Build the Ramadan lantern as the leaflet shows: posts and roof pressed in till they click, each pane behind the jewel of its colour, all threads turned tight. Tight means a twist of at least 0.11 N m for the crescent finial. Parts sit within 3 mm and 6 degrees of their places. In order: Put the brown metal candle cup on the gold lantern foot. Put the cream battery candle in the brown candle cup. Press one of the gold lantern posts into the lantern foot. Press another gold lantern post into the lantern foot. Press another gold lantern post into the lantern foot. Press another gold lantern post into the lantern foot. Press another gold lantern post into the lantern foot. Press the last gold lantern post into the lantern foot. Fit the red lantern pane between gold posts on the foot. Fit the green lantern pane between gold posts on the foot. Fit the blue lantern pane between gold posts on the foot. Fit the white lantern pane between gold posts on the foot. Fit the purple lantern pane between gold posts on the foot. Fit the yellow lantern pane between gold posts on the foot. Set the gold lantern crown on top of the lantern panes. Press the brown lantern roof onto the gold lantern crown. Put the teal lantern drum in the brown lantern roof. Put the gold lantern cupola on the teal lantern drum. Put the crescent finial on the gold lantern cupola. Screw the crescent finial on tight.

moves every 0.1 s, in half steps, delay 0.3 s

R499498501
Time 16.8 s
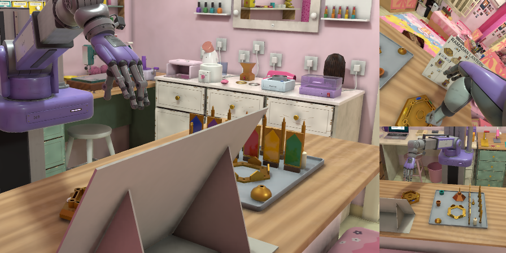C515 R467553491500600500575500434093t515490622i521603619m504605623r487605619l472601598e432510528

hold
Ri501500500r500493502l500498501
Ri502500500m501500500r500464501l501481507
Ri502500500m502500500r501442485l504457503
Rm502500500r503439464l509440482
Rr504461462l509451467
Rr503484472
Rr501497489l503492483
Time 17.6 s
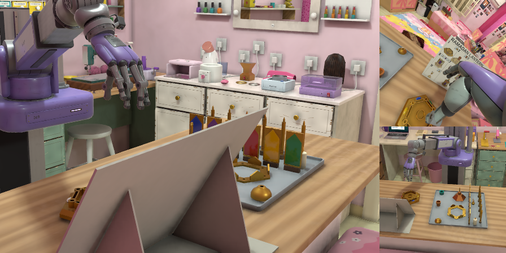C515 R467553491500600500575500434093t515490622i523603619m505605623r487558615l474571605e432510528

Rr500499495
R504502504t500504500i500497501m500496500r500499497
R514508515t500507500i500494502m500493500
R530522530t500510500i500491503m500490500
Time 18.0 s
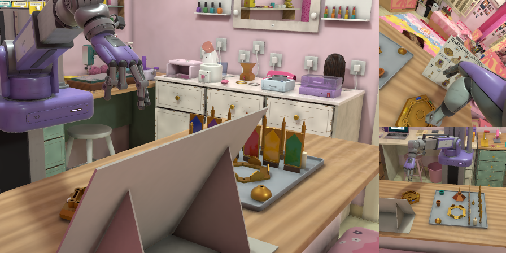C515 R467553491500600500575500434093t515490622i523603619m506605623r491532581l481533573e432510528

R548536546t500511500i500492502m500489500
R560548559t500511500i500491502m500489500
R568554565t500511500i500491501m500489500
R571556568t500510500i500491501m500490500
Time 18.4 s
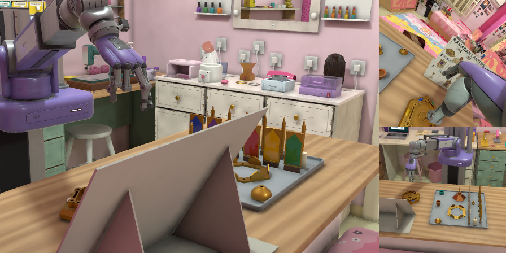C515 R472556495500600500575500434083t515498622i523596621m506597623r491532579l482532571e437514532

R571556568500498500500t500507500m500495500
R571556568i500495500m500496500
R571558568t500504499i500494500m500495499r500499497l501500499
R565560562500498497500t500495500i501500500m500499500r500500499l500501500
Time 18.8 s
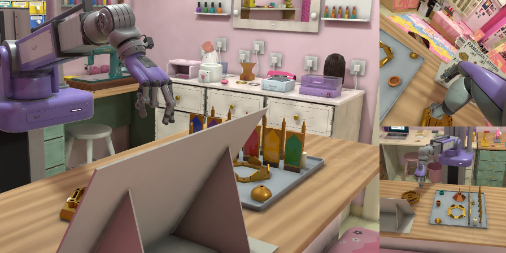C515 R484566507499600500575500434060t515510622i523586623m506585623r491532579l482532571e445521541

R554564553t500497500i501500500
R538558538t499500500i500499500m501500500
R519544521t501517498i499491500m500492499r500499497l501499498
R505524509t500501500i500499500m500501500r500500499l501500500
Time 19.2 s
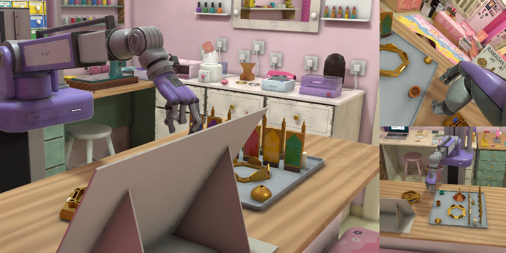C515 R500580522500600500576500435053t515513622i524581623m506580623r491531578l482532570e459535555

R499510501t500498500i500502500m500502500
Rr500500501
Rl500500501
hold
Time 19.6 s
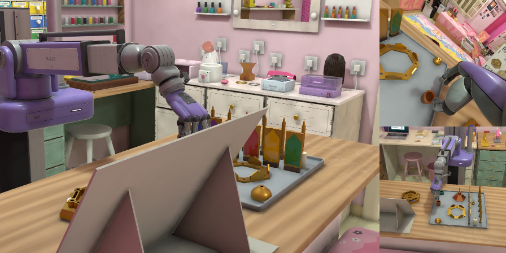C515 R505589526500600500576500435044t515519622i524578623m506578623r491531577l482532569e462540557

hold
hold
R497496500
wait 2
R497500500
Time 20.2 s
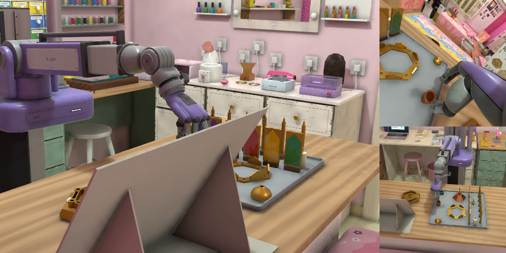C515 R505589526500600500576500435051t515514622i524581623m506581623r491531578l482532570e462540557

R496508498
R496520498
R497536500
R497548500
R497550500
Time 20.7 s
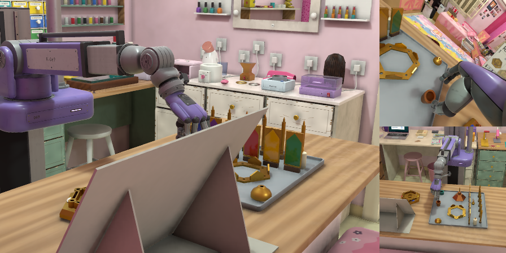C515 R504590526500600500576500435051t515514622i524581623m506581623r491531578l482532570e461542557

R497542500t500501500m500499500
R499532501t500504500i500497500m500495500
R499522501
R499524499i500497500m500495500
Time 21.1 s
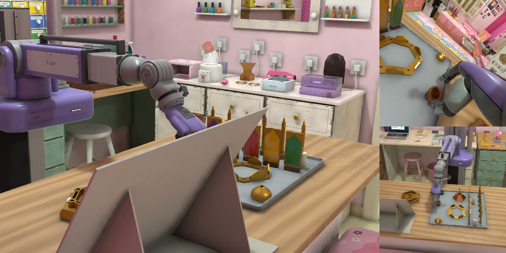C515 R504600525500600500576500435051t515514622i524581623m506581623r491531578l482532570e461550557

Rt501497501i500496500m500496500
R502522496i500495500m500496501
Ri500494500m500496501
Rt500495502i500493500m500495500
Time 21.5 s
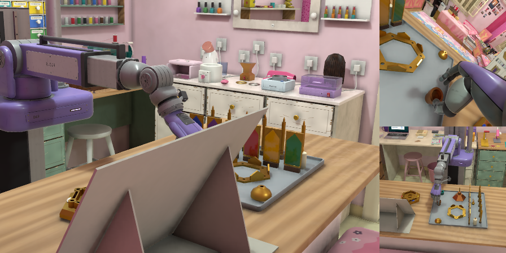C515 R504601526499600501576501435043t514518620i524578623m506575623r491531578l482532570e462550557

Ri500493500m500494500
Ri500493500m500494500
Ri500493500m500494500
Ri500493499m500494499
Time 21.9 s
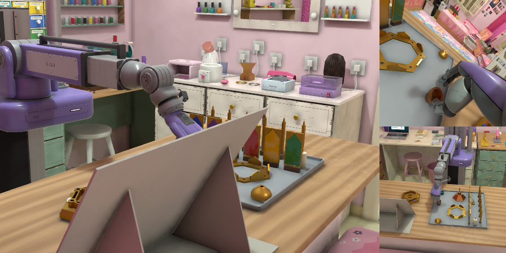C515 R504601526499600501576502435038t514517620i524570623m506570623r491531578l482532570e462550556

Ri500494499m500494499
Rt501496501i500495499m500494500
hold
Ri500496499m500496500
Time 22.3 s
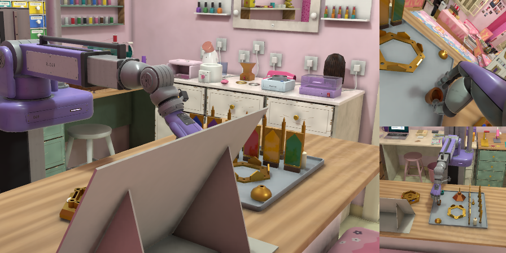C515 R504601526499600501576502435030t514517621i524561623m506562623r491531578l482532570e462550556

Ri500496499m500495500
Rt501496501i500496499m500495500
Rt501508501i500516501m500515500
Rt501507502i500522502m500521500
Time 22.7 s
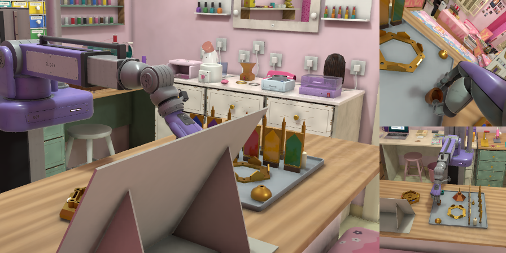C515 R504601526499600501576502435026t514515621i524557622m506556623r491531578l482532570e462550556

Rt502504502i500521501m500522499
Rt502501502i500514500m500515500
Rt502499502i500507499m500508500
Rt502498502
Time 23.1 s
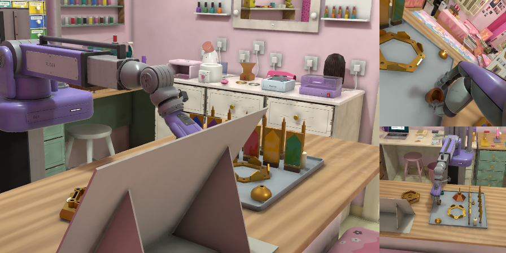C515 R504601526499600501576502435036t514516621i524568624m506566623r491531578l482532570e462550556

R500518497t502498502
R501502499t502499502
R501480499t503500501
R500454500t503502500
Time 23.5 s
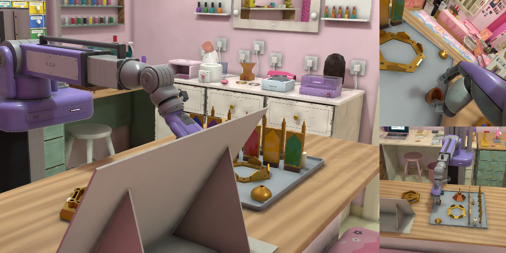C515 R504601526499600501576502435051t514515622i524581623m506581623r491531578l482532570e462550556

R497438500t501501499
R497444500t499500499
R497462500
R497480500
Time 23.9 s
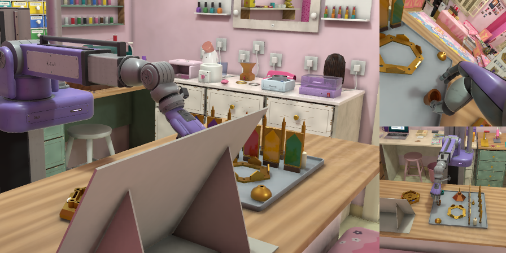C515 R504595526500600500576500435052t517514623i524581623m506581623r491531578l482532570e461544557

Rt499500500
hold
hold
hold
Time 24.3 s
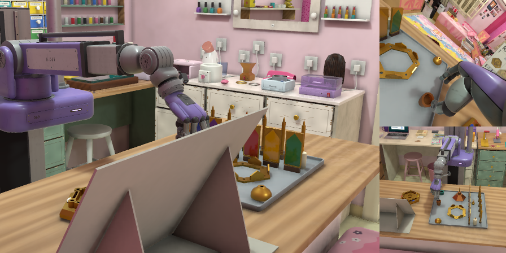C515 R504588526500600500576500435052t516514622i524581623m506581623r491531578l482532570e461540557

R496496504
R491496508
R487498509
R488502508
R491502505
hold
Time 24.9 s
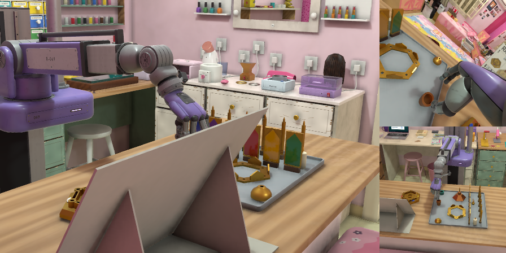C515 R503588527500600500576500435052t515514622i524581623m506581623r491531578l482532570e460540558

R497500500
hold
hold
R500508500
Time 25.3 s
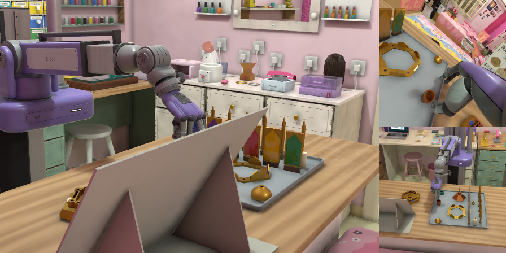C515 R502589527500600500576500435052t515514622i524581623m506581623r491531578l482532570e459540559

R500522500
R499538501
R497548500
R497548500
R497542500t500501500i500498500m500498500
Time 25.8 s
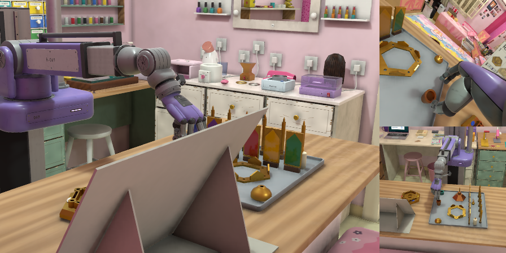C515 R502592527500600500576500435052t515514622i524581623m506581623r491531578l482532570e459544559

R499532501t500504500i500495500m500494500
R499524501i500495500
R499512499i500495500m500494500
Rt500502500i500495500m500494500
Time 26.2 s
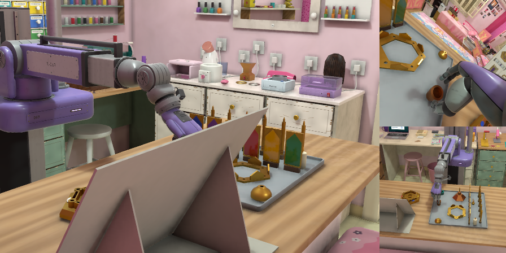C515 R502601527500600500576500435051t515515622i524581623m506580623r491531578l482532570e459551559

Ri500495500m500494500
Rt500502500i500495500m500494500
Rt500504500i500495500m500494500
Rt500505500i500495500m500494500
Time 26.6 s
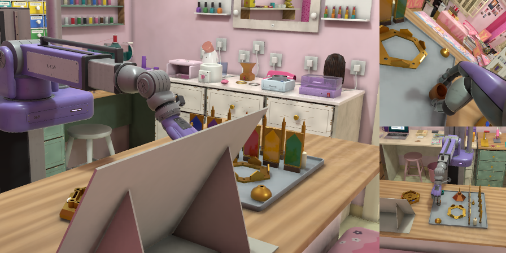C515 R502604527500600500576500435040t515518622i524574623m506572623r491531578l482532570e459553559

Rt500501500i500495500m500499500
R499500501i500495500
Rt500506499i499498500m500495499r500500499
Rt501514497i499497499m500492497r500499496l501500498
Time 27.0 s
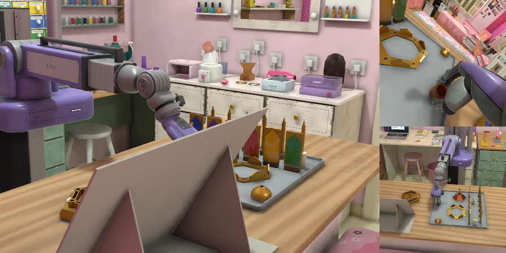C515 R502604527500600500576500435033t515520623i524568623m506567624r491531578l482532570e459553559

Rt501517496i499495499m499491497l502499496
R497492500r500499496
R497482500t501516496i499493499m500491497r500499496l502500496
R492468494r500499496l501499496
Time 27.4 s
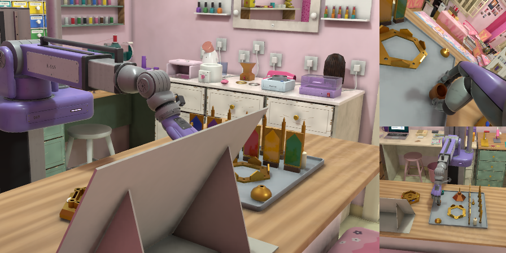C515 R502604527500600500576500435031t515520622i524567623m507566623r491531577l482532569e459553559

R481454485m500490497r500499496l501499496
R460452466t501517496i499493498r500499496l501499496
R436462445t501519495i499492498m499489496r500499496l501500496
R421474429t501521495i499491498m499488496r500499496
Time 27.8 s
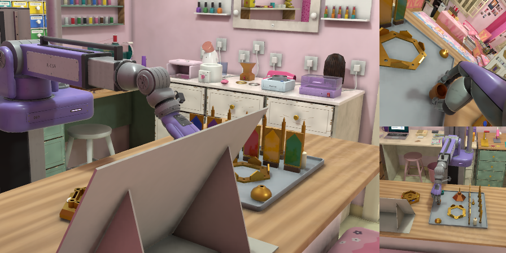C515 R501600527500600500576500435030t515521622i524567623m507566623r492530573l483531563e458548558

R413480423t501521494r500499496l500500498
R411484421r500500496l500501498
R410486423m500488495r500500496
R411486424
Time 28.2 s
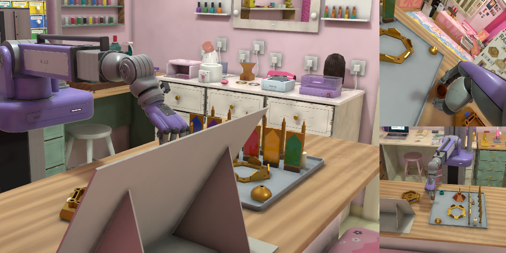C515 R488593515500600500576500435030t515521622i524566623m506566624r492528568l484530559e446543547

R413486423
R415492426r500501497
R418502429
R436514445
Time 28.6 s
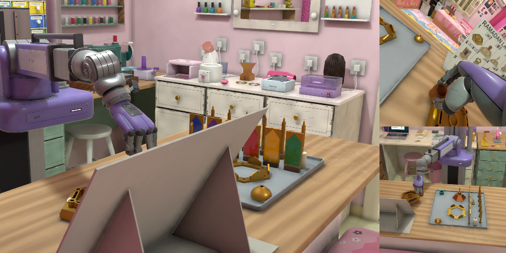C515 R470590499501600500576500436030t515521622i524566623m506566624r492528565l483531557e431541534

R463524469
R485524487
hold
hold
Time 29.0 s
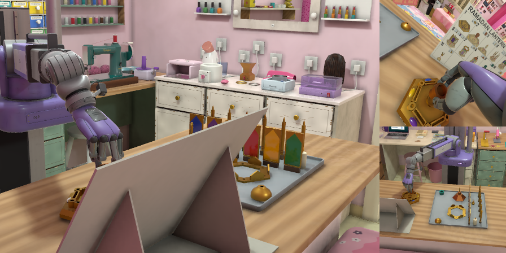C515 R456592486501600500576500436030t515521622i524566623m506566624r492529564l483531556e421544524

hold
R499498501
hold
hold
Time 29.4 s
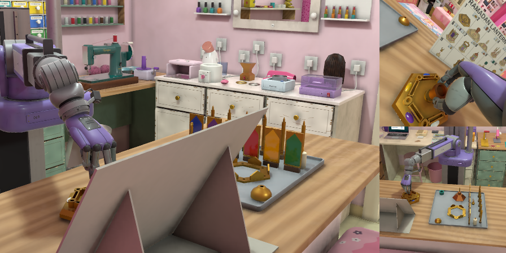C515 R455594485500600500576500435030t515521622i524566623m506566624r492529564l483531556e420545523

hold
R500498503
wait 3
R499508501497500500500
R499516501496500501500
R499520501496500501500
R500520500
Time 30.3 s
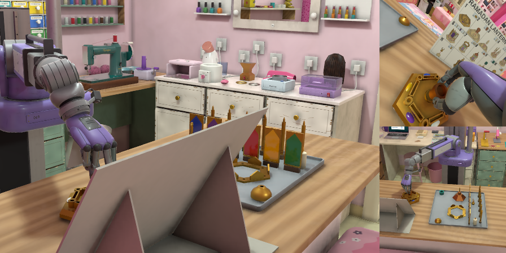C515 R455594485500600500576500435030t515521622i524566623m506566624r492529564l483531556e420546524

R500516500
R500512500
R499506501
hold
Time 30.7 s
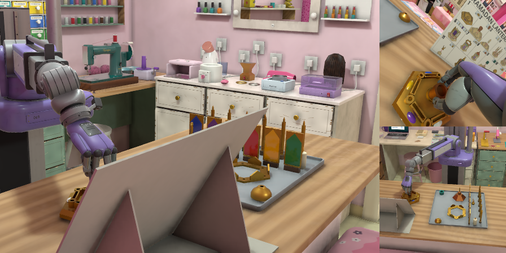C515 R455599485500600498576499435030t515521622i524566623m506566624r492529564l483531556e421549524

hold
Rt500515497i498493499m500491497r500500499
R499500501t500505499i499497499m500497499
Rt500499500i501500500m500501500r499500500l500500499
Ri501501500r499500500l500500499
Ri500501500m500501500r500500499l500500501
R499498501t500499500i499501500r501500500l500500501
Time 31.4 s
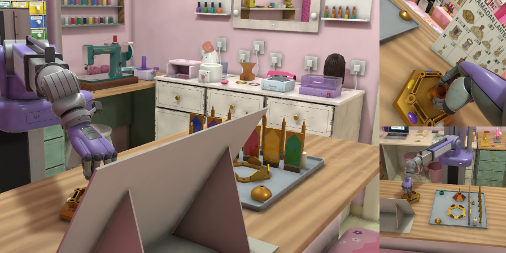C515 R455600485500600497576499435032t515520622i524567623m506567624r492529564l483531556e421550525

Rt500497500i500503500m500503500
R499496499t500494499i500509499m500508499r500500503l500500502
R499484499t500494500i500510500m500512499r499501506l500500508
R501468501t500502500i499502500m500503499l500500510
R507444507t500503500i500499500m501500500l500500505
R519422515500498500500t500505500i500498500r500500505l500501507
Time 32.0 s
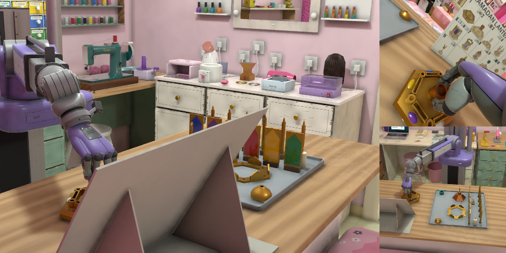C515 R455599485500600498576499435042t515516622i524574623m506573623r492529566l483531557e421549524

R547418530499494501500t500503500m500499500r500500505l500501506
R575426546499490501500
R594442558499488501500r499501502
R601456562499488501500r499501502l500501502
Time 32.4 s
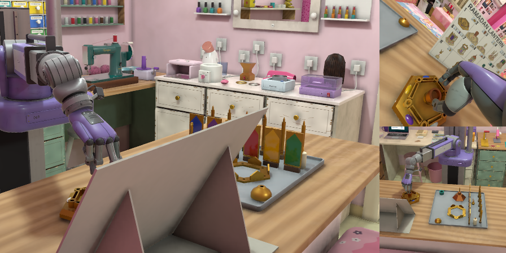C515 R458587487499600497577499436042t515518622i524575623m507575623r492530574l482531566e424538527

R605468564497488503500
R605478564497488503500
R609482565497486500500
R608484567497486500500
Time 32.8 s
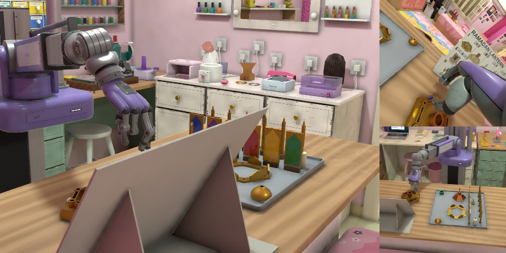C515 R475577497498600496581499442040t515519622i524575623m506575623r491531577l482532570e437531533

R608484567497486500500
R608486567497486500500
R606486565497486500500
R608486567497486500500
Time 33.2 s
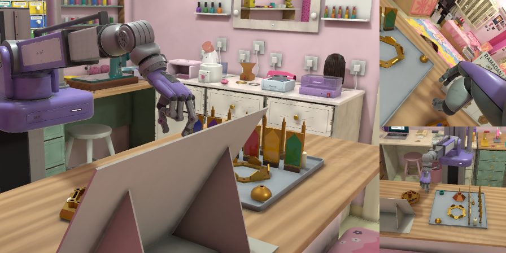C515 R500573512496600493587500450040t515520622i524575623m506575623r491531578l481532570e460526545

R606486565497488500500
R606486565497488500500
R605486564497488500500
R605488564497486500500
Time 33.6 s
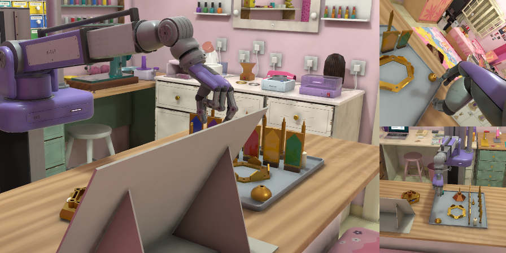C515 R522570525496599490591500459040t515520622i524575623m506575623r491531578l481532570e480524554

R608492567497486500500
R608496567497486500500
R605504567497486500500
R602516564497486500500
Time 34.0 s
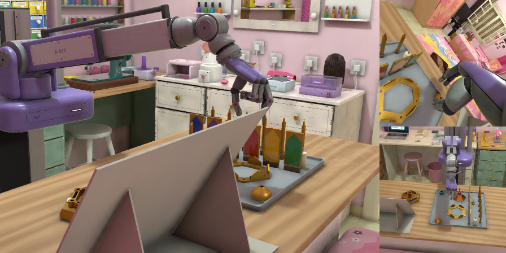C515 R542568537496599488594500466040t515520622i524575623m506575623r491531578l481532570e495522561

R598534559497488500500
R591550555497490500500
R566568542497492500500
R540574526499494499500
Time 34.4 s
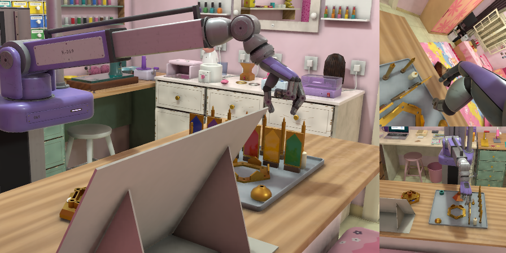C515 R567570552496599485597500477040t515520622i524575623m506575623r491531578l481532570e521525573

R515564511
R503542503
R497520500
hold
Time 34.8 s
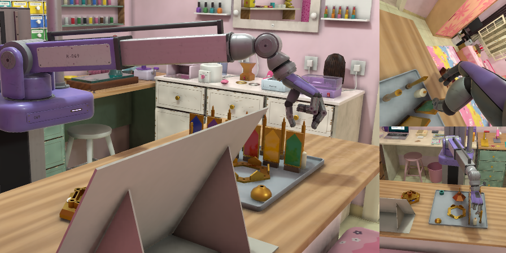C515 R580583559496598483598501481040t515520622i524575623m506575623r491531578l481532570e530534577

hold
hold
hold
hold
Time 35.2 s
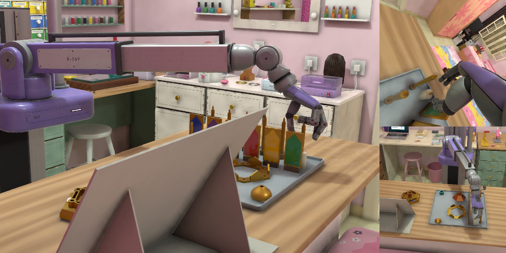C515 R580589560497599483598500482040t515520622i524575623m506575623r491531578l481532570e530540578

R496496498
hold
hold
R497496500
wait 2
R497512500
R497530500
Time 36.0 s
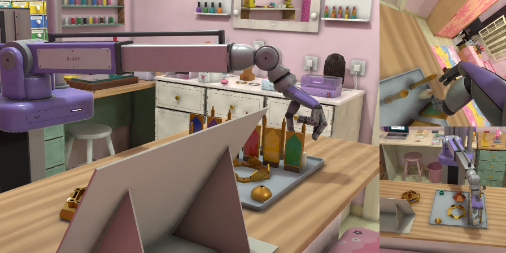C515 R580589559497599483598500482040t515520622i524575623m506575623r491531578l481532570e530539578

R497546500
R497550500t500502500i500497500m500498500
R497544500t500505500i500494500m500495500
R497532500t500505500i500494500m500495500
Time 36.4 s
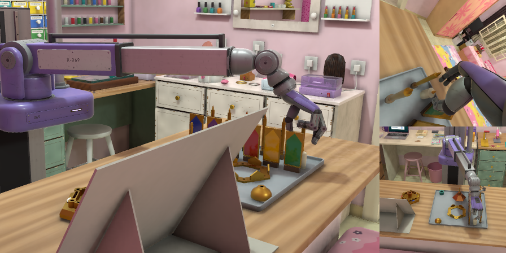C515 R580594559497599483598500482040t515520622i524575623m506575623r491531578l481532570e530544578

R499514501t500505500i500494500m500495500
R497504500t500504500i500494500m500495500
R497498500t500504500i500494500m500495500
Rt500505500i500494499m500495500
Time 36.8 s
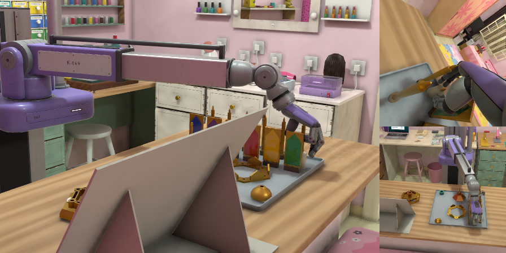C515 R580602559497599483598500482030t515524622i524569623m506570623r491531578l481532570e530551578

Rt500505500i500494499m500495500
Rt500500499i500499500m500495500
Rt500500499i499500500m500497500
Rt501509497i499498499m500497498r500500498l501500499
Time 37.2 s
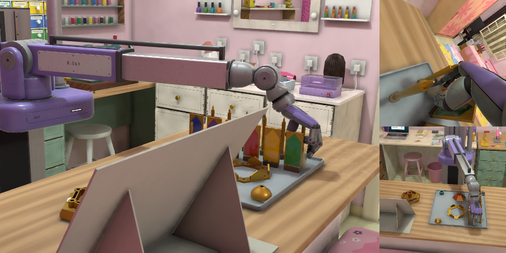C515 R580602559497599483598500482021t515528623i524563623m506564623r491531578l481532570e530551578

Rt501517495i499494498m500495497r501499496l502499496
hold
Ri499493499r500499496l502499496
R497492500t501513497m500493498r500499496l502499496
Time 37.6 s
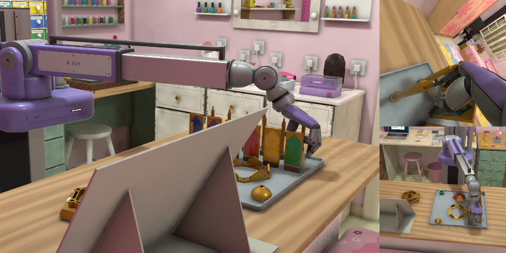C515 R580602559497599483598500482020t515528622i524563623m506562623r491531578l482532570e530551578

R497480500t501512497r500499496
R497464500m500493497r500499496l501499496
R497446500t502513496r500499496l501499496
R497420500
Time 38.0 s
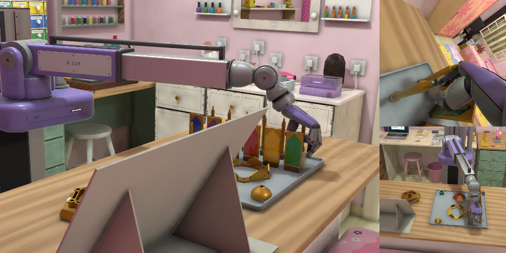C515 R580601559497599483598500482018t515529622i524563623m506563623r492530573l484531564e530550578

R497396500t502514496r500499496l500500498
R496378498
R489370494r500499496l500501499
R467384482t502515495i498493498r500500496l500501499
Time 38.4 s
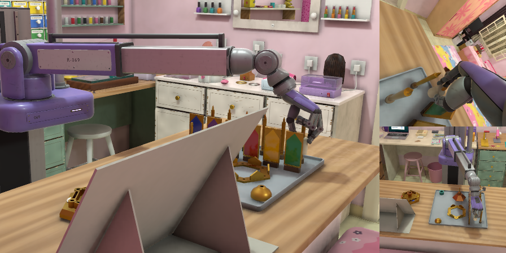C515 R580586559497599483598500482018t515529622i524563623m507562622r492528569l484530559e530537578

R435410462500502500500t502517494i498492498m499493497
R406448445500504500500t502519494i498491498m499492497l500501499
R391484437500504500500r500501498
R384506433500504500500t502518494r500501498
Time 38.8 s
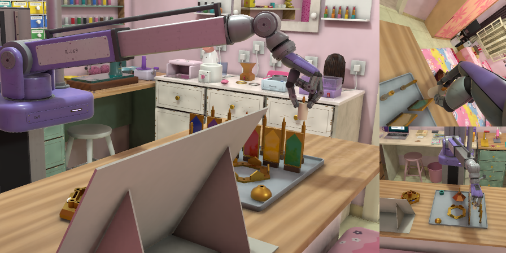C515 R574563556497598483598500481018t515529622i524563623m506562622r492528566l483530557e524517575

R384518433500504500500r500501498
R385520431500506500500
R387518433
R387516433500504503500
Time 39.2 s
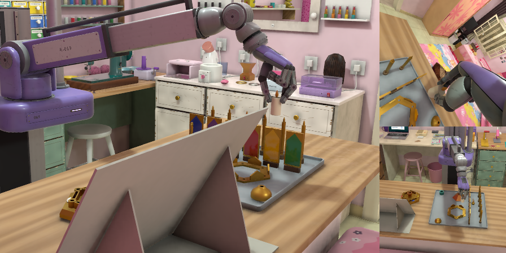C515 R551562543497599483598499478018t515530622i523563623m506562623r492529564l483531556e503517565

R385516434500506503500
R384516433
R384516433500504500500
R384518433500504500500
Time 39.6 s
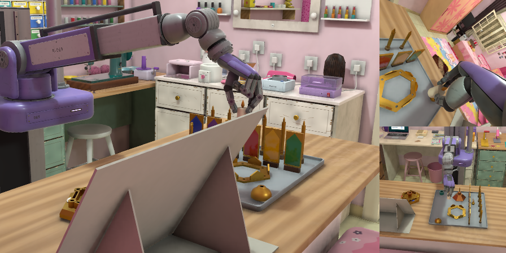C515 R531566531496599483597500476018t515530622i523563623m506562623r492529564l483531556e487521557

R384518433499506501500
R384518433499506501500
R388516434500506503500
R388518434
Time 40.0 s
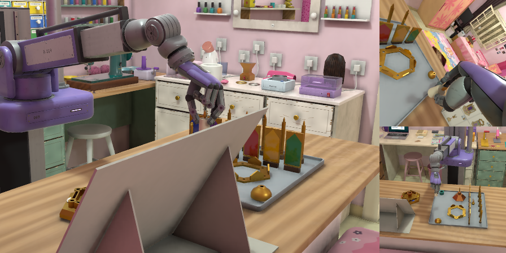C515 R504571515496599483596499472018t515530622i523563623m506562623r492529564l483531556e461525545

R388518434500504500500
R385518434500506500500
R385516434
R394522437500504503500
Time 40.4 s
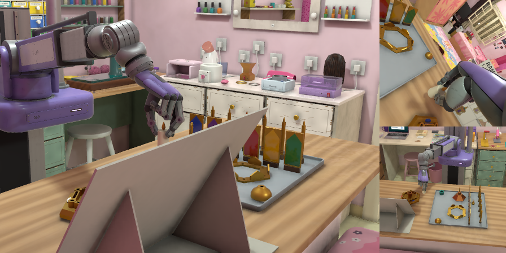C515 R481575501495599484595499469018t515530622i523563623m506562623r492529564l483531556e441529535

R407530447499504501500
R432536462t501518494
R460536477499502501500
R485526492
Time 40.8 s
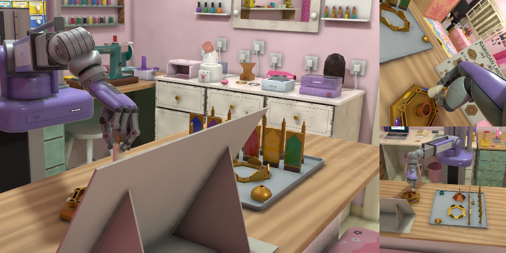C515 R460580489495599484594500466018t515530622i523563623m506562623r492529564l483531556e424533525

R496510498
hold
hold
hold
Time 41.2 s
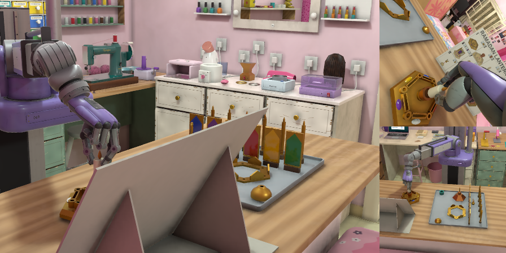C515 R454585486494598483594500465018t515530622i523563623m506562623r492529564l483531556e419538523

hold
hold
R500500503
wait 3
R499504501504500496500
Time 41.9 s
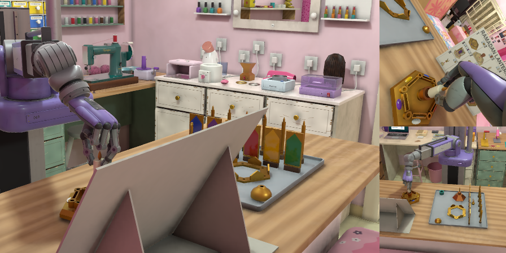C515 R454586486494598483594500465018t515530622i523563623m506562623r492529564l483531556e420538523

R497508500510500493500
R497514500
R500518500
R500520500
R499518501
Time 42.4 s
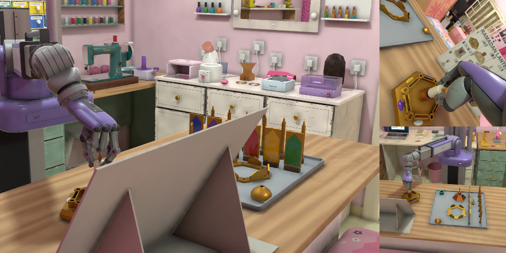C515 R454587486497599488594499465018t514530622i523563623m506562623r492529564l483531556e418539521

R499512501
hold
hold
Rt501513496i499493499m500494498
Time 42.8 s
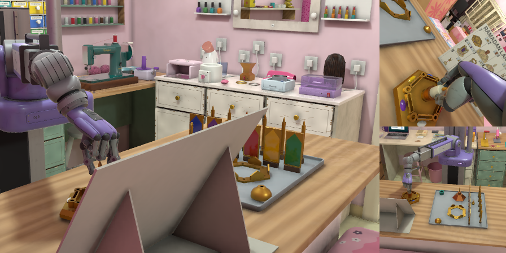C515 R454591486497599488594499465018t514530622i523563623m506562623r492529564l483531556e418543522

R499498501t500505499i500498500m500498500
Rt500499500i500501500m500501500r500501500
R500498500r500501500
Ri500501500m500501499r500499500
Rt500499500i500501500m500501500r500499500
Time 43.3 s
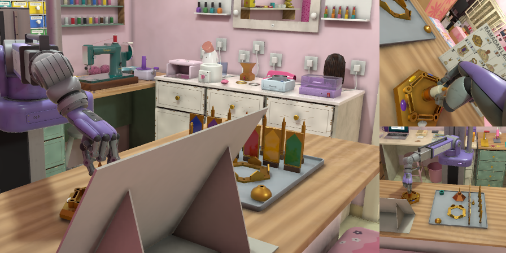C515 R454591486497599488594499465020t514528622i524564623m506563623r492529564l483531556e419542522

R499498501t500497500i500503500m500503500
R499496501t501494500i500509500m500507500r500500503l500499504
R499484501m500507500r499500503l499500505
R499474501t501497500i500505500r499501509l500499508
R499466501l500501508
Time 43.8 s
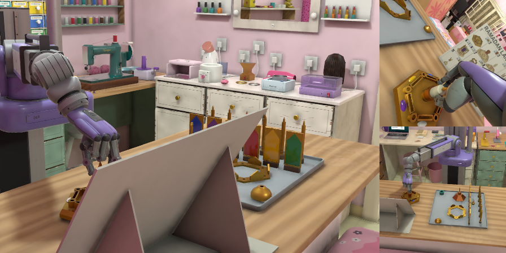C515 R455591486497599488594499465025t514526622i524566623m506566623r493529565l483531557e419542522

R499468501r500501504l500501504
R499478499t500501500r500501503l500501503
Rr500501503l500501502
hold
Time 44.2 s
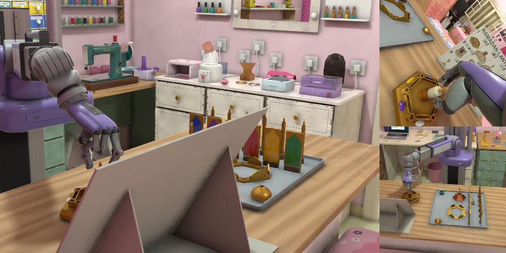C515 R454586486497599488594499465035t515522622i524573623m506572623r492530574l482531565e419538522

Rr499501502l500501504
hold
Rt500499500i500501500
Rt500492501i499509500m500493497
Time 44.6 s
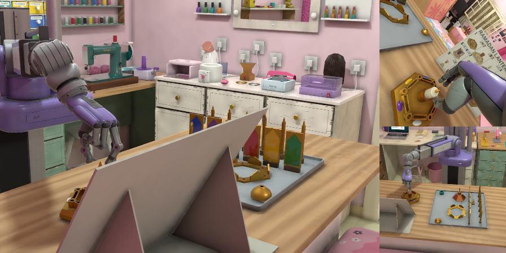C515 R454584486497599488594499465035t515523622i524573623m506572623r491531578l482532569e419537521

Rt500481501i496520498m499480488
Rt500475501i494526496m500471477
Rt500475499i493521495m501473470
Rm501485480
Rm501493487
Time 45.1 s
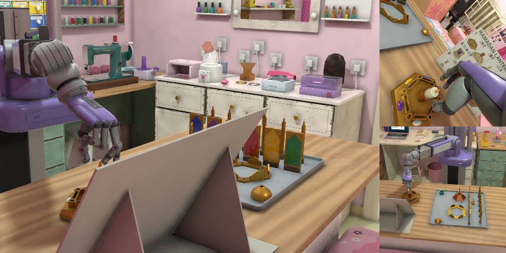C515 R454584486497599488594499465051t515506624i520591622m505553612r491531578l482532570e419537521

Rt500497499m500498494
hold
R502498509t500503500i500497501
R509496519t500507500i500494502
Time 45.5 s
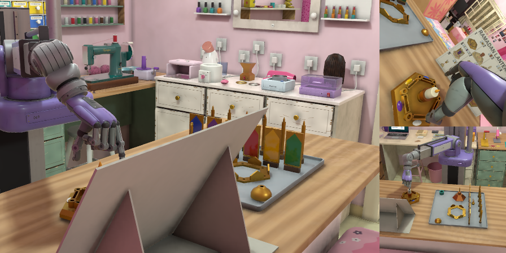C515 R454584486497599488594499465064t515490622i516603619m506537589r491531578l482532570e419537521

R523494536t500510500i500491503
R537492558503500500500t500511500i500490502
R550490579t500510497i499490496
R560488595504500502500t500511489i499490490
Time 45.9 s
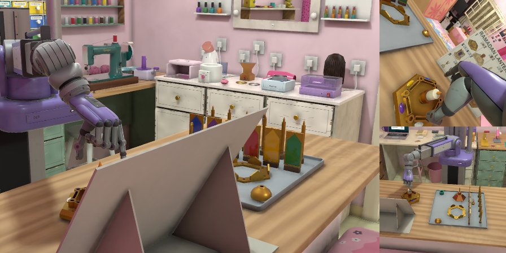C515 R457584490497599488594499465055t515497622i516597621m506537587r491531578l482532570e420536525

R566488605504500502500t500510487i500490486
R568490606504500502500t501509488i502490487
R569490605506500500500t501509492i502490492
R569488605506500500500t501509495i502490497
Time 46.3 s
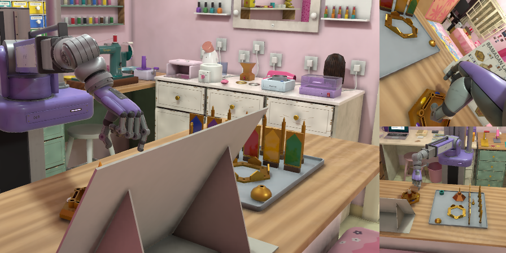C515 R469582508496599490594501465034t515511613i515583613m506537587r491531578l482532570e430535540

R571488606506500500500t501510496i501490499
R568488606506500500500t501510498i500495500
R568490606506500500500t501504499i501495500
R568488606504500502500t500502500i500497500
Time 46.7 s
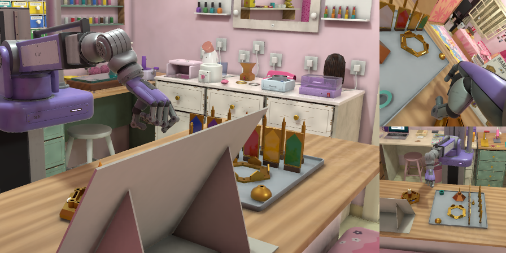C515 R484580530494600493594503465017t517522605i517571605m506537587r491531578l482532570e442533558

R568488603506498503500i500498500
R568488603507498502500t500502500
R568490603506500500500t500501499i500497499m500499499
R566490605506500500500t501500500i500499500
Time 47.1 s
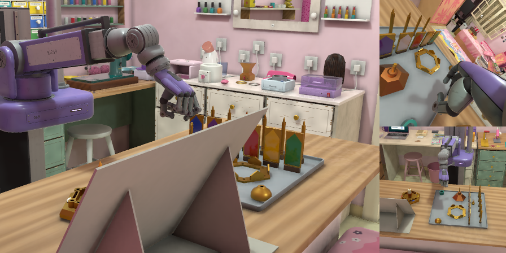C515 R498578552493600496593505465009t517527604i518567605m506537587r491531578l482532570e454530574

R568488606506500500500t500501500
R568488603506500500500i500501500
R566488602506500500500m500501501
R565488603506500500500
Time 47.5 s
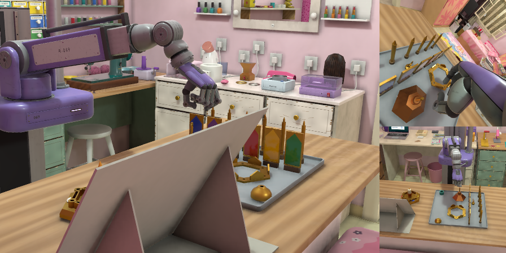C515 R511576571492600499593508465007t518528604i518565605m506536586r491531578l482532570e464529586

R561496596
R554506586503500500500
R541518563504500499500
R521524535
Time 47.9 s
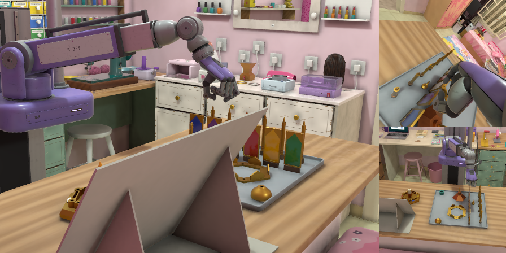C515 R527574595490600502593510465007t517529604i518566605m506536587r491531578l482532570e480527606

R507522513503500500500
R500510503
hold
hold
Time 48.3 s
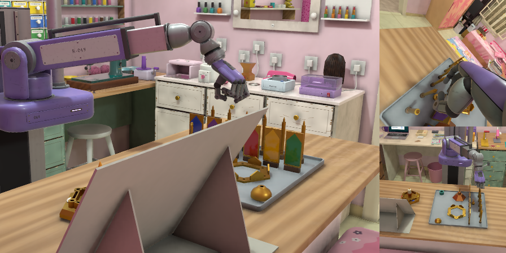C515 R533579604490599503593510465007t517529604i518566605m506537587r491531578l482532570e486530613

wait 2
R496498498
hold
R497498497
hold
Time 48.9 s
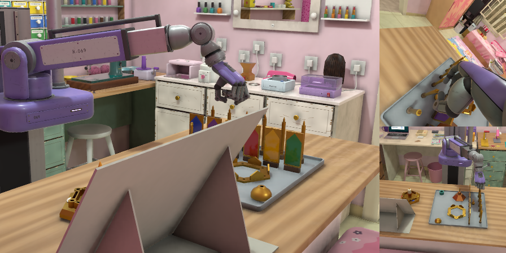C515 R533579604490599504593511465007t517529604i518566605m506537587r491531578l482532570e486530613

hold
hold
R497512500
R497526500
R496540498
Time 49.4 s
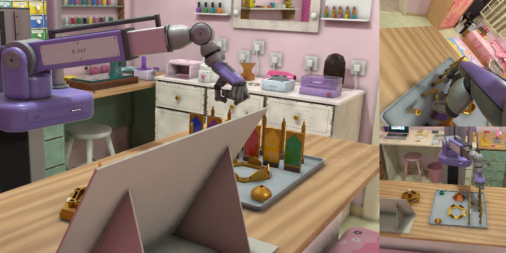C515 R533579604490599504593511465007t517529604i518566605m506537587r491531578l482532570e486530612

R496544498t500502500i500498500
R497538500t500505500i500495499
R497526500
R499514499i501495499
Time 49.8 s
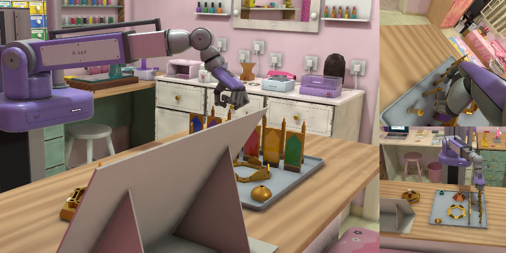C515 R532586604490599504593511465007t517529604i518566605m506537587r491531578l482532570e485537612

Ri501496499
Rt500501500i501496499
Rt500502500i500496499
Rt500503500i500496499
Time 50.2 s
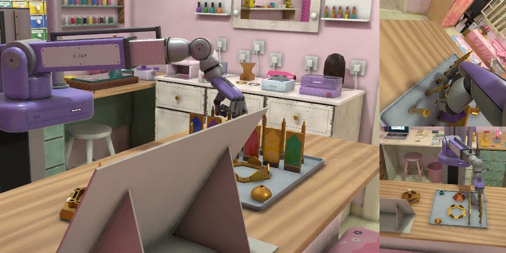C515 R532591604490599504593511465000t517534604i519561604m506537587r491531578l482532570e485540612

Rt500502498i500498499m500500499
Rt501508495i501493495m500498496r501499496l501500498
Rt502513491i503488491l502499496
Rt502514492i503487491m500498496r500499496
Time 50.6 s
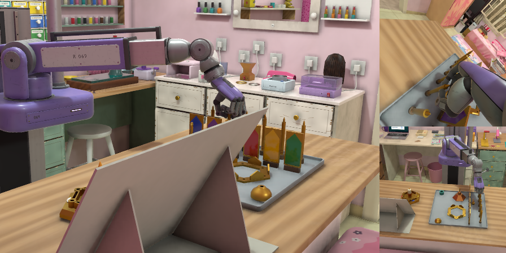C515 R532591604490599504593511465000t517535604i519558604m506537587r491531578l482532570e485540612

Rt502515492i503486491m500498496r500499496l502499496
Rm500498496r500499496l501499496
R497492500m500499496r500499496l501499496
R497482500t502515491m500499496r500499496l501499496
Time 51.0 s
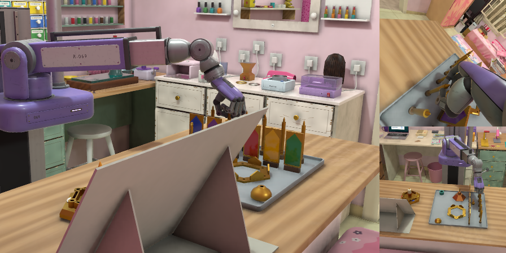C515 R532591604490599504593511465000t517537603i519557602m506534582r492530574l483531565e485540612

R497472500m500499496r500499496
R499466499m500499496r500499496l500500498
R499456499m500499496r500499496
R497446497m501499496r500499496l500501499
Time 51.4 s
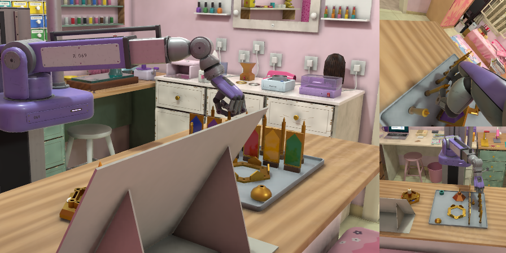C515 R532588604490599504593511465000t517537604i519557603m506533577r492529570l484530560e485538613

R489428488
R476410471m500500497r500500497l500501499
R460404447
R445412426
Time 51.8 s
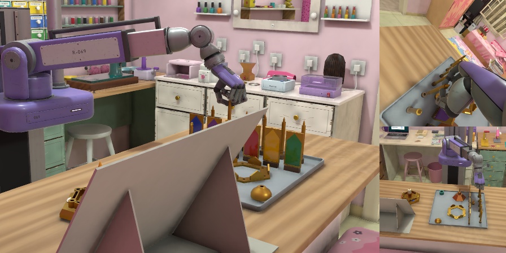C515 R532579603490599504593510465000t517537604i519557603m507532573r492528567l483530558e485532612

R436434412
R428450401t503515490m500501499r500501498l501500500
R424464396
R421476393
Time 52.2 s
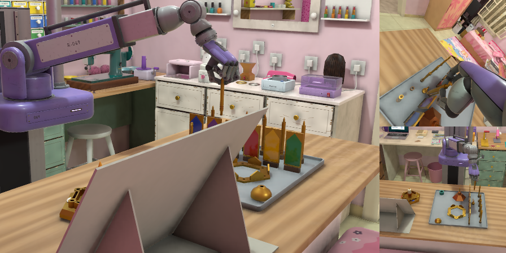C515 R522560589491599504593510465000t517537604i519557603m507532571r492528565l483531557e476515601

R421484393
R421488393
R422490392
R422494392
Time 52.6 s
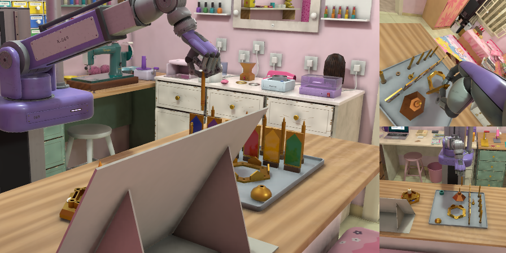C515 R506555568491599504593510465000t517537604i519557603m507533570r492529565l483531557e463510583

R421496393
R420500392
R420502392
R422506392
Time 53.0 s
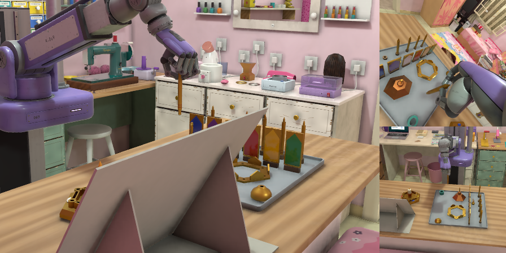C515 R490553546491599504593510465000t517537604i519557603m507533570r492529565l483531557e450509565

R422508395
R422512395
R422514395
R422516392
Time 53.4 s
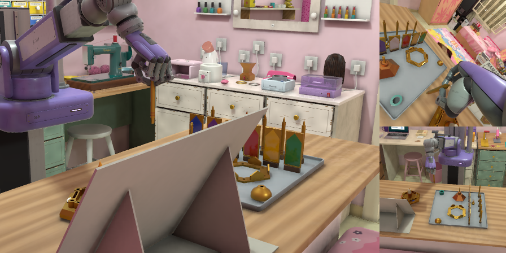C515 R474555524491599504593510465000t517537604i519557603m507533570r492529565l483531557e437510547

R425520398
R425528398
R426538399
R430548404
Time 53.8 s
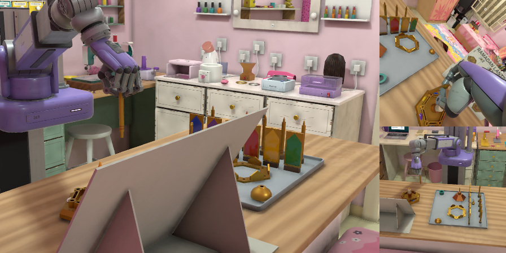C515 R460558505491599504593510465000t517537604i519557603m507533570r492529565l483531557e428512532

R437560417
R453572437
R470568462
R487552482
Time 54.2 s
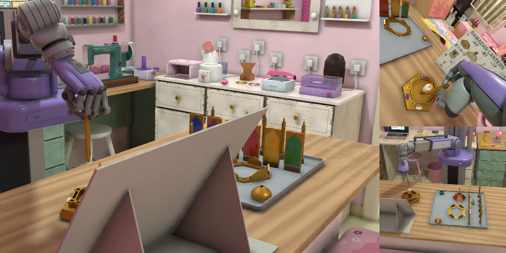C515 R444569482491599504593510465000t517537604i519557603m507533570r492529565l483531557e413521510

R494530497
hold
R500500503
hold
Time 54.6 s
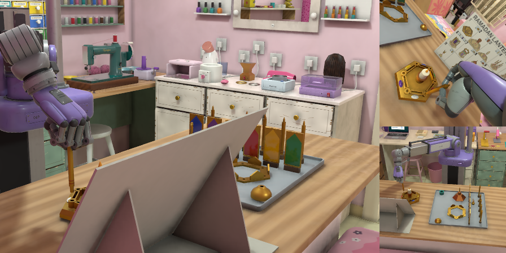C515 R440580477490599504593511465000t517537604i519557603m507533570r492529565l483531557e410531505

hold
hold
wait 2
R500498503
hold
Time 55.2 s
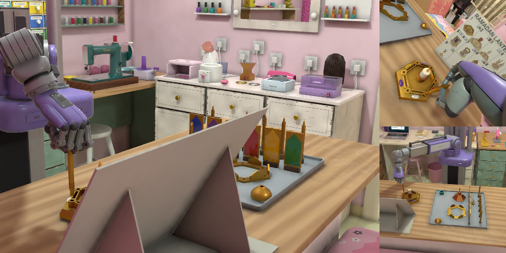C515 R440581477490599504593511465000t517537604i519557603m507533570r492529565l483531557e410531505

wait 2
R500502500
R499508499
R499510499
R497508500
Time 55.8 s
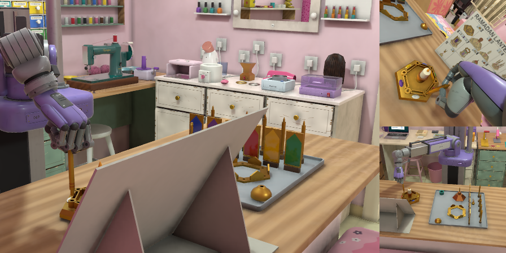C515 R440581477490599504593511465000t517537604i519557603m507533570r492529565l483531557e410531505

R499508501
R499510501
R500510500
R500508500
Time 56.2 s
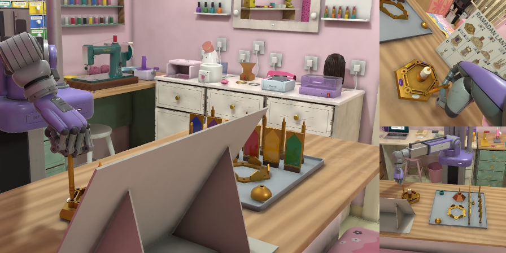C515 R440583477490599504593511465000t517537604i519557603m507533570r492529565l483531557e410533505

R499504501
hold
R499498501
hold
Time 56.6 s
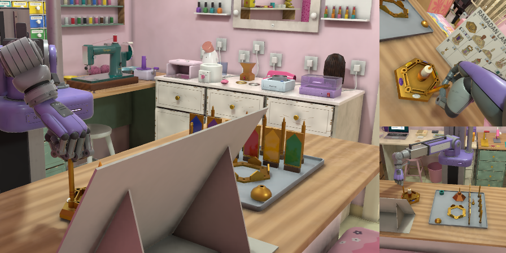C515 R440585477490599504593511465000t517537604i519557603m507533570r492529565l483531557e410535505

hold
R500504503t503519486i504483488r499500498
R499512501t503520485i504482487
R499514501
R499512501
R500516500
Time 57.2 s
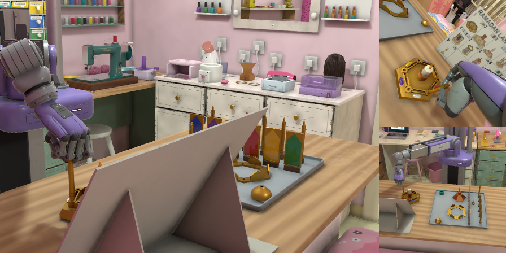C515 R440587477490599504593511465000t517538603i519557603m507533570r492529564l483531556e410536505

R500518500
hold
Rt503520487i504482486
hold
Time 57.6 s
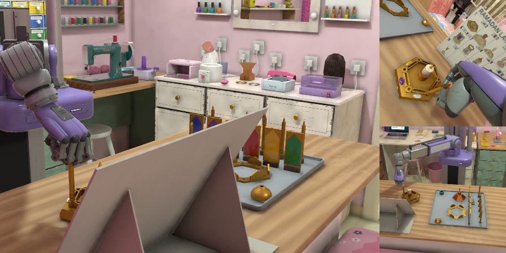C515 R440587477490599504593510465000t517538603i519557603m507533570r492529564l483531556e410537505

hold
R500506500
R500498500
R500494500
R499492501
R499492501
Rt503520485
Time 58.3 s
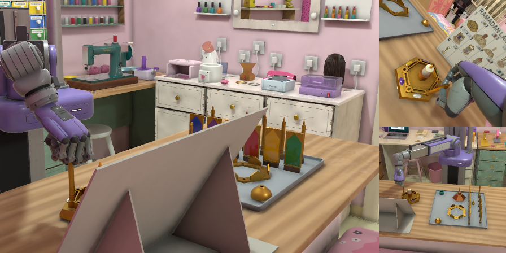C515 R440587477490599504593511465000t517538604i520556603m507533570r492529564l483531556e410536505

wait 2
R499496501t502511493i502490493r500500499
Rt500500501i500500499r500500499l501500500
Rt500499500i500501500r499500500l499500500
Rr499500500l500500501
Rt500499500r500500499l500500501
Rt500500499r501500500l501500500
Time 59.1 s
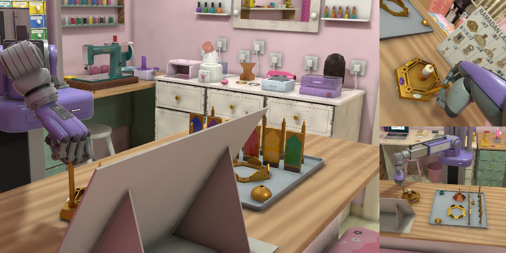C515 R440586477490599504593511465000t517537605i519558604m507533570r492529564l483531556e410536505

R500486500t500496499i500503500
R501468501t500492500i499508501m500501507r500501504l501499504
R507440510t500490501i499509501m500502509r499501506l500499507
R516424523t500496500i499505501m500502509l499501507
R539426548t500500499m499502508r500500506l500501506
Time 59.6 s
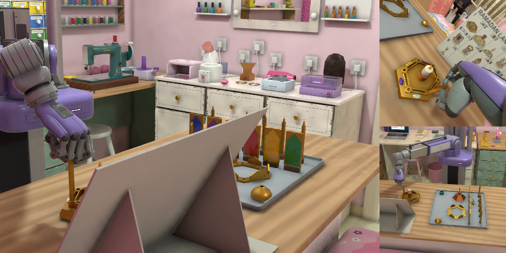C515 R441583477490599504593511465000t517532604i519562604m507533571r492529566l483530557e411533505

R562440573m499502507r500500505
R577460590i500499500m500501503l500502507
R581478594t500501500m500501503r500501503
R584490597
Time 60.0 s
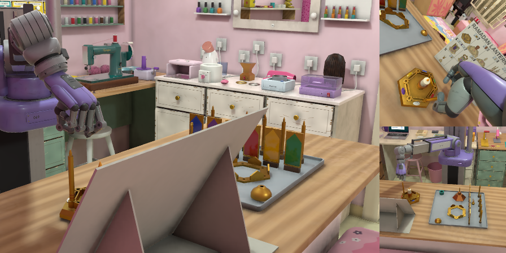C515 R446571484490599504593511465008t517528604i518567605m506535581r492529573l482531564e414524510

R585498598r500501501
R584502600m500500502r499501501
R582504598l500500501
R584506597
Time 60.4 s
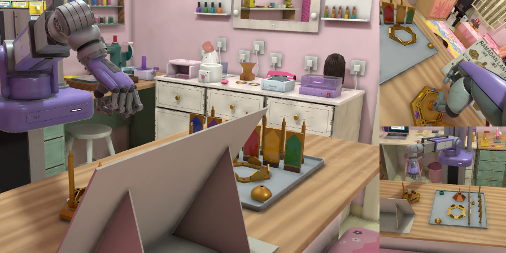C515 R466567505490599503593511465007t517529604i518567605m506536585r492530577l482532570e431520531

R582506595
R584506597
R581506597
R584506597
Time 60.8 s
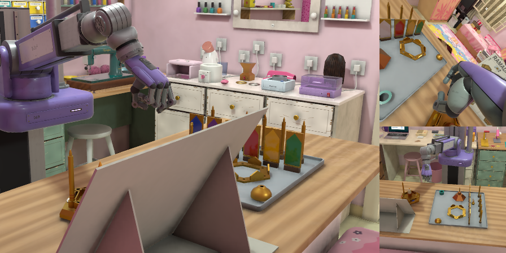C515 R481568523490599503593511465007t517529604i518567605m506536587r491531578l482532570e441521544

R584506597
R582504595
R581504597
R581504597
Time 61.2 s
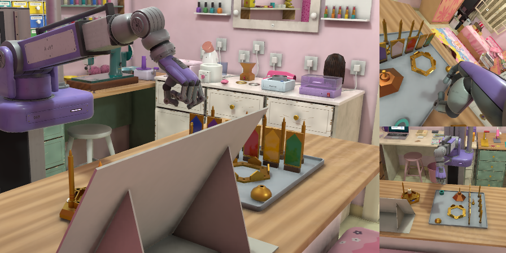C515 R501570545489599503593511465007t517529604i518567605m506536587r491531578l482532570e459522565

R581504594
R581504594
R582506595
R584506597
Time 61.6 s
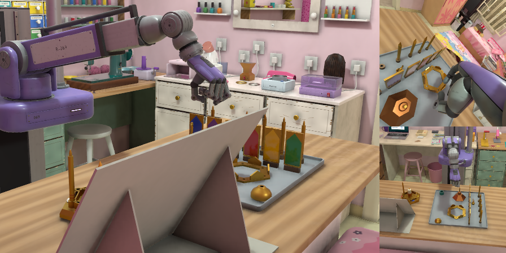C515 R518571565489599503593511465007t517529604i518567605m506536587r491531578l482532570e474523581

R581508594
R572516584
R558524569
R535528544
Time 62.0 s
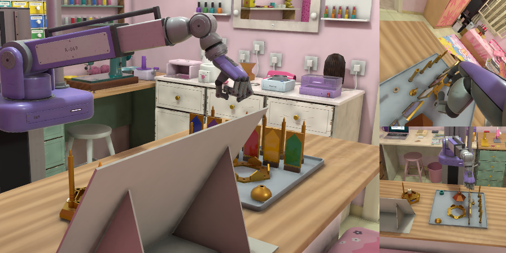C515 R536573585489599503593511465007t517529604i518567605m506536587r491531578l482532570e490524597

R515528522
R501516504
hold
hold
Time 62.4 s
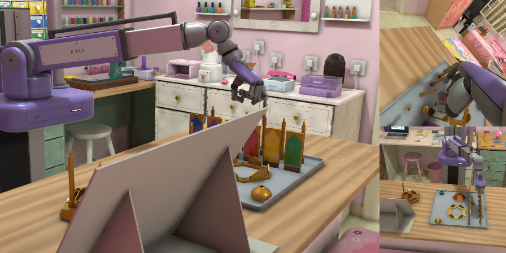C515 R545578595490599503593511465007t517529604i518567605m506536587r491531579l482532570e498529605

R497498500
hold
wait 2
R497498497
hold
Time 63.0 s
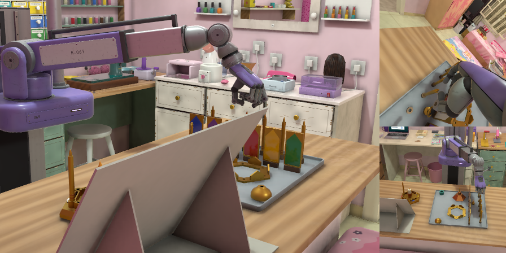C515 R545579595490599504593511465007t517529604i518567605m506536587r491531579l482532570e498530605

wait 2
R496510498
R494526500
R496538498
R497542500t500501500i500499500
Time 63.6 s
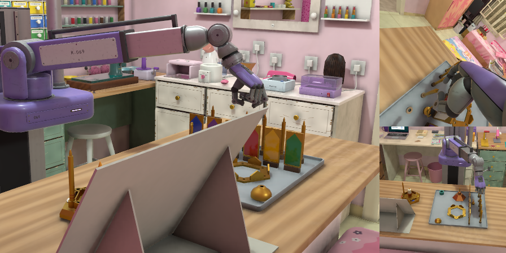C515 R545579595490599504593511465007t517529604i518567605m506536587r491531579l482532570e498531605

R497540500t500505500i500495500
R497528500
R497514500i500495499
Ri501495499
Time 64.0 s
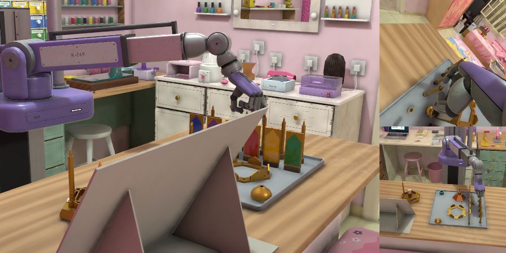C515 R544588595490599504593511465006t517530604i518566605m506536587r491531579l482532570e498538605

Rt500501500i501495499
R499498499t500502500i501495499
Ri500498499
Rt501504497i501495497m500500498r500500498l501500499
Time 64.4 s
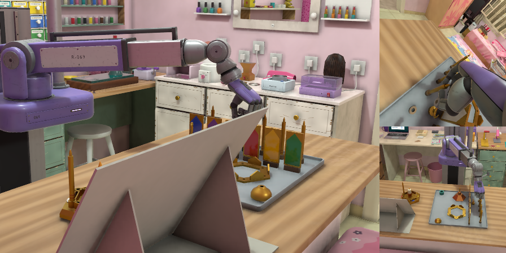C515 R544591595490599504593511465000t517534604i519560604m506536587r491531579l482532570e497540605

Rt501510494i502490493m500498496r501499496l501499496
Rt502514491i503486490m500498496l502499496
Rm500498496r500499496l502499496
Rt502515491i503485490m500498496r500499496l502500496
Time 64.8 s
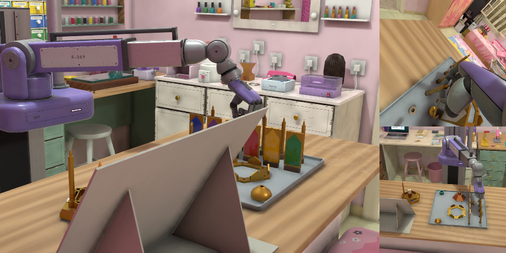C515 R545591595490599504593511465000t518536604i519557604m506536586r491531578l482532570e498540605

Rm500499496r500499496l501499496
R497490500m500499496r500499496l501499496
R497480500m500499496r500499496l500499496
R497470500m500499496r500499496
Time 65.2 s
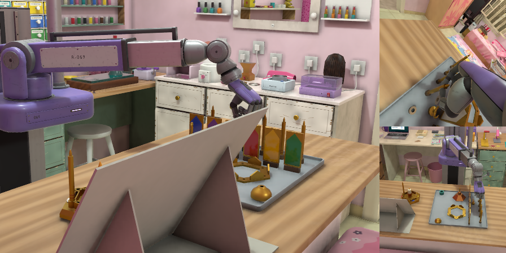C515 R545591595490599504593511465000t518537603i520556603m506533581r492530573l484531564e498540605

R497464500m500499496r500499496l500500498
R499454499m500499496r500499496l500501498
R497440497
R488422487m500500497r500500497
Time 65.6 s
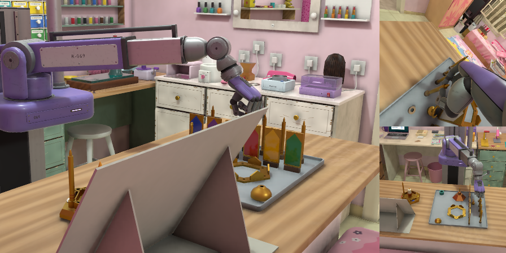C515 R544587595490599504593511465000t518537604i520557604m506532576r492529569l483530559e497536605

R476402471
R460402447
R444414424m500501498r500501498l501500500
R430440404
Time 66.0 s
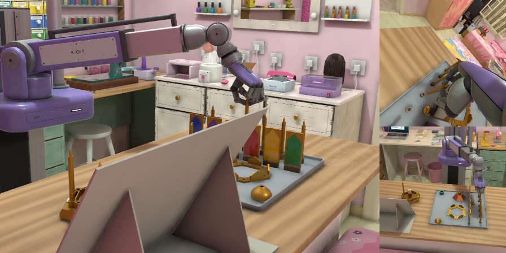C515 R543574593490599504593510465000t518537604i520557604m507532572r492528566l483531557e496523602

R422466395
R420486392
R420498389
R420506389
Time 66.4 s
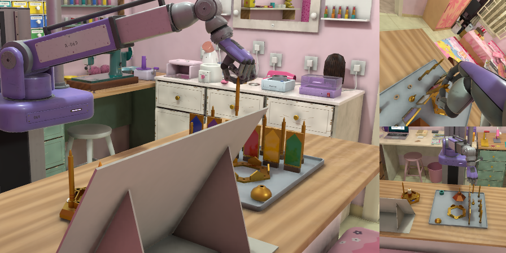C515 R532558577491599504593510465000t518537604i520557604m507532570r492529565l483531557e484512587

R420514389
R420516392
R420518392
R418518390
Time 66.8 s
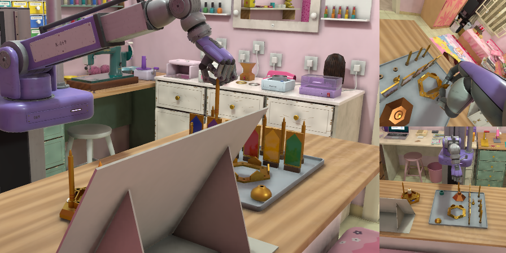C515 R515559555491599504593510465000t518537604i520557604m507532570r492529565l484531557e470514569

R420518389
R422518392
R421518393
R418518390
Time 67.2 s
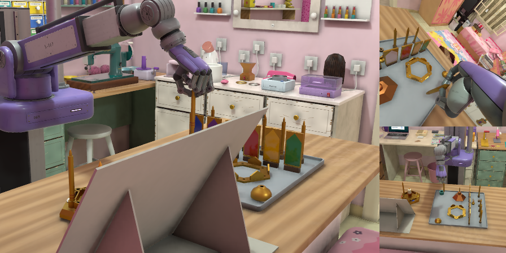C515 R501562535491599504593510465000t518537604i520557604m507532570r492529565l484531557e460516555

R421516393
R421516391
R421518393
R420518392
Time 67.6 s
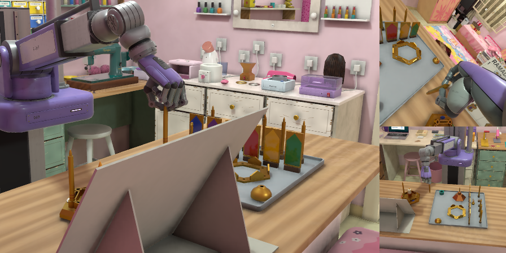C515 R483567510491599504593510465000t518537604i520557604m507532570r492529565l484531557e444520531

R420518392
R425522398
R434530411
R450534434
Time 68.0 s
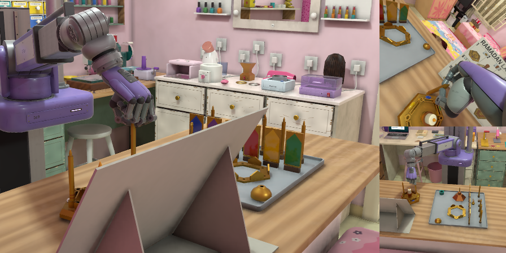C515 R466571487491599504593510465000t518537604i520557604m507532570r492529565l484531557e431523511

R473534465
R489526488
R497512497
hold
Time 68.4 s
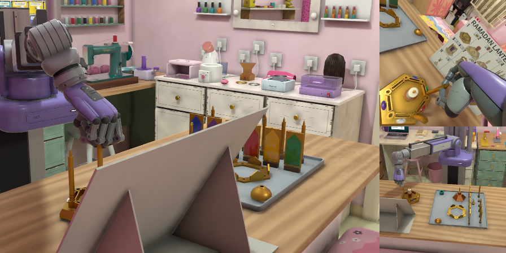C515 R455577472490599504593510465000t518537604i520557604m507532570r492529565l484531557e423527499

hold
hold
hold
hold
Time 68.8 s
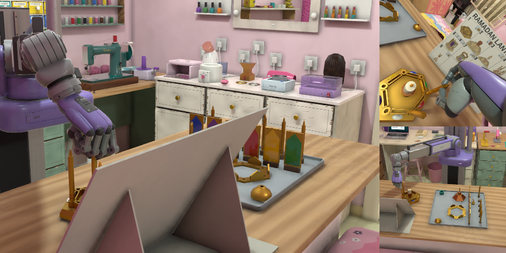C515 R454581470490599504593511465000t518537604i520557604m507532570r492529565l484531557e422531497

R500496503
R500496506
hold
R499498501
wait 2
R500504500
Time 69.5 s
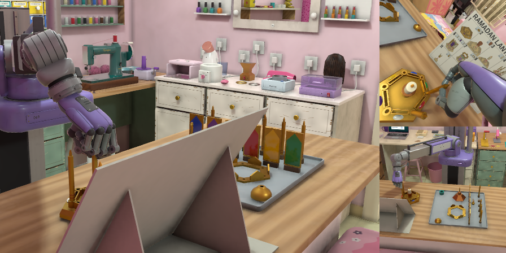C515 R454580470490599504593511465000t518537604i520557604m507532570r492529565l484531557e423531498

R500508497
R499510499
R499508501
R499508501
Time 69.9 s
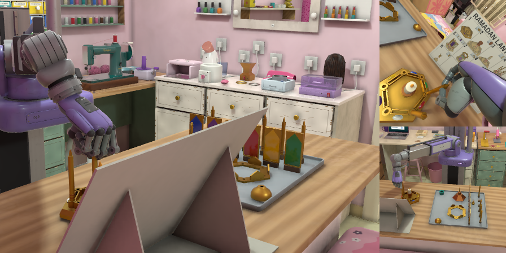C515 R454581470490599504593511465000t518537604i520557604m507532570r492529565l484531557e423531497

R499508501
R499508501
R499508501
hold
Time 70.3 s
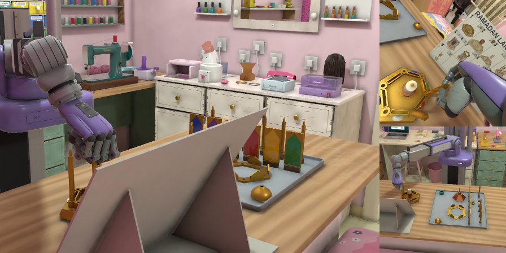C515 R454584469490599504593511465000t518537604i520557604m507532570r492529565l484531557e423534497

hold
R499498501
hold
hold
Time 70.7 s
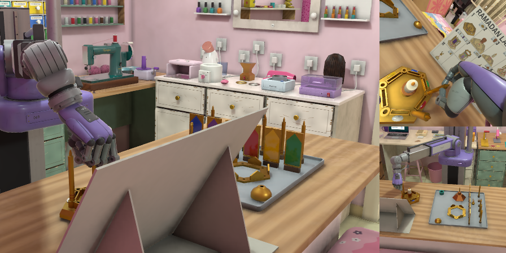C515 R454585469490599504593511465000t518537604i520557604m507532570r492529565l484531557e423535497

R499504501t503519487i504482486r499500498
R499512501t503520486i504481485
R499514501t503520485
R499512501
R500516500
R500518500
hold
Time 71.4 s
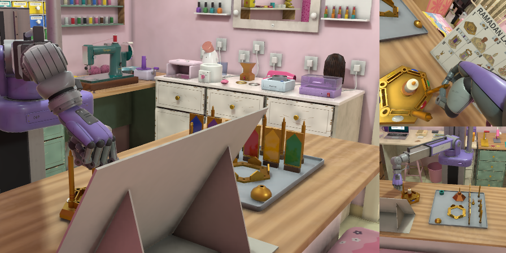C515 R454587470490599504593510465000t518537603i519556603m507532570r492528565l483531556e422536497

hold
R500508500
R500500500
R500496500
R500492500
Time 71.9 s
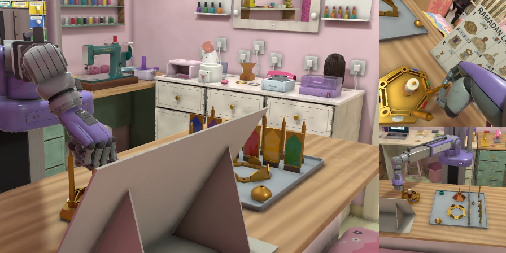C515 R454587470490599504593510465000t518538603i519557603m507532570r492528565l483531556e423536497

hold
hold
Ri505481484
hold
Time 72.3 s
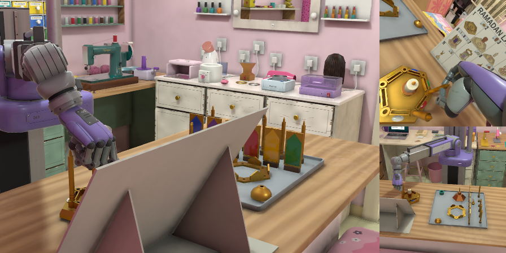C515 R454586469490599504593511465000t518537604i519556603m507532570r492528565l483531556e423536497

hold
R499496501t501511493i502489493r500500499
Rt501500500i501500500r500500501l501500500
Rt500499500i500501500r499500500l499500500
R500498503r500500499l499500500
Rt500499499i499500499r500500499l500500501
R500498500i500499499l501500500
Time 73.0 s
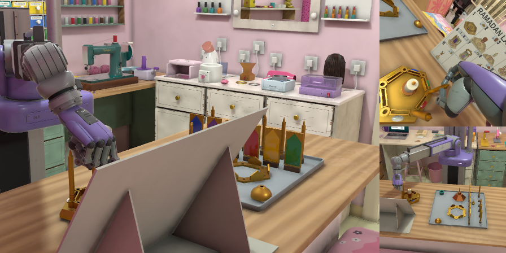C515 R454586469490599504593510465000t518537605i520558605m507532570r492528565l483531556e422536497

R500486500t500496500i499502500
R500468503t499492499i498508501m500501507r500500503l500500502
R504440513t499490500i498509501m500501506l500500509
R510422526t500496500i499505501m500502511r500502509l500500506
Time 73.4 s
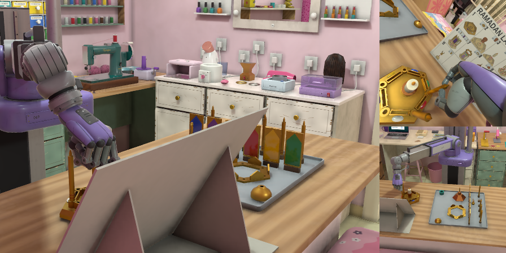C515 R454586469490599504593511465000t518534605i519559604m507532570r492528565l483531556e423535497

R523426558500502500500t501501500i500501500m500502506l500501509
R537438588t500503500m500503505r500501505l500501505
R546460610500504500500m500501503r499502505l500502507
R552476615m500501503r499501503l500501502
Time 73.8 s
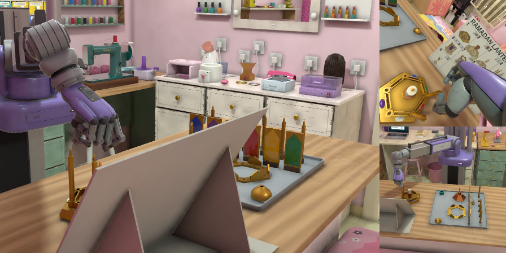C515 R457572475490599504593510465008t517527604i518567605m507534580r492530573l483531564e425524503

R553490617501504499500l500501502
R553498617501504499500m500501503l500500502
R552502618500504500500
R550504617500504500500
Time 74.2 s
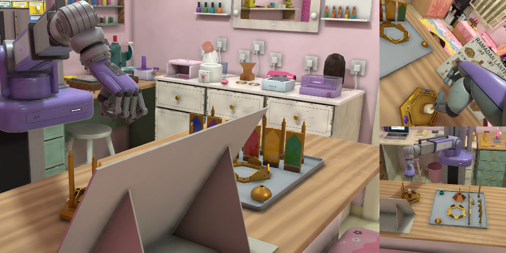C515 R467567498490599503592510462007t517529604i518567605m507536583r491531578l482532568e433519524

R550506617503504500500m499500502
R550506617503504500500
R552506615501504499500
R553506617501504499500
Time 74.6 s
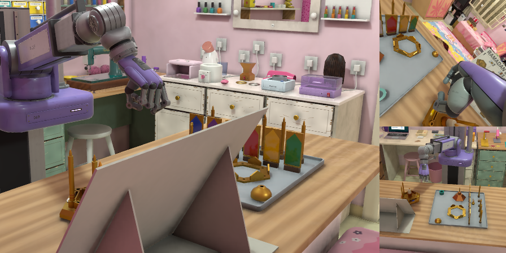C515 R478568522490599504591510459007t517529604i518567605m507536585r491531578l482532570e441521547

R552506615
R550504617501502499500
R549504615501504499500
R550504617501504499500
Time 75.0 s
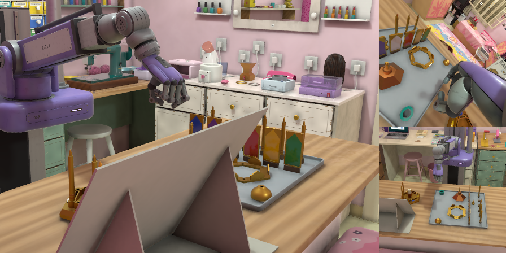C515 R490569546490599504590511457007t517529604i518566605m506536587r491531578l482532570e449523568

R552506615501504499500
R552506615501504499500
R553506617501504499500
R550506614501504499500
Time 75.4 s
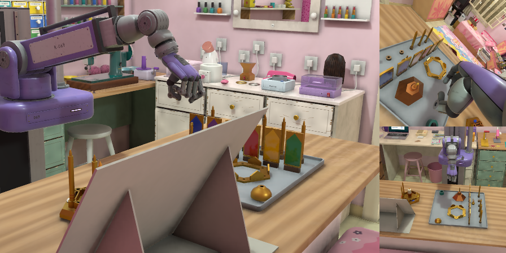C515 R501570570491599504588510454007t517529604i518566605m506536587r491531578l482532570e457524589

R550506617
R549508612501504501500
R545516602
R536524584501502499500
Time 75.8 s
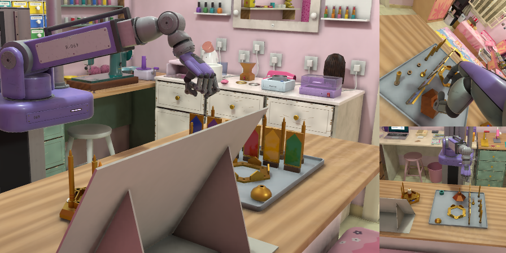C515 R512572594491600504587510451007t517529604i518566605m506536587r491531578l482532570e466525608

R520528552
R509528524
R501518507
hold
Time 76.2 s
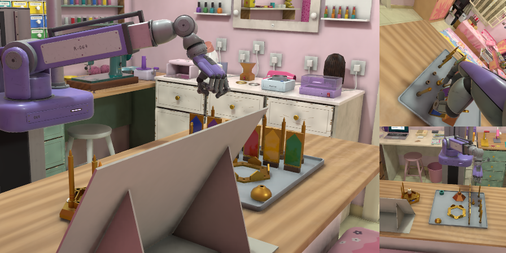C515 R520577612491599504586510450007t517529604i518566605m506536587r491531578l482532570e474529623

hold
R499498499
hold
R499498499
hold
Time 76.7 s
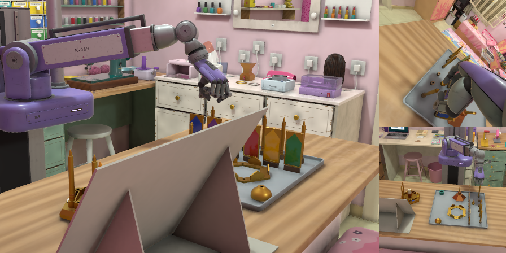C515 R520579613491599505586510450007t517529604i518566605m506536587r491531578l482532570e474531623

R497498497
R496498496
R497498497
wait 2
R497512500
R497526500
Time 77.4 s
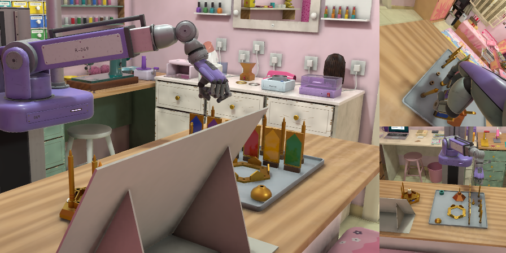C515 R520579612491599505586510450007t517529604i518566605m506536587r491531578l482532570e474531623

R499538499
R499544499t500502500i500498500
R499540499t500505500i500495500
R497528500i500495499
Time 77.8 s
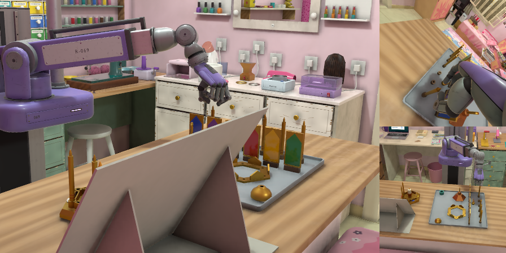C515 R520584612491599505586510450007t517529604i518566605m506536587r491531578l482532570e474535623

R497514500i501495499
Ri501495499
Rt501501500i501495499
Rt500502500i500495499
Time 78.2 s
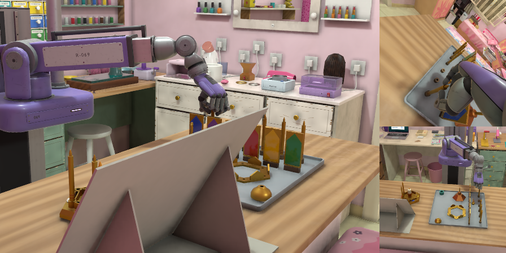C515 R520591612491599505586510450000t517534604i518562605m506536586r491531578l482532570e473540623

Rt500501499i500499499
Rt501505496i501495496m500500498r500500498l501500499
Rt501511493i502489493m501498496r500499496l501499497
Rt502514491i503486490m501498496l502499496
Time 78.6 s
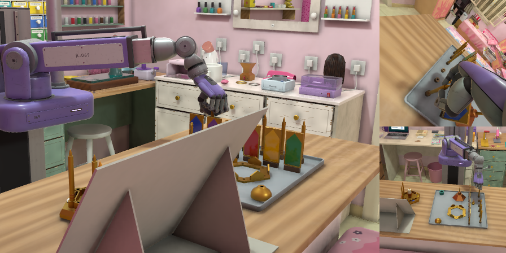C515 R520591612491599505586510450000t517535605i519558604m506536586r491531578l482532570e473540623

Rm501498496r500499496l502499496
Rt503515492i500486490m500498496r500499496l502500496
Rm500499496r500499496l501499496
R499492499t502515491m500499496r500499496l501499496
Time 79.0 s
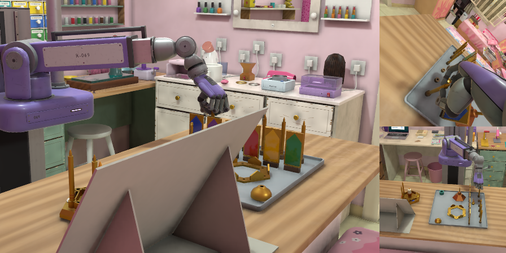C515 R520591612491599505586510450000t517537603i521556603m507534582r491530575l483531566e473540623

R499482499m500499496r500499496l500500497
R499472499m500499496r500499496l500500498
R497466500m500499496r500499496l500500498
R497458500m500499496r500499496l500500498
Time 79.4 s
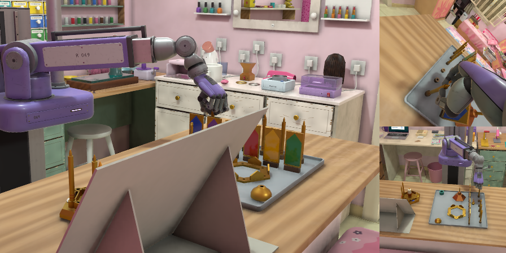C515 R520589612491599505586510450000t518537604i519556603m507533577r491529571l484530560e474539623

R499450499
R493432490500502500500m500500497r500500496l500501499
R484410477
R468404456
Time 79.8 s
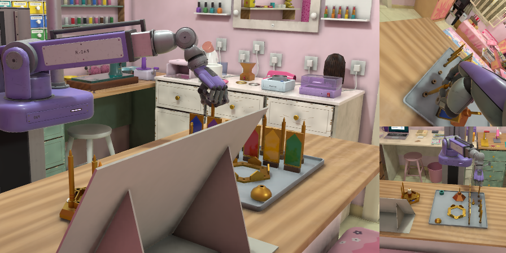C515 R520581612491599505586510450000t518537604i519556603m507532573r492528567l483530558e474532623

R453414434
R441436413500502500500
R432458399t502515490m500501499r500501498
R428478392
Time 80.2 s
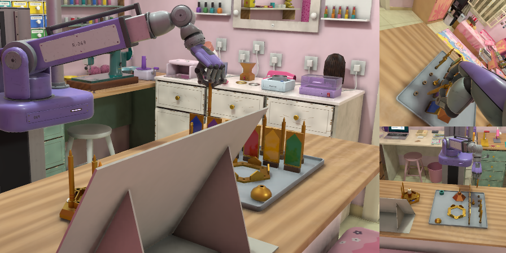C515 R515564604491600505586510449000t518537604i519556603m507532571r492528565l483531557e469518617

R427494391499502501500
R428504392499504501500
R427512391
R428516392
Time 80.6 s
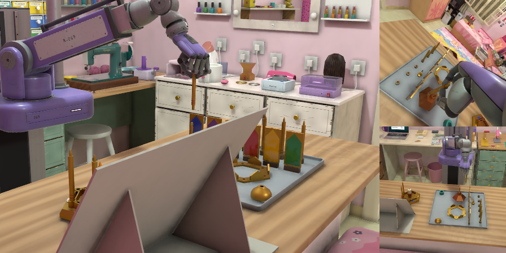C515 R501558583492600506585510448000t518537604i519556603m507533570r492529565l483531556e457514600

R427518391499502501500
R427518391499504501500
R427518394
R428520395
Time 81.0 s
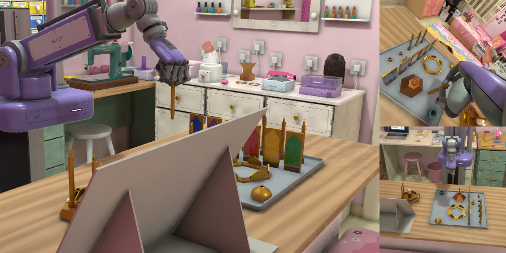C515 R486561561492599506584510447000t518537604i519556603m507533570r492529565l483531556e445517583

R429520394499502501500
R429518394499504501500
R428518392
R427518394
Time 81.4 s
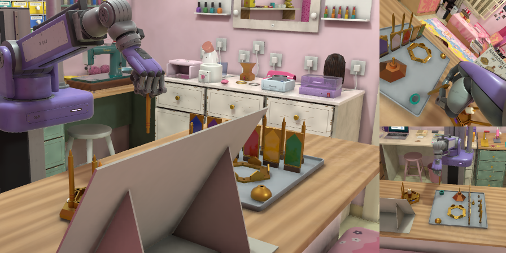C515 R471565539491599506583510446000t518537604i519556603m507533570r492529565l483531556e434520566

R428518395500502500500
R428520392499504501500
R429520394
R435524402499502501500
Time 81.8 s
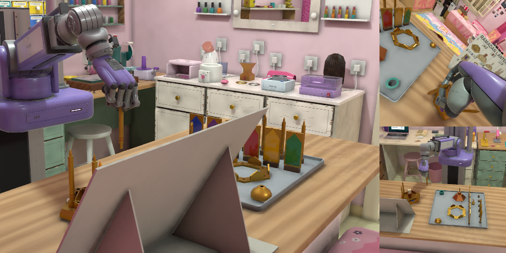C515 R456570517492599507583511445000t518537604i519556603m507533570r492529565l483531556e423523547

R443530417
R459536440497502500500
R477534466497502500500
R492526488
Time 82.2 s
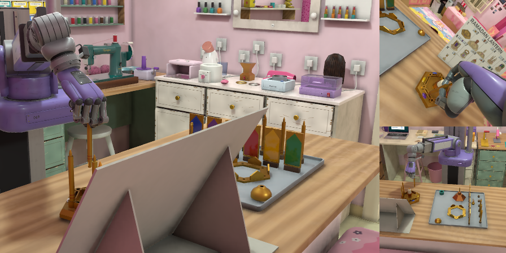C515 R443575497492599507582511443000t518537604i519556603m507533570r492529565l483531556e413527529

hold
R499502501
hold
hold
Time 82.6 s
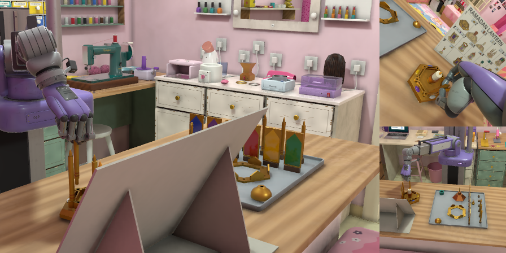C515 R440581493492599506581510443000t518537604i519556603m507533570r492529565l483531556e410531526

hold
hold
R500498503
hold
R500498503
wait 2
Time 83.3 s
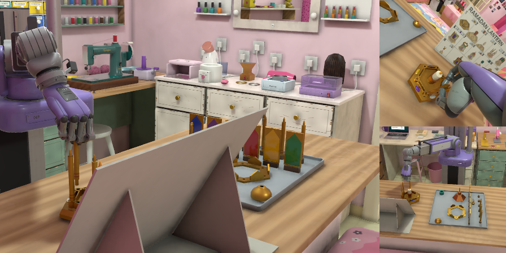C515 R440581493492599506581510443000t518537604i519556603m507533570r492529565l483531556e410532526

hold
R500504503503500500500
R500510503504500499500
R501510501
R500508500
R499508501
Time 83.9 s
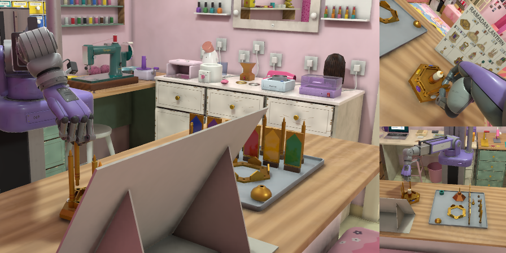C515 R440582493492599507581511443000t518537604i519556603m507533570r492529565l483531556e411532526

R499508501
R499510501
R500510500
hold
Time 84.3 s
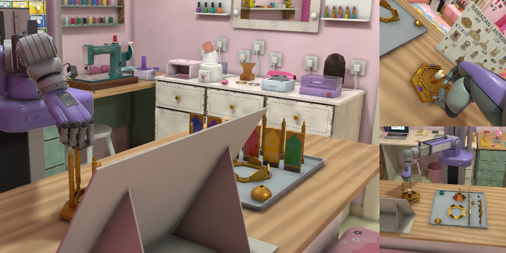C515 R440584493492599508581511443000t518537604i519556603m507533570r492529565l483531556e410534526

hold
R499498501
hold
hold
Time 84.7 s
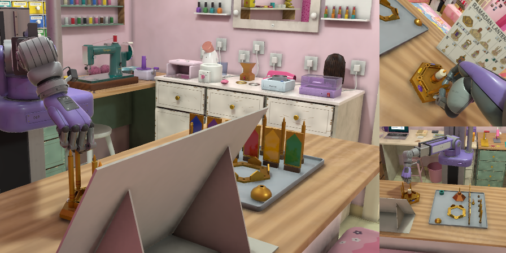C515 R440585493492599508581511443000t518537604i519556603m507533570r492529565l483531556e411535526

R499506501t502519486i504482487r500500498
R499512501t503520485i505481486
R500514500
R500514500t503520485
R500516500
R497516500
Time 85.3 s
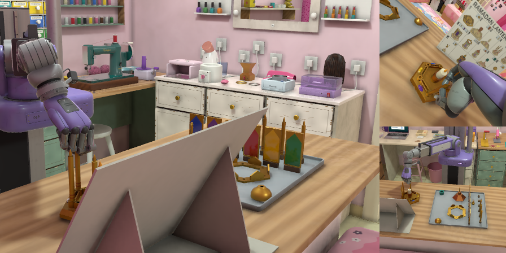C515 R440587493492599508581511443000t517537603i519556603m507533570r492529564l483531556e410537526

R499516501t503520486i505481484
hold
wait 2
R500506500
R500500500
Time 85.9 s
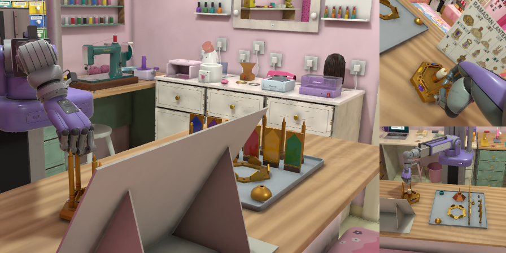C515 R440587493493599507581510443000t517538603i519557602m507533570r492529564l483531556e410537526

R499494501
R499492501
hold
hold
R500496503t502516490i503485489r500500499
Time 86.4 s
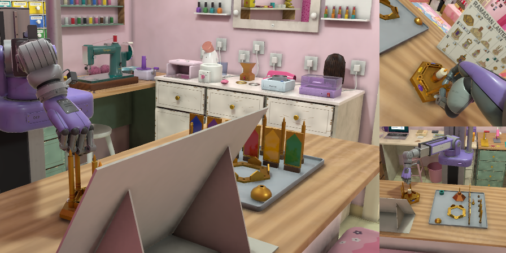C515 R440587493492599508581511443000t517538604i519557603m507533570r492529564l483531556e410537526

Rt501506497i501494497
Rt500499500i500501500r499500500l500500499
R500498503r499500500l500500499
Rt500499499i500500499r500500499l500500501
R499498501r501500500l500500501
R499484501t501498500i500501500
R501466501t500494500i499505500m500500503r500500502l500500502
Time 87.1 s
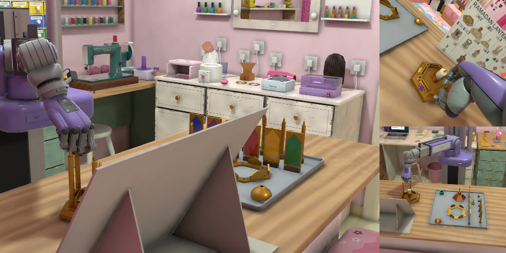C515 R440587493492599508581511443000t517536604i519559604m507533570r492529564l483531556e410536526

R508440509t500491501i499508501m500502505r499501507l500500504
R520420519t500494501m500502508r499501505l500500509
R549422542500498500500t500498500i499503501m499502511r499502509l500500510
R577438563500494500500r500502507l500501508
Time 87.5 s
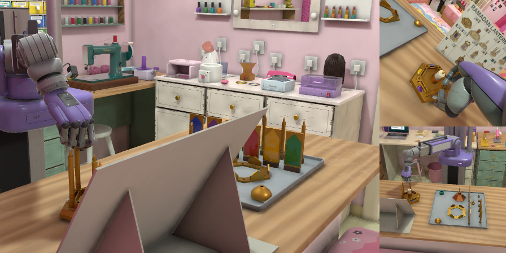C515 R441580494492599508581511443003t517530604i518564604m507533573r492529567l482531558e411531526

R594462576500492500500t500501499m500501504r500501504l500501506
R601476584500492500500m500501503r500501502l500501502
R603492585500494500500m500501503r500500501l500501502
R603500585501494499500l500501502
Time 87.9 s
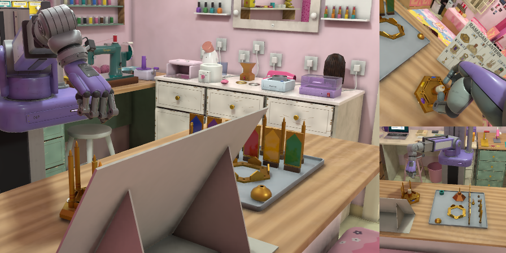C515 R455567505492599507583511445007t517528604i518567605m506535583r492531576l482531568e422520535

R604504584501494499500m500501503
R601506584501492499500
R603506585500492497500
R601508584499494499500
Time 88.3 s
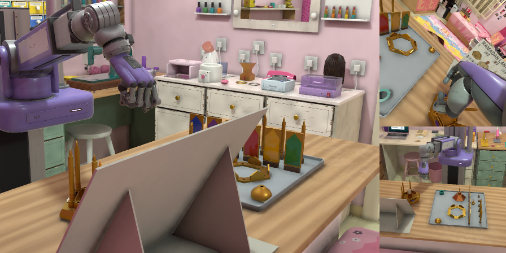C515 R474567520491599507585511448007t517529604i518567605m506536585r492531578l482532570e435520545

R601508584499494499500
R601508584501492499500
R603506582501492499500
R601506581500494497500
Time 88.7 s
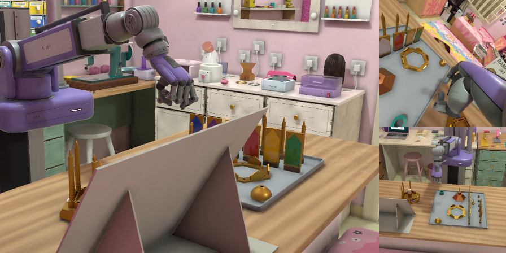C515 R498568539490599505588511453008t517529604i518567605m507536587r492531578l482532570e457521562

R600506582500494497500
R601506584501492499500
R600506582501492499500
R600506582500494497500
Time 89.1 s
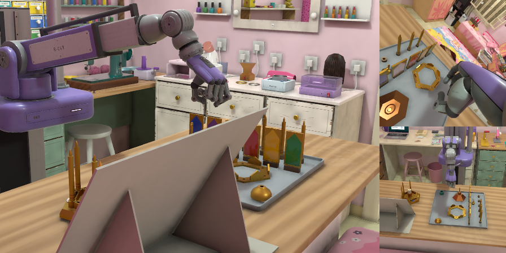C515 R519570556490599505590511457008t517529604i518567605m507536587r492531578l482532570e476522575

R601506584499494499500
R599508581499494499500
R588516572501494499500
R574526560501494499500
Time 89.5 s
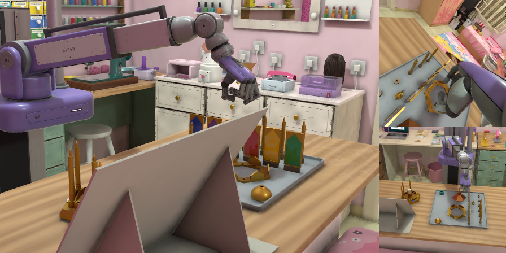C515 R541572574490599504592511462008t517529604i518567605m507536587r492531578l482532570e495523587

R545530537
R522528518
R504518504
hold
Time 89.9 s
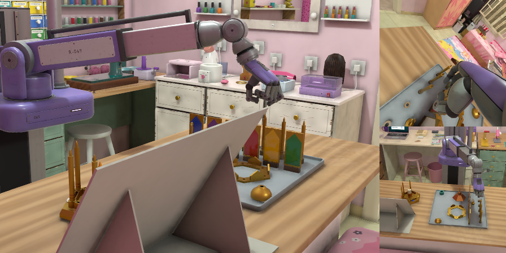C515 R556577586489599503593511465008t517529604i518567605m507536587r492531578l482532570e510527597

hold
hold
hold
hold
hold
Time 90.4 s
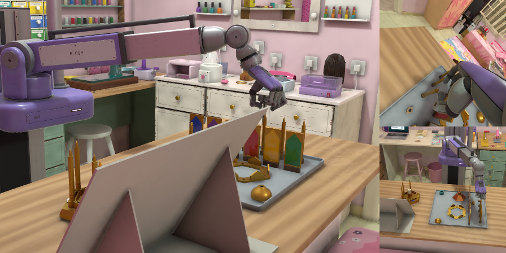C515 R557579587490599504593511465008t517529604i518567605m507536587r492531578l482532570e511530597

R496496498
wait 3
R496510498
R496526498
R497540500
R497546500t500502500i500498500
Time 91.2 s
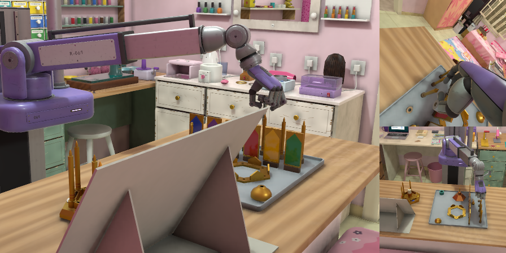C515 R557579586490599504593511465008t517529604i518567605m507536587r492531578l482532570e510530597

R497538500t500505500i501495499
R499528499
R497514500i501495499
Ri500495499
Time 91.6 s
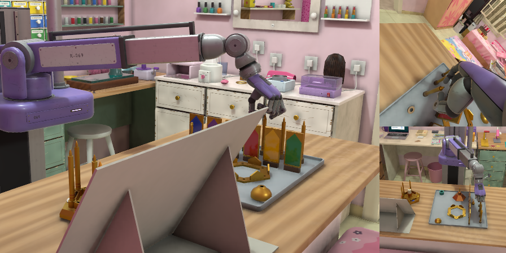C515 R557588586490599504593511465006t517530604i518566605m507536587r492531578l482532570e510538597

Rt500501500i500496499
Rt500502500i500496499
Rt500503500i501496499
R499498499t500501500i500499500
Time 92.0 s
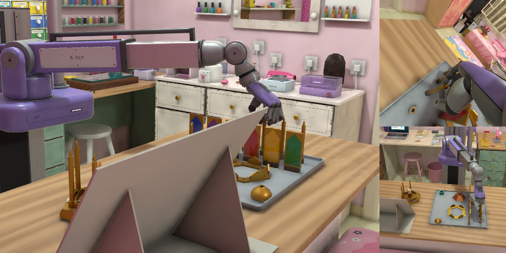C515 R557591586490599504593511465000t517534604i519559604m507536587r492531578l482532570e510539597

Rt501505497i501495497m500499498r500500498l501500499
Rt502511493i502490493m500498496r500499496l501499496
Rt502515491i503486490m500498496l502499496
Rm500498496r500499496l502499496
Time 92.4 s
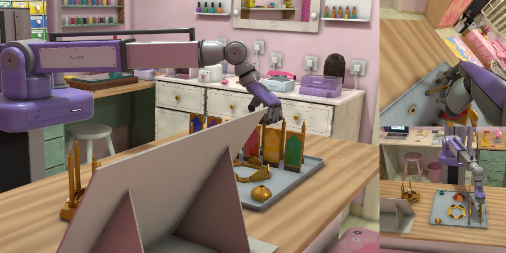C515 R557591586490599504593511465000t517535604i519558604m507536587r492531578l482532570e510539597

Rt502515492i503486491m500498496r500499496l502500496
R497490500t502515491m500498496r500499496l501499496
R497480500m500499496r500499496l501499496
R497470500i503486490m500499496r500499496l500499496
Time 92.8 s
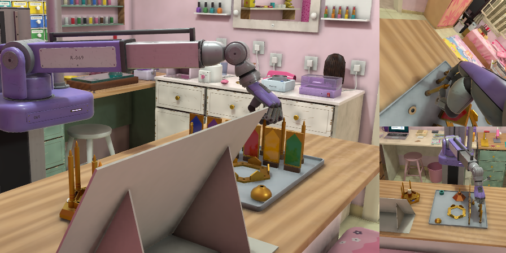C515 R557591586490599504593511465000t518537603i520556603m507534582r492530574l483531565e510539597

R497464500m500499496r500499496
R497454500m500499496r500499496
R496440498m500499496r500499496l500501498
R486420488
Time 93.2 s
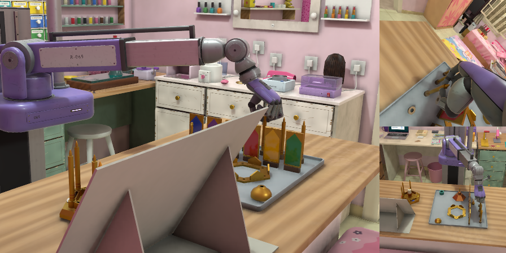C515 R557587586490599504593511465000t518537604i519557603m507532577r492529569l484530560e510535597

R474402472m500500497r500500497
R455400449
R438416427
R423442408m500501498r500501498
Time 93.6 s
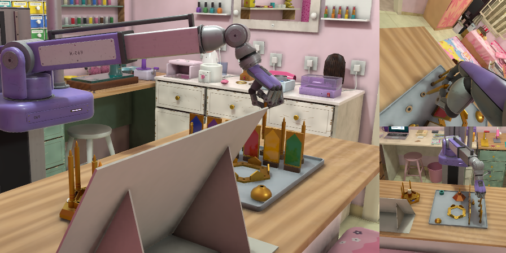C515 R556574585490599504593511465000t518537604i519557603m507531573r492528566l483531557e508522595

R415466399
R414488397
R411500394500500500500
R411510394
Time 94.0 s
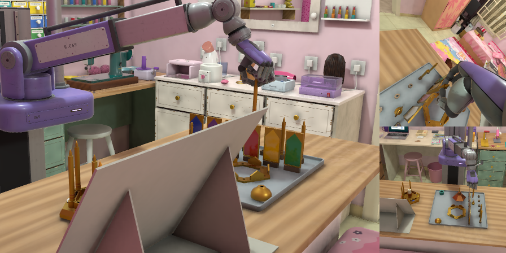C515 R543559569490599504593510465000t518537604i519557603m507532570r492528565l483531557e496512580

R412516396
R412518396
R411518394
R414518397
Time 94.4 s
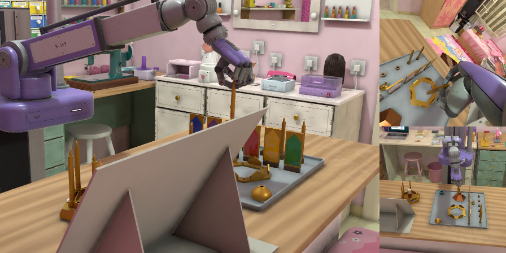C515 R525560548491599504593510465000t518537604i519557603m507532570r492529564l483531557e480514563

R414518397
R412520396
R412520396
R412518396
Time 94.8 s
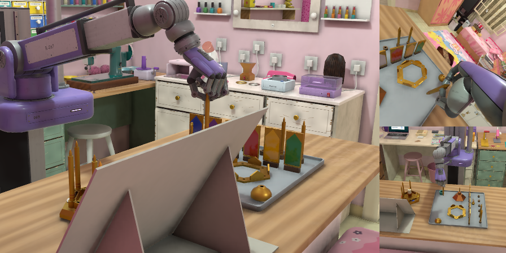C515 R507564526491599504593510465000t518537604i519557603m507532570r492529564l483531557e465517545

R414518397
R415520399
R414520397
R419522403
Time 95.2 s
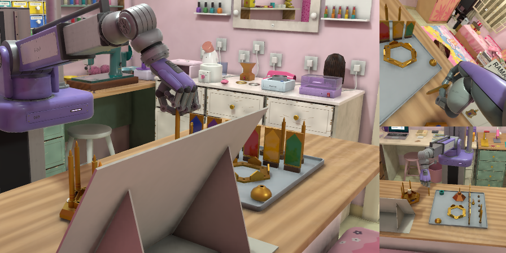C515 R490568505491599504593510465000t518537604i519557603m507532570r492529564l483531557e450521526

R428532416
R446538438
R469534466
R488524487
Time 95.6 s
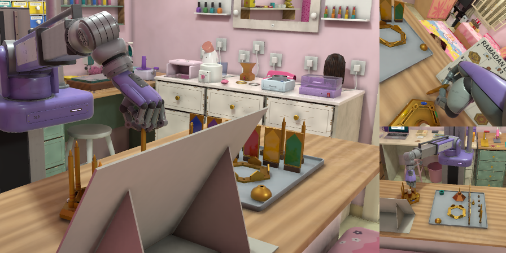C515 R473573484491599504593510465000t518537604i519557603m507532570r492529564l483531557e437526508

R496510498
hold
hold
hold
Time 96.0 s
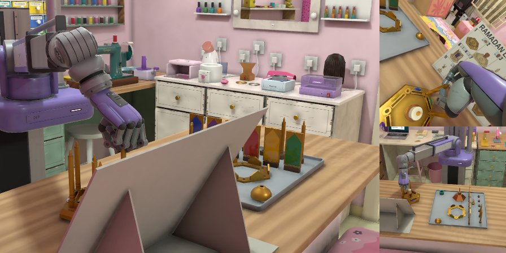C515 R467580478490599504593510465000t518537604i519557603m507532570r492529564l483531557e433531504

hold
hold
hold
R500498503
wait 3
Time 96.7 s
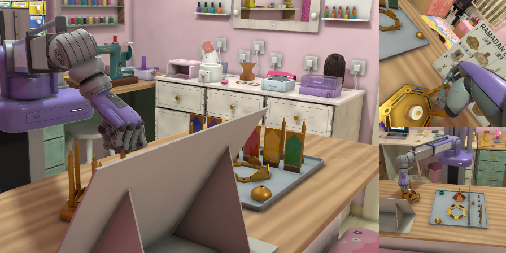C515 R467580478490599504593511465000t518537604i519557603m507532570r492529564l483531557e434530505

R500504500
R500510500
R499512499
R499508499
R499508501
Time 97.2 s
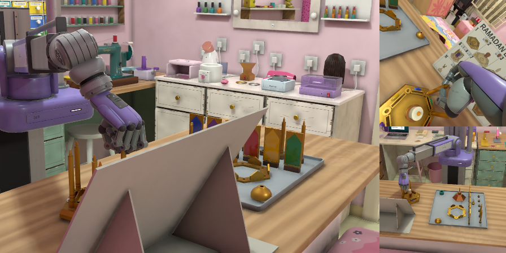C515 R467581478490599504593511465000t518537604i519557603m507532570r492529564l483531557e434532505

R499508501
R499510501
R499508501
R499504501
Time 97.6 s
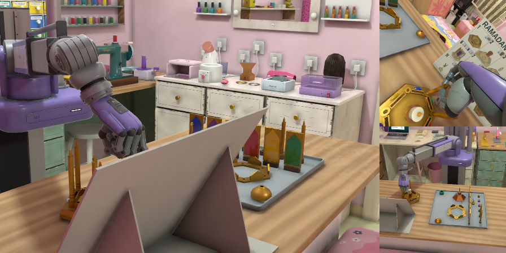C515 R467583478490599504593511465000t518537604i519557603m507532570r492529564l483531557e434533504

hold
hold
R499504501t503518488i504484488
R499512501t503520486i504482486
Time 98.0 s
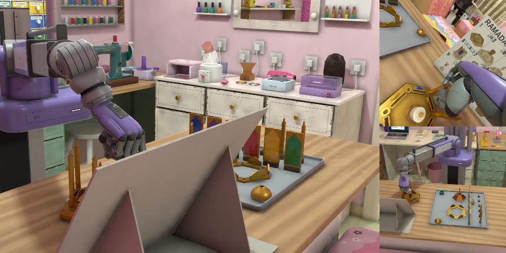C515 R467585478490599504593511465000t518537604i519557603m507532570r492529564l483531557e434535504

R499514501t503520485
R499514501
R500516500
R500518500
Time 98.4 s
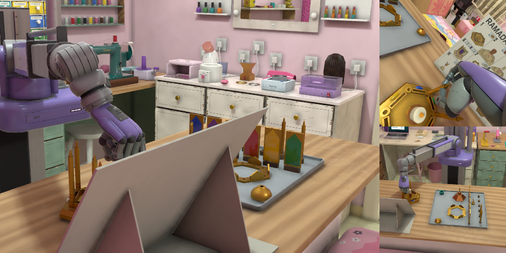C515 R467587478490599504593510465000t518537603i519556603m507532570r492529564l483531557e434536505

hold
Ri504481485r499500498
hold
hold
R500508500
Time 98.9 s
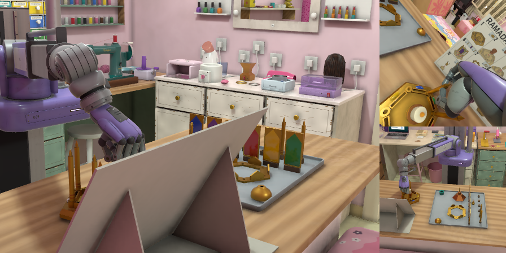C515 R467587478491599504593510465000t517538603i520557603m507532570r492529564l483531557e434537504

R500500500
R500496500
R500494503
R500494503
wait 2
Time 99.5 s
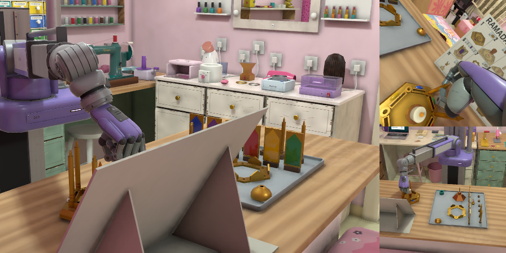C515 R467587478490599504593511465000t517538604i520556603m507532570r492529564l483531557e434536504

Rt501511493i502490493r500500499
R499496501t500500499i500500499r500500501l500500501
R499498501t500499500i500501500r499500500l499500500
Rr500500499l501500500
Rt500499500r500500499l501500500
R500496500l501500500
R500484500t501496501i500503500
R500468503t500492500i499508501m500501507r500501504l500500502
R507442510t500490500i499509501m500501511r500501506l500500508
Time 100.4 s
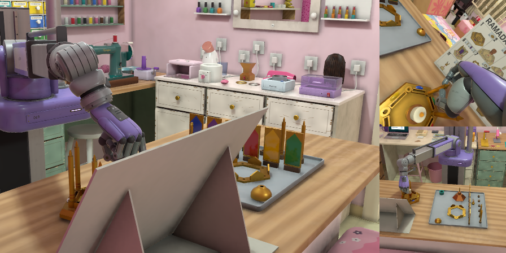C515 R467586478490599504593510465000t517535605i519559604m507532570r492529564l483531556e434536504

R518426519t500496499i499505501m500503512l500500506
R541426544t500500499m499503509r499502509l500501509
R565438568t500503499m499502506l500501505
R581458586r499501506l500501505
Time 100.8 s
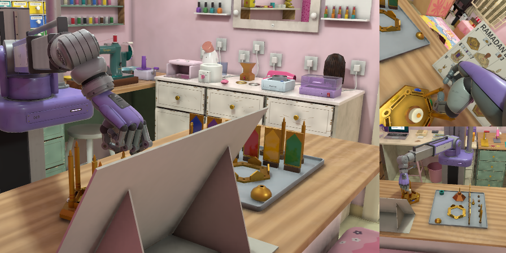C515 R469576479490599504593510465009t517526605i518567605m507534580r492529570l482530562e435527506

R588476590t500501500m500501502
R588490590m500501502r500500501l500501502
R588498590l500501503
R590502592
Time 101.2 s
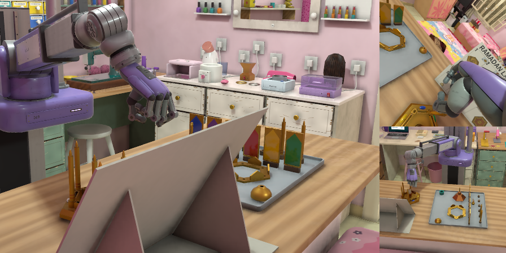C515 R485567495490599503593511465007t517529604i518567605m506536585r491531577l482531568e449519520

R588504590
R587506589
R588506590
R588506590
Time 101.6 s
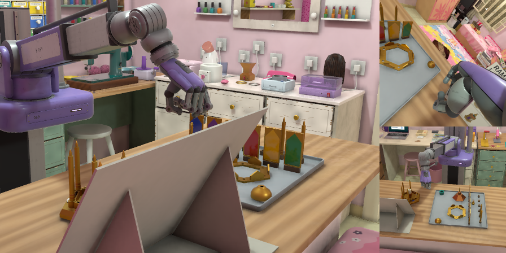C515 R504567513490599504593511465007t517529604i518567605m506536587r491531578l482532570e464520535

R588506590
R588504590
R587504589
R588504590
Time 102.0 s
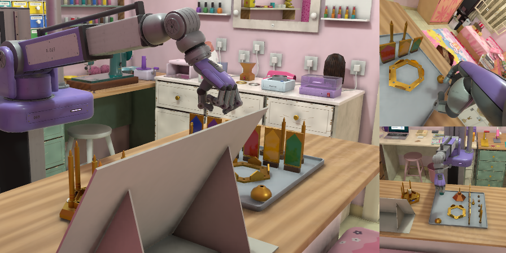C515 R523569532489599504593511465007t517529604i518567605m506536587r491531578l482532570e481521551

R588506590
R588504590
R585504590
R585506590
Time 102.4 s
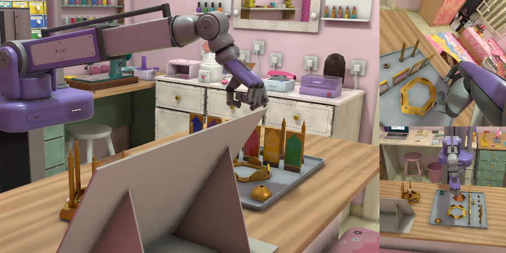C515 R541571550490599504593511465007t517529604i518567605m506536587r491531578l482532570e497522566

R586508587
R576516577
R560524562
R537528540
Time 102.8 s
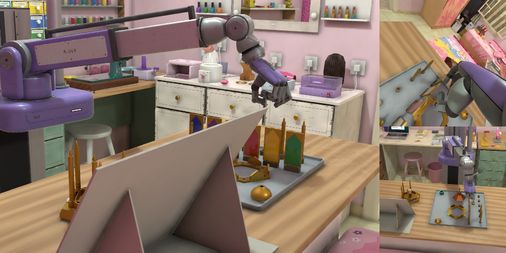C515 R558572566489599503593511465007t517529604i518567605m506536587r491531578l482532570e510523578

R516526520
R503516506
hold
hold
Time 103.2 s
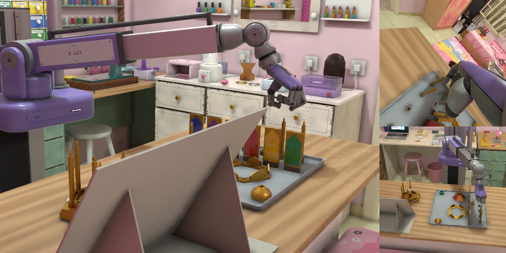C515 R569578578490599504593511465007t517529604i518567605m506536587r491531578l482532570e523528589

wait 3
R496496498
R494496497
hold
hold
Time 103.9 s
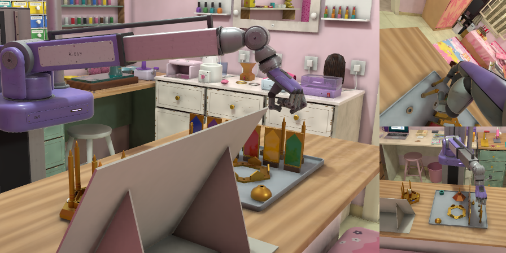C515 R570579578490599504593511465007t517529604i518567605m506536587r491531578l482532570e523529589

hold
R499510501
R499526501
R497540500
R497544500t500501500i500499500
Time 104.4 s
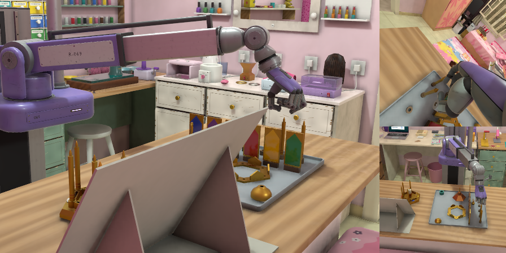C515 R569580578490599504593511465007t517529604i518567605m506536587r491531578l482532570e523530589

R497538500t500505500i500495500
R497526500
R497512500i500495499
Ri501495499
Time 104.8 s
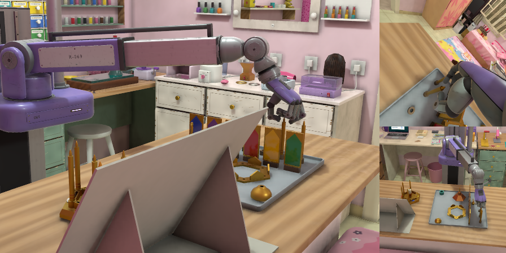C515 R569589578490599504593511465005t517530604i518566605m506536587r491531578l482532570e523537589

Rt500501500i501495499
R497498500t500502500i501495499
Rt500503500i500495499
Rt500502498i500497498m500500499
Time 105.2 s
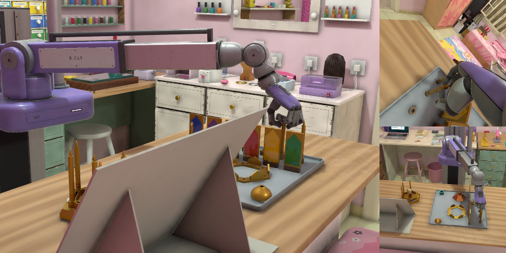C515 R569591578490599504593511465000t517534604i519559604m506536587r491531578l482532570e523539589

Rt501508495i502492495m500499496r500499496l501500498
Rt502513491i503488490m500498496l501499496
Rt502514491i503487490m500498496r500499496l502499496
Rt502515491i503485490m500498496r500499496l502499496
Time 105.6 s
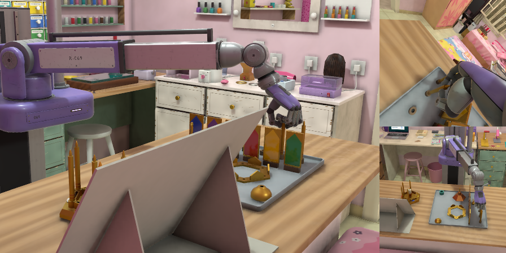C515 R569591578490599504593511465000t517536604i519557604m506536585r491531578l482532570e523539589

Ri503486491m501498496r500499496l502500496
R497490500m501499496r500499496l501499496
R497480500m500499496r500499496l501499496
R497470500i503485490m500499496r500499496l500499496
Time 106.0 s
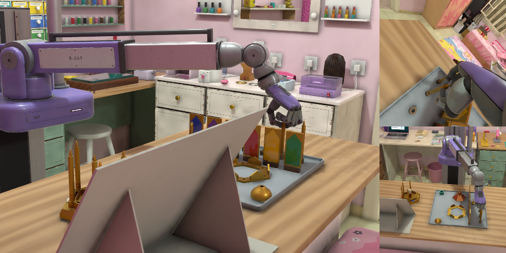C515 R569591578490599504593511465000t518537603i519556603m506534580r491530573l484531564e523539589

R499464499m500499496r500499496
R497454500m500499496r500499496
R494442497i503485489m500499496r500500496l500501499
R483422491
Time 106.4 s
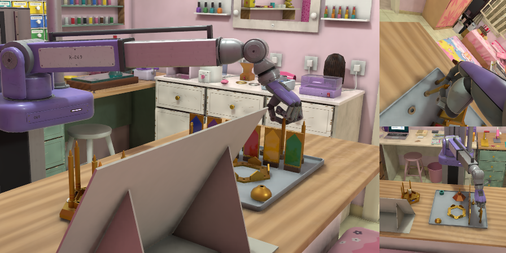C515 R569586578490599504593510465000t517537604i520557604m507532576r492528569l484530559e523535589

R464404479m500500497r500500497l500501499
R439404461
R417420446m500501498r500500497
R402444435
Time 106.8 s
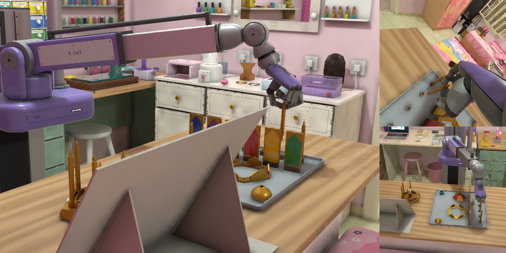C515 R566571576490599504593510465000t517537604i519556604m507531572r492528566l483531557e520522588

R391462429
R388478426
R386490426
R383496423
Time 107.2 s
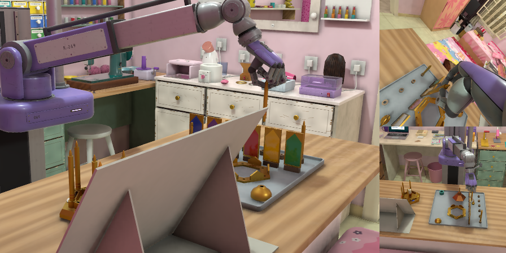C515 R550560565491600504593510465000t517537604i519556604m507532570r492528565l483531556e507513580

R384500424
R387506424
R387510424
R388512426
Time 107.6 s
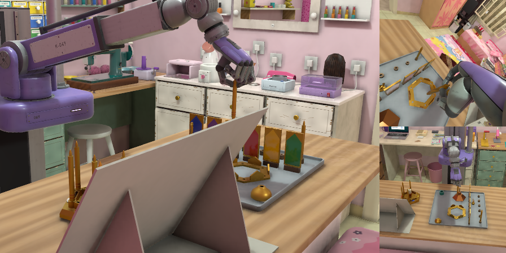C515 R525558548491600504593510465000t517537604i519556604m507532570r492528565l483531556e481512565

R386516426
R387520424
R388524426
R388528426
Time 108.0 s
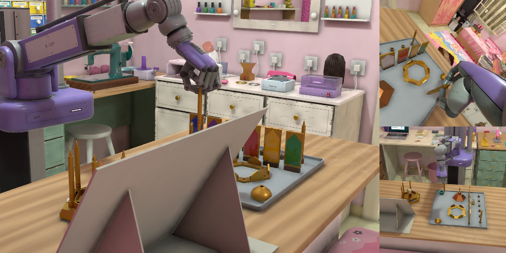C515 R501561533491600504593510465000t517537604i519556604m507532570r492528565l483531556e460515553

R390530427
R390530427
R393530428
R400534432
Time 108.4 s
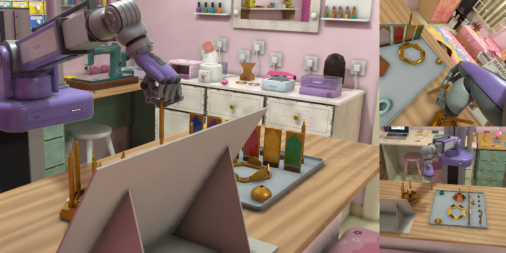C515 R479567518491599504593510465000t517537604i519556604m507532570r492528565l483531556e441520541

R410542441
R434544458
R461540476
R485528492
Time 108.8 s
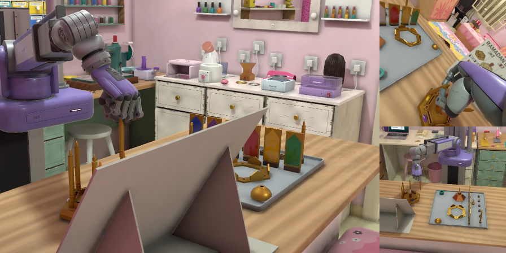C515 R458574504491599504593510465000t517537604i519556604m507532570r492528565l483531556e424526530

hold
hold
hold
R500498500
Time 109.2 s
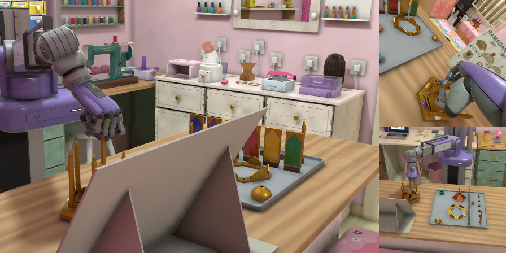C515 R453581501490599504593510465000t517537604i519556604m507532570r492528565l483531556e420531528

hold
R501500501
hold
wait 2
R500502500
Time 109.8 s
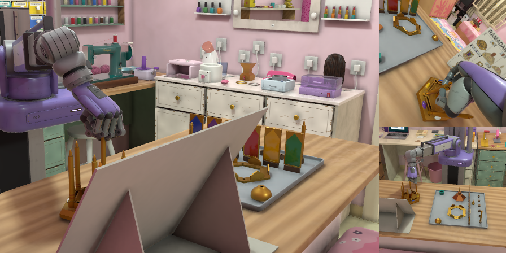C515 R453581501490599504593511465000t517537604i519556604m507532570r492528565l483531556e420531528

R500508500
R500510500
R499508501
R499506501
R499508501
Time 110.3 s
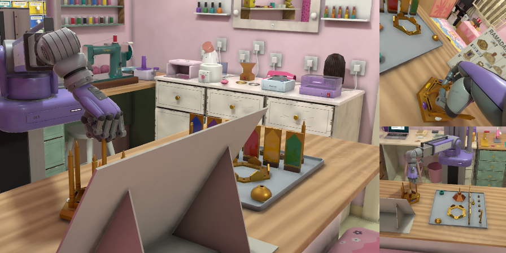C515 R454582501490599504593511465000t517537604i519556604m507532570r492528565l483531556e420532528

R500510500
R500510500
hold
hold
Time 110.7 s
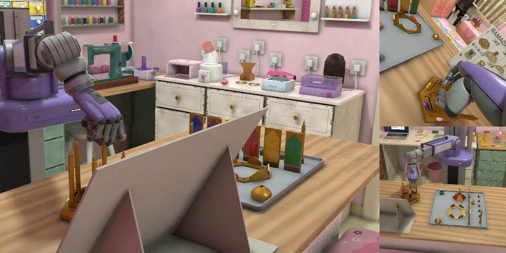C515 R454584501490599504593511465000t517537604i519556604m507532570r492528565l483531556e420535528

hold
hold
R499506501t503517488i504483488r500501498
R499512501t503520486i504481486
R499514501t504520485i505481485
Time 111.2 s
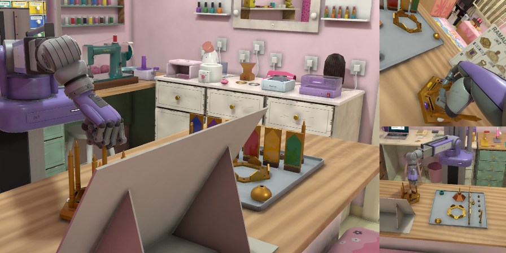C515 R454585501490599504593511465000t517537604i519556604m507532570r492528565l483531556e421535528

R499512501
R500516500
R499518499
hold
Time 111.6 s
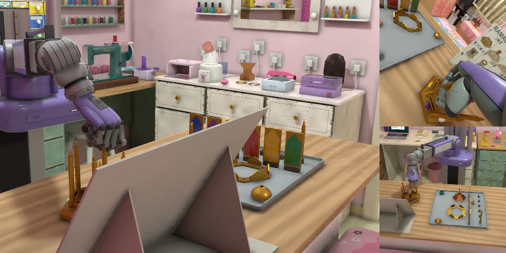C515 R454587501490599504593510465000t518537603i519556603m507532570r492529564l483531556e420537528

hold
R500506500
R500500500
R500494500
R500492500
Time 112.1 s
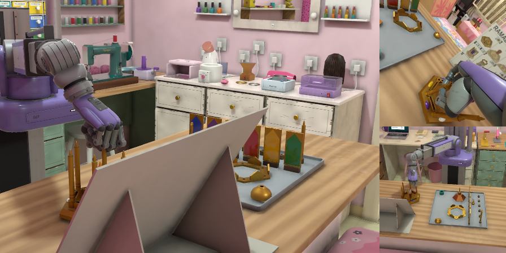C515 R453587501490599504593510465000t518537603i519556603m507532570r492529564l483531556e420537528

hold
hold
hold
Rt501511493i502489493r500500499
R500498503t500500499i500500499r500500501
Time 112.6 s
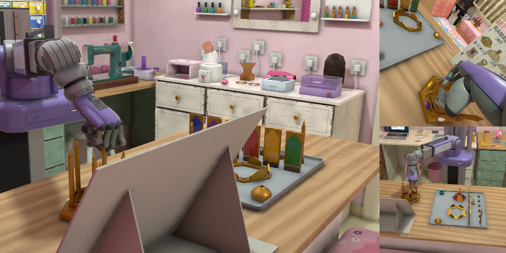C515 R453586501490599504593511465000t518537604i519556603m507532570r492529564l483531556e420536528

Rt500499500i500501500r499500500
Rr500500499
Rt501499500r500500499
R500496500
R500484500t501496500i499503500
R501468501t500492500i498508501m500501507r500500503l500500502
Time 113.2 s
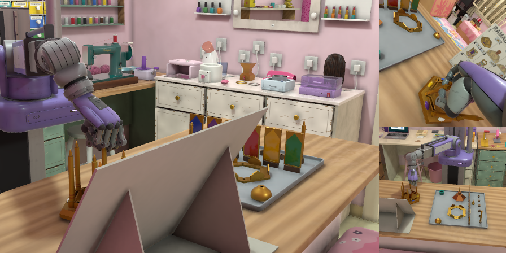C515 R454586501490599504593510465000t517536605i519558604m507532570r492529565l483531556e420536528

R510444507t499490500i498509501m500502509l500500508
R523424514499500499500t499495500i499505501m500503509r499502509l500499509
R552426531499498499500t500501499m499502506l500501509
R583440546499498496500m499502505r500501504l500501504
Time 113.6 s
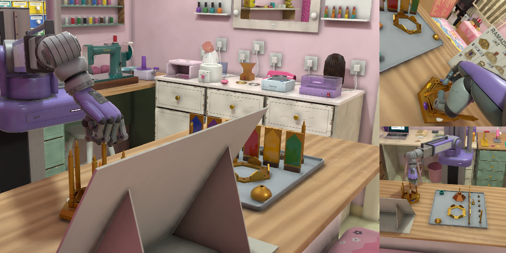C515 R455580501490599504593510465006t518528605i518565605m507533575r492529567l483531559e421531528

R604462557499498496500r500501503l500501502
R611478561499498496500m500501503r500501503l500501504
R611490561499498496500m500501503
R611498561500498494500
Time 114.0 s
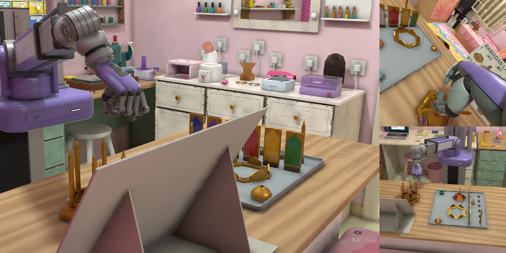C515 R470568509492600502594508466007t518529604i518567606m506536582r492530575l482531566e433521535

R611504561499498493500r500500501l500501502
R613506564499496493500m500500502
R612506563
R613506561499498493500
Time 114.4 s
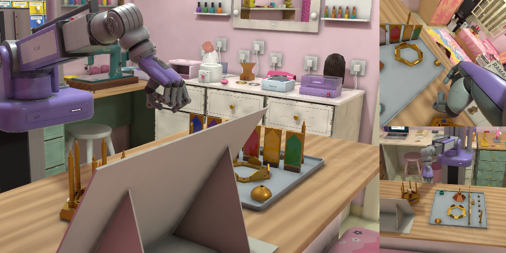C515 R493567522494600501594506467007t518529604i518567606m506536584r492532578l482532570e452521545

R613508561499498493500m500500501
R611508561499498493500
R609506560
R611506561499498493500
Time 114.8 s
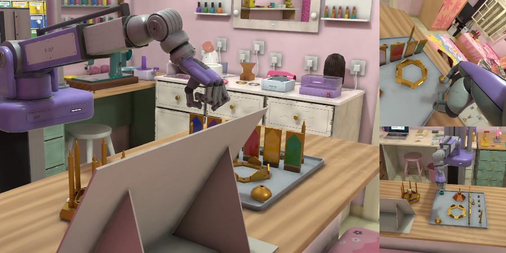C515 R517569535498600500595502469007t518529604i518567606m506536586r492531579l482532570e471523555

R611506561
R609506560497498494500
R612506560499496493500
R611506561
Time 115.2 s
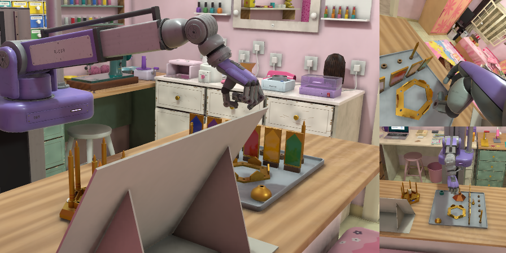C515 R541570547501600500596499470007t518529604i518567606m506536587r492531579l482532570e491524564

R609506560499498493500
R608508558
R597518552499498493500
R580526543
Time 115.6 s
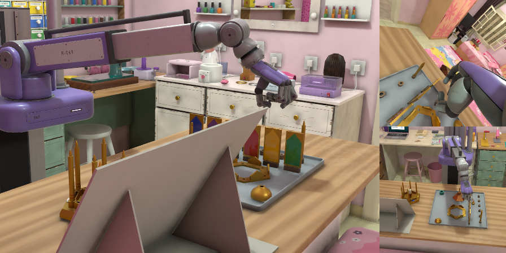C515 R564572560504600499596496472007t518529604i518567606m506536587r492531579l482532570e512526574

R548530526
R522528512
R504516502
hold
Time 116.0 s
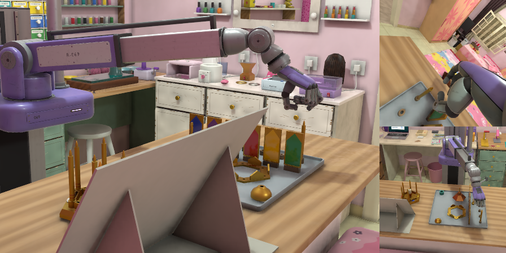C515 R582577569506600498596494473007t518529604i518567606m506536587r492531579l482532570e527531581

hold
hold
hold
hold
R496496498
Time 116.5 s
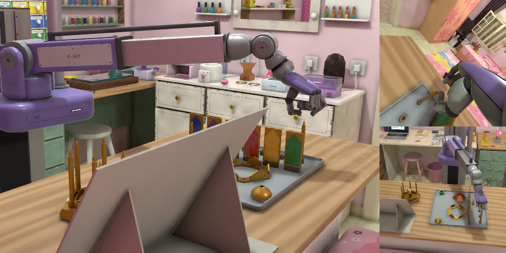C515 R583579569507600498596493473007t518529604i518567606m506536587r492531579l482532570e527533582

hold
hold
R496498498
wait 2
R496510501
R496524501
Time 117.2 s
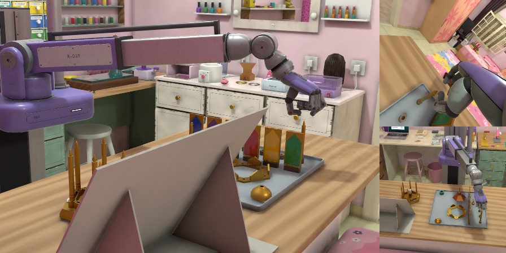C515 R582579569507600498596493473007t518529604i518567606m506536587r492531579l482532570e527533581

R497538503
R499544501t500502500i501498499
R497538500t500505500i501495499
R496528498
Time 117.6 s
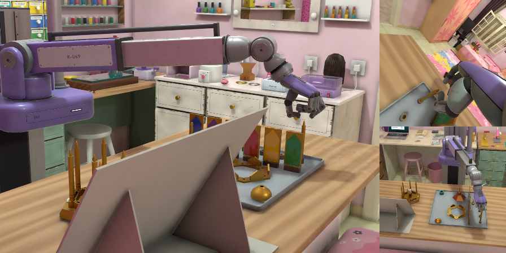C515 R582583569507600498596493473007t518529604i518567606m506536587r492531579l482532570e527537582

R497514500i500495499
Ri501495499
Rt500501500i501495499
Rt500502500i501496499
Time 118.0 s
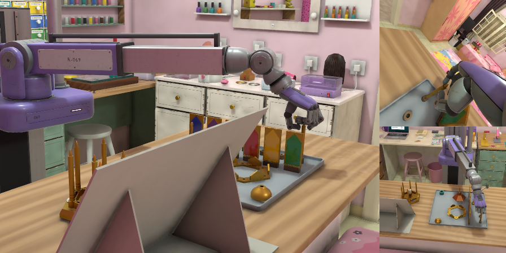C515 R582590569507600498596493473002t518533604i519563605m506536587r492531579l482532570e527542582

Ri499500500
Rt500505497i500495497m500499499r500499498l501500499
Rt501510494i502490493m500498496r500499496l501499496
Rt502514491i503485490
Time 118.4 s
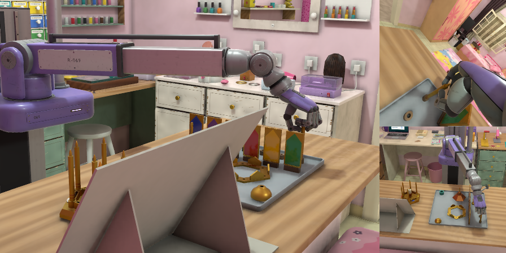C515 R582591569507600498596493473000t518535604i519558604m506536587r492531579l482532570e527543582

Rm500498496r500499496l502499496
Rt502515491i503485490m500498496r500499496l502500496
Rm500498496r500499496l501500496
Rm500499496r500499496l501499496
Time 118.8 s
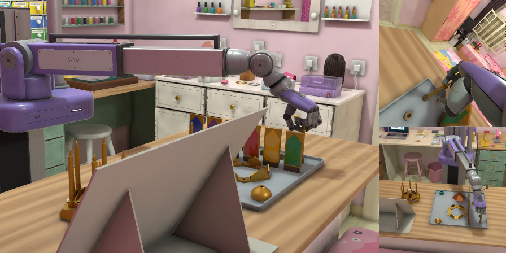C515 R582591569506600498596493473000t517536604i520557603m506534583r492531575l482532567e527543582

R497496500m500499496r500499496l500499496
R497486500t503515490m500499496r500499496l500499496
R497474500m500499496r500499496
R499466499m500499496r500499496l500501498
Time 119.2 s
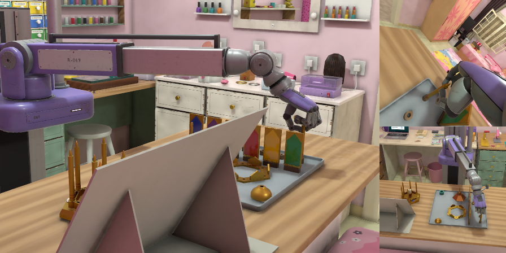C515 R582591569506600498596494473000t517537604i519557604m506533578r492529571l484531561e527543582

R499460499
R496450498m500500497r500500497
R490436495
R475414485499498499500
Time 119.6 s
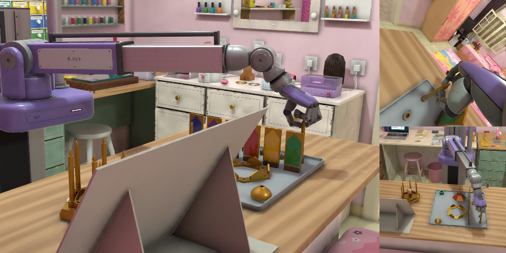C515 R582586569506600498596493473000t518537604i519556603m507531574r492528567l483531558e527538582

R456402473t502516489i503487491m500501498r500501498
R430410456500496500500
R409428442
R395450431501496501500
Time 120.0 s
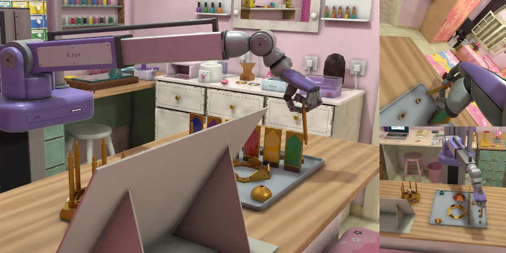C515 R579572567507600498596493474000t518537604i519556603m507532571r492528565l483531557e522525579

R391470429500494500500
R387484424500494500500
R386494423501494501500
R386498423501496501500
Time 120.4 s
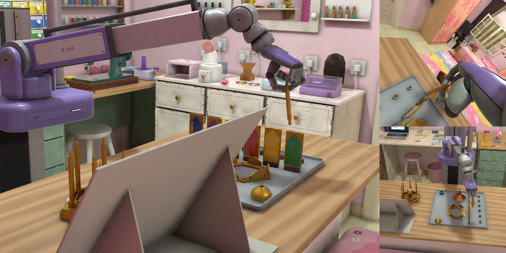C515 R561559555507600498597493476000t518537604i519556603m507532570r492529565l483531557e504516568

R387502424500496500500
R386506426500496500500
R388510426500494503500
R388514426500494503500
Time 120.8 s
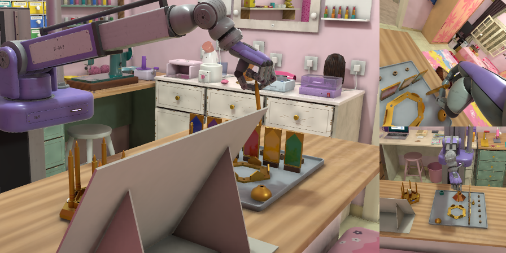C515 R538558540507600499598493480000t518537604i519556603m507532570r492529565l483531557e483516554

R388518426
R390522427500496500500
R390524427500496500500
R390528427500496500500
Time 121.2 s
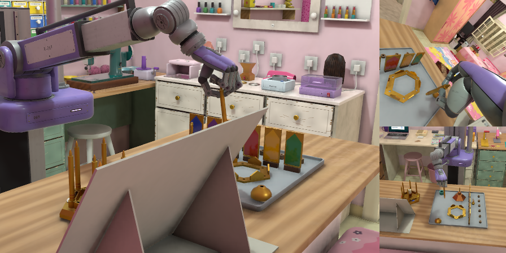C515 R515561525507600499598493484000t518537604i519556603m507532570r492529565l483531557e463519542

R390532427500496503500
R393532428500494503500
R394532429
R405538438500496500500
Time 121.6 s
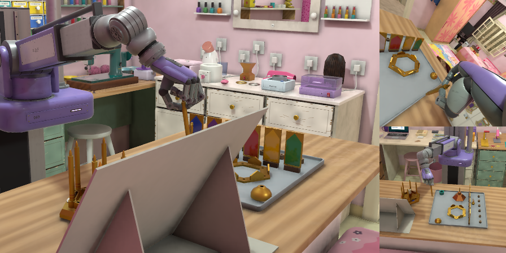C515 R493567510508600499599492487000t518537604i519556603m507532570r492529565l483531557e444524529

R421542450
R452540468499498501500
R475534485
R492520497
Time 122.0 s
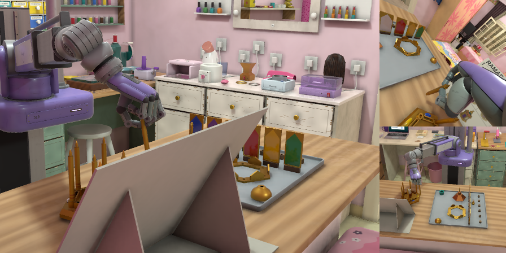C515 R472574496508600500599492490000t518537604i519556603m507532570r492529565l483531557e427531517

hold
hold
hold
hold
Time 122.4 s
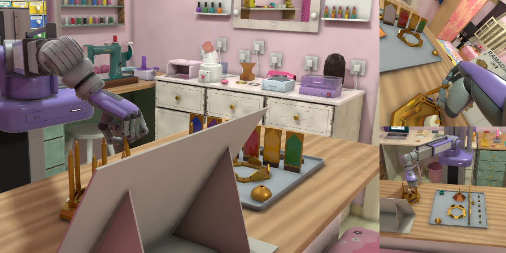C515 R467581493507600499599493491000t518537604i519556603m507532570r492529565l483531557e425535515

Rt502516488i503487492r500500498
R501498504
hold
hold
hold
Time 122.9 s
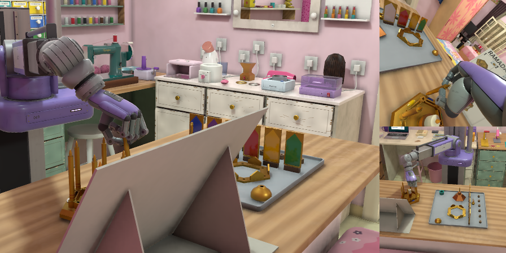C515 R467580493507600499599493490000t518537604i519556603m507532570r492529564l483531557e425535515

R497502500500500508500
R497504500501500516500
R497504500501500516500
R497504500499500514500
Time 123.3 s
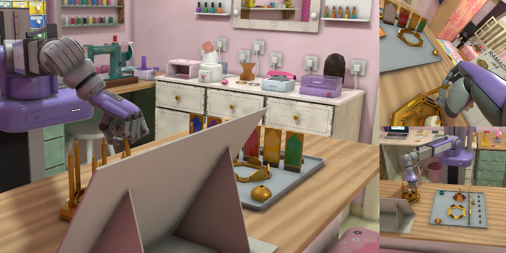C515 R467581493505600499599495490000t518537604i519556603m507532570r492529564l483531557e426535515

R497502500500500508500
hold
hold
R500496503
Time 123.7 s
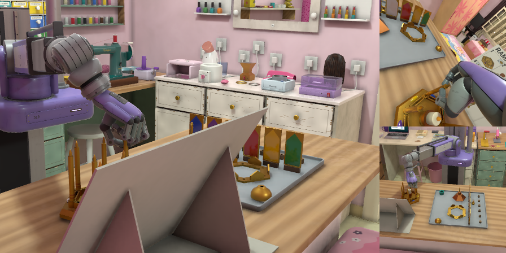C515 R467582493496600499599504490000t518537604i519556603m507532570r492529564l483531557e430533515

hold
R500500503501500501500
R499504501
R499508501
R499510501
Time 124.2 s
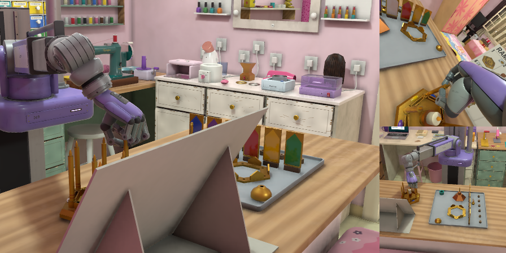C515 R467582493495600499599505490000t518537604i519556603m507532570r492529564l483531557e430533515

R499510501
R499508501
R499504501
hold
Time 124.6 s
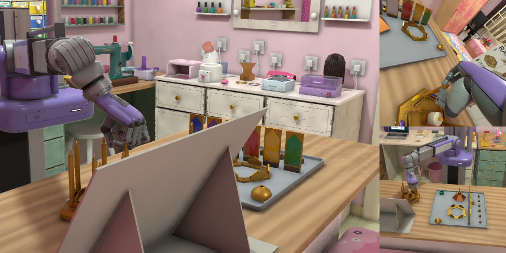C515 R467584494495600500599505491000t518537604i519556603m507532570r492529564l483531557e430535515

hold
R500504500t503518485i503485490
R500512500t503521483i504483488
R499514501t503521482i504482487
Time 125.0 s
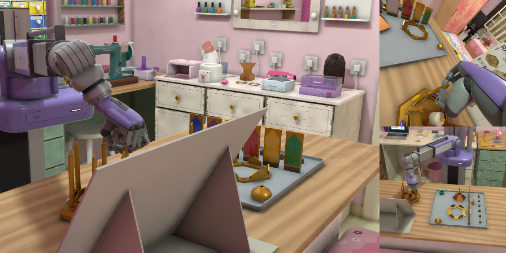C515 R467585494495600500599505491000t517537604i519556603m507532570r492529564l483531557e430536515

R499512501
R497516500
R499518499
hold
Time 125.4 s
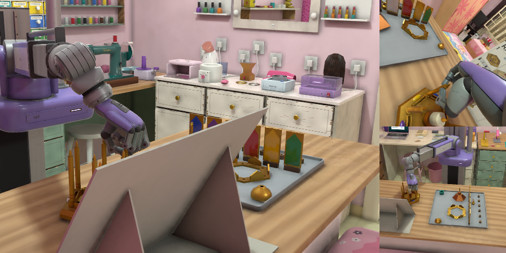C515 R467586494495600500599505490000t517538604i519556604m507532570r492529564l483531557e430537515

Rt503519486i505480484
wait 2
R500506500
R500498500
R499494501
R497492503
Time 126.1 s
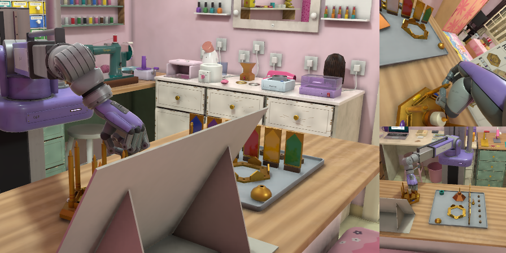C515 R467587493495600500599505490000t517538603i519557603m507532570r492529564l483531557e430537515

hold
hold
Rt501511493i502490493r500500499
R497496503t500500499i500500499r500500499
Rt500499500i499500500r499500500
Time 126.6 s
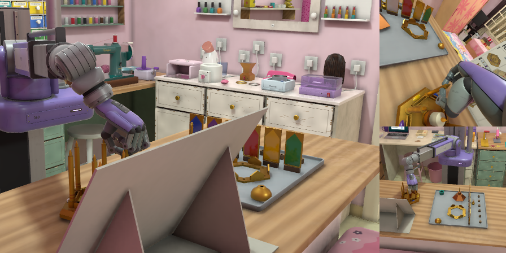C515 R467587493494600500599506491000t517538604i519557603m507532570r492529564l483531557e430537515

Rt500499500i499500500r499500500
Rt500499500r500500499
R499496501i500499499r500500499
R499486501t500496500i499502500
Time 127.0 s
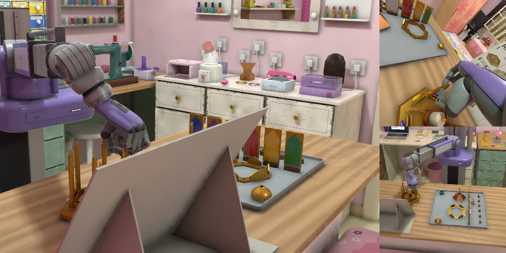C515 R467586494495600500599505490000t517536605i519559604m507532570r492529565l483531557e430537515

R497474500t501492499i499507500m500500503r500501504l500501504
R497450500t501492500i499509500m500502511r499501506l500500508
R499432501t500496500i499506501m500501508l500500510
R499422501i500501501m500503511r500500506l500500506
R499424501t500501500m500502507r500500505
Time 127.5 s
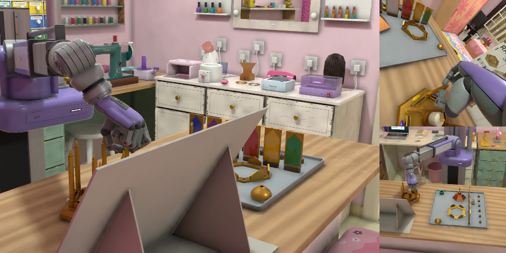C515 R467584494495600500599505490000t517532605i518562604m507532570r492529565l483531558e430535515

R499440501m499502507r500501503l500501502
R499462501r499501503l500501502
R500480500m500501502r499502503l500501505
Rm500501501l500501502
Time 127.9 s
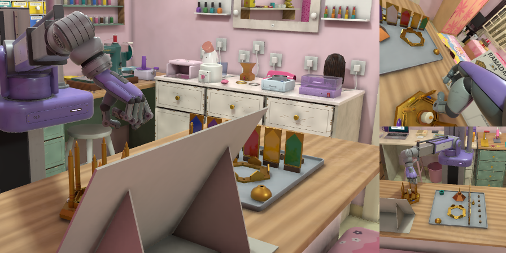C515 R467568494495600500599505491007t517528605i518567605m507535584r492530575l482531566e430520515

Rl500500503
hold
hold
B500496500
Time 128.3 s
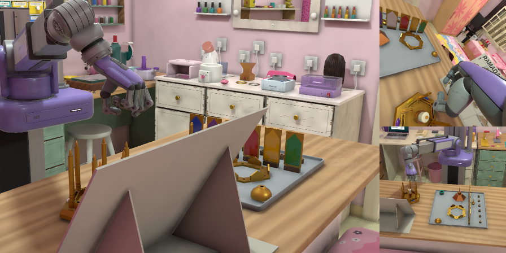C515 R467564493495600500599505491007t518529604i518566605m506536587r491532579l482532570e430518514

B501483500
B503469500
R492500494 B504461500
B503465500
R500498503 B502478500
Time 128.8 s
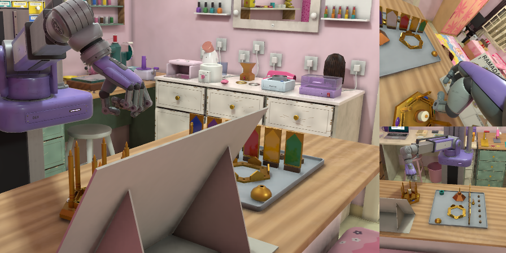C515 R465564491494600500599505491007t518529604i518566605m506536587r491532579l482532570e426518509

hold
hold
hold
hold
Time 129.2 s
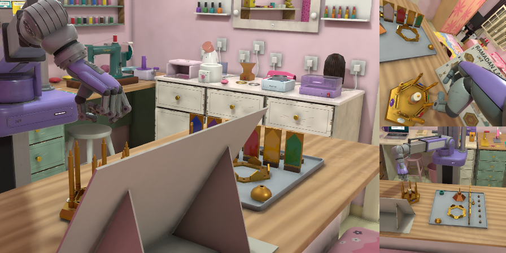C515 R457565479495600500599505491007t518529604i518566605m506536587r491532579l482532570e421518501

hold
hold
hold
R508498512500498500500t500501500i500499500
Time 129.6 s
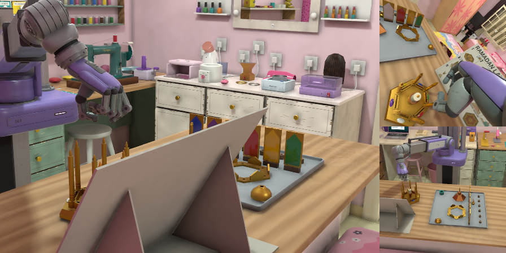C515 R457564480495600500599505491007t518529604i518566605m506536587r491532579l482532570e421518501

R520500522497494500500
R539502543496486501500
R557504559494482500500
R572506575493478498500
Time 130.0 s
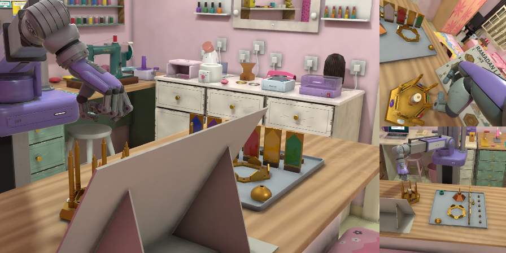C515 R459565482495600499600505492006t518529604i518566605m506536587r491532579l482532570e422518502

R583508587493474498500
R587510591492472500500
R588510593492472500500
R588510593492472497500
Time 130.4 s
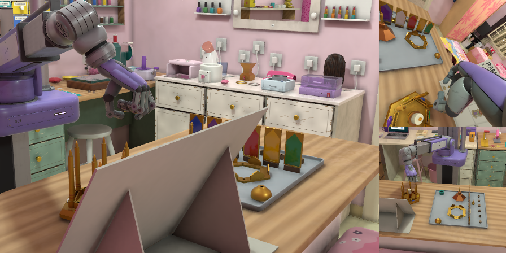C515 R473566496495600494600505507006t518530604i518566605m506536587r491532579l482532570e434520514

R587510591493472495500
R587510591493470495500
R587510591494470497500
R587508589493472495500
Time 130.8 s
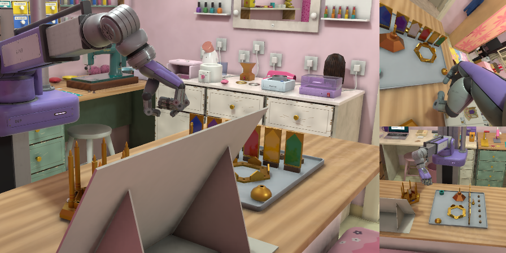C515 R492568514498599487596506527006t518530604i518566605m506536587r491532579l482532570e450522528

R587508589493474495500
R585508590495472494500
R584510588495472494500
R585510590493472493500
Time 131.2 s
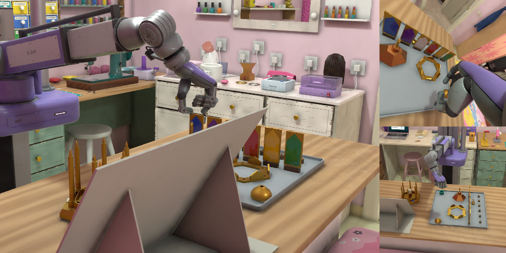C515 R511571533503598481589506545006t518530604i518566605m506536587r491532579l482532570e467524541

R585510590493472493500
R585508590495472494500
R584510586495472494500
R573520577496476493500
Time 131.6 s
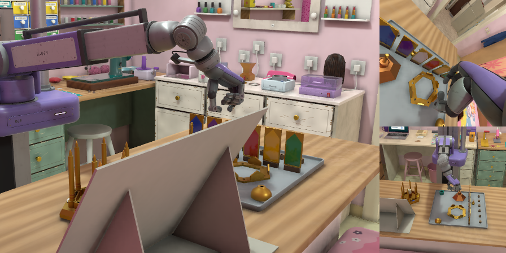C515 R529573551510597478578506562006t518530604i518566605m506536587r491532579l482532570e483526554

R560528562497480494500
R535530538499488496500
R515526516500494497500
R501516504
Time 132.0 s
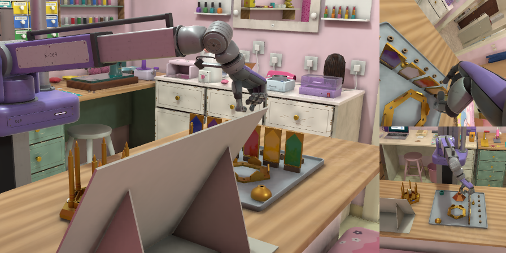C515 R546578567517596476567507574006t518530604i518566605m506536587r491532579l482532570e498530565

R499506501
R497498500
hold
hold
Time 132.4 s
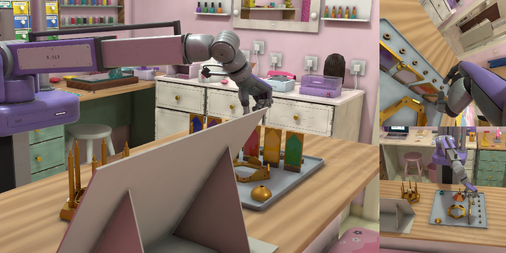C515 R548582570519595477565506576006t518530604i518566605m506536587r491532579l482532570e500533567

hold
hold
R496496498
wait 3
R496508498
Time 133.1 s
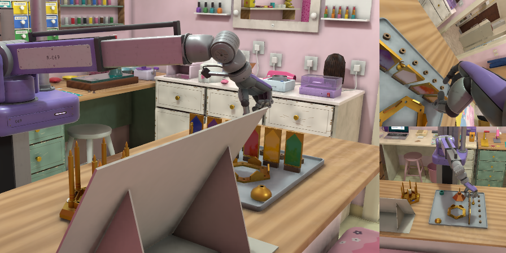C515 R548582569519595477565506576006t518530604i518566605m506536587r491532579l482532570e500533567

R496518498500498500500
R499528499
R499532499t500501499i500498499
R497530500t500504500i501495499
R497520500t500504500
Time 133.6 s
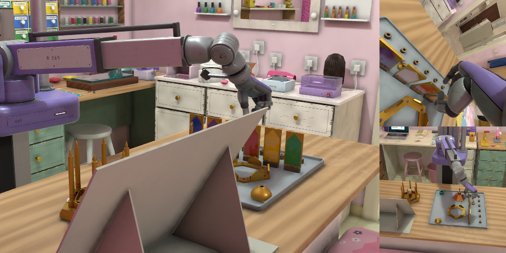C515 R548584569519595477564506577006t518530604i518566605m506536587r491532579l482532570e500536566

R497508500t500504500i501495499
R497502500i500495499
Rt500502500i500495499
Rt500502500i500496499
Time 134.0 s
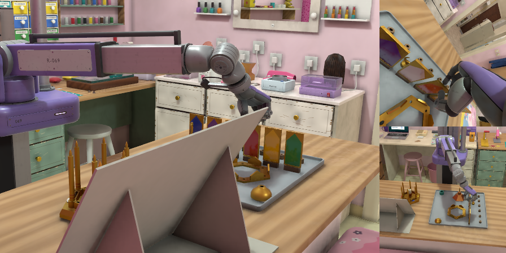C515 R548590569519596477564506577001t518533604i519561604m506536587r491532579l482532570e500541566

Rt500503500i501496499
Rt500504500i501496499
R497498500
Rt501504497i501496497m500500499r500499498l501500499
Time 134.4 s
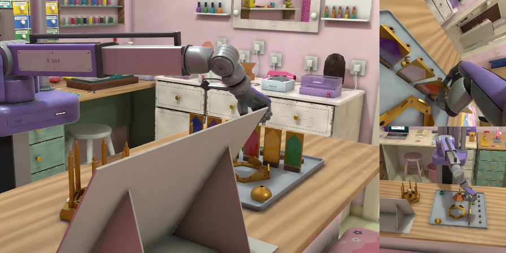C515 R548590569519595477564506577000t518536604i519556603m506536587r491532579l482532570e500541566

Rt501509493i501492494m500498496r501499496l501499497
Rt502513490i503488490l502499496
Rt501512492i501489492m500498496r500499496l502499496
Rt501513492i500488492m501498496r500499496l502499496
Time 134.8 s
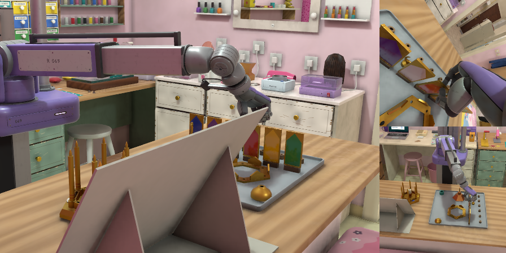C515 R548590569519596477564506577000t518539604i521554602m506536585r491531578l482532569e500541566

Rm501498496r500499496l501499496
R497492500m500499496r500499496l501499496
R497480500m500499496r500499496l501500497
R497470500m500499496r500499496l500500497
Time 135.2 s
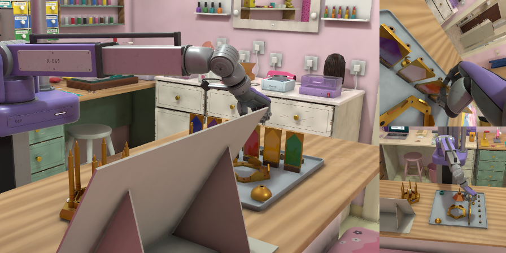C515 R548590569519596477564506577000t517539603i520553602m507533580r492530573l484530564e500541566

R497464500t502514491m500499496r500499496
R492462491m500499496r500499496l500500498
R481464477m500500496r500499496
R468460453
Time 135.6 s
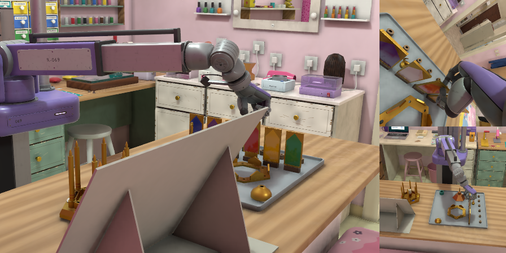C515 R548586569519595477564506577000t517539603i520553602m507532575r492529569l484530559e500537566

R455452430m500501498r500500497l500501499
R446450411500498500500
R439452398
R438456394500498500500m500500499r500501497
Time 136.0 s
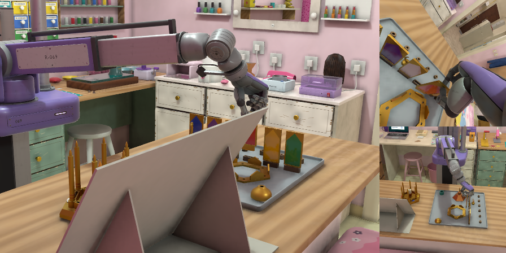C515 R542578561519595477564506577000t517539603i520553602m507532571r492528566l483530557e495530559

R438464391
R438468388500498500500
R438474386
R438478386499498501500
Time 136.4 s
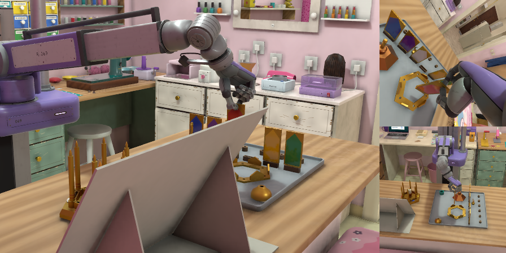C515 R530569540520595478563505578000t517539603i520553602m507532570r492529564l483531556e484523540

R440482387499498501500
R435482385
R434482390500498500500
R428482395
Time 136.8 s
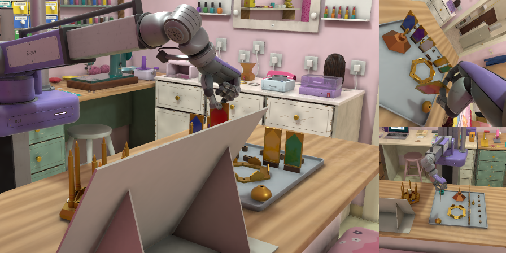C515 R518565516520595478562505579000t517539603i520553602m507532570r492529564l483531556e474519519

R424482399499498501500
R418484402499498501500
R412484404499498501500
R407484411499498501500
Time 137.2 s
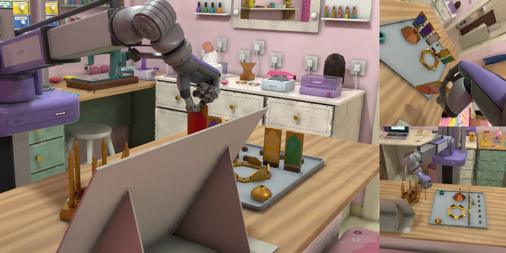C515 R503562494521595478560505579000t517539603i520553602m507532570r492529564l483531556e463516499

R400482415499498501500
R397482421500498500500
R394484426500498500500
R391486432t503514491
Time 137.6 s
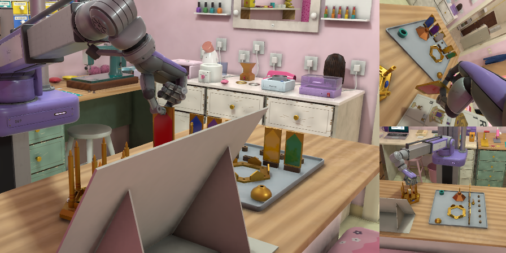C515 R484559475521595478559506581000t517539603i520553602m507532570r492529564l483531556e447513482

R387488436499498501500
R386500447499496501500
R386518458
R407548488500498503500
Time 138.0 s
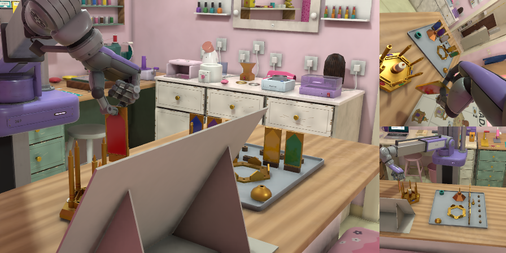C515 R462556460522595479558505581000t517539603i520553602m507532570r492529564l483531556e428511469

R442580526
R483592556
R509582563500498500500
R518564555
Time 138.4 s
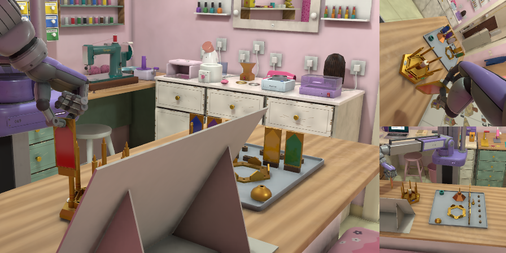C515 R444566457522595479556506582000t517539603i520553602m507532570r492529564l483531556e412519467

R517542539
R510522523
R504506510
hold
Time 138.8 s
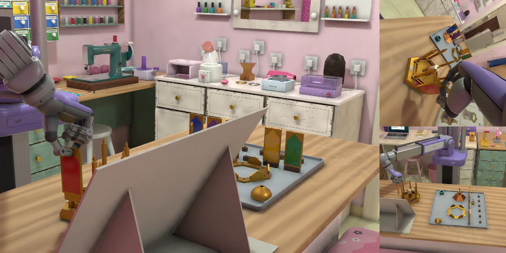C515 R446580468522595479556506583000t517539603i520553602m507532570r492529564l483531556e414532477

hold
R499498501
hold
hold
R500498503
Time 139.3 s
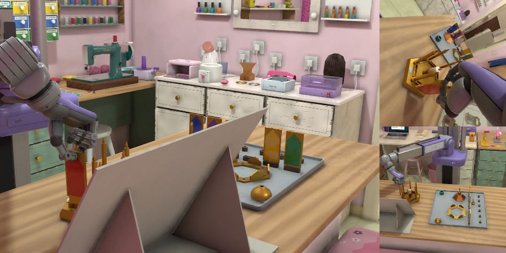C515 R447581469522595479556506583000t517539603i520553602m507532570r492529564l483531556e415533478

hold
R500500503
hold
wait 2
R504498510503504503500
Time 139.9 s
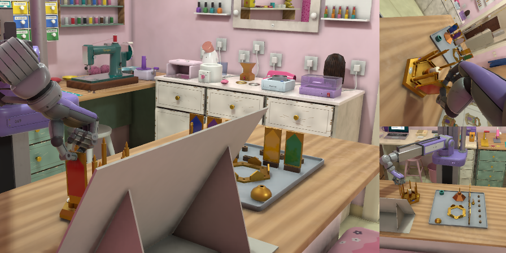C515 R447581469522595479556506583000t517539603i520553602m507532570r492529564l483531556e415533478

R509500519504506504500
R512502522504506504500
R509502519504504504500t504514491
R505502512
R501502504
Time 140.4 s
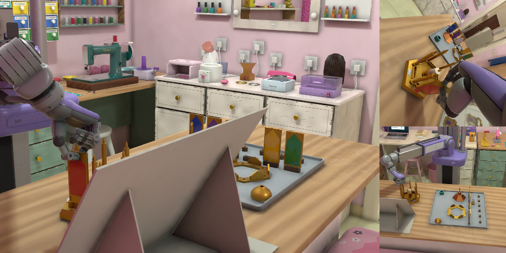C515 R448582471519596480558505581000t517539603i520553602m507532570r492529564l483531556e417533480

R497506500
R497510500
R499508501
hold
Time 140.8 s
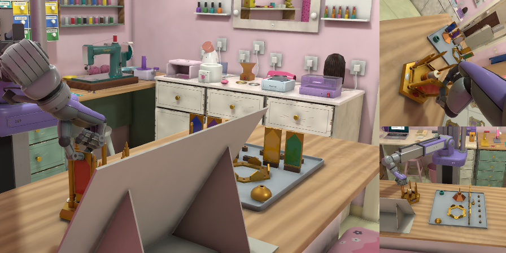C515 R450582473517597482559505581000t518539604i520553602m507532570r492529564l483531556e418534481

hold
hold
R499504501
R499510501t502511494i501491494
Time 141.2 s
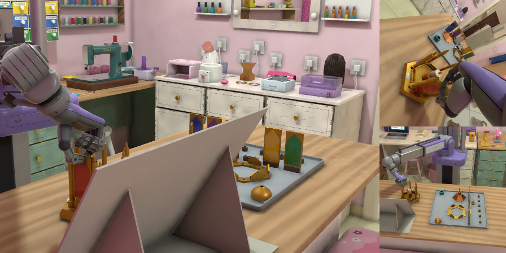C515 R450584473517597482559505581000t518539604i520553602m507532570r492529564l483531556e418535481

R499510501t501504498i501497498r500500499
R499506501t500499500i500501500r500500501l501500500
Rr499500500l499500500
Rt500499500r500500499l499500500
R500496500t500499500i499500500r500500499l500500501
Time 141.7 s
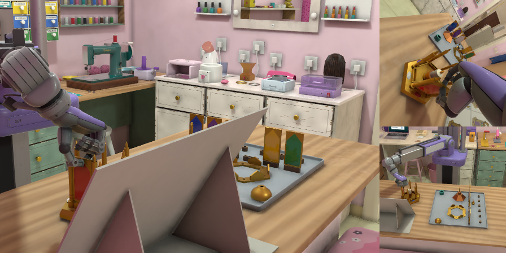C515 R449586473517597482559505581000t518539604i521554603m507532570r492529564l483531556e418537481

R500494500t500498499i499501500l501500500
R499484501t500494500i499505501m500500502r500500502l501500502
R500470503t499490500i498512502m500500503r500499505l500501505
R518454513500500497500t500492502i499510502m500502511r499501509l500500506
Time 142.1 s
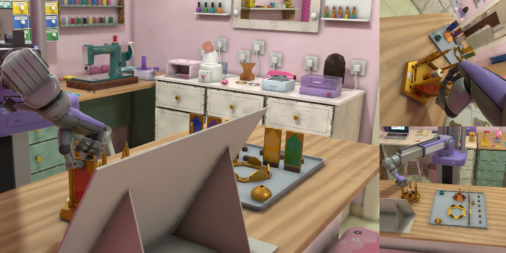C515 R450586473517597482559505581000t518537604i520555603m507532570r492529564l482531556e418537481

R540446529t500497500i499506501m500501507l500501510
R567458547497502497500t500501500i500501500m500503509r499502508l500501507
R591478560496502496500t500502499m499503508r500502505
R603492568496502493500m500501503r500501503l500501502
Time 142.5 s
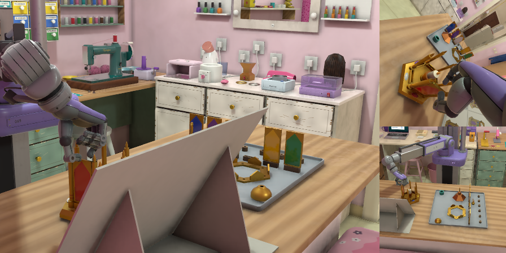C515 R452579475518597482559504581006t518528605i518566605m507533577r492529571l483531561e421530483

R605498570496502493500t500501500m500501503l500501504
R606498571496502493500m500501502
R606498571497502494500l500500502
R605498569497502494500l500500501
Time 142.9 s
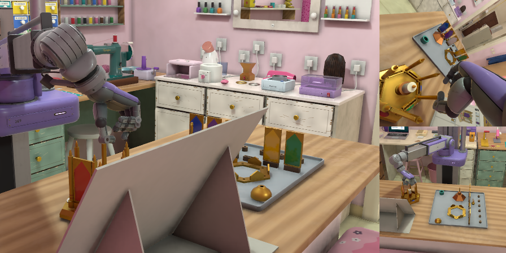C515 R471575487521596479560505580006t518529604i518566605m507535584r492531577l482532568e436528496

R606498568496502493500
R605498569496500493500
R605498569496500493500
R605498569496502493500
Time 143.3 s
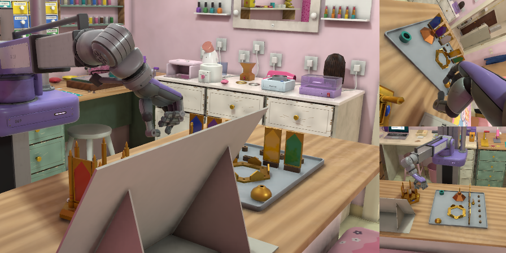C515 R493575501523594476562505579006t518530604i518566605m506536586r492531578l482532570e454529510

R606498568496502493500
R606498568496502493500
R606498568498502491500
R603498568498502491500
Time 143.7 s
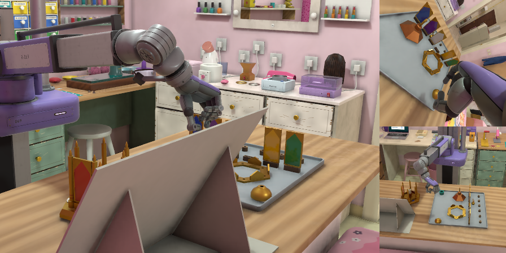C515 R515575515526593473563505578006t518530604i518566605m506536586r492531578l482532570e471529523

R603498568496502493500
R603498568496502493500
R605498569496500493500
R605500569496500493500
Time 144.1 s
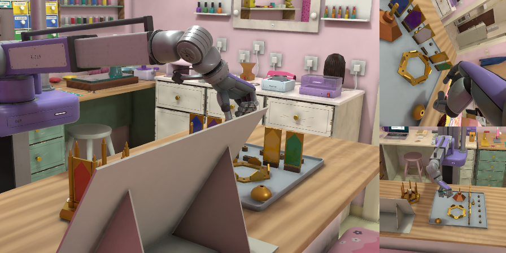C515 R538575528529591471564504577006t518530604i518566605m506536586r492531578l482532570e489530535

R603502568496502493500
R591510560496502493500
R576520550
R547526530
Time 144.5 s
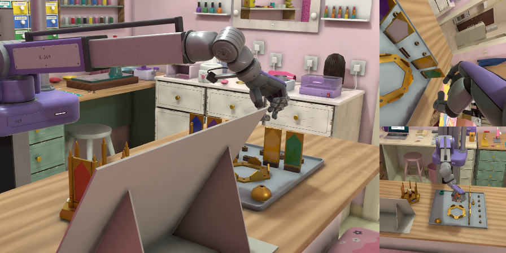C515 R560575542532589468565504576006t518530604i518566605m506536586r492531578l482532570e508530548

R521526514
R504516504499500499500
hold
hold
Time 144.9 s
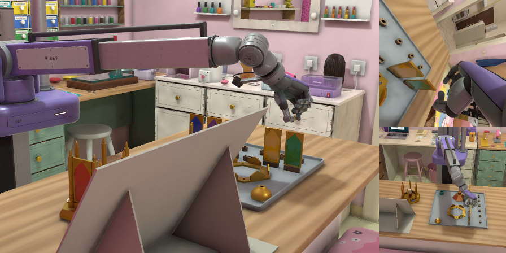C515 R574580551534588466565504576006t518530604i518566605m506536586r492531578l482532570e518535554

hold
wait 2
R496496498
hold
hold
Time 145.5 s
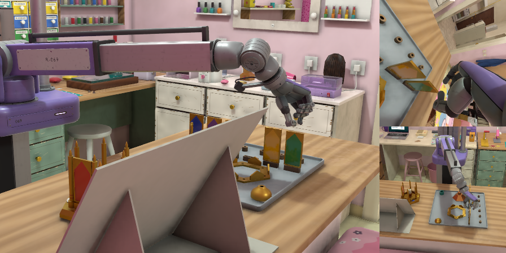C515 R574581551534587466565504576006t518530604i518566605m506536586r492531578l482532570e518536555

hold
R499506499
R499518499
R497528497
R496532498500498500500t500502500i500498500
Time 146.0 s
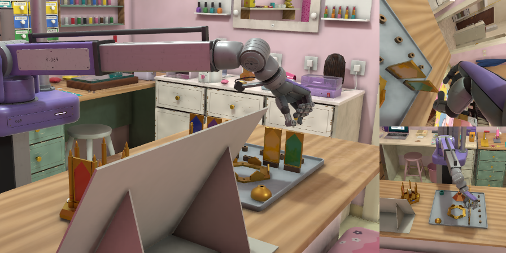C515 R574582551534587466565504576006t518530604i518566605m506536586r492531578l482532570e518536555

R497528500t500505500i500495500
R499520501
R499508501i501495499
Ri501495499
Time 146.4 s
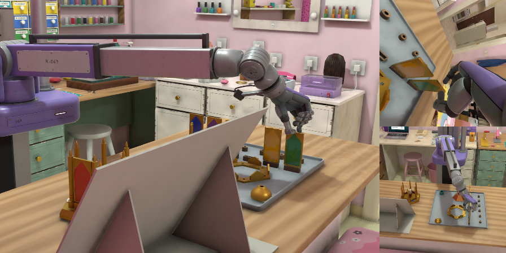C515 R574588551534588466565504576003t518532604i518564605m506536586r492531578l482532570e518542554

Rt500501500i501495499
Rt500502500i501495499
R497498500t500503500i501495499
Rt500504500i500496499
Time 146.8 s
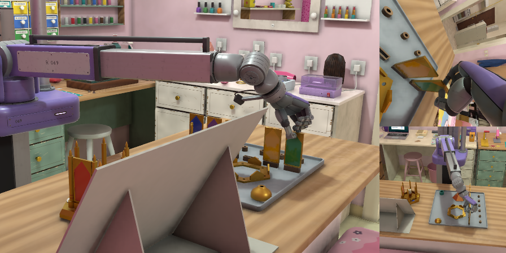C515 R574590551535588466565504576000t518535604i519558604m506536586r492531578l482532570e518543554

Rt500501499i500499499
Rt501504496i501495496m500499499r500500498l500500499
Rt501510493i502490492m500498496r500499496l501499496
Rt502513491i503487490
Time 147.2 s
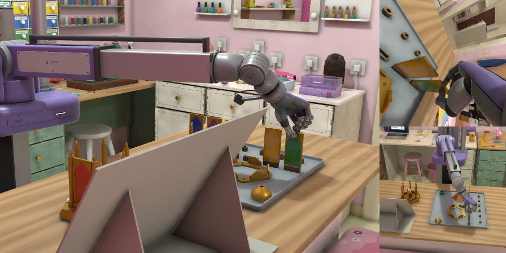C515 R574590551535588466565504576000t517537605i519554604m506536586r492531578l482532570e518543554

Rt501512493i502489492m500498496r500499496l502499496
Rt501514492i502488491m500498496r500499496l501500496
Rm500499496r500499496l501500496
R497492500t502513492m500499496r500499496l501500496
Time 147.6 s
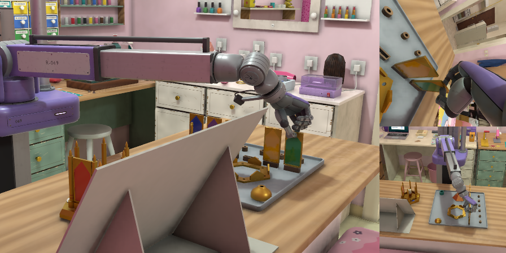C515 R574590551535588466565504576000t518539603i520553602m506534582r492530574l483531566e518543554

R496482498m500499496r500499496l501500496
R496470498m500499496r500499496l500500496
R497464500m500499496r500499496
R493462493m500499496r500500496l500500498
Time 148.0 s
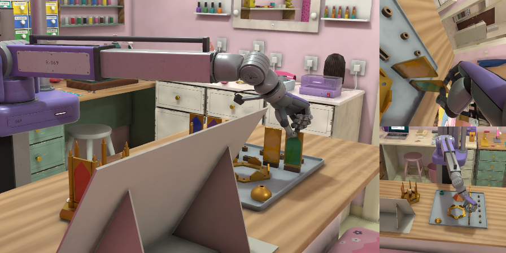C515 R574589551535588466565504576000t518539603i520553602m507533578r492529570l484531560e518542554

R481466479500502500500
R462464459500508500500m500500497r500500497
R442462440500516497500
R424464426499528499500
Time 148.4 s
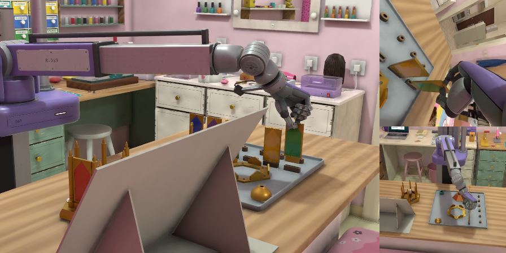C515 R573582549534588466565504576000t518539603i520553602m507532573r492528566l483531557e517537553

R411472421500538500500m500501498r500501498
R404480420500544500500
R403486421500548500500
R400492424499552501500
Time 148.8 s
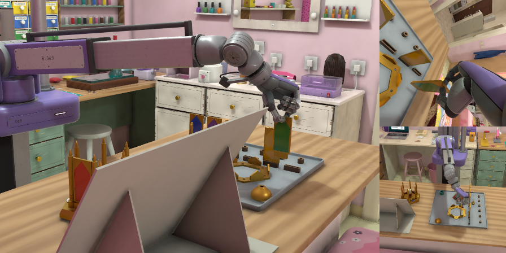C515 R558576535528587460578503563000t518539603i520553602m507532571r492528565l483531556e502531546

R398496425499556501500
R401498428499556501500
R403498427500558500500
R402500429500558500500
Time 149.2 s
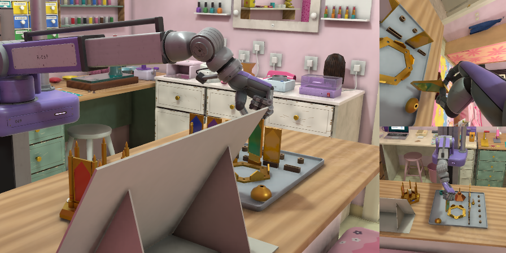C515 R538574519513587453595503532000t518539603i520553602m507533570r492529564l483531556e485530544

R402500429499556501500
R405500430499556501500
R403500427499556501500
R403500427499556501500
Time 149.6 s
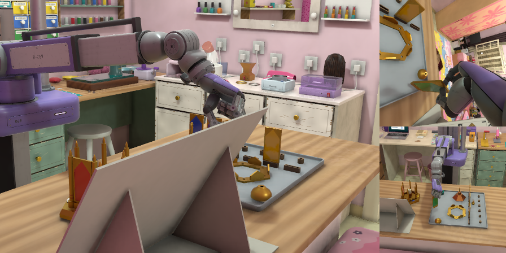C515 R518575504494588452600503493000t518539603i520553602m507533570r492529564l483531556e472531541

R403500427499558501500
R405500427499556501500
R404500425499556501500
R403502427499556501500
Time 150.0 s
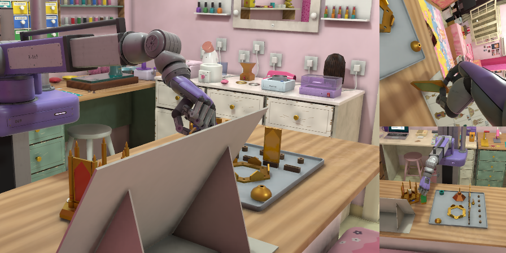C515 R500575492478588457592503460000t518539603i520553602m507533570r492529564l483531556e465531537

R403502427499556501500
R407506434500552503500
R410512447500548503500
R428518469499536501500
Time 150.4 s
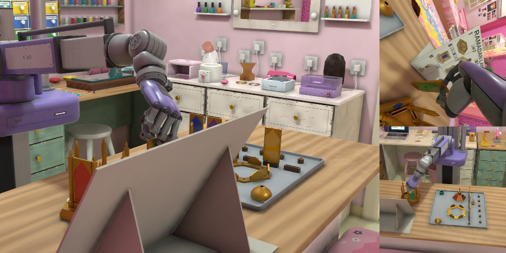C515 R480576477464588469569503428000t518539603i520553602m507533570r492529564l483531556e459532529

R455520492499520501500
R477516505500510503500
R490508507
hold
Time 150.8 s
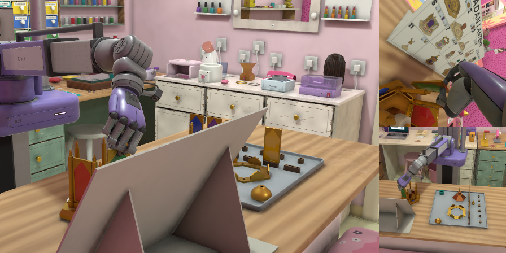C515 R463579468456588481544503410000t518539603i520553602m507533570r492529564l483531556e452535520

R497498500
hold
R499498501
R493500510499502499500
R487502518497502497500
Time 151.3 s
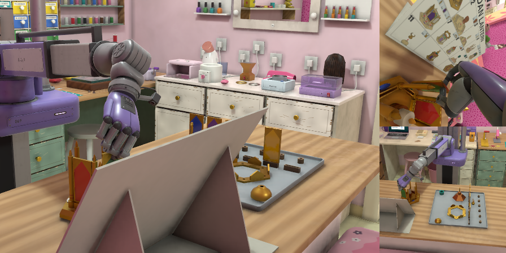C515 R461580469455587482543504410000t518539603i520553602m507533570r492529564l483531556e452536520

R484504518499504496500
R487504515
R491502508500502497500
R496502504
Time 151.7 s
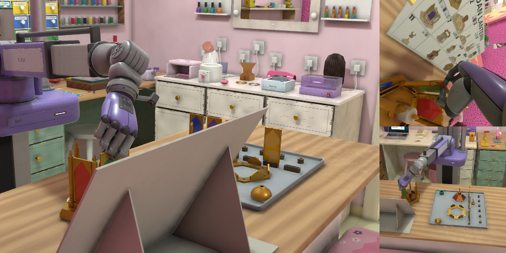C515 R460581472456588482541502409000t518539603i520553602m507533570r492529564l483531556e450537523

R499508501
R499512501
R499508501
hold
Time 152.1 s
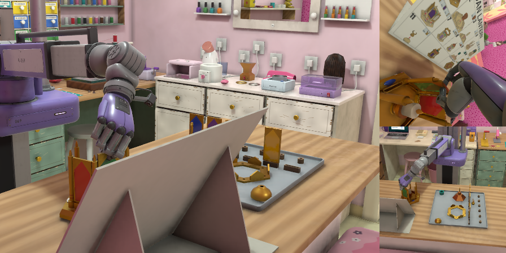C515 R459582473457588482541502409000t518539603i520553602m507533570r492529564l483531556e449538524

hold
R497500500
R499494499
R503490492
R506486486
R509488483
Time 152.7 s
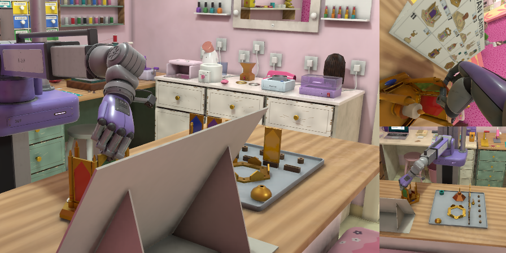C515 R459582473457588482541501409000t517539603i520553602m507533570r492529564l483531556e449538524

R509492483
R506496489
hold
hold
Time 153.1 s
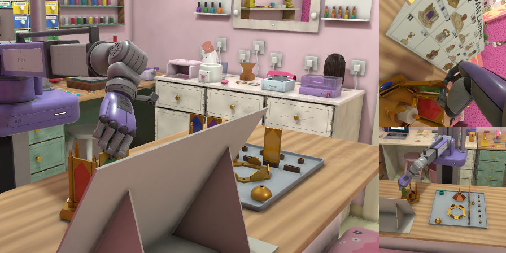C515 R461581470457588483541502409000t517539603i520553602m507533570r492529564l483531556e451536521

hold
hold
hold
Rt502514491i502488492
R499500501
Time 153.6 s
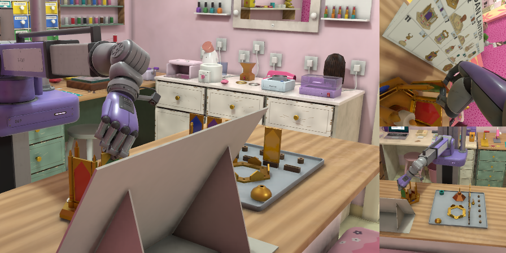C515 R461580469457588482541502409000t517539603i520553602m507533570r492529564l483531556e452536520

hold
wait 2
R491498511
R485500519
R485500522499502499500
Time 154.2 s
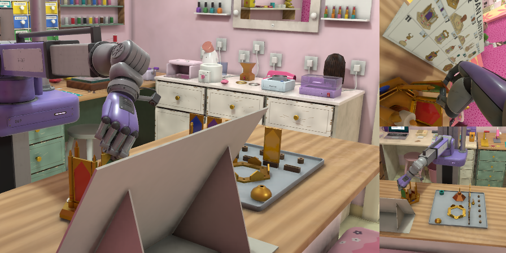C515 R461581469457588482541502409000t517539603i520553603m507533570r492529564l483531556e452536520

R488500516
R493500510
hold
hold
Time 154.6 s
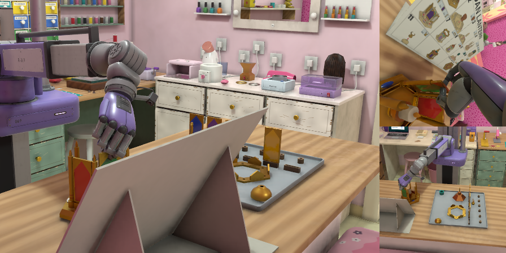C515 R459581472457588482540501408000t517539603i520553603m507533570r492529564l483531556e449537524

hold
R500500500
R501502501
R501508501
R499514501
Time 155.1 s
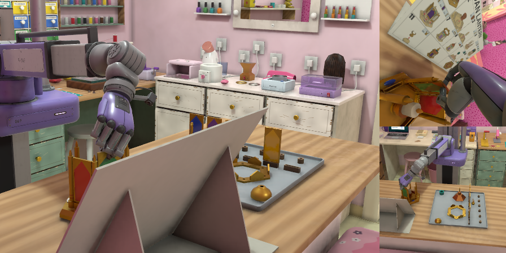C515 R459581473457588482540501408000t517539603i520553603m507533570r492529564l483531556e449537525

hold
hold
R499498501
hold
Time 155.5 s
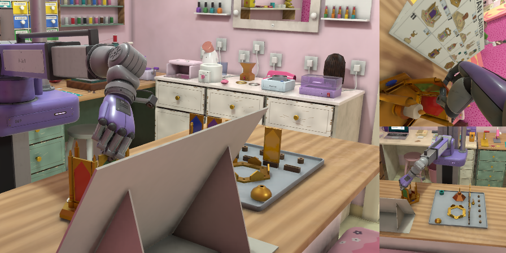C515 R459584473457588482540501408000t517539603i520553603m507533570r492529564l483531556e449539525

hold
R497504500
R497510500t503511494i502491494
R499510501t501504498i501497498r500500499
R500506500t500499500i500501500r500500499
Rr499500500
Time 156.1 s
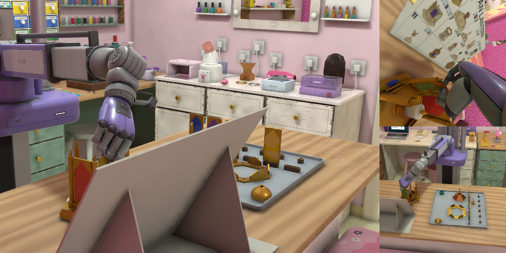C515 R459585473457588482540501408000t517539603i520553603m507533570r492529564l483531556e449540525

R497498500t500499500r499500500
Rt500499500i500501500r500500499
R499496501t500498500r501500500
R499484501t500494501i499506501m500500503r500500502l500500502
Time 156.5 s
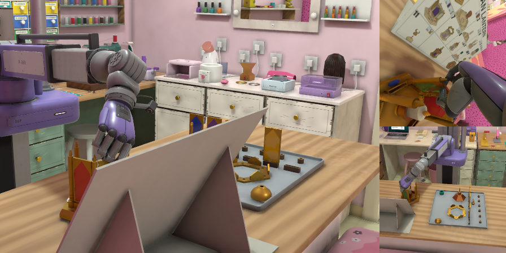C515 R459586473457588482540501408000t517538604i520555603m507533570r492529565l483531556e449541525

R500466503501498499500t500490500i498511502m500501508r500500503l500499505
R506444516501492499500t500492501i498509502m500502509r499501509l499500507
R517432536500482500500t500497500i499505501m500502510l499501510
R535442568500468500500t501501500m500502506r499501506
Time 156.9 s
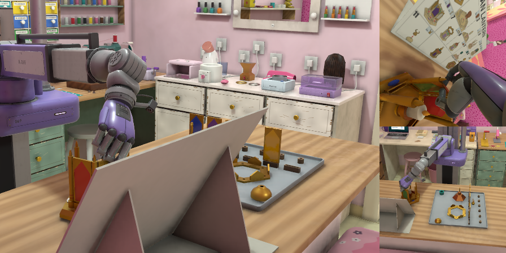C515 R459584473457588482540501408000t517534604i519558604m507533571r492529566l483531557e449538525

R551462597501454499500r499502505l500501506
R558482610503446497500m500501503r500501503
R562494614503444497500t500501500m500501503r500501502l500501502
R560502613504444499500l500501502
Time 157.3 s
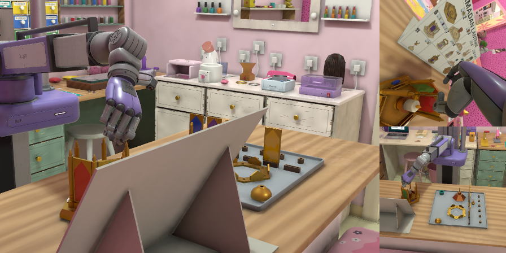C515 R465572483461589476555501416006t518529604i518566605m507535582r492530575l482531567e449529536

R559504614504444499500m499501502
R555506616504444499500m499501502
R552506618504444499500
R549506618504442499500m500500501
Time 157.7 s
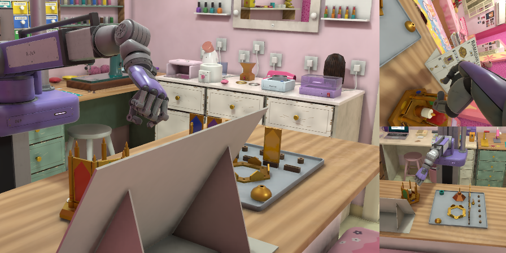C515 R478571505473589464583502444006t518530604i518566605m507536585r491531578l482532570e447529554

R545504617504444499500
R542504619504442499500
R538504618504444502500
R535506620504444502500
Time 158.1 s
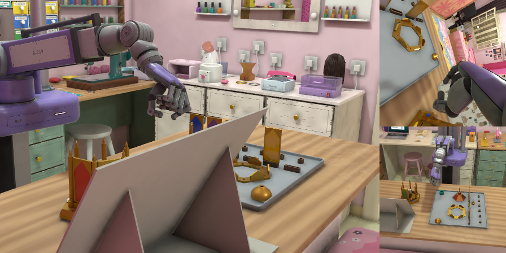C515 R490572529489590458598503481006t518530604i518566605m506536586r491531578l482532570e447529568

R532506620506444500500
R527504621506444500500
R527504621504444502500
R526504623504444502500
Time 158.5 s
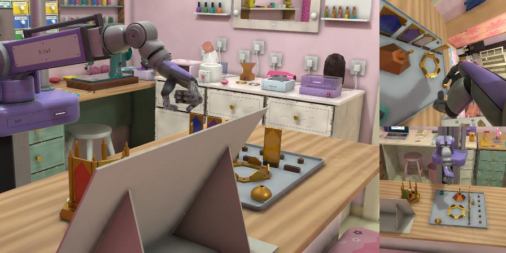C515 R499573554505590457598504520006t518530604i518566605m506536587r491531578l482532570e448530579

R525508621504444502500
R521516608504448502500
R519526591504458502500
R512530557504472502500
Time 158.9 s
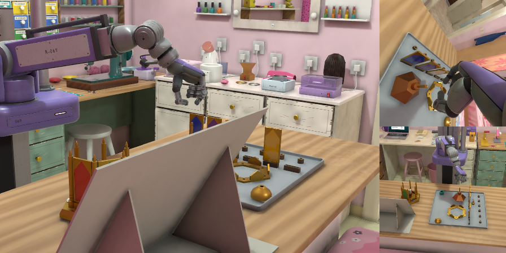C515 R505574580519591463583505556006t518530604i518566605m506536587r491531578l482532570e452531589

R506530527503486500500
R501520507
R499508501
hold
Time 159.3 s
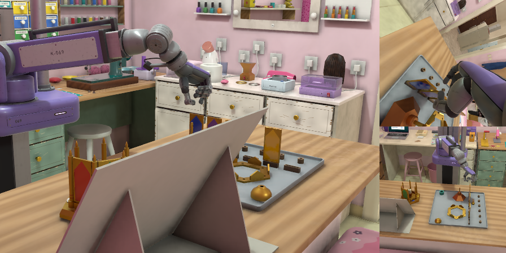C515 R509579596527592470566505575006t518530604i518566605m506536587r491531578l482532570e456535594

hold
R499508499500498500500
R499518499
R499528499
R499532499t500502500i500498500
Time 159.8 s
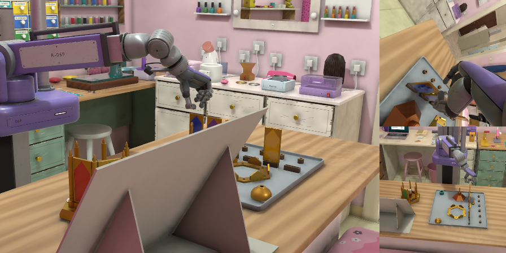C515 R509582596527592471565505576006t518530604i518566605m506536587r491531578l482532570e456536594

R499528499t500505500i501495499
R497520500
R497510500i501495499
Ri500495499
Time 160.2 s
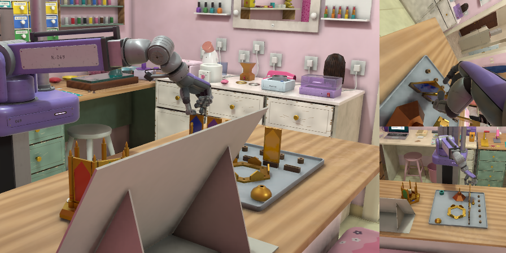C515 R509588596527592471564505576004t518531604i518565605m506536586r491531578l482532570e456541594

R499500499t499501500i500495499
Rt499502500i500495499
Rt500503500i501495499
Rt500504500
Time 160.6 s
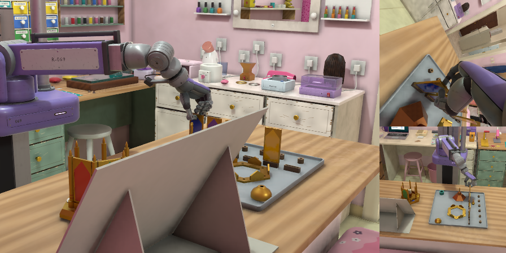C515 R509590596527592471564505576000t518535604i519558604m506536586r491531578l482532570e456543594

Rt500501499i500499499
Rt501504496i501495496m500499498r500499498l501500499
Rt502510493i502490493m500498496r500499496l501499496
Rt502513491i503488491m500498496l502499496
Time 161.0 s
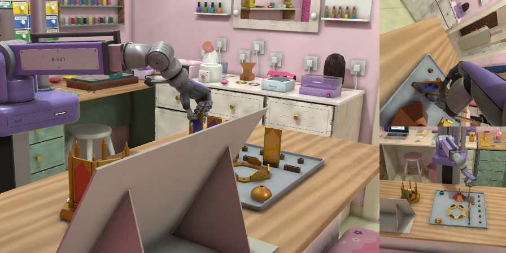C515 R509590596527592471564505576000t517538605i520554604m506536586r491531578l482532570e456543594

Rm500498496r500499496l502499496
Rt502514492i503488491m500498496r500499496l502500496
Rm500499496r500499496l501499496
R497492500m501499496r500499496l501499496
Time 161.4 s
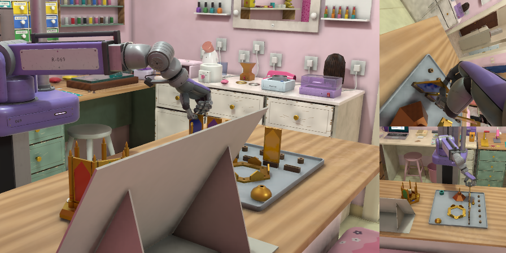C515 R509590596527592471564505576000t518539603i520553602m506534583r492530575l483531566e456543594

R497482500m501499496r500499496l500499496
R497472500m500499496r500499496
R499466499m500499496r500499496l500500498
R499458499m500499496r500499496l500501498
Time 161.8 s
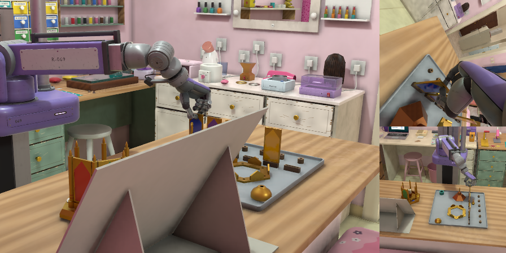C515 R509589596527592471564505576000t518539603i520553602m507533577r492529570l484530561e456542594

R497448497
R495432488500502500500m500500497r500500497
R491410473500506500500
R484406447500512500500
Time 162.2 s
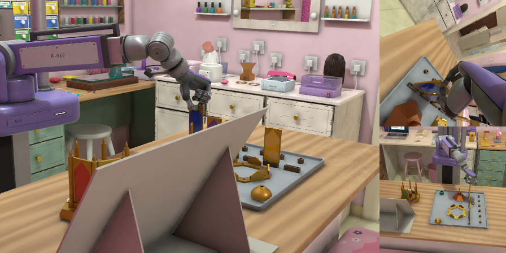C515 R509582596527592471564505576000t518539603i520553602m507532573r492528567l483531558e456537594

R477416418500520500500m500501498r500501498l501500500
R469440395500526500500
R467464384500528500500
R464480378500530500500
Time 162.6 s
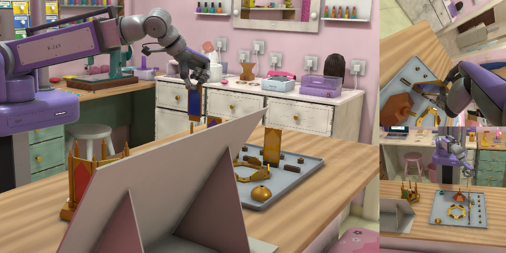C515 R507565589526592470569505572000t518539603i520553602m507532571r492528565l483531557e455524590

R464494375500532500500
R463504374499532501500
R464510373497532500500
R463514374497530500500
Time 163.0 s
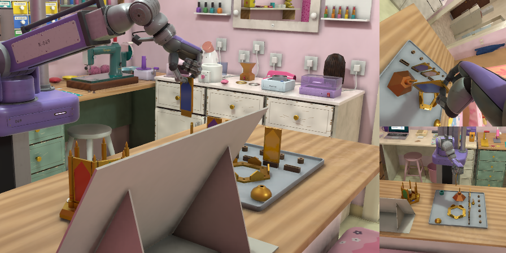C515 R499558562518592466583504555000t518539603i520553602m507533570r492529565l483531557e448517572

R463520374499532501500
R464524375499532501500
R464528375497530500500
R464532378497530500500
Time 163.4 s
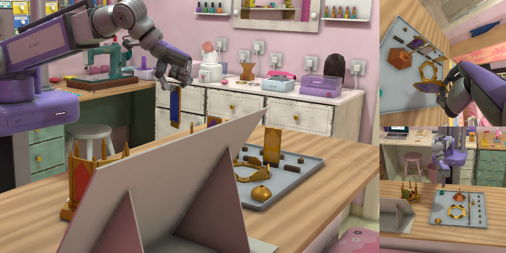C515 R492561536510592463593504536000t518539603i520553602m507533570r492529565l483531557e443519557

R464536381497530500500
R465540380499530501500
R465542380500530500500
R462544391499526499500
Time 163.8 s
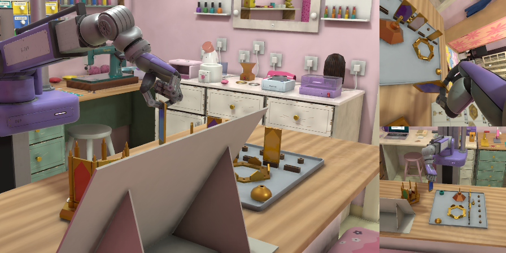C515 R484567511502592461599505515000t518539603i520553602m507533570r492529565l483531557e439524541

R459544408497522500500
R462540435497516500500
R466532463499510501500
R477522486
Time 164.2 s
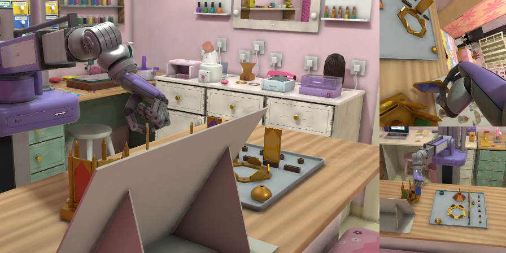C515 R477576489495592462600504497000t518539603i520553602m507533570r492529565l483531557e436531525

hold
hold
hold
R489502500500502497500
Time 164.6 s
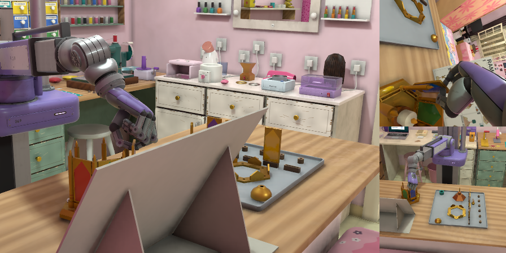C515 R472581484493592461600505493000t518539603i520553602m507533570r492529565l483531557e433535522

R479504498500504497500
R476504498501504499500
R482502498
R489502500501502499500
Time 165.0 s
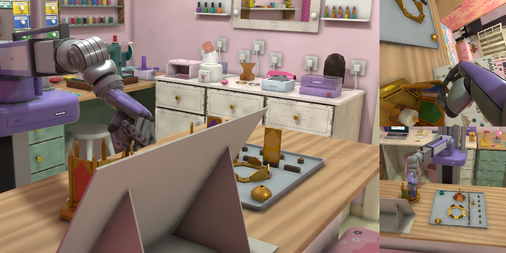C515 R470581484493592461600504492000t518539603i520553602m507533570r492529565l483531557e431535522

R494502500501500499500
R497506500
R497510500
R499508501
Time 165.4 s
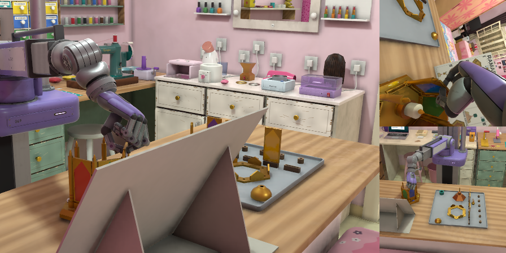C515 R468582484493592463599503490000t518539603i520553602m507533570r492529565l483531557e429536522

hold
hold
hold
R497504500
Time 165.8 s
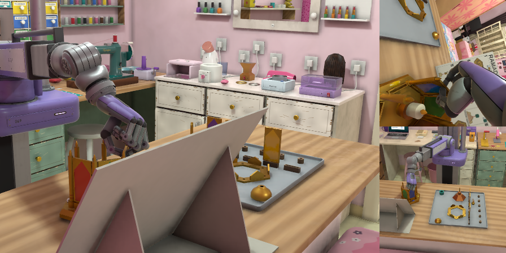C515 R468584484493593463600503491000t518539603i520553602m507533570r492529565l483531557e429538522

R497510500t501511494i502491494
R499510501t500504498i500497498r500500499
R500506500t500499500i500501500r500500499
Rr499500500
Rt500499500r499500500
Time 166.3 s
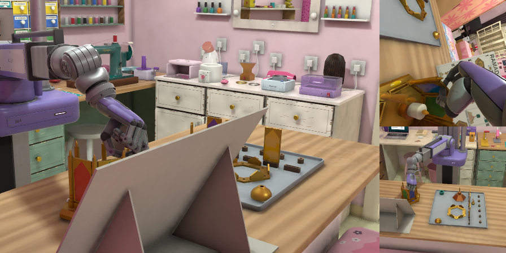C515 R468586484493593463600503491000t517539604i520553602m507533570r492529565l483531557e429539522

R497498500t500499500i500501500r500500499
R497496500t501498499r500500499
R499484501t500494501i499506501m500500503r500500502l500500502
R500468503t500490500i498511502r500500505l500499505
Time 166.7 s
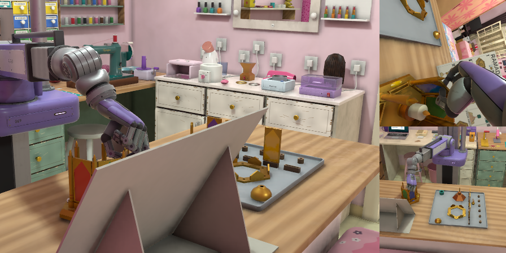C515 R468586484493593463600503491000t517537604i520555603m507533570r492529565l483531557e429539522

R504444510500498500500t500492501i498509502m499502510r499502509l499501507
R513426523500494500500t500497500i499505501m500501506l499501510
R533426551500486500500t500501500m499503511
R552442577500478500500t500502500r500501503l500501505
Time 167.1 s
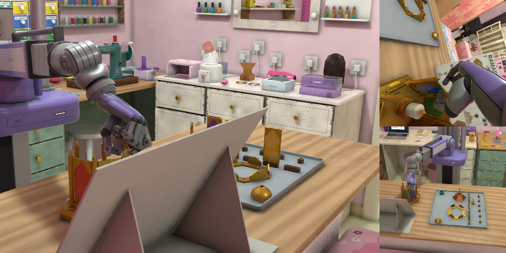C515 R468580484494593463600503491005t518528604i518564605m507533574r492529570l483531561e429534523

R564464596500472500500m500502507r500501503l500501504
R569482602500470500500l500501502
R571496603500470500500m500501502l500501502
R571504606500468500500
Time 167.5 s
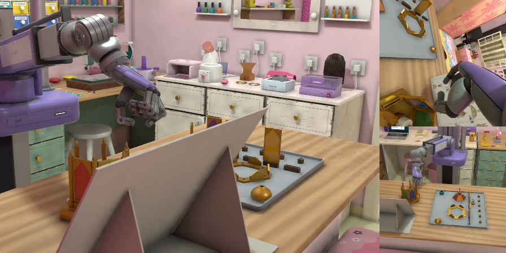C515 R478568498498592462600504505006t518529604i518566605m506535584r491531577l482532568e435524532

R571508606500468500500
R569510605501468499500l500500501
R569512602501470499500
R569512602501470499500
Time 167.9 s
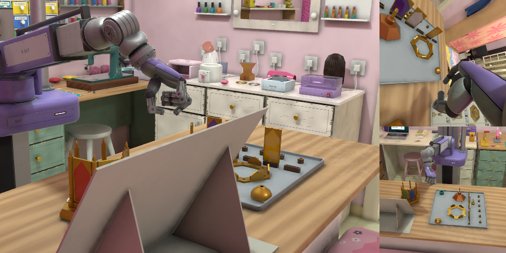C515 R493568520506592461596505527006t518530604i518566605m506536586r491531578l482533570e446524545

R571512603501468499500
R572512605501468499500
R571512603500468500500
R571512603500470500500
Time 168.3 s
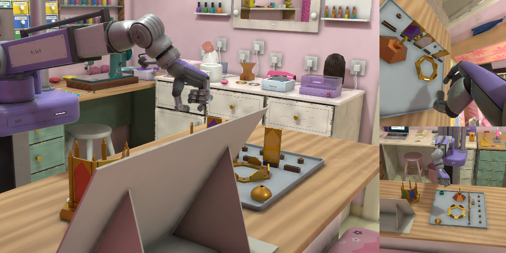C515 R508571541514592464588505546006t518530604i518566605m506536586r491531578l482532570e457526557

R569512602501470499500
R568514601501470499500
R559520587501472499500
R547528571501478499500
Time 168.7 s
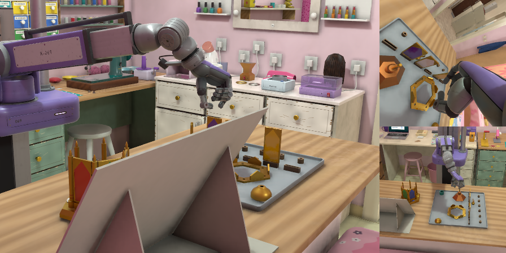C515 R524573562521592467576505564006t518530604i518566605m506536586r491531578l482532570e471528569

R529532544501486499500
R513530520
R504518507501498499500
hold
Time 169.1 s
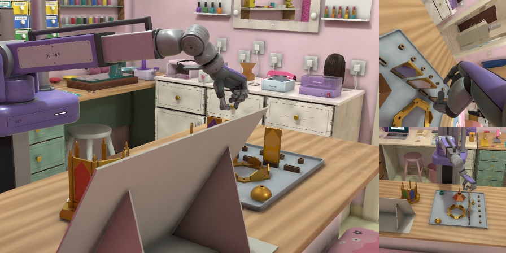C515 R534579577526592471565506575006t518530604i518566605m506536586r491531578l482532570e482533577

R497498500
hold
hold
hold
R499508499
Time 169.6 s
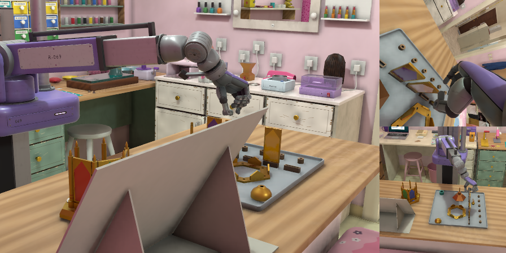C515 R535581578527592471565505576006t518530604i518566605m506536586r491531578l482532570e482535578

R499518499
R499528499
R499532499t500502500i500498500
R499528499t500505500i501495500
R497520500i501495499
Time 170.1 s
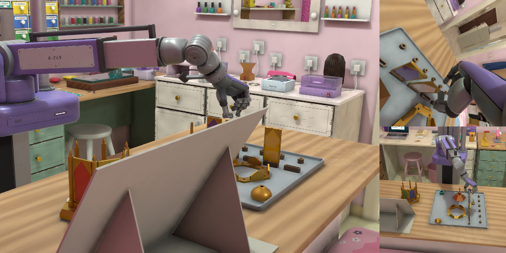C515 R535585578527592471565505576006t518530604i518566605m506536586r491531578l482532570e483538578

R497510500i501495499
Rt500502500i501495499
Ri501495499
R497498500t500502500i500495499
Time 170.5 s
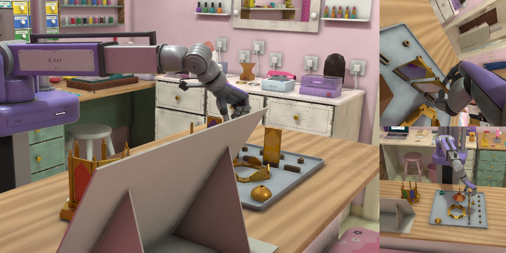C515 R535590578527592471565505576000t518534604i519561604m506536586r491531578l482532570e483542577

Rt500503500i500495499
Rt500504500
Rt500501499i500499499
Rt501505496i501495496m500499498r500499498l501500499
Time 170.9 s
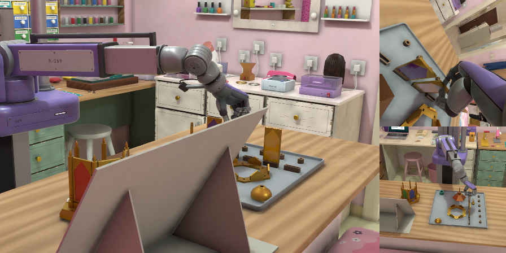C515 R535590578527592471565505576000t518537604i519555603m506536586r491531578l482532570e483542578

Rt501510493i502490493m500498496r500499496l501499496
Rt502513492i503488491m500498496l502499496
Rm500498496r500499496l502499496
Rt502514492i503488491m500498496r500499496l502500496
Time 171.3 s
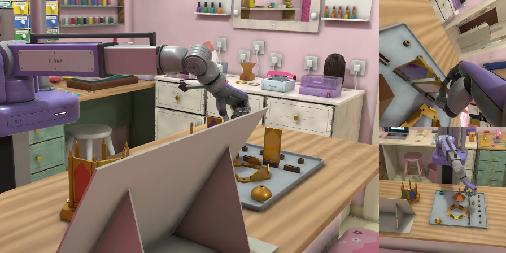C515 R535590578527592471565505576000t518538603i520553602m506535585r491531577l482532569e483542578

Rm500499496r500499496l501499496
R497492500i503488491m500499496r500499496l501499496
R497482500m500499496r500499496l500499496
R497470500m500499496r500499496
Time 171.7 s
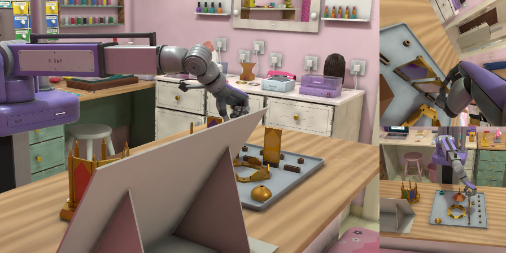C515 R535590578527592471565505576000t518539603i520553602m506533580r492530573l484531563e483542578

R497464500m500499496r500499496l500500498
R491462490m500499496r500499496l500501498
R479460471
R460454450500502500500m500500497r500500497
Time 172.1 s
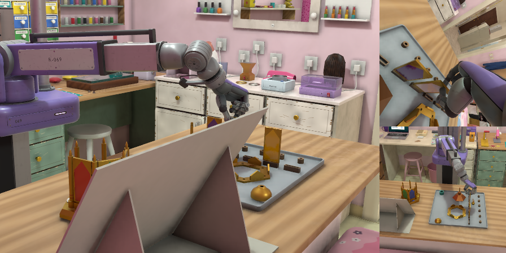C515 R535585578527592471565505576000t518539603i520553602m507532575r492528568l483530559e482538578

R442446431500504500500
R425444422500508500500
R414444416500512500500m500501498r500501497
R407448417500516500500
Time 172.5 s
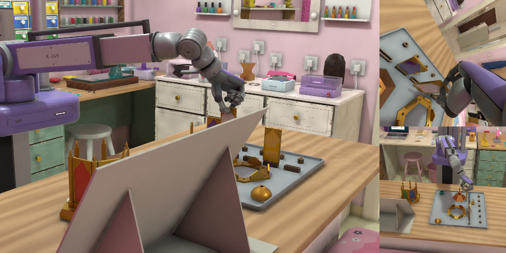C515 R528577569527592471566505575000t518539603i520553602m507532571r492528566l483531557e476531571

R403454418500520500500
R399458419499522501500
R399464422499524501500
R396468422499526501500
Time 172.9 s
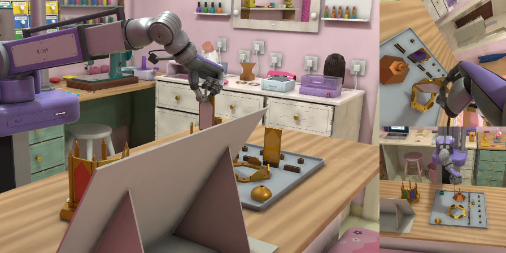C515 R510566552524592469573504568000t518539603i520553602m507533570r492529564l483531557e458523559

R392470420500528500500
R391474423501528501500
R391478423500528503500
R393482422499526501500
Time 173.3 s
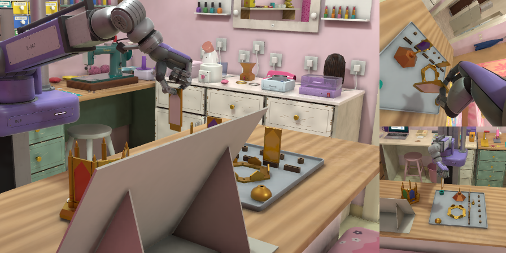C515 R491560538519592465583504556000t518539603i520553602m507533570r492529564l483531557e444519554

R392488420499528501500
R390492422499528501500
R390494422500528503500
R392498420500528503500
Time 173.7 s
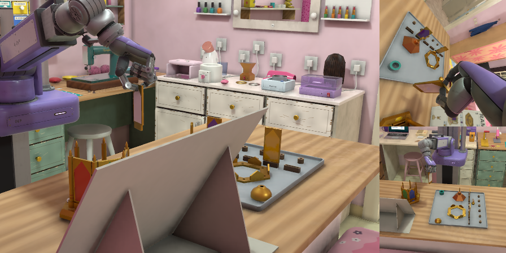C515 R469556522513592463592503540000t518539603i520553602m507533570r492529564l483531557e425516546

R392504420499528501500
R393512419499528501500
R397522415499530501500
R421544417499530501500
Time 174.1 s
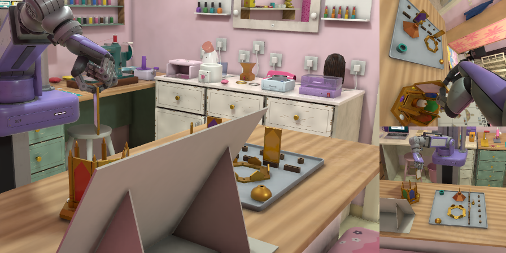C515 R447555506505592461598504521000t518539603i520553602m507533570r492529564l483531557e408515538

R455572422499528501500
R495590439500522503500
R534590463500514503500
R550572487
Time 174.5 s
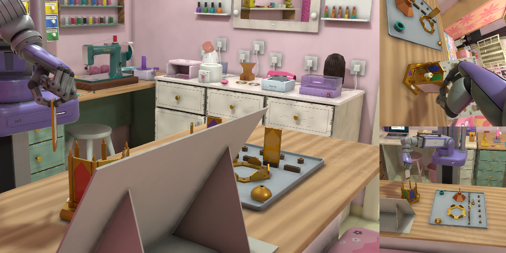C515 R427564488496592461600504499000t518539603i520553602m507533570r492529564l483531557e393522527

R543546499497502500500
R525526501
R510510502
hold
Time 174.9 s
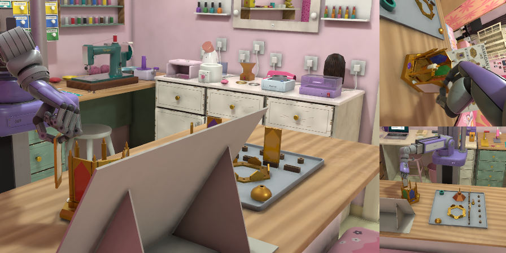C515 R435579483493592461600505493000t518539603i520553602m507533570r492529564l483531557e401534524

hold
hold
hold
R511502500501502499500
R521504499503502497500
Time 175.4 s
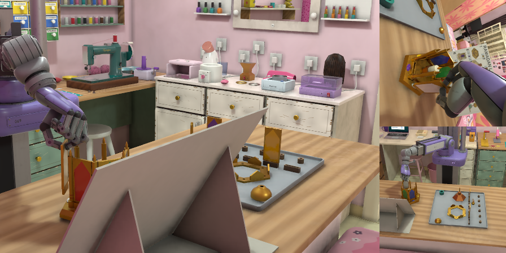C515 R436581483493592461600505493000t518539603i520553602m507533570r492529564l483531557e402535524

R524504500504502499500
R517502501504502499500
R510502502
R503504500
R500508500
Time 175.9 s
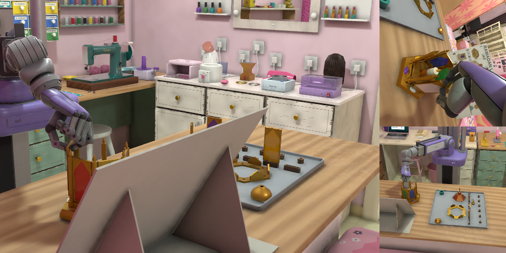C515 R440582483493593463600504491000t518539603i520553602m507533570r492529564l483531557e405536523

R499512501
R499508501
hold
hold
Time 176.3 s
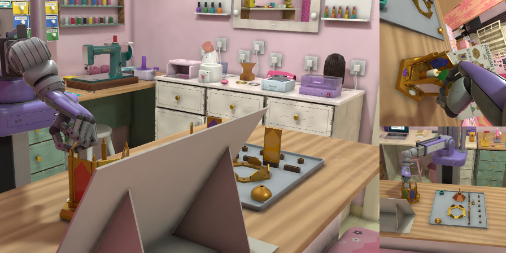C515 R441583483493593464600504491000t518539603i520553602m507533570r492529564l483531557e406537523

R499504501
R499510501t502511494i502491494
R499510499t501504498i501497498r500500499
R499506499t500499500i500501500r500500499l500500499
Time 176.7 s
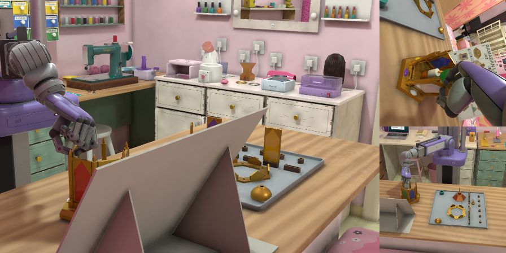C515 R441584483493593464600504491000t518539603i520553602m507533570r492529564l483531557e406538523

R499502501r499500500l499500500
Rt500499500r499500500l500500501
R499498501t500499500i500501500r500500501l500500501
R500496500t500498499r501500500
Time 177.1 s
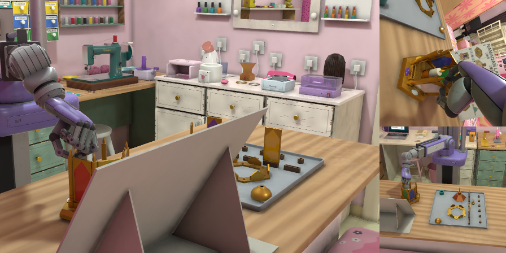C515 R441586483493593464600503491000t518538604i520555603m507533570r492529564l483531556e406539523

R500484500t500494501i499506501m500500503r500500502l501500502
R500468503t500490500i498511502r500501507l500500505
R505442512500498500500t500492502i498509502m500502511r499501505l500500507
R516424523500494500500t500497500m500501507r500501503l500501509
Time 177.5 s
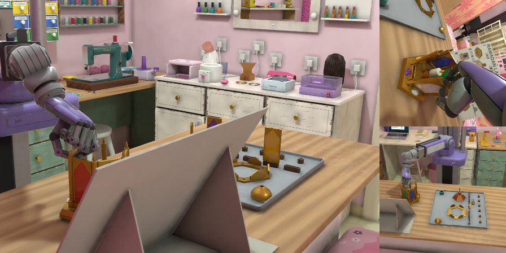C515 R441585483493593464600504491000t518535603i520557603m507533570r492529565l482531557e406538523

R538426550500486500500t500501500m500503511r500501503l500500506
R556444576500480500500t500502499r500501503l500500505
R571464595500474500500m499502507r499501503l500500504
R575482602500472500500m499501503r499501503
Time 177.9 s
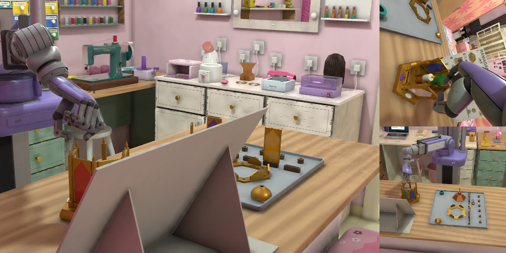C515 R444573487494593464600504494006t518528605i518566605m507534579r492530571l482531564e407531525

R576496604499472499500r500501503l500501502
R576504604499474499500l501501502
R576508601500472500500
R576510601501472499500
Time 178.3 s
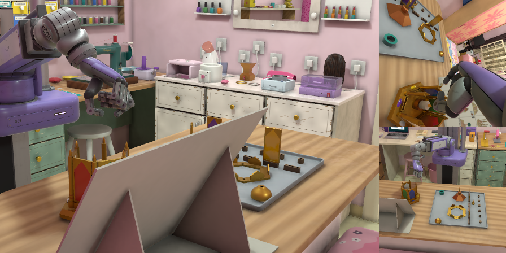C515 R461567508502592462599504514006t518530604i518566605m506536586r491531577l482531569e418524540

R576512601501472499500l500501501
R576512604501472499500
R576510604501472499500
R576510604501472499500
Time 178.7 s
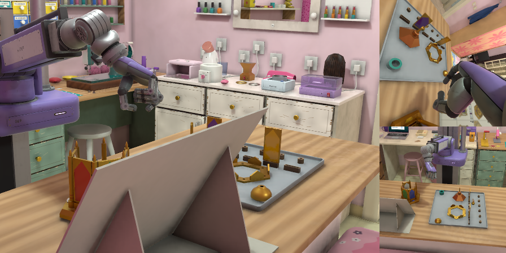C515 R477569529509592462594505532006t518530604i518566605m506536586r492532578l482532570e430526553

R578510602501472499500
R576510601501472499500
R576510601500472497500
R578512602500472497500
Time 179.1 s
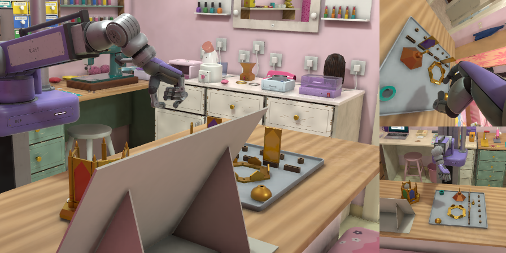C515 R493571550515592464586505550006t518530604i518566605m506536586r492532578l482532570e443527565

R576512601501472499500
R574512598501474499500
R566520589501476499500
R555530574500478497500
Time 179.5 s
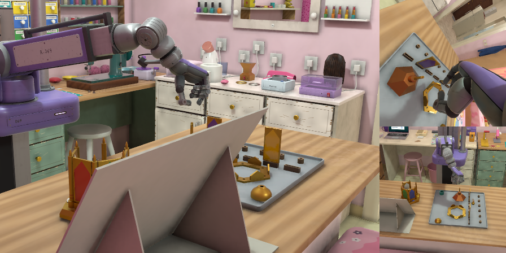C515 R510573571522592468575505566006t518530604i518566605m506536586r492532578l482532570e457529577

R535534547501486499500
R516530523501494499500
R504518507
R500506500
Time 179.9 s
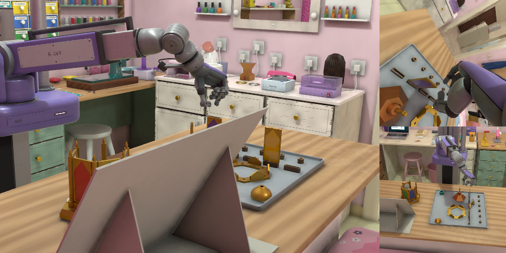C515 R521579586527592471565505576006t518530604i518566605m506536586r492532578l482532570e469533585

hold
hold
hold
R497508500
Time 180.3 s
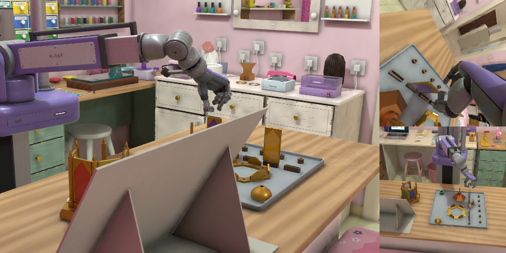C515 R522581587527592471565504576006t518530604i518566605m506536586r492532578l482532570e469535586

R497520500
R497530500
R499532499t500501501i500498500
R499528499t500505500i501495499
R497520500
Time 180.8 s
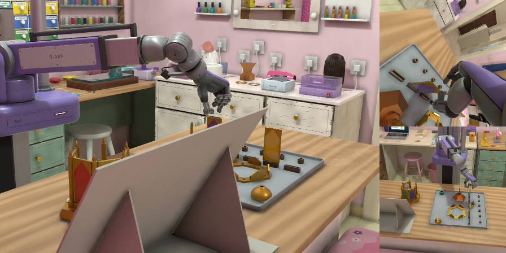C515 R522584587527592472565504576006t518530604i518566605m506536586r492532578l482532570e469539586

R497510500i501495499
Rt500502500i501495499
hold
Rt500502500i500496499
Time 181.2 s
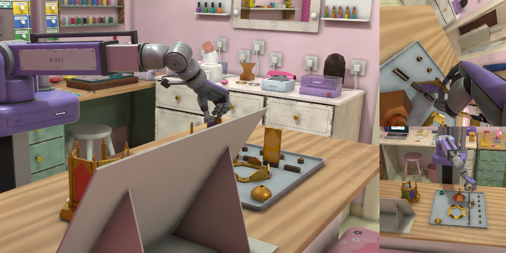C515 R522590587527592471565504576000t518534604i519562604m506536586r492532578l482532570e469543586

Rt500503500i500496499
Rt500503500i501496499
Rt500504500
Rt500502498i500498498
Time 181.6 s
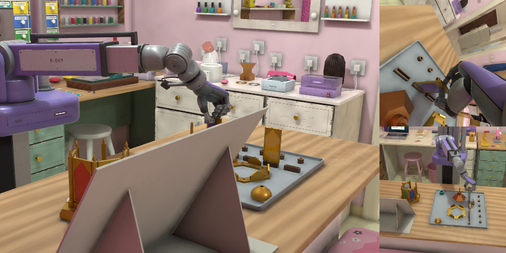C515 R522590587527592471565504576000t518536604i519556603m506536586r492532578l482532570e469543586

Rt501507495i501493495m501499497r500499496l501499497
Rt502512491i502488491m501498496l502499496
Rt502512492m500498496r500499496
Rt501513492i502488492m500498496r500499496l502500496
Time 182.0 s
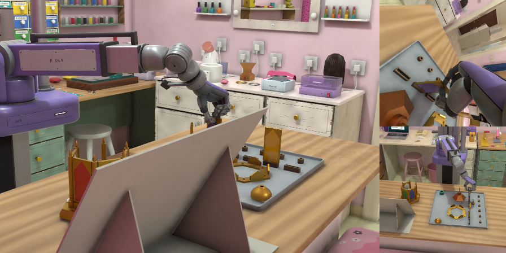C515 R522590587527592471565504576000t518538604i520555603m506536586r492532578l482532570e469543586

Rm500498496r500499496l501499496
R497492500m500499496r500499496
R497482500t502513492m500499496r500499496l501499496
R499472499m500499496r500499496l501500496
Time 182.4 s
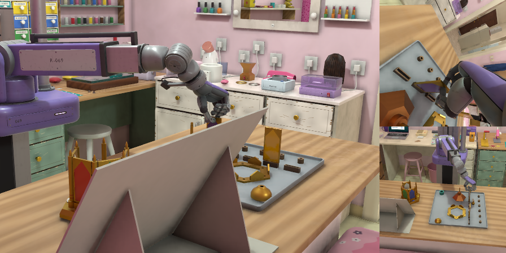C515 R522590587527592471565504576000t518539603i520553602m507533580r492530572l483531564e469543586

R500466500m500499496r500499496
R500462500500504500500m500499496r500499496l501500498
R501462499500510500500m500500496r500500496l500500498
R495460477500522500500
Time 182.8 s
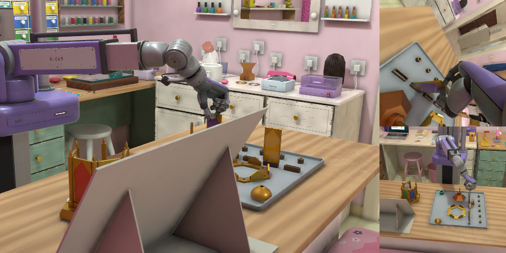C515 R522586587527592471565504576000t518539603i520553602m507532576r492529568l483530560e469539586

R480464443500536500500
R464466411500548500500m500501498r499500497
R455468395500554500500
R452470389499556499500
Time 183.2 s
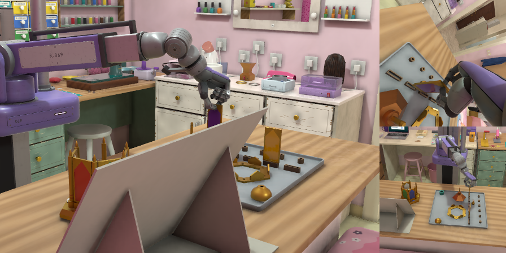C515 R521578582522592468575504566000t518539603i520553602m507532572r492529565l483530557e467533585

R450472386497556500500
R444474389499556501500
R441478394499556501500
R434482398497558500500
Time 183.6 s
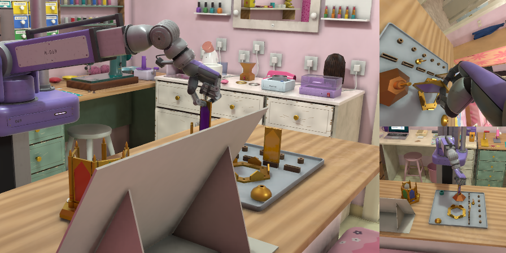C515 R511572560509592462595504532000t518539603i520553602m507533570r492529564l483530557e459528577

R428488404497556500500
R420494410499556501500
R414498416499558501500
R407504422499558501500
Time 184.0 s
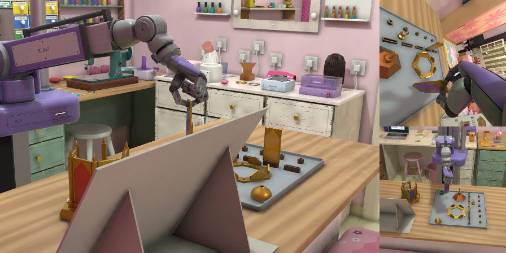C515 R498569539494592462600504494000t518539603i520553602m507533570r492529564l483530557e452526569

R402508429499556501500
R394512432499556501500
R391516437497556503500
R385520440497556503500
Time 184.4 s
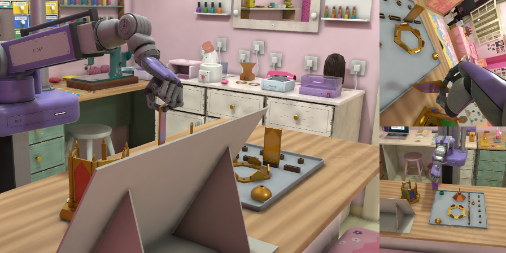C515 R479570523479592468589504455000t518539603i520553602m507533570r492529564l483530557e443526563

R385520440500556503500
R394524440500554503500
R413528441499546501500
R441530451499534501500
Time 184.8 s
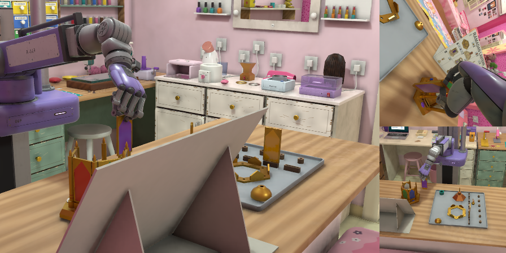C515 R456574511468592478565504424000t518539603i520553602m507533570r492529564l483530557e433530557

R470528462500520503500
R491520476
hold
hold
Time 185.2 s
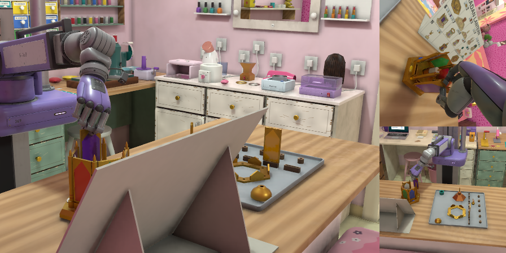C515 R443579501463592487544505410000t518539603i520553602m507533570r492529564l483530557e429534549

hold
R505502493499502499500
R509504483497506497500
R509504481497506497500
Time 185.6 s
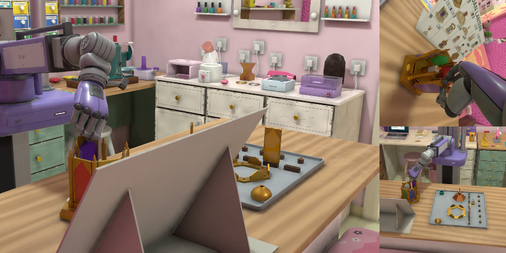C515 R443581500463592487543505410000t518539603i520553602m507533570r492529564l483530557e429535548

R508504485497504497500
hold
R500504497t503514491l501501500
R499508501
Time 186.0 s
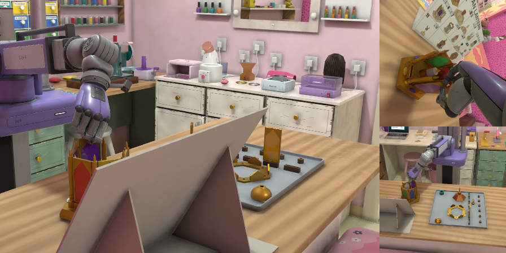C515 R445582497464592487540503409000t518539603i520553602m507533570r492529564l483530557e432536545

R499512501
hold
hold
hold
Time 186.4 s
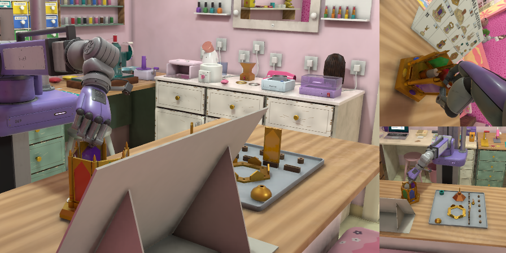C515 R445584496464592486540502408000t518539603i520553602m507533570r492529564l483531556e432538545

R499504499
R499510499t502511494i502491494r500500499
R497510500t501504498i501497498r500500499
R499506501t500499500i501500500r499500500l499500500
Ri500501500r499500500l499500500
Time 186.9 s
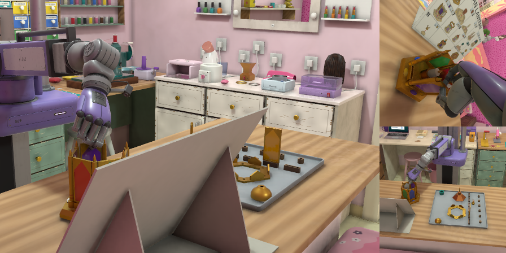C515 R445585496464592486540502408000t518539603i520553602m507533570r492529564l483531556e432539545

Rt500499500r499500500l501500500
R497498500500502500500t500499500i499501500r501500500l501500500
R497496500t500498499
R497484500t500495501i500505501m500500502r500500501l500500502
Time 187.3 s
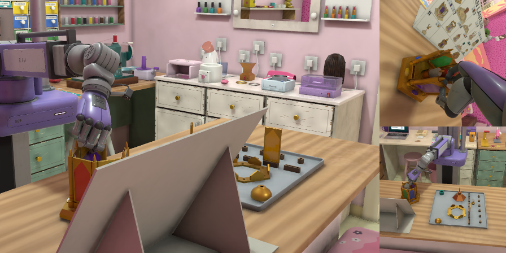C515 R445586496464592486540502408000t518538604i520555603m507533570r491529564l481531556e432540545

R503470503500498500500t499490500i499511502m500500506r500500503l500500508
R519454512500488500500t500492502i499509502m500500509r499501510l501499508
R541448524500478500500t500497500i499505501m500502511l500500506
R569460543500464500500t500501500i499501500m500503509r500501504l500501507
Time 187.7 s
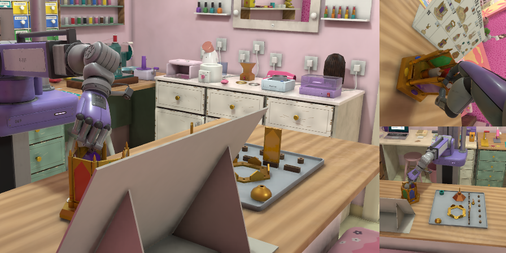C515 R445584496464592487539502408000t518534604i520558604m507533571r492529565l482531557e432538545

R592480556500452500500t500502499m500503507r500501503
R604494562500446500500m500501503r500501503l500502506
R606498563501444499500m499501503l500501502
R606498562501444499500r500501502l500501502
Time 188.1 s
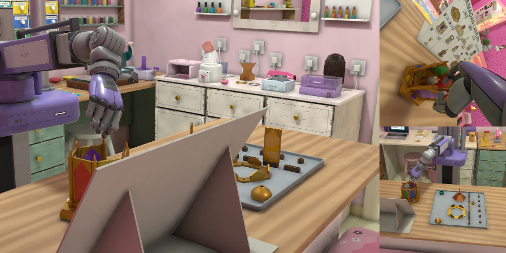C515 R456576503467592480556502417006t518529604i518565605m507535583r492530574l482531566e437531552

R604498562501444499500m500501501
R606500565501444499500l501501502
R606500562501444499500
R606500562501444499500
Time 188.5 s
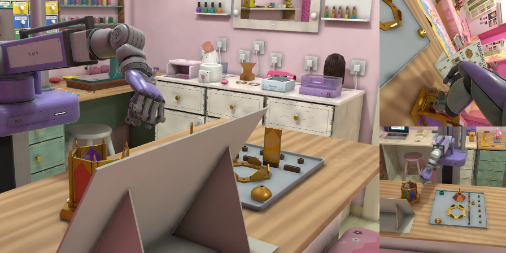C515 R479575515476592468584503445005t518530604i518565605m506536587r492531577l481532569e447531558

R605498561501444499500
R605498561501444499500
R604498560501444499500
R605500561501444499500
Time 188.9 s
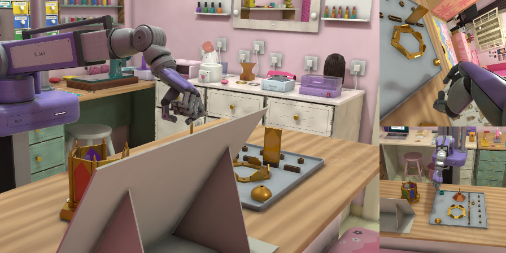C515 R501575528489592462598504482005t518530604i518566605m507536586r492532578l482533570e459530562

R604500560501444499500
R604500560501444499500
R604500557501444499500
R605500558501444499500
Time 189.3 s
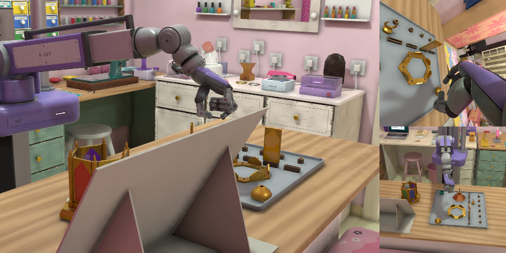C515 R524575540504592460598505521005t518530604i518566605m507536586r492532578l482533570e476530562

R602500558501446499500
R591510552501450499500
R577520543501458499500
R548526526501472499500
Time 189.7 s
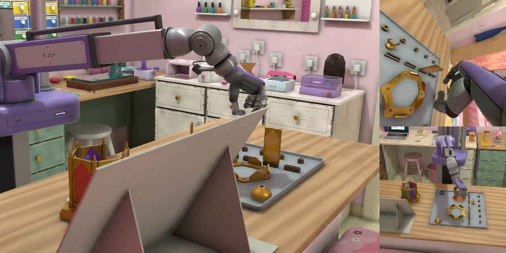C515 R546575552518592465582505557005t518530604i518566605m507536586r492532578l482533570e496529562

R522528512501486499500
R504516502
hold
hold
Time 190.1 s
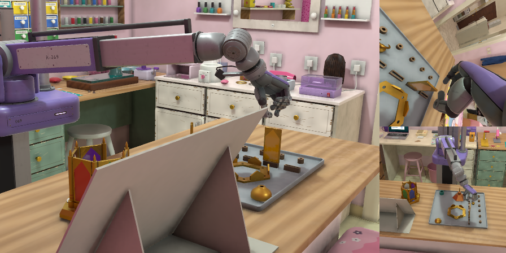C515 R561580560527592471565505576005t518530604i518566605m507536586r492532578l482533570e509534561

R497498500
hold
R497504500
R496512498
R496522498
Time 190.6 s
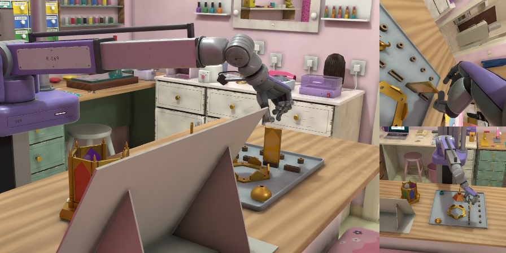C515 R561581560527592471565505576005t518530604i518566605m507536586r492532578l482533570e509535561

R496530498
R497530500t500503500i500497499
R497524500t500505500i501495499
R497516500
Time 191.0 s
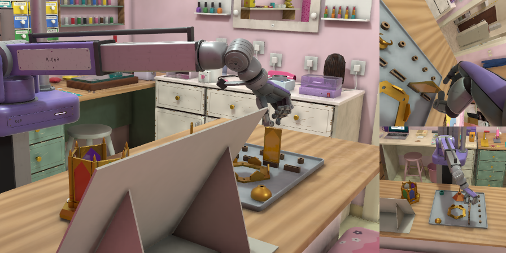C515 R561586560527592471565505576005t518530604i518566605m507536586r492532578l482533570e508539561

Ri501496499
Ri500496499
Rt500501500i500496499
Rt500502500i500496499
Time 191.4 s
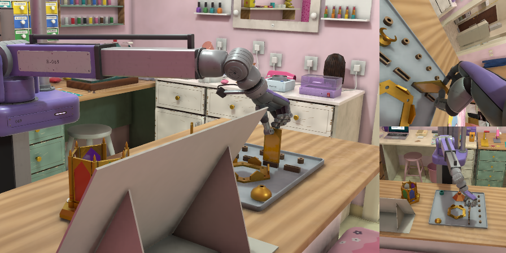C515 R561590560527592471565505576000t518535604i519561604m507536586r492532578l482533570e508542561

R497498500t500503500i501496499
Rt500504500i501496499
Rt500504500
Rt500502498
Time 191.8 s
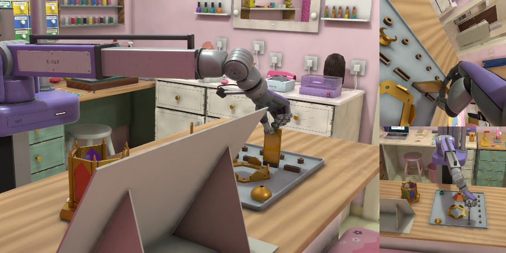C515 R561590560527592471565505576000t517537604i519556603m507536586r492532578l482533570e508542561

Rt501507495i501493496m500499496r500499496l501499497
Rt502512492i502489492m500498496l501499496
Rt502513492i502489492m500498496r500499496l502499496
Rt502514491i503488491m500498496r500499496l502499496
Rm500498496r500499496l501499496
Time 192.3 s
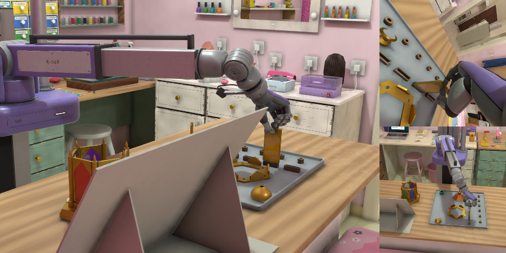C515 R561590560527592471565505576000t517539603i520554602m507536585r492531576l482532569e508542561

Rm500499496r500499496l501499496
Rm500499496r500499496l501499496
R496496498m500499496r500499496l501500496
Rm500499496r500499496
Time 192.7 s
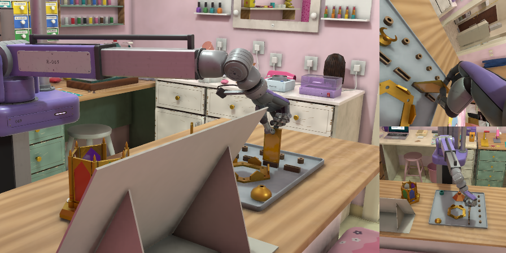C515 R561590560527592471565505576000t517539603i520553602m507533579r492530572l483530563e508542561

Rm500499496r500499496
Rm500499496r500500496l500501498
hold
R497494500m500500497r500500497
R497484500
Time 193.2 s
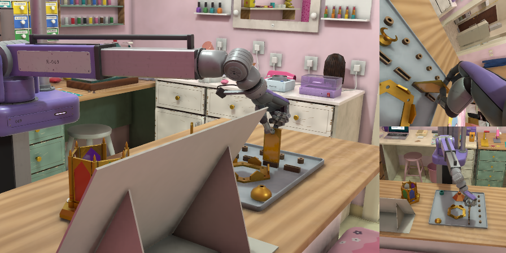C515 R561590560527592471565505576000t517539603i520553602m507532573r492529566l483531558e508542561

R497474500
R497468500
R494464497
R482464484
R463466466500498500500
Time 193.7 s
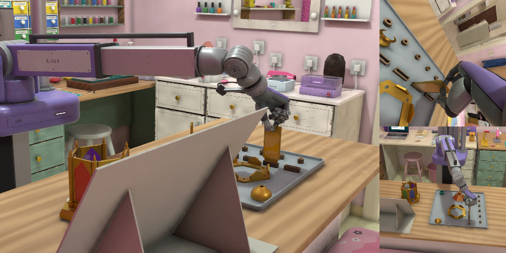C515 R561587560527592471565505576000t517539603i520553602m507532570r492529565l483531557e508539561

R434470452
R408476444500498500500
R388484443500496500500
R378492444
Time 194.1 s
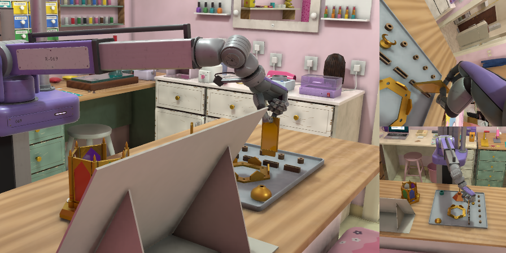C515 R556580555528592471564505577000t517539603i520553602m507532570r492529565l483531557e502533555

R373498448501496501500
R373504451501494501500
R373506451
R375506449499496501500
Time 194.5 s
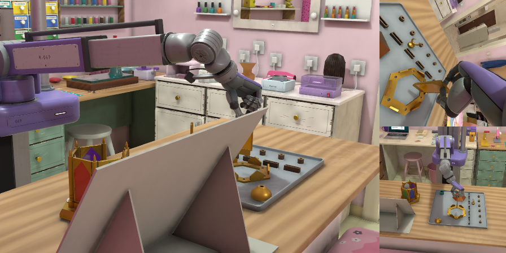C515 R533578544529592472563504578000t517539603i520553602m507532570r492529565l483531557e480532546

R373504445500496503500
R376504442500496503500
R380504437500496503500
R383504431500496500500
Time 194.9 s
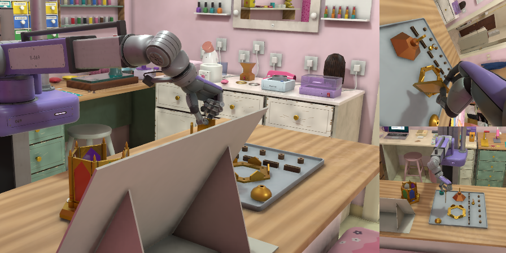C515 R508579534530591473560504580000t517539603i520553602m507532570r492529565l483531557e457533538

R389504423501496501500
R397504418500498503500
R413502414
R428500419
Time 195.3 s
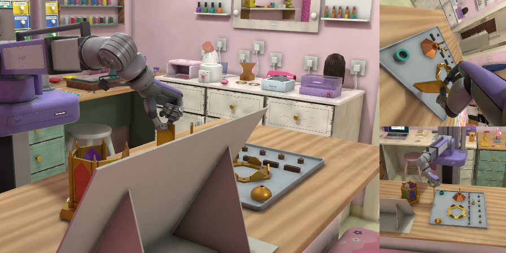C515 R483580521531591474557504582000t517539603i520553602m507532570r492529565l483531557e436535527

R452500436
R471500456
R488500478499498501500
hold
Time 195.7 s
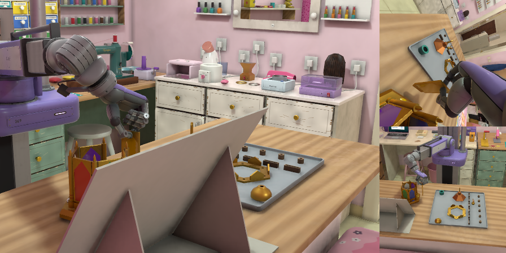C515 R467580505531592474557504582000t517539603i520553602m507532570r492529565l483531557e425535513

hold
hold
R497498500
hold
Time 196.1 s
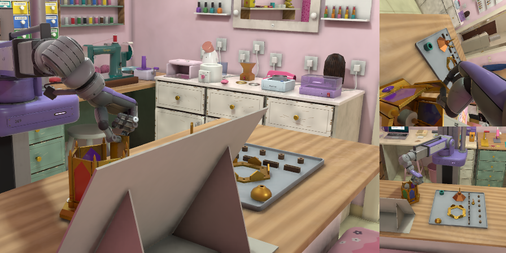C515 R465581501530592474556505583000t517539603i520553602m507532570r492529565l483531557e424535510

hold
R499500501
hold
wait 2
R495500491503502500500
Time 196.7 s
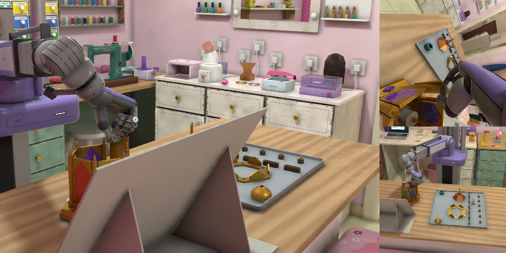C515 R464581501530592474556505583000t517539603i520553602m507532570r492529565l483531557e424535510

R491502481504504499500
R490502480504504499500
R491502484503504500500
R495502491
R497502497
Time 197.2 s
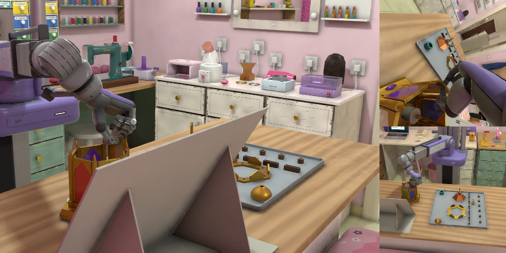C515 R463582498530592476557503582000t517539603i520553602m507532570r492529565l483531557e423535508

R499506501
R499510501
R499508501
hold
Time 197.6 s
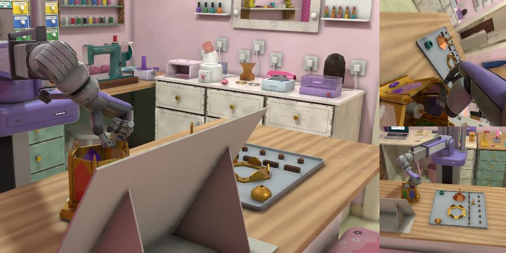C515 R463583497529593476558502581000t517539603i520553602m507532570r492529565l483531557e422536506

hold
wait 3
R501498501
hold
hold
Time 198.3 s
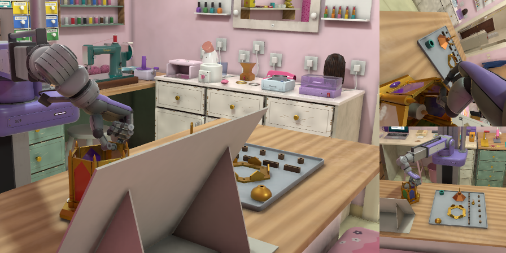C515 R463584497529593476558503581000t517539603i520553602m507532570r492529565l483531557e422537506

hold
R499504501
R499510501t502510494i502491494
R499510501t501504498i501497498
R497506500t500499500i500501500r500500499
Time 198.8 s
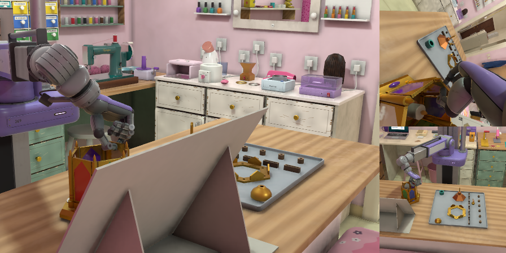C515 R463584497529593476558503581000t517539603i520553602m507532570r492529565l483531557e423538506

Rr500500499
R499498501t500499500r499500500
Rt500499500i500501500r499500500
R499494501t500498499r500500499
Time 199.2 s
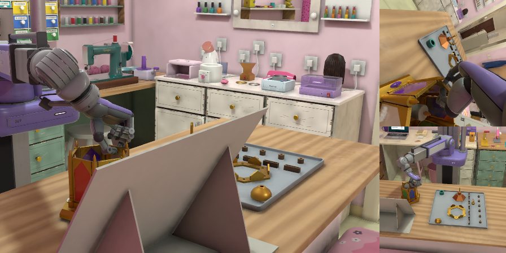C515 R463586497529593476558502581000t517538604i520555603m507532570r493529565l483531557e422539506

R499482501t500494501i499505501m500500502r500500501l500500502
R501466501t500491500i498510502m500502508r500501507l500500506
R512444508500504500500t500493502m500501506r500501506l500500505
R529428517501510501500t500497500i499505501m499503510l500501508
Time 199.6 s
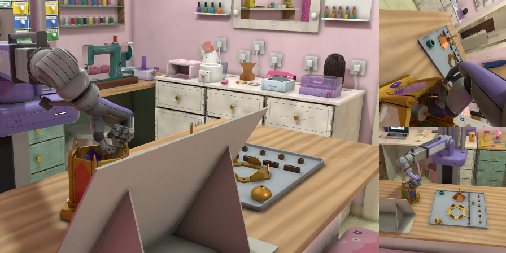C515 R463585497529593476558503581000t517536603i520557603m507532571r492529565l483531557e422538506

R562442535504520507500t500501500m499502506r499501503l500500504
R594466549507530510500m500502505r499501503
R611494558507536510500m500501503r499501503l500500502
R613512561508538509500m500501503r500501503l500501502
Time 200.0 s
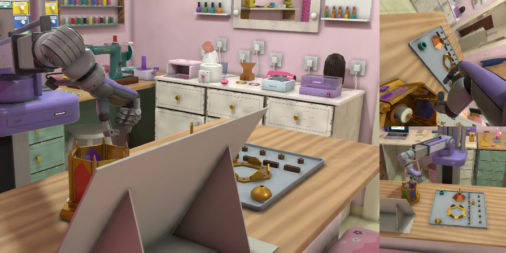C515 R469573500525593475564503577005t517529604i518565605m506534581r492530572l483531564e428528510

R613526561510538507500m500501503r500501503l500501502
R612532560510536507500m500501503r500501503l500501502
R612536560510536507500l500501504
R611538558511536506500r500500501
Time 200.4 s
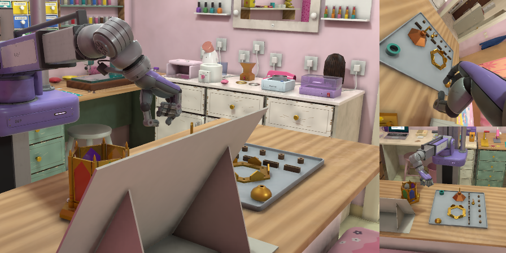C515 R492575512511596476582505558005t517530604i518565605m506535584r491531576l482532567e449528523

R611538558513538505500
R611538558511538503500
R609538557511536503500
R609538557511536503500
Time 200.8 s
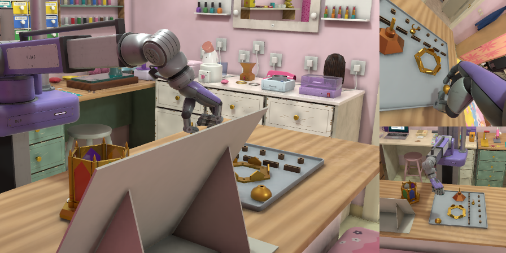C515 R515582524500598483593506535005t517531604i518565605m506536586r491532579l482532570e471533535

R609540557513536502500
R605540555513536502500
R593544548511532500500
R573548538509526498500
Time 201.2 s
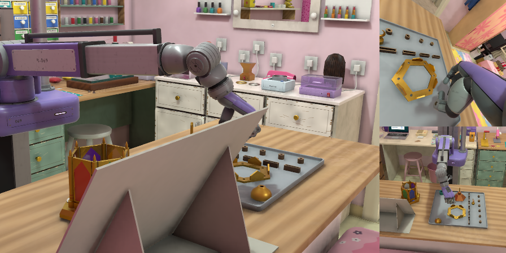C515 R535590535493599491599508514005t517530604i518565605m506536586r491532579l482532570e487538543

R546546526506516497500
R519536512
R504520504501502499500
hold
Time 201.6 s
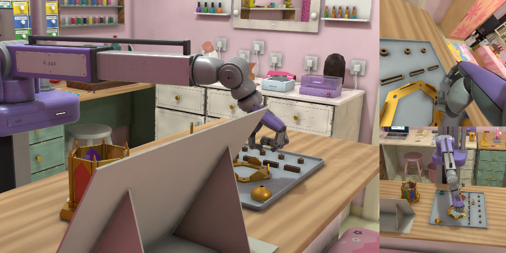C515 R554600545491600500599509493005t517530604i518565605m506536586r491532579l482532570e507547553

hold
hold
hold
hold
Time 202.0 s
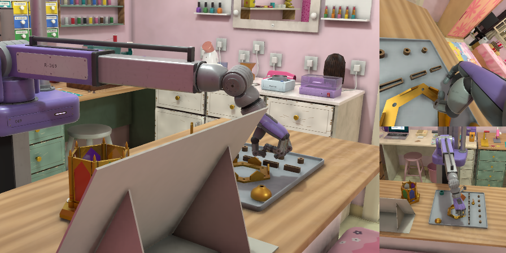C515 R555603545492600501599508492005t517530604i518565605m506536586r491532579l482532570e508550554

R497498497
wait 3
R497506500
R497518500
R497528500
R497530500t500502500i500499500
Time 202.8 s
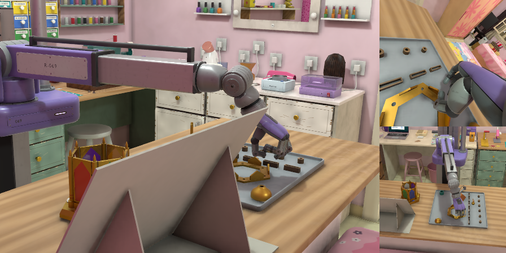C515 R555603545492600501599508492005t517530604i518565605m506536586r491532579l482532570e508551553

R497526500t500505500i500495500
R497520500
R499510501i501495499
Ri501495499
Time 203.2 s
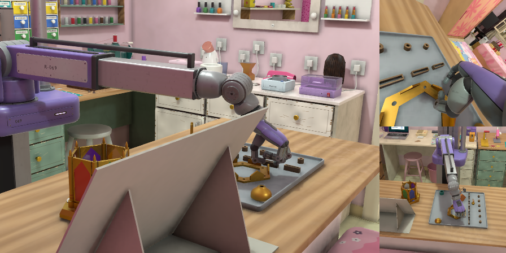C515 R555609545492600501599508492004t517531604i518565605m506536586r491532579l482532570e508556553

Rt500501500i501495499
Rt500502500i500495499
R497498500t500503500i500495499
Rt500504500
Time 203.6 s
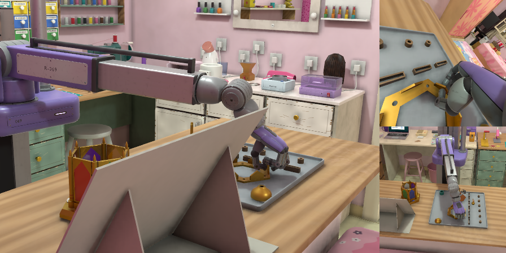C515 R555611545492600501599508492000t517536604i519558604m506536586r491532579l482532570e508558554

Rt500500499i500499499
Rt502507495i502493494m500499498r500499497l500500499
Rt502515489i503486488m500498496r500499496l501499496
Rt503520486i504483485m500498496r500499496
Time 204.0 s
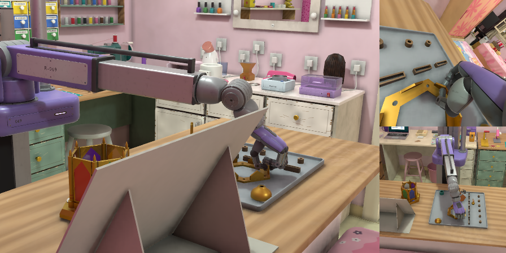C515 R555612545492600501599508492000t517538604i519554604m506536586r491532579l482532570e508558554

Rm500498496r500499496l502499496
Rt503520486i504483486m500498496r500499496l501499496
Rm500499496r500499496
R497490500500500503500m500499496r500499496l501499496
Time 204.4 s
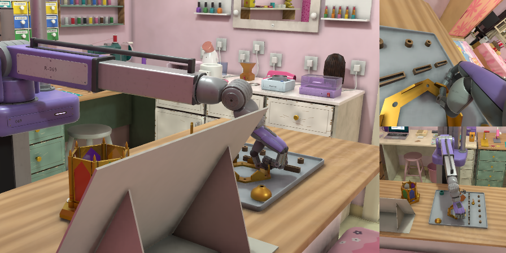C515 R555612545492600501599508492000t518540603i520553602m506534582r492530575l483531566e508558554

R497480500500500506500m500499496r500499496l501500496
R497470500501500510500m500499496r500499496
R497464500501500513500t503520485m500499496r500499496l500500498
R494456497501500513500t503520484m500499496r500499496l500500498
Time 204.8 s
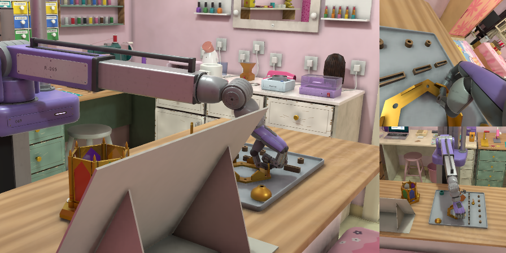C515 R555610545490599501599510492000t517540604i520552602m507532577r492529570l484530561e509556554

R490448493500500508500
R473442479m500500497r500500497l500501499
R446432462501498501500
R422430447
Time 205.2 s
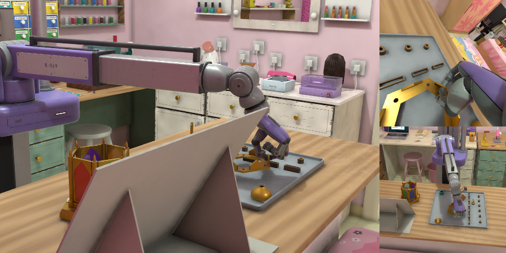C515 R554602545482598501598518492000t518540604i520552602m507531573r492528567l484530557e511548553

R408432435500496500500m500501499r500501497
R402438432499496501500
R400438429500496503500
R397442426501496501500
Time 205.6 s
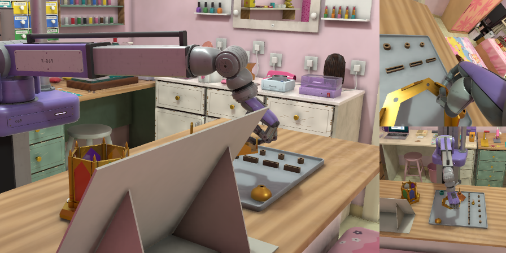C515 R540589535483598501598518493000t518540604i520552602m507532571r492528565l483531557e499536544

R396448425501496501500
R393452425500496503500
R393458425500496503500
R391464423501496501500
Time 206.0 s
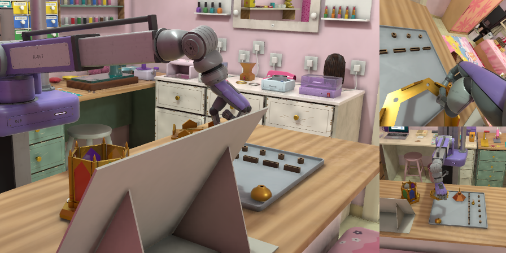C515 R519578520483598501598517496000t518540604i520552602m507532570r492529564l483531556e480527532

R390472422500496500500
R390478422499496501500
R389480420500496503500
R396488425500496503500
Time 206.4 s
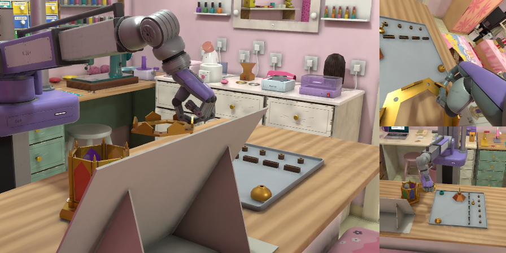C515 R497571505483598500598517499000t518540604i520552602m507532570r492529564l483531556e461521518

R405500432500496503500
R429514449
R457524471
R482522489
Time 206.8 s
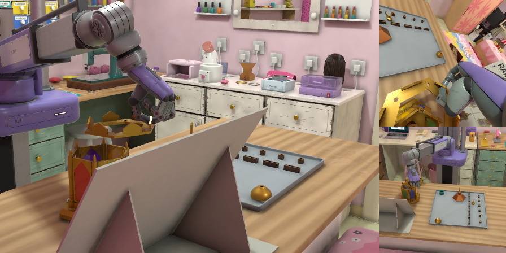C515 R476569489482598500598518502000t518540604i520552602m507532570r492529564l483531556e443519505

R494510497
hold
hold
hold
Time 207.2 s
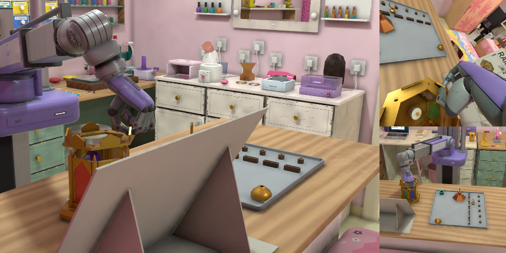C515 R470573485482598500598518502000t518540604i520552602m507532570r492529564l483531556e438523502

hold
Rt503521482i504483486
R498498504
hold
hold
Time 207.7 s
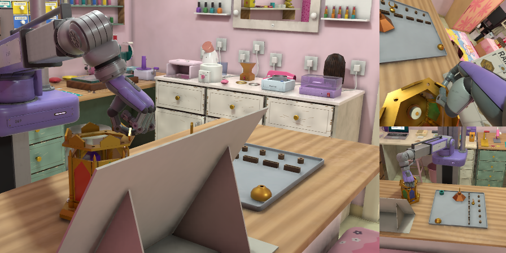C515 R470573485482598500598518502000t518540604i520552602m507532570r492529564l483531556e439523502

hold
R497504500501494504500
R499510499504490507500
R499514499503492506500
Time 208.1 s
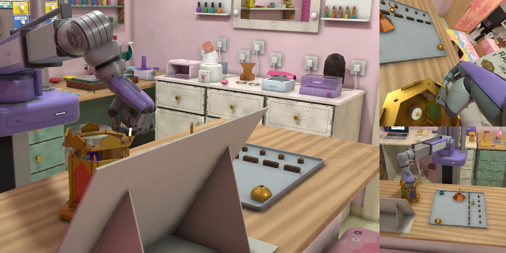C515 R471573485482598500598518502000t518540604i520553602m507532570r492529564l483531556e439523502

R499516501
R499520501
R499520501
R499514501
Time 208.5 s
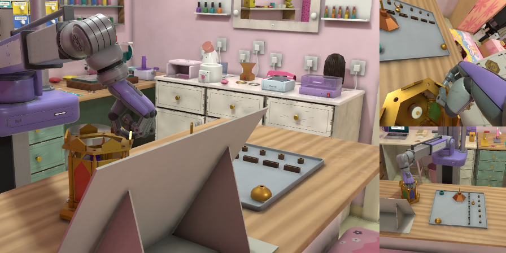C515 R470576485478598500597522507000t518540604i520553602m507532570r492529564l483531556e440525500

hold
hold
Rt502516488i503487490
Rt501506496i501495497r500500499
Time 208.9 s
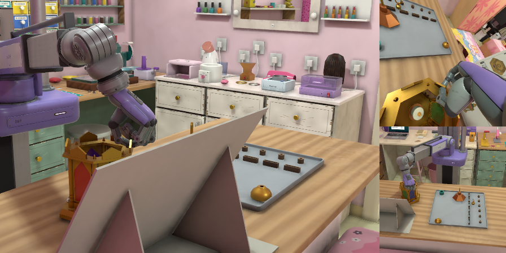C515 R470580485478598500597522507000t518540604i520553602m507532570r492529564l483531556e440528500

Rt500499500i500501500r500500501l501500500
R499498501r499500500l500500499
Rr500500499l499500500
R499496501r500500499l500500501
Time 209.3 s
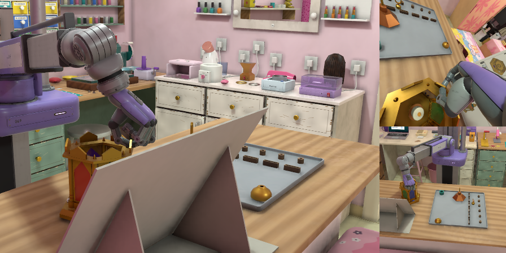C515 R470580485478598500597522507000t518539604i520553602m507532570r492529564l483531556e440528500

R497488500t500498499i500501500l500500501
R497476500t500494499i499506501m500500503r500500502l500500502
R499460501t499491499i498512502m500502506r500501507l500500507
R499450501t500491500i498511502m500502510r500501506l500500510
R499454501t500496500i499506501m500501505l500500506
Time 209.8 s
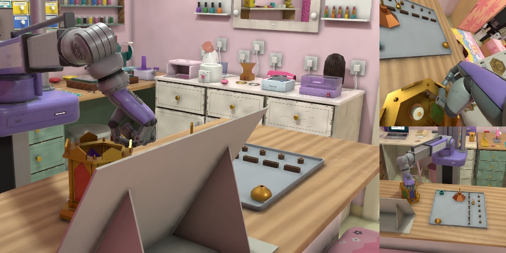C515 R470578485478598500597522507000t518537604i520555603m507533570r492529564l483531556e440526500

R497468500t500500501m500500507r499501503l500500505
R499484501t500502500i500499500m499502507r499501503l500500505
Rm499502507r499501503
R499498501t500501500m500501503r500501503
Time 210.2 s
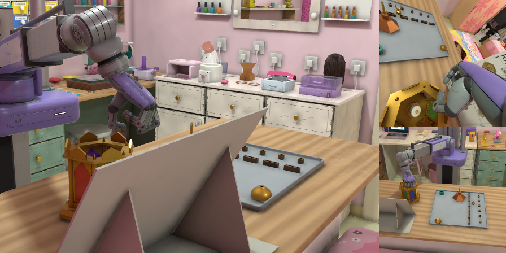C515 R470570485478598500597522507007t518528604i518566605m507534579r492530571l482531564e441520500

Rm500501502r500501503l501501502
hold
Rt500499501i500501502m500501502
Rt501494507i499510510m499505509
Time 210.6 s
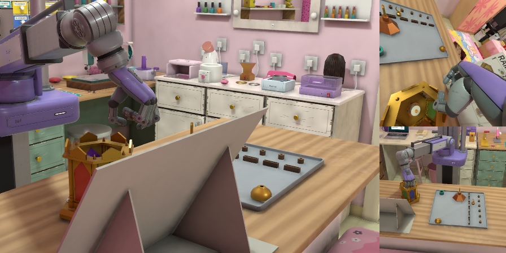C515 R470569485478598500597522507005t518530604i518565605m506536586r492531577l482531569e441519500

Rt500480515i500522515m498525529
Rt500470517i503532512m498545534l500501501
Rt497470511i506527504m500556525
Rt498478503m502542510
Ri504506498m502528501
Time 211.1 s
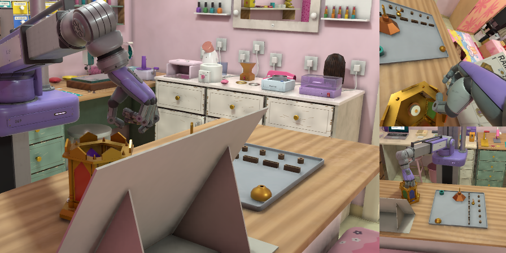C515 R470569485478598500597522507032t518518615i517581618m505549606r492532578l482532570e441519500

hold
Rt499498500
Rt499499500
Re499500499
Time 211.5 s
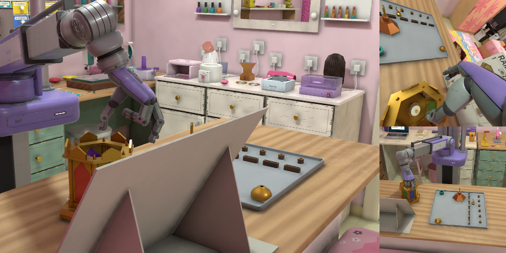C515 R470569485478598500597522507093t516491622i524603619m506602623r492532578l482532570e441519500

R497500500e500500500
Re497498500
Re500498500
Re501496501
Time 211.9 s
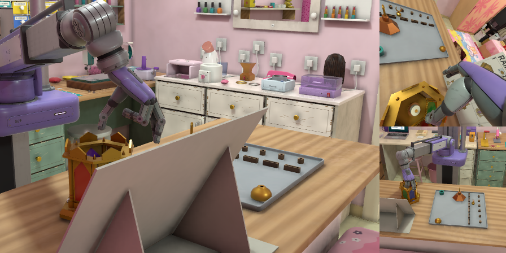C515 R470569485478598500597522507093t515490622i524603619m506605623r492532578l482532570e441518500

Re501496501
Re500496500
Re501496501
Re500496500
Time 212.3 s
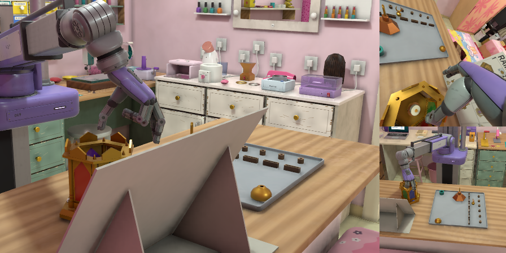C515 R470569485478598500597522507093t515490622i524603619m506605623r492532578l482532570e440518500

Re500494500
R499498501e500494500
Re500496500
Re500494500
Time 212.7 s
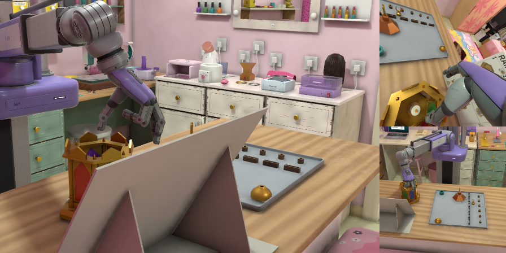C515 R470569485478598500597522507093t515490622i524603619m506605623r492532578l482532570e440516500

R499496501e500494500
Re500494500
Re500496500
hold
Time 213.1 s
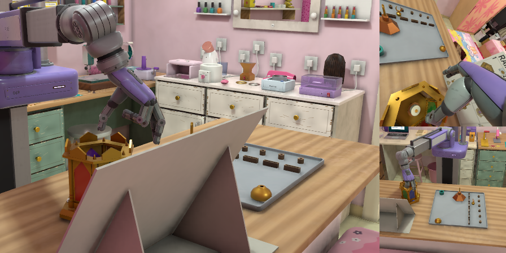C515 R470569485478598500597522507093t515490622i524603619m506605623r492532578l482532570e440516500

hold
hold
hold
hold
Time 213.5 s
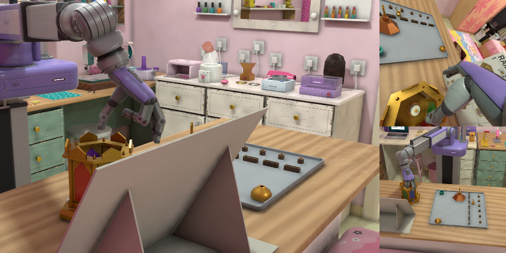C515 R470569485478598500597522507093t515490622i524603619m506605623r492532578l482532570e440515500

hold
R502496514t500503500i500497501m500497500
R510496532500498497500t500507500i500494502m500493500
R519498559500498494500t500510500i500491503m500490500
R526502582500496494500t500511500i500490503m500489500
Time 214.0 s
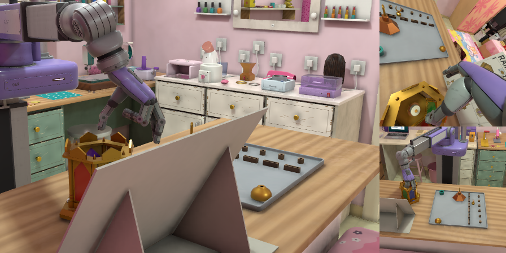C515 R471569486478598500597522507093t515491622i524603619m506605623r492532578l482532570e441515501

R531504599500496494500t500511500i500490502m500489500
R535504606500496492500t500511500i500490501m500489500
R538504609500498492500t500510500i500489501m500489500
R537504608500498492500t500508500i500489500m500489500
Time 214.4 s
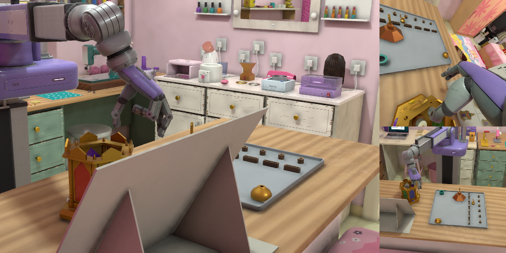C515 R476569501482598499598518509073t515503622i524591622m506592623r492532578l482532570e443516515

R536504611500496492500t500506500i500489500m500489500
R535504609502496490500t500505500m500495500
R536504611503496492500t500506500i500498500m500496500
R535504606502496493500t500499500i500498500m500499500
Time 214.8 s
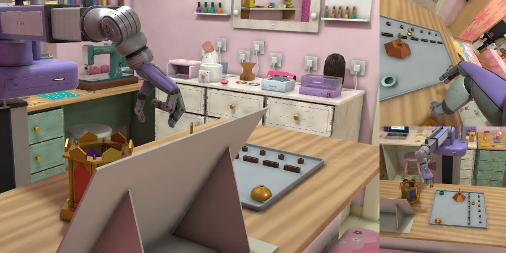C515 R485570523487599498599513511049t515514622i524578623m506578623r492532578l482532570e446518535

R535504606502496493500t500506498i499494499m500493498r500499498l501500499
R537504608502496490500t499497500i500499500m500499500r500499500l500500501
R537506608502496490500t499501500
R535506603502498490500t500503500i500501500m500500501l500500501
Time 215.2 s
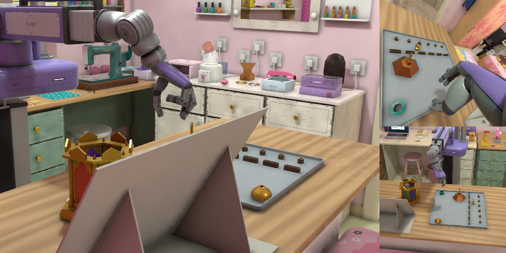C515 R493572546492600499599508514040t515518622i524573623m506574623r492532578l482532570e449520554

R533514598502498493500t501519496i499493499m500492498r500499497l501500498
R526524585502498493500t500502500i500501500m500501500r500500499l501500500
R517532557
R507528529502498496500r500501501
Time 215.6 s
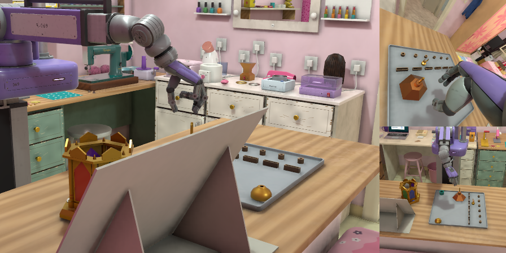C515 R501574567498600499599502516032t515524621i524571623m506571623r492531578l482532570e453522571

R501518507l500501501
Rt500499500
hold
hold
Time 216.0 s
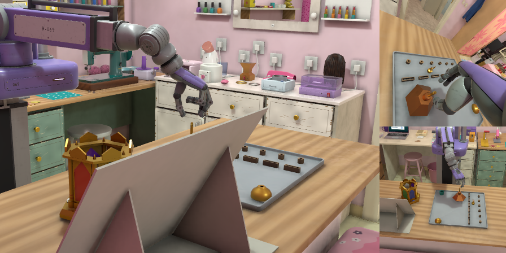C515 R504579575500600500599500517037t515521622i524573623m506574623r492531578l482532570e454527578

hold
hold
R497498497
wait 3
R499512499
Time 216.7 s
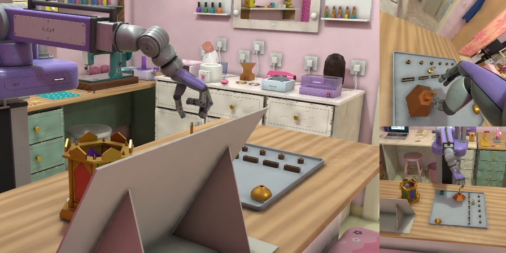C515 R504580575500600500599500517037t515521622i524574623m506574623r492532578l482533570e454528577

R499528499
R499546499
R499556499
R497560500
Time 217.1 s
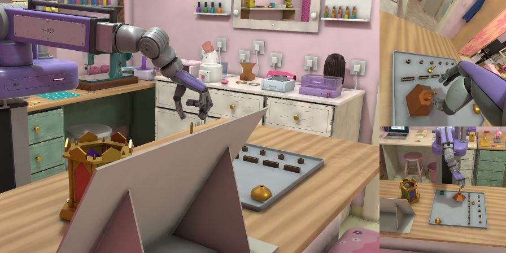C515 R504583575500600500599500517037t515521622i524574623m506574623r492532578l482533570e454530577

R497554500500500500500t500502500i500498500m500498500
R499540499t500505500i500495500m500495500
R499528499i500495500
R497514500t500504500i500495500m500495500
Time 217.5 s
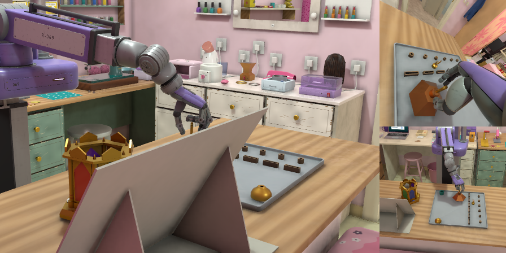C515 R504594575500600500599500517037t515521622i524573623m506574623r492532578l482533570e454540577

Rt500504500i500495500m500495500
R499498501i500495500m500495500
Rt500504500i500495500m500495500
R499498499t500504500i500494499m500495500
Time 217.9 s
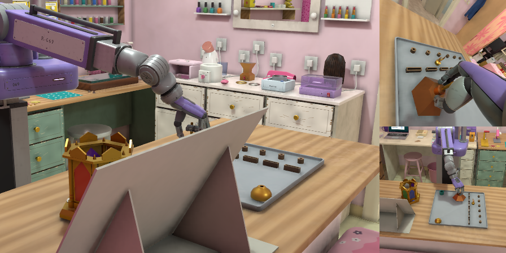C515 R504599575500600500599500517025t515527622i524567623m506567623r492532578l482533570e454543577

Rt500499500i500495499m500495500
Ri500499500m500495500
Rt501507498i499498500m500498499r500499499l501500500
Rt501515496i499496499m500497498r500499496l501499497
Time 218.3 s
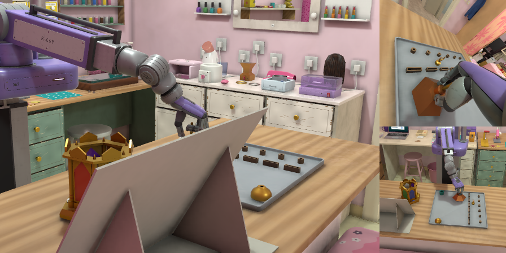C515 R504599575500600500599500517019t515527622i524562623m506561623r492532578l482533570e455543577

Ri499495499l502499496
Rm500495498r500499496
R499492499i499493498m500494497r500499496l502499496
R497482500r500499496l501499496
R496468498r500499496l501499496
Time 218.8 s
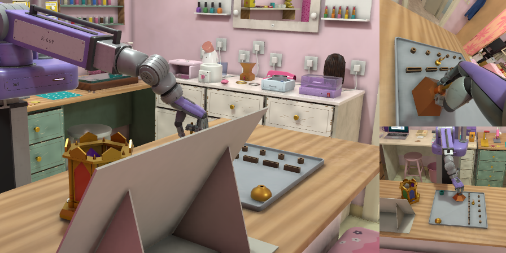C515 R504599575500600500599500517017t515530622i524562623m506562623r492531575l483532567e455543577

R495454494r500499496l501499496
R487436477500504500500t502513496r500499496l501500496
R475422455500508500500t502515495i498493498m499493497r500499496
R462418435500512500500t502517494i498492498m499492497r500499496
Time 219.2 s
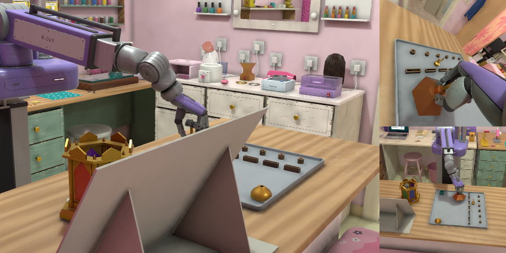C515 R504595575500600500599500517017t515530622i524562622m506562622r492530571l483530562e454539577

R452422419500514500500i498491498r500500496l500501498
R447430407500516500500r500500496
R446436403500518500500
R445440399500518500500
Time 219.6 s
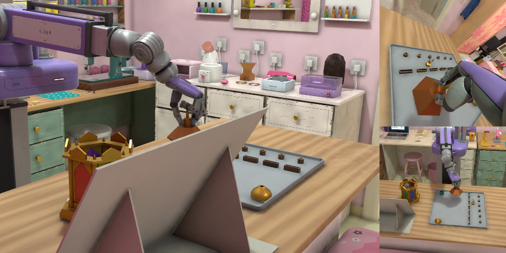C515 R500581567500600500599500512016t515530622i524562622m506561622r492529568l484530559e450529572

R443446400500518500500
R442448396499518501500
R442454396499518501500
R441460394499520501500
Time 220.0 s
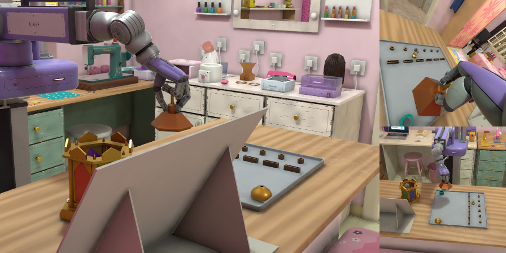C515 R487567545501600500600499499016t515530622i524562623m506561623r492529565l483531557e438517555

R439464393500520500500
R439470393500520500500
R440474390499520501500
R440484390499520501500
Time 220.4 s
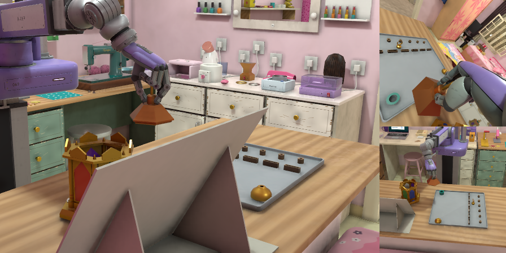C515 R475558524501600500599499485016t515530622i524562623m506561623r492529565l483531557e429510541

R438492388499520501500
R445508399500518500500
R453526416500514500500
R467538443499510501500
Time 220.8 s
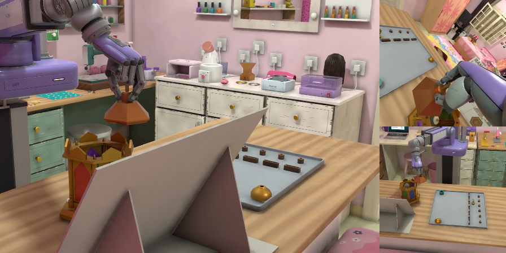C515 R463554501500600500596500472016t515530622i524562623m506561623r492529565l483531557e420507524

R484536471
R495526491
Rt501516495r499500498
R499500501
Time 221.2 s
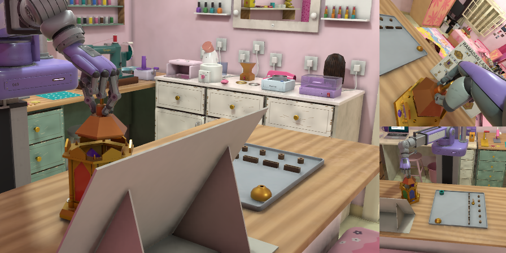C515 R455559486500600501593500463016t515530622i524562623m506561623r492529565l483531557e415512514

hold
hold
hold
hold
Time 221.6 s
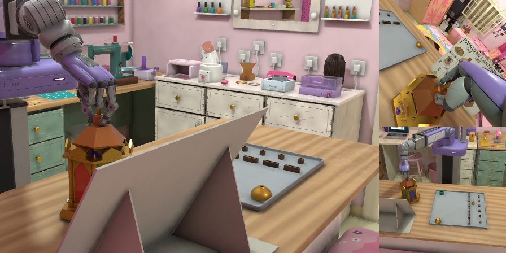C515 R454562485500600500593500463016t515530622i524562623m506561623r492528564l483531557e415513514

R500498503
hold
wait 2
R496504501501498499500
R496512501503496497500
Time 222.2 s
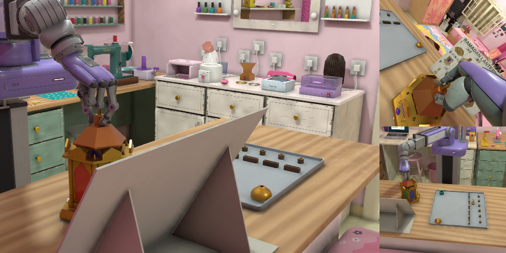C515 R455562486500600500593500463016t515530622i524562623m506561623r492528564l483531557e416514515

R496518501
R497518500
R499512501
hold
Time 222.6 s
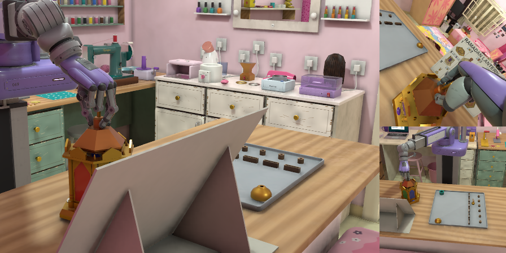C515 R454565486501600501594500465016t515530622i524562623m506561623r492528564l483531557e415516514

hold
R499498501
Rt500516495
R499502501
R499506501
R499512501
R500516500
R500520500
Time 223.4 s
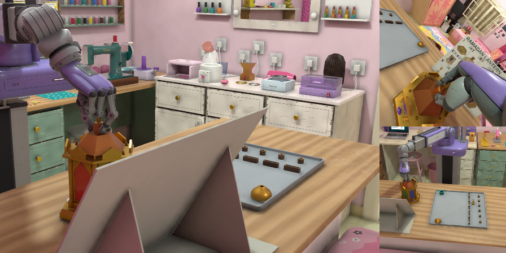C515 R454567486501600501594499465016t514530622i523562623m506561623r492528564l483531557e415517514

R500522500t502516494
R500522500
hold
R499514499
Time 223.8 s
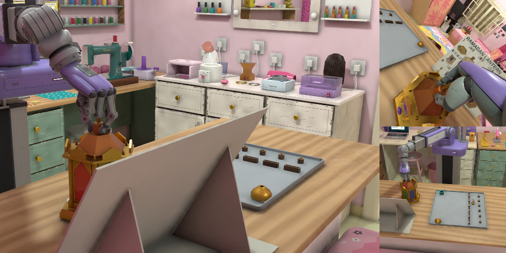C515 R454567486501600501594499465016t514531622i524562623m506562623r492528564l483531557e415518514

R499502499
R500496500
R499496501
hold
hold
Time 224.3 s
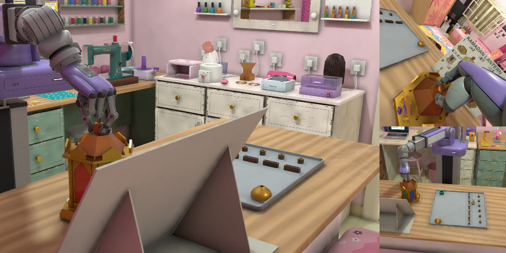C515 R454567486501600501594500465016t515530621i524562623m506561622r492528564l483531557e415518514

Rt501509498i499496499m500496499r500500499
R499496501t500499500i500499500m500499500r500500501
Ri500501500m500501500r499500500
Rr500500499
Rt500500499i500501500m500501500r500500499
R497496500500498500500t500499500i500501500m500501500
Rt500495500i500506500m500505500r499500500l500500501
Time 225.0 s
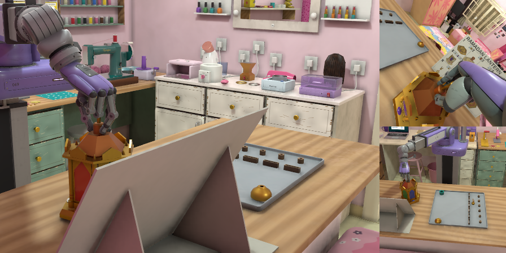C515 R454567486501600501594500465020t515528622i524564623m506563623r492528565l483531557e415517514

R499496501t500499500i500503499m500504499r500500503l500500502
R499486501t500496501i500505500m500506500r500501504l499501504
R500472503t500499500i500501500m500502500r500501506l500500508
R505454520500494500500t501496500i500505500m501505500r500501506l500501509
R511448542500488500500t501493500i500507500m501507500r500502505l500500506
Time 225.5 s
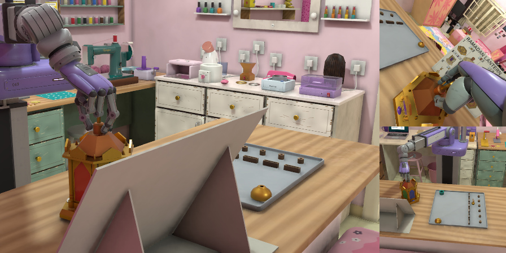C515 R454566486501600501594500466027t514526621i524568623m506567623r492528567l483531558e415516514

R518466570500480500500t500490500i500510500m500510500r500502505l500501504
R526492590500472500500t500490500i500510500m500510500
R528516599500468500500t500494500l500501502
R528530599500468500500i500503500r499500502l500501503
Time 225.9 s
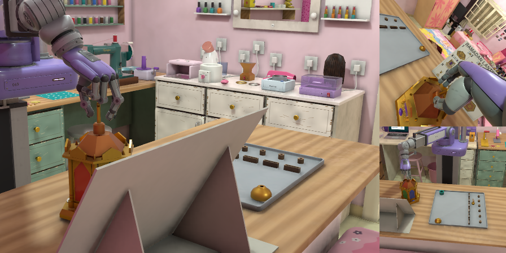C515 R456557491501600501596500471039t515520622i524574623m506574623r492530574l482531566e416509519

R527540597500470500500l500500503
R526546593500472500500l500500501
R526552587501472499500l500500501
R525560586501472499500
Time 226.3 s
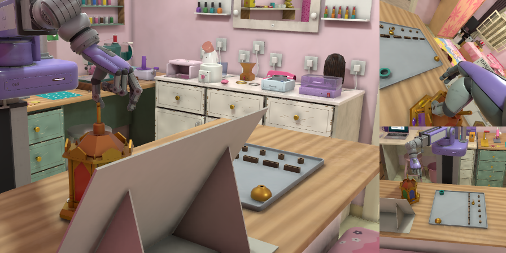C515 R462561511500600500600500492054t515513622i524582623m506582623r491531578l482532569e420514532

R523564584500474500500
R523566582500476500500
R522568577500476500500
R520570574501476499500
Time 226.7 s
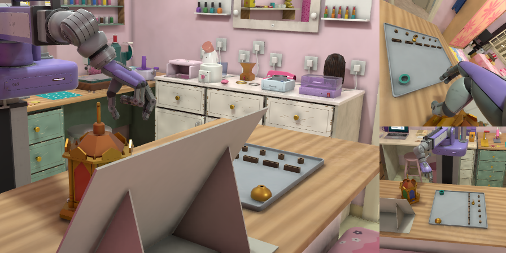C515 R468573529500600500599500512054t515513622i524582623m506582623r491531579l482532570e425524543

R516570564501480499500
R513568550501484499500
R509556530500490500500
R502536514
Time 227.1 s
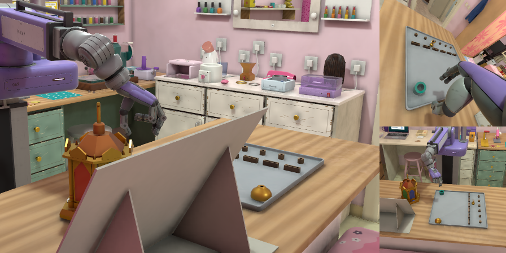C515 R472587545500600500596500528054t515513622i524582623m506582623r491531579l482532570e429535552

R498516504
hold
hold
hold
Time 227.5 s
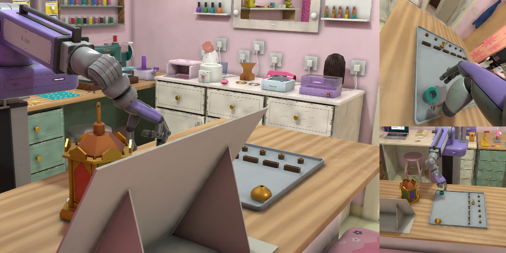C515 R474597551500600500594500534054t515513622i524582623m506582623r491531579l482532570e431542555

hold
hold
R499500499
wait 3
R499510499
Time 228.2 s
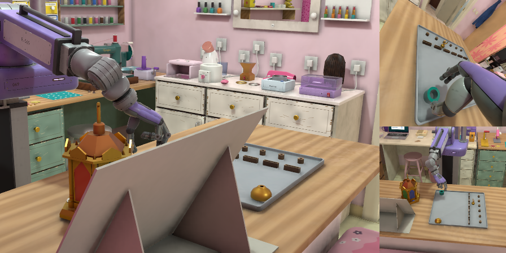C515 R474598551500600500594500534054t515513622i524582623m506582623r491531579l482532570e431542555

R500522500
R500534500
R499538501t500501500i500498500m500499500
R497534500t500504500i500495500m500495500
R497524500t500504500
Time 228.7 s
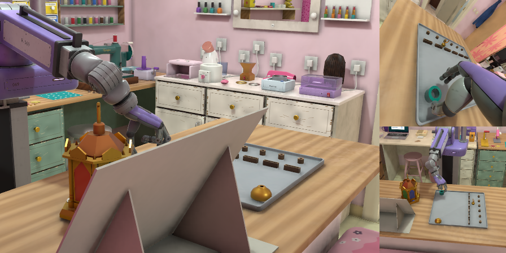C515 R474602551500600500594500534054t515513622i524582623m506582623r491531579l482532570e431546554

R499512499t500504500i500495500m500495500
Ri500495500m500495500
Ri500495500m500495500
Rt500502500i500495500m500495500
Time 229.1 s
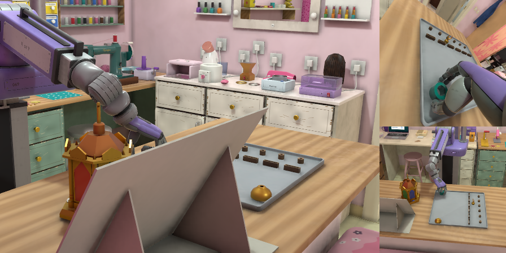C515 R474608550500600500594500534046t515516622i524577623m506578623r491531579l482532570e431550554

Rt500503500i500495500m500495500
Rt500504500i500495500m500495500
Rt500504500i500494500m500495500
Rt500499500i500499500m500495500
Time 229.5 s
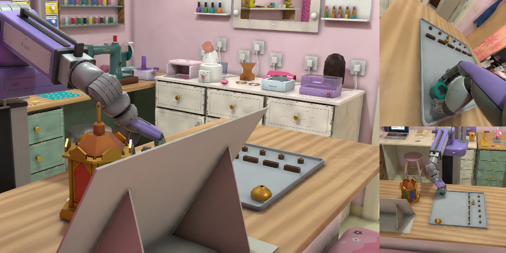C515 R474608550500600500594500534037t515519622i524571623m506571623r491531579l482532570e431550554

Rt500503500i500497500m500499500
Rt501510498i499495499m500498499r501500497l501500499
Rt501517496i499492498m500496498r501499496l502499496
R500494500t501518495i499492498m500494497
R500484500t501518496i499490498m500492497r500499496l502499496
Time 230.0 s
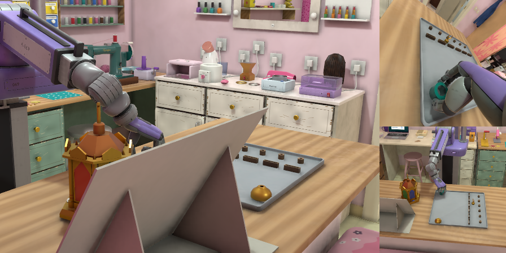C515 R474608550500600500594500534034t515518622i524568623m506568623r491531579l482532570e431550554

R499470499t502517496r500499496l501499496
R496456496500502500500t502516496r500499496l501499496
R492440483500506500500r500499496l501499496
R486424464500514500500r500499496l501500496
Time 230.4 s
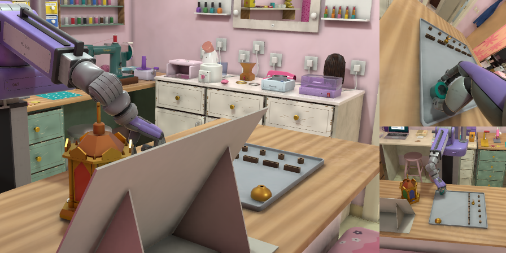C515 R474606551500600500594500534032t515521622i524568623m507568622r492530574l483531565e431548554

R482416445500522500500r500499496
R480418434500528500500r500499496
R478426425500532500500r500499496l500500498
R476430421500532500500
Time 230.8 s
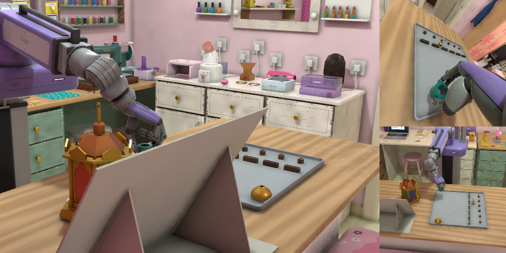C515 R473592545500600500596500527032t515521622i524568623m507568622r492529570l484530560e429536551

R474430418500534500500
R475432420500534500500t503517496r500500497l500501500
R477434418500534500500
R475434417500536500500
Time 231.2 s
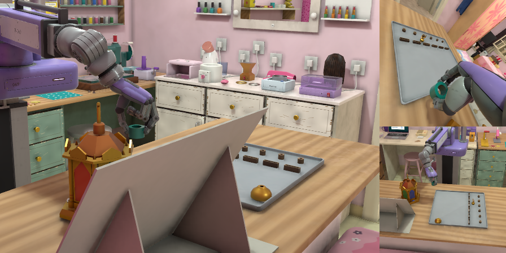C515 R468577530500600500600500505032t515521622i524568623m507568622r492528567l484530557e424524543

R475434417499536501500
R475432417497536500500
R474432415497534500500
R475432417500534500500
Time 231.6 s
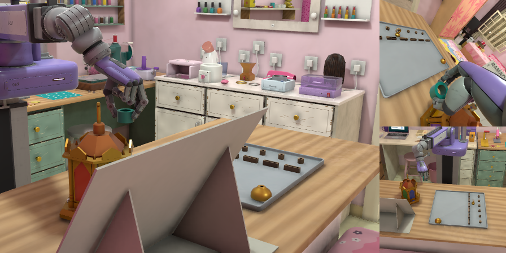C515 R463564513500600501598500480032t516521622i524568623m507568622r492528565l483531557e420514534

R477440418500534500500
R478452423499534501500
R480472437499528501500
R486498461497516500500
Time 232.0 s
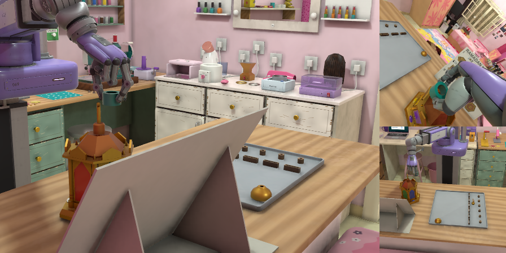C515 R458550496500600501590500457032t516521622i524568623m507568622r492528565l483531557e418502524

R494514484497508500500
R497510497
R500502500
hold
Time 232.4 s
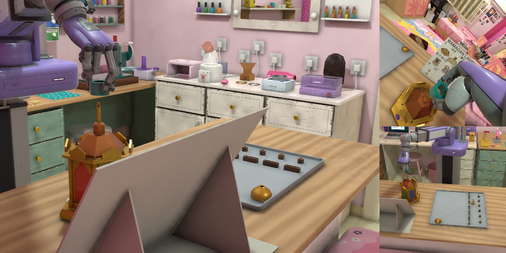C515 R455546485500600500582500443032t516521622i524568623m507568622r492528565l483531557e417501519

hold
R496502501
R496508501501500499500
R496528501
R499546501
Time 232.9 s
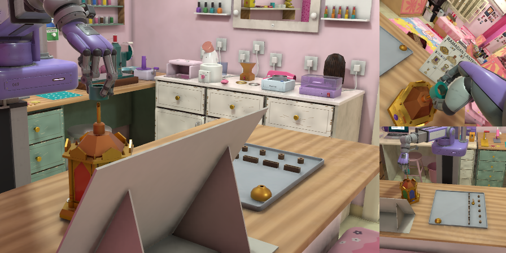C515 R455547485500600500582500442032t516521622i524568623m507568622r492528565l483531557e418501520

R499552501
R499546501
R499536501
R499526501
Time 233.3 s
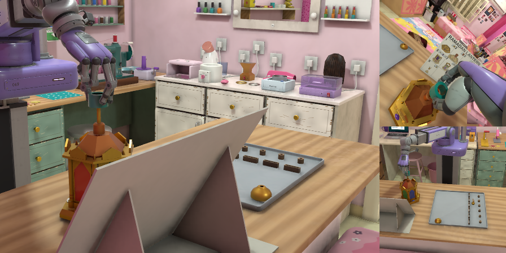C515 R455554485501600500582500442032t516521622i524568623m507568622r492528565l483531557e417508520

R499528501
R500532500
R500524500
hold
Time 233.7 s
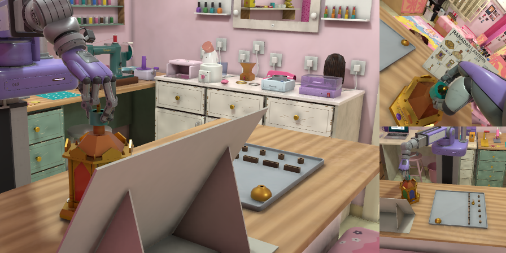C515 R455561485501600500582500442032t516521622i524568623m507568622r492528565l483531557e417514520

R497500500
Rt501517496i498489498m499493498r499501498
hold
Rt500508498i499495499m500496499r500500499
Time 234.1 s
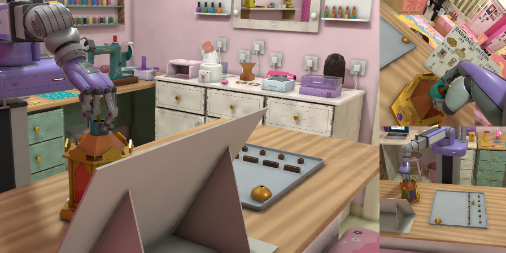C515 R455565485501600500582500442032t516521622i524568623m506568622r492528565l483531557e417516520

R497498500t501500500i501500500m501500500r500499500
Rt500499500i500501500m501501500
hold
R499498501t500499500i500501500m500501500
Ri500501500m500501500
Rt500495500i500505500m500506500r500501500l500500501
Rt500494500i499510500m500510500r500500503l500500502
R500490500t499495500r499502507l499500509
R499478501t499499500m499505500l499500506
R506458503t499500500m499502500r500501505l499501509
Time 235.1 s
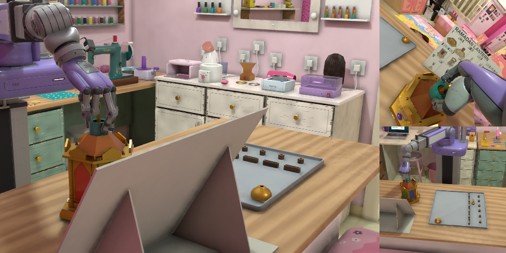C515 R455565485501600500582500442041t516516622i525573623m507573623r492528566l483531557e417516520

R517440506t500497500i500504500m500505500r500501503l500501505
R544440509t500494500i500506500m500507500r500501503l500502504
R574464516t500496500r500501503l500501502
R598490521m500503500l500501502
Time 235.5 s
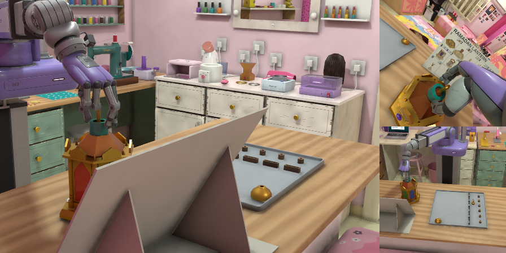C515 R456559485501600500582500442051t515514622i524580623m506580623r492529573l482531566e419510520

R604510524r500501502
R604522524l500500502
R602528523
R600532523
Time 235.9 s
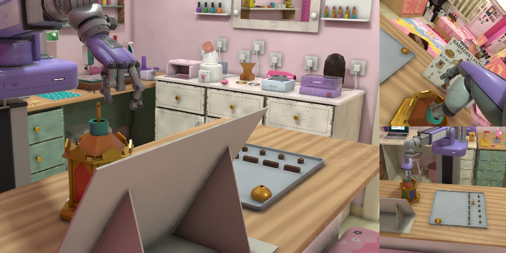C515 R472554489500600500582500442062t515509622i524586623m506586623r492531577l482533569e434507522

R597538522
R594542522
R593544521
R593550521
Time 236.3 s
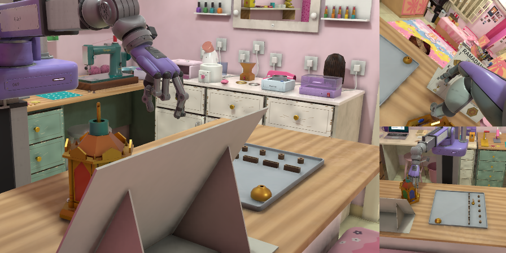C515 R493560493500600501582500442062t515509622i524586623m506586623r492531578l481532570e453512524

R593552521
R587556521
R586558519
R586560519
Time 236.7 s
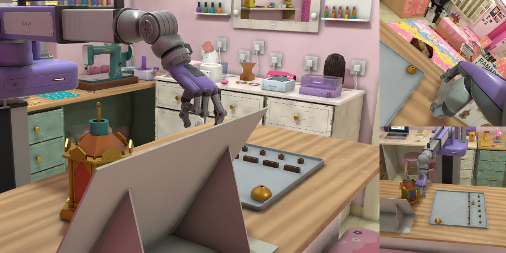C515 R513570497500600501582500442062t515509622i524586623m506586623r492531578l481532570e471521527

R586560519
R576562517499500499500
R566566516
R545558510
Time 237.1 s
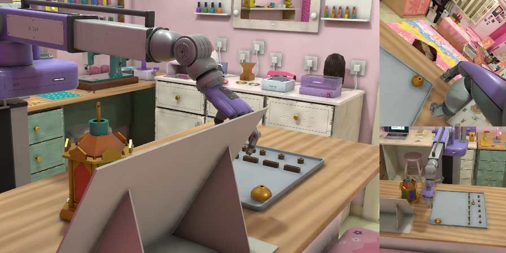C515 R532583501500600501582500442062t515509622i524586623m506586623r492531578l481532570e488532529

R522544507
R507524502
R500510500
hold
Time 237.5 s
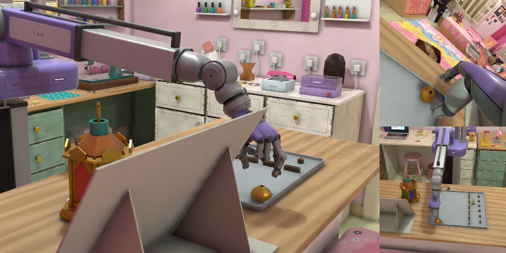C515 R544596504500600500582500442062t515509622i524586623m506586623r492531578l481532570e498543531

hold
hold
hold
R497496500
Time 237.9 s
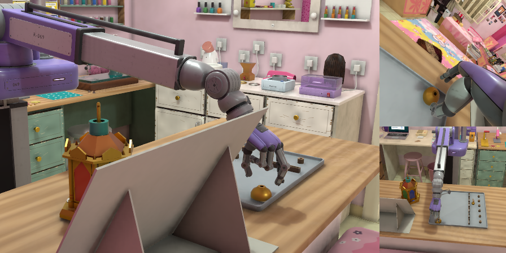C515 R545598504500600500582500442062t515509622i524586623m506586623r492531578l481532570e498544531

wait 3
R496510498
R494522500
R497536500
R499540501t500502500i500503500m500498500
R497538500t500505500i500500499m500495500
R497526500i500499500
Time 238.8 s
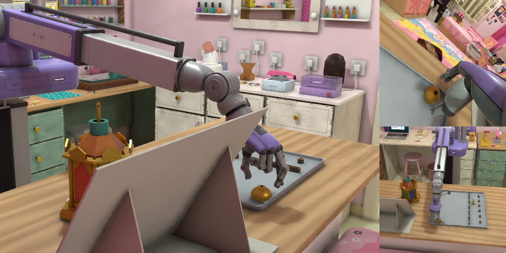C515 R544601504500600500582500442062t515509622i524586623m506586623r492531578l481532570e498548530

R497512500i500497500m500495500
Rt500502500i500495500m500495500
Ri500496500m500499500
Rt500502500i500497500m500501500
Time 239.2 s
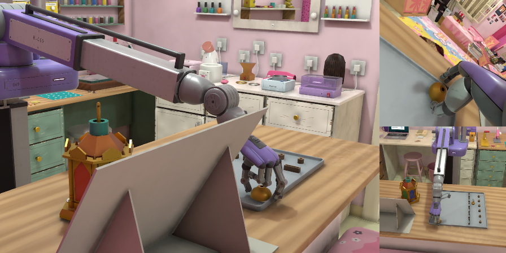C515 R544609504500600500582500442056t515513622i524586623m506582623r492531578l481532570e498553530

Rt500497500i500496500
Ri500496500
Rt500501500i499500500m500498500
R497498500t500508499i500498500m500496499r500499498l501500499
Rt501514498i500495500m500493499r500499496l502499496
Rt501515498i500493500m500492499
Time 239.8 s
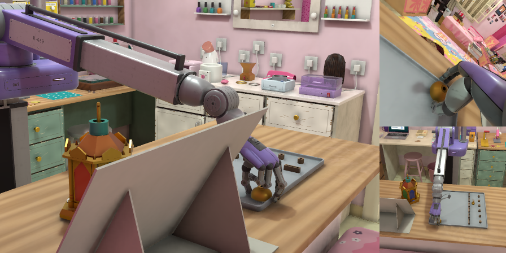C515 R544609504500600500582500442054t515512622i524581623m506582623r492531578l481532570e498554530

Rt501513498m500492499r500499496l502499496
Rt501514498i499492500m499491499r500499496l501499496
Rr500499496l501499496
Rr500499496l501499496
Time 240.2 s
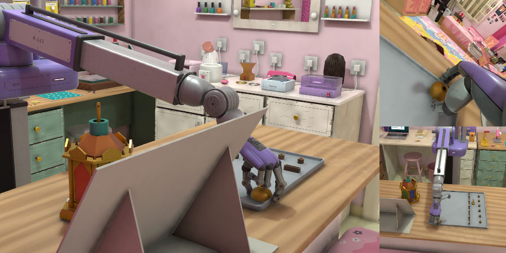C515 R544609504500600500582500442049t515516622i524580623m507581623r492530575l483531566e498554530

Rt501514497m500492498r500499496l501500496
Rr500499496
Rr500499496l500500498
Rr500499496l500500498
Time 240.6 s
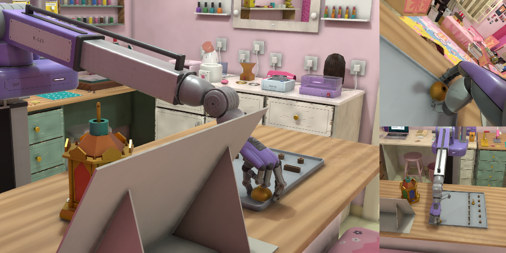C515 R544609504500600500582500442049t515516622i523580623m506580623r492529570l484530560e498554530

R497498500r500500496
Rl500501499
hold
Rr500501497
hold
R497492500
R497482500
R497470500
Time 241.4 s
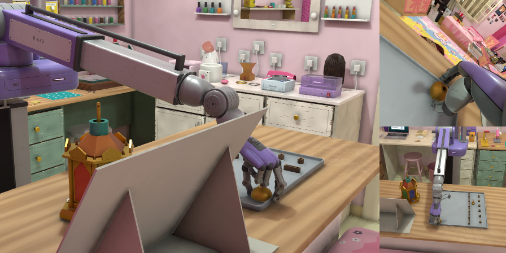C515 R544609504500600500582500442049t515516622i523580623m506580623r492529564l483531557e498554530

R497462500t500513498
R492456497t500514497i500493499m500493499
R480446494i500492499m500492499
R456438491t501510498i500493499
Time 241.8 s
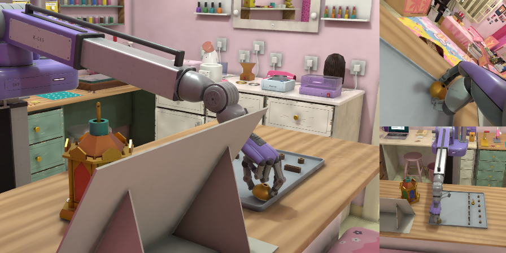C515 R544604504500600500582500442038t516522621i523575623m506574622r492529564l483531556e498550531

R431432487t501506499i500495499m500495500
R414434484t499492503i501502500m500504502r499502514l499501514
R409436481t499493504i501500501m500501502
R406440480t499497503i500501501m500499502
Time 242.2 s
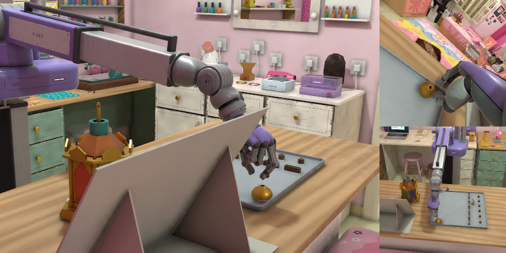C515 R536593502501600500582499442016t516535618i523566622m506566621r492529564l483531556e490539530

R405442479i500498500
R405442479t500505500i500495500m500495500
R406440480t500505500m500494500
R403440480i500496500m500494500
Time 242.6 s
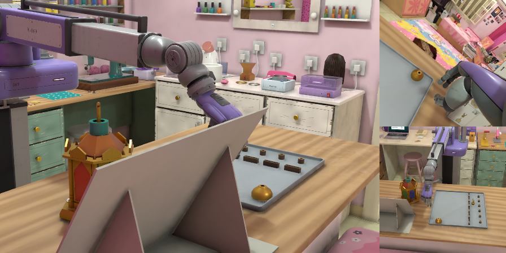C515 R517580498501600500582499442021t515531622i524567623m506566623r491531578l482532570e473529527

R405442479t500504500i500495499m500495500
R405442479t500503500i500495499m500494500
R406442480t500504500i500496499m500494500
R406442480t500504500i500499500m500494500
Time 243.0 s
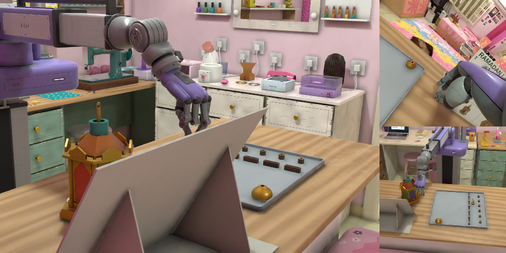C515 R498568494501600500582499442010t515535622i524561623m506559623r491531578l482532570e455519525

R405442479t499504500i500499500m500496500
R405440479t499504500i500501500
R405442479t500504500i500497500
R409448481t500503500i500495499
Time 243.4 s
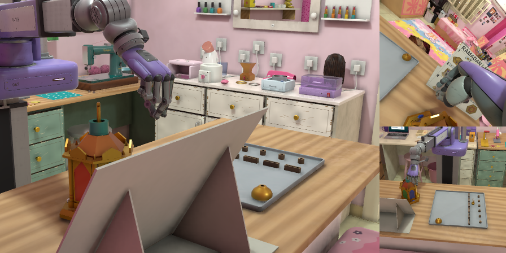C515 R479557490501600500582499442000t515540622i524558622m506552623r491531578l482532570e438509523

R412460481
R430482486t500503499i500499500m500498499
R456506491t501509496i499498499m500495497r500500498l501500499
R483516496t502514494i498495498m499492496r500499496l501499496
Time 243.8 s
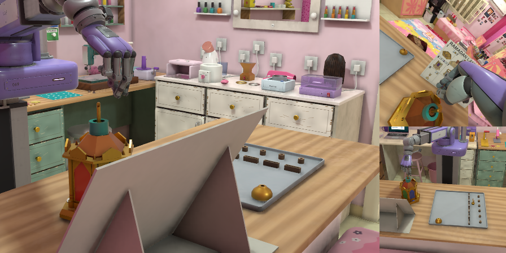C515 R460546486501600500582499442000t515543622i524554621m506552624r491531578l482532570e422501520

Rt501511495i499496499m499494497l502499496
Rt500504499i500499500m500497499r500499496l502499496
Rt500503499r500499496l501499496
Rr500499496l500500497
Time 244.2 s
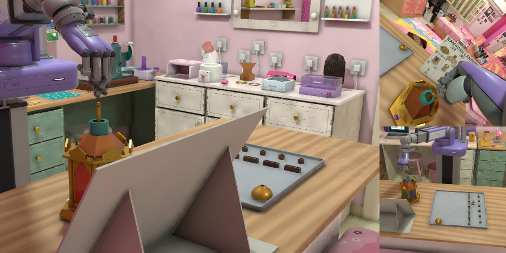C515 R455548485501600500582499442000t515545621i523554621m506551623r492530575l483531567e417502520

Rr500499496
Rr500500497l500501500
R499500501
hold
Rl501500501
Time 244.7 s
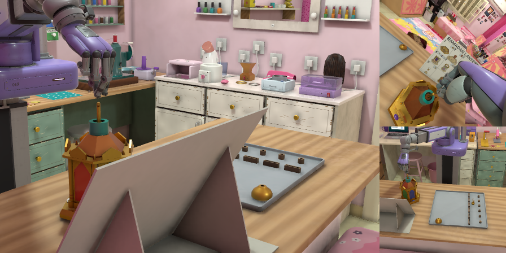C515 R455548485500600500582500442000t515544622i524554621m507552623r492529571l483531562e417502520

Rm499498499
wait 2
R499492501
R499484501m500497498
R499480501
R499482501
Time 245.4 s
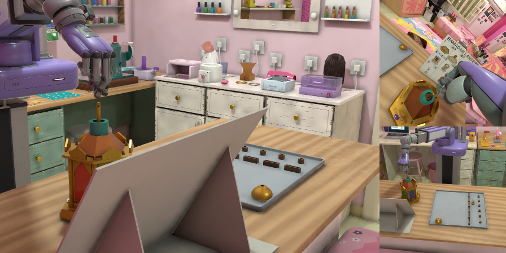C515 R455548485500600500582500442000t515544622i524554621m506552623r492530571l483531562e417502520

R499488501m500497499
hold
hold
hold
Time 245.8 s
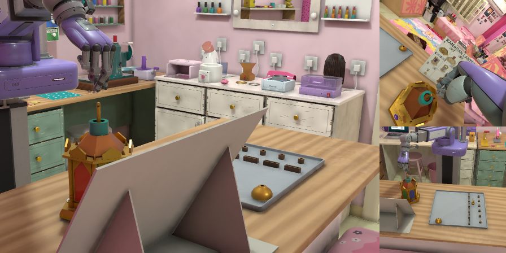C515 R455544485500600500582500442000t515544622i524554621m506552623r492530571l483531562e417499520

B502504500
B506515500
B511529500
B516541500
B519547500
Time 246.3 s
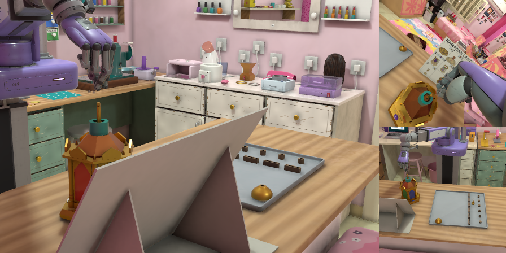C515 R455544486501600500582499442000t515544622i524554621m506552623r492530571l483531562e420499521

B518547500
B515539500
B510525500
Rm500498499
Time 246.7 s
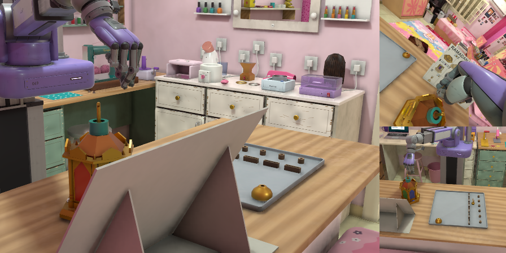C515 R473544495500600500582500442000t515544622i524554621m506552623r492530571l483531562e437499530

hold
hold
R501498501
hold
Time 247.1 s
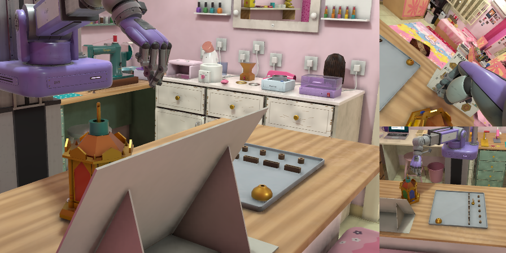C515 R481544499500600500582500442000t515544622i524554621m506552623r492530571l483531562e443499533

hold
hold
R507504502500506500500t500502498i499500500m499499499r500500499l500500502
R520512504501516499500t500491501i501510502m500510501r500500502
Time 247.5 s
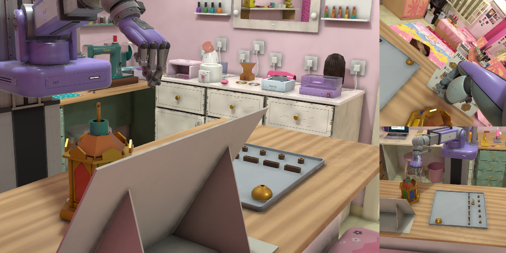C515 R481544499500600500582500442000t515544622i524554621m506552623r492530571l483531562e443499533

R539528504503528497500t499474502i502523503m500526501r500500504l499501504
R555540507503540497500t500467501i501527502m500527501r500500505l499501505
R566550507503548497500t500474499i499519500m500520499r500501503
R572554507502554496500i499512499m500513498r499502503l500501505
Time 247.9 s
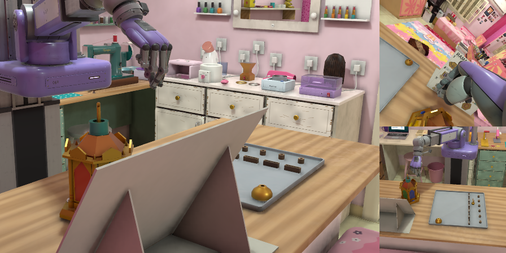C515 R484546499501600501577500436003t515540622i524559622m506557624r492530572l483531563e448501535

R575556507502556496500
R575556507500554494500l500501502
R576556509500556494500m500501500
R575554510500556494500
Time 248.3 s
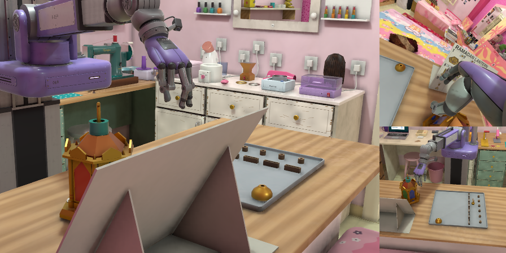C515 R498557500504600503551500414058t515510622i524584623m506584623r491531577l482532569e465510541

R575556510500554494500l501500501
R576556509500554494500
R573554509500554494500
R573556509499556496500
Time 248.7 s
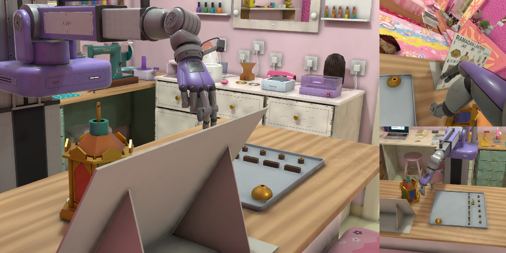C515 R514569502508600501513500401061t515509622i524586623m506586623r491532578l481533570e486521546

R573558509497556494500
R572558507497554494500
R568562509497550494500
R558564507499542496500
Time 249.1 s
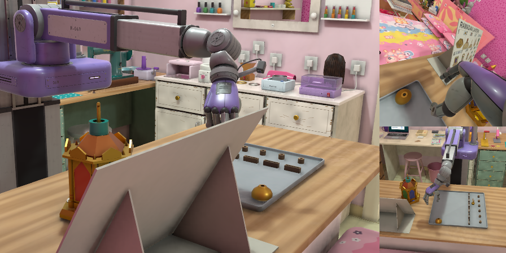C515 R530581503511599497475500403061t515509622i524586623m506586623r491532578l482532570e509531547

R534554504500526497500
R514536503499512499500
R501518501500504500500
hold
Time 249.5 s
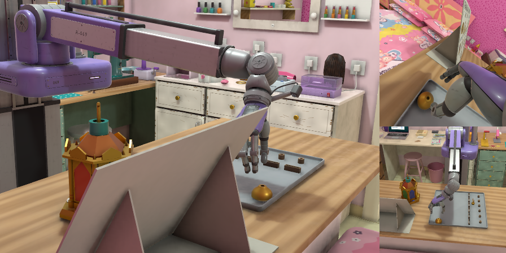C515 R542593504513599492447500415061t515509622i524586623m506586623r491532578l482532570e525541547

hold
hold
hold
hold
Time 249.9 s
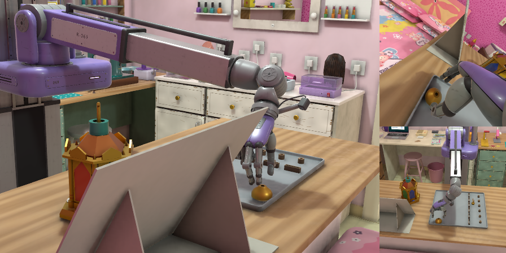C515 R544598505512599491442500419061t515509622i524586623m506586623r491532578l482532570e529545547

R496496498
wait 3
R499510501
R499522501
R499534501
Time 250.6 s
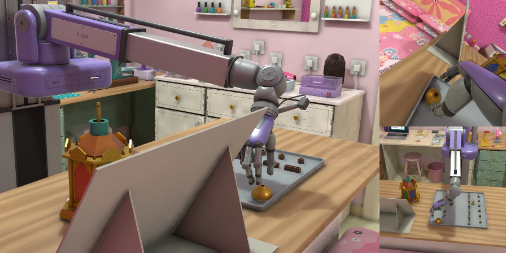C515 R544598504513599491442500418061t515509622i524586623m506586623r491532578l482532570e529545547

R499540501t500501500i500498500m500498500
R497536503t500504500i500495500m500495500
R497526500t500504500
R497510500t500504500i500495500m500495500
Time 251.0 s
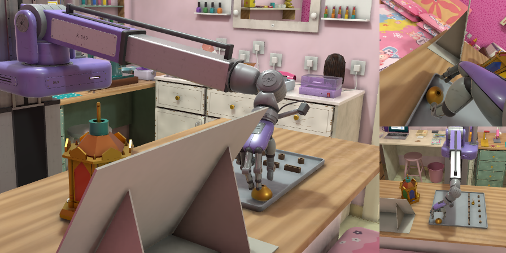C515 R544603505512599491442500418061t515509622i524586623m506586623r491532578l482532570e529551547

Ri500495500m500495500
R497498500t500502500i500495500m500495500
Rt500502500i500495500m500495500
R497500500t500503500i500495500m500495500
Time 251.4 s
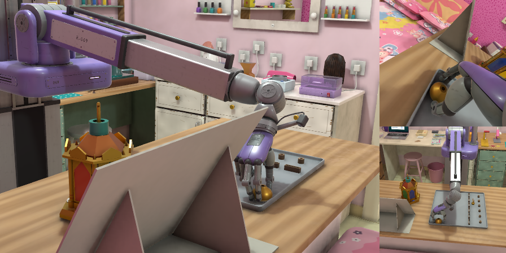C515 R544608505513599491442500418051t515514622i524580623m506580623r491532578l482532570e529554547

Rt500504500i500495500m500495500
Rt500499500i500497500m500498500
Rt500505499m500498499r500499499l501500500
Rt500511498i499496499m500495498r500499496l501499497
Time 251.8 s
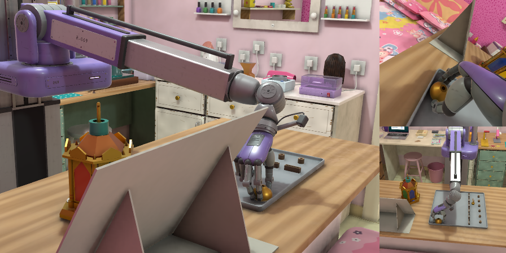C515 R544609505513599491442500418044t515516622i524574623m506575623r491532578l482532570e529554547

Rt501517497i499493499m500493498l502499496
Rt501515497r500499496
R497492500t501516497i499492499m500492498r500499496l502500496
R497480500r500499496l501499496
R497470500r500499496l501499496
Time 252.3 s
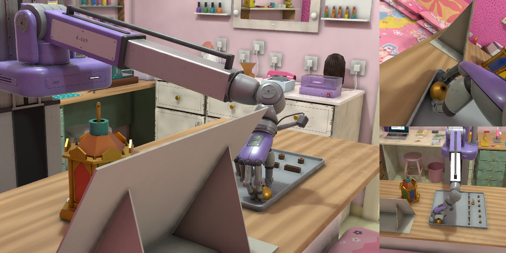C515 R544609505512599491442500418041t516517622i524573623m506573622r491531575l482531567e529554547

R497464500r500499496l501499496
R490458498r500499496l501500497
R480446496500498500500r500499496l501500497
R459440491500494500500r500499496
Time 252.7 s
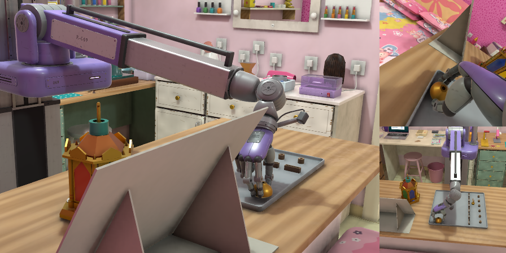C515 R544605505512599491442500418041t515517622i524573623m506573623r491530572l483530562e529550547

R434434484500490500500
R414434481500488500500r500500496l500501499
R406436480500488500500
R405440479500488500500
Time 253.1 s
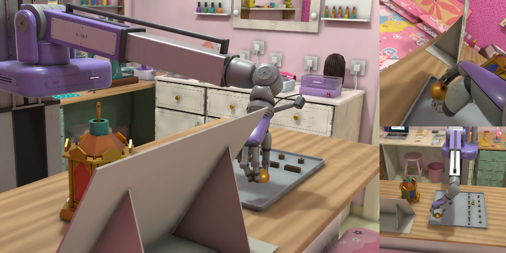C515 R539594503513599491444500417041t515517622i524572623m506573623r492528568l484530558e521540546

R403440478500488500500
R403440478500486500500r500500497
R405442479500486500500
R403442480500488500500
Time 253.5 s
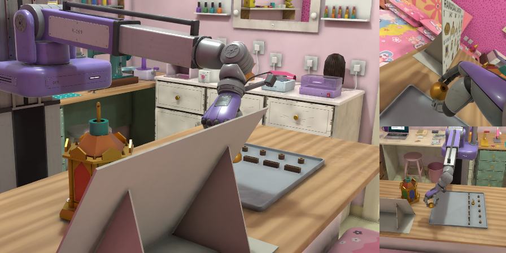C515 R520582499514599493452500412041t515517622i524572623m506573623r492528565l483531557e500529544

R403440480500488500500
R405442479500488500500
R403442478500488500500
R405442479499488501500
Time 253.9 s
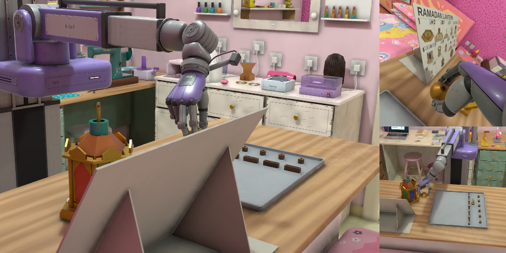C515 R500570495515599494461501408041t515517622i524572623m506573623r492528564l483531557e480519542

R405442479499488501500
R405442479500488500500
R403442478500486500500
R406448480499486499500
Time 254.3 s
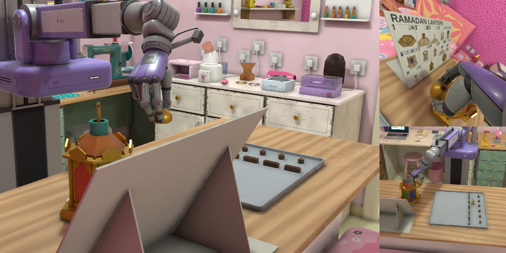C515 R481558491515599496469500405041t515517622i524572623m506573623r492528564l483531557e460510540

R409458481499488499500
R427480486500492500500
R456504491499496501500
R480514496499498501500
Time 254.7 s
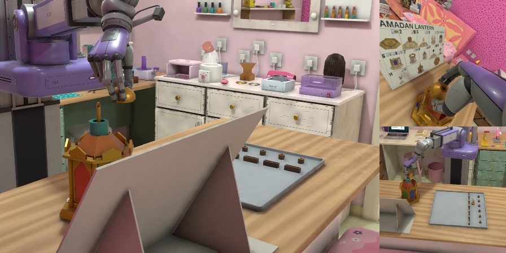C515 R462547487516599497479500402041t515517622i524572623m506573623r492528564l483531557e441502537

R493510498
hold
hold
hold
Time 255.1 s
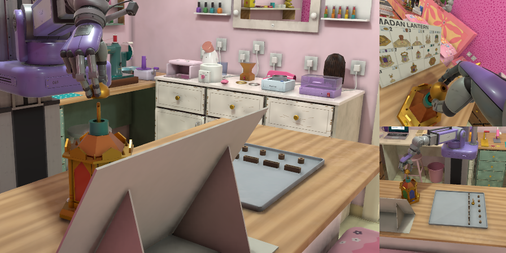C515 R454548485516599497482500402041t515517622i524572623m506573623r492528564l483531557e436503537

hold
hold
R500498503
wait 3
R501504501
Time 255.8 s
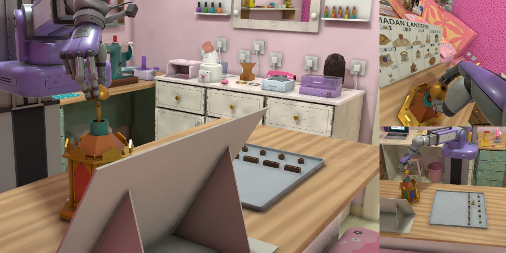C515 R454548485516599497482500402041t515517622i524572623m506573623r492528564l483531557e436503537

R503508503501500501500
R500512503
R499518501
R499528501
R499538501
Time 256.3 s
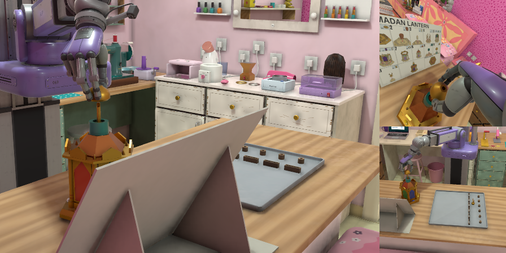C515 R454549485515599497482500402041t515517622i524572623m506573623r492528564l483531557e437504537

R499542501
R499540501
R500524500
hold
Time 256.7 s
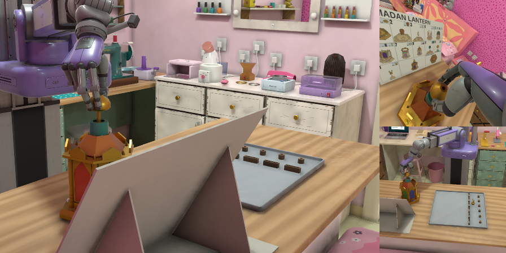C515 R454556485515599498482500402041t515517622i524572623m506573623r492528564l483531557e436510537

hold
Rt501512498i499494499m500494499
R499500501t500504500i500498500m500498500r500500499l501500500
Rt500499500i500501500m500501500r500500499l500500499
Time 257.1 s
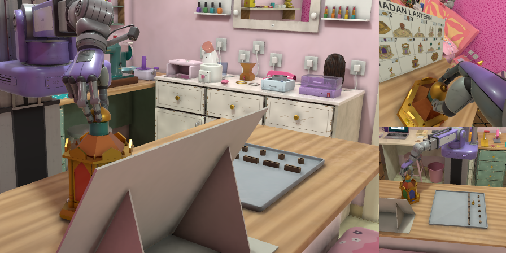C515 R454560485515599497482500402043t515516622i524574623m506574623r492528564l483531556e436513537

Rr499500500l500500501
R500498500t500499500i500501500m500501500r499500500l500500501
Rt500499500i500501500m500501500r500500501
Rt500497500i500503500m500503500r501500500
R497496500t500494500i500508500m500508500r500500503l500500502
R497484500i500509500m500508500r500501506l500500508
R501470504500498500500t499502500i499498500m500497500r499503512l500502514
R520460522499492501500t500505500i499496500m500495500
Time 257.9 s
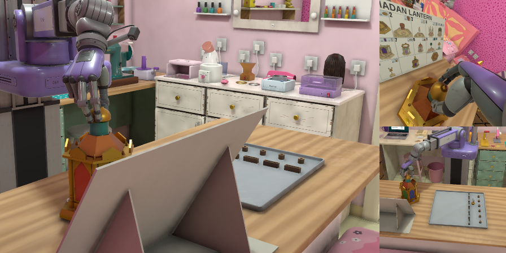C515 R454560485515599498482500402048t515513622i524576623m506577623r492528565l483531557e436513537

R542458543500486503500l500502507
R565476565500480503500t500505500i500497500m500497500
R582502580500474503500m500498500
R591524587500472503500l500500501
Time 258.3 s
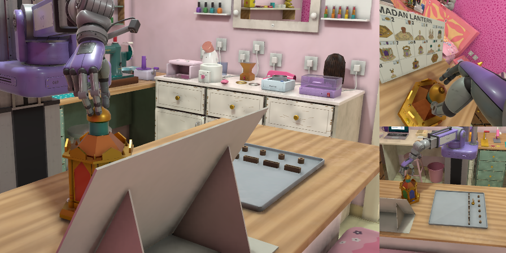C515 R457554488514599498486500401049t515514622i524577623m506577623r491531578l482532569e439507540

R588532587501472504500t500503500
R588536587503472503500t500501500i500499500m500499500
R586536587501470501500t500506499i500496500m500496500r500499498l501500499
R584538591500470503500t500502500i500501500m500501500r500500499l500500501
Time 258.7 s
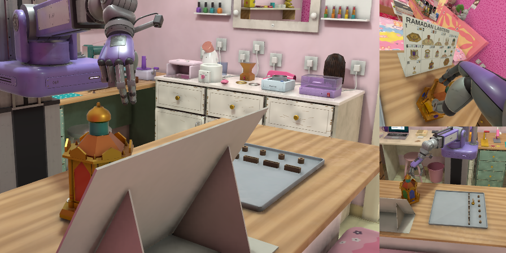C515 R474555504512599499503499400043t515517622i524575623m506575623r491531578l482532570e450509554

R580538593500470503500t500501500i500501500m500501500l500500501
R577538595500472503500
R574538598500472503500
R572538599500470503500
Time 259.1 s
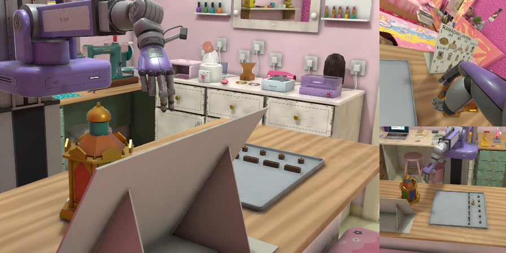C515 R491563523508600501523499403038t515521622i524574623m506574623r491531578l482532570e460516567

R568538601501470501500
R565536603501472501500
R562536606500472503500
R559536606500472503500
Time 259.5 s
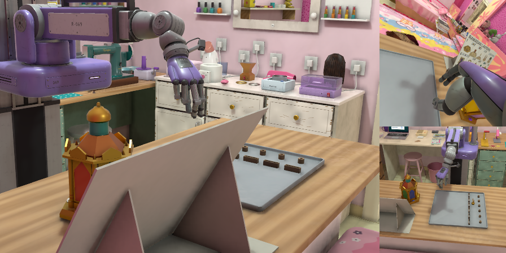C515 R507571543505600502543499410039t515520622i524575623m506575623r491532578l482532570e469522581

R558538607499472501500
R559540609499470501500
R555540604499472501500
R549544591500476503500
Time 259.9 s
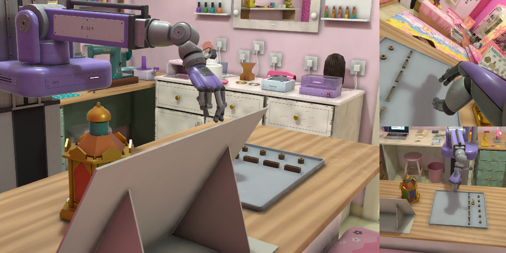C515 R520578565502600501560500420039t515520622i524575623m506575623r491532578l482532570e477528596

R539546575501480501500
R524544546500486500500
R509536522
R503520506501498499500
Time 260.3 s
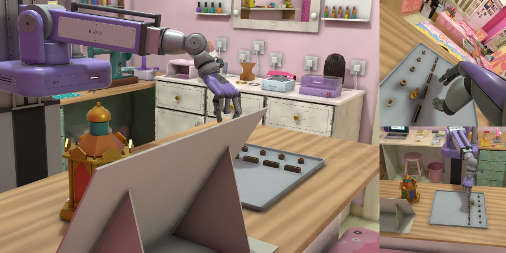C515 R531587585500600500573500432039t515520622i524575623m506575623r491532578l482532570e485535609

hold
hold
hold
hold
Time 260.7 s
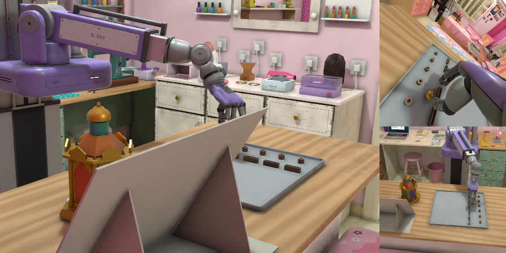C515 R534594589500600500576500435039t515520622i524575623m506575623r491532578l482532570e486539610

hold
R497498497
hold
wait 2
R497508497
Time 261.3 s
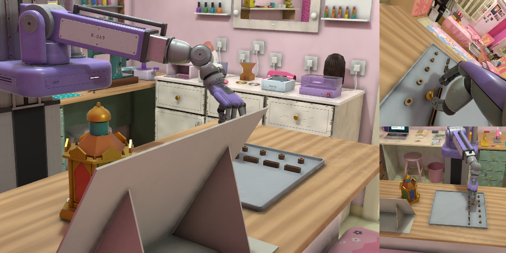C515 R534594589500600500576500435039t515520622i524575623m506575623r491532578l482532570e486539610

R497522497
R499538499
R499548499
R499550499
R499542499t500502500i500497500m500498500
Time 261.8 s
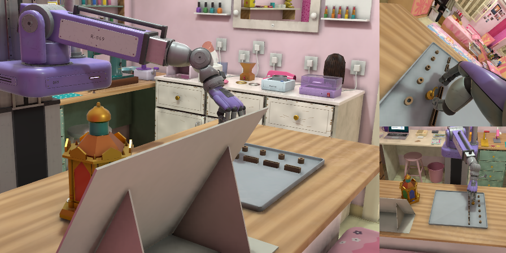C515 R534597589500600500576500435039t515520622i524575623m506575623r491532578l482532570e486541610

R497530500t500505500i500494500m500495500
R497522500i500494500
R497512500t500504500i500493500m500495500
Rt500504500i500494500m500495500
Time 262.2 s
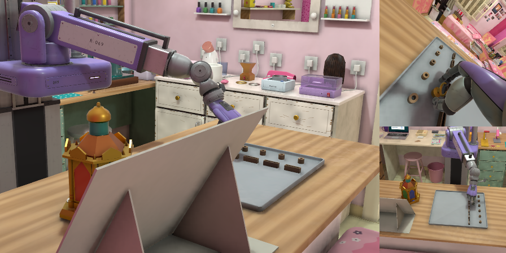C515 R534607589500600500576500435035t515522622i524572623m506573623r491532578l482532570e486550610

Rt500504500i500493499m500495500
Rt500504500i500493499m500495500
Rt500504500m500495500
Rt500499500i500501500m500495500
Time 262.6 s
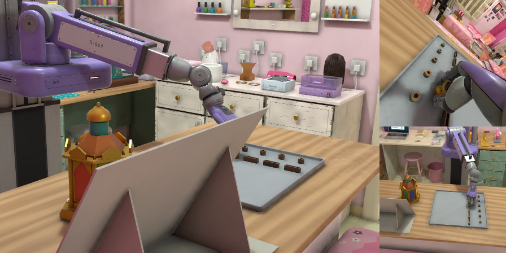C515 R534609589500600500576500435023t515527622i524564623m506566623r491532578l482532570e486552610

R499500499m500495500
Rt500502499i499500500m500499500
Rt501510498i499496500m500498499r500499499l501500499
Rt501514497i499494499m500497498r500499496l502499496
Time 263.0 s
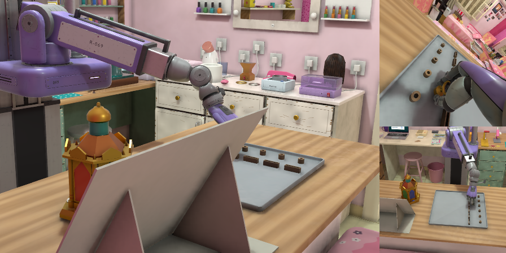C515 R534609589500600500576500435021t515526622i524563623m506561623r491532578l482532570e486552610

Rt501510497i500496499m500497498
Rt501510497i500495499m500496498r500499496l502499496
Rt501512496i499494498r500499496l502500496
R497492500t501513496i499493498m499495498r500499496l501499496
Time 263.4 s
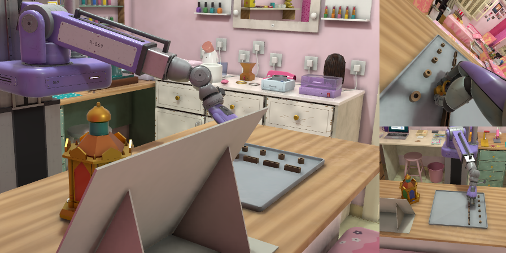C515 R534609589500600500576500435018t515529622i524562623m507561623r491531576l483531567e486552610

R497482500r500499496l501499496
R496468496m499494498r500499496l501500496
R493456487500502500500r500499496
R482446468500508500500t502513496i498493499r500499496
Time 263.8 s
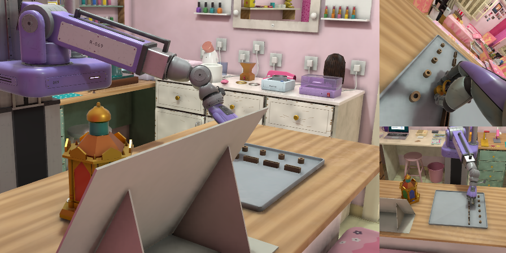C515 R533608589500600500576500435017t515530622i524562622m506561622r492530572l484530562e486551610

R466440439500516500500i498492499r500499496l500500498
R453438416500520500500t502514496r500500496
R446442403500522500500t502516495i499491498r500500496l500501499
R443446397500524500500t502517494m500494497
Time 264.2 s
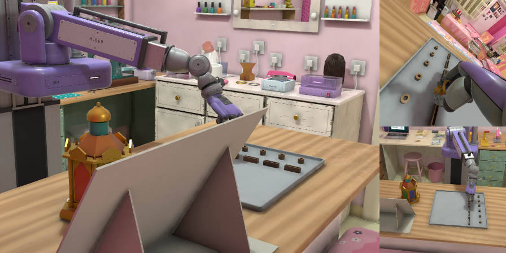C515 R530598582500600500573500431017t515529622i524562623m506560622r492528568l484530558e483542606

R443450397499526501500r500500497
R441448397499526501500
R438448397499526501500i498492498m500495498
R438448400499526501500
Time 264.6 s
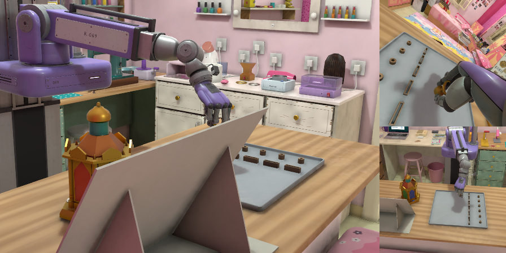C515 R519587562500600501560501420016t515529622i524561623m506559622r492528565l483531557e476533592

R435446400497526500500
R432446402497526500500
R429448405499526501500
R428448406499526501500
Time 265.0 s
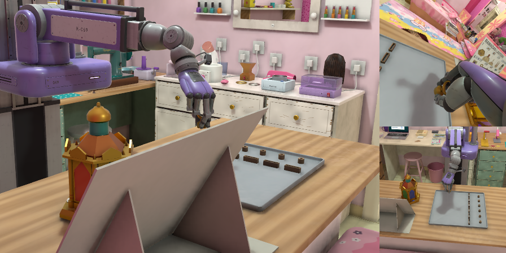C515 R507576542500600501545500411016t514529622i524561623m506560622r492528565l483531557e469525578

R425448409499524501500
R422450412499524501500
R420448413500526500500
R417448416500526500500
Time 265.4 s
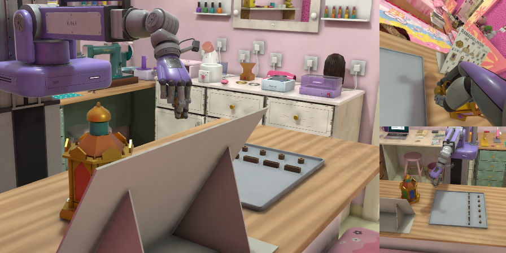C515 R492565523500600501528501404016t514529622i524561623m506560622r492528565l483531557e461516565

R414448416499526501500
R414448419499526501500
R414448419499526501500
R417456421499524501500
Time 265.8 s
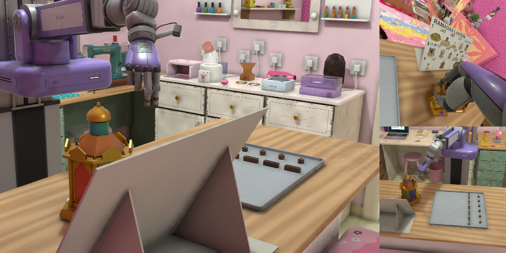C515 R475555505501600501511501401016t514529622i524561623m506560622r492528565l483531557e452508552

R425470428499522501500
R444490445499516501500
R467510467499510501500
R485518487
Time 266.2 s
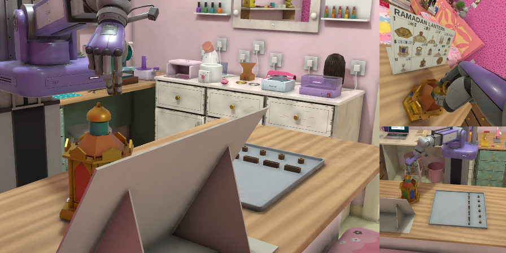C515 R460547491501600501496501400016t514529622i524561623m506560622r492528565l483531557e445502541

hold
hold
hold
hold
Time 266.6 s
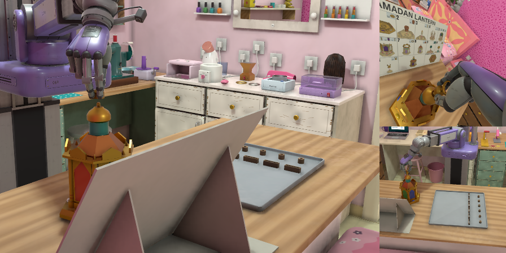C515 R454549485500600501489501401016t514529622i524561623m506560622r492528565l483531557e441502535

hold
R500498503
hold
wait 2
R499502501504500502500
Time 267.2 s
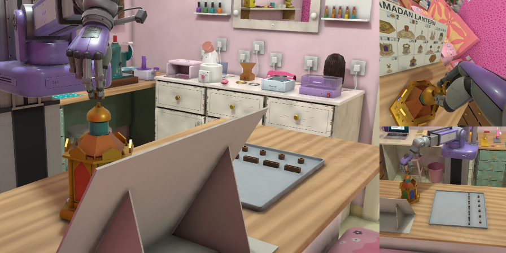C515 R454549485500600500489500401016t514529622i524561623m506560622r492528565l483531557e441502535

R499506501507500505500
R499514499
R500520500t503518494i498491498m500495498
R499514501
R499504501
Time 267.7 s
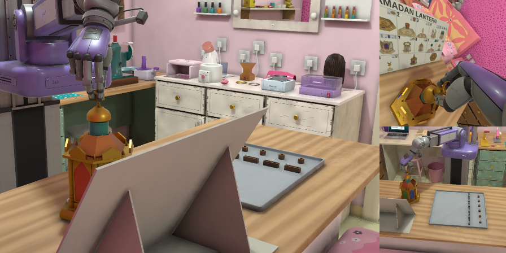C515 R454550485498600503489503401016t514529622i524561623m506560622r492528565l483531557e442503534

R499500501
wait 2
R499500501500524500500
R499500501501550499500
R499500501503580500500
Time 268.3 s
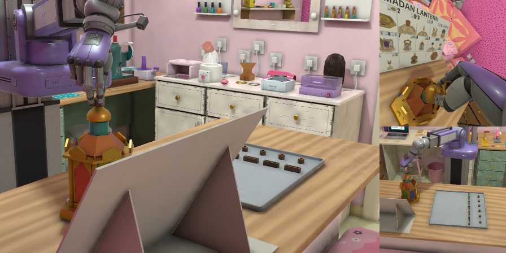C515 R454552485498600503489503401016t514529622i523561623m506560622r492528565l483531557e442505534

R497500503501600501500
R497500503500610503500
R499500501500610503500
R499500501501612501500
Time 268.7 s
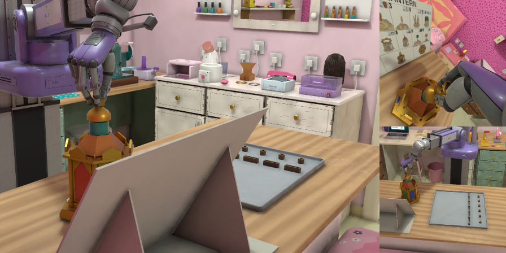C515 R454552486501600505442504418016t514529622i523561623m506560622r492528565l483531557e453504529

R499500501501606501500
R499500501501568501500
R499500501501528501500
hold
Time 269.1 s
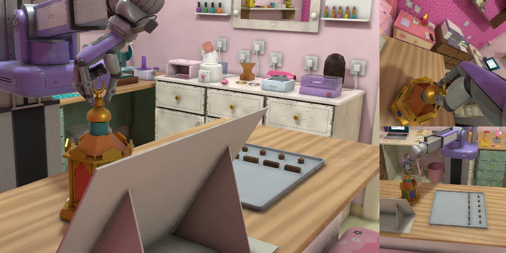C515 R454552486503600502402504482016t514529622i523561623m506560622r492528565l483531557e465504514

hold
R500500500501498499500t503513496i499493498m500496499
R500500500500496500500t501504499i500498500m500499500r500500499l500500501
R501500501497492503500t500499500i500501500m500501500r500500501l499500500
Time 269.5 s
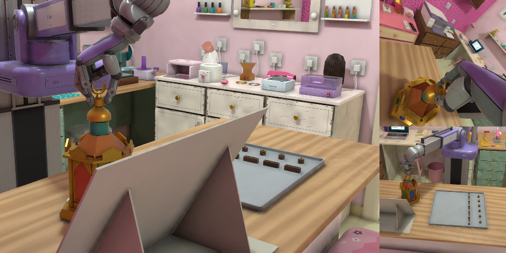C515 R454552486503600503400503494016t514529622i523561623m506560622r492528565l483531557e466504511

R503500500494484505500r499500500l501500500
R503500500496450504500t500499500r500500499l501500500
R500500500499414501500t500499500i499500500m500501500r500500499
R500500503497394500500t500497500i500502500m500503500
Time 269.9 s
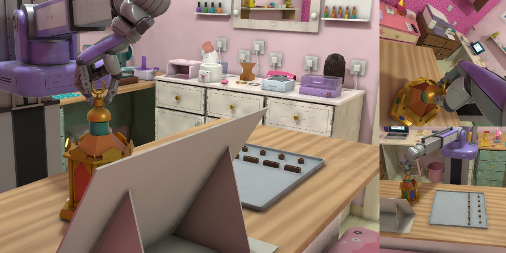C515 R454552486501600501401501488019t514528622i524563623m506561623r492528565l483531557e467504513

R500500503497388500500t500495500i500508500m500508500r500500503l500499504
R499498501499390499500t501497500i500509500m501509500l499500509
R499498501499388499500t501499500i500506499r499502508l499500506
R496496501497388497500t501501500i500501500m500502500r499502507l499502507
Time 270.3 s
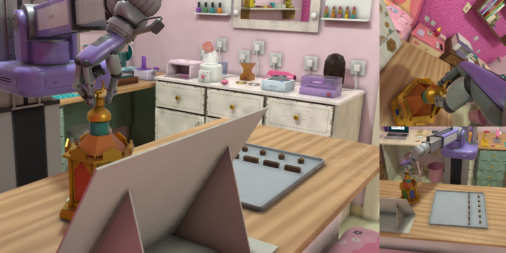C515 R454553486500600501424501435023t514526622i523565623m506564623r492528565l483531556e461505525

R497496503497388497500i501498500m500499500r500501505l500501506
R497496500497390497500r500501503l500501506
R497498500499390499500r500501503
R497496500500388497500
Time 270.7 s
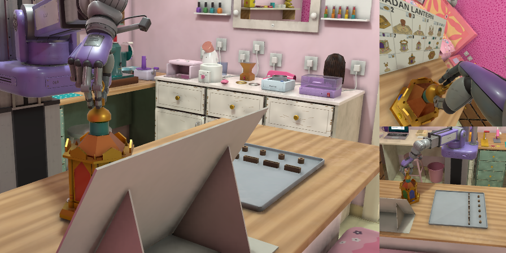C515 R454553486499600501502501400031t515524622i523571623m506571623r491530574l482532566e439506535

R497496500500388497500l500501502
R499496499499390496500
R499496499500396497500t500502500i500498500m500499500
R499496499500428497500t500505500i500495500m500496500
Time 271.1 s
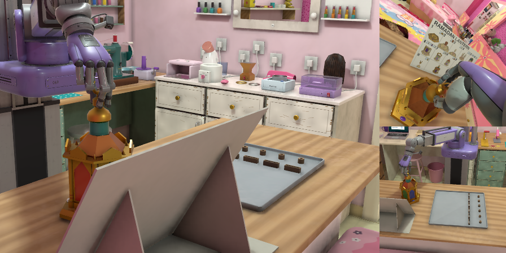C515 R454553486498600501572501431030t515525622i524570623m506570623r492531578l482532569e424505526

R497498500501468499500t500505500i500495500m500496500
Rt500505500i500494500m500496500
R499498501501500499500t500505500i500494499m500496500
Rm500496500
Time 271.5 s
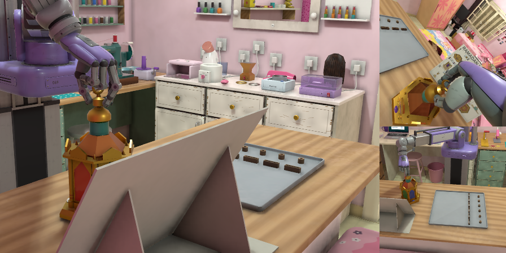C515 R454552486499600499597500475023t515528622i524566623m506567623r491531578l482532570e420505514

Rt500499500i499500500m500495500
R499498501500502500500t501507498i499498500m500498499
R499498501500510500500t501513495i498494499m500496498r500499496l501499497
R499500501500546500500l502499496
R499500501500586500500m500495498r500499496
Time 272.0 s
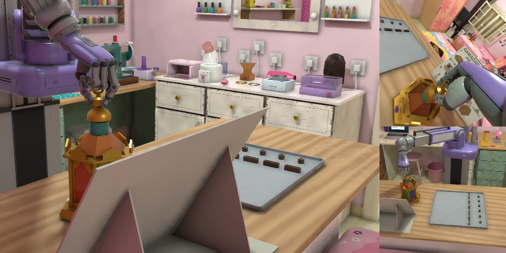C515 R454552486500600500597500475019t515530623i525563623m506564623r491531578l482532570e420505513

R499500501500608500500t502513496i499493498m500494498r500499496l502500496
R500500500499614501500t502515495i499492498m499493497r500499496l501499496
R500500500499614501500t503516495i499490498m499492497r500499496
R500498500499614501500t502517494m499491497r500499496l501499496
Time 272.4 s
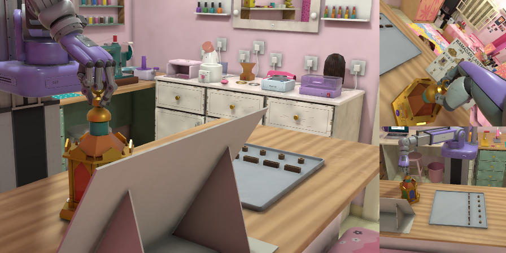C515 R454553486500600501579501439017t514532622i524563623m506564623r492530574l483531566e423506525

R500498500499612501500m500492497r500499496l501500496
R500500500499612501500r500499496
R500498500499612501500t503517494r500499496l500500498
R499498499500614503500
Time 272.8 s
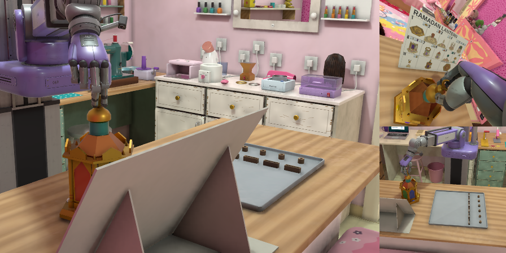C515 R454553486501600501511501401015t514532622i525562623m506563622r492529570l483530561e438506535

R497498500500614503500r500500497l500501499
R499498501500614503500
R499500501503614503500
R500498500503608503500r500501498
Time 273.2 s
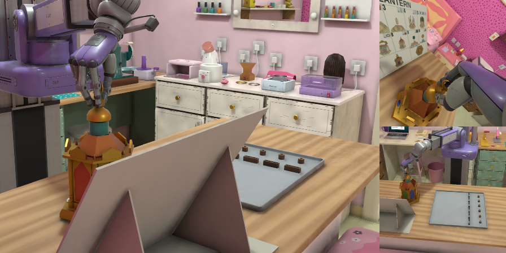C515 R454553486501600500437501422015t514532622i525562623m506563622r492528566l483530558e456505529

R500498500503570503500
hold
hold
Rt504512496i498494498m500495498r500500498
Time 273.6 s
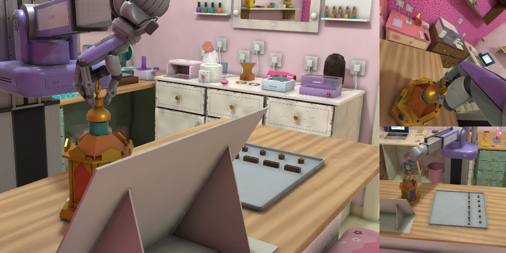C515 R454553486500600499401500487015t514532622i525562623m506563622r492528565l483531557e467505513

R499498501500500500500
Rt502506498i499497499m500498499r500500499
R499498501500498500500t499500500i501500500m500499500r500500501
R499498501500494500500t499500500m500501500
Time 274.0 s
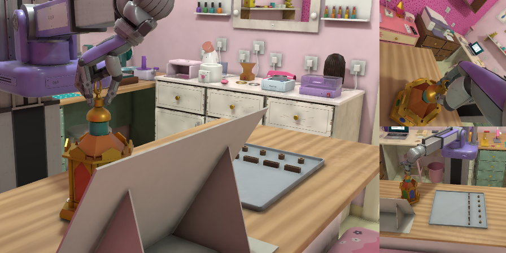C515 R454553486500600500400500492016t514532622i525562623m506563622r492529564l483531557e468505513

R499498501500492500500t499500500i500501500
R499498501500468500500t500499500m500501500r500500499
R499498501500430500500i499501500m500501500r500500499
R499498501499400499500t500495500i500505500m500505500r499500500
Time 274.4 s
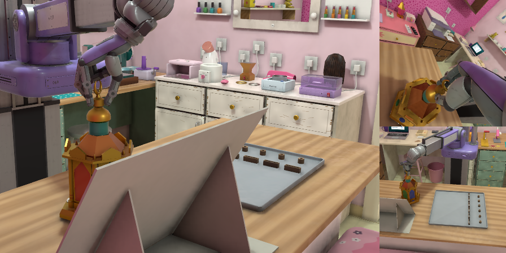C515 R454553486500600500401500490018t514530622i525563623m506564623r492529565l483531557e467505513

R499498501499390499500t500494500i499507500m500508500r499500504l499501504
R497498503499388499500t500496500m500506500r499502509l499500508
R497498503499384499500t501499500i499502500m500502500l500500510
R496498501499384499500m500498500r500501506l500500506
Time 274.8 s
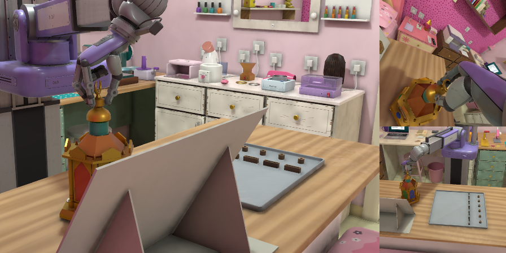C515 R455553486500600501419500441024t514527622i525566623m506568623r492529565l483531557e459505527

R497498500499388499500r500501503
R497498500497388497500r500501503l500501502
R497498500499388496500l500501502
R497498500500386497500l500501504
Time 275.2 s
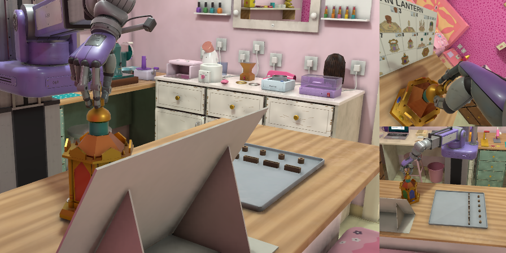C515 R454553486499600501487501401030t515525622i524570623m506571623r492530575l482531566e440506535

R497498500500386497500
R497498500500386497500l500500502
R499496499502386496500
R499496499502408496500t500504500i500495500m500497500
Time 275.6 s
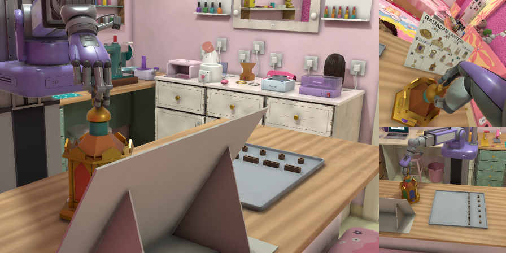C515 R454553486498600501562502421030t515525622i524570623m506570623r492531578l482532569e425506527

R499498499502452496500t500506500i500493500m500495500
R499498501501482499500i500492499
Rt500501500i500493499m501495500
Rt500500499i500498499m501495500
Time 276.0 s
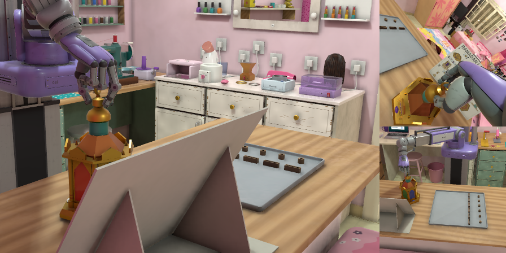C515 R454553486500600499598500479026t515527622i524568623m506568623r492531578l482532570e420505512

R500498500501502499500i500501500m500495500
R499498501500504500500t500504499i499499500m500499500
Rt501511497i499496499m499497498r500499497l501500499
R499500501500526500500t501512497i499495499r500499496l501499496
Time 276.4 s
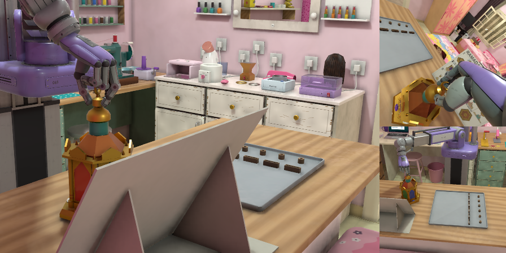C515 R454552486500600500598500482020t515528622i524563623m507563623r492531578l482532570e420505511

R499500501500568500500t501509498r500499496l502499496
R500500503500602500500t501510497i499495499m500495498r500499496l502499496
R500500503500612500500t501512497i499494499r500499496l502500496
R500500500499614501500t502513496i499493498m500493497r500499496l501499496
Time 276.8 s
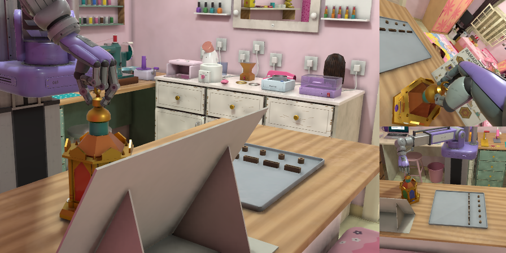C515 R454553486500600500595500469018t515530622i524563623m506563623r492531576l482532567e420505517

R500500500499616501500t502514495i499492498m500492497r500499496l501499496
R500500500499616501500t503516495i499491498m500491497r500499496l500499496
R500500500499616501500r500499496
R500500500497616503500r500499496
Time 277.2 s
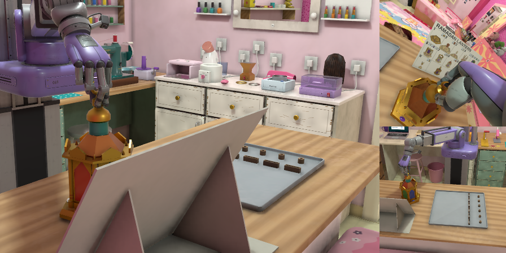C515 R454553486500600502545501410017t514530622i524562623m506563622r492530572l484531562e431506533

R500500500498616504500i498492498r500500496l500501499
R500500500500616503500
R500500500501616501500
R499500501501618501500r500500497l501501499
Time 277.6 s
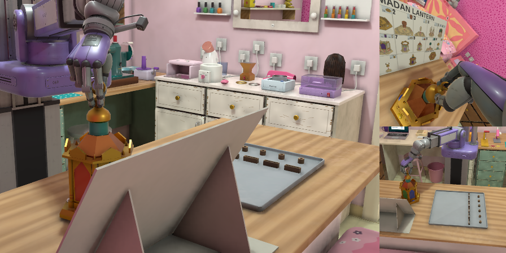C515 R454553486501600500465501406016t515530622i524561623m507562623r492528568l483530559e449506533

R500500500501616501500
R501498501503592503500
R501498501503548503500
hold
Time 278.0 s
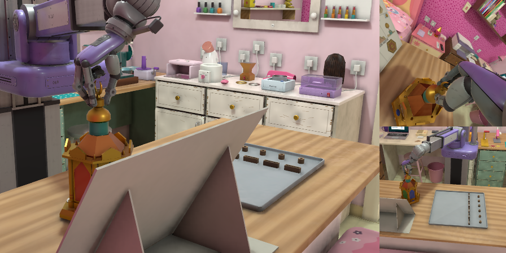C515 R454553486501600499408501462017t515530622i524562623m507562623r492529565l483531557e465505518

hold
hold
R499500501500498500500t501508498i499496499m499496498
R499500501500496500500t499500500i500499500m500499500r500500501
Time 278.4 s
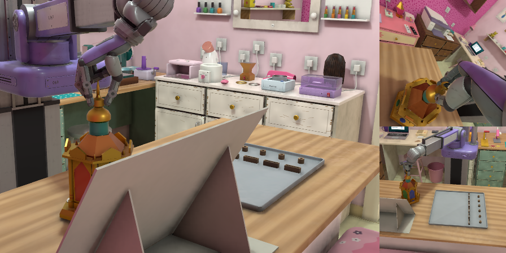C515 R454553486500600500400500492017t515530622i524562623m507563623r492529565l484531556e468505513

R499498501500494500500t500499500i500501500m500501500r500500501
R499498501500484500500r500500499
R499498501500450500500t500499500i500501500m500501500r500500499
R499498501500412500500m500501500
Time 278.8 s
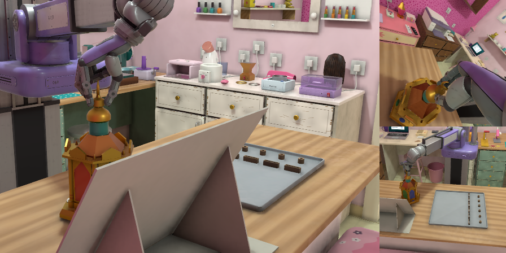C515 R454553486500600500401500489019t514529622i524563623m507564623r492529566l484531556e467505513

R499498501499392499500t500495499i500508500m500506499r500500501l500500501
R499498501499386499500t500496500i500510500m500507500r500500504l499500502
R499500501499386499500i500505500r499502509l499500509
R497500503499384499500i500500499m500501500l499500511
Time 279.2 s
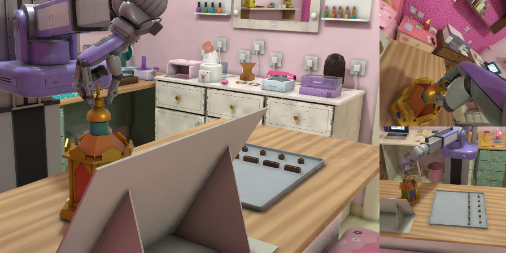C515 R454553486500600501419500441023t515527622i524566623m506566623r492529565l484531556e460505525

R496498501499386499500r499502507l499501507
R496496501497386497500
R497496500497386497500r500501503l500501502
R497496500499386496500l500500504
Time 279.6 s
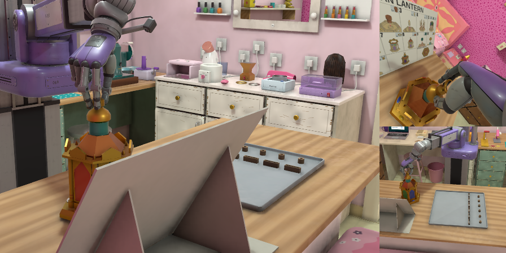C515 R454553486499600502487501401031t514524622i524571623m506571623r492530575l482531566e442506535

R497498500500386497500t500501500l500500504
R497498500500386497500
R499498499500386497500
R499496499502394496500t500502500m500498500
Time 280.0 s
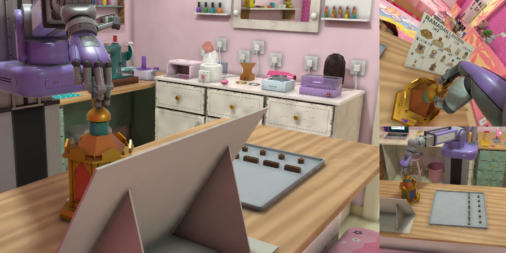C515 R454553486499600501562501422031t515524622i524570623m507570623r492531578l482532569e426506529

R499496499502428496500t500505500i500497500m500495500
R499498499501466499500t500505500
R499498501501492499500t500505500i500496500m500495500
Rt500500499i500496500m500495500
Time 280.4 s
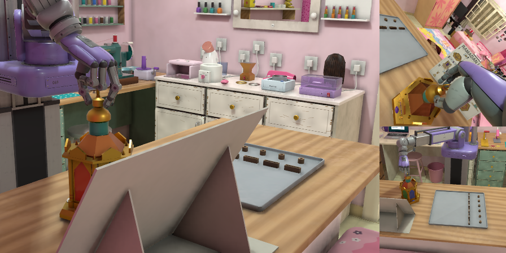C515 R454553486500600499598500480027t515527622i524570623m506568623r492532578l482532570e420505512

Ri500496500m500495500
R499500501500502500500t500499500i500496500m500500499
Ri500496499m500501499
R499500501500510500500i500496499
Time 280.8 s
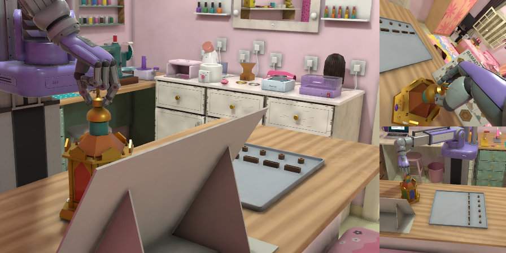C515 R454553486500600500599500483021t515528622i524565623m507564623r492532578l482532570e419505511

R499500501500548500500t501503499i499500500m500498500
R499500501501588501500t501508498i499498500m500496499r500499497l501500499
R499498501500610500500t501511497i499496500m499495499r500499496l502499496
R499498501499614501500t501511497i499494499m499494498r500499496
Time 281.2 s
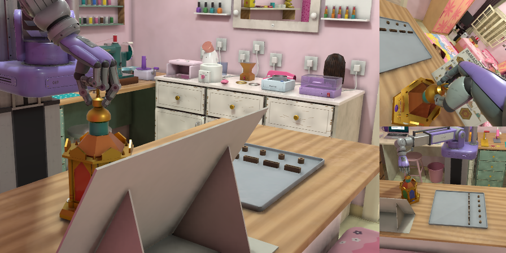C515 R454553486500600500595500470020t515528622i524562623m507564622r492532578l482532570e420506514

R500498503499616501500t501511496i499493498m499493497r500499496l502499496
R501498501499618501500t502512496i498492498m500493497r500499496l501499496
R500498500496616501500t502514495i498491498m500492497r500499496l501499496
R500498500497616503500r500499496l501499496
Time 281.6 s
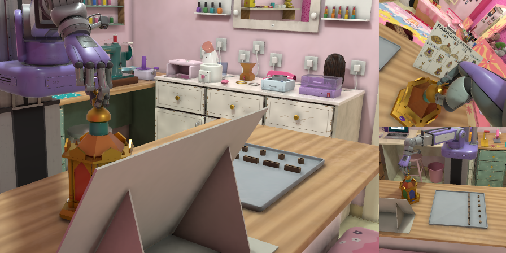C515 R454553486500600502545502411016t515531621i524563623m506563622r492530574l483531566e429506531

R500498500499616501500r500499496l501500497
R500498500500616503500m500493497r500499496
R499496501500614503500r500499496l500501498
R500498500500616503500
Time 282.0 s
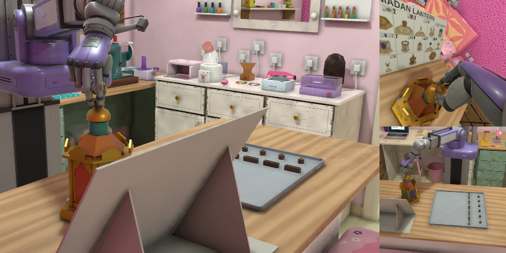C515 R454553486501600501465501406016t514531621i524562623m506562622r492529570l484530561e447506534

R500498500501616501500i499493498r500500496l500501498
R500496500501608501500
R500496500503570503500
R500496500503530503500r500500497
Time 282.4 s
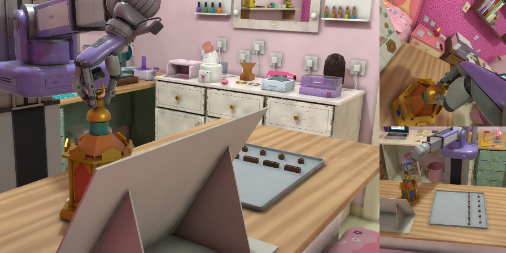C515 R454553486501600499408501462016t514531621i524562623m506562622r492528567l483531558e463506521

hold
Rt503511496i498494498m500494498
R499496501t503509498i498495499m500496499
Rt502509497
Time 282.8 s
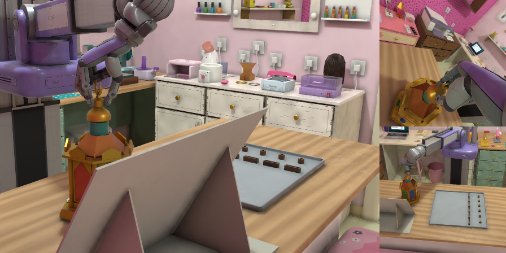C515 R454553486500600500400500492016t514531621i524562623m506563622r492528565l483531557e468506513

Ri499494499m500495498
R497496503
hold
hold
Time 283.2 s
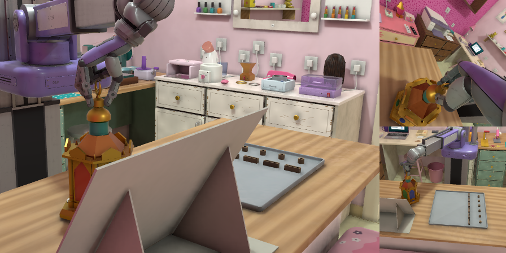C515 R454553486499600500400499492017t514531621i524563623m506563623r492528564l483531557e468505513

hold
Rt501505499i499497499m500498499r500500499
R499496501499496499500t500501500i500501500m500501500r500500501
R499494501499494499500t500499500r499500500
R499494501500484500500r500500499
R499496501500450500500t500499500i500501500m500501500r500500499
R499498501500412500500t500499500
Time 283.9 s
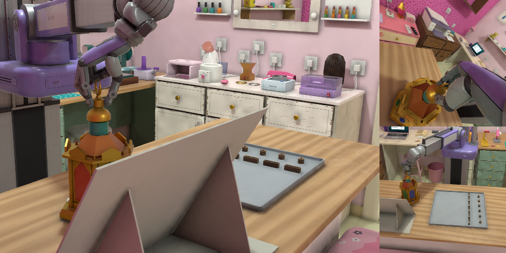C515 R454553486500600500401500489019t515530622i524564623m506564623r492528565l483531557e467505514

R497500503500390500500t500495500i500505500m500505500r500500501l500500501
R497500503500386500500t500495500i500506500r500500504l500500502
R497498503499386499500r499502509l500500509
R499498501499384499500t500499500i500502500l500500506
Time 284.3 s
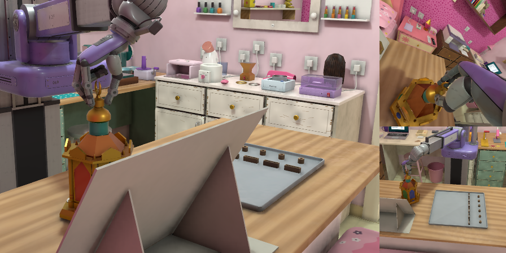C515 R454553486500600501414500450022t515528622i524565623m506565623r492528565l483531557e464505521

R497498500499386499500r499501504l500501506
R497498500499386496500r500501503
R496498501499386496500r500501503l500500502
R496498501499386496500r500501503l500500502
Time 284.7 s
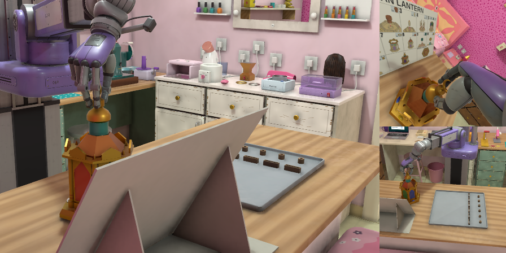C515 R454553486499600501488501401031t514524622i524570623m506570623r492530573l483531564e442506535

R497498500500388497500r500501503l499501505
R499498499500386497500
R499498499500386497500
R500496500502392496500t501502500i500498500m500498500
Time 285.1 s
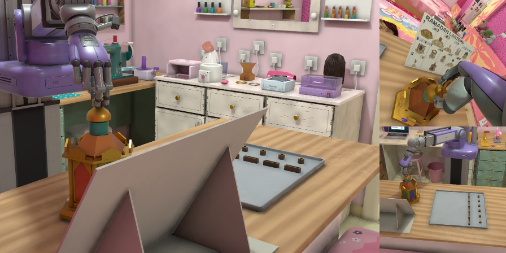C515 R454553486498600501563502422030t514524622i524570623m506570623r492531577l482531567e426506528

R500496500502426496500t501505500i500495500m500495500
R500498500502466496500
R499500501501492499500t500504500i500495500m500495500
Rt500499500i500495500m500495500
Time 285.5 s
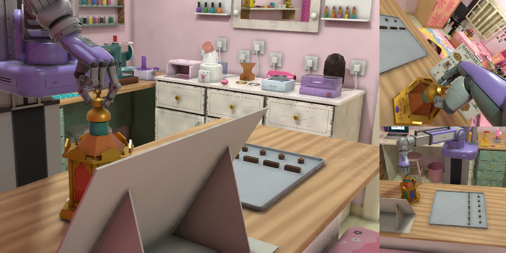C515 R454552486499600499598500480027t515526622i524568623m506568623r492532578l482532570e420505512

Ri500495499m500495500
R499498501500502500500i500499500m500497500
Rt500507498i499497499m500498498r500499499l501500500
R497498500500510500500t501514496i498494499m500495497r500499496l501499497
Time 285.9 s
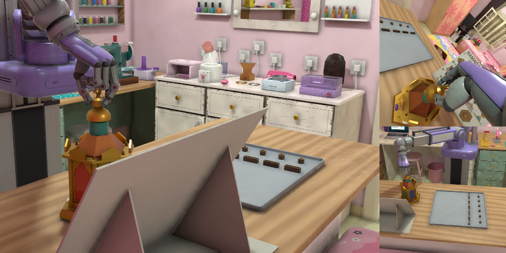C515 R454553486500600500599500484020t515527622i524563623m506563623r492532578l482532570e419505511

R499500501500548500500t501515496i498493499m500493497l502499496
R499500501500588500500i499492498r500499496
R500500503500610500500t501514496m500493497r500499496l502500496
R500500503500616500500i499491498m500492497r500499496l501499496
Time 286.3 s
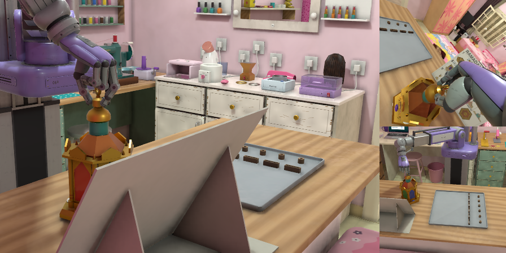C515 R454553486500600500595500470017t515530621i523563623m506562622r492531576l482531568e420505514

R500500503499618501500t502514495r500499496l501499496
R500500503499616501500t503514495r500499496l501499496
R500500503499616501500r500499496l501500497
R500500500499618501500r500499496l500500497
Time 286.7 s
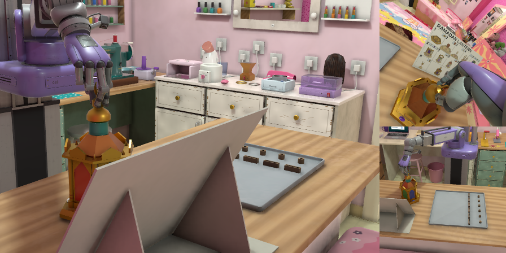C515 R454553486500600501545501411016t514531621i524562623m506562623r492530572l483530563e428506531

R500500500499616501500r500499496
R500498500500616503500
R501498501500616503500t503515495r500500496l500501499
R501500501500618503500
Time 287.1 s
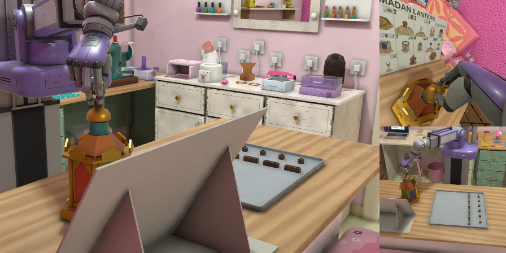C515 R454553486502600501465501406016t515530621i524562623m507561622r492528568l483530559e446506534

R500500500501618501500
R500498500503608503500
R500498500503572503500
hold
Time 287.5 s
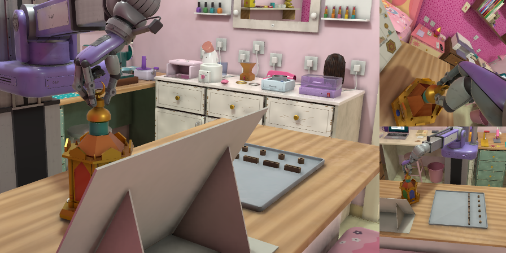C515 R454553486501600499408501461016t515530621i524562623m507561622r492528565l483531557e463505521

R499498501503506500500
hold
hold
hold
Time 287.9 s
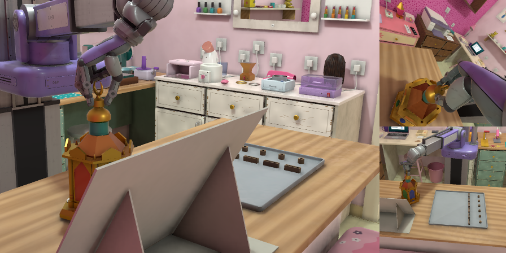C515 R454553486500600500400500492016t515530621i524562623m507561622r492528565l483531557e467505513

hold
R500500500
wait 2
R500500500500498500500t503512496i499494499m499495498
R500500500500496500500t501504499i500498500m500498500
R500500500500492500500t500499500i500501500m500501500r500500501
R500500500500484500500r500500499
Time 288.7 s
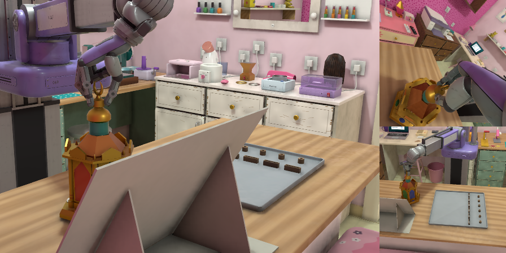C515 R454553486500600500400500492016t515530621i524562623m506561623r492528565l483531557e467505513

R500500500499450499500t500499500m500501499r500500499
R499500501499412499500t500499500i500501500m500501500r500500499
R497498503500392500500t500497500i500503500m500503500
R499498501500386500500t500495500i500507500m500507500r500500503l500500503
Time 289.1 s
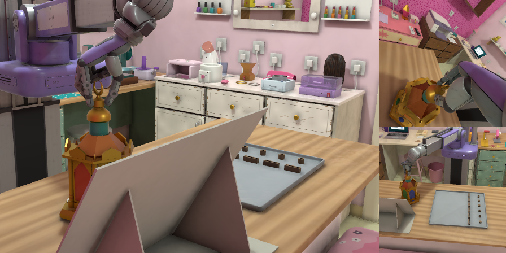C515 R454553486500600500403500475020t515528622i524564623m506563623r492528565l483531557e466505517

R499498501499388499500t500497501m500508500l500500504
R497498503497388497500t500499500m500504500r499502509l500500509
R496498501497386497500i500501500l500500505
R497498500499386499500m500499500r499501505l500500506
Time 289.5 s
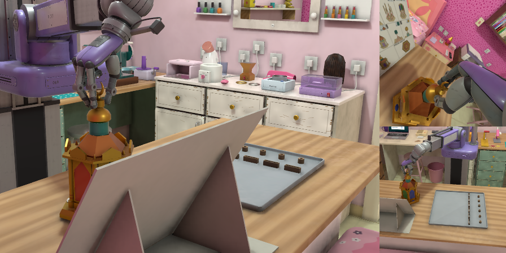C515 R455553486500600502448501414030t515525622i524569623m506570623r492528567l483531559e452506532

R497498500499386499500r500501503l500500504
R497498500499388496500r500501503l500500504
R497498500499386496500
R497496500500386497500r500501502l500501502
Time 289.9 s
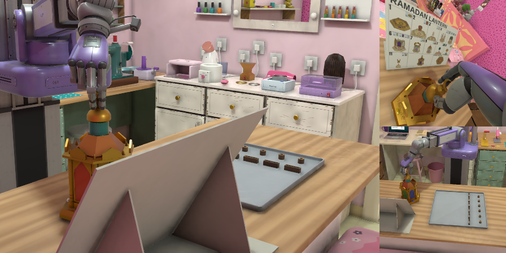C515 R454553486498600501526502403030t515525622i524570623m506570623r492530575l482531566e434506534

R497496500500386497500
R497498500502394496500t500501500i500496499m500499500l500502502
R499498499502430496500t500504500i500493499m500495500
R499498499501468499500i500494500
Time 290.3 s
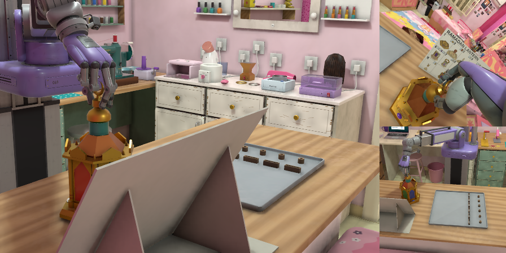C515 R454553486498600500588501452030t515525622i524570623m506570623r492531578l482531569e421506520

R499498501t500504500m500495500l500500501
Rt500503500i499497500m500495500
R499498501501502499500t500503500i499495499m500495500
Rt500499500i500498500m500499500
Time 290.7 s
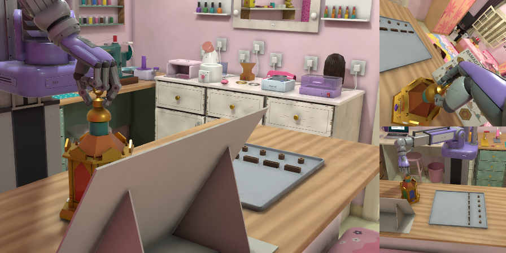C515 R454553486500600500598500483021t515529622i524564623m506565623r492532579l482532570e420506511

R499500501500502500500t501506498i499496499m500497498r500499498l500500499
R499500501500510500500t501513496i499494499m500494497r500499496l501499496
R499500501500548500500t502516494i498492498m500492496l502499496
R499500501500588500500t502515495i499492498r500499496l502499496
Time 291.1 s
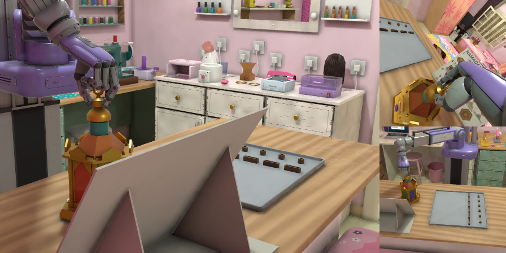C515 R454553486500600500598500481019t515529622i524563623m506564623r492532578l482532570e419506511

R499500501500610500500t502515495i499491498m499492497r500499496l502499496
R499498501499614501500r500499496l501499496
R500498503499614501500r500499496l501499496
R500498503499614501500r500499496l501500496
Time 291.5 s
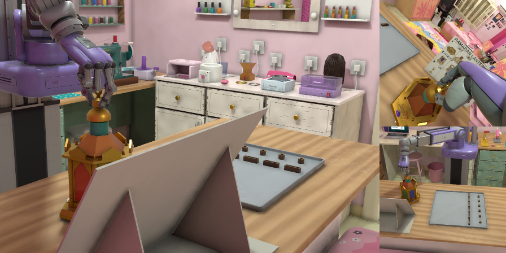C515 R454553486500600501576501435016t515531621i524562623m506563622r492530574l483531565e423506524

R499498501499616501500r500499496
R500500500499616501500r500499496l500500498
R500498500497618503500r500499496l500500498
R500498500500616503500
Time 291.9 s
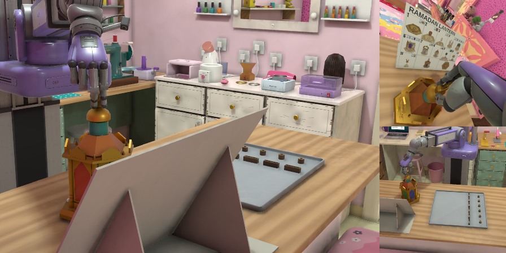C515 R454553486501600501506501400015t514531621i525561623m506562622r492529570l484530560e437506535

R500498500500616503500t503515495i498492498m500494498r500500496l500501499
R500498500500616503500
R500500500501618501500
R500498500501608501500
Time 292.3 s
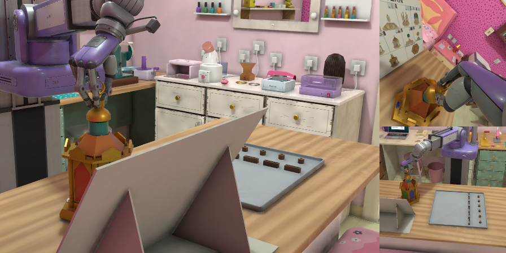C515 R454553486501600500431501427015t514531621i525561623m505562622r492528566l484530557e456506529

R500498500503570503500r500501497
R500498500503528503500
hold
hold
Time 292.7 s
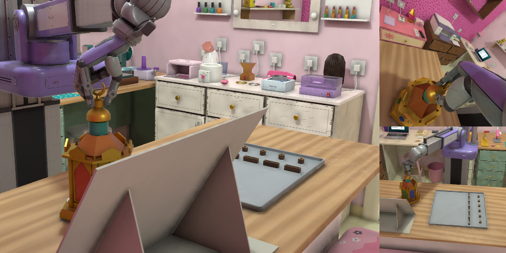C515 R454553486500600499401500489015t514531621i524561623m505562622r492529565l483531557e467506514

R499498501501498499500t503511496i498494498m500495498r499500499
R499498501501496499500t501504499i499498499m500498499r500500499l501500500
R499498501500494500500t500499500i501500500m500501500r500500501l501500500
R499498501500484500500i501500500r501500500l501500500
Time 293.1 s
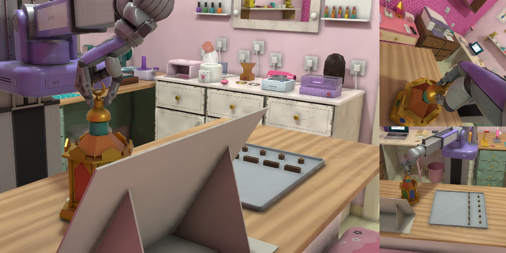C515 R454553486500600500400500491016t514531621i524562623m505562622r492529564l483531557e467506513

R499498501500448500500t500499500i500501500m500501500r500500499l500500501
R499498501500410500500t500499500m500501500r500500499
R499498501499388499500t500497500i499503501m500503500
R499498501499382499500t500494500i500506500m500506500r499500503l500500503
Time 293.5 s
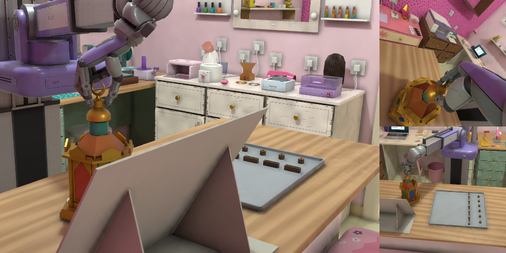C515 R454553486500600501403500475019t514529621i525563623m505564623r493529564l483531556e466506517

R497498503499384499500i500506500m501505500l500500505
R497498503499384499500t501498500i500504499r499501509l499501510
R499498501497382497500l499501507
R497498500497384497500i499500499r499501504l500500504
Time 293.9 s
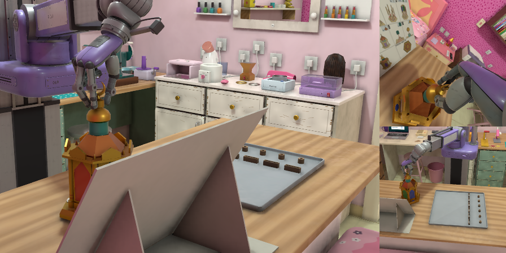C515 R454553486500600501451501413029t514524621i524569624m506569623r492529567l483531559e451506532

R496498501497384497500r499501503l500501502
R497498500500384497500r500501503l500501502
R497498500500384497500r500501503l500501502
R499498499500382497500r500501503l500501502
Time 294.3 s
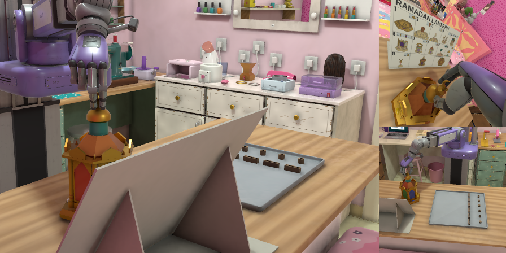C515 R454553486499600501522501402030t515524621i524570623m506570623r492530574l482531566e437506535

R499496499502382496500l500500504
R499496499502390496500m500499500
R499498499502424496500t500504500i500497500m500495500
R499498501501466499500
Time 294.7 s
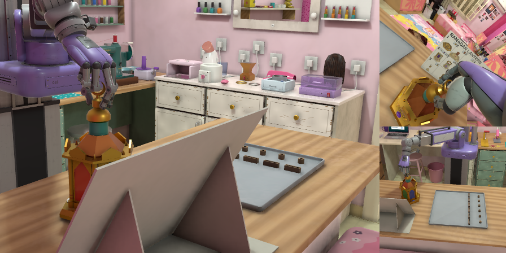C515 R454553486499600500591501458030t515525621i523570623m506570623r491531578l482532569e421506518

Ri500497500m500495500
R499498501t500503500i500497500m500495500
R500500500501502499500t500503500i500497500m500495500
Ri500497500m500495500
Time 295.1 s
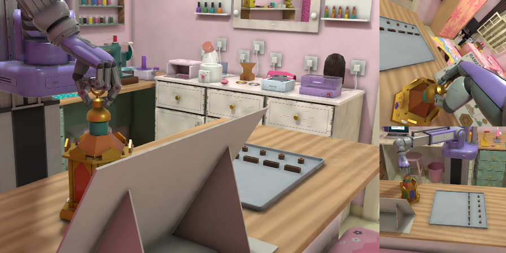C515 R454553486500600499600500491023t515528621i523567623m506565623r491532579l481532571e420506509

Rt500498500i500496500m500501500
R499500501500508500500
R499500501500544500500t500499500
R499500501500580500500t501507499m500494499r500499498l501500499
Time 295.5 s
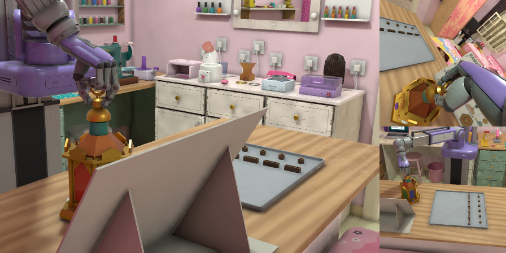C515 R454553486500600500600500490020t515528622i523564623m506562624r491532579l481532571e419506509

R497498503500600500500t501512497i499496499m500492498r500499496l502499497
R499498501500604500500t502515496i499494499m499490497l502499496
R499498501499606501500t501515495i499493498m499490496r500499496l502499496
R499498501499606501500t501515495i499493498m499489495r500499496l502499496
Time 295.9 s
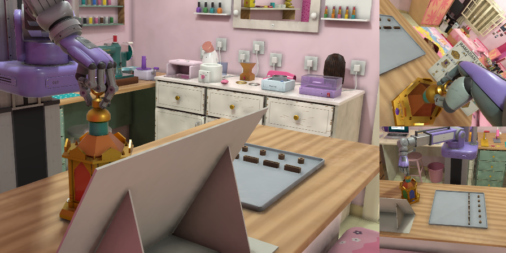C515 R454553486500600501585501447018t515529622i524562623m507563624r491531577l482532569e421506521

R500498503499604501500r500499496l501499496
R499498501499606501500r500499496l501499496
R499498501497606503500r500499496l501500496
R500498500497606503500r500499496
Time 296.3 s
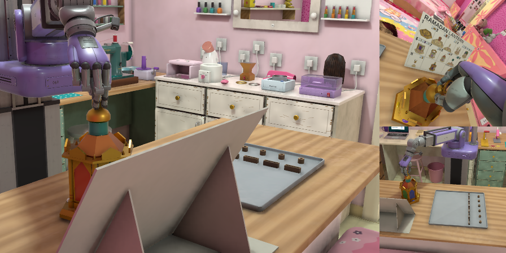C515 R454553486500600502527501404016t515530621i524562622m506562623r492530573l483530564e432506533

R500498500499604501500m500490496r500499496l501500498
R500498500499606501500r500499496l500500498
R500498500501606501500
R500498500501604501500r500500496l500501499
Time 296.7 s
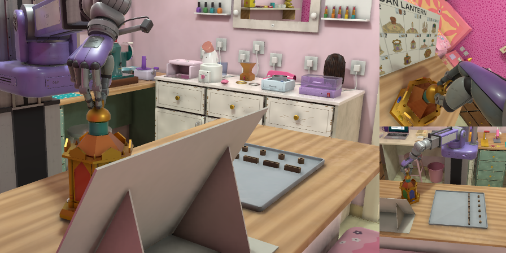C515 R454554486501600500456501410016t515530621i524561622m506562623r492529569l484530560e449506533

R500498500501606501500
R500498500501600501500
R500496500501564501500
R500496500501524501500r500500497l500501500
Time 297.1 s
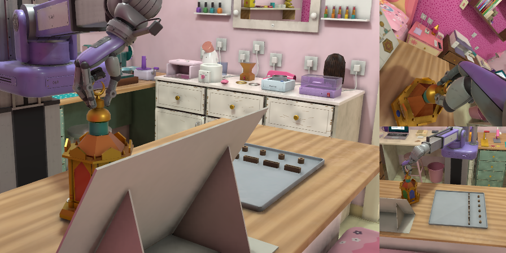C515 R454554486501600499407501464016t515530622i524561622m506562623r492528566l483530557e464506520

R500498503501506501500
Rt501510497i499497499m499492497
R499496501r500501498
R499496501500498500500t500505499i500498500m500496499r500500499
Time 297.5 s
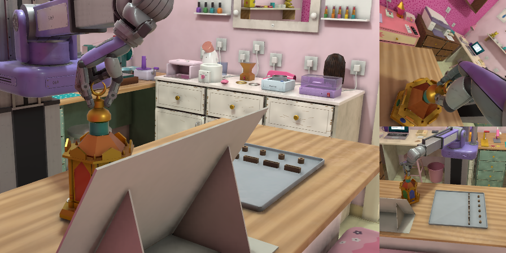C515 R454554486500600500400500492016t515530621i524561622m507562623r492528564l483531557e467506513

R499498501500496500500t499500500i500499500m501500500r500500501
R499498501500494500500t500499500i500499500
R499498501500492500500i500500499m500501500
R499496501500470500500t500499500i500501500
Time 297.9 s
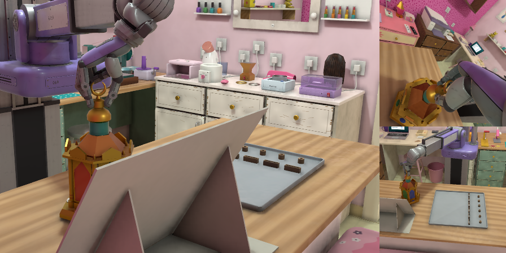C515 R454553486500600500400500491018t515529622i524563623m506563624r492528564l483531556e467506513

R499498501501430499500i500501500m500501500
R499498501500400500500t500496499i500505500m500505499
R497498503499388499500t500496500i500505500m500507499r500500504l500499505
R497498503499388499500t500497500i500505500m500505499r499502509l500500509
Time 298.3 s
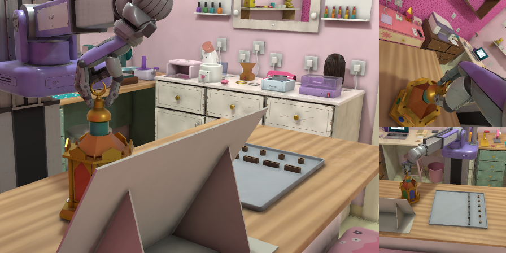C515 R454553486500600501405500468021t515528622i524564623m507564624r492528565l483531557e465506518

R497498503499386499500t500500501l500499508
R499498501499386499500r499501505l500501507
R499498501497386497500t500501500r500501503l500501505
R497498500497410497500t500504500i500498500m500497500r500501504l500502505
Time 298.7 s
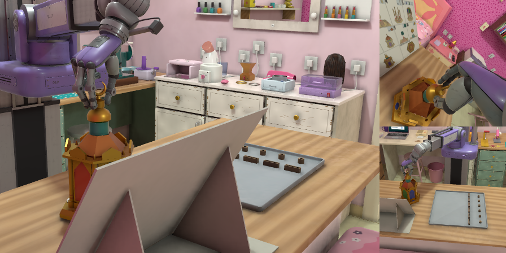C515 R454553486500600501448501415030t515524622i524569623m507570623r492529571l483531563e454506530

R496496501497452497500t500506500i500497500m500495500
Ri500497500
Rt500505500i500497500m500495500
R499500499t500500499i500497500m500495500
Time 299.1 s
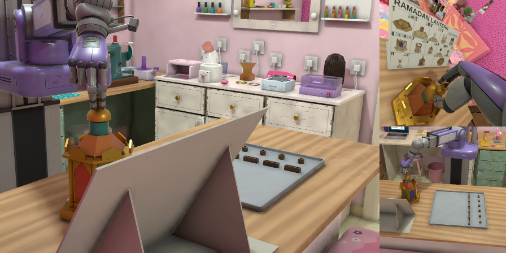C515 R454553486499600501514501401027t515527622i524569623m507569623r492531577l482532569e437506535

Ri500497500m500495500
Ri500496500m500501500
R499500501500502500500t500501500
R499500501500526500500t500501500i500496499
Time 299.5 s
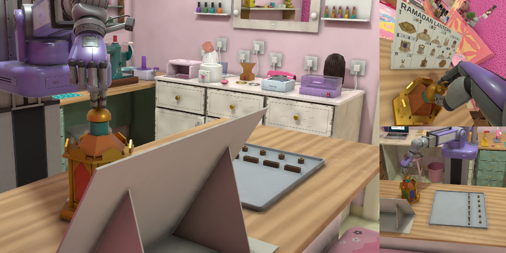C515 R454553486500600500517500401020t515528622i524564623m507563623r492531578l482532570e435506535

R499500501500570500500t500504499i499499500m500496499r500500499
R499500501500602500500t501508497i499497499m499494498r500499497l500500498
R499498501500616500500t501513496i499495499m499491497r500499496l501499496
R500498500500616503500t501515495i499492498m499491497r500499496
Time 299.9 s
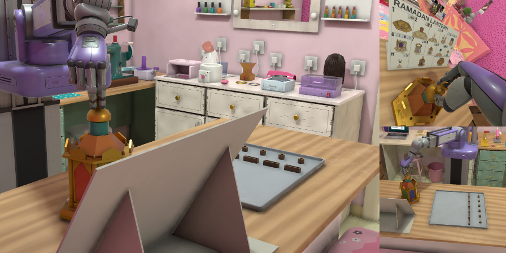C515 R454553486500600501495501400020t515529622i524562623m507565623r492531578l482532570e439506535

R500498500500616503500m500491497r500499496l502500496
R500498500501618501500t501515495m500491497r500499496l502500496
R499498501501616501500t502515495r500499496
R500498500503592503500r500499496l501499496
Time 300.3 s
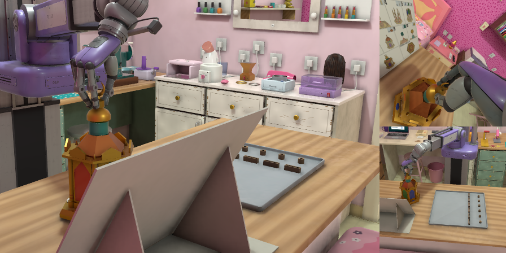C515 R454554486501600500424500435016t514531621i524561623m506563623r492530574l483531566e458506528

R500498500501548501500r500499496l500499496
hold
Rt503515495r500499496l500500497
Rt502510497i499496499m500493497r500499496
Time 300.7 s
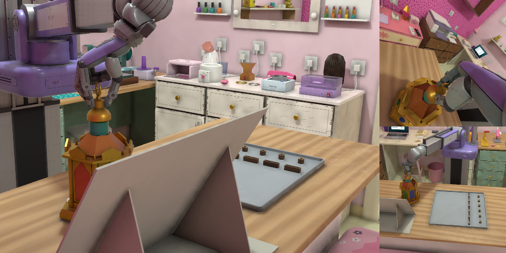C515 R454554486500600499400500492016t514531621i524561622m506563623r492529570l484531560e467506513

Rt502507498i499497499m500495498r500500497
R499498501500498500500t500503500i500499500m500498500r500500501l500500501
R499498501500496500500t499500500i500499500m499500500r500501502
R499498501501492499500t500499500i500501500m500501500
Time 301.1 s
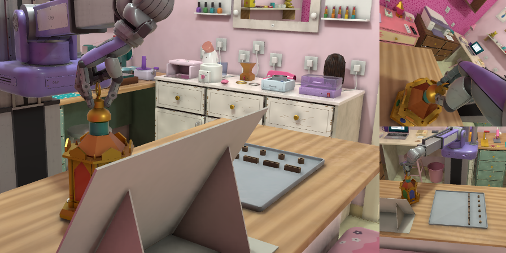C515 R454554486500600500400500492017t514530621i524562623m507563623r492528566l483531557e467506513

R499498501501484499500
R499498501500450500500t500499500i500502500m500501500
R499498501500412500500t500497500i500503500m500503500
R497498503500390500500t500496500i500505500m500504500
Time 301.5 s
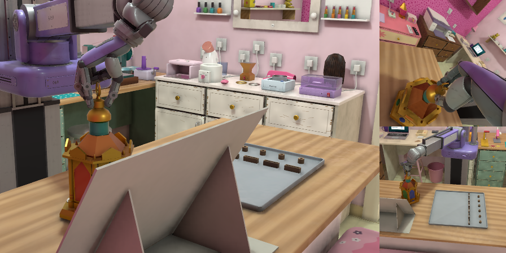C515 R454553486500600500401500486020t514529622i524563623m506565623r492529568l483531558e467506514

R497498503499384499500i500503499
R497498503499384499500t500499500i500503500m500503500r500501503l500499504
R497498503497384497500i500502500m500502499r499502505l499501508
R499498501497386497500r499502505l499501506
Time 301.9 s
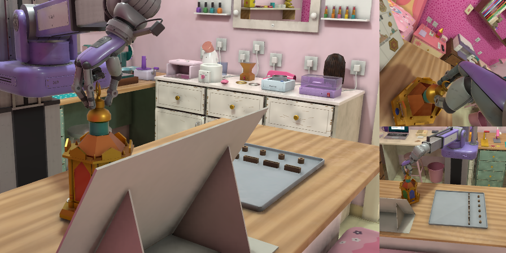C515 R454553486500600502433501426027t514525622i524567623m506568624r492529569l483531558e456506529

R499498501497384497500i500501500r499502504l500501504
R497498500497386497500t501500500r500501503l500501502
R496496498497392497500t501502500i500498500m500499500r500500504l500501506
R496496498497428497500t501505500i500495500m500496500
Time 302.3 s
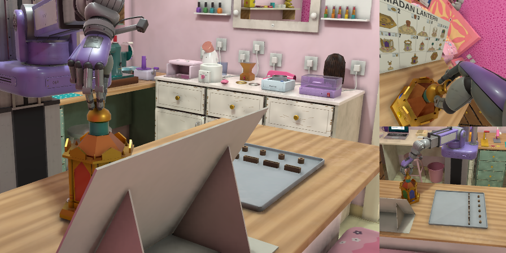C515 R455554486499600501508501400029t514525622i524569623m506570623r491531574l482531565e437506535

R497496500500468497500t500505500
Rt500504500i500495500m500496500
Rt500504500i500495499m500496500r500500499
Rt500499500i500497499m500496500
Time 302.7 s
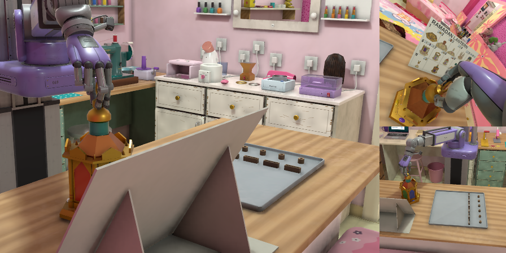C515 R454553486499600500558500418022t515529622i524565623m506567623r491531579l482532570e426506530

R500500500500502500500i499500500m500496500
Rm500496500
R499498501500502500500t500502499m500501500
Rt501510497i499497499m500497498r500499497l500500499
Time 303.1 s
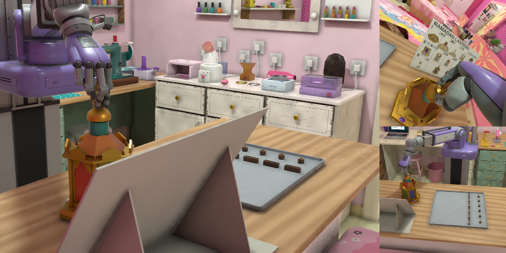C515 R454553486500600500558500418020t515529622i524564623m506563623r491531579l482532570e426506529

R499500501500508500500t501514496i499495498m500495497r500499496l501499496
R499500501500546500500t501511497m500495498r500499496l502499496
R499502501500588500500t501512497i500494499m499495498r500499496l502500496
R501500501500610500500t502513496i499493499m499493498r500499496l502500496
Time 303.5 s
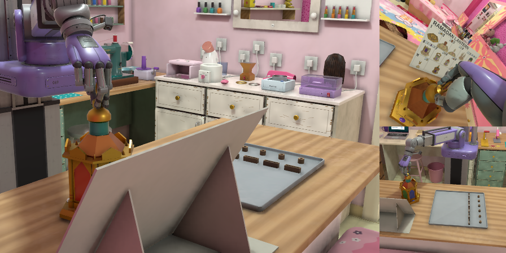C515 R454553486500600500555500417017t515531621i523564623m506562622r491531577l482532568e427506530

R500500500499610501500t502515495i499491498m499492497r500499496l501499496
R500500500499600501500t503516494i498490497m500491496r500499496l500499496
R500500500499584501500t504519493m500490496r500499496l500499496
R500500500500576503500r500499496
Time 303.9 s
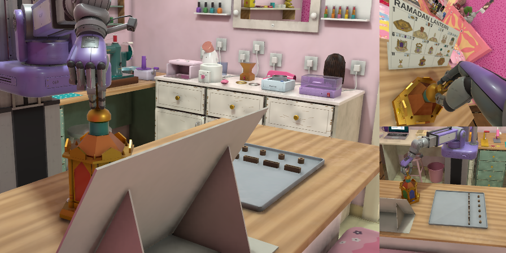C515 R454553486501600501500501400016t514532621i524564623m506562622r491530573l484531564e436506535

R499500499500574503500r500499496l500500498
R499500499501574501500t506519493r500499496
R499500499501574501500
R499500499501572501500t508519493r500500497l500501499
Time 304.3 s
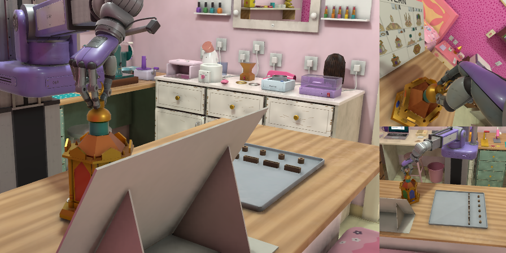C515 R454554486501600500444500417015t512532621i523563622m506562622r492529569l484530559e451506533

R499500501501568501500
R499500501501544501500t511519492m499489495r500500497
R499500501501520501500
Rt513520493m499488495r500501498
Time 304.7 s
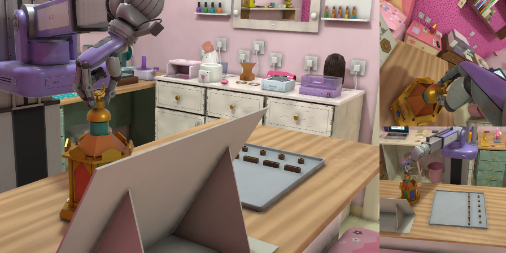C515 R454554486500600500408500460015t509532621i523562622m507563623r492528566l483531557e464506521

R497498500500502500500
hold
Rt507510497i499496499m499494498r500500499
Rt500500499i500501500m500501500r500499500
hold
Rt500499500i500501500
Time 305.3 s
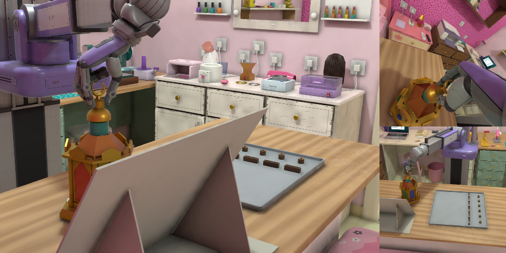C515 R454554486500600500405500468016t510532621i524562622m506563623r492529565l483531556e465506519

R500496500i500501500m500501500
Rt501499500i500501500m500502500
Rt502496500i500505500m500506500r500500501
Rt505491501i500509501m500508500r500500503l500500502
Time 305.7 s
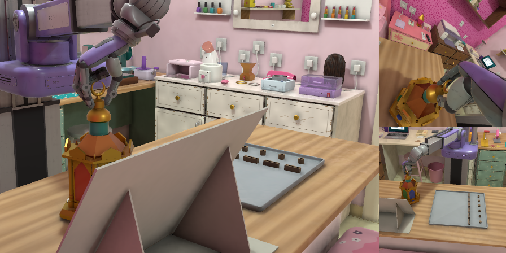C515 R454554486500600500405500468019t508530621i524564622m506565623r492528565l483531557e465506519

R499492501t504496501i500505501m500503500l500499505
R499480501t503496501i500507501m500504500r499502506l499501506
R497462500t502497500i500505500m500503500r500502506l500500507
R496442501l500501508
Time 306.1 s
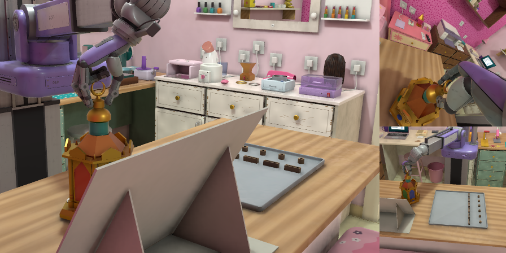C515 R454553486500600500405500468032t512524621i524570623m506571623r492528567l483531558e465505519

R491432514i500501500r500501503l500501506
R481432539t501499500r499501503l500502505
R469448567r499501503l500501502
R460468586l500501502
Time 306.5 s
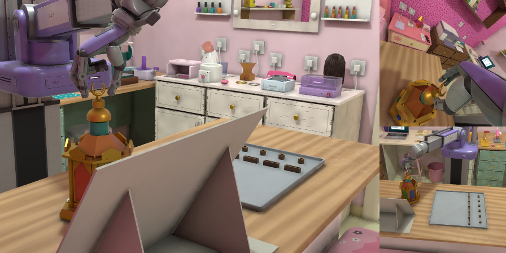C515 R454544486500600500405500468039t514521622i524576623m506575623r492530574l482531566e465496519

R457486589l500500502
R458492585
R466494569
R477496549
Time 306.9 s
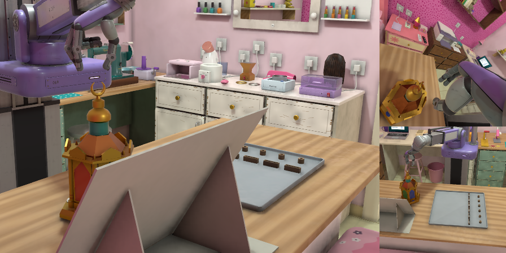C515 R448535500500600500405500468040t515520622i524575623m506575623r491531578l482532569e458491535

R486498526
R494498511
hold
hold
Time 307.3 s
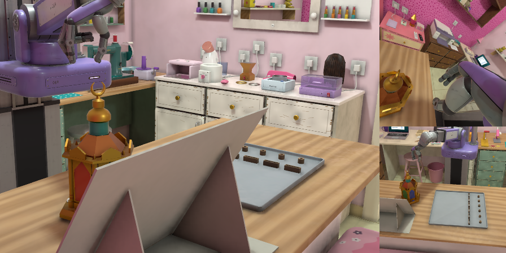C515 R442534513500600500405500468040t515520622i524575623m506575623r491531578l482532570e452491545

hold
R497500500
hold
hold
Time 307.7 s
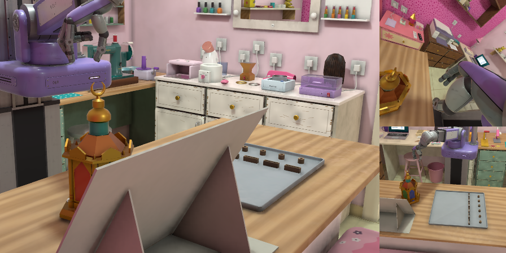C515 R442534513500600500405500468040t515520622i524575623m506575623r491531578l482532570e452490545

hold
hold
hold
hold
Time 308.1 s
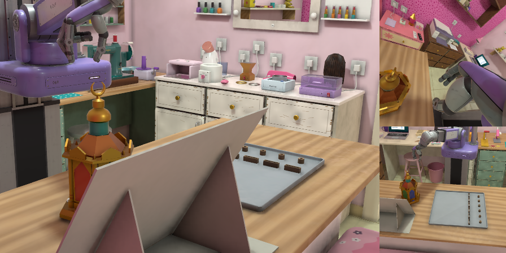C515 R442534513500600500405500468040t515520622i524575623m506575623r491531578l482532570e452491545

hold
hold
hold
hold
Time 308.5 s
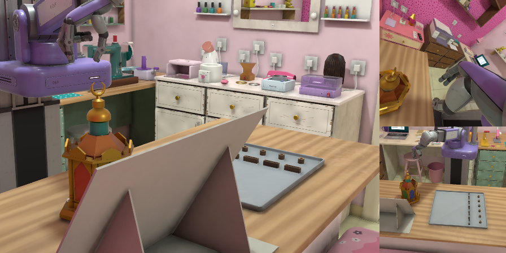C515 R442534513500600500405500468040t515520622i524575623m506575623r491531578l482532570e452491545

done
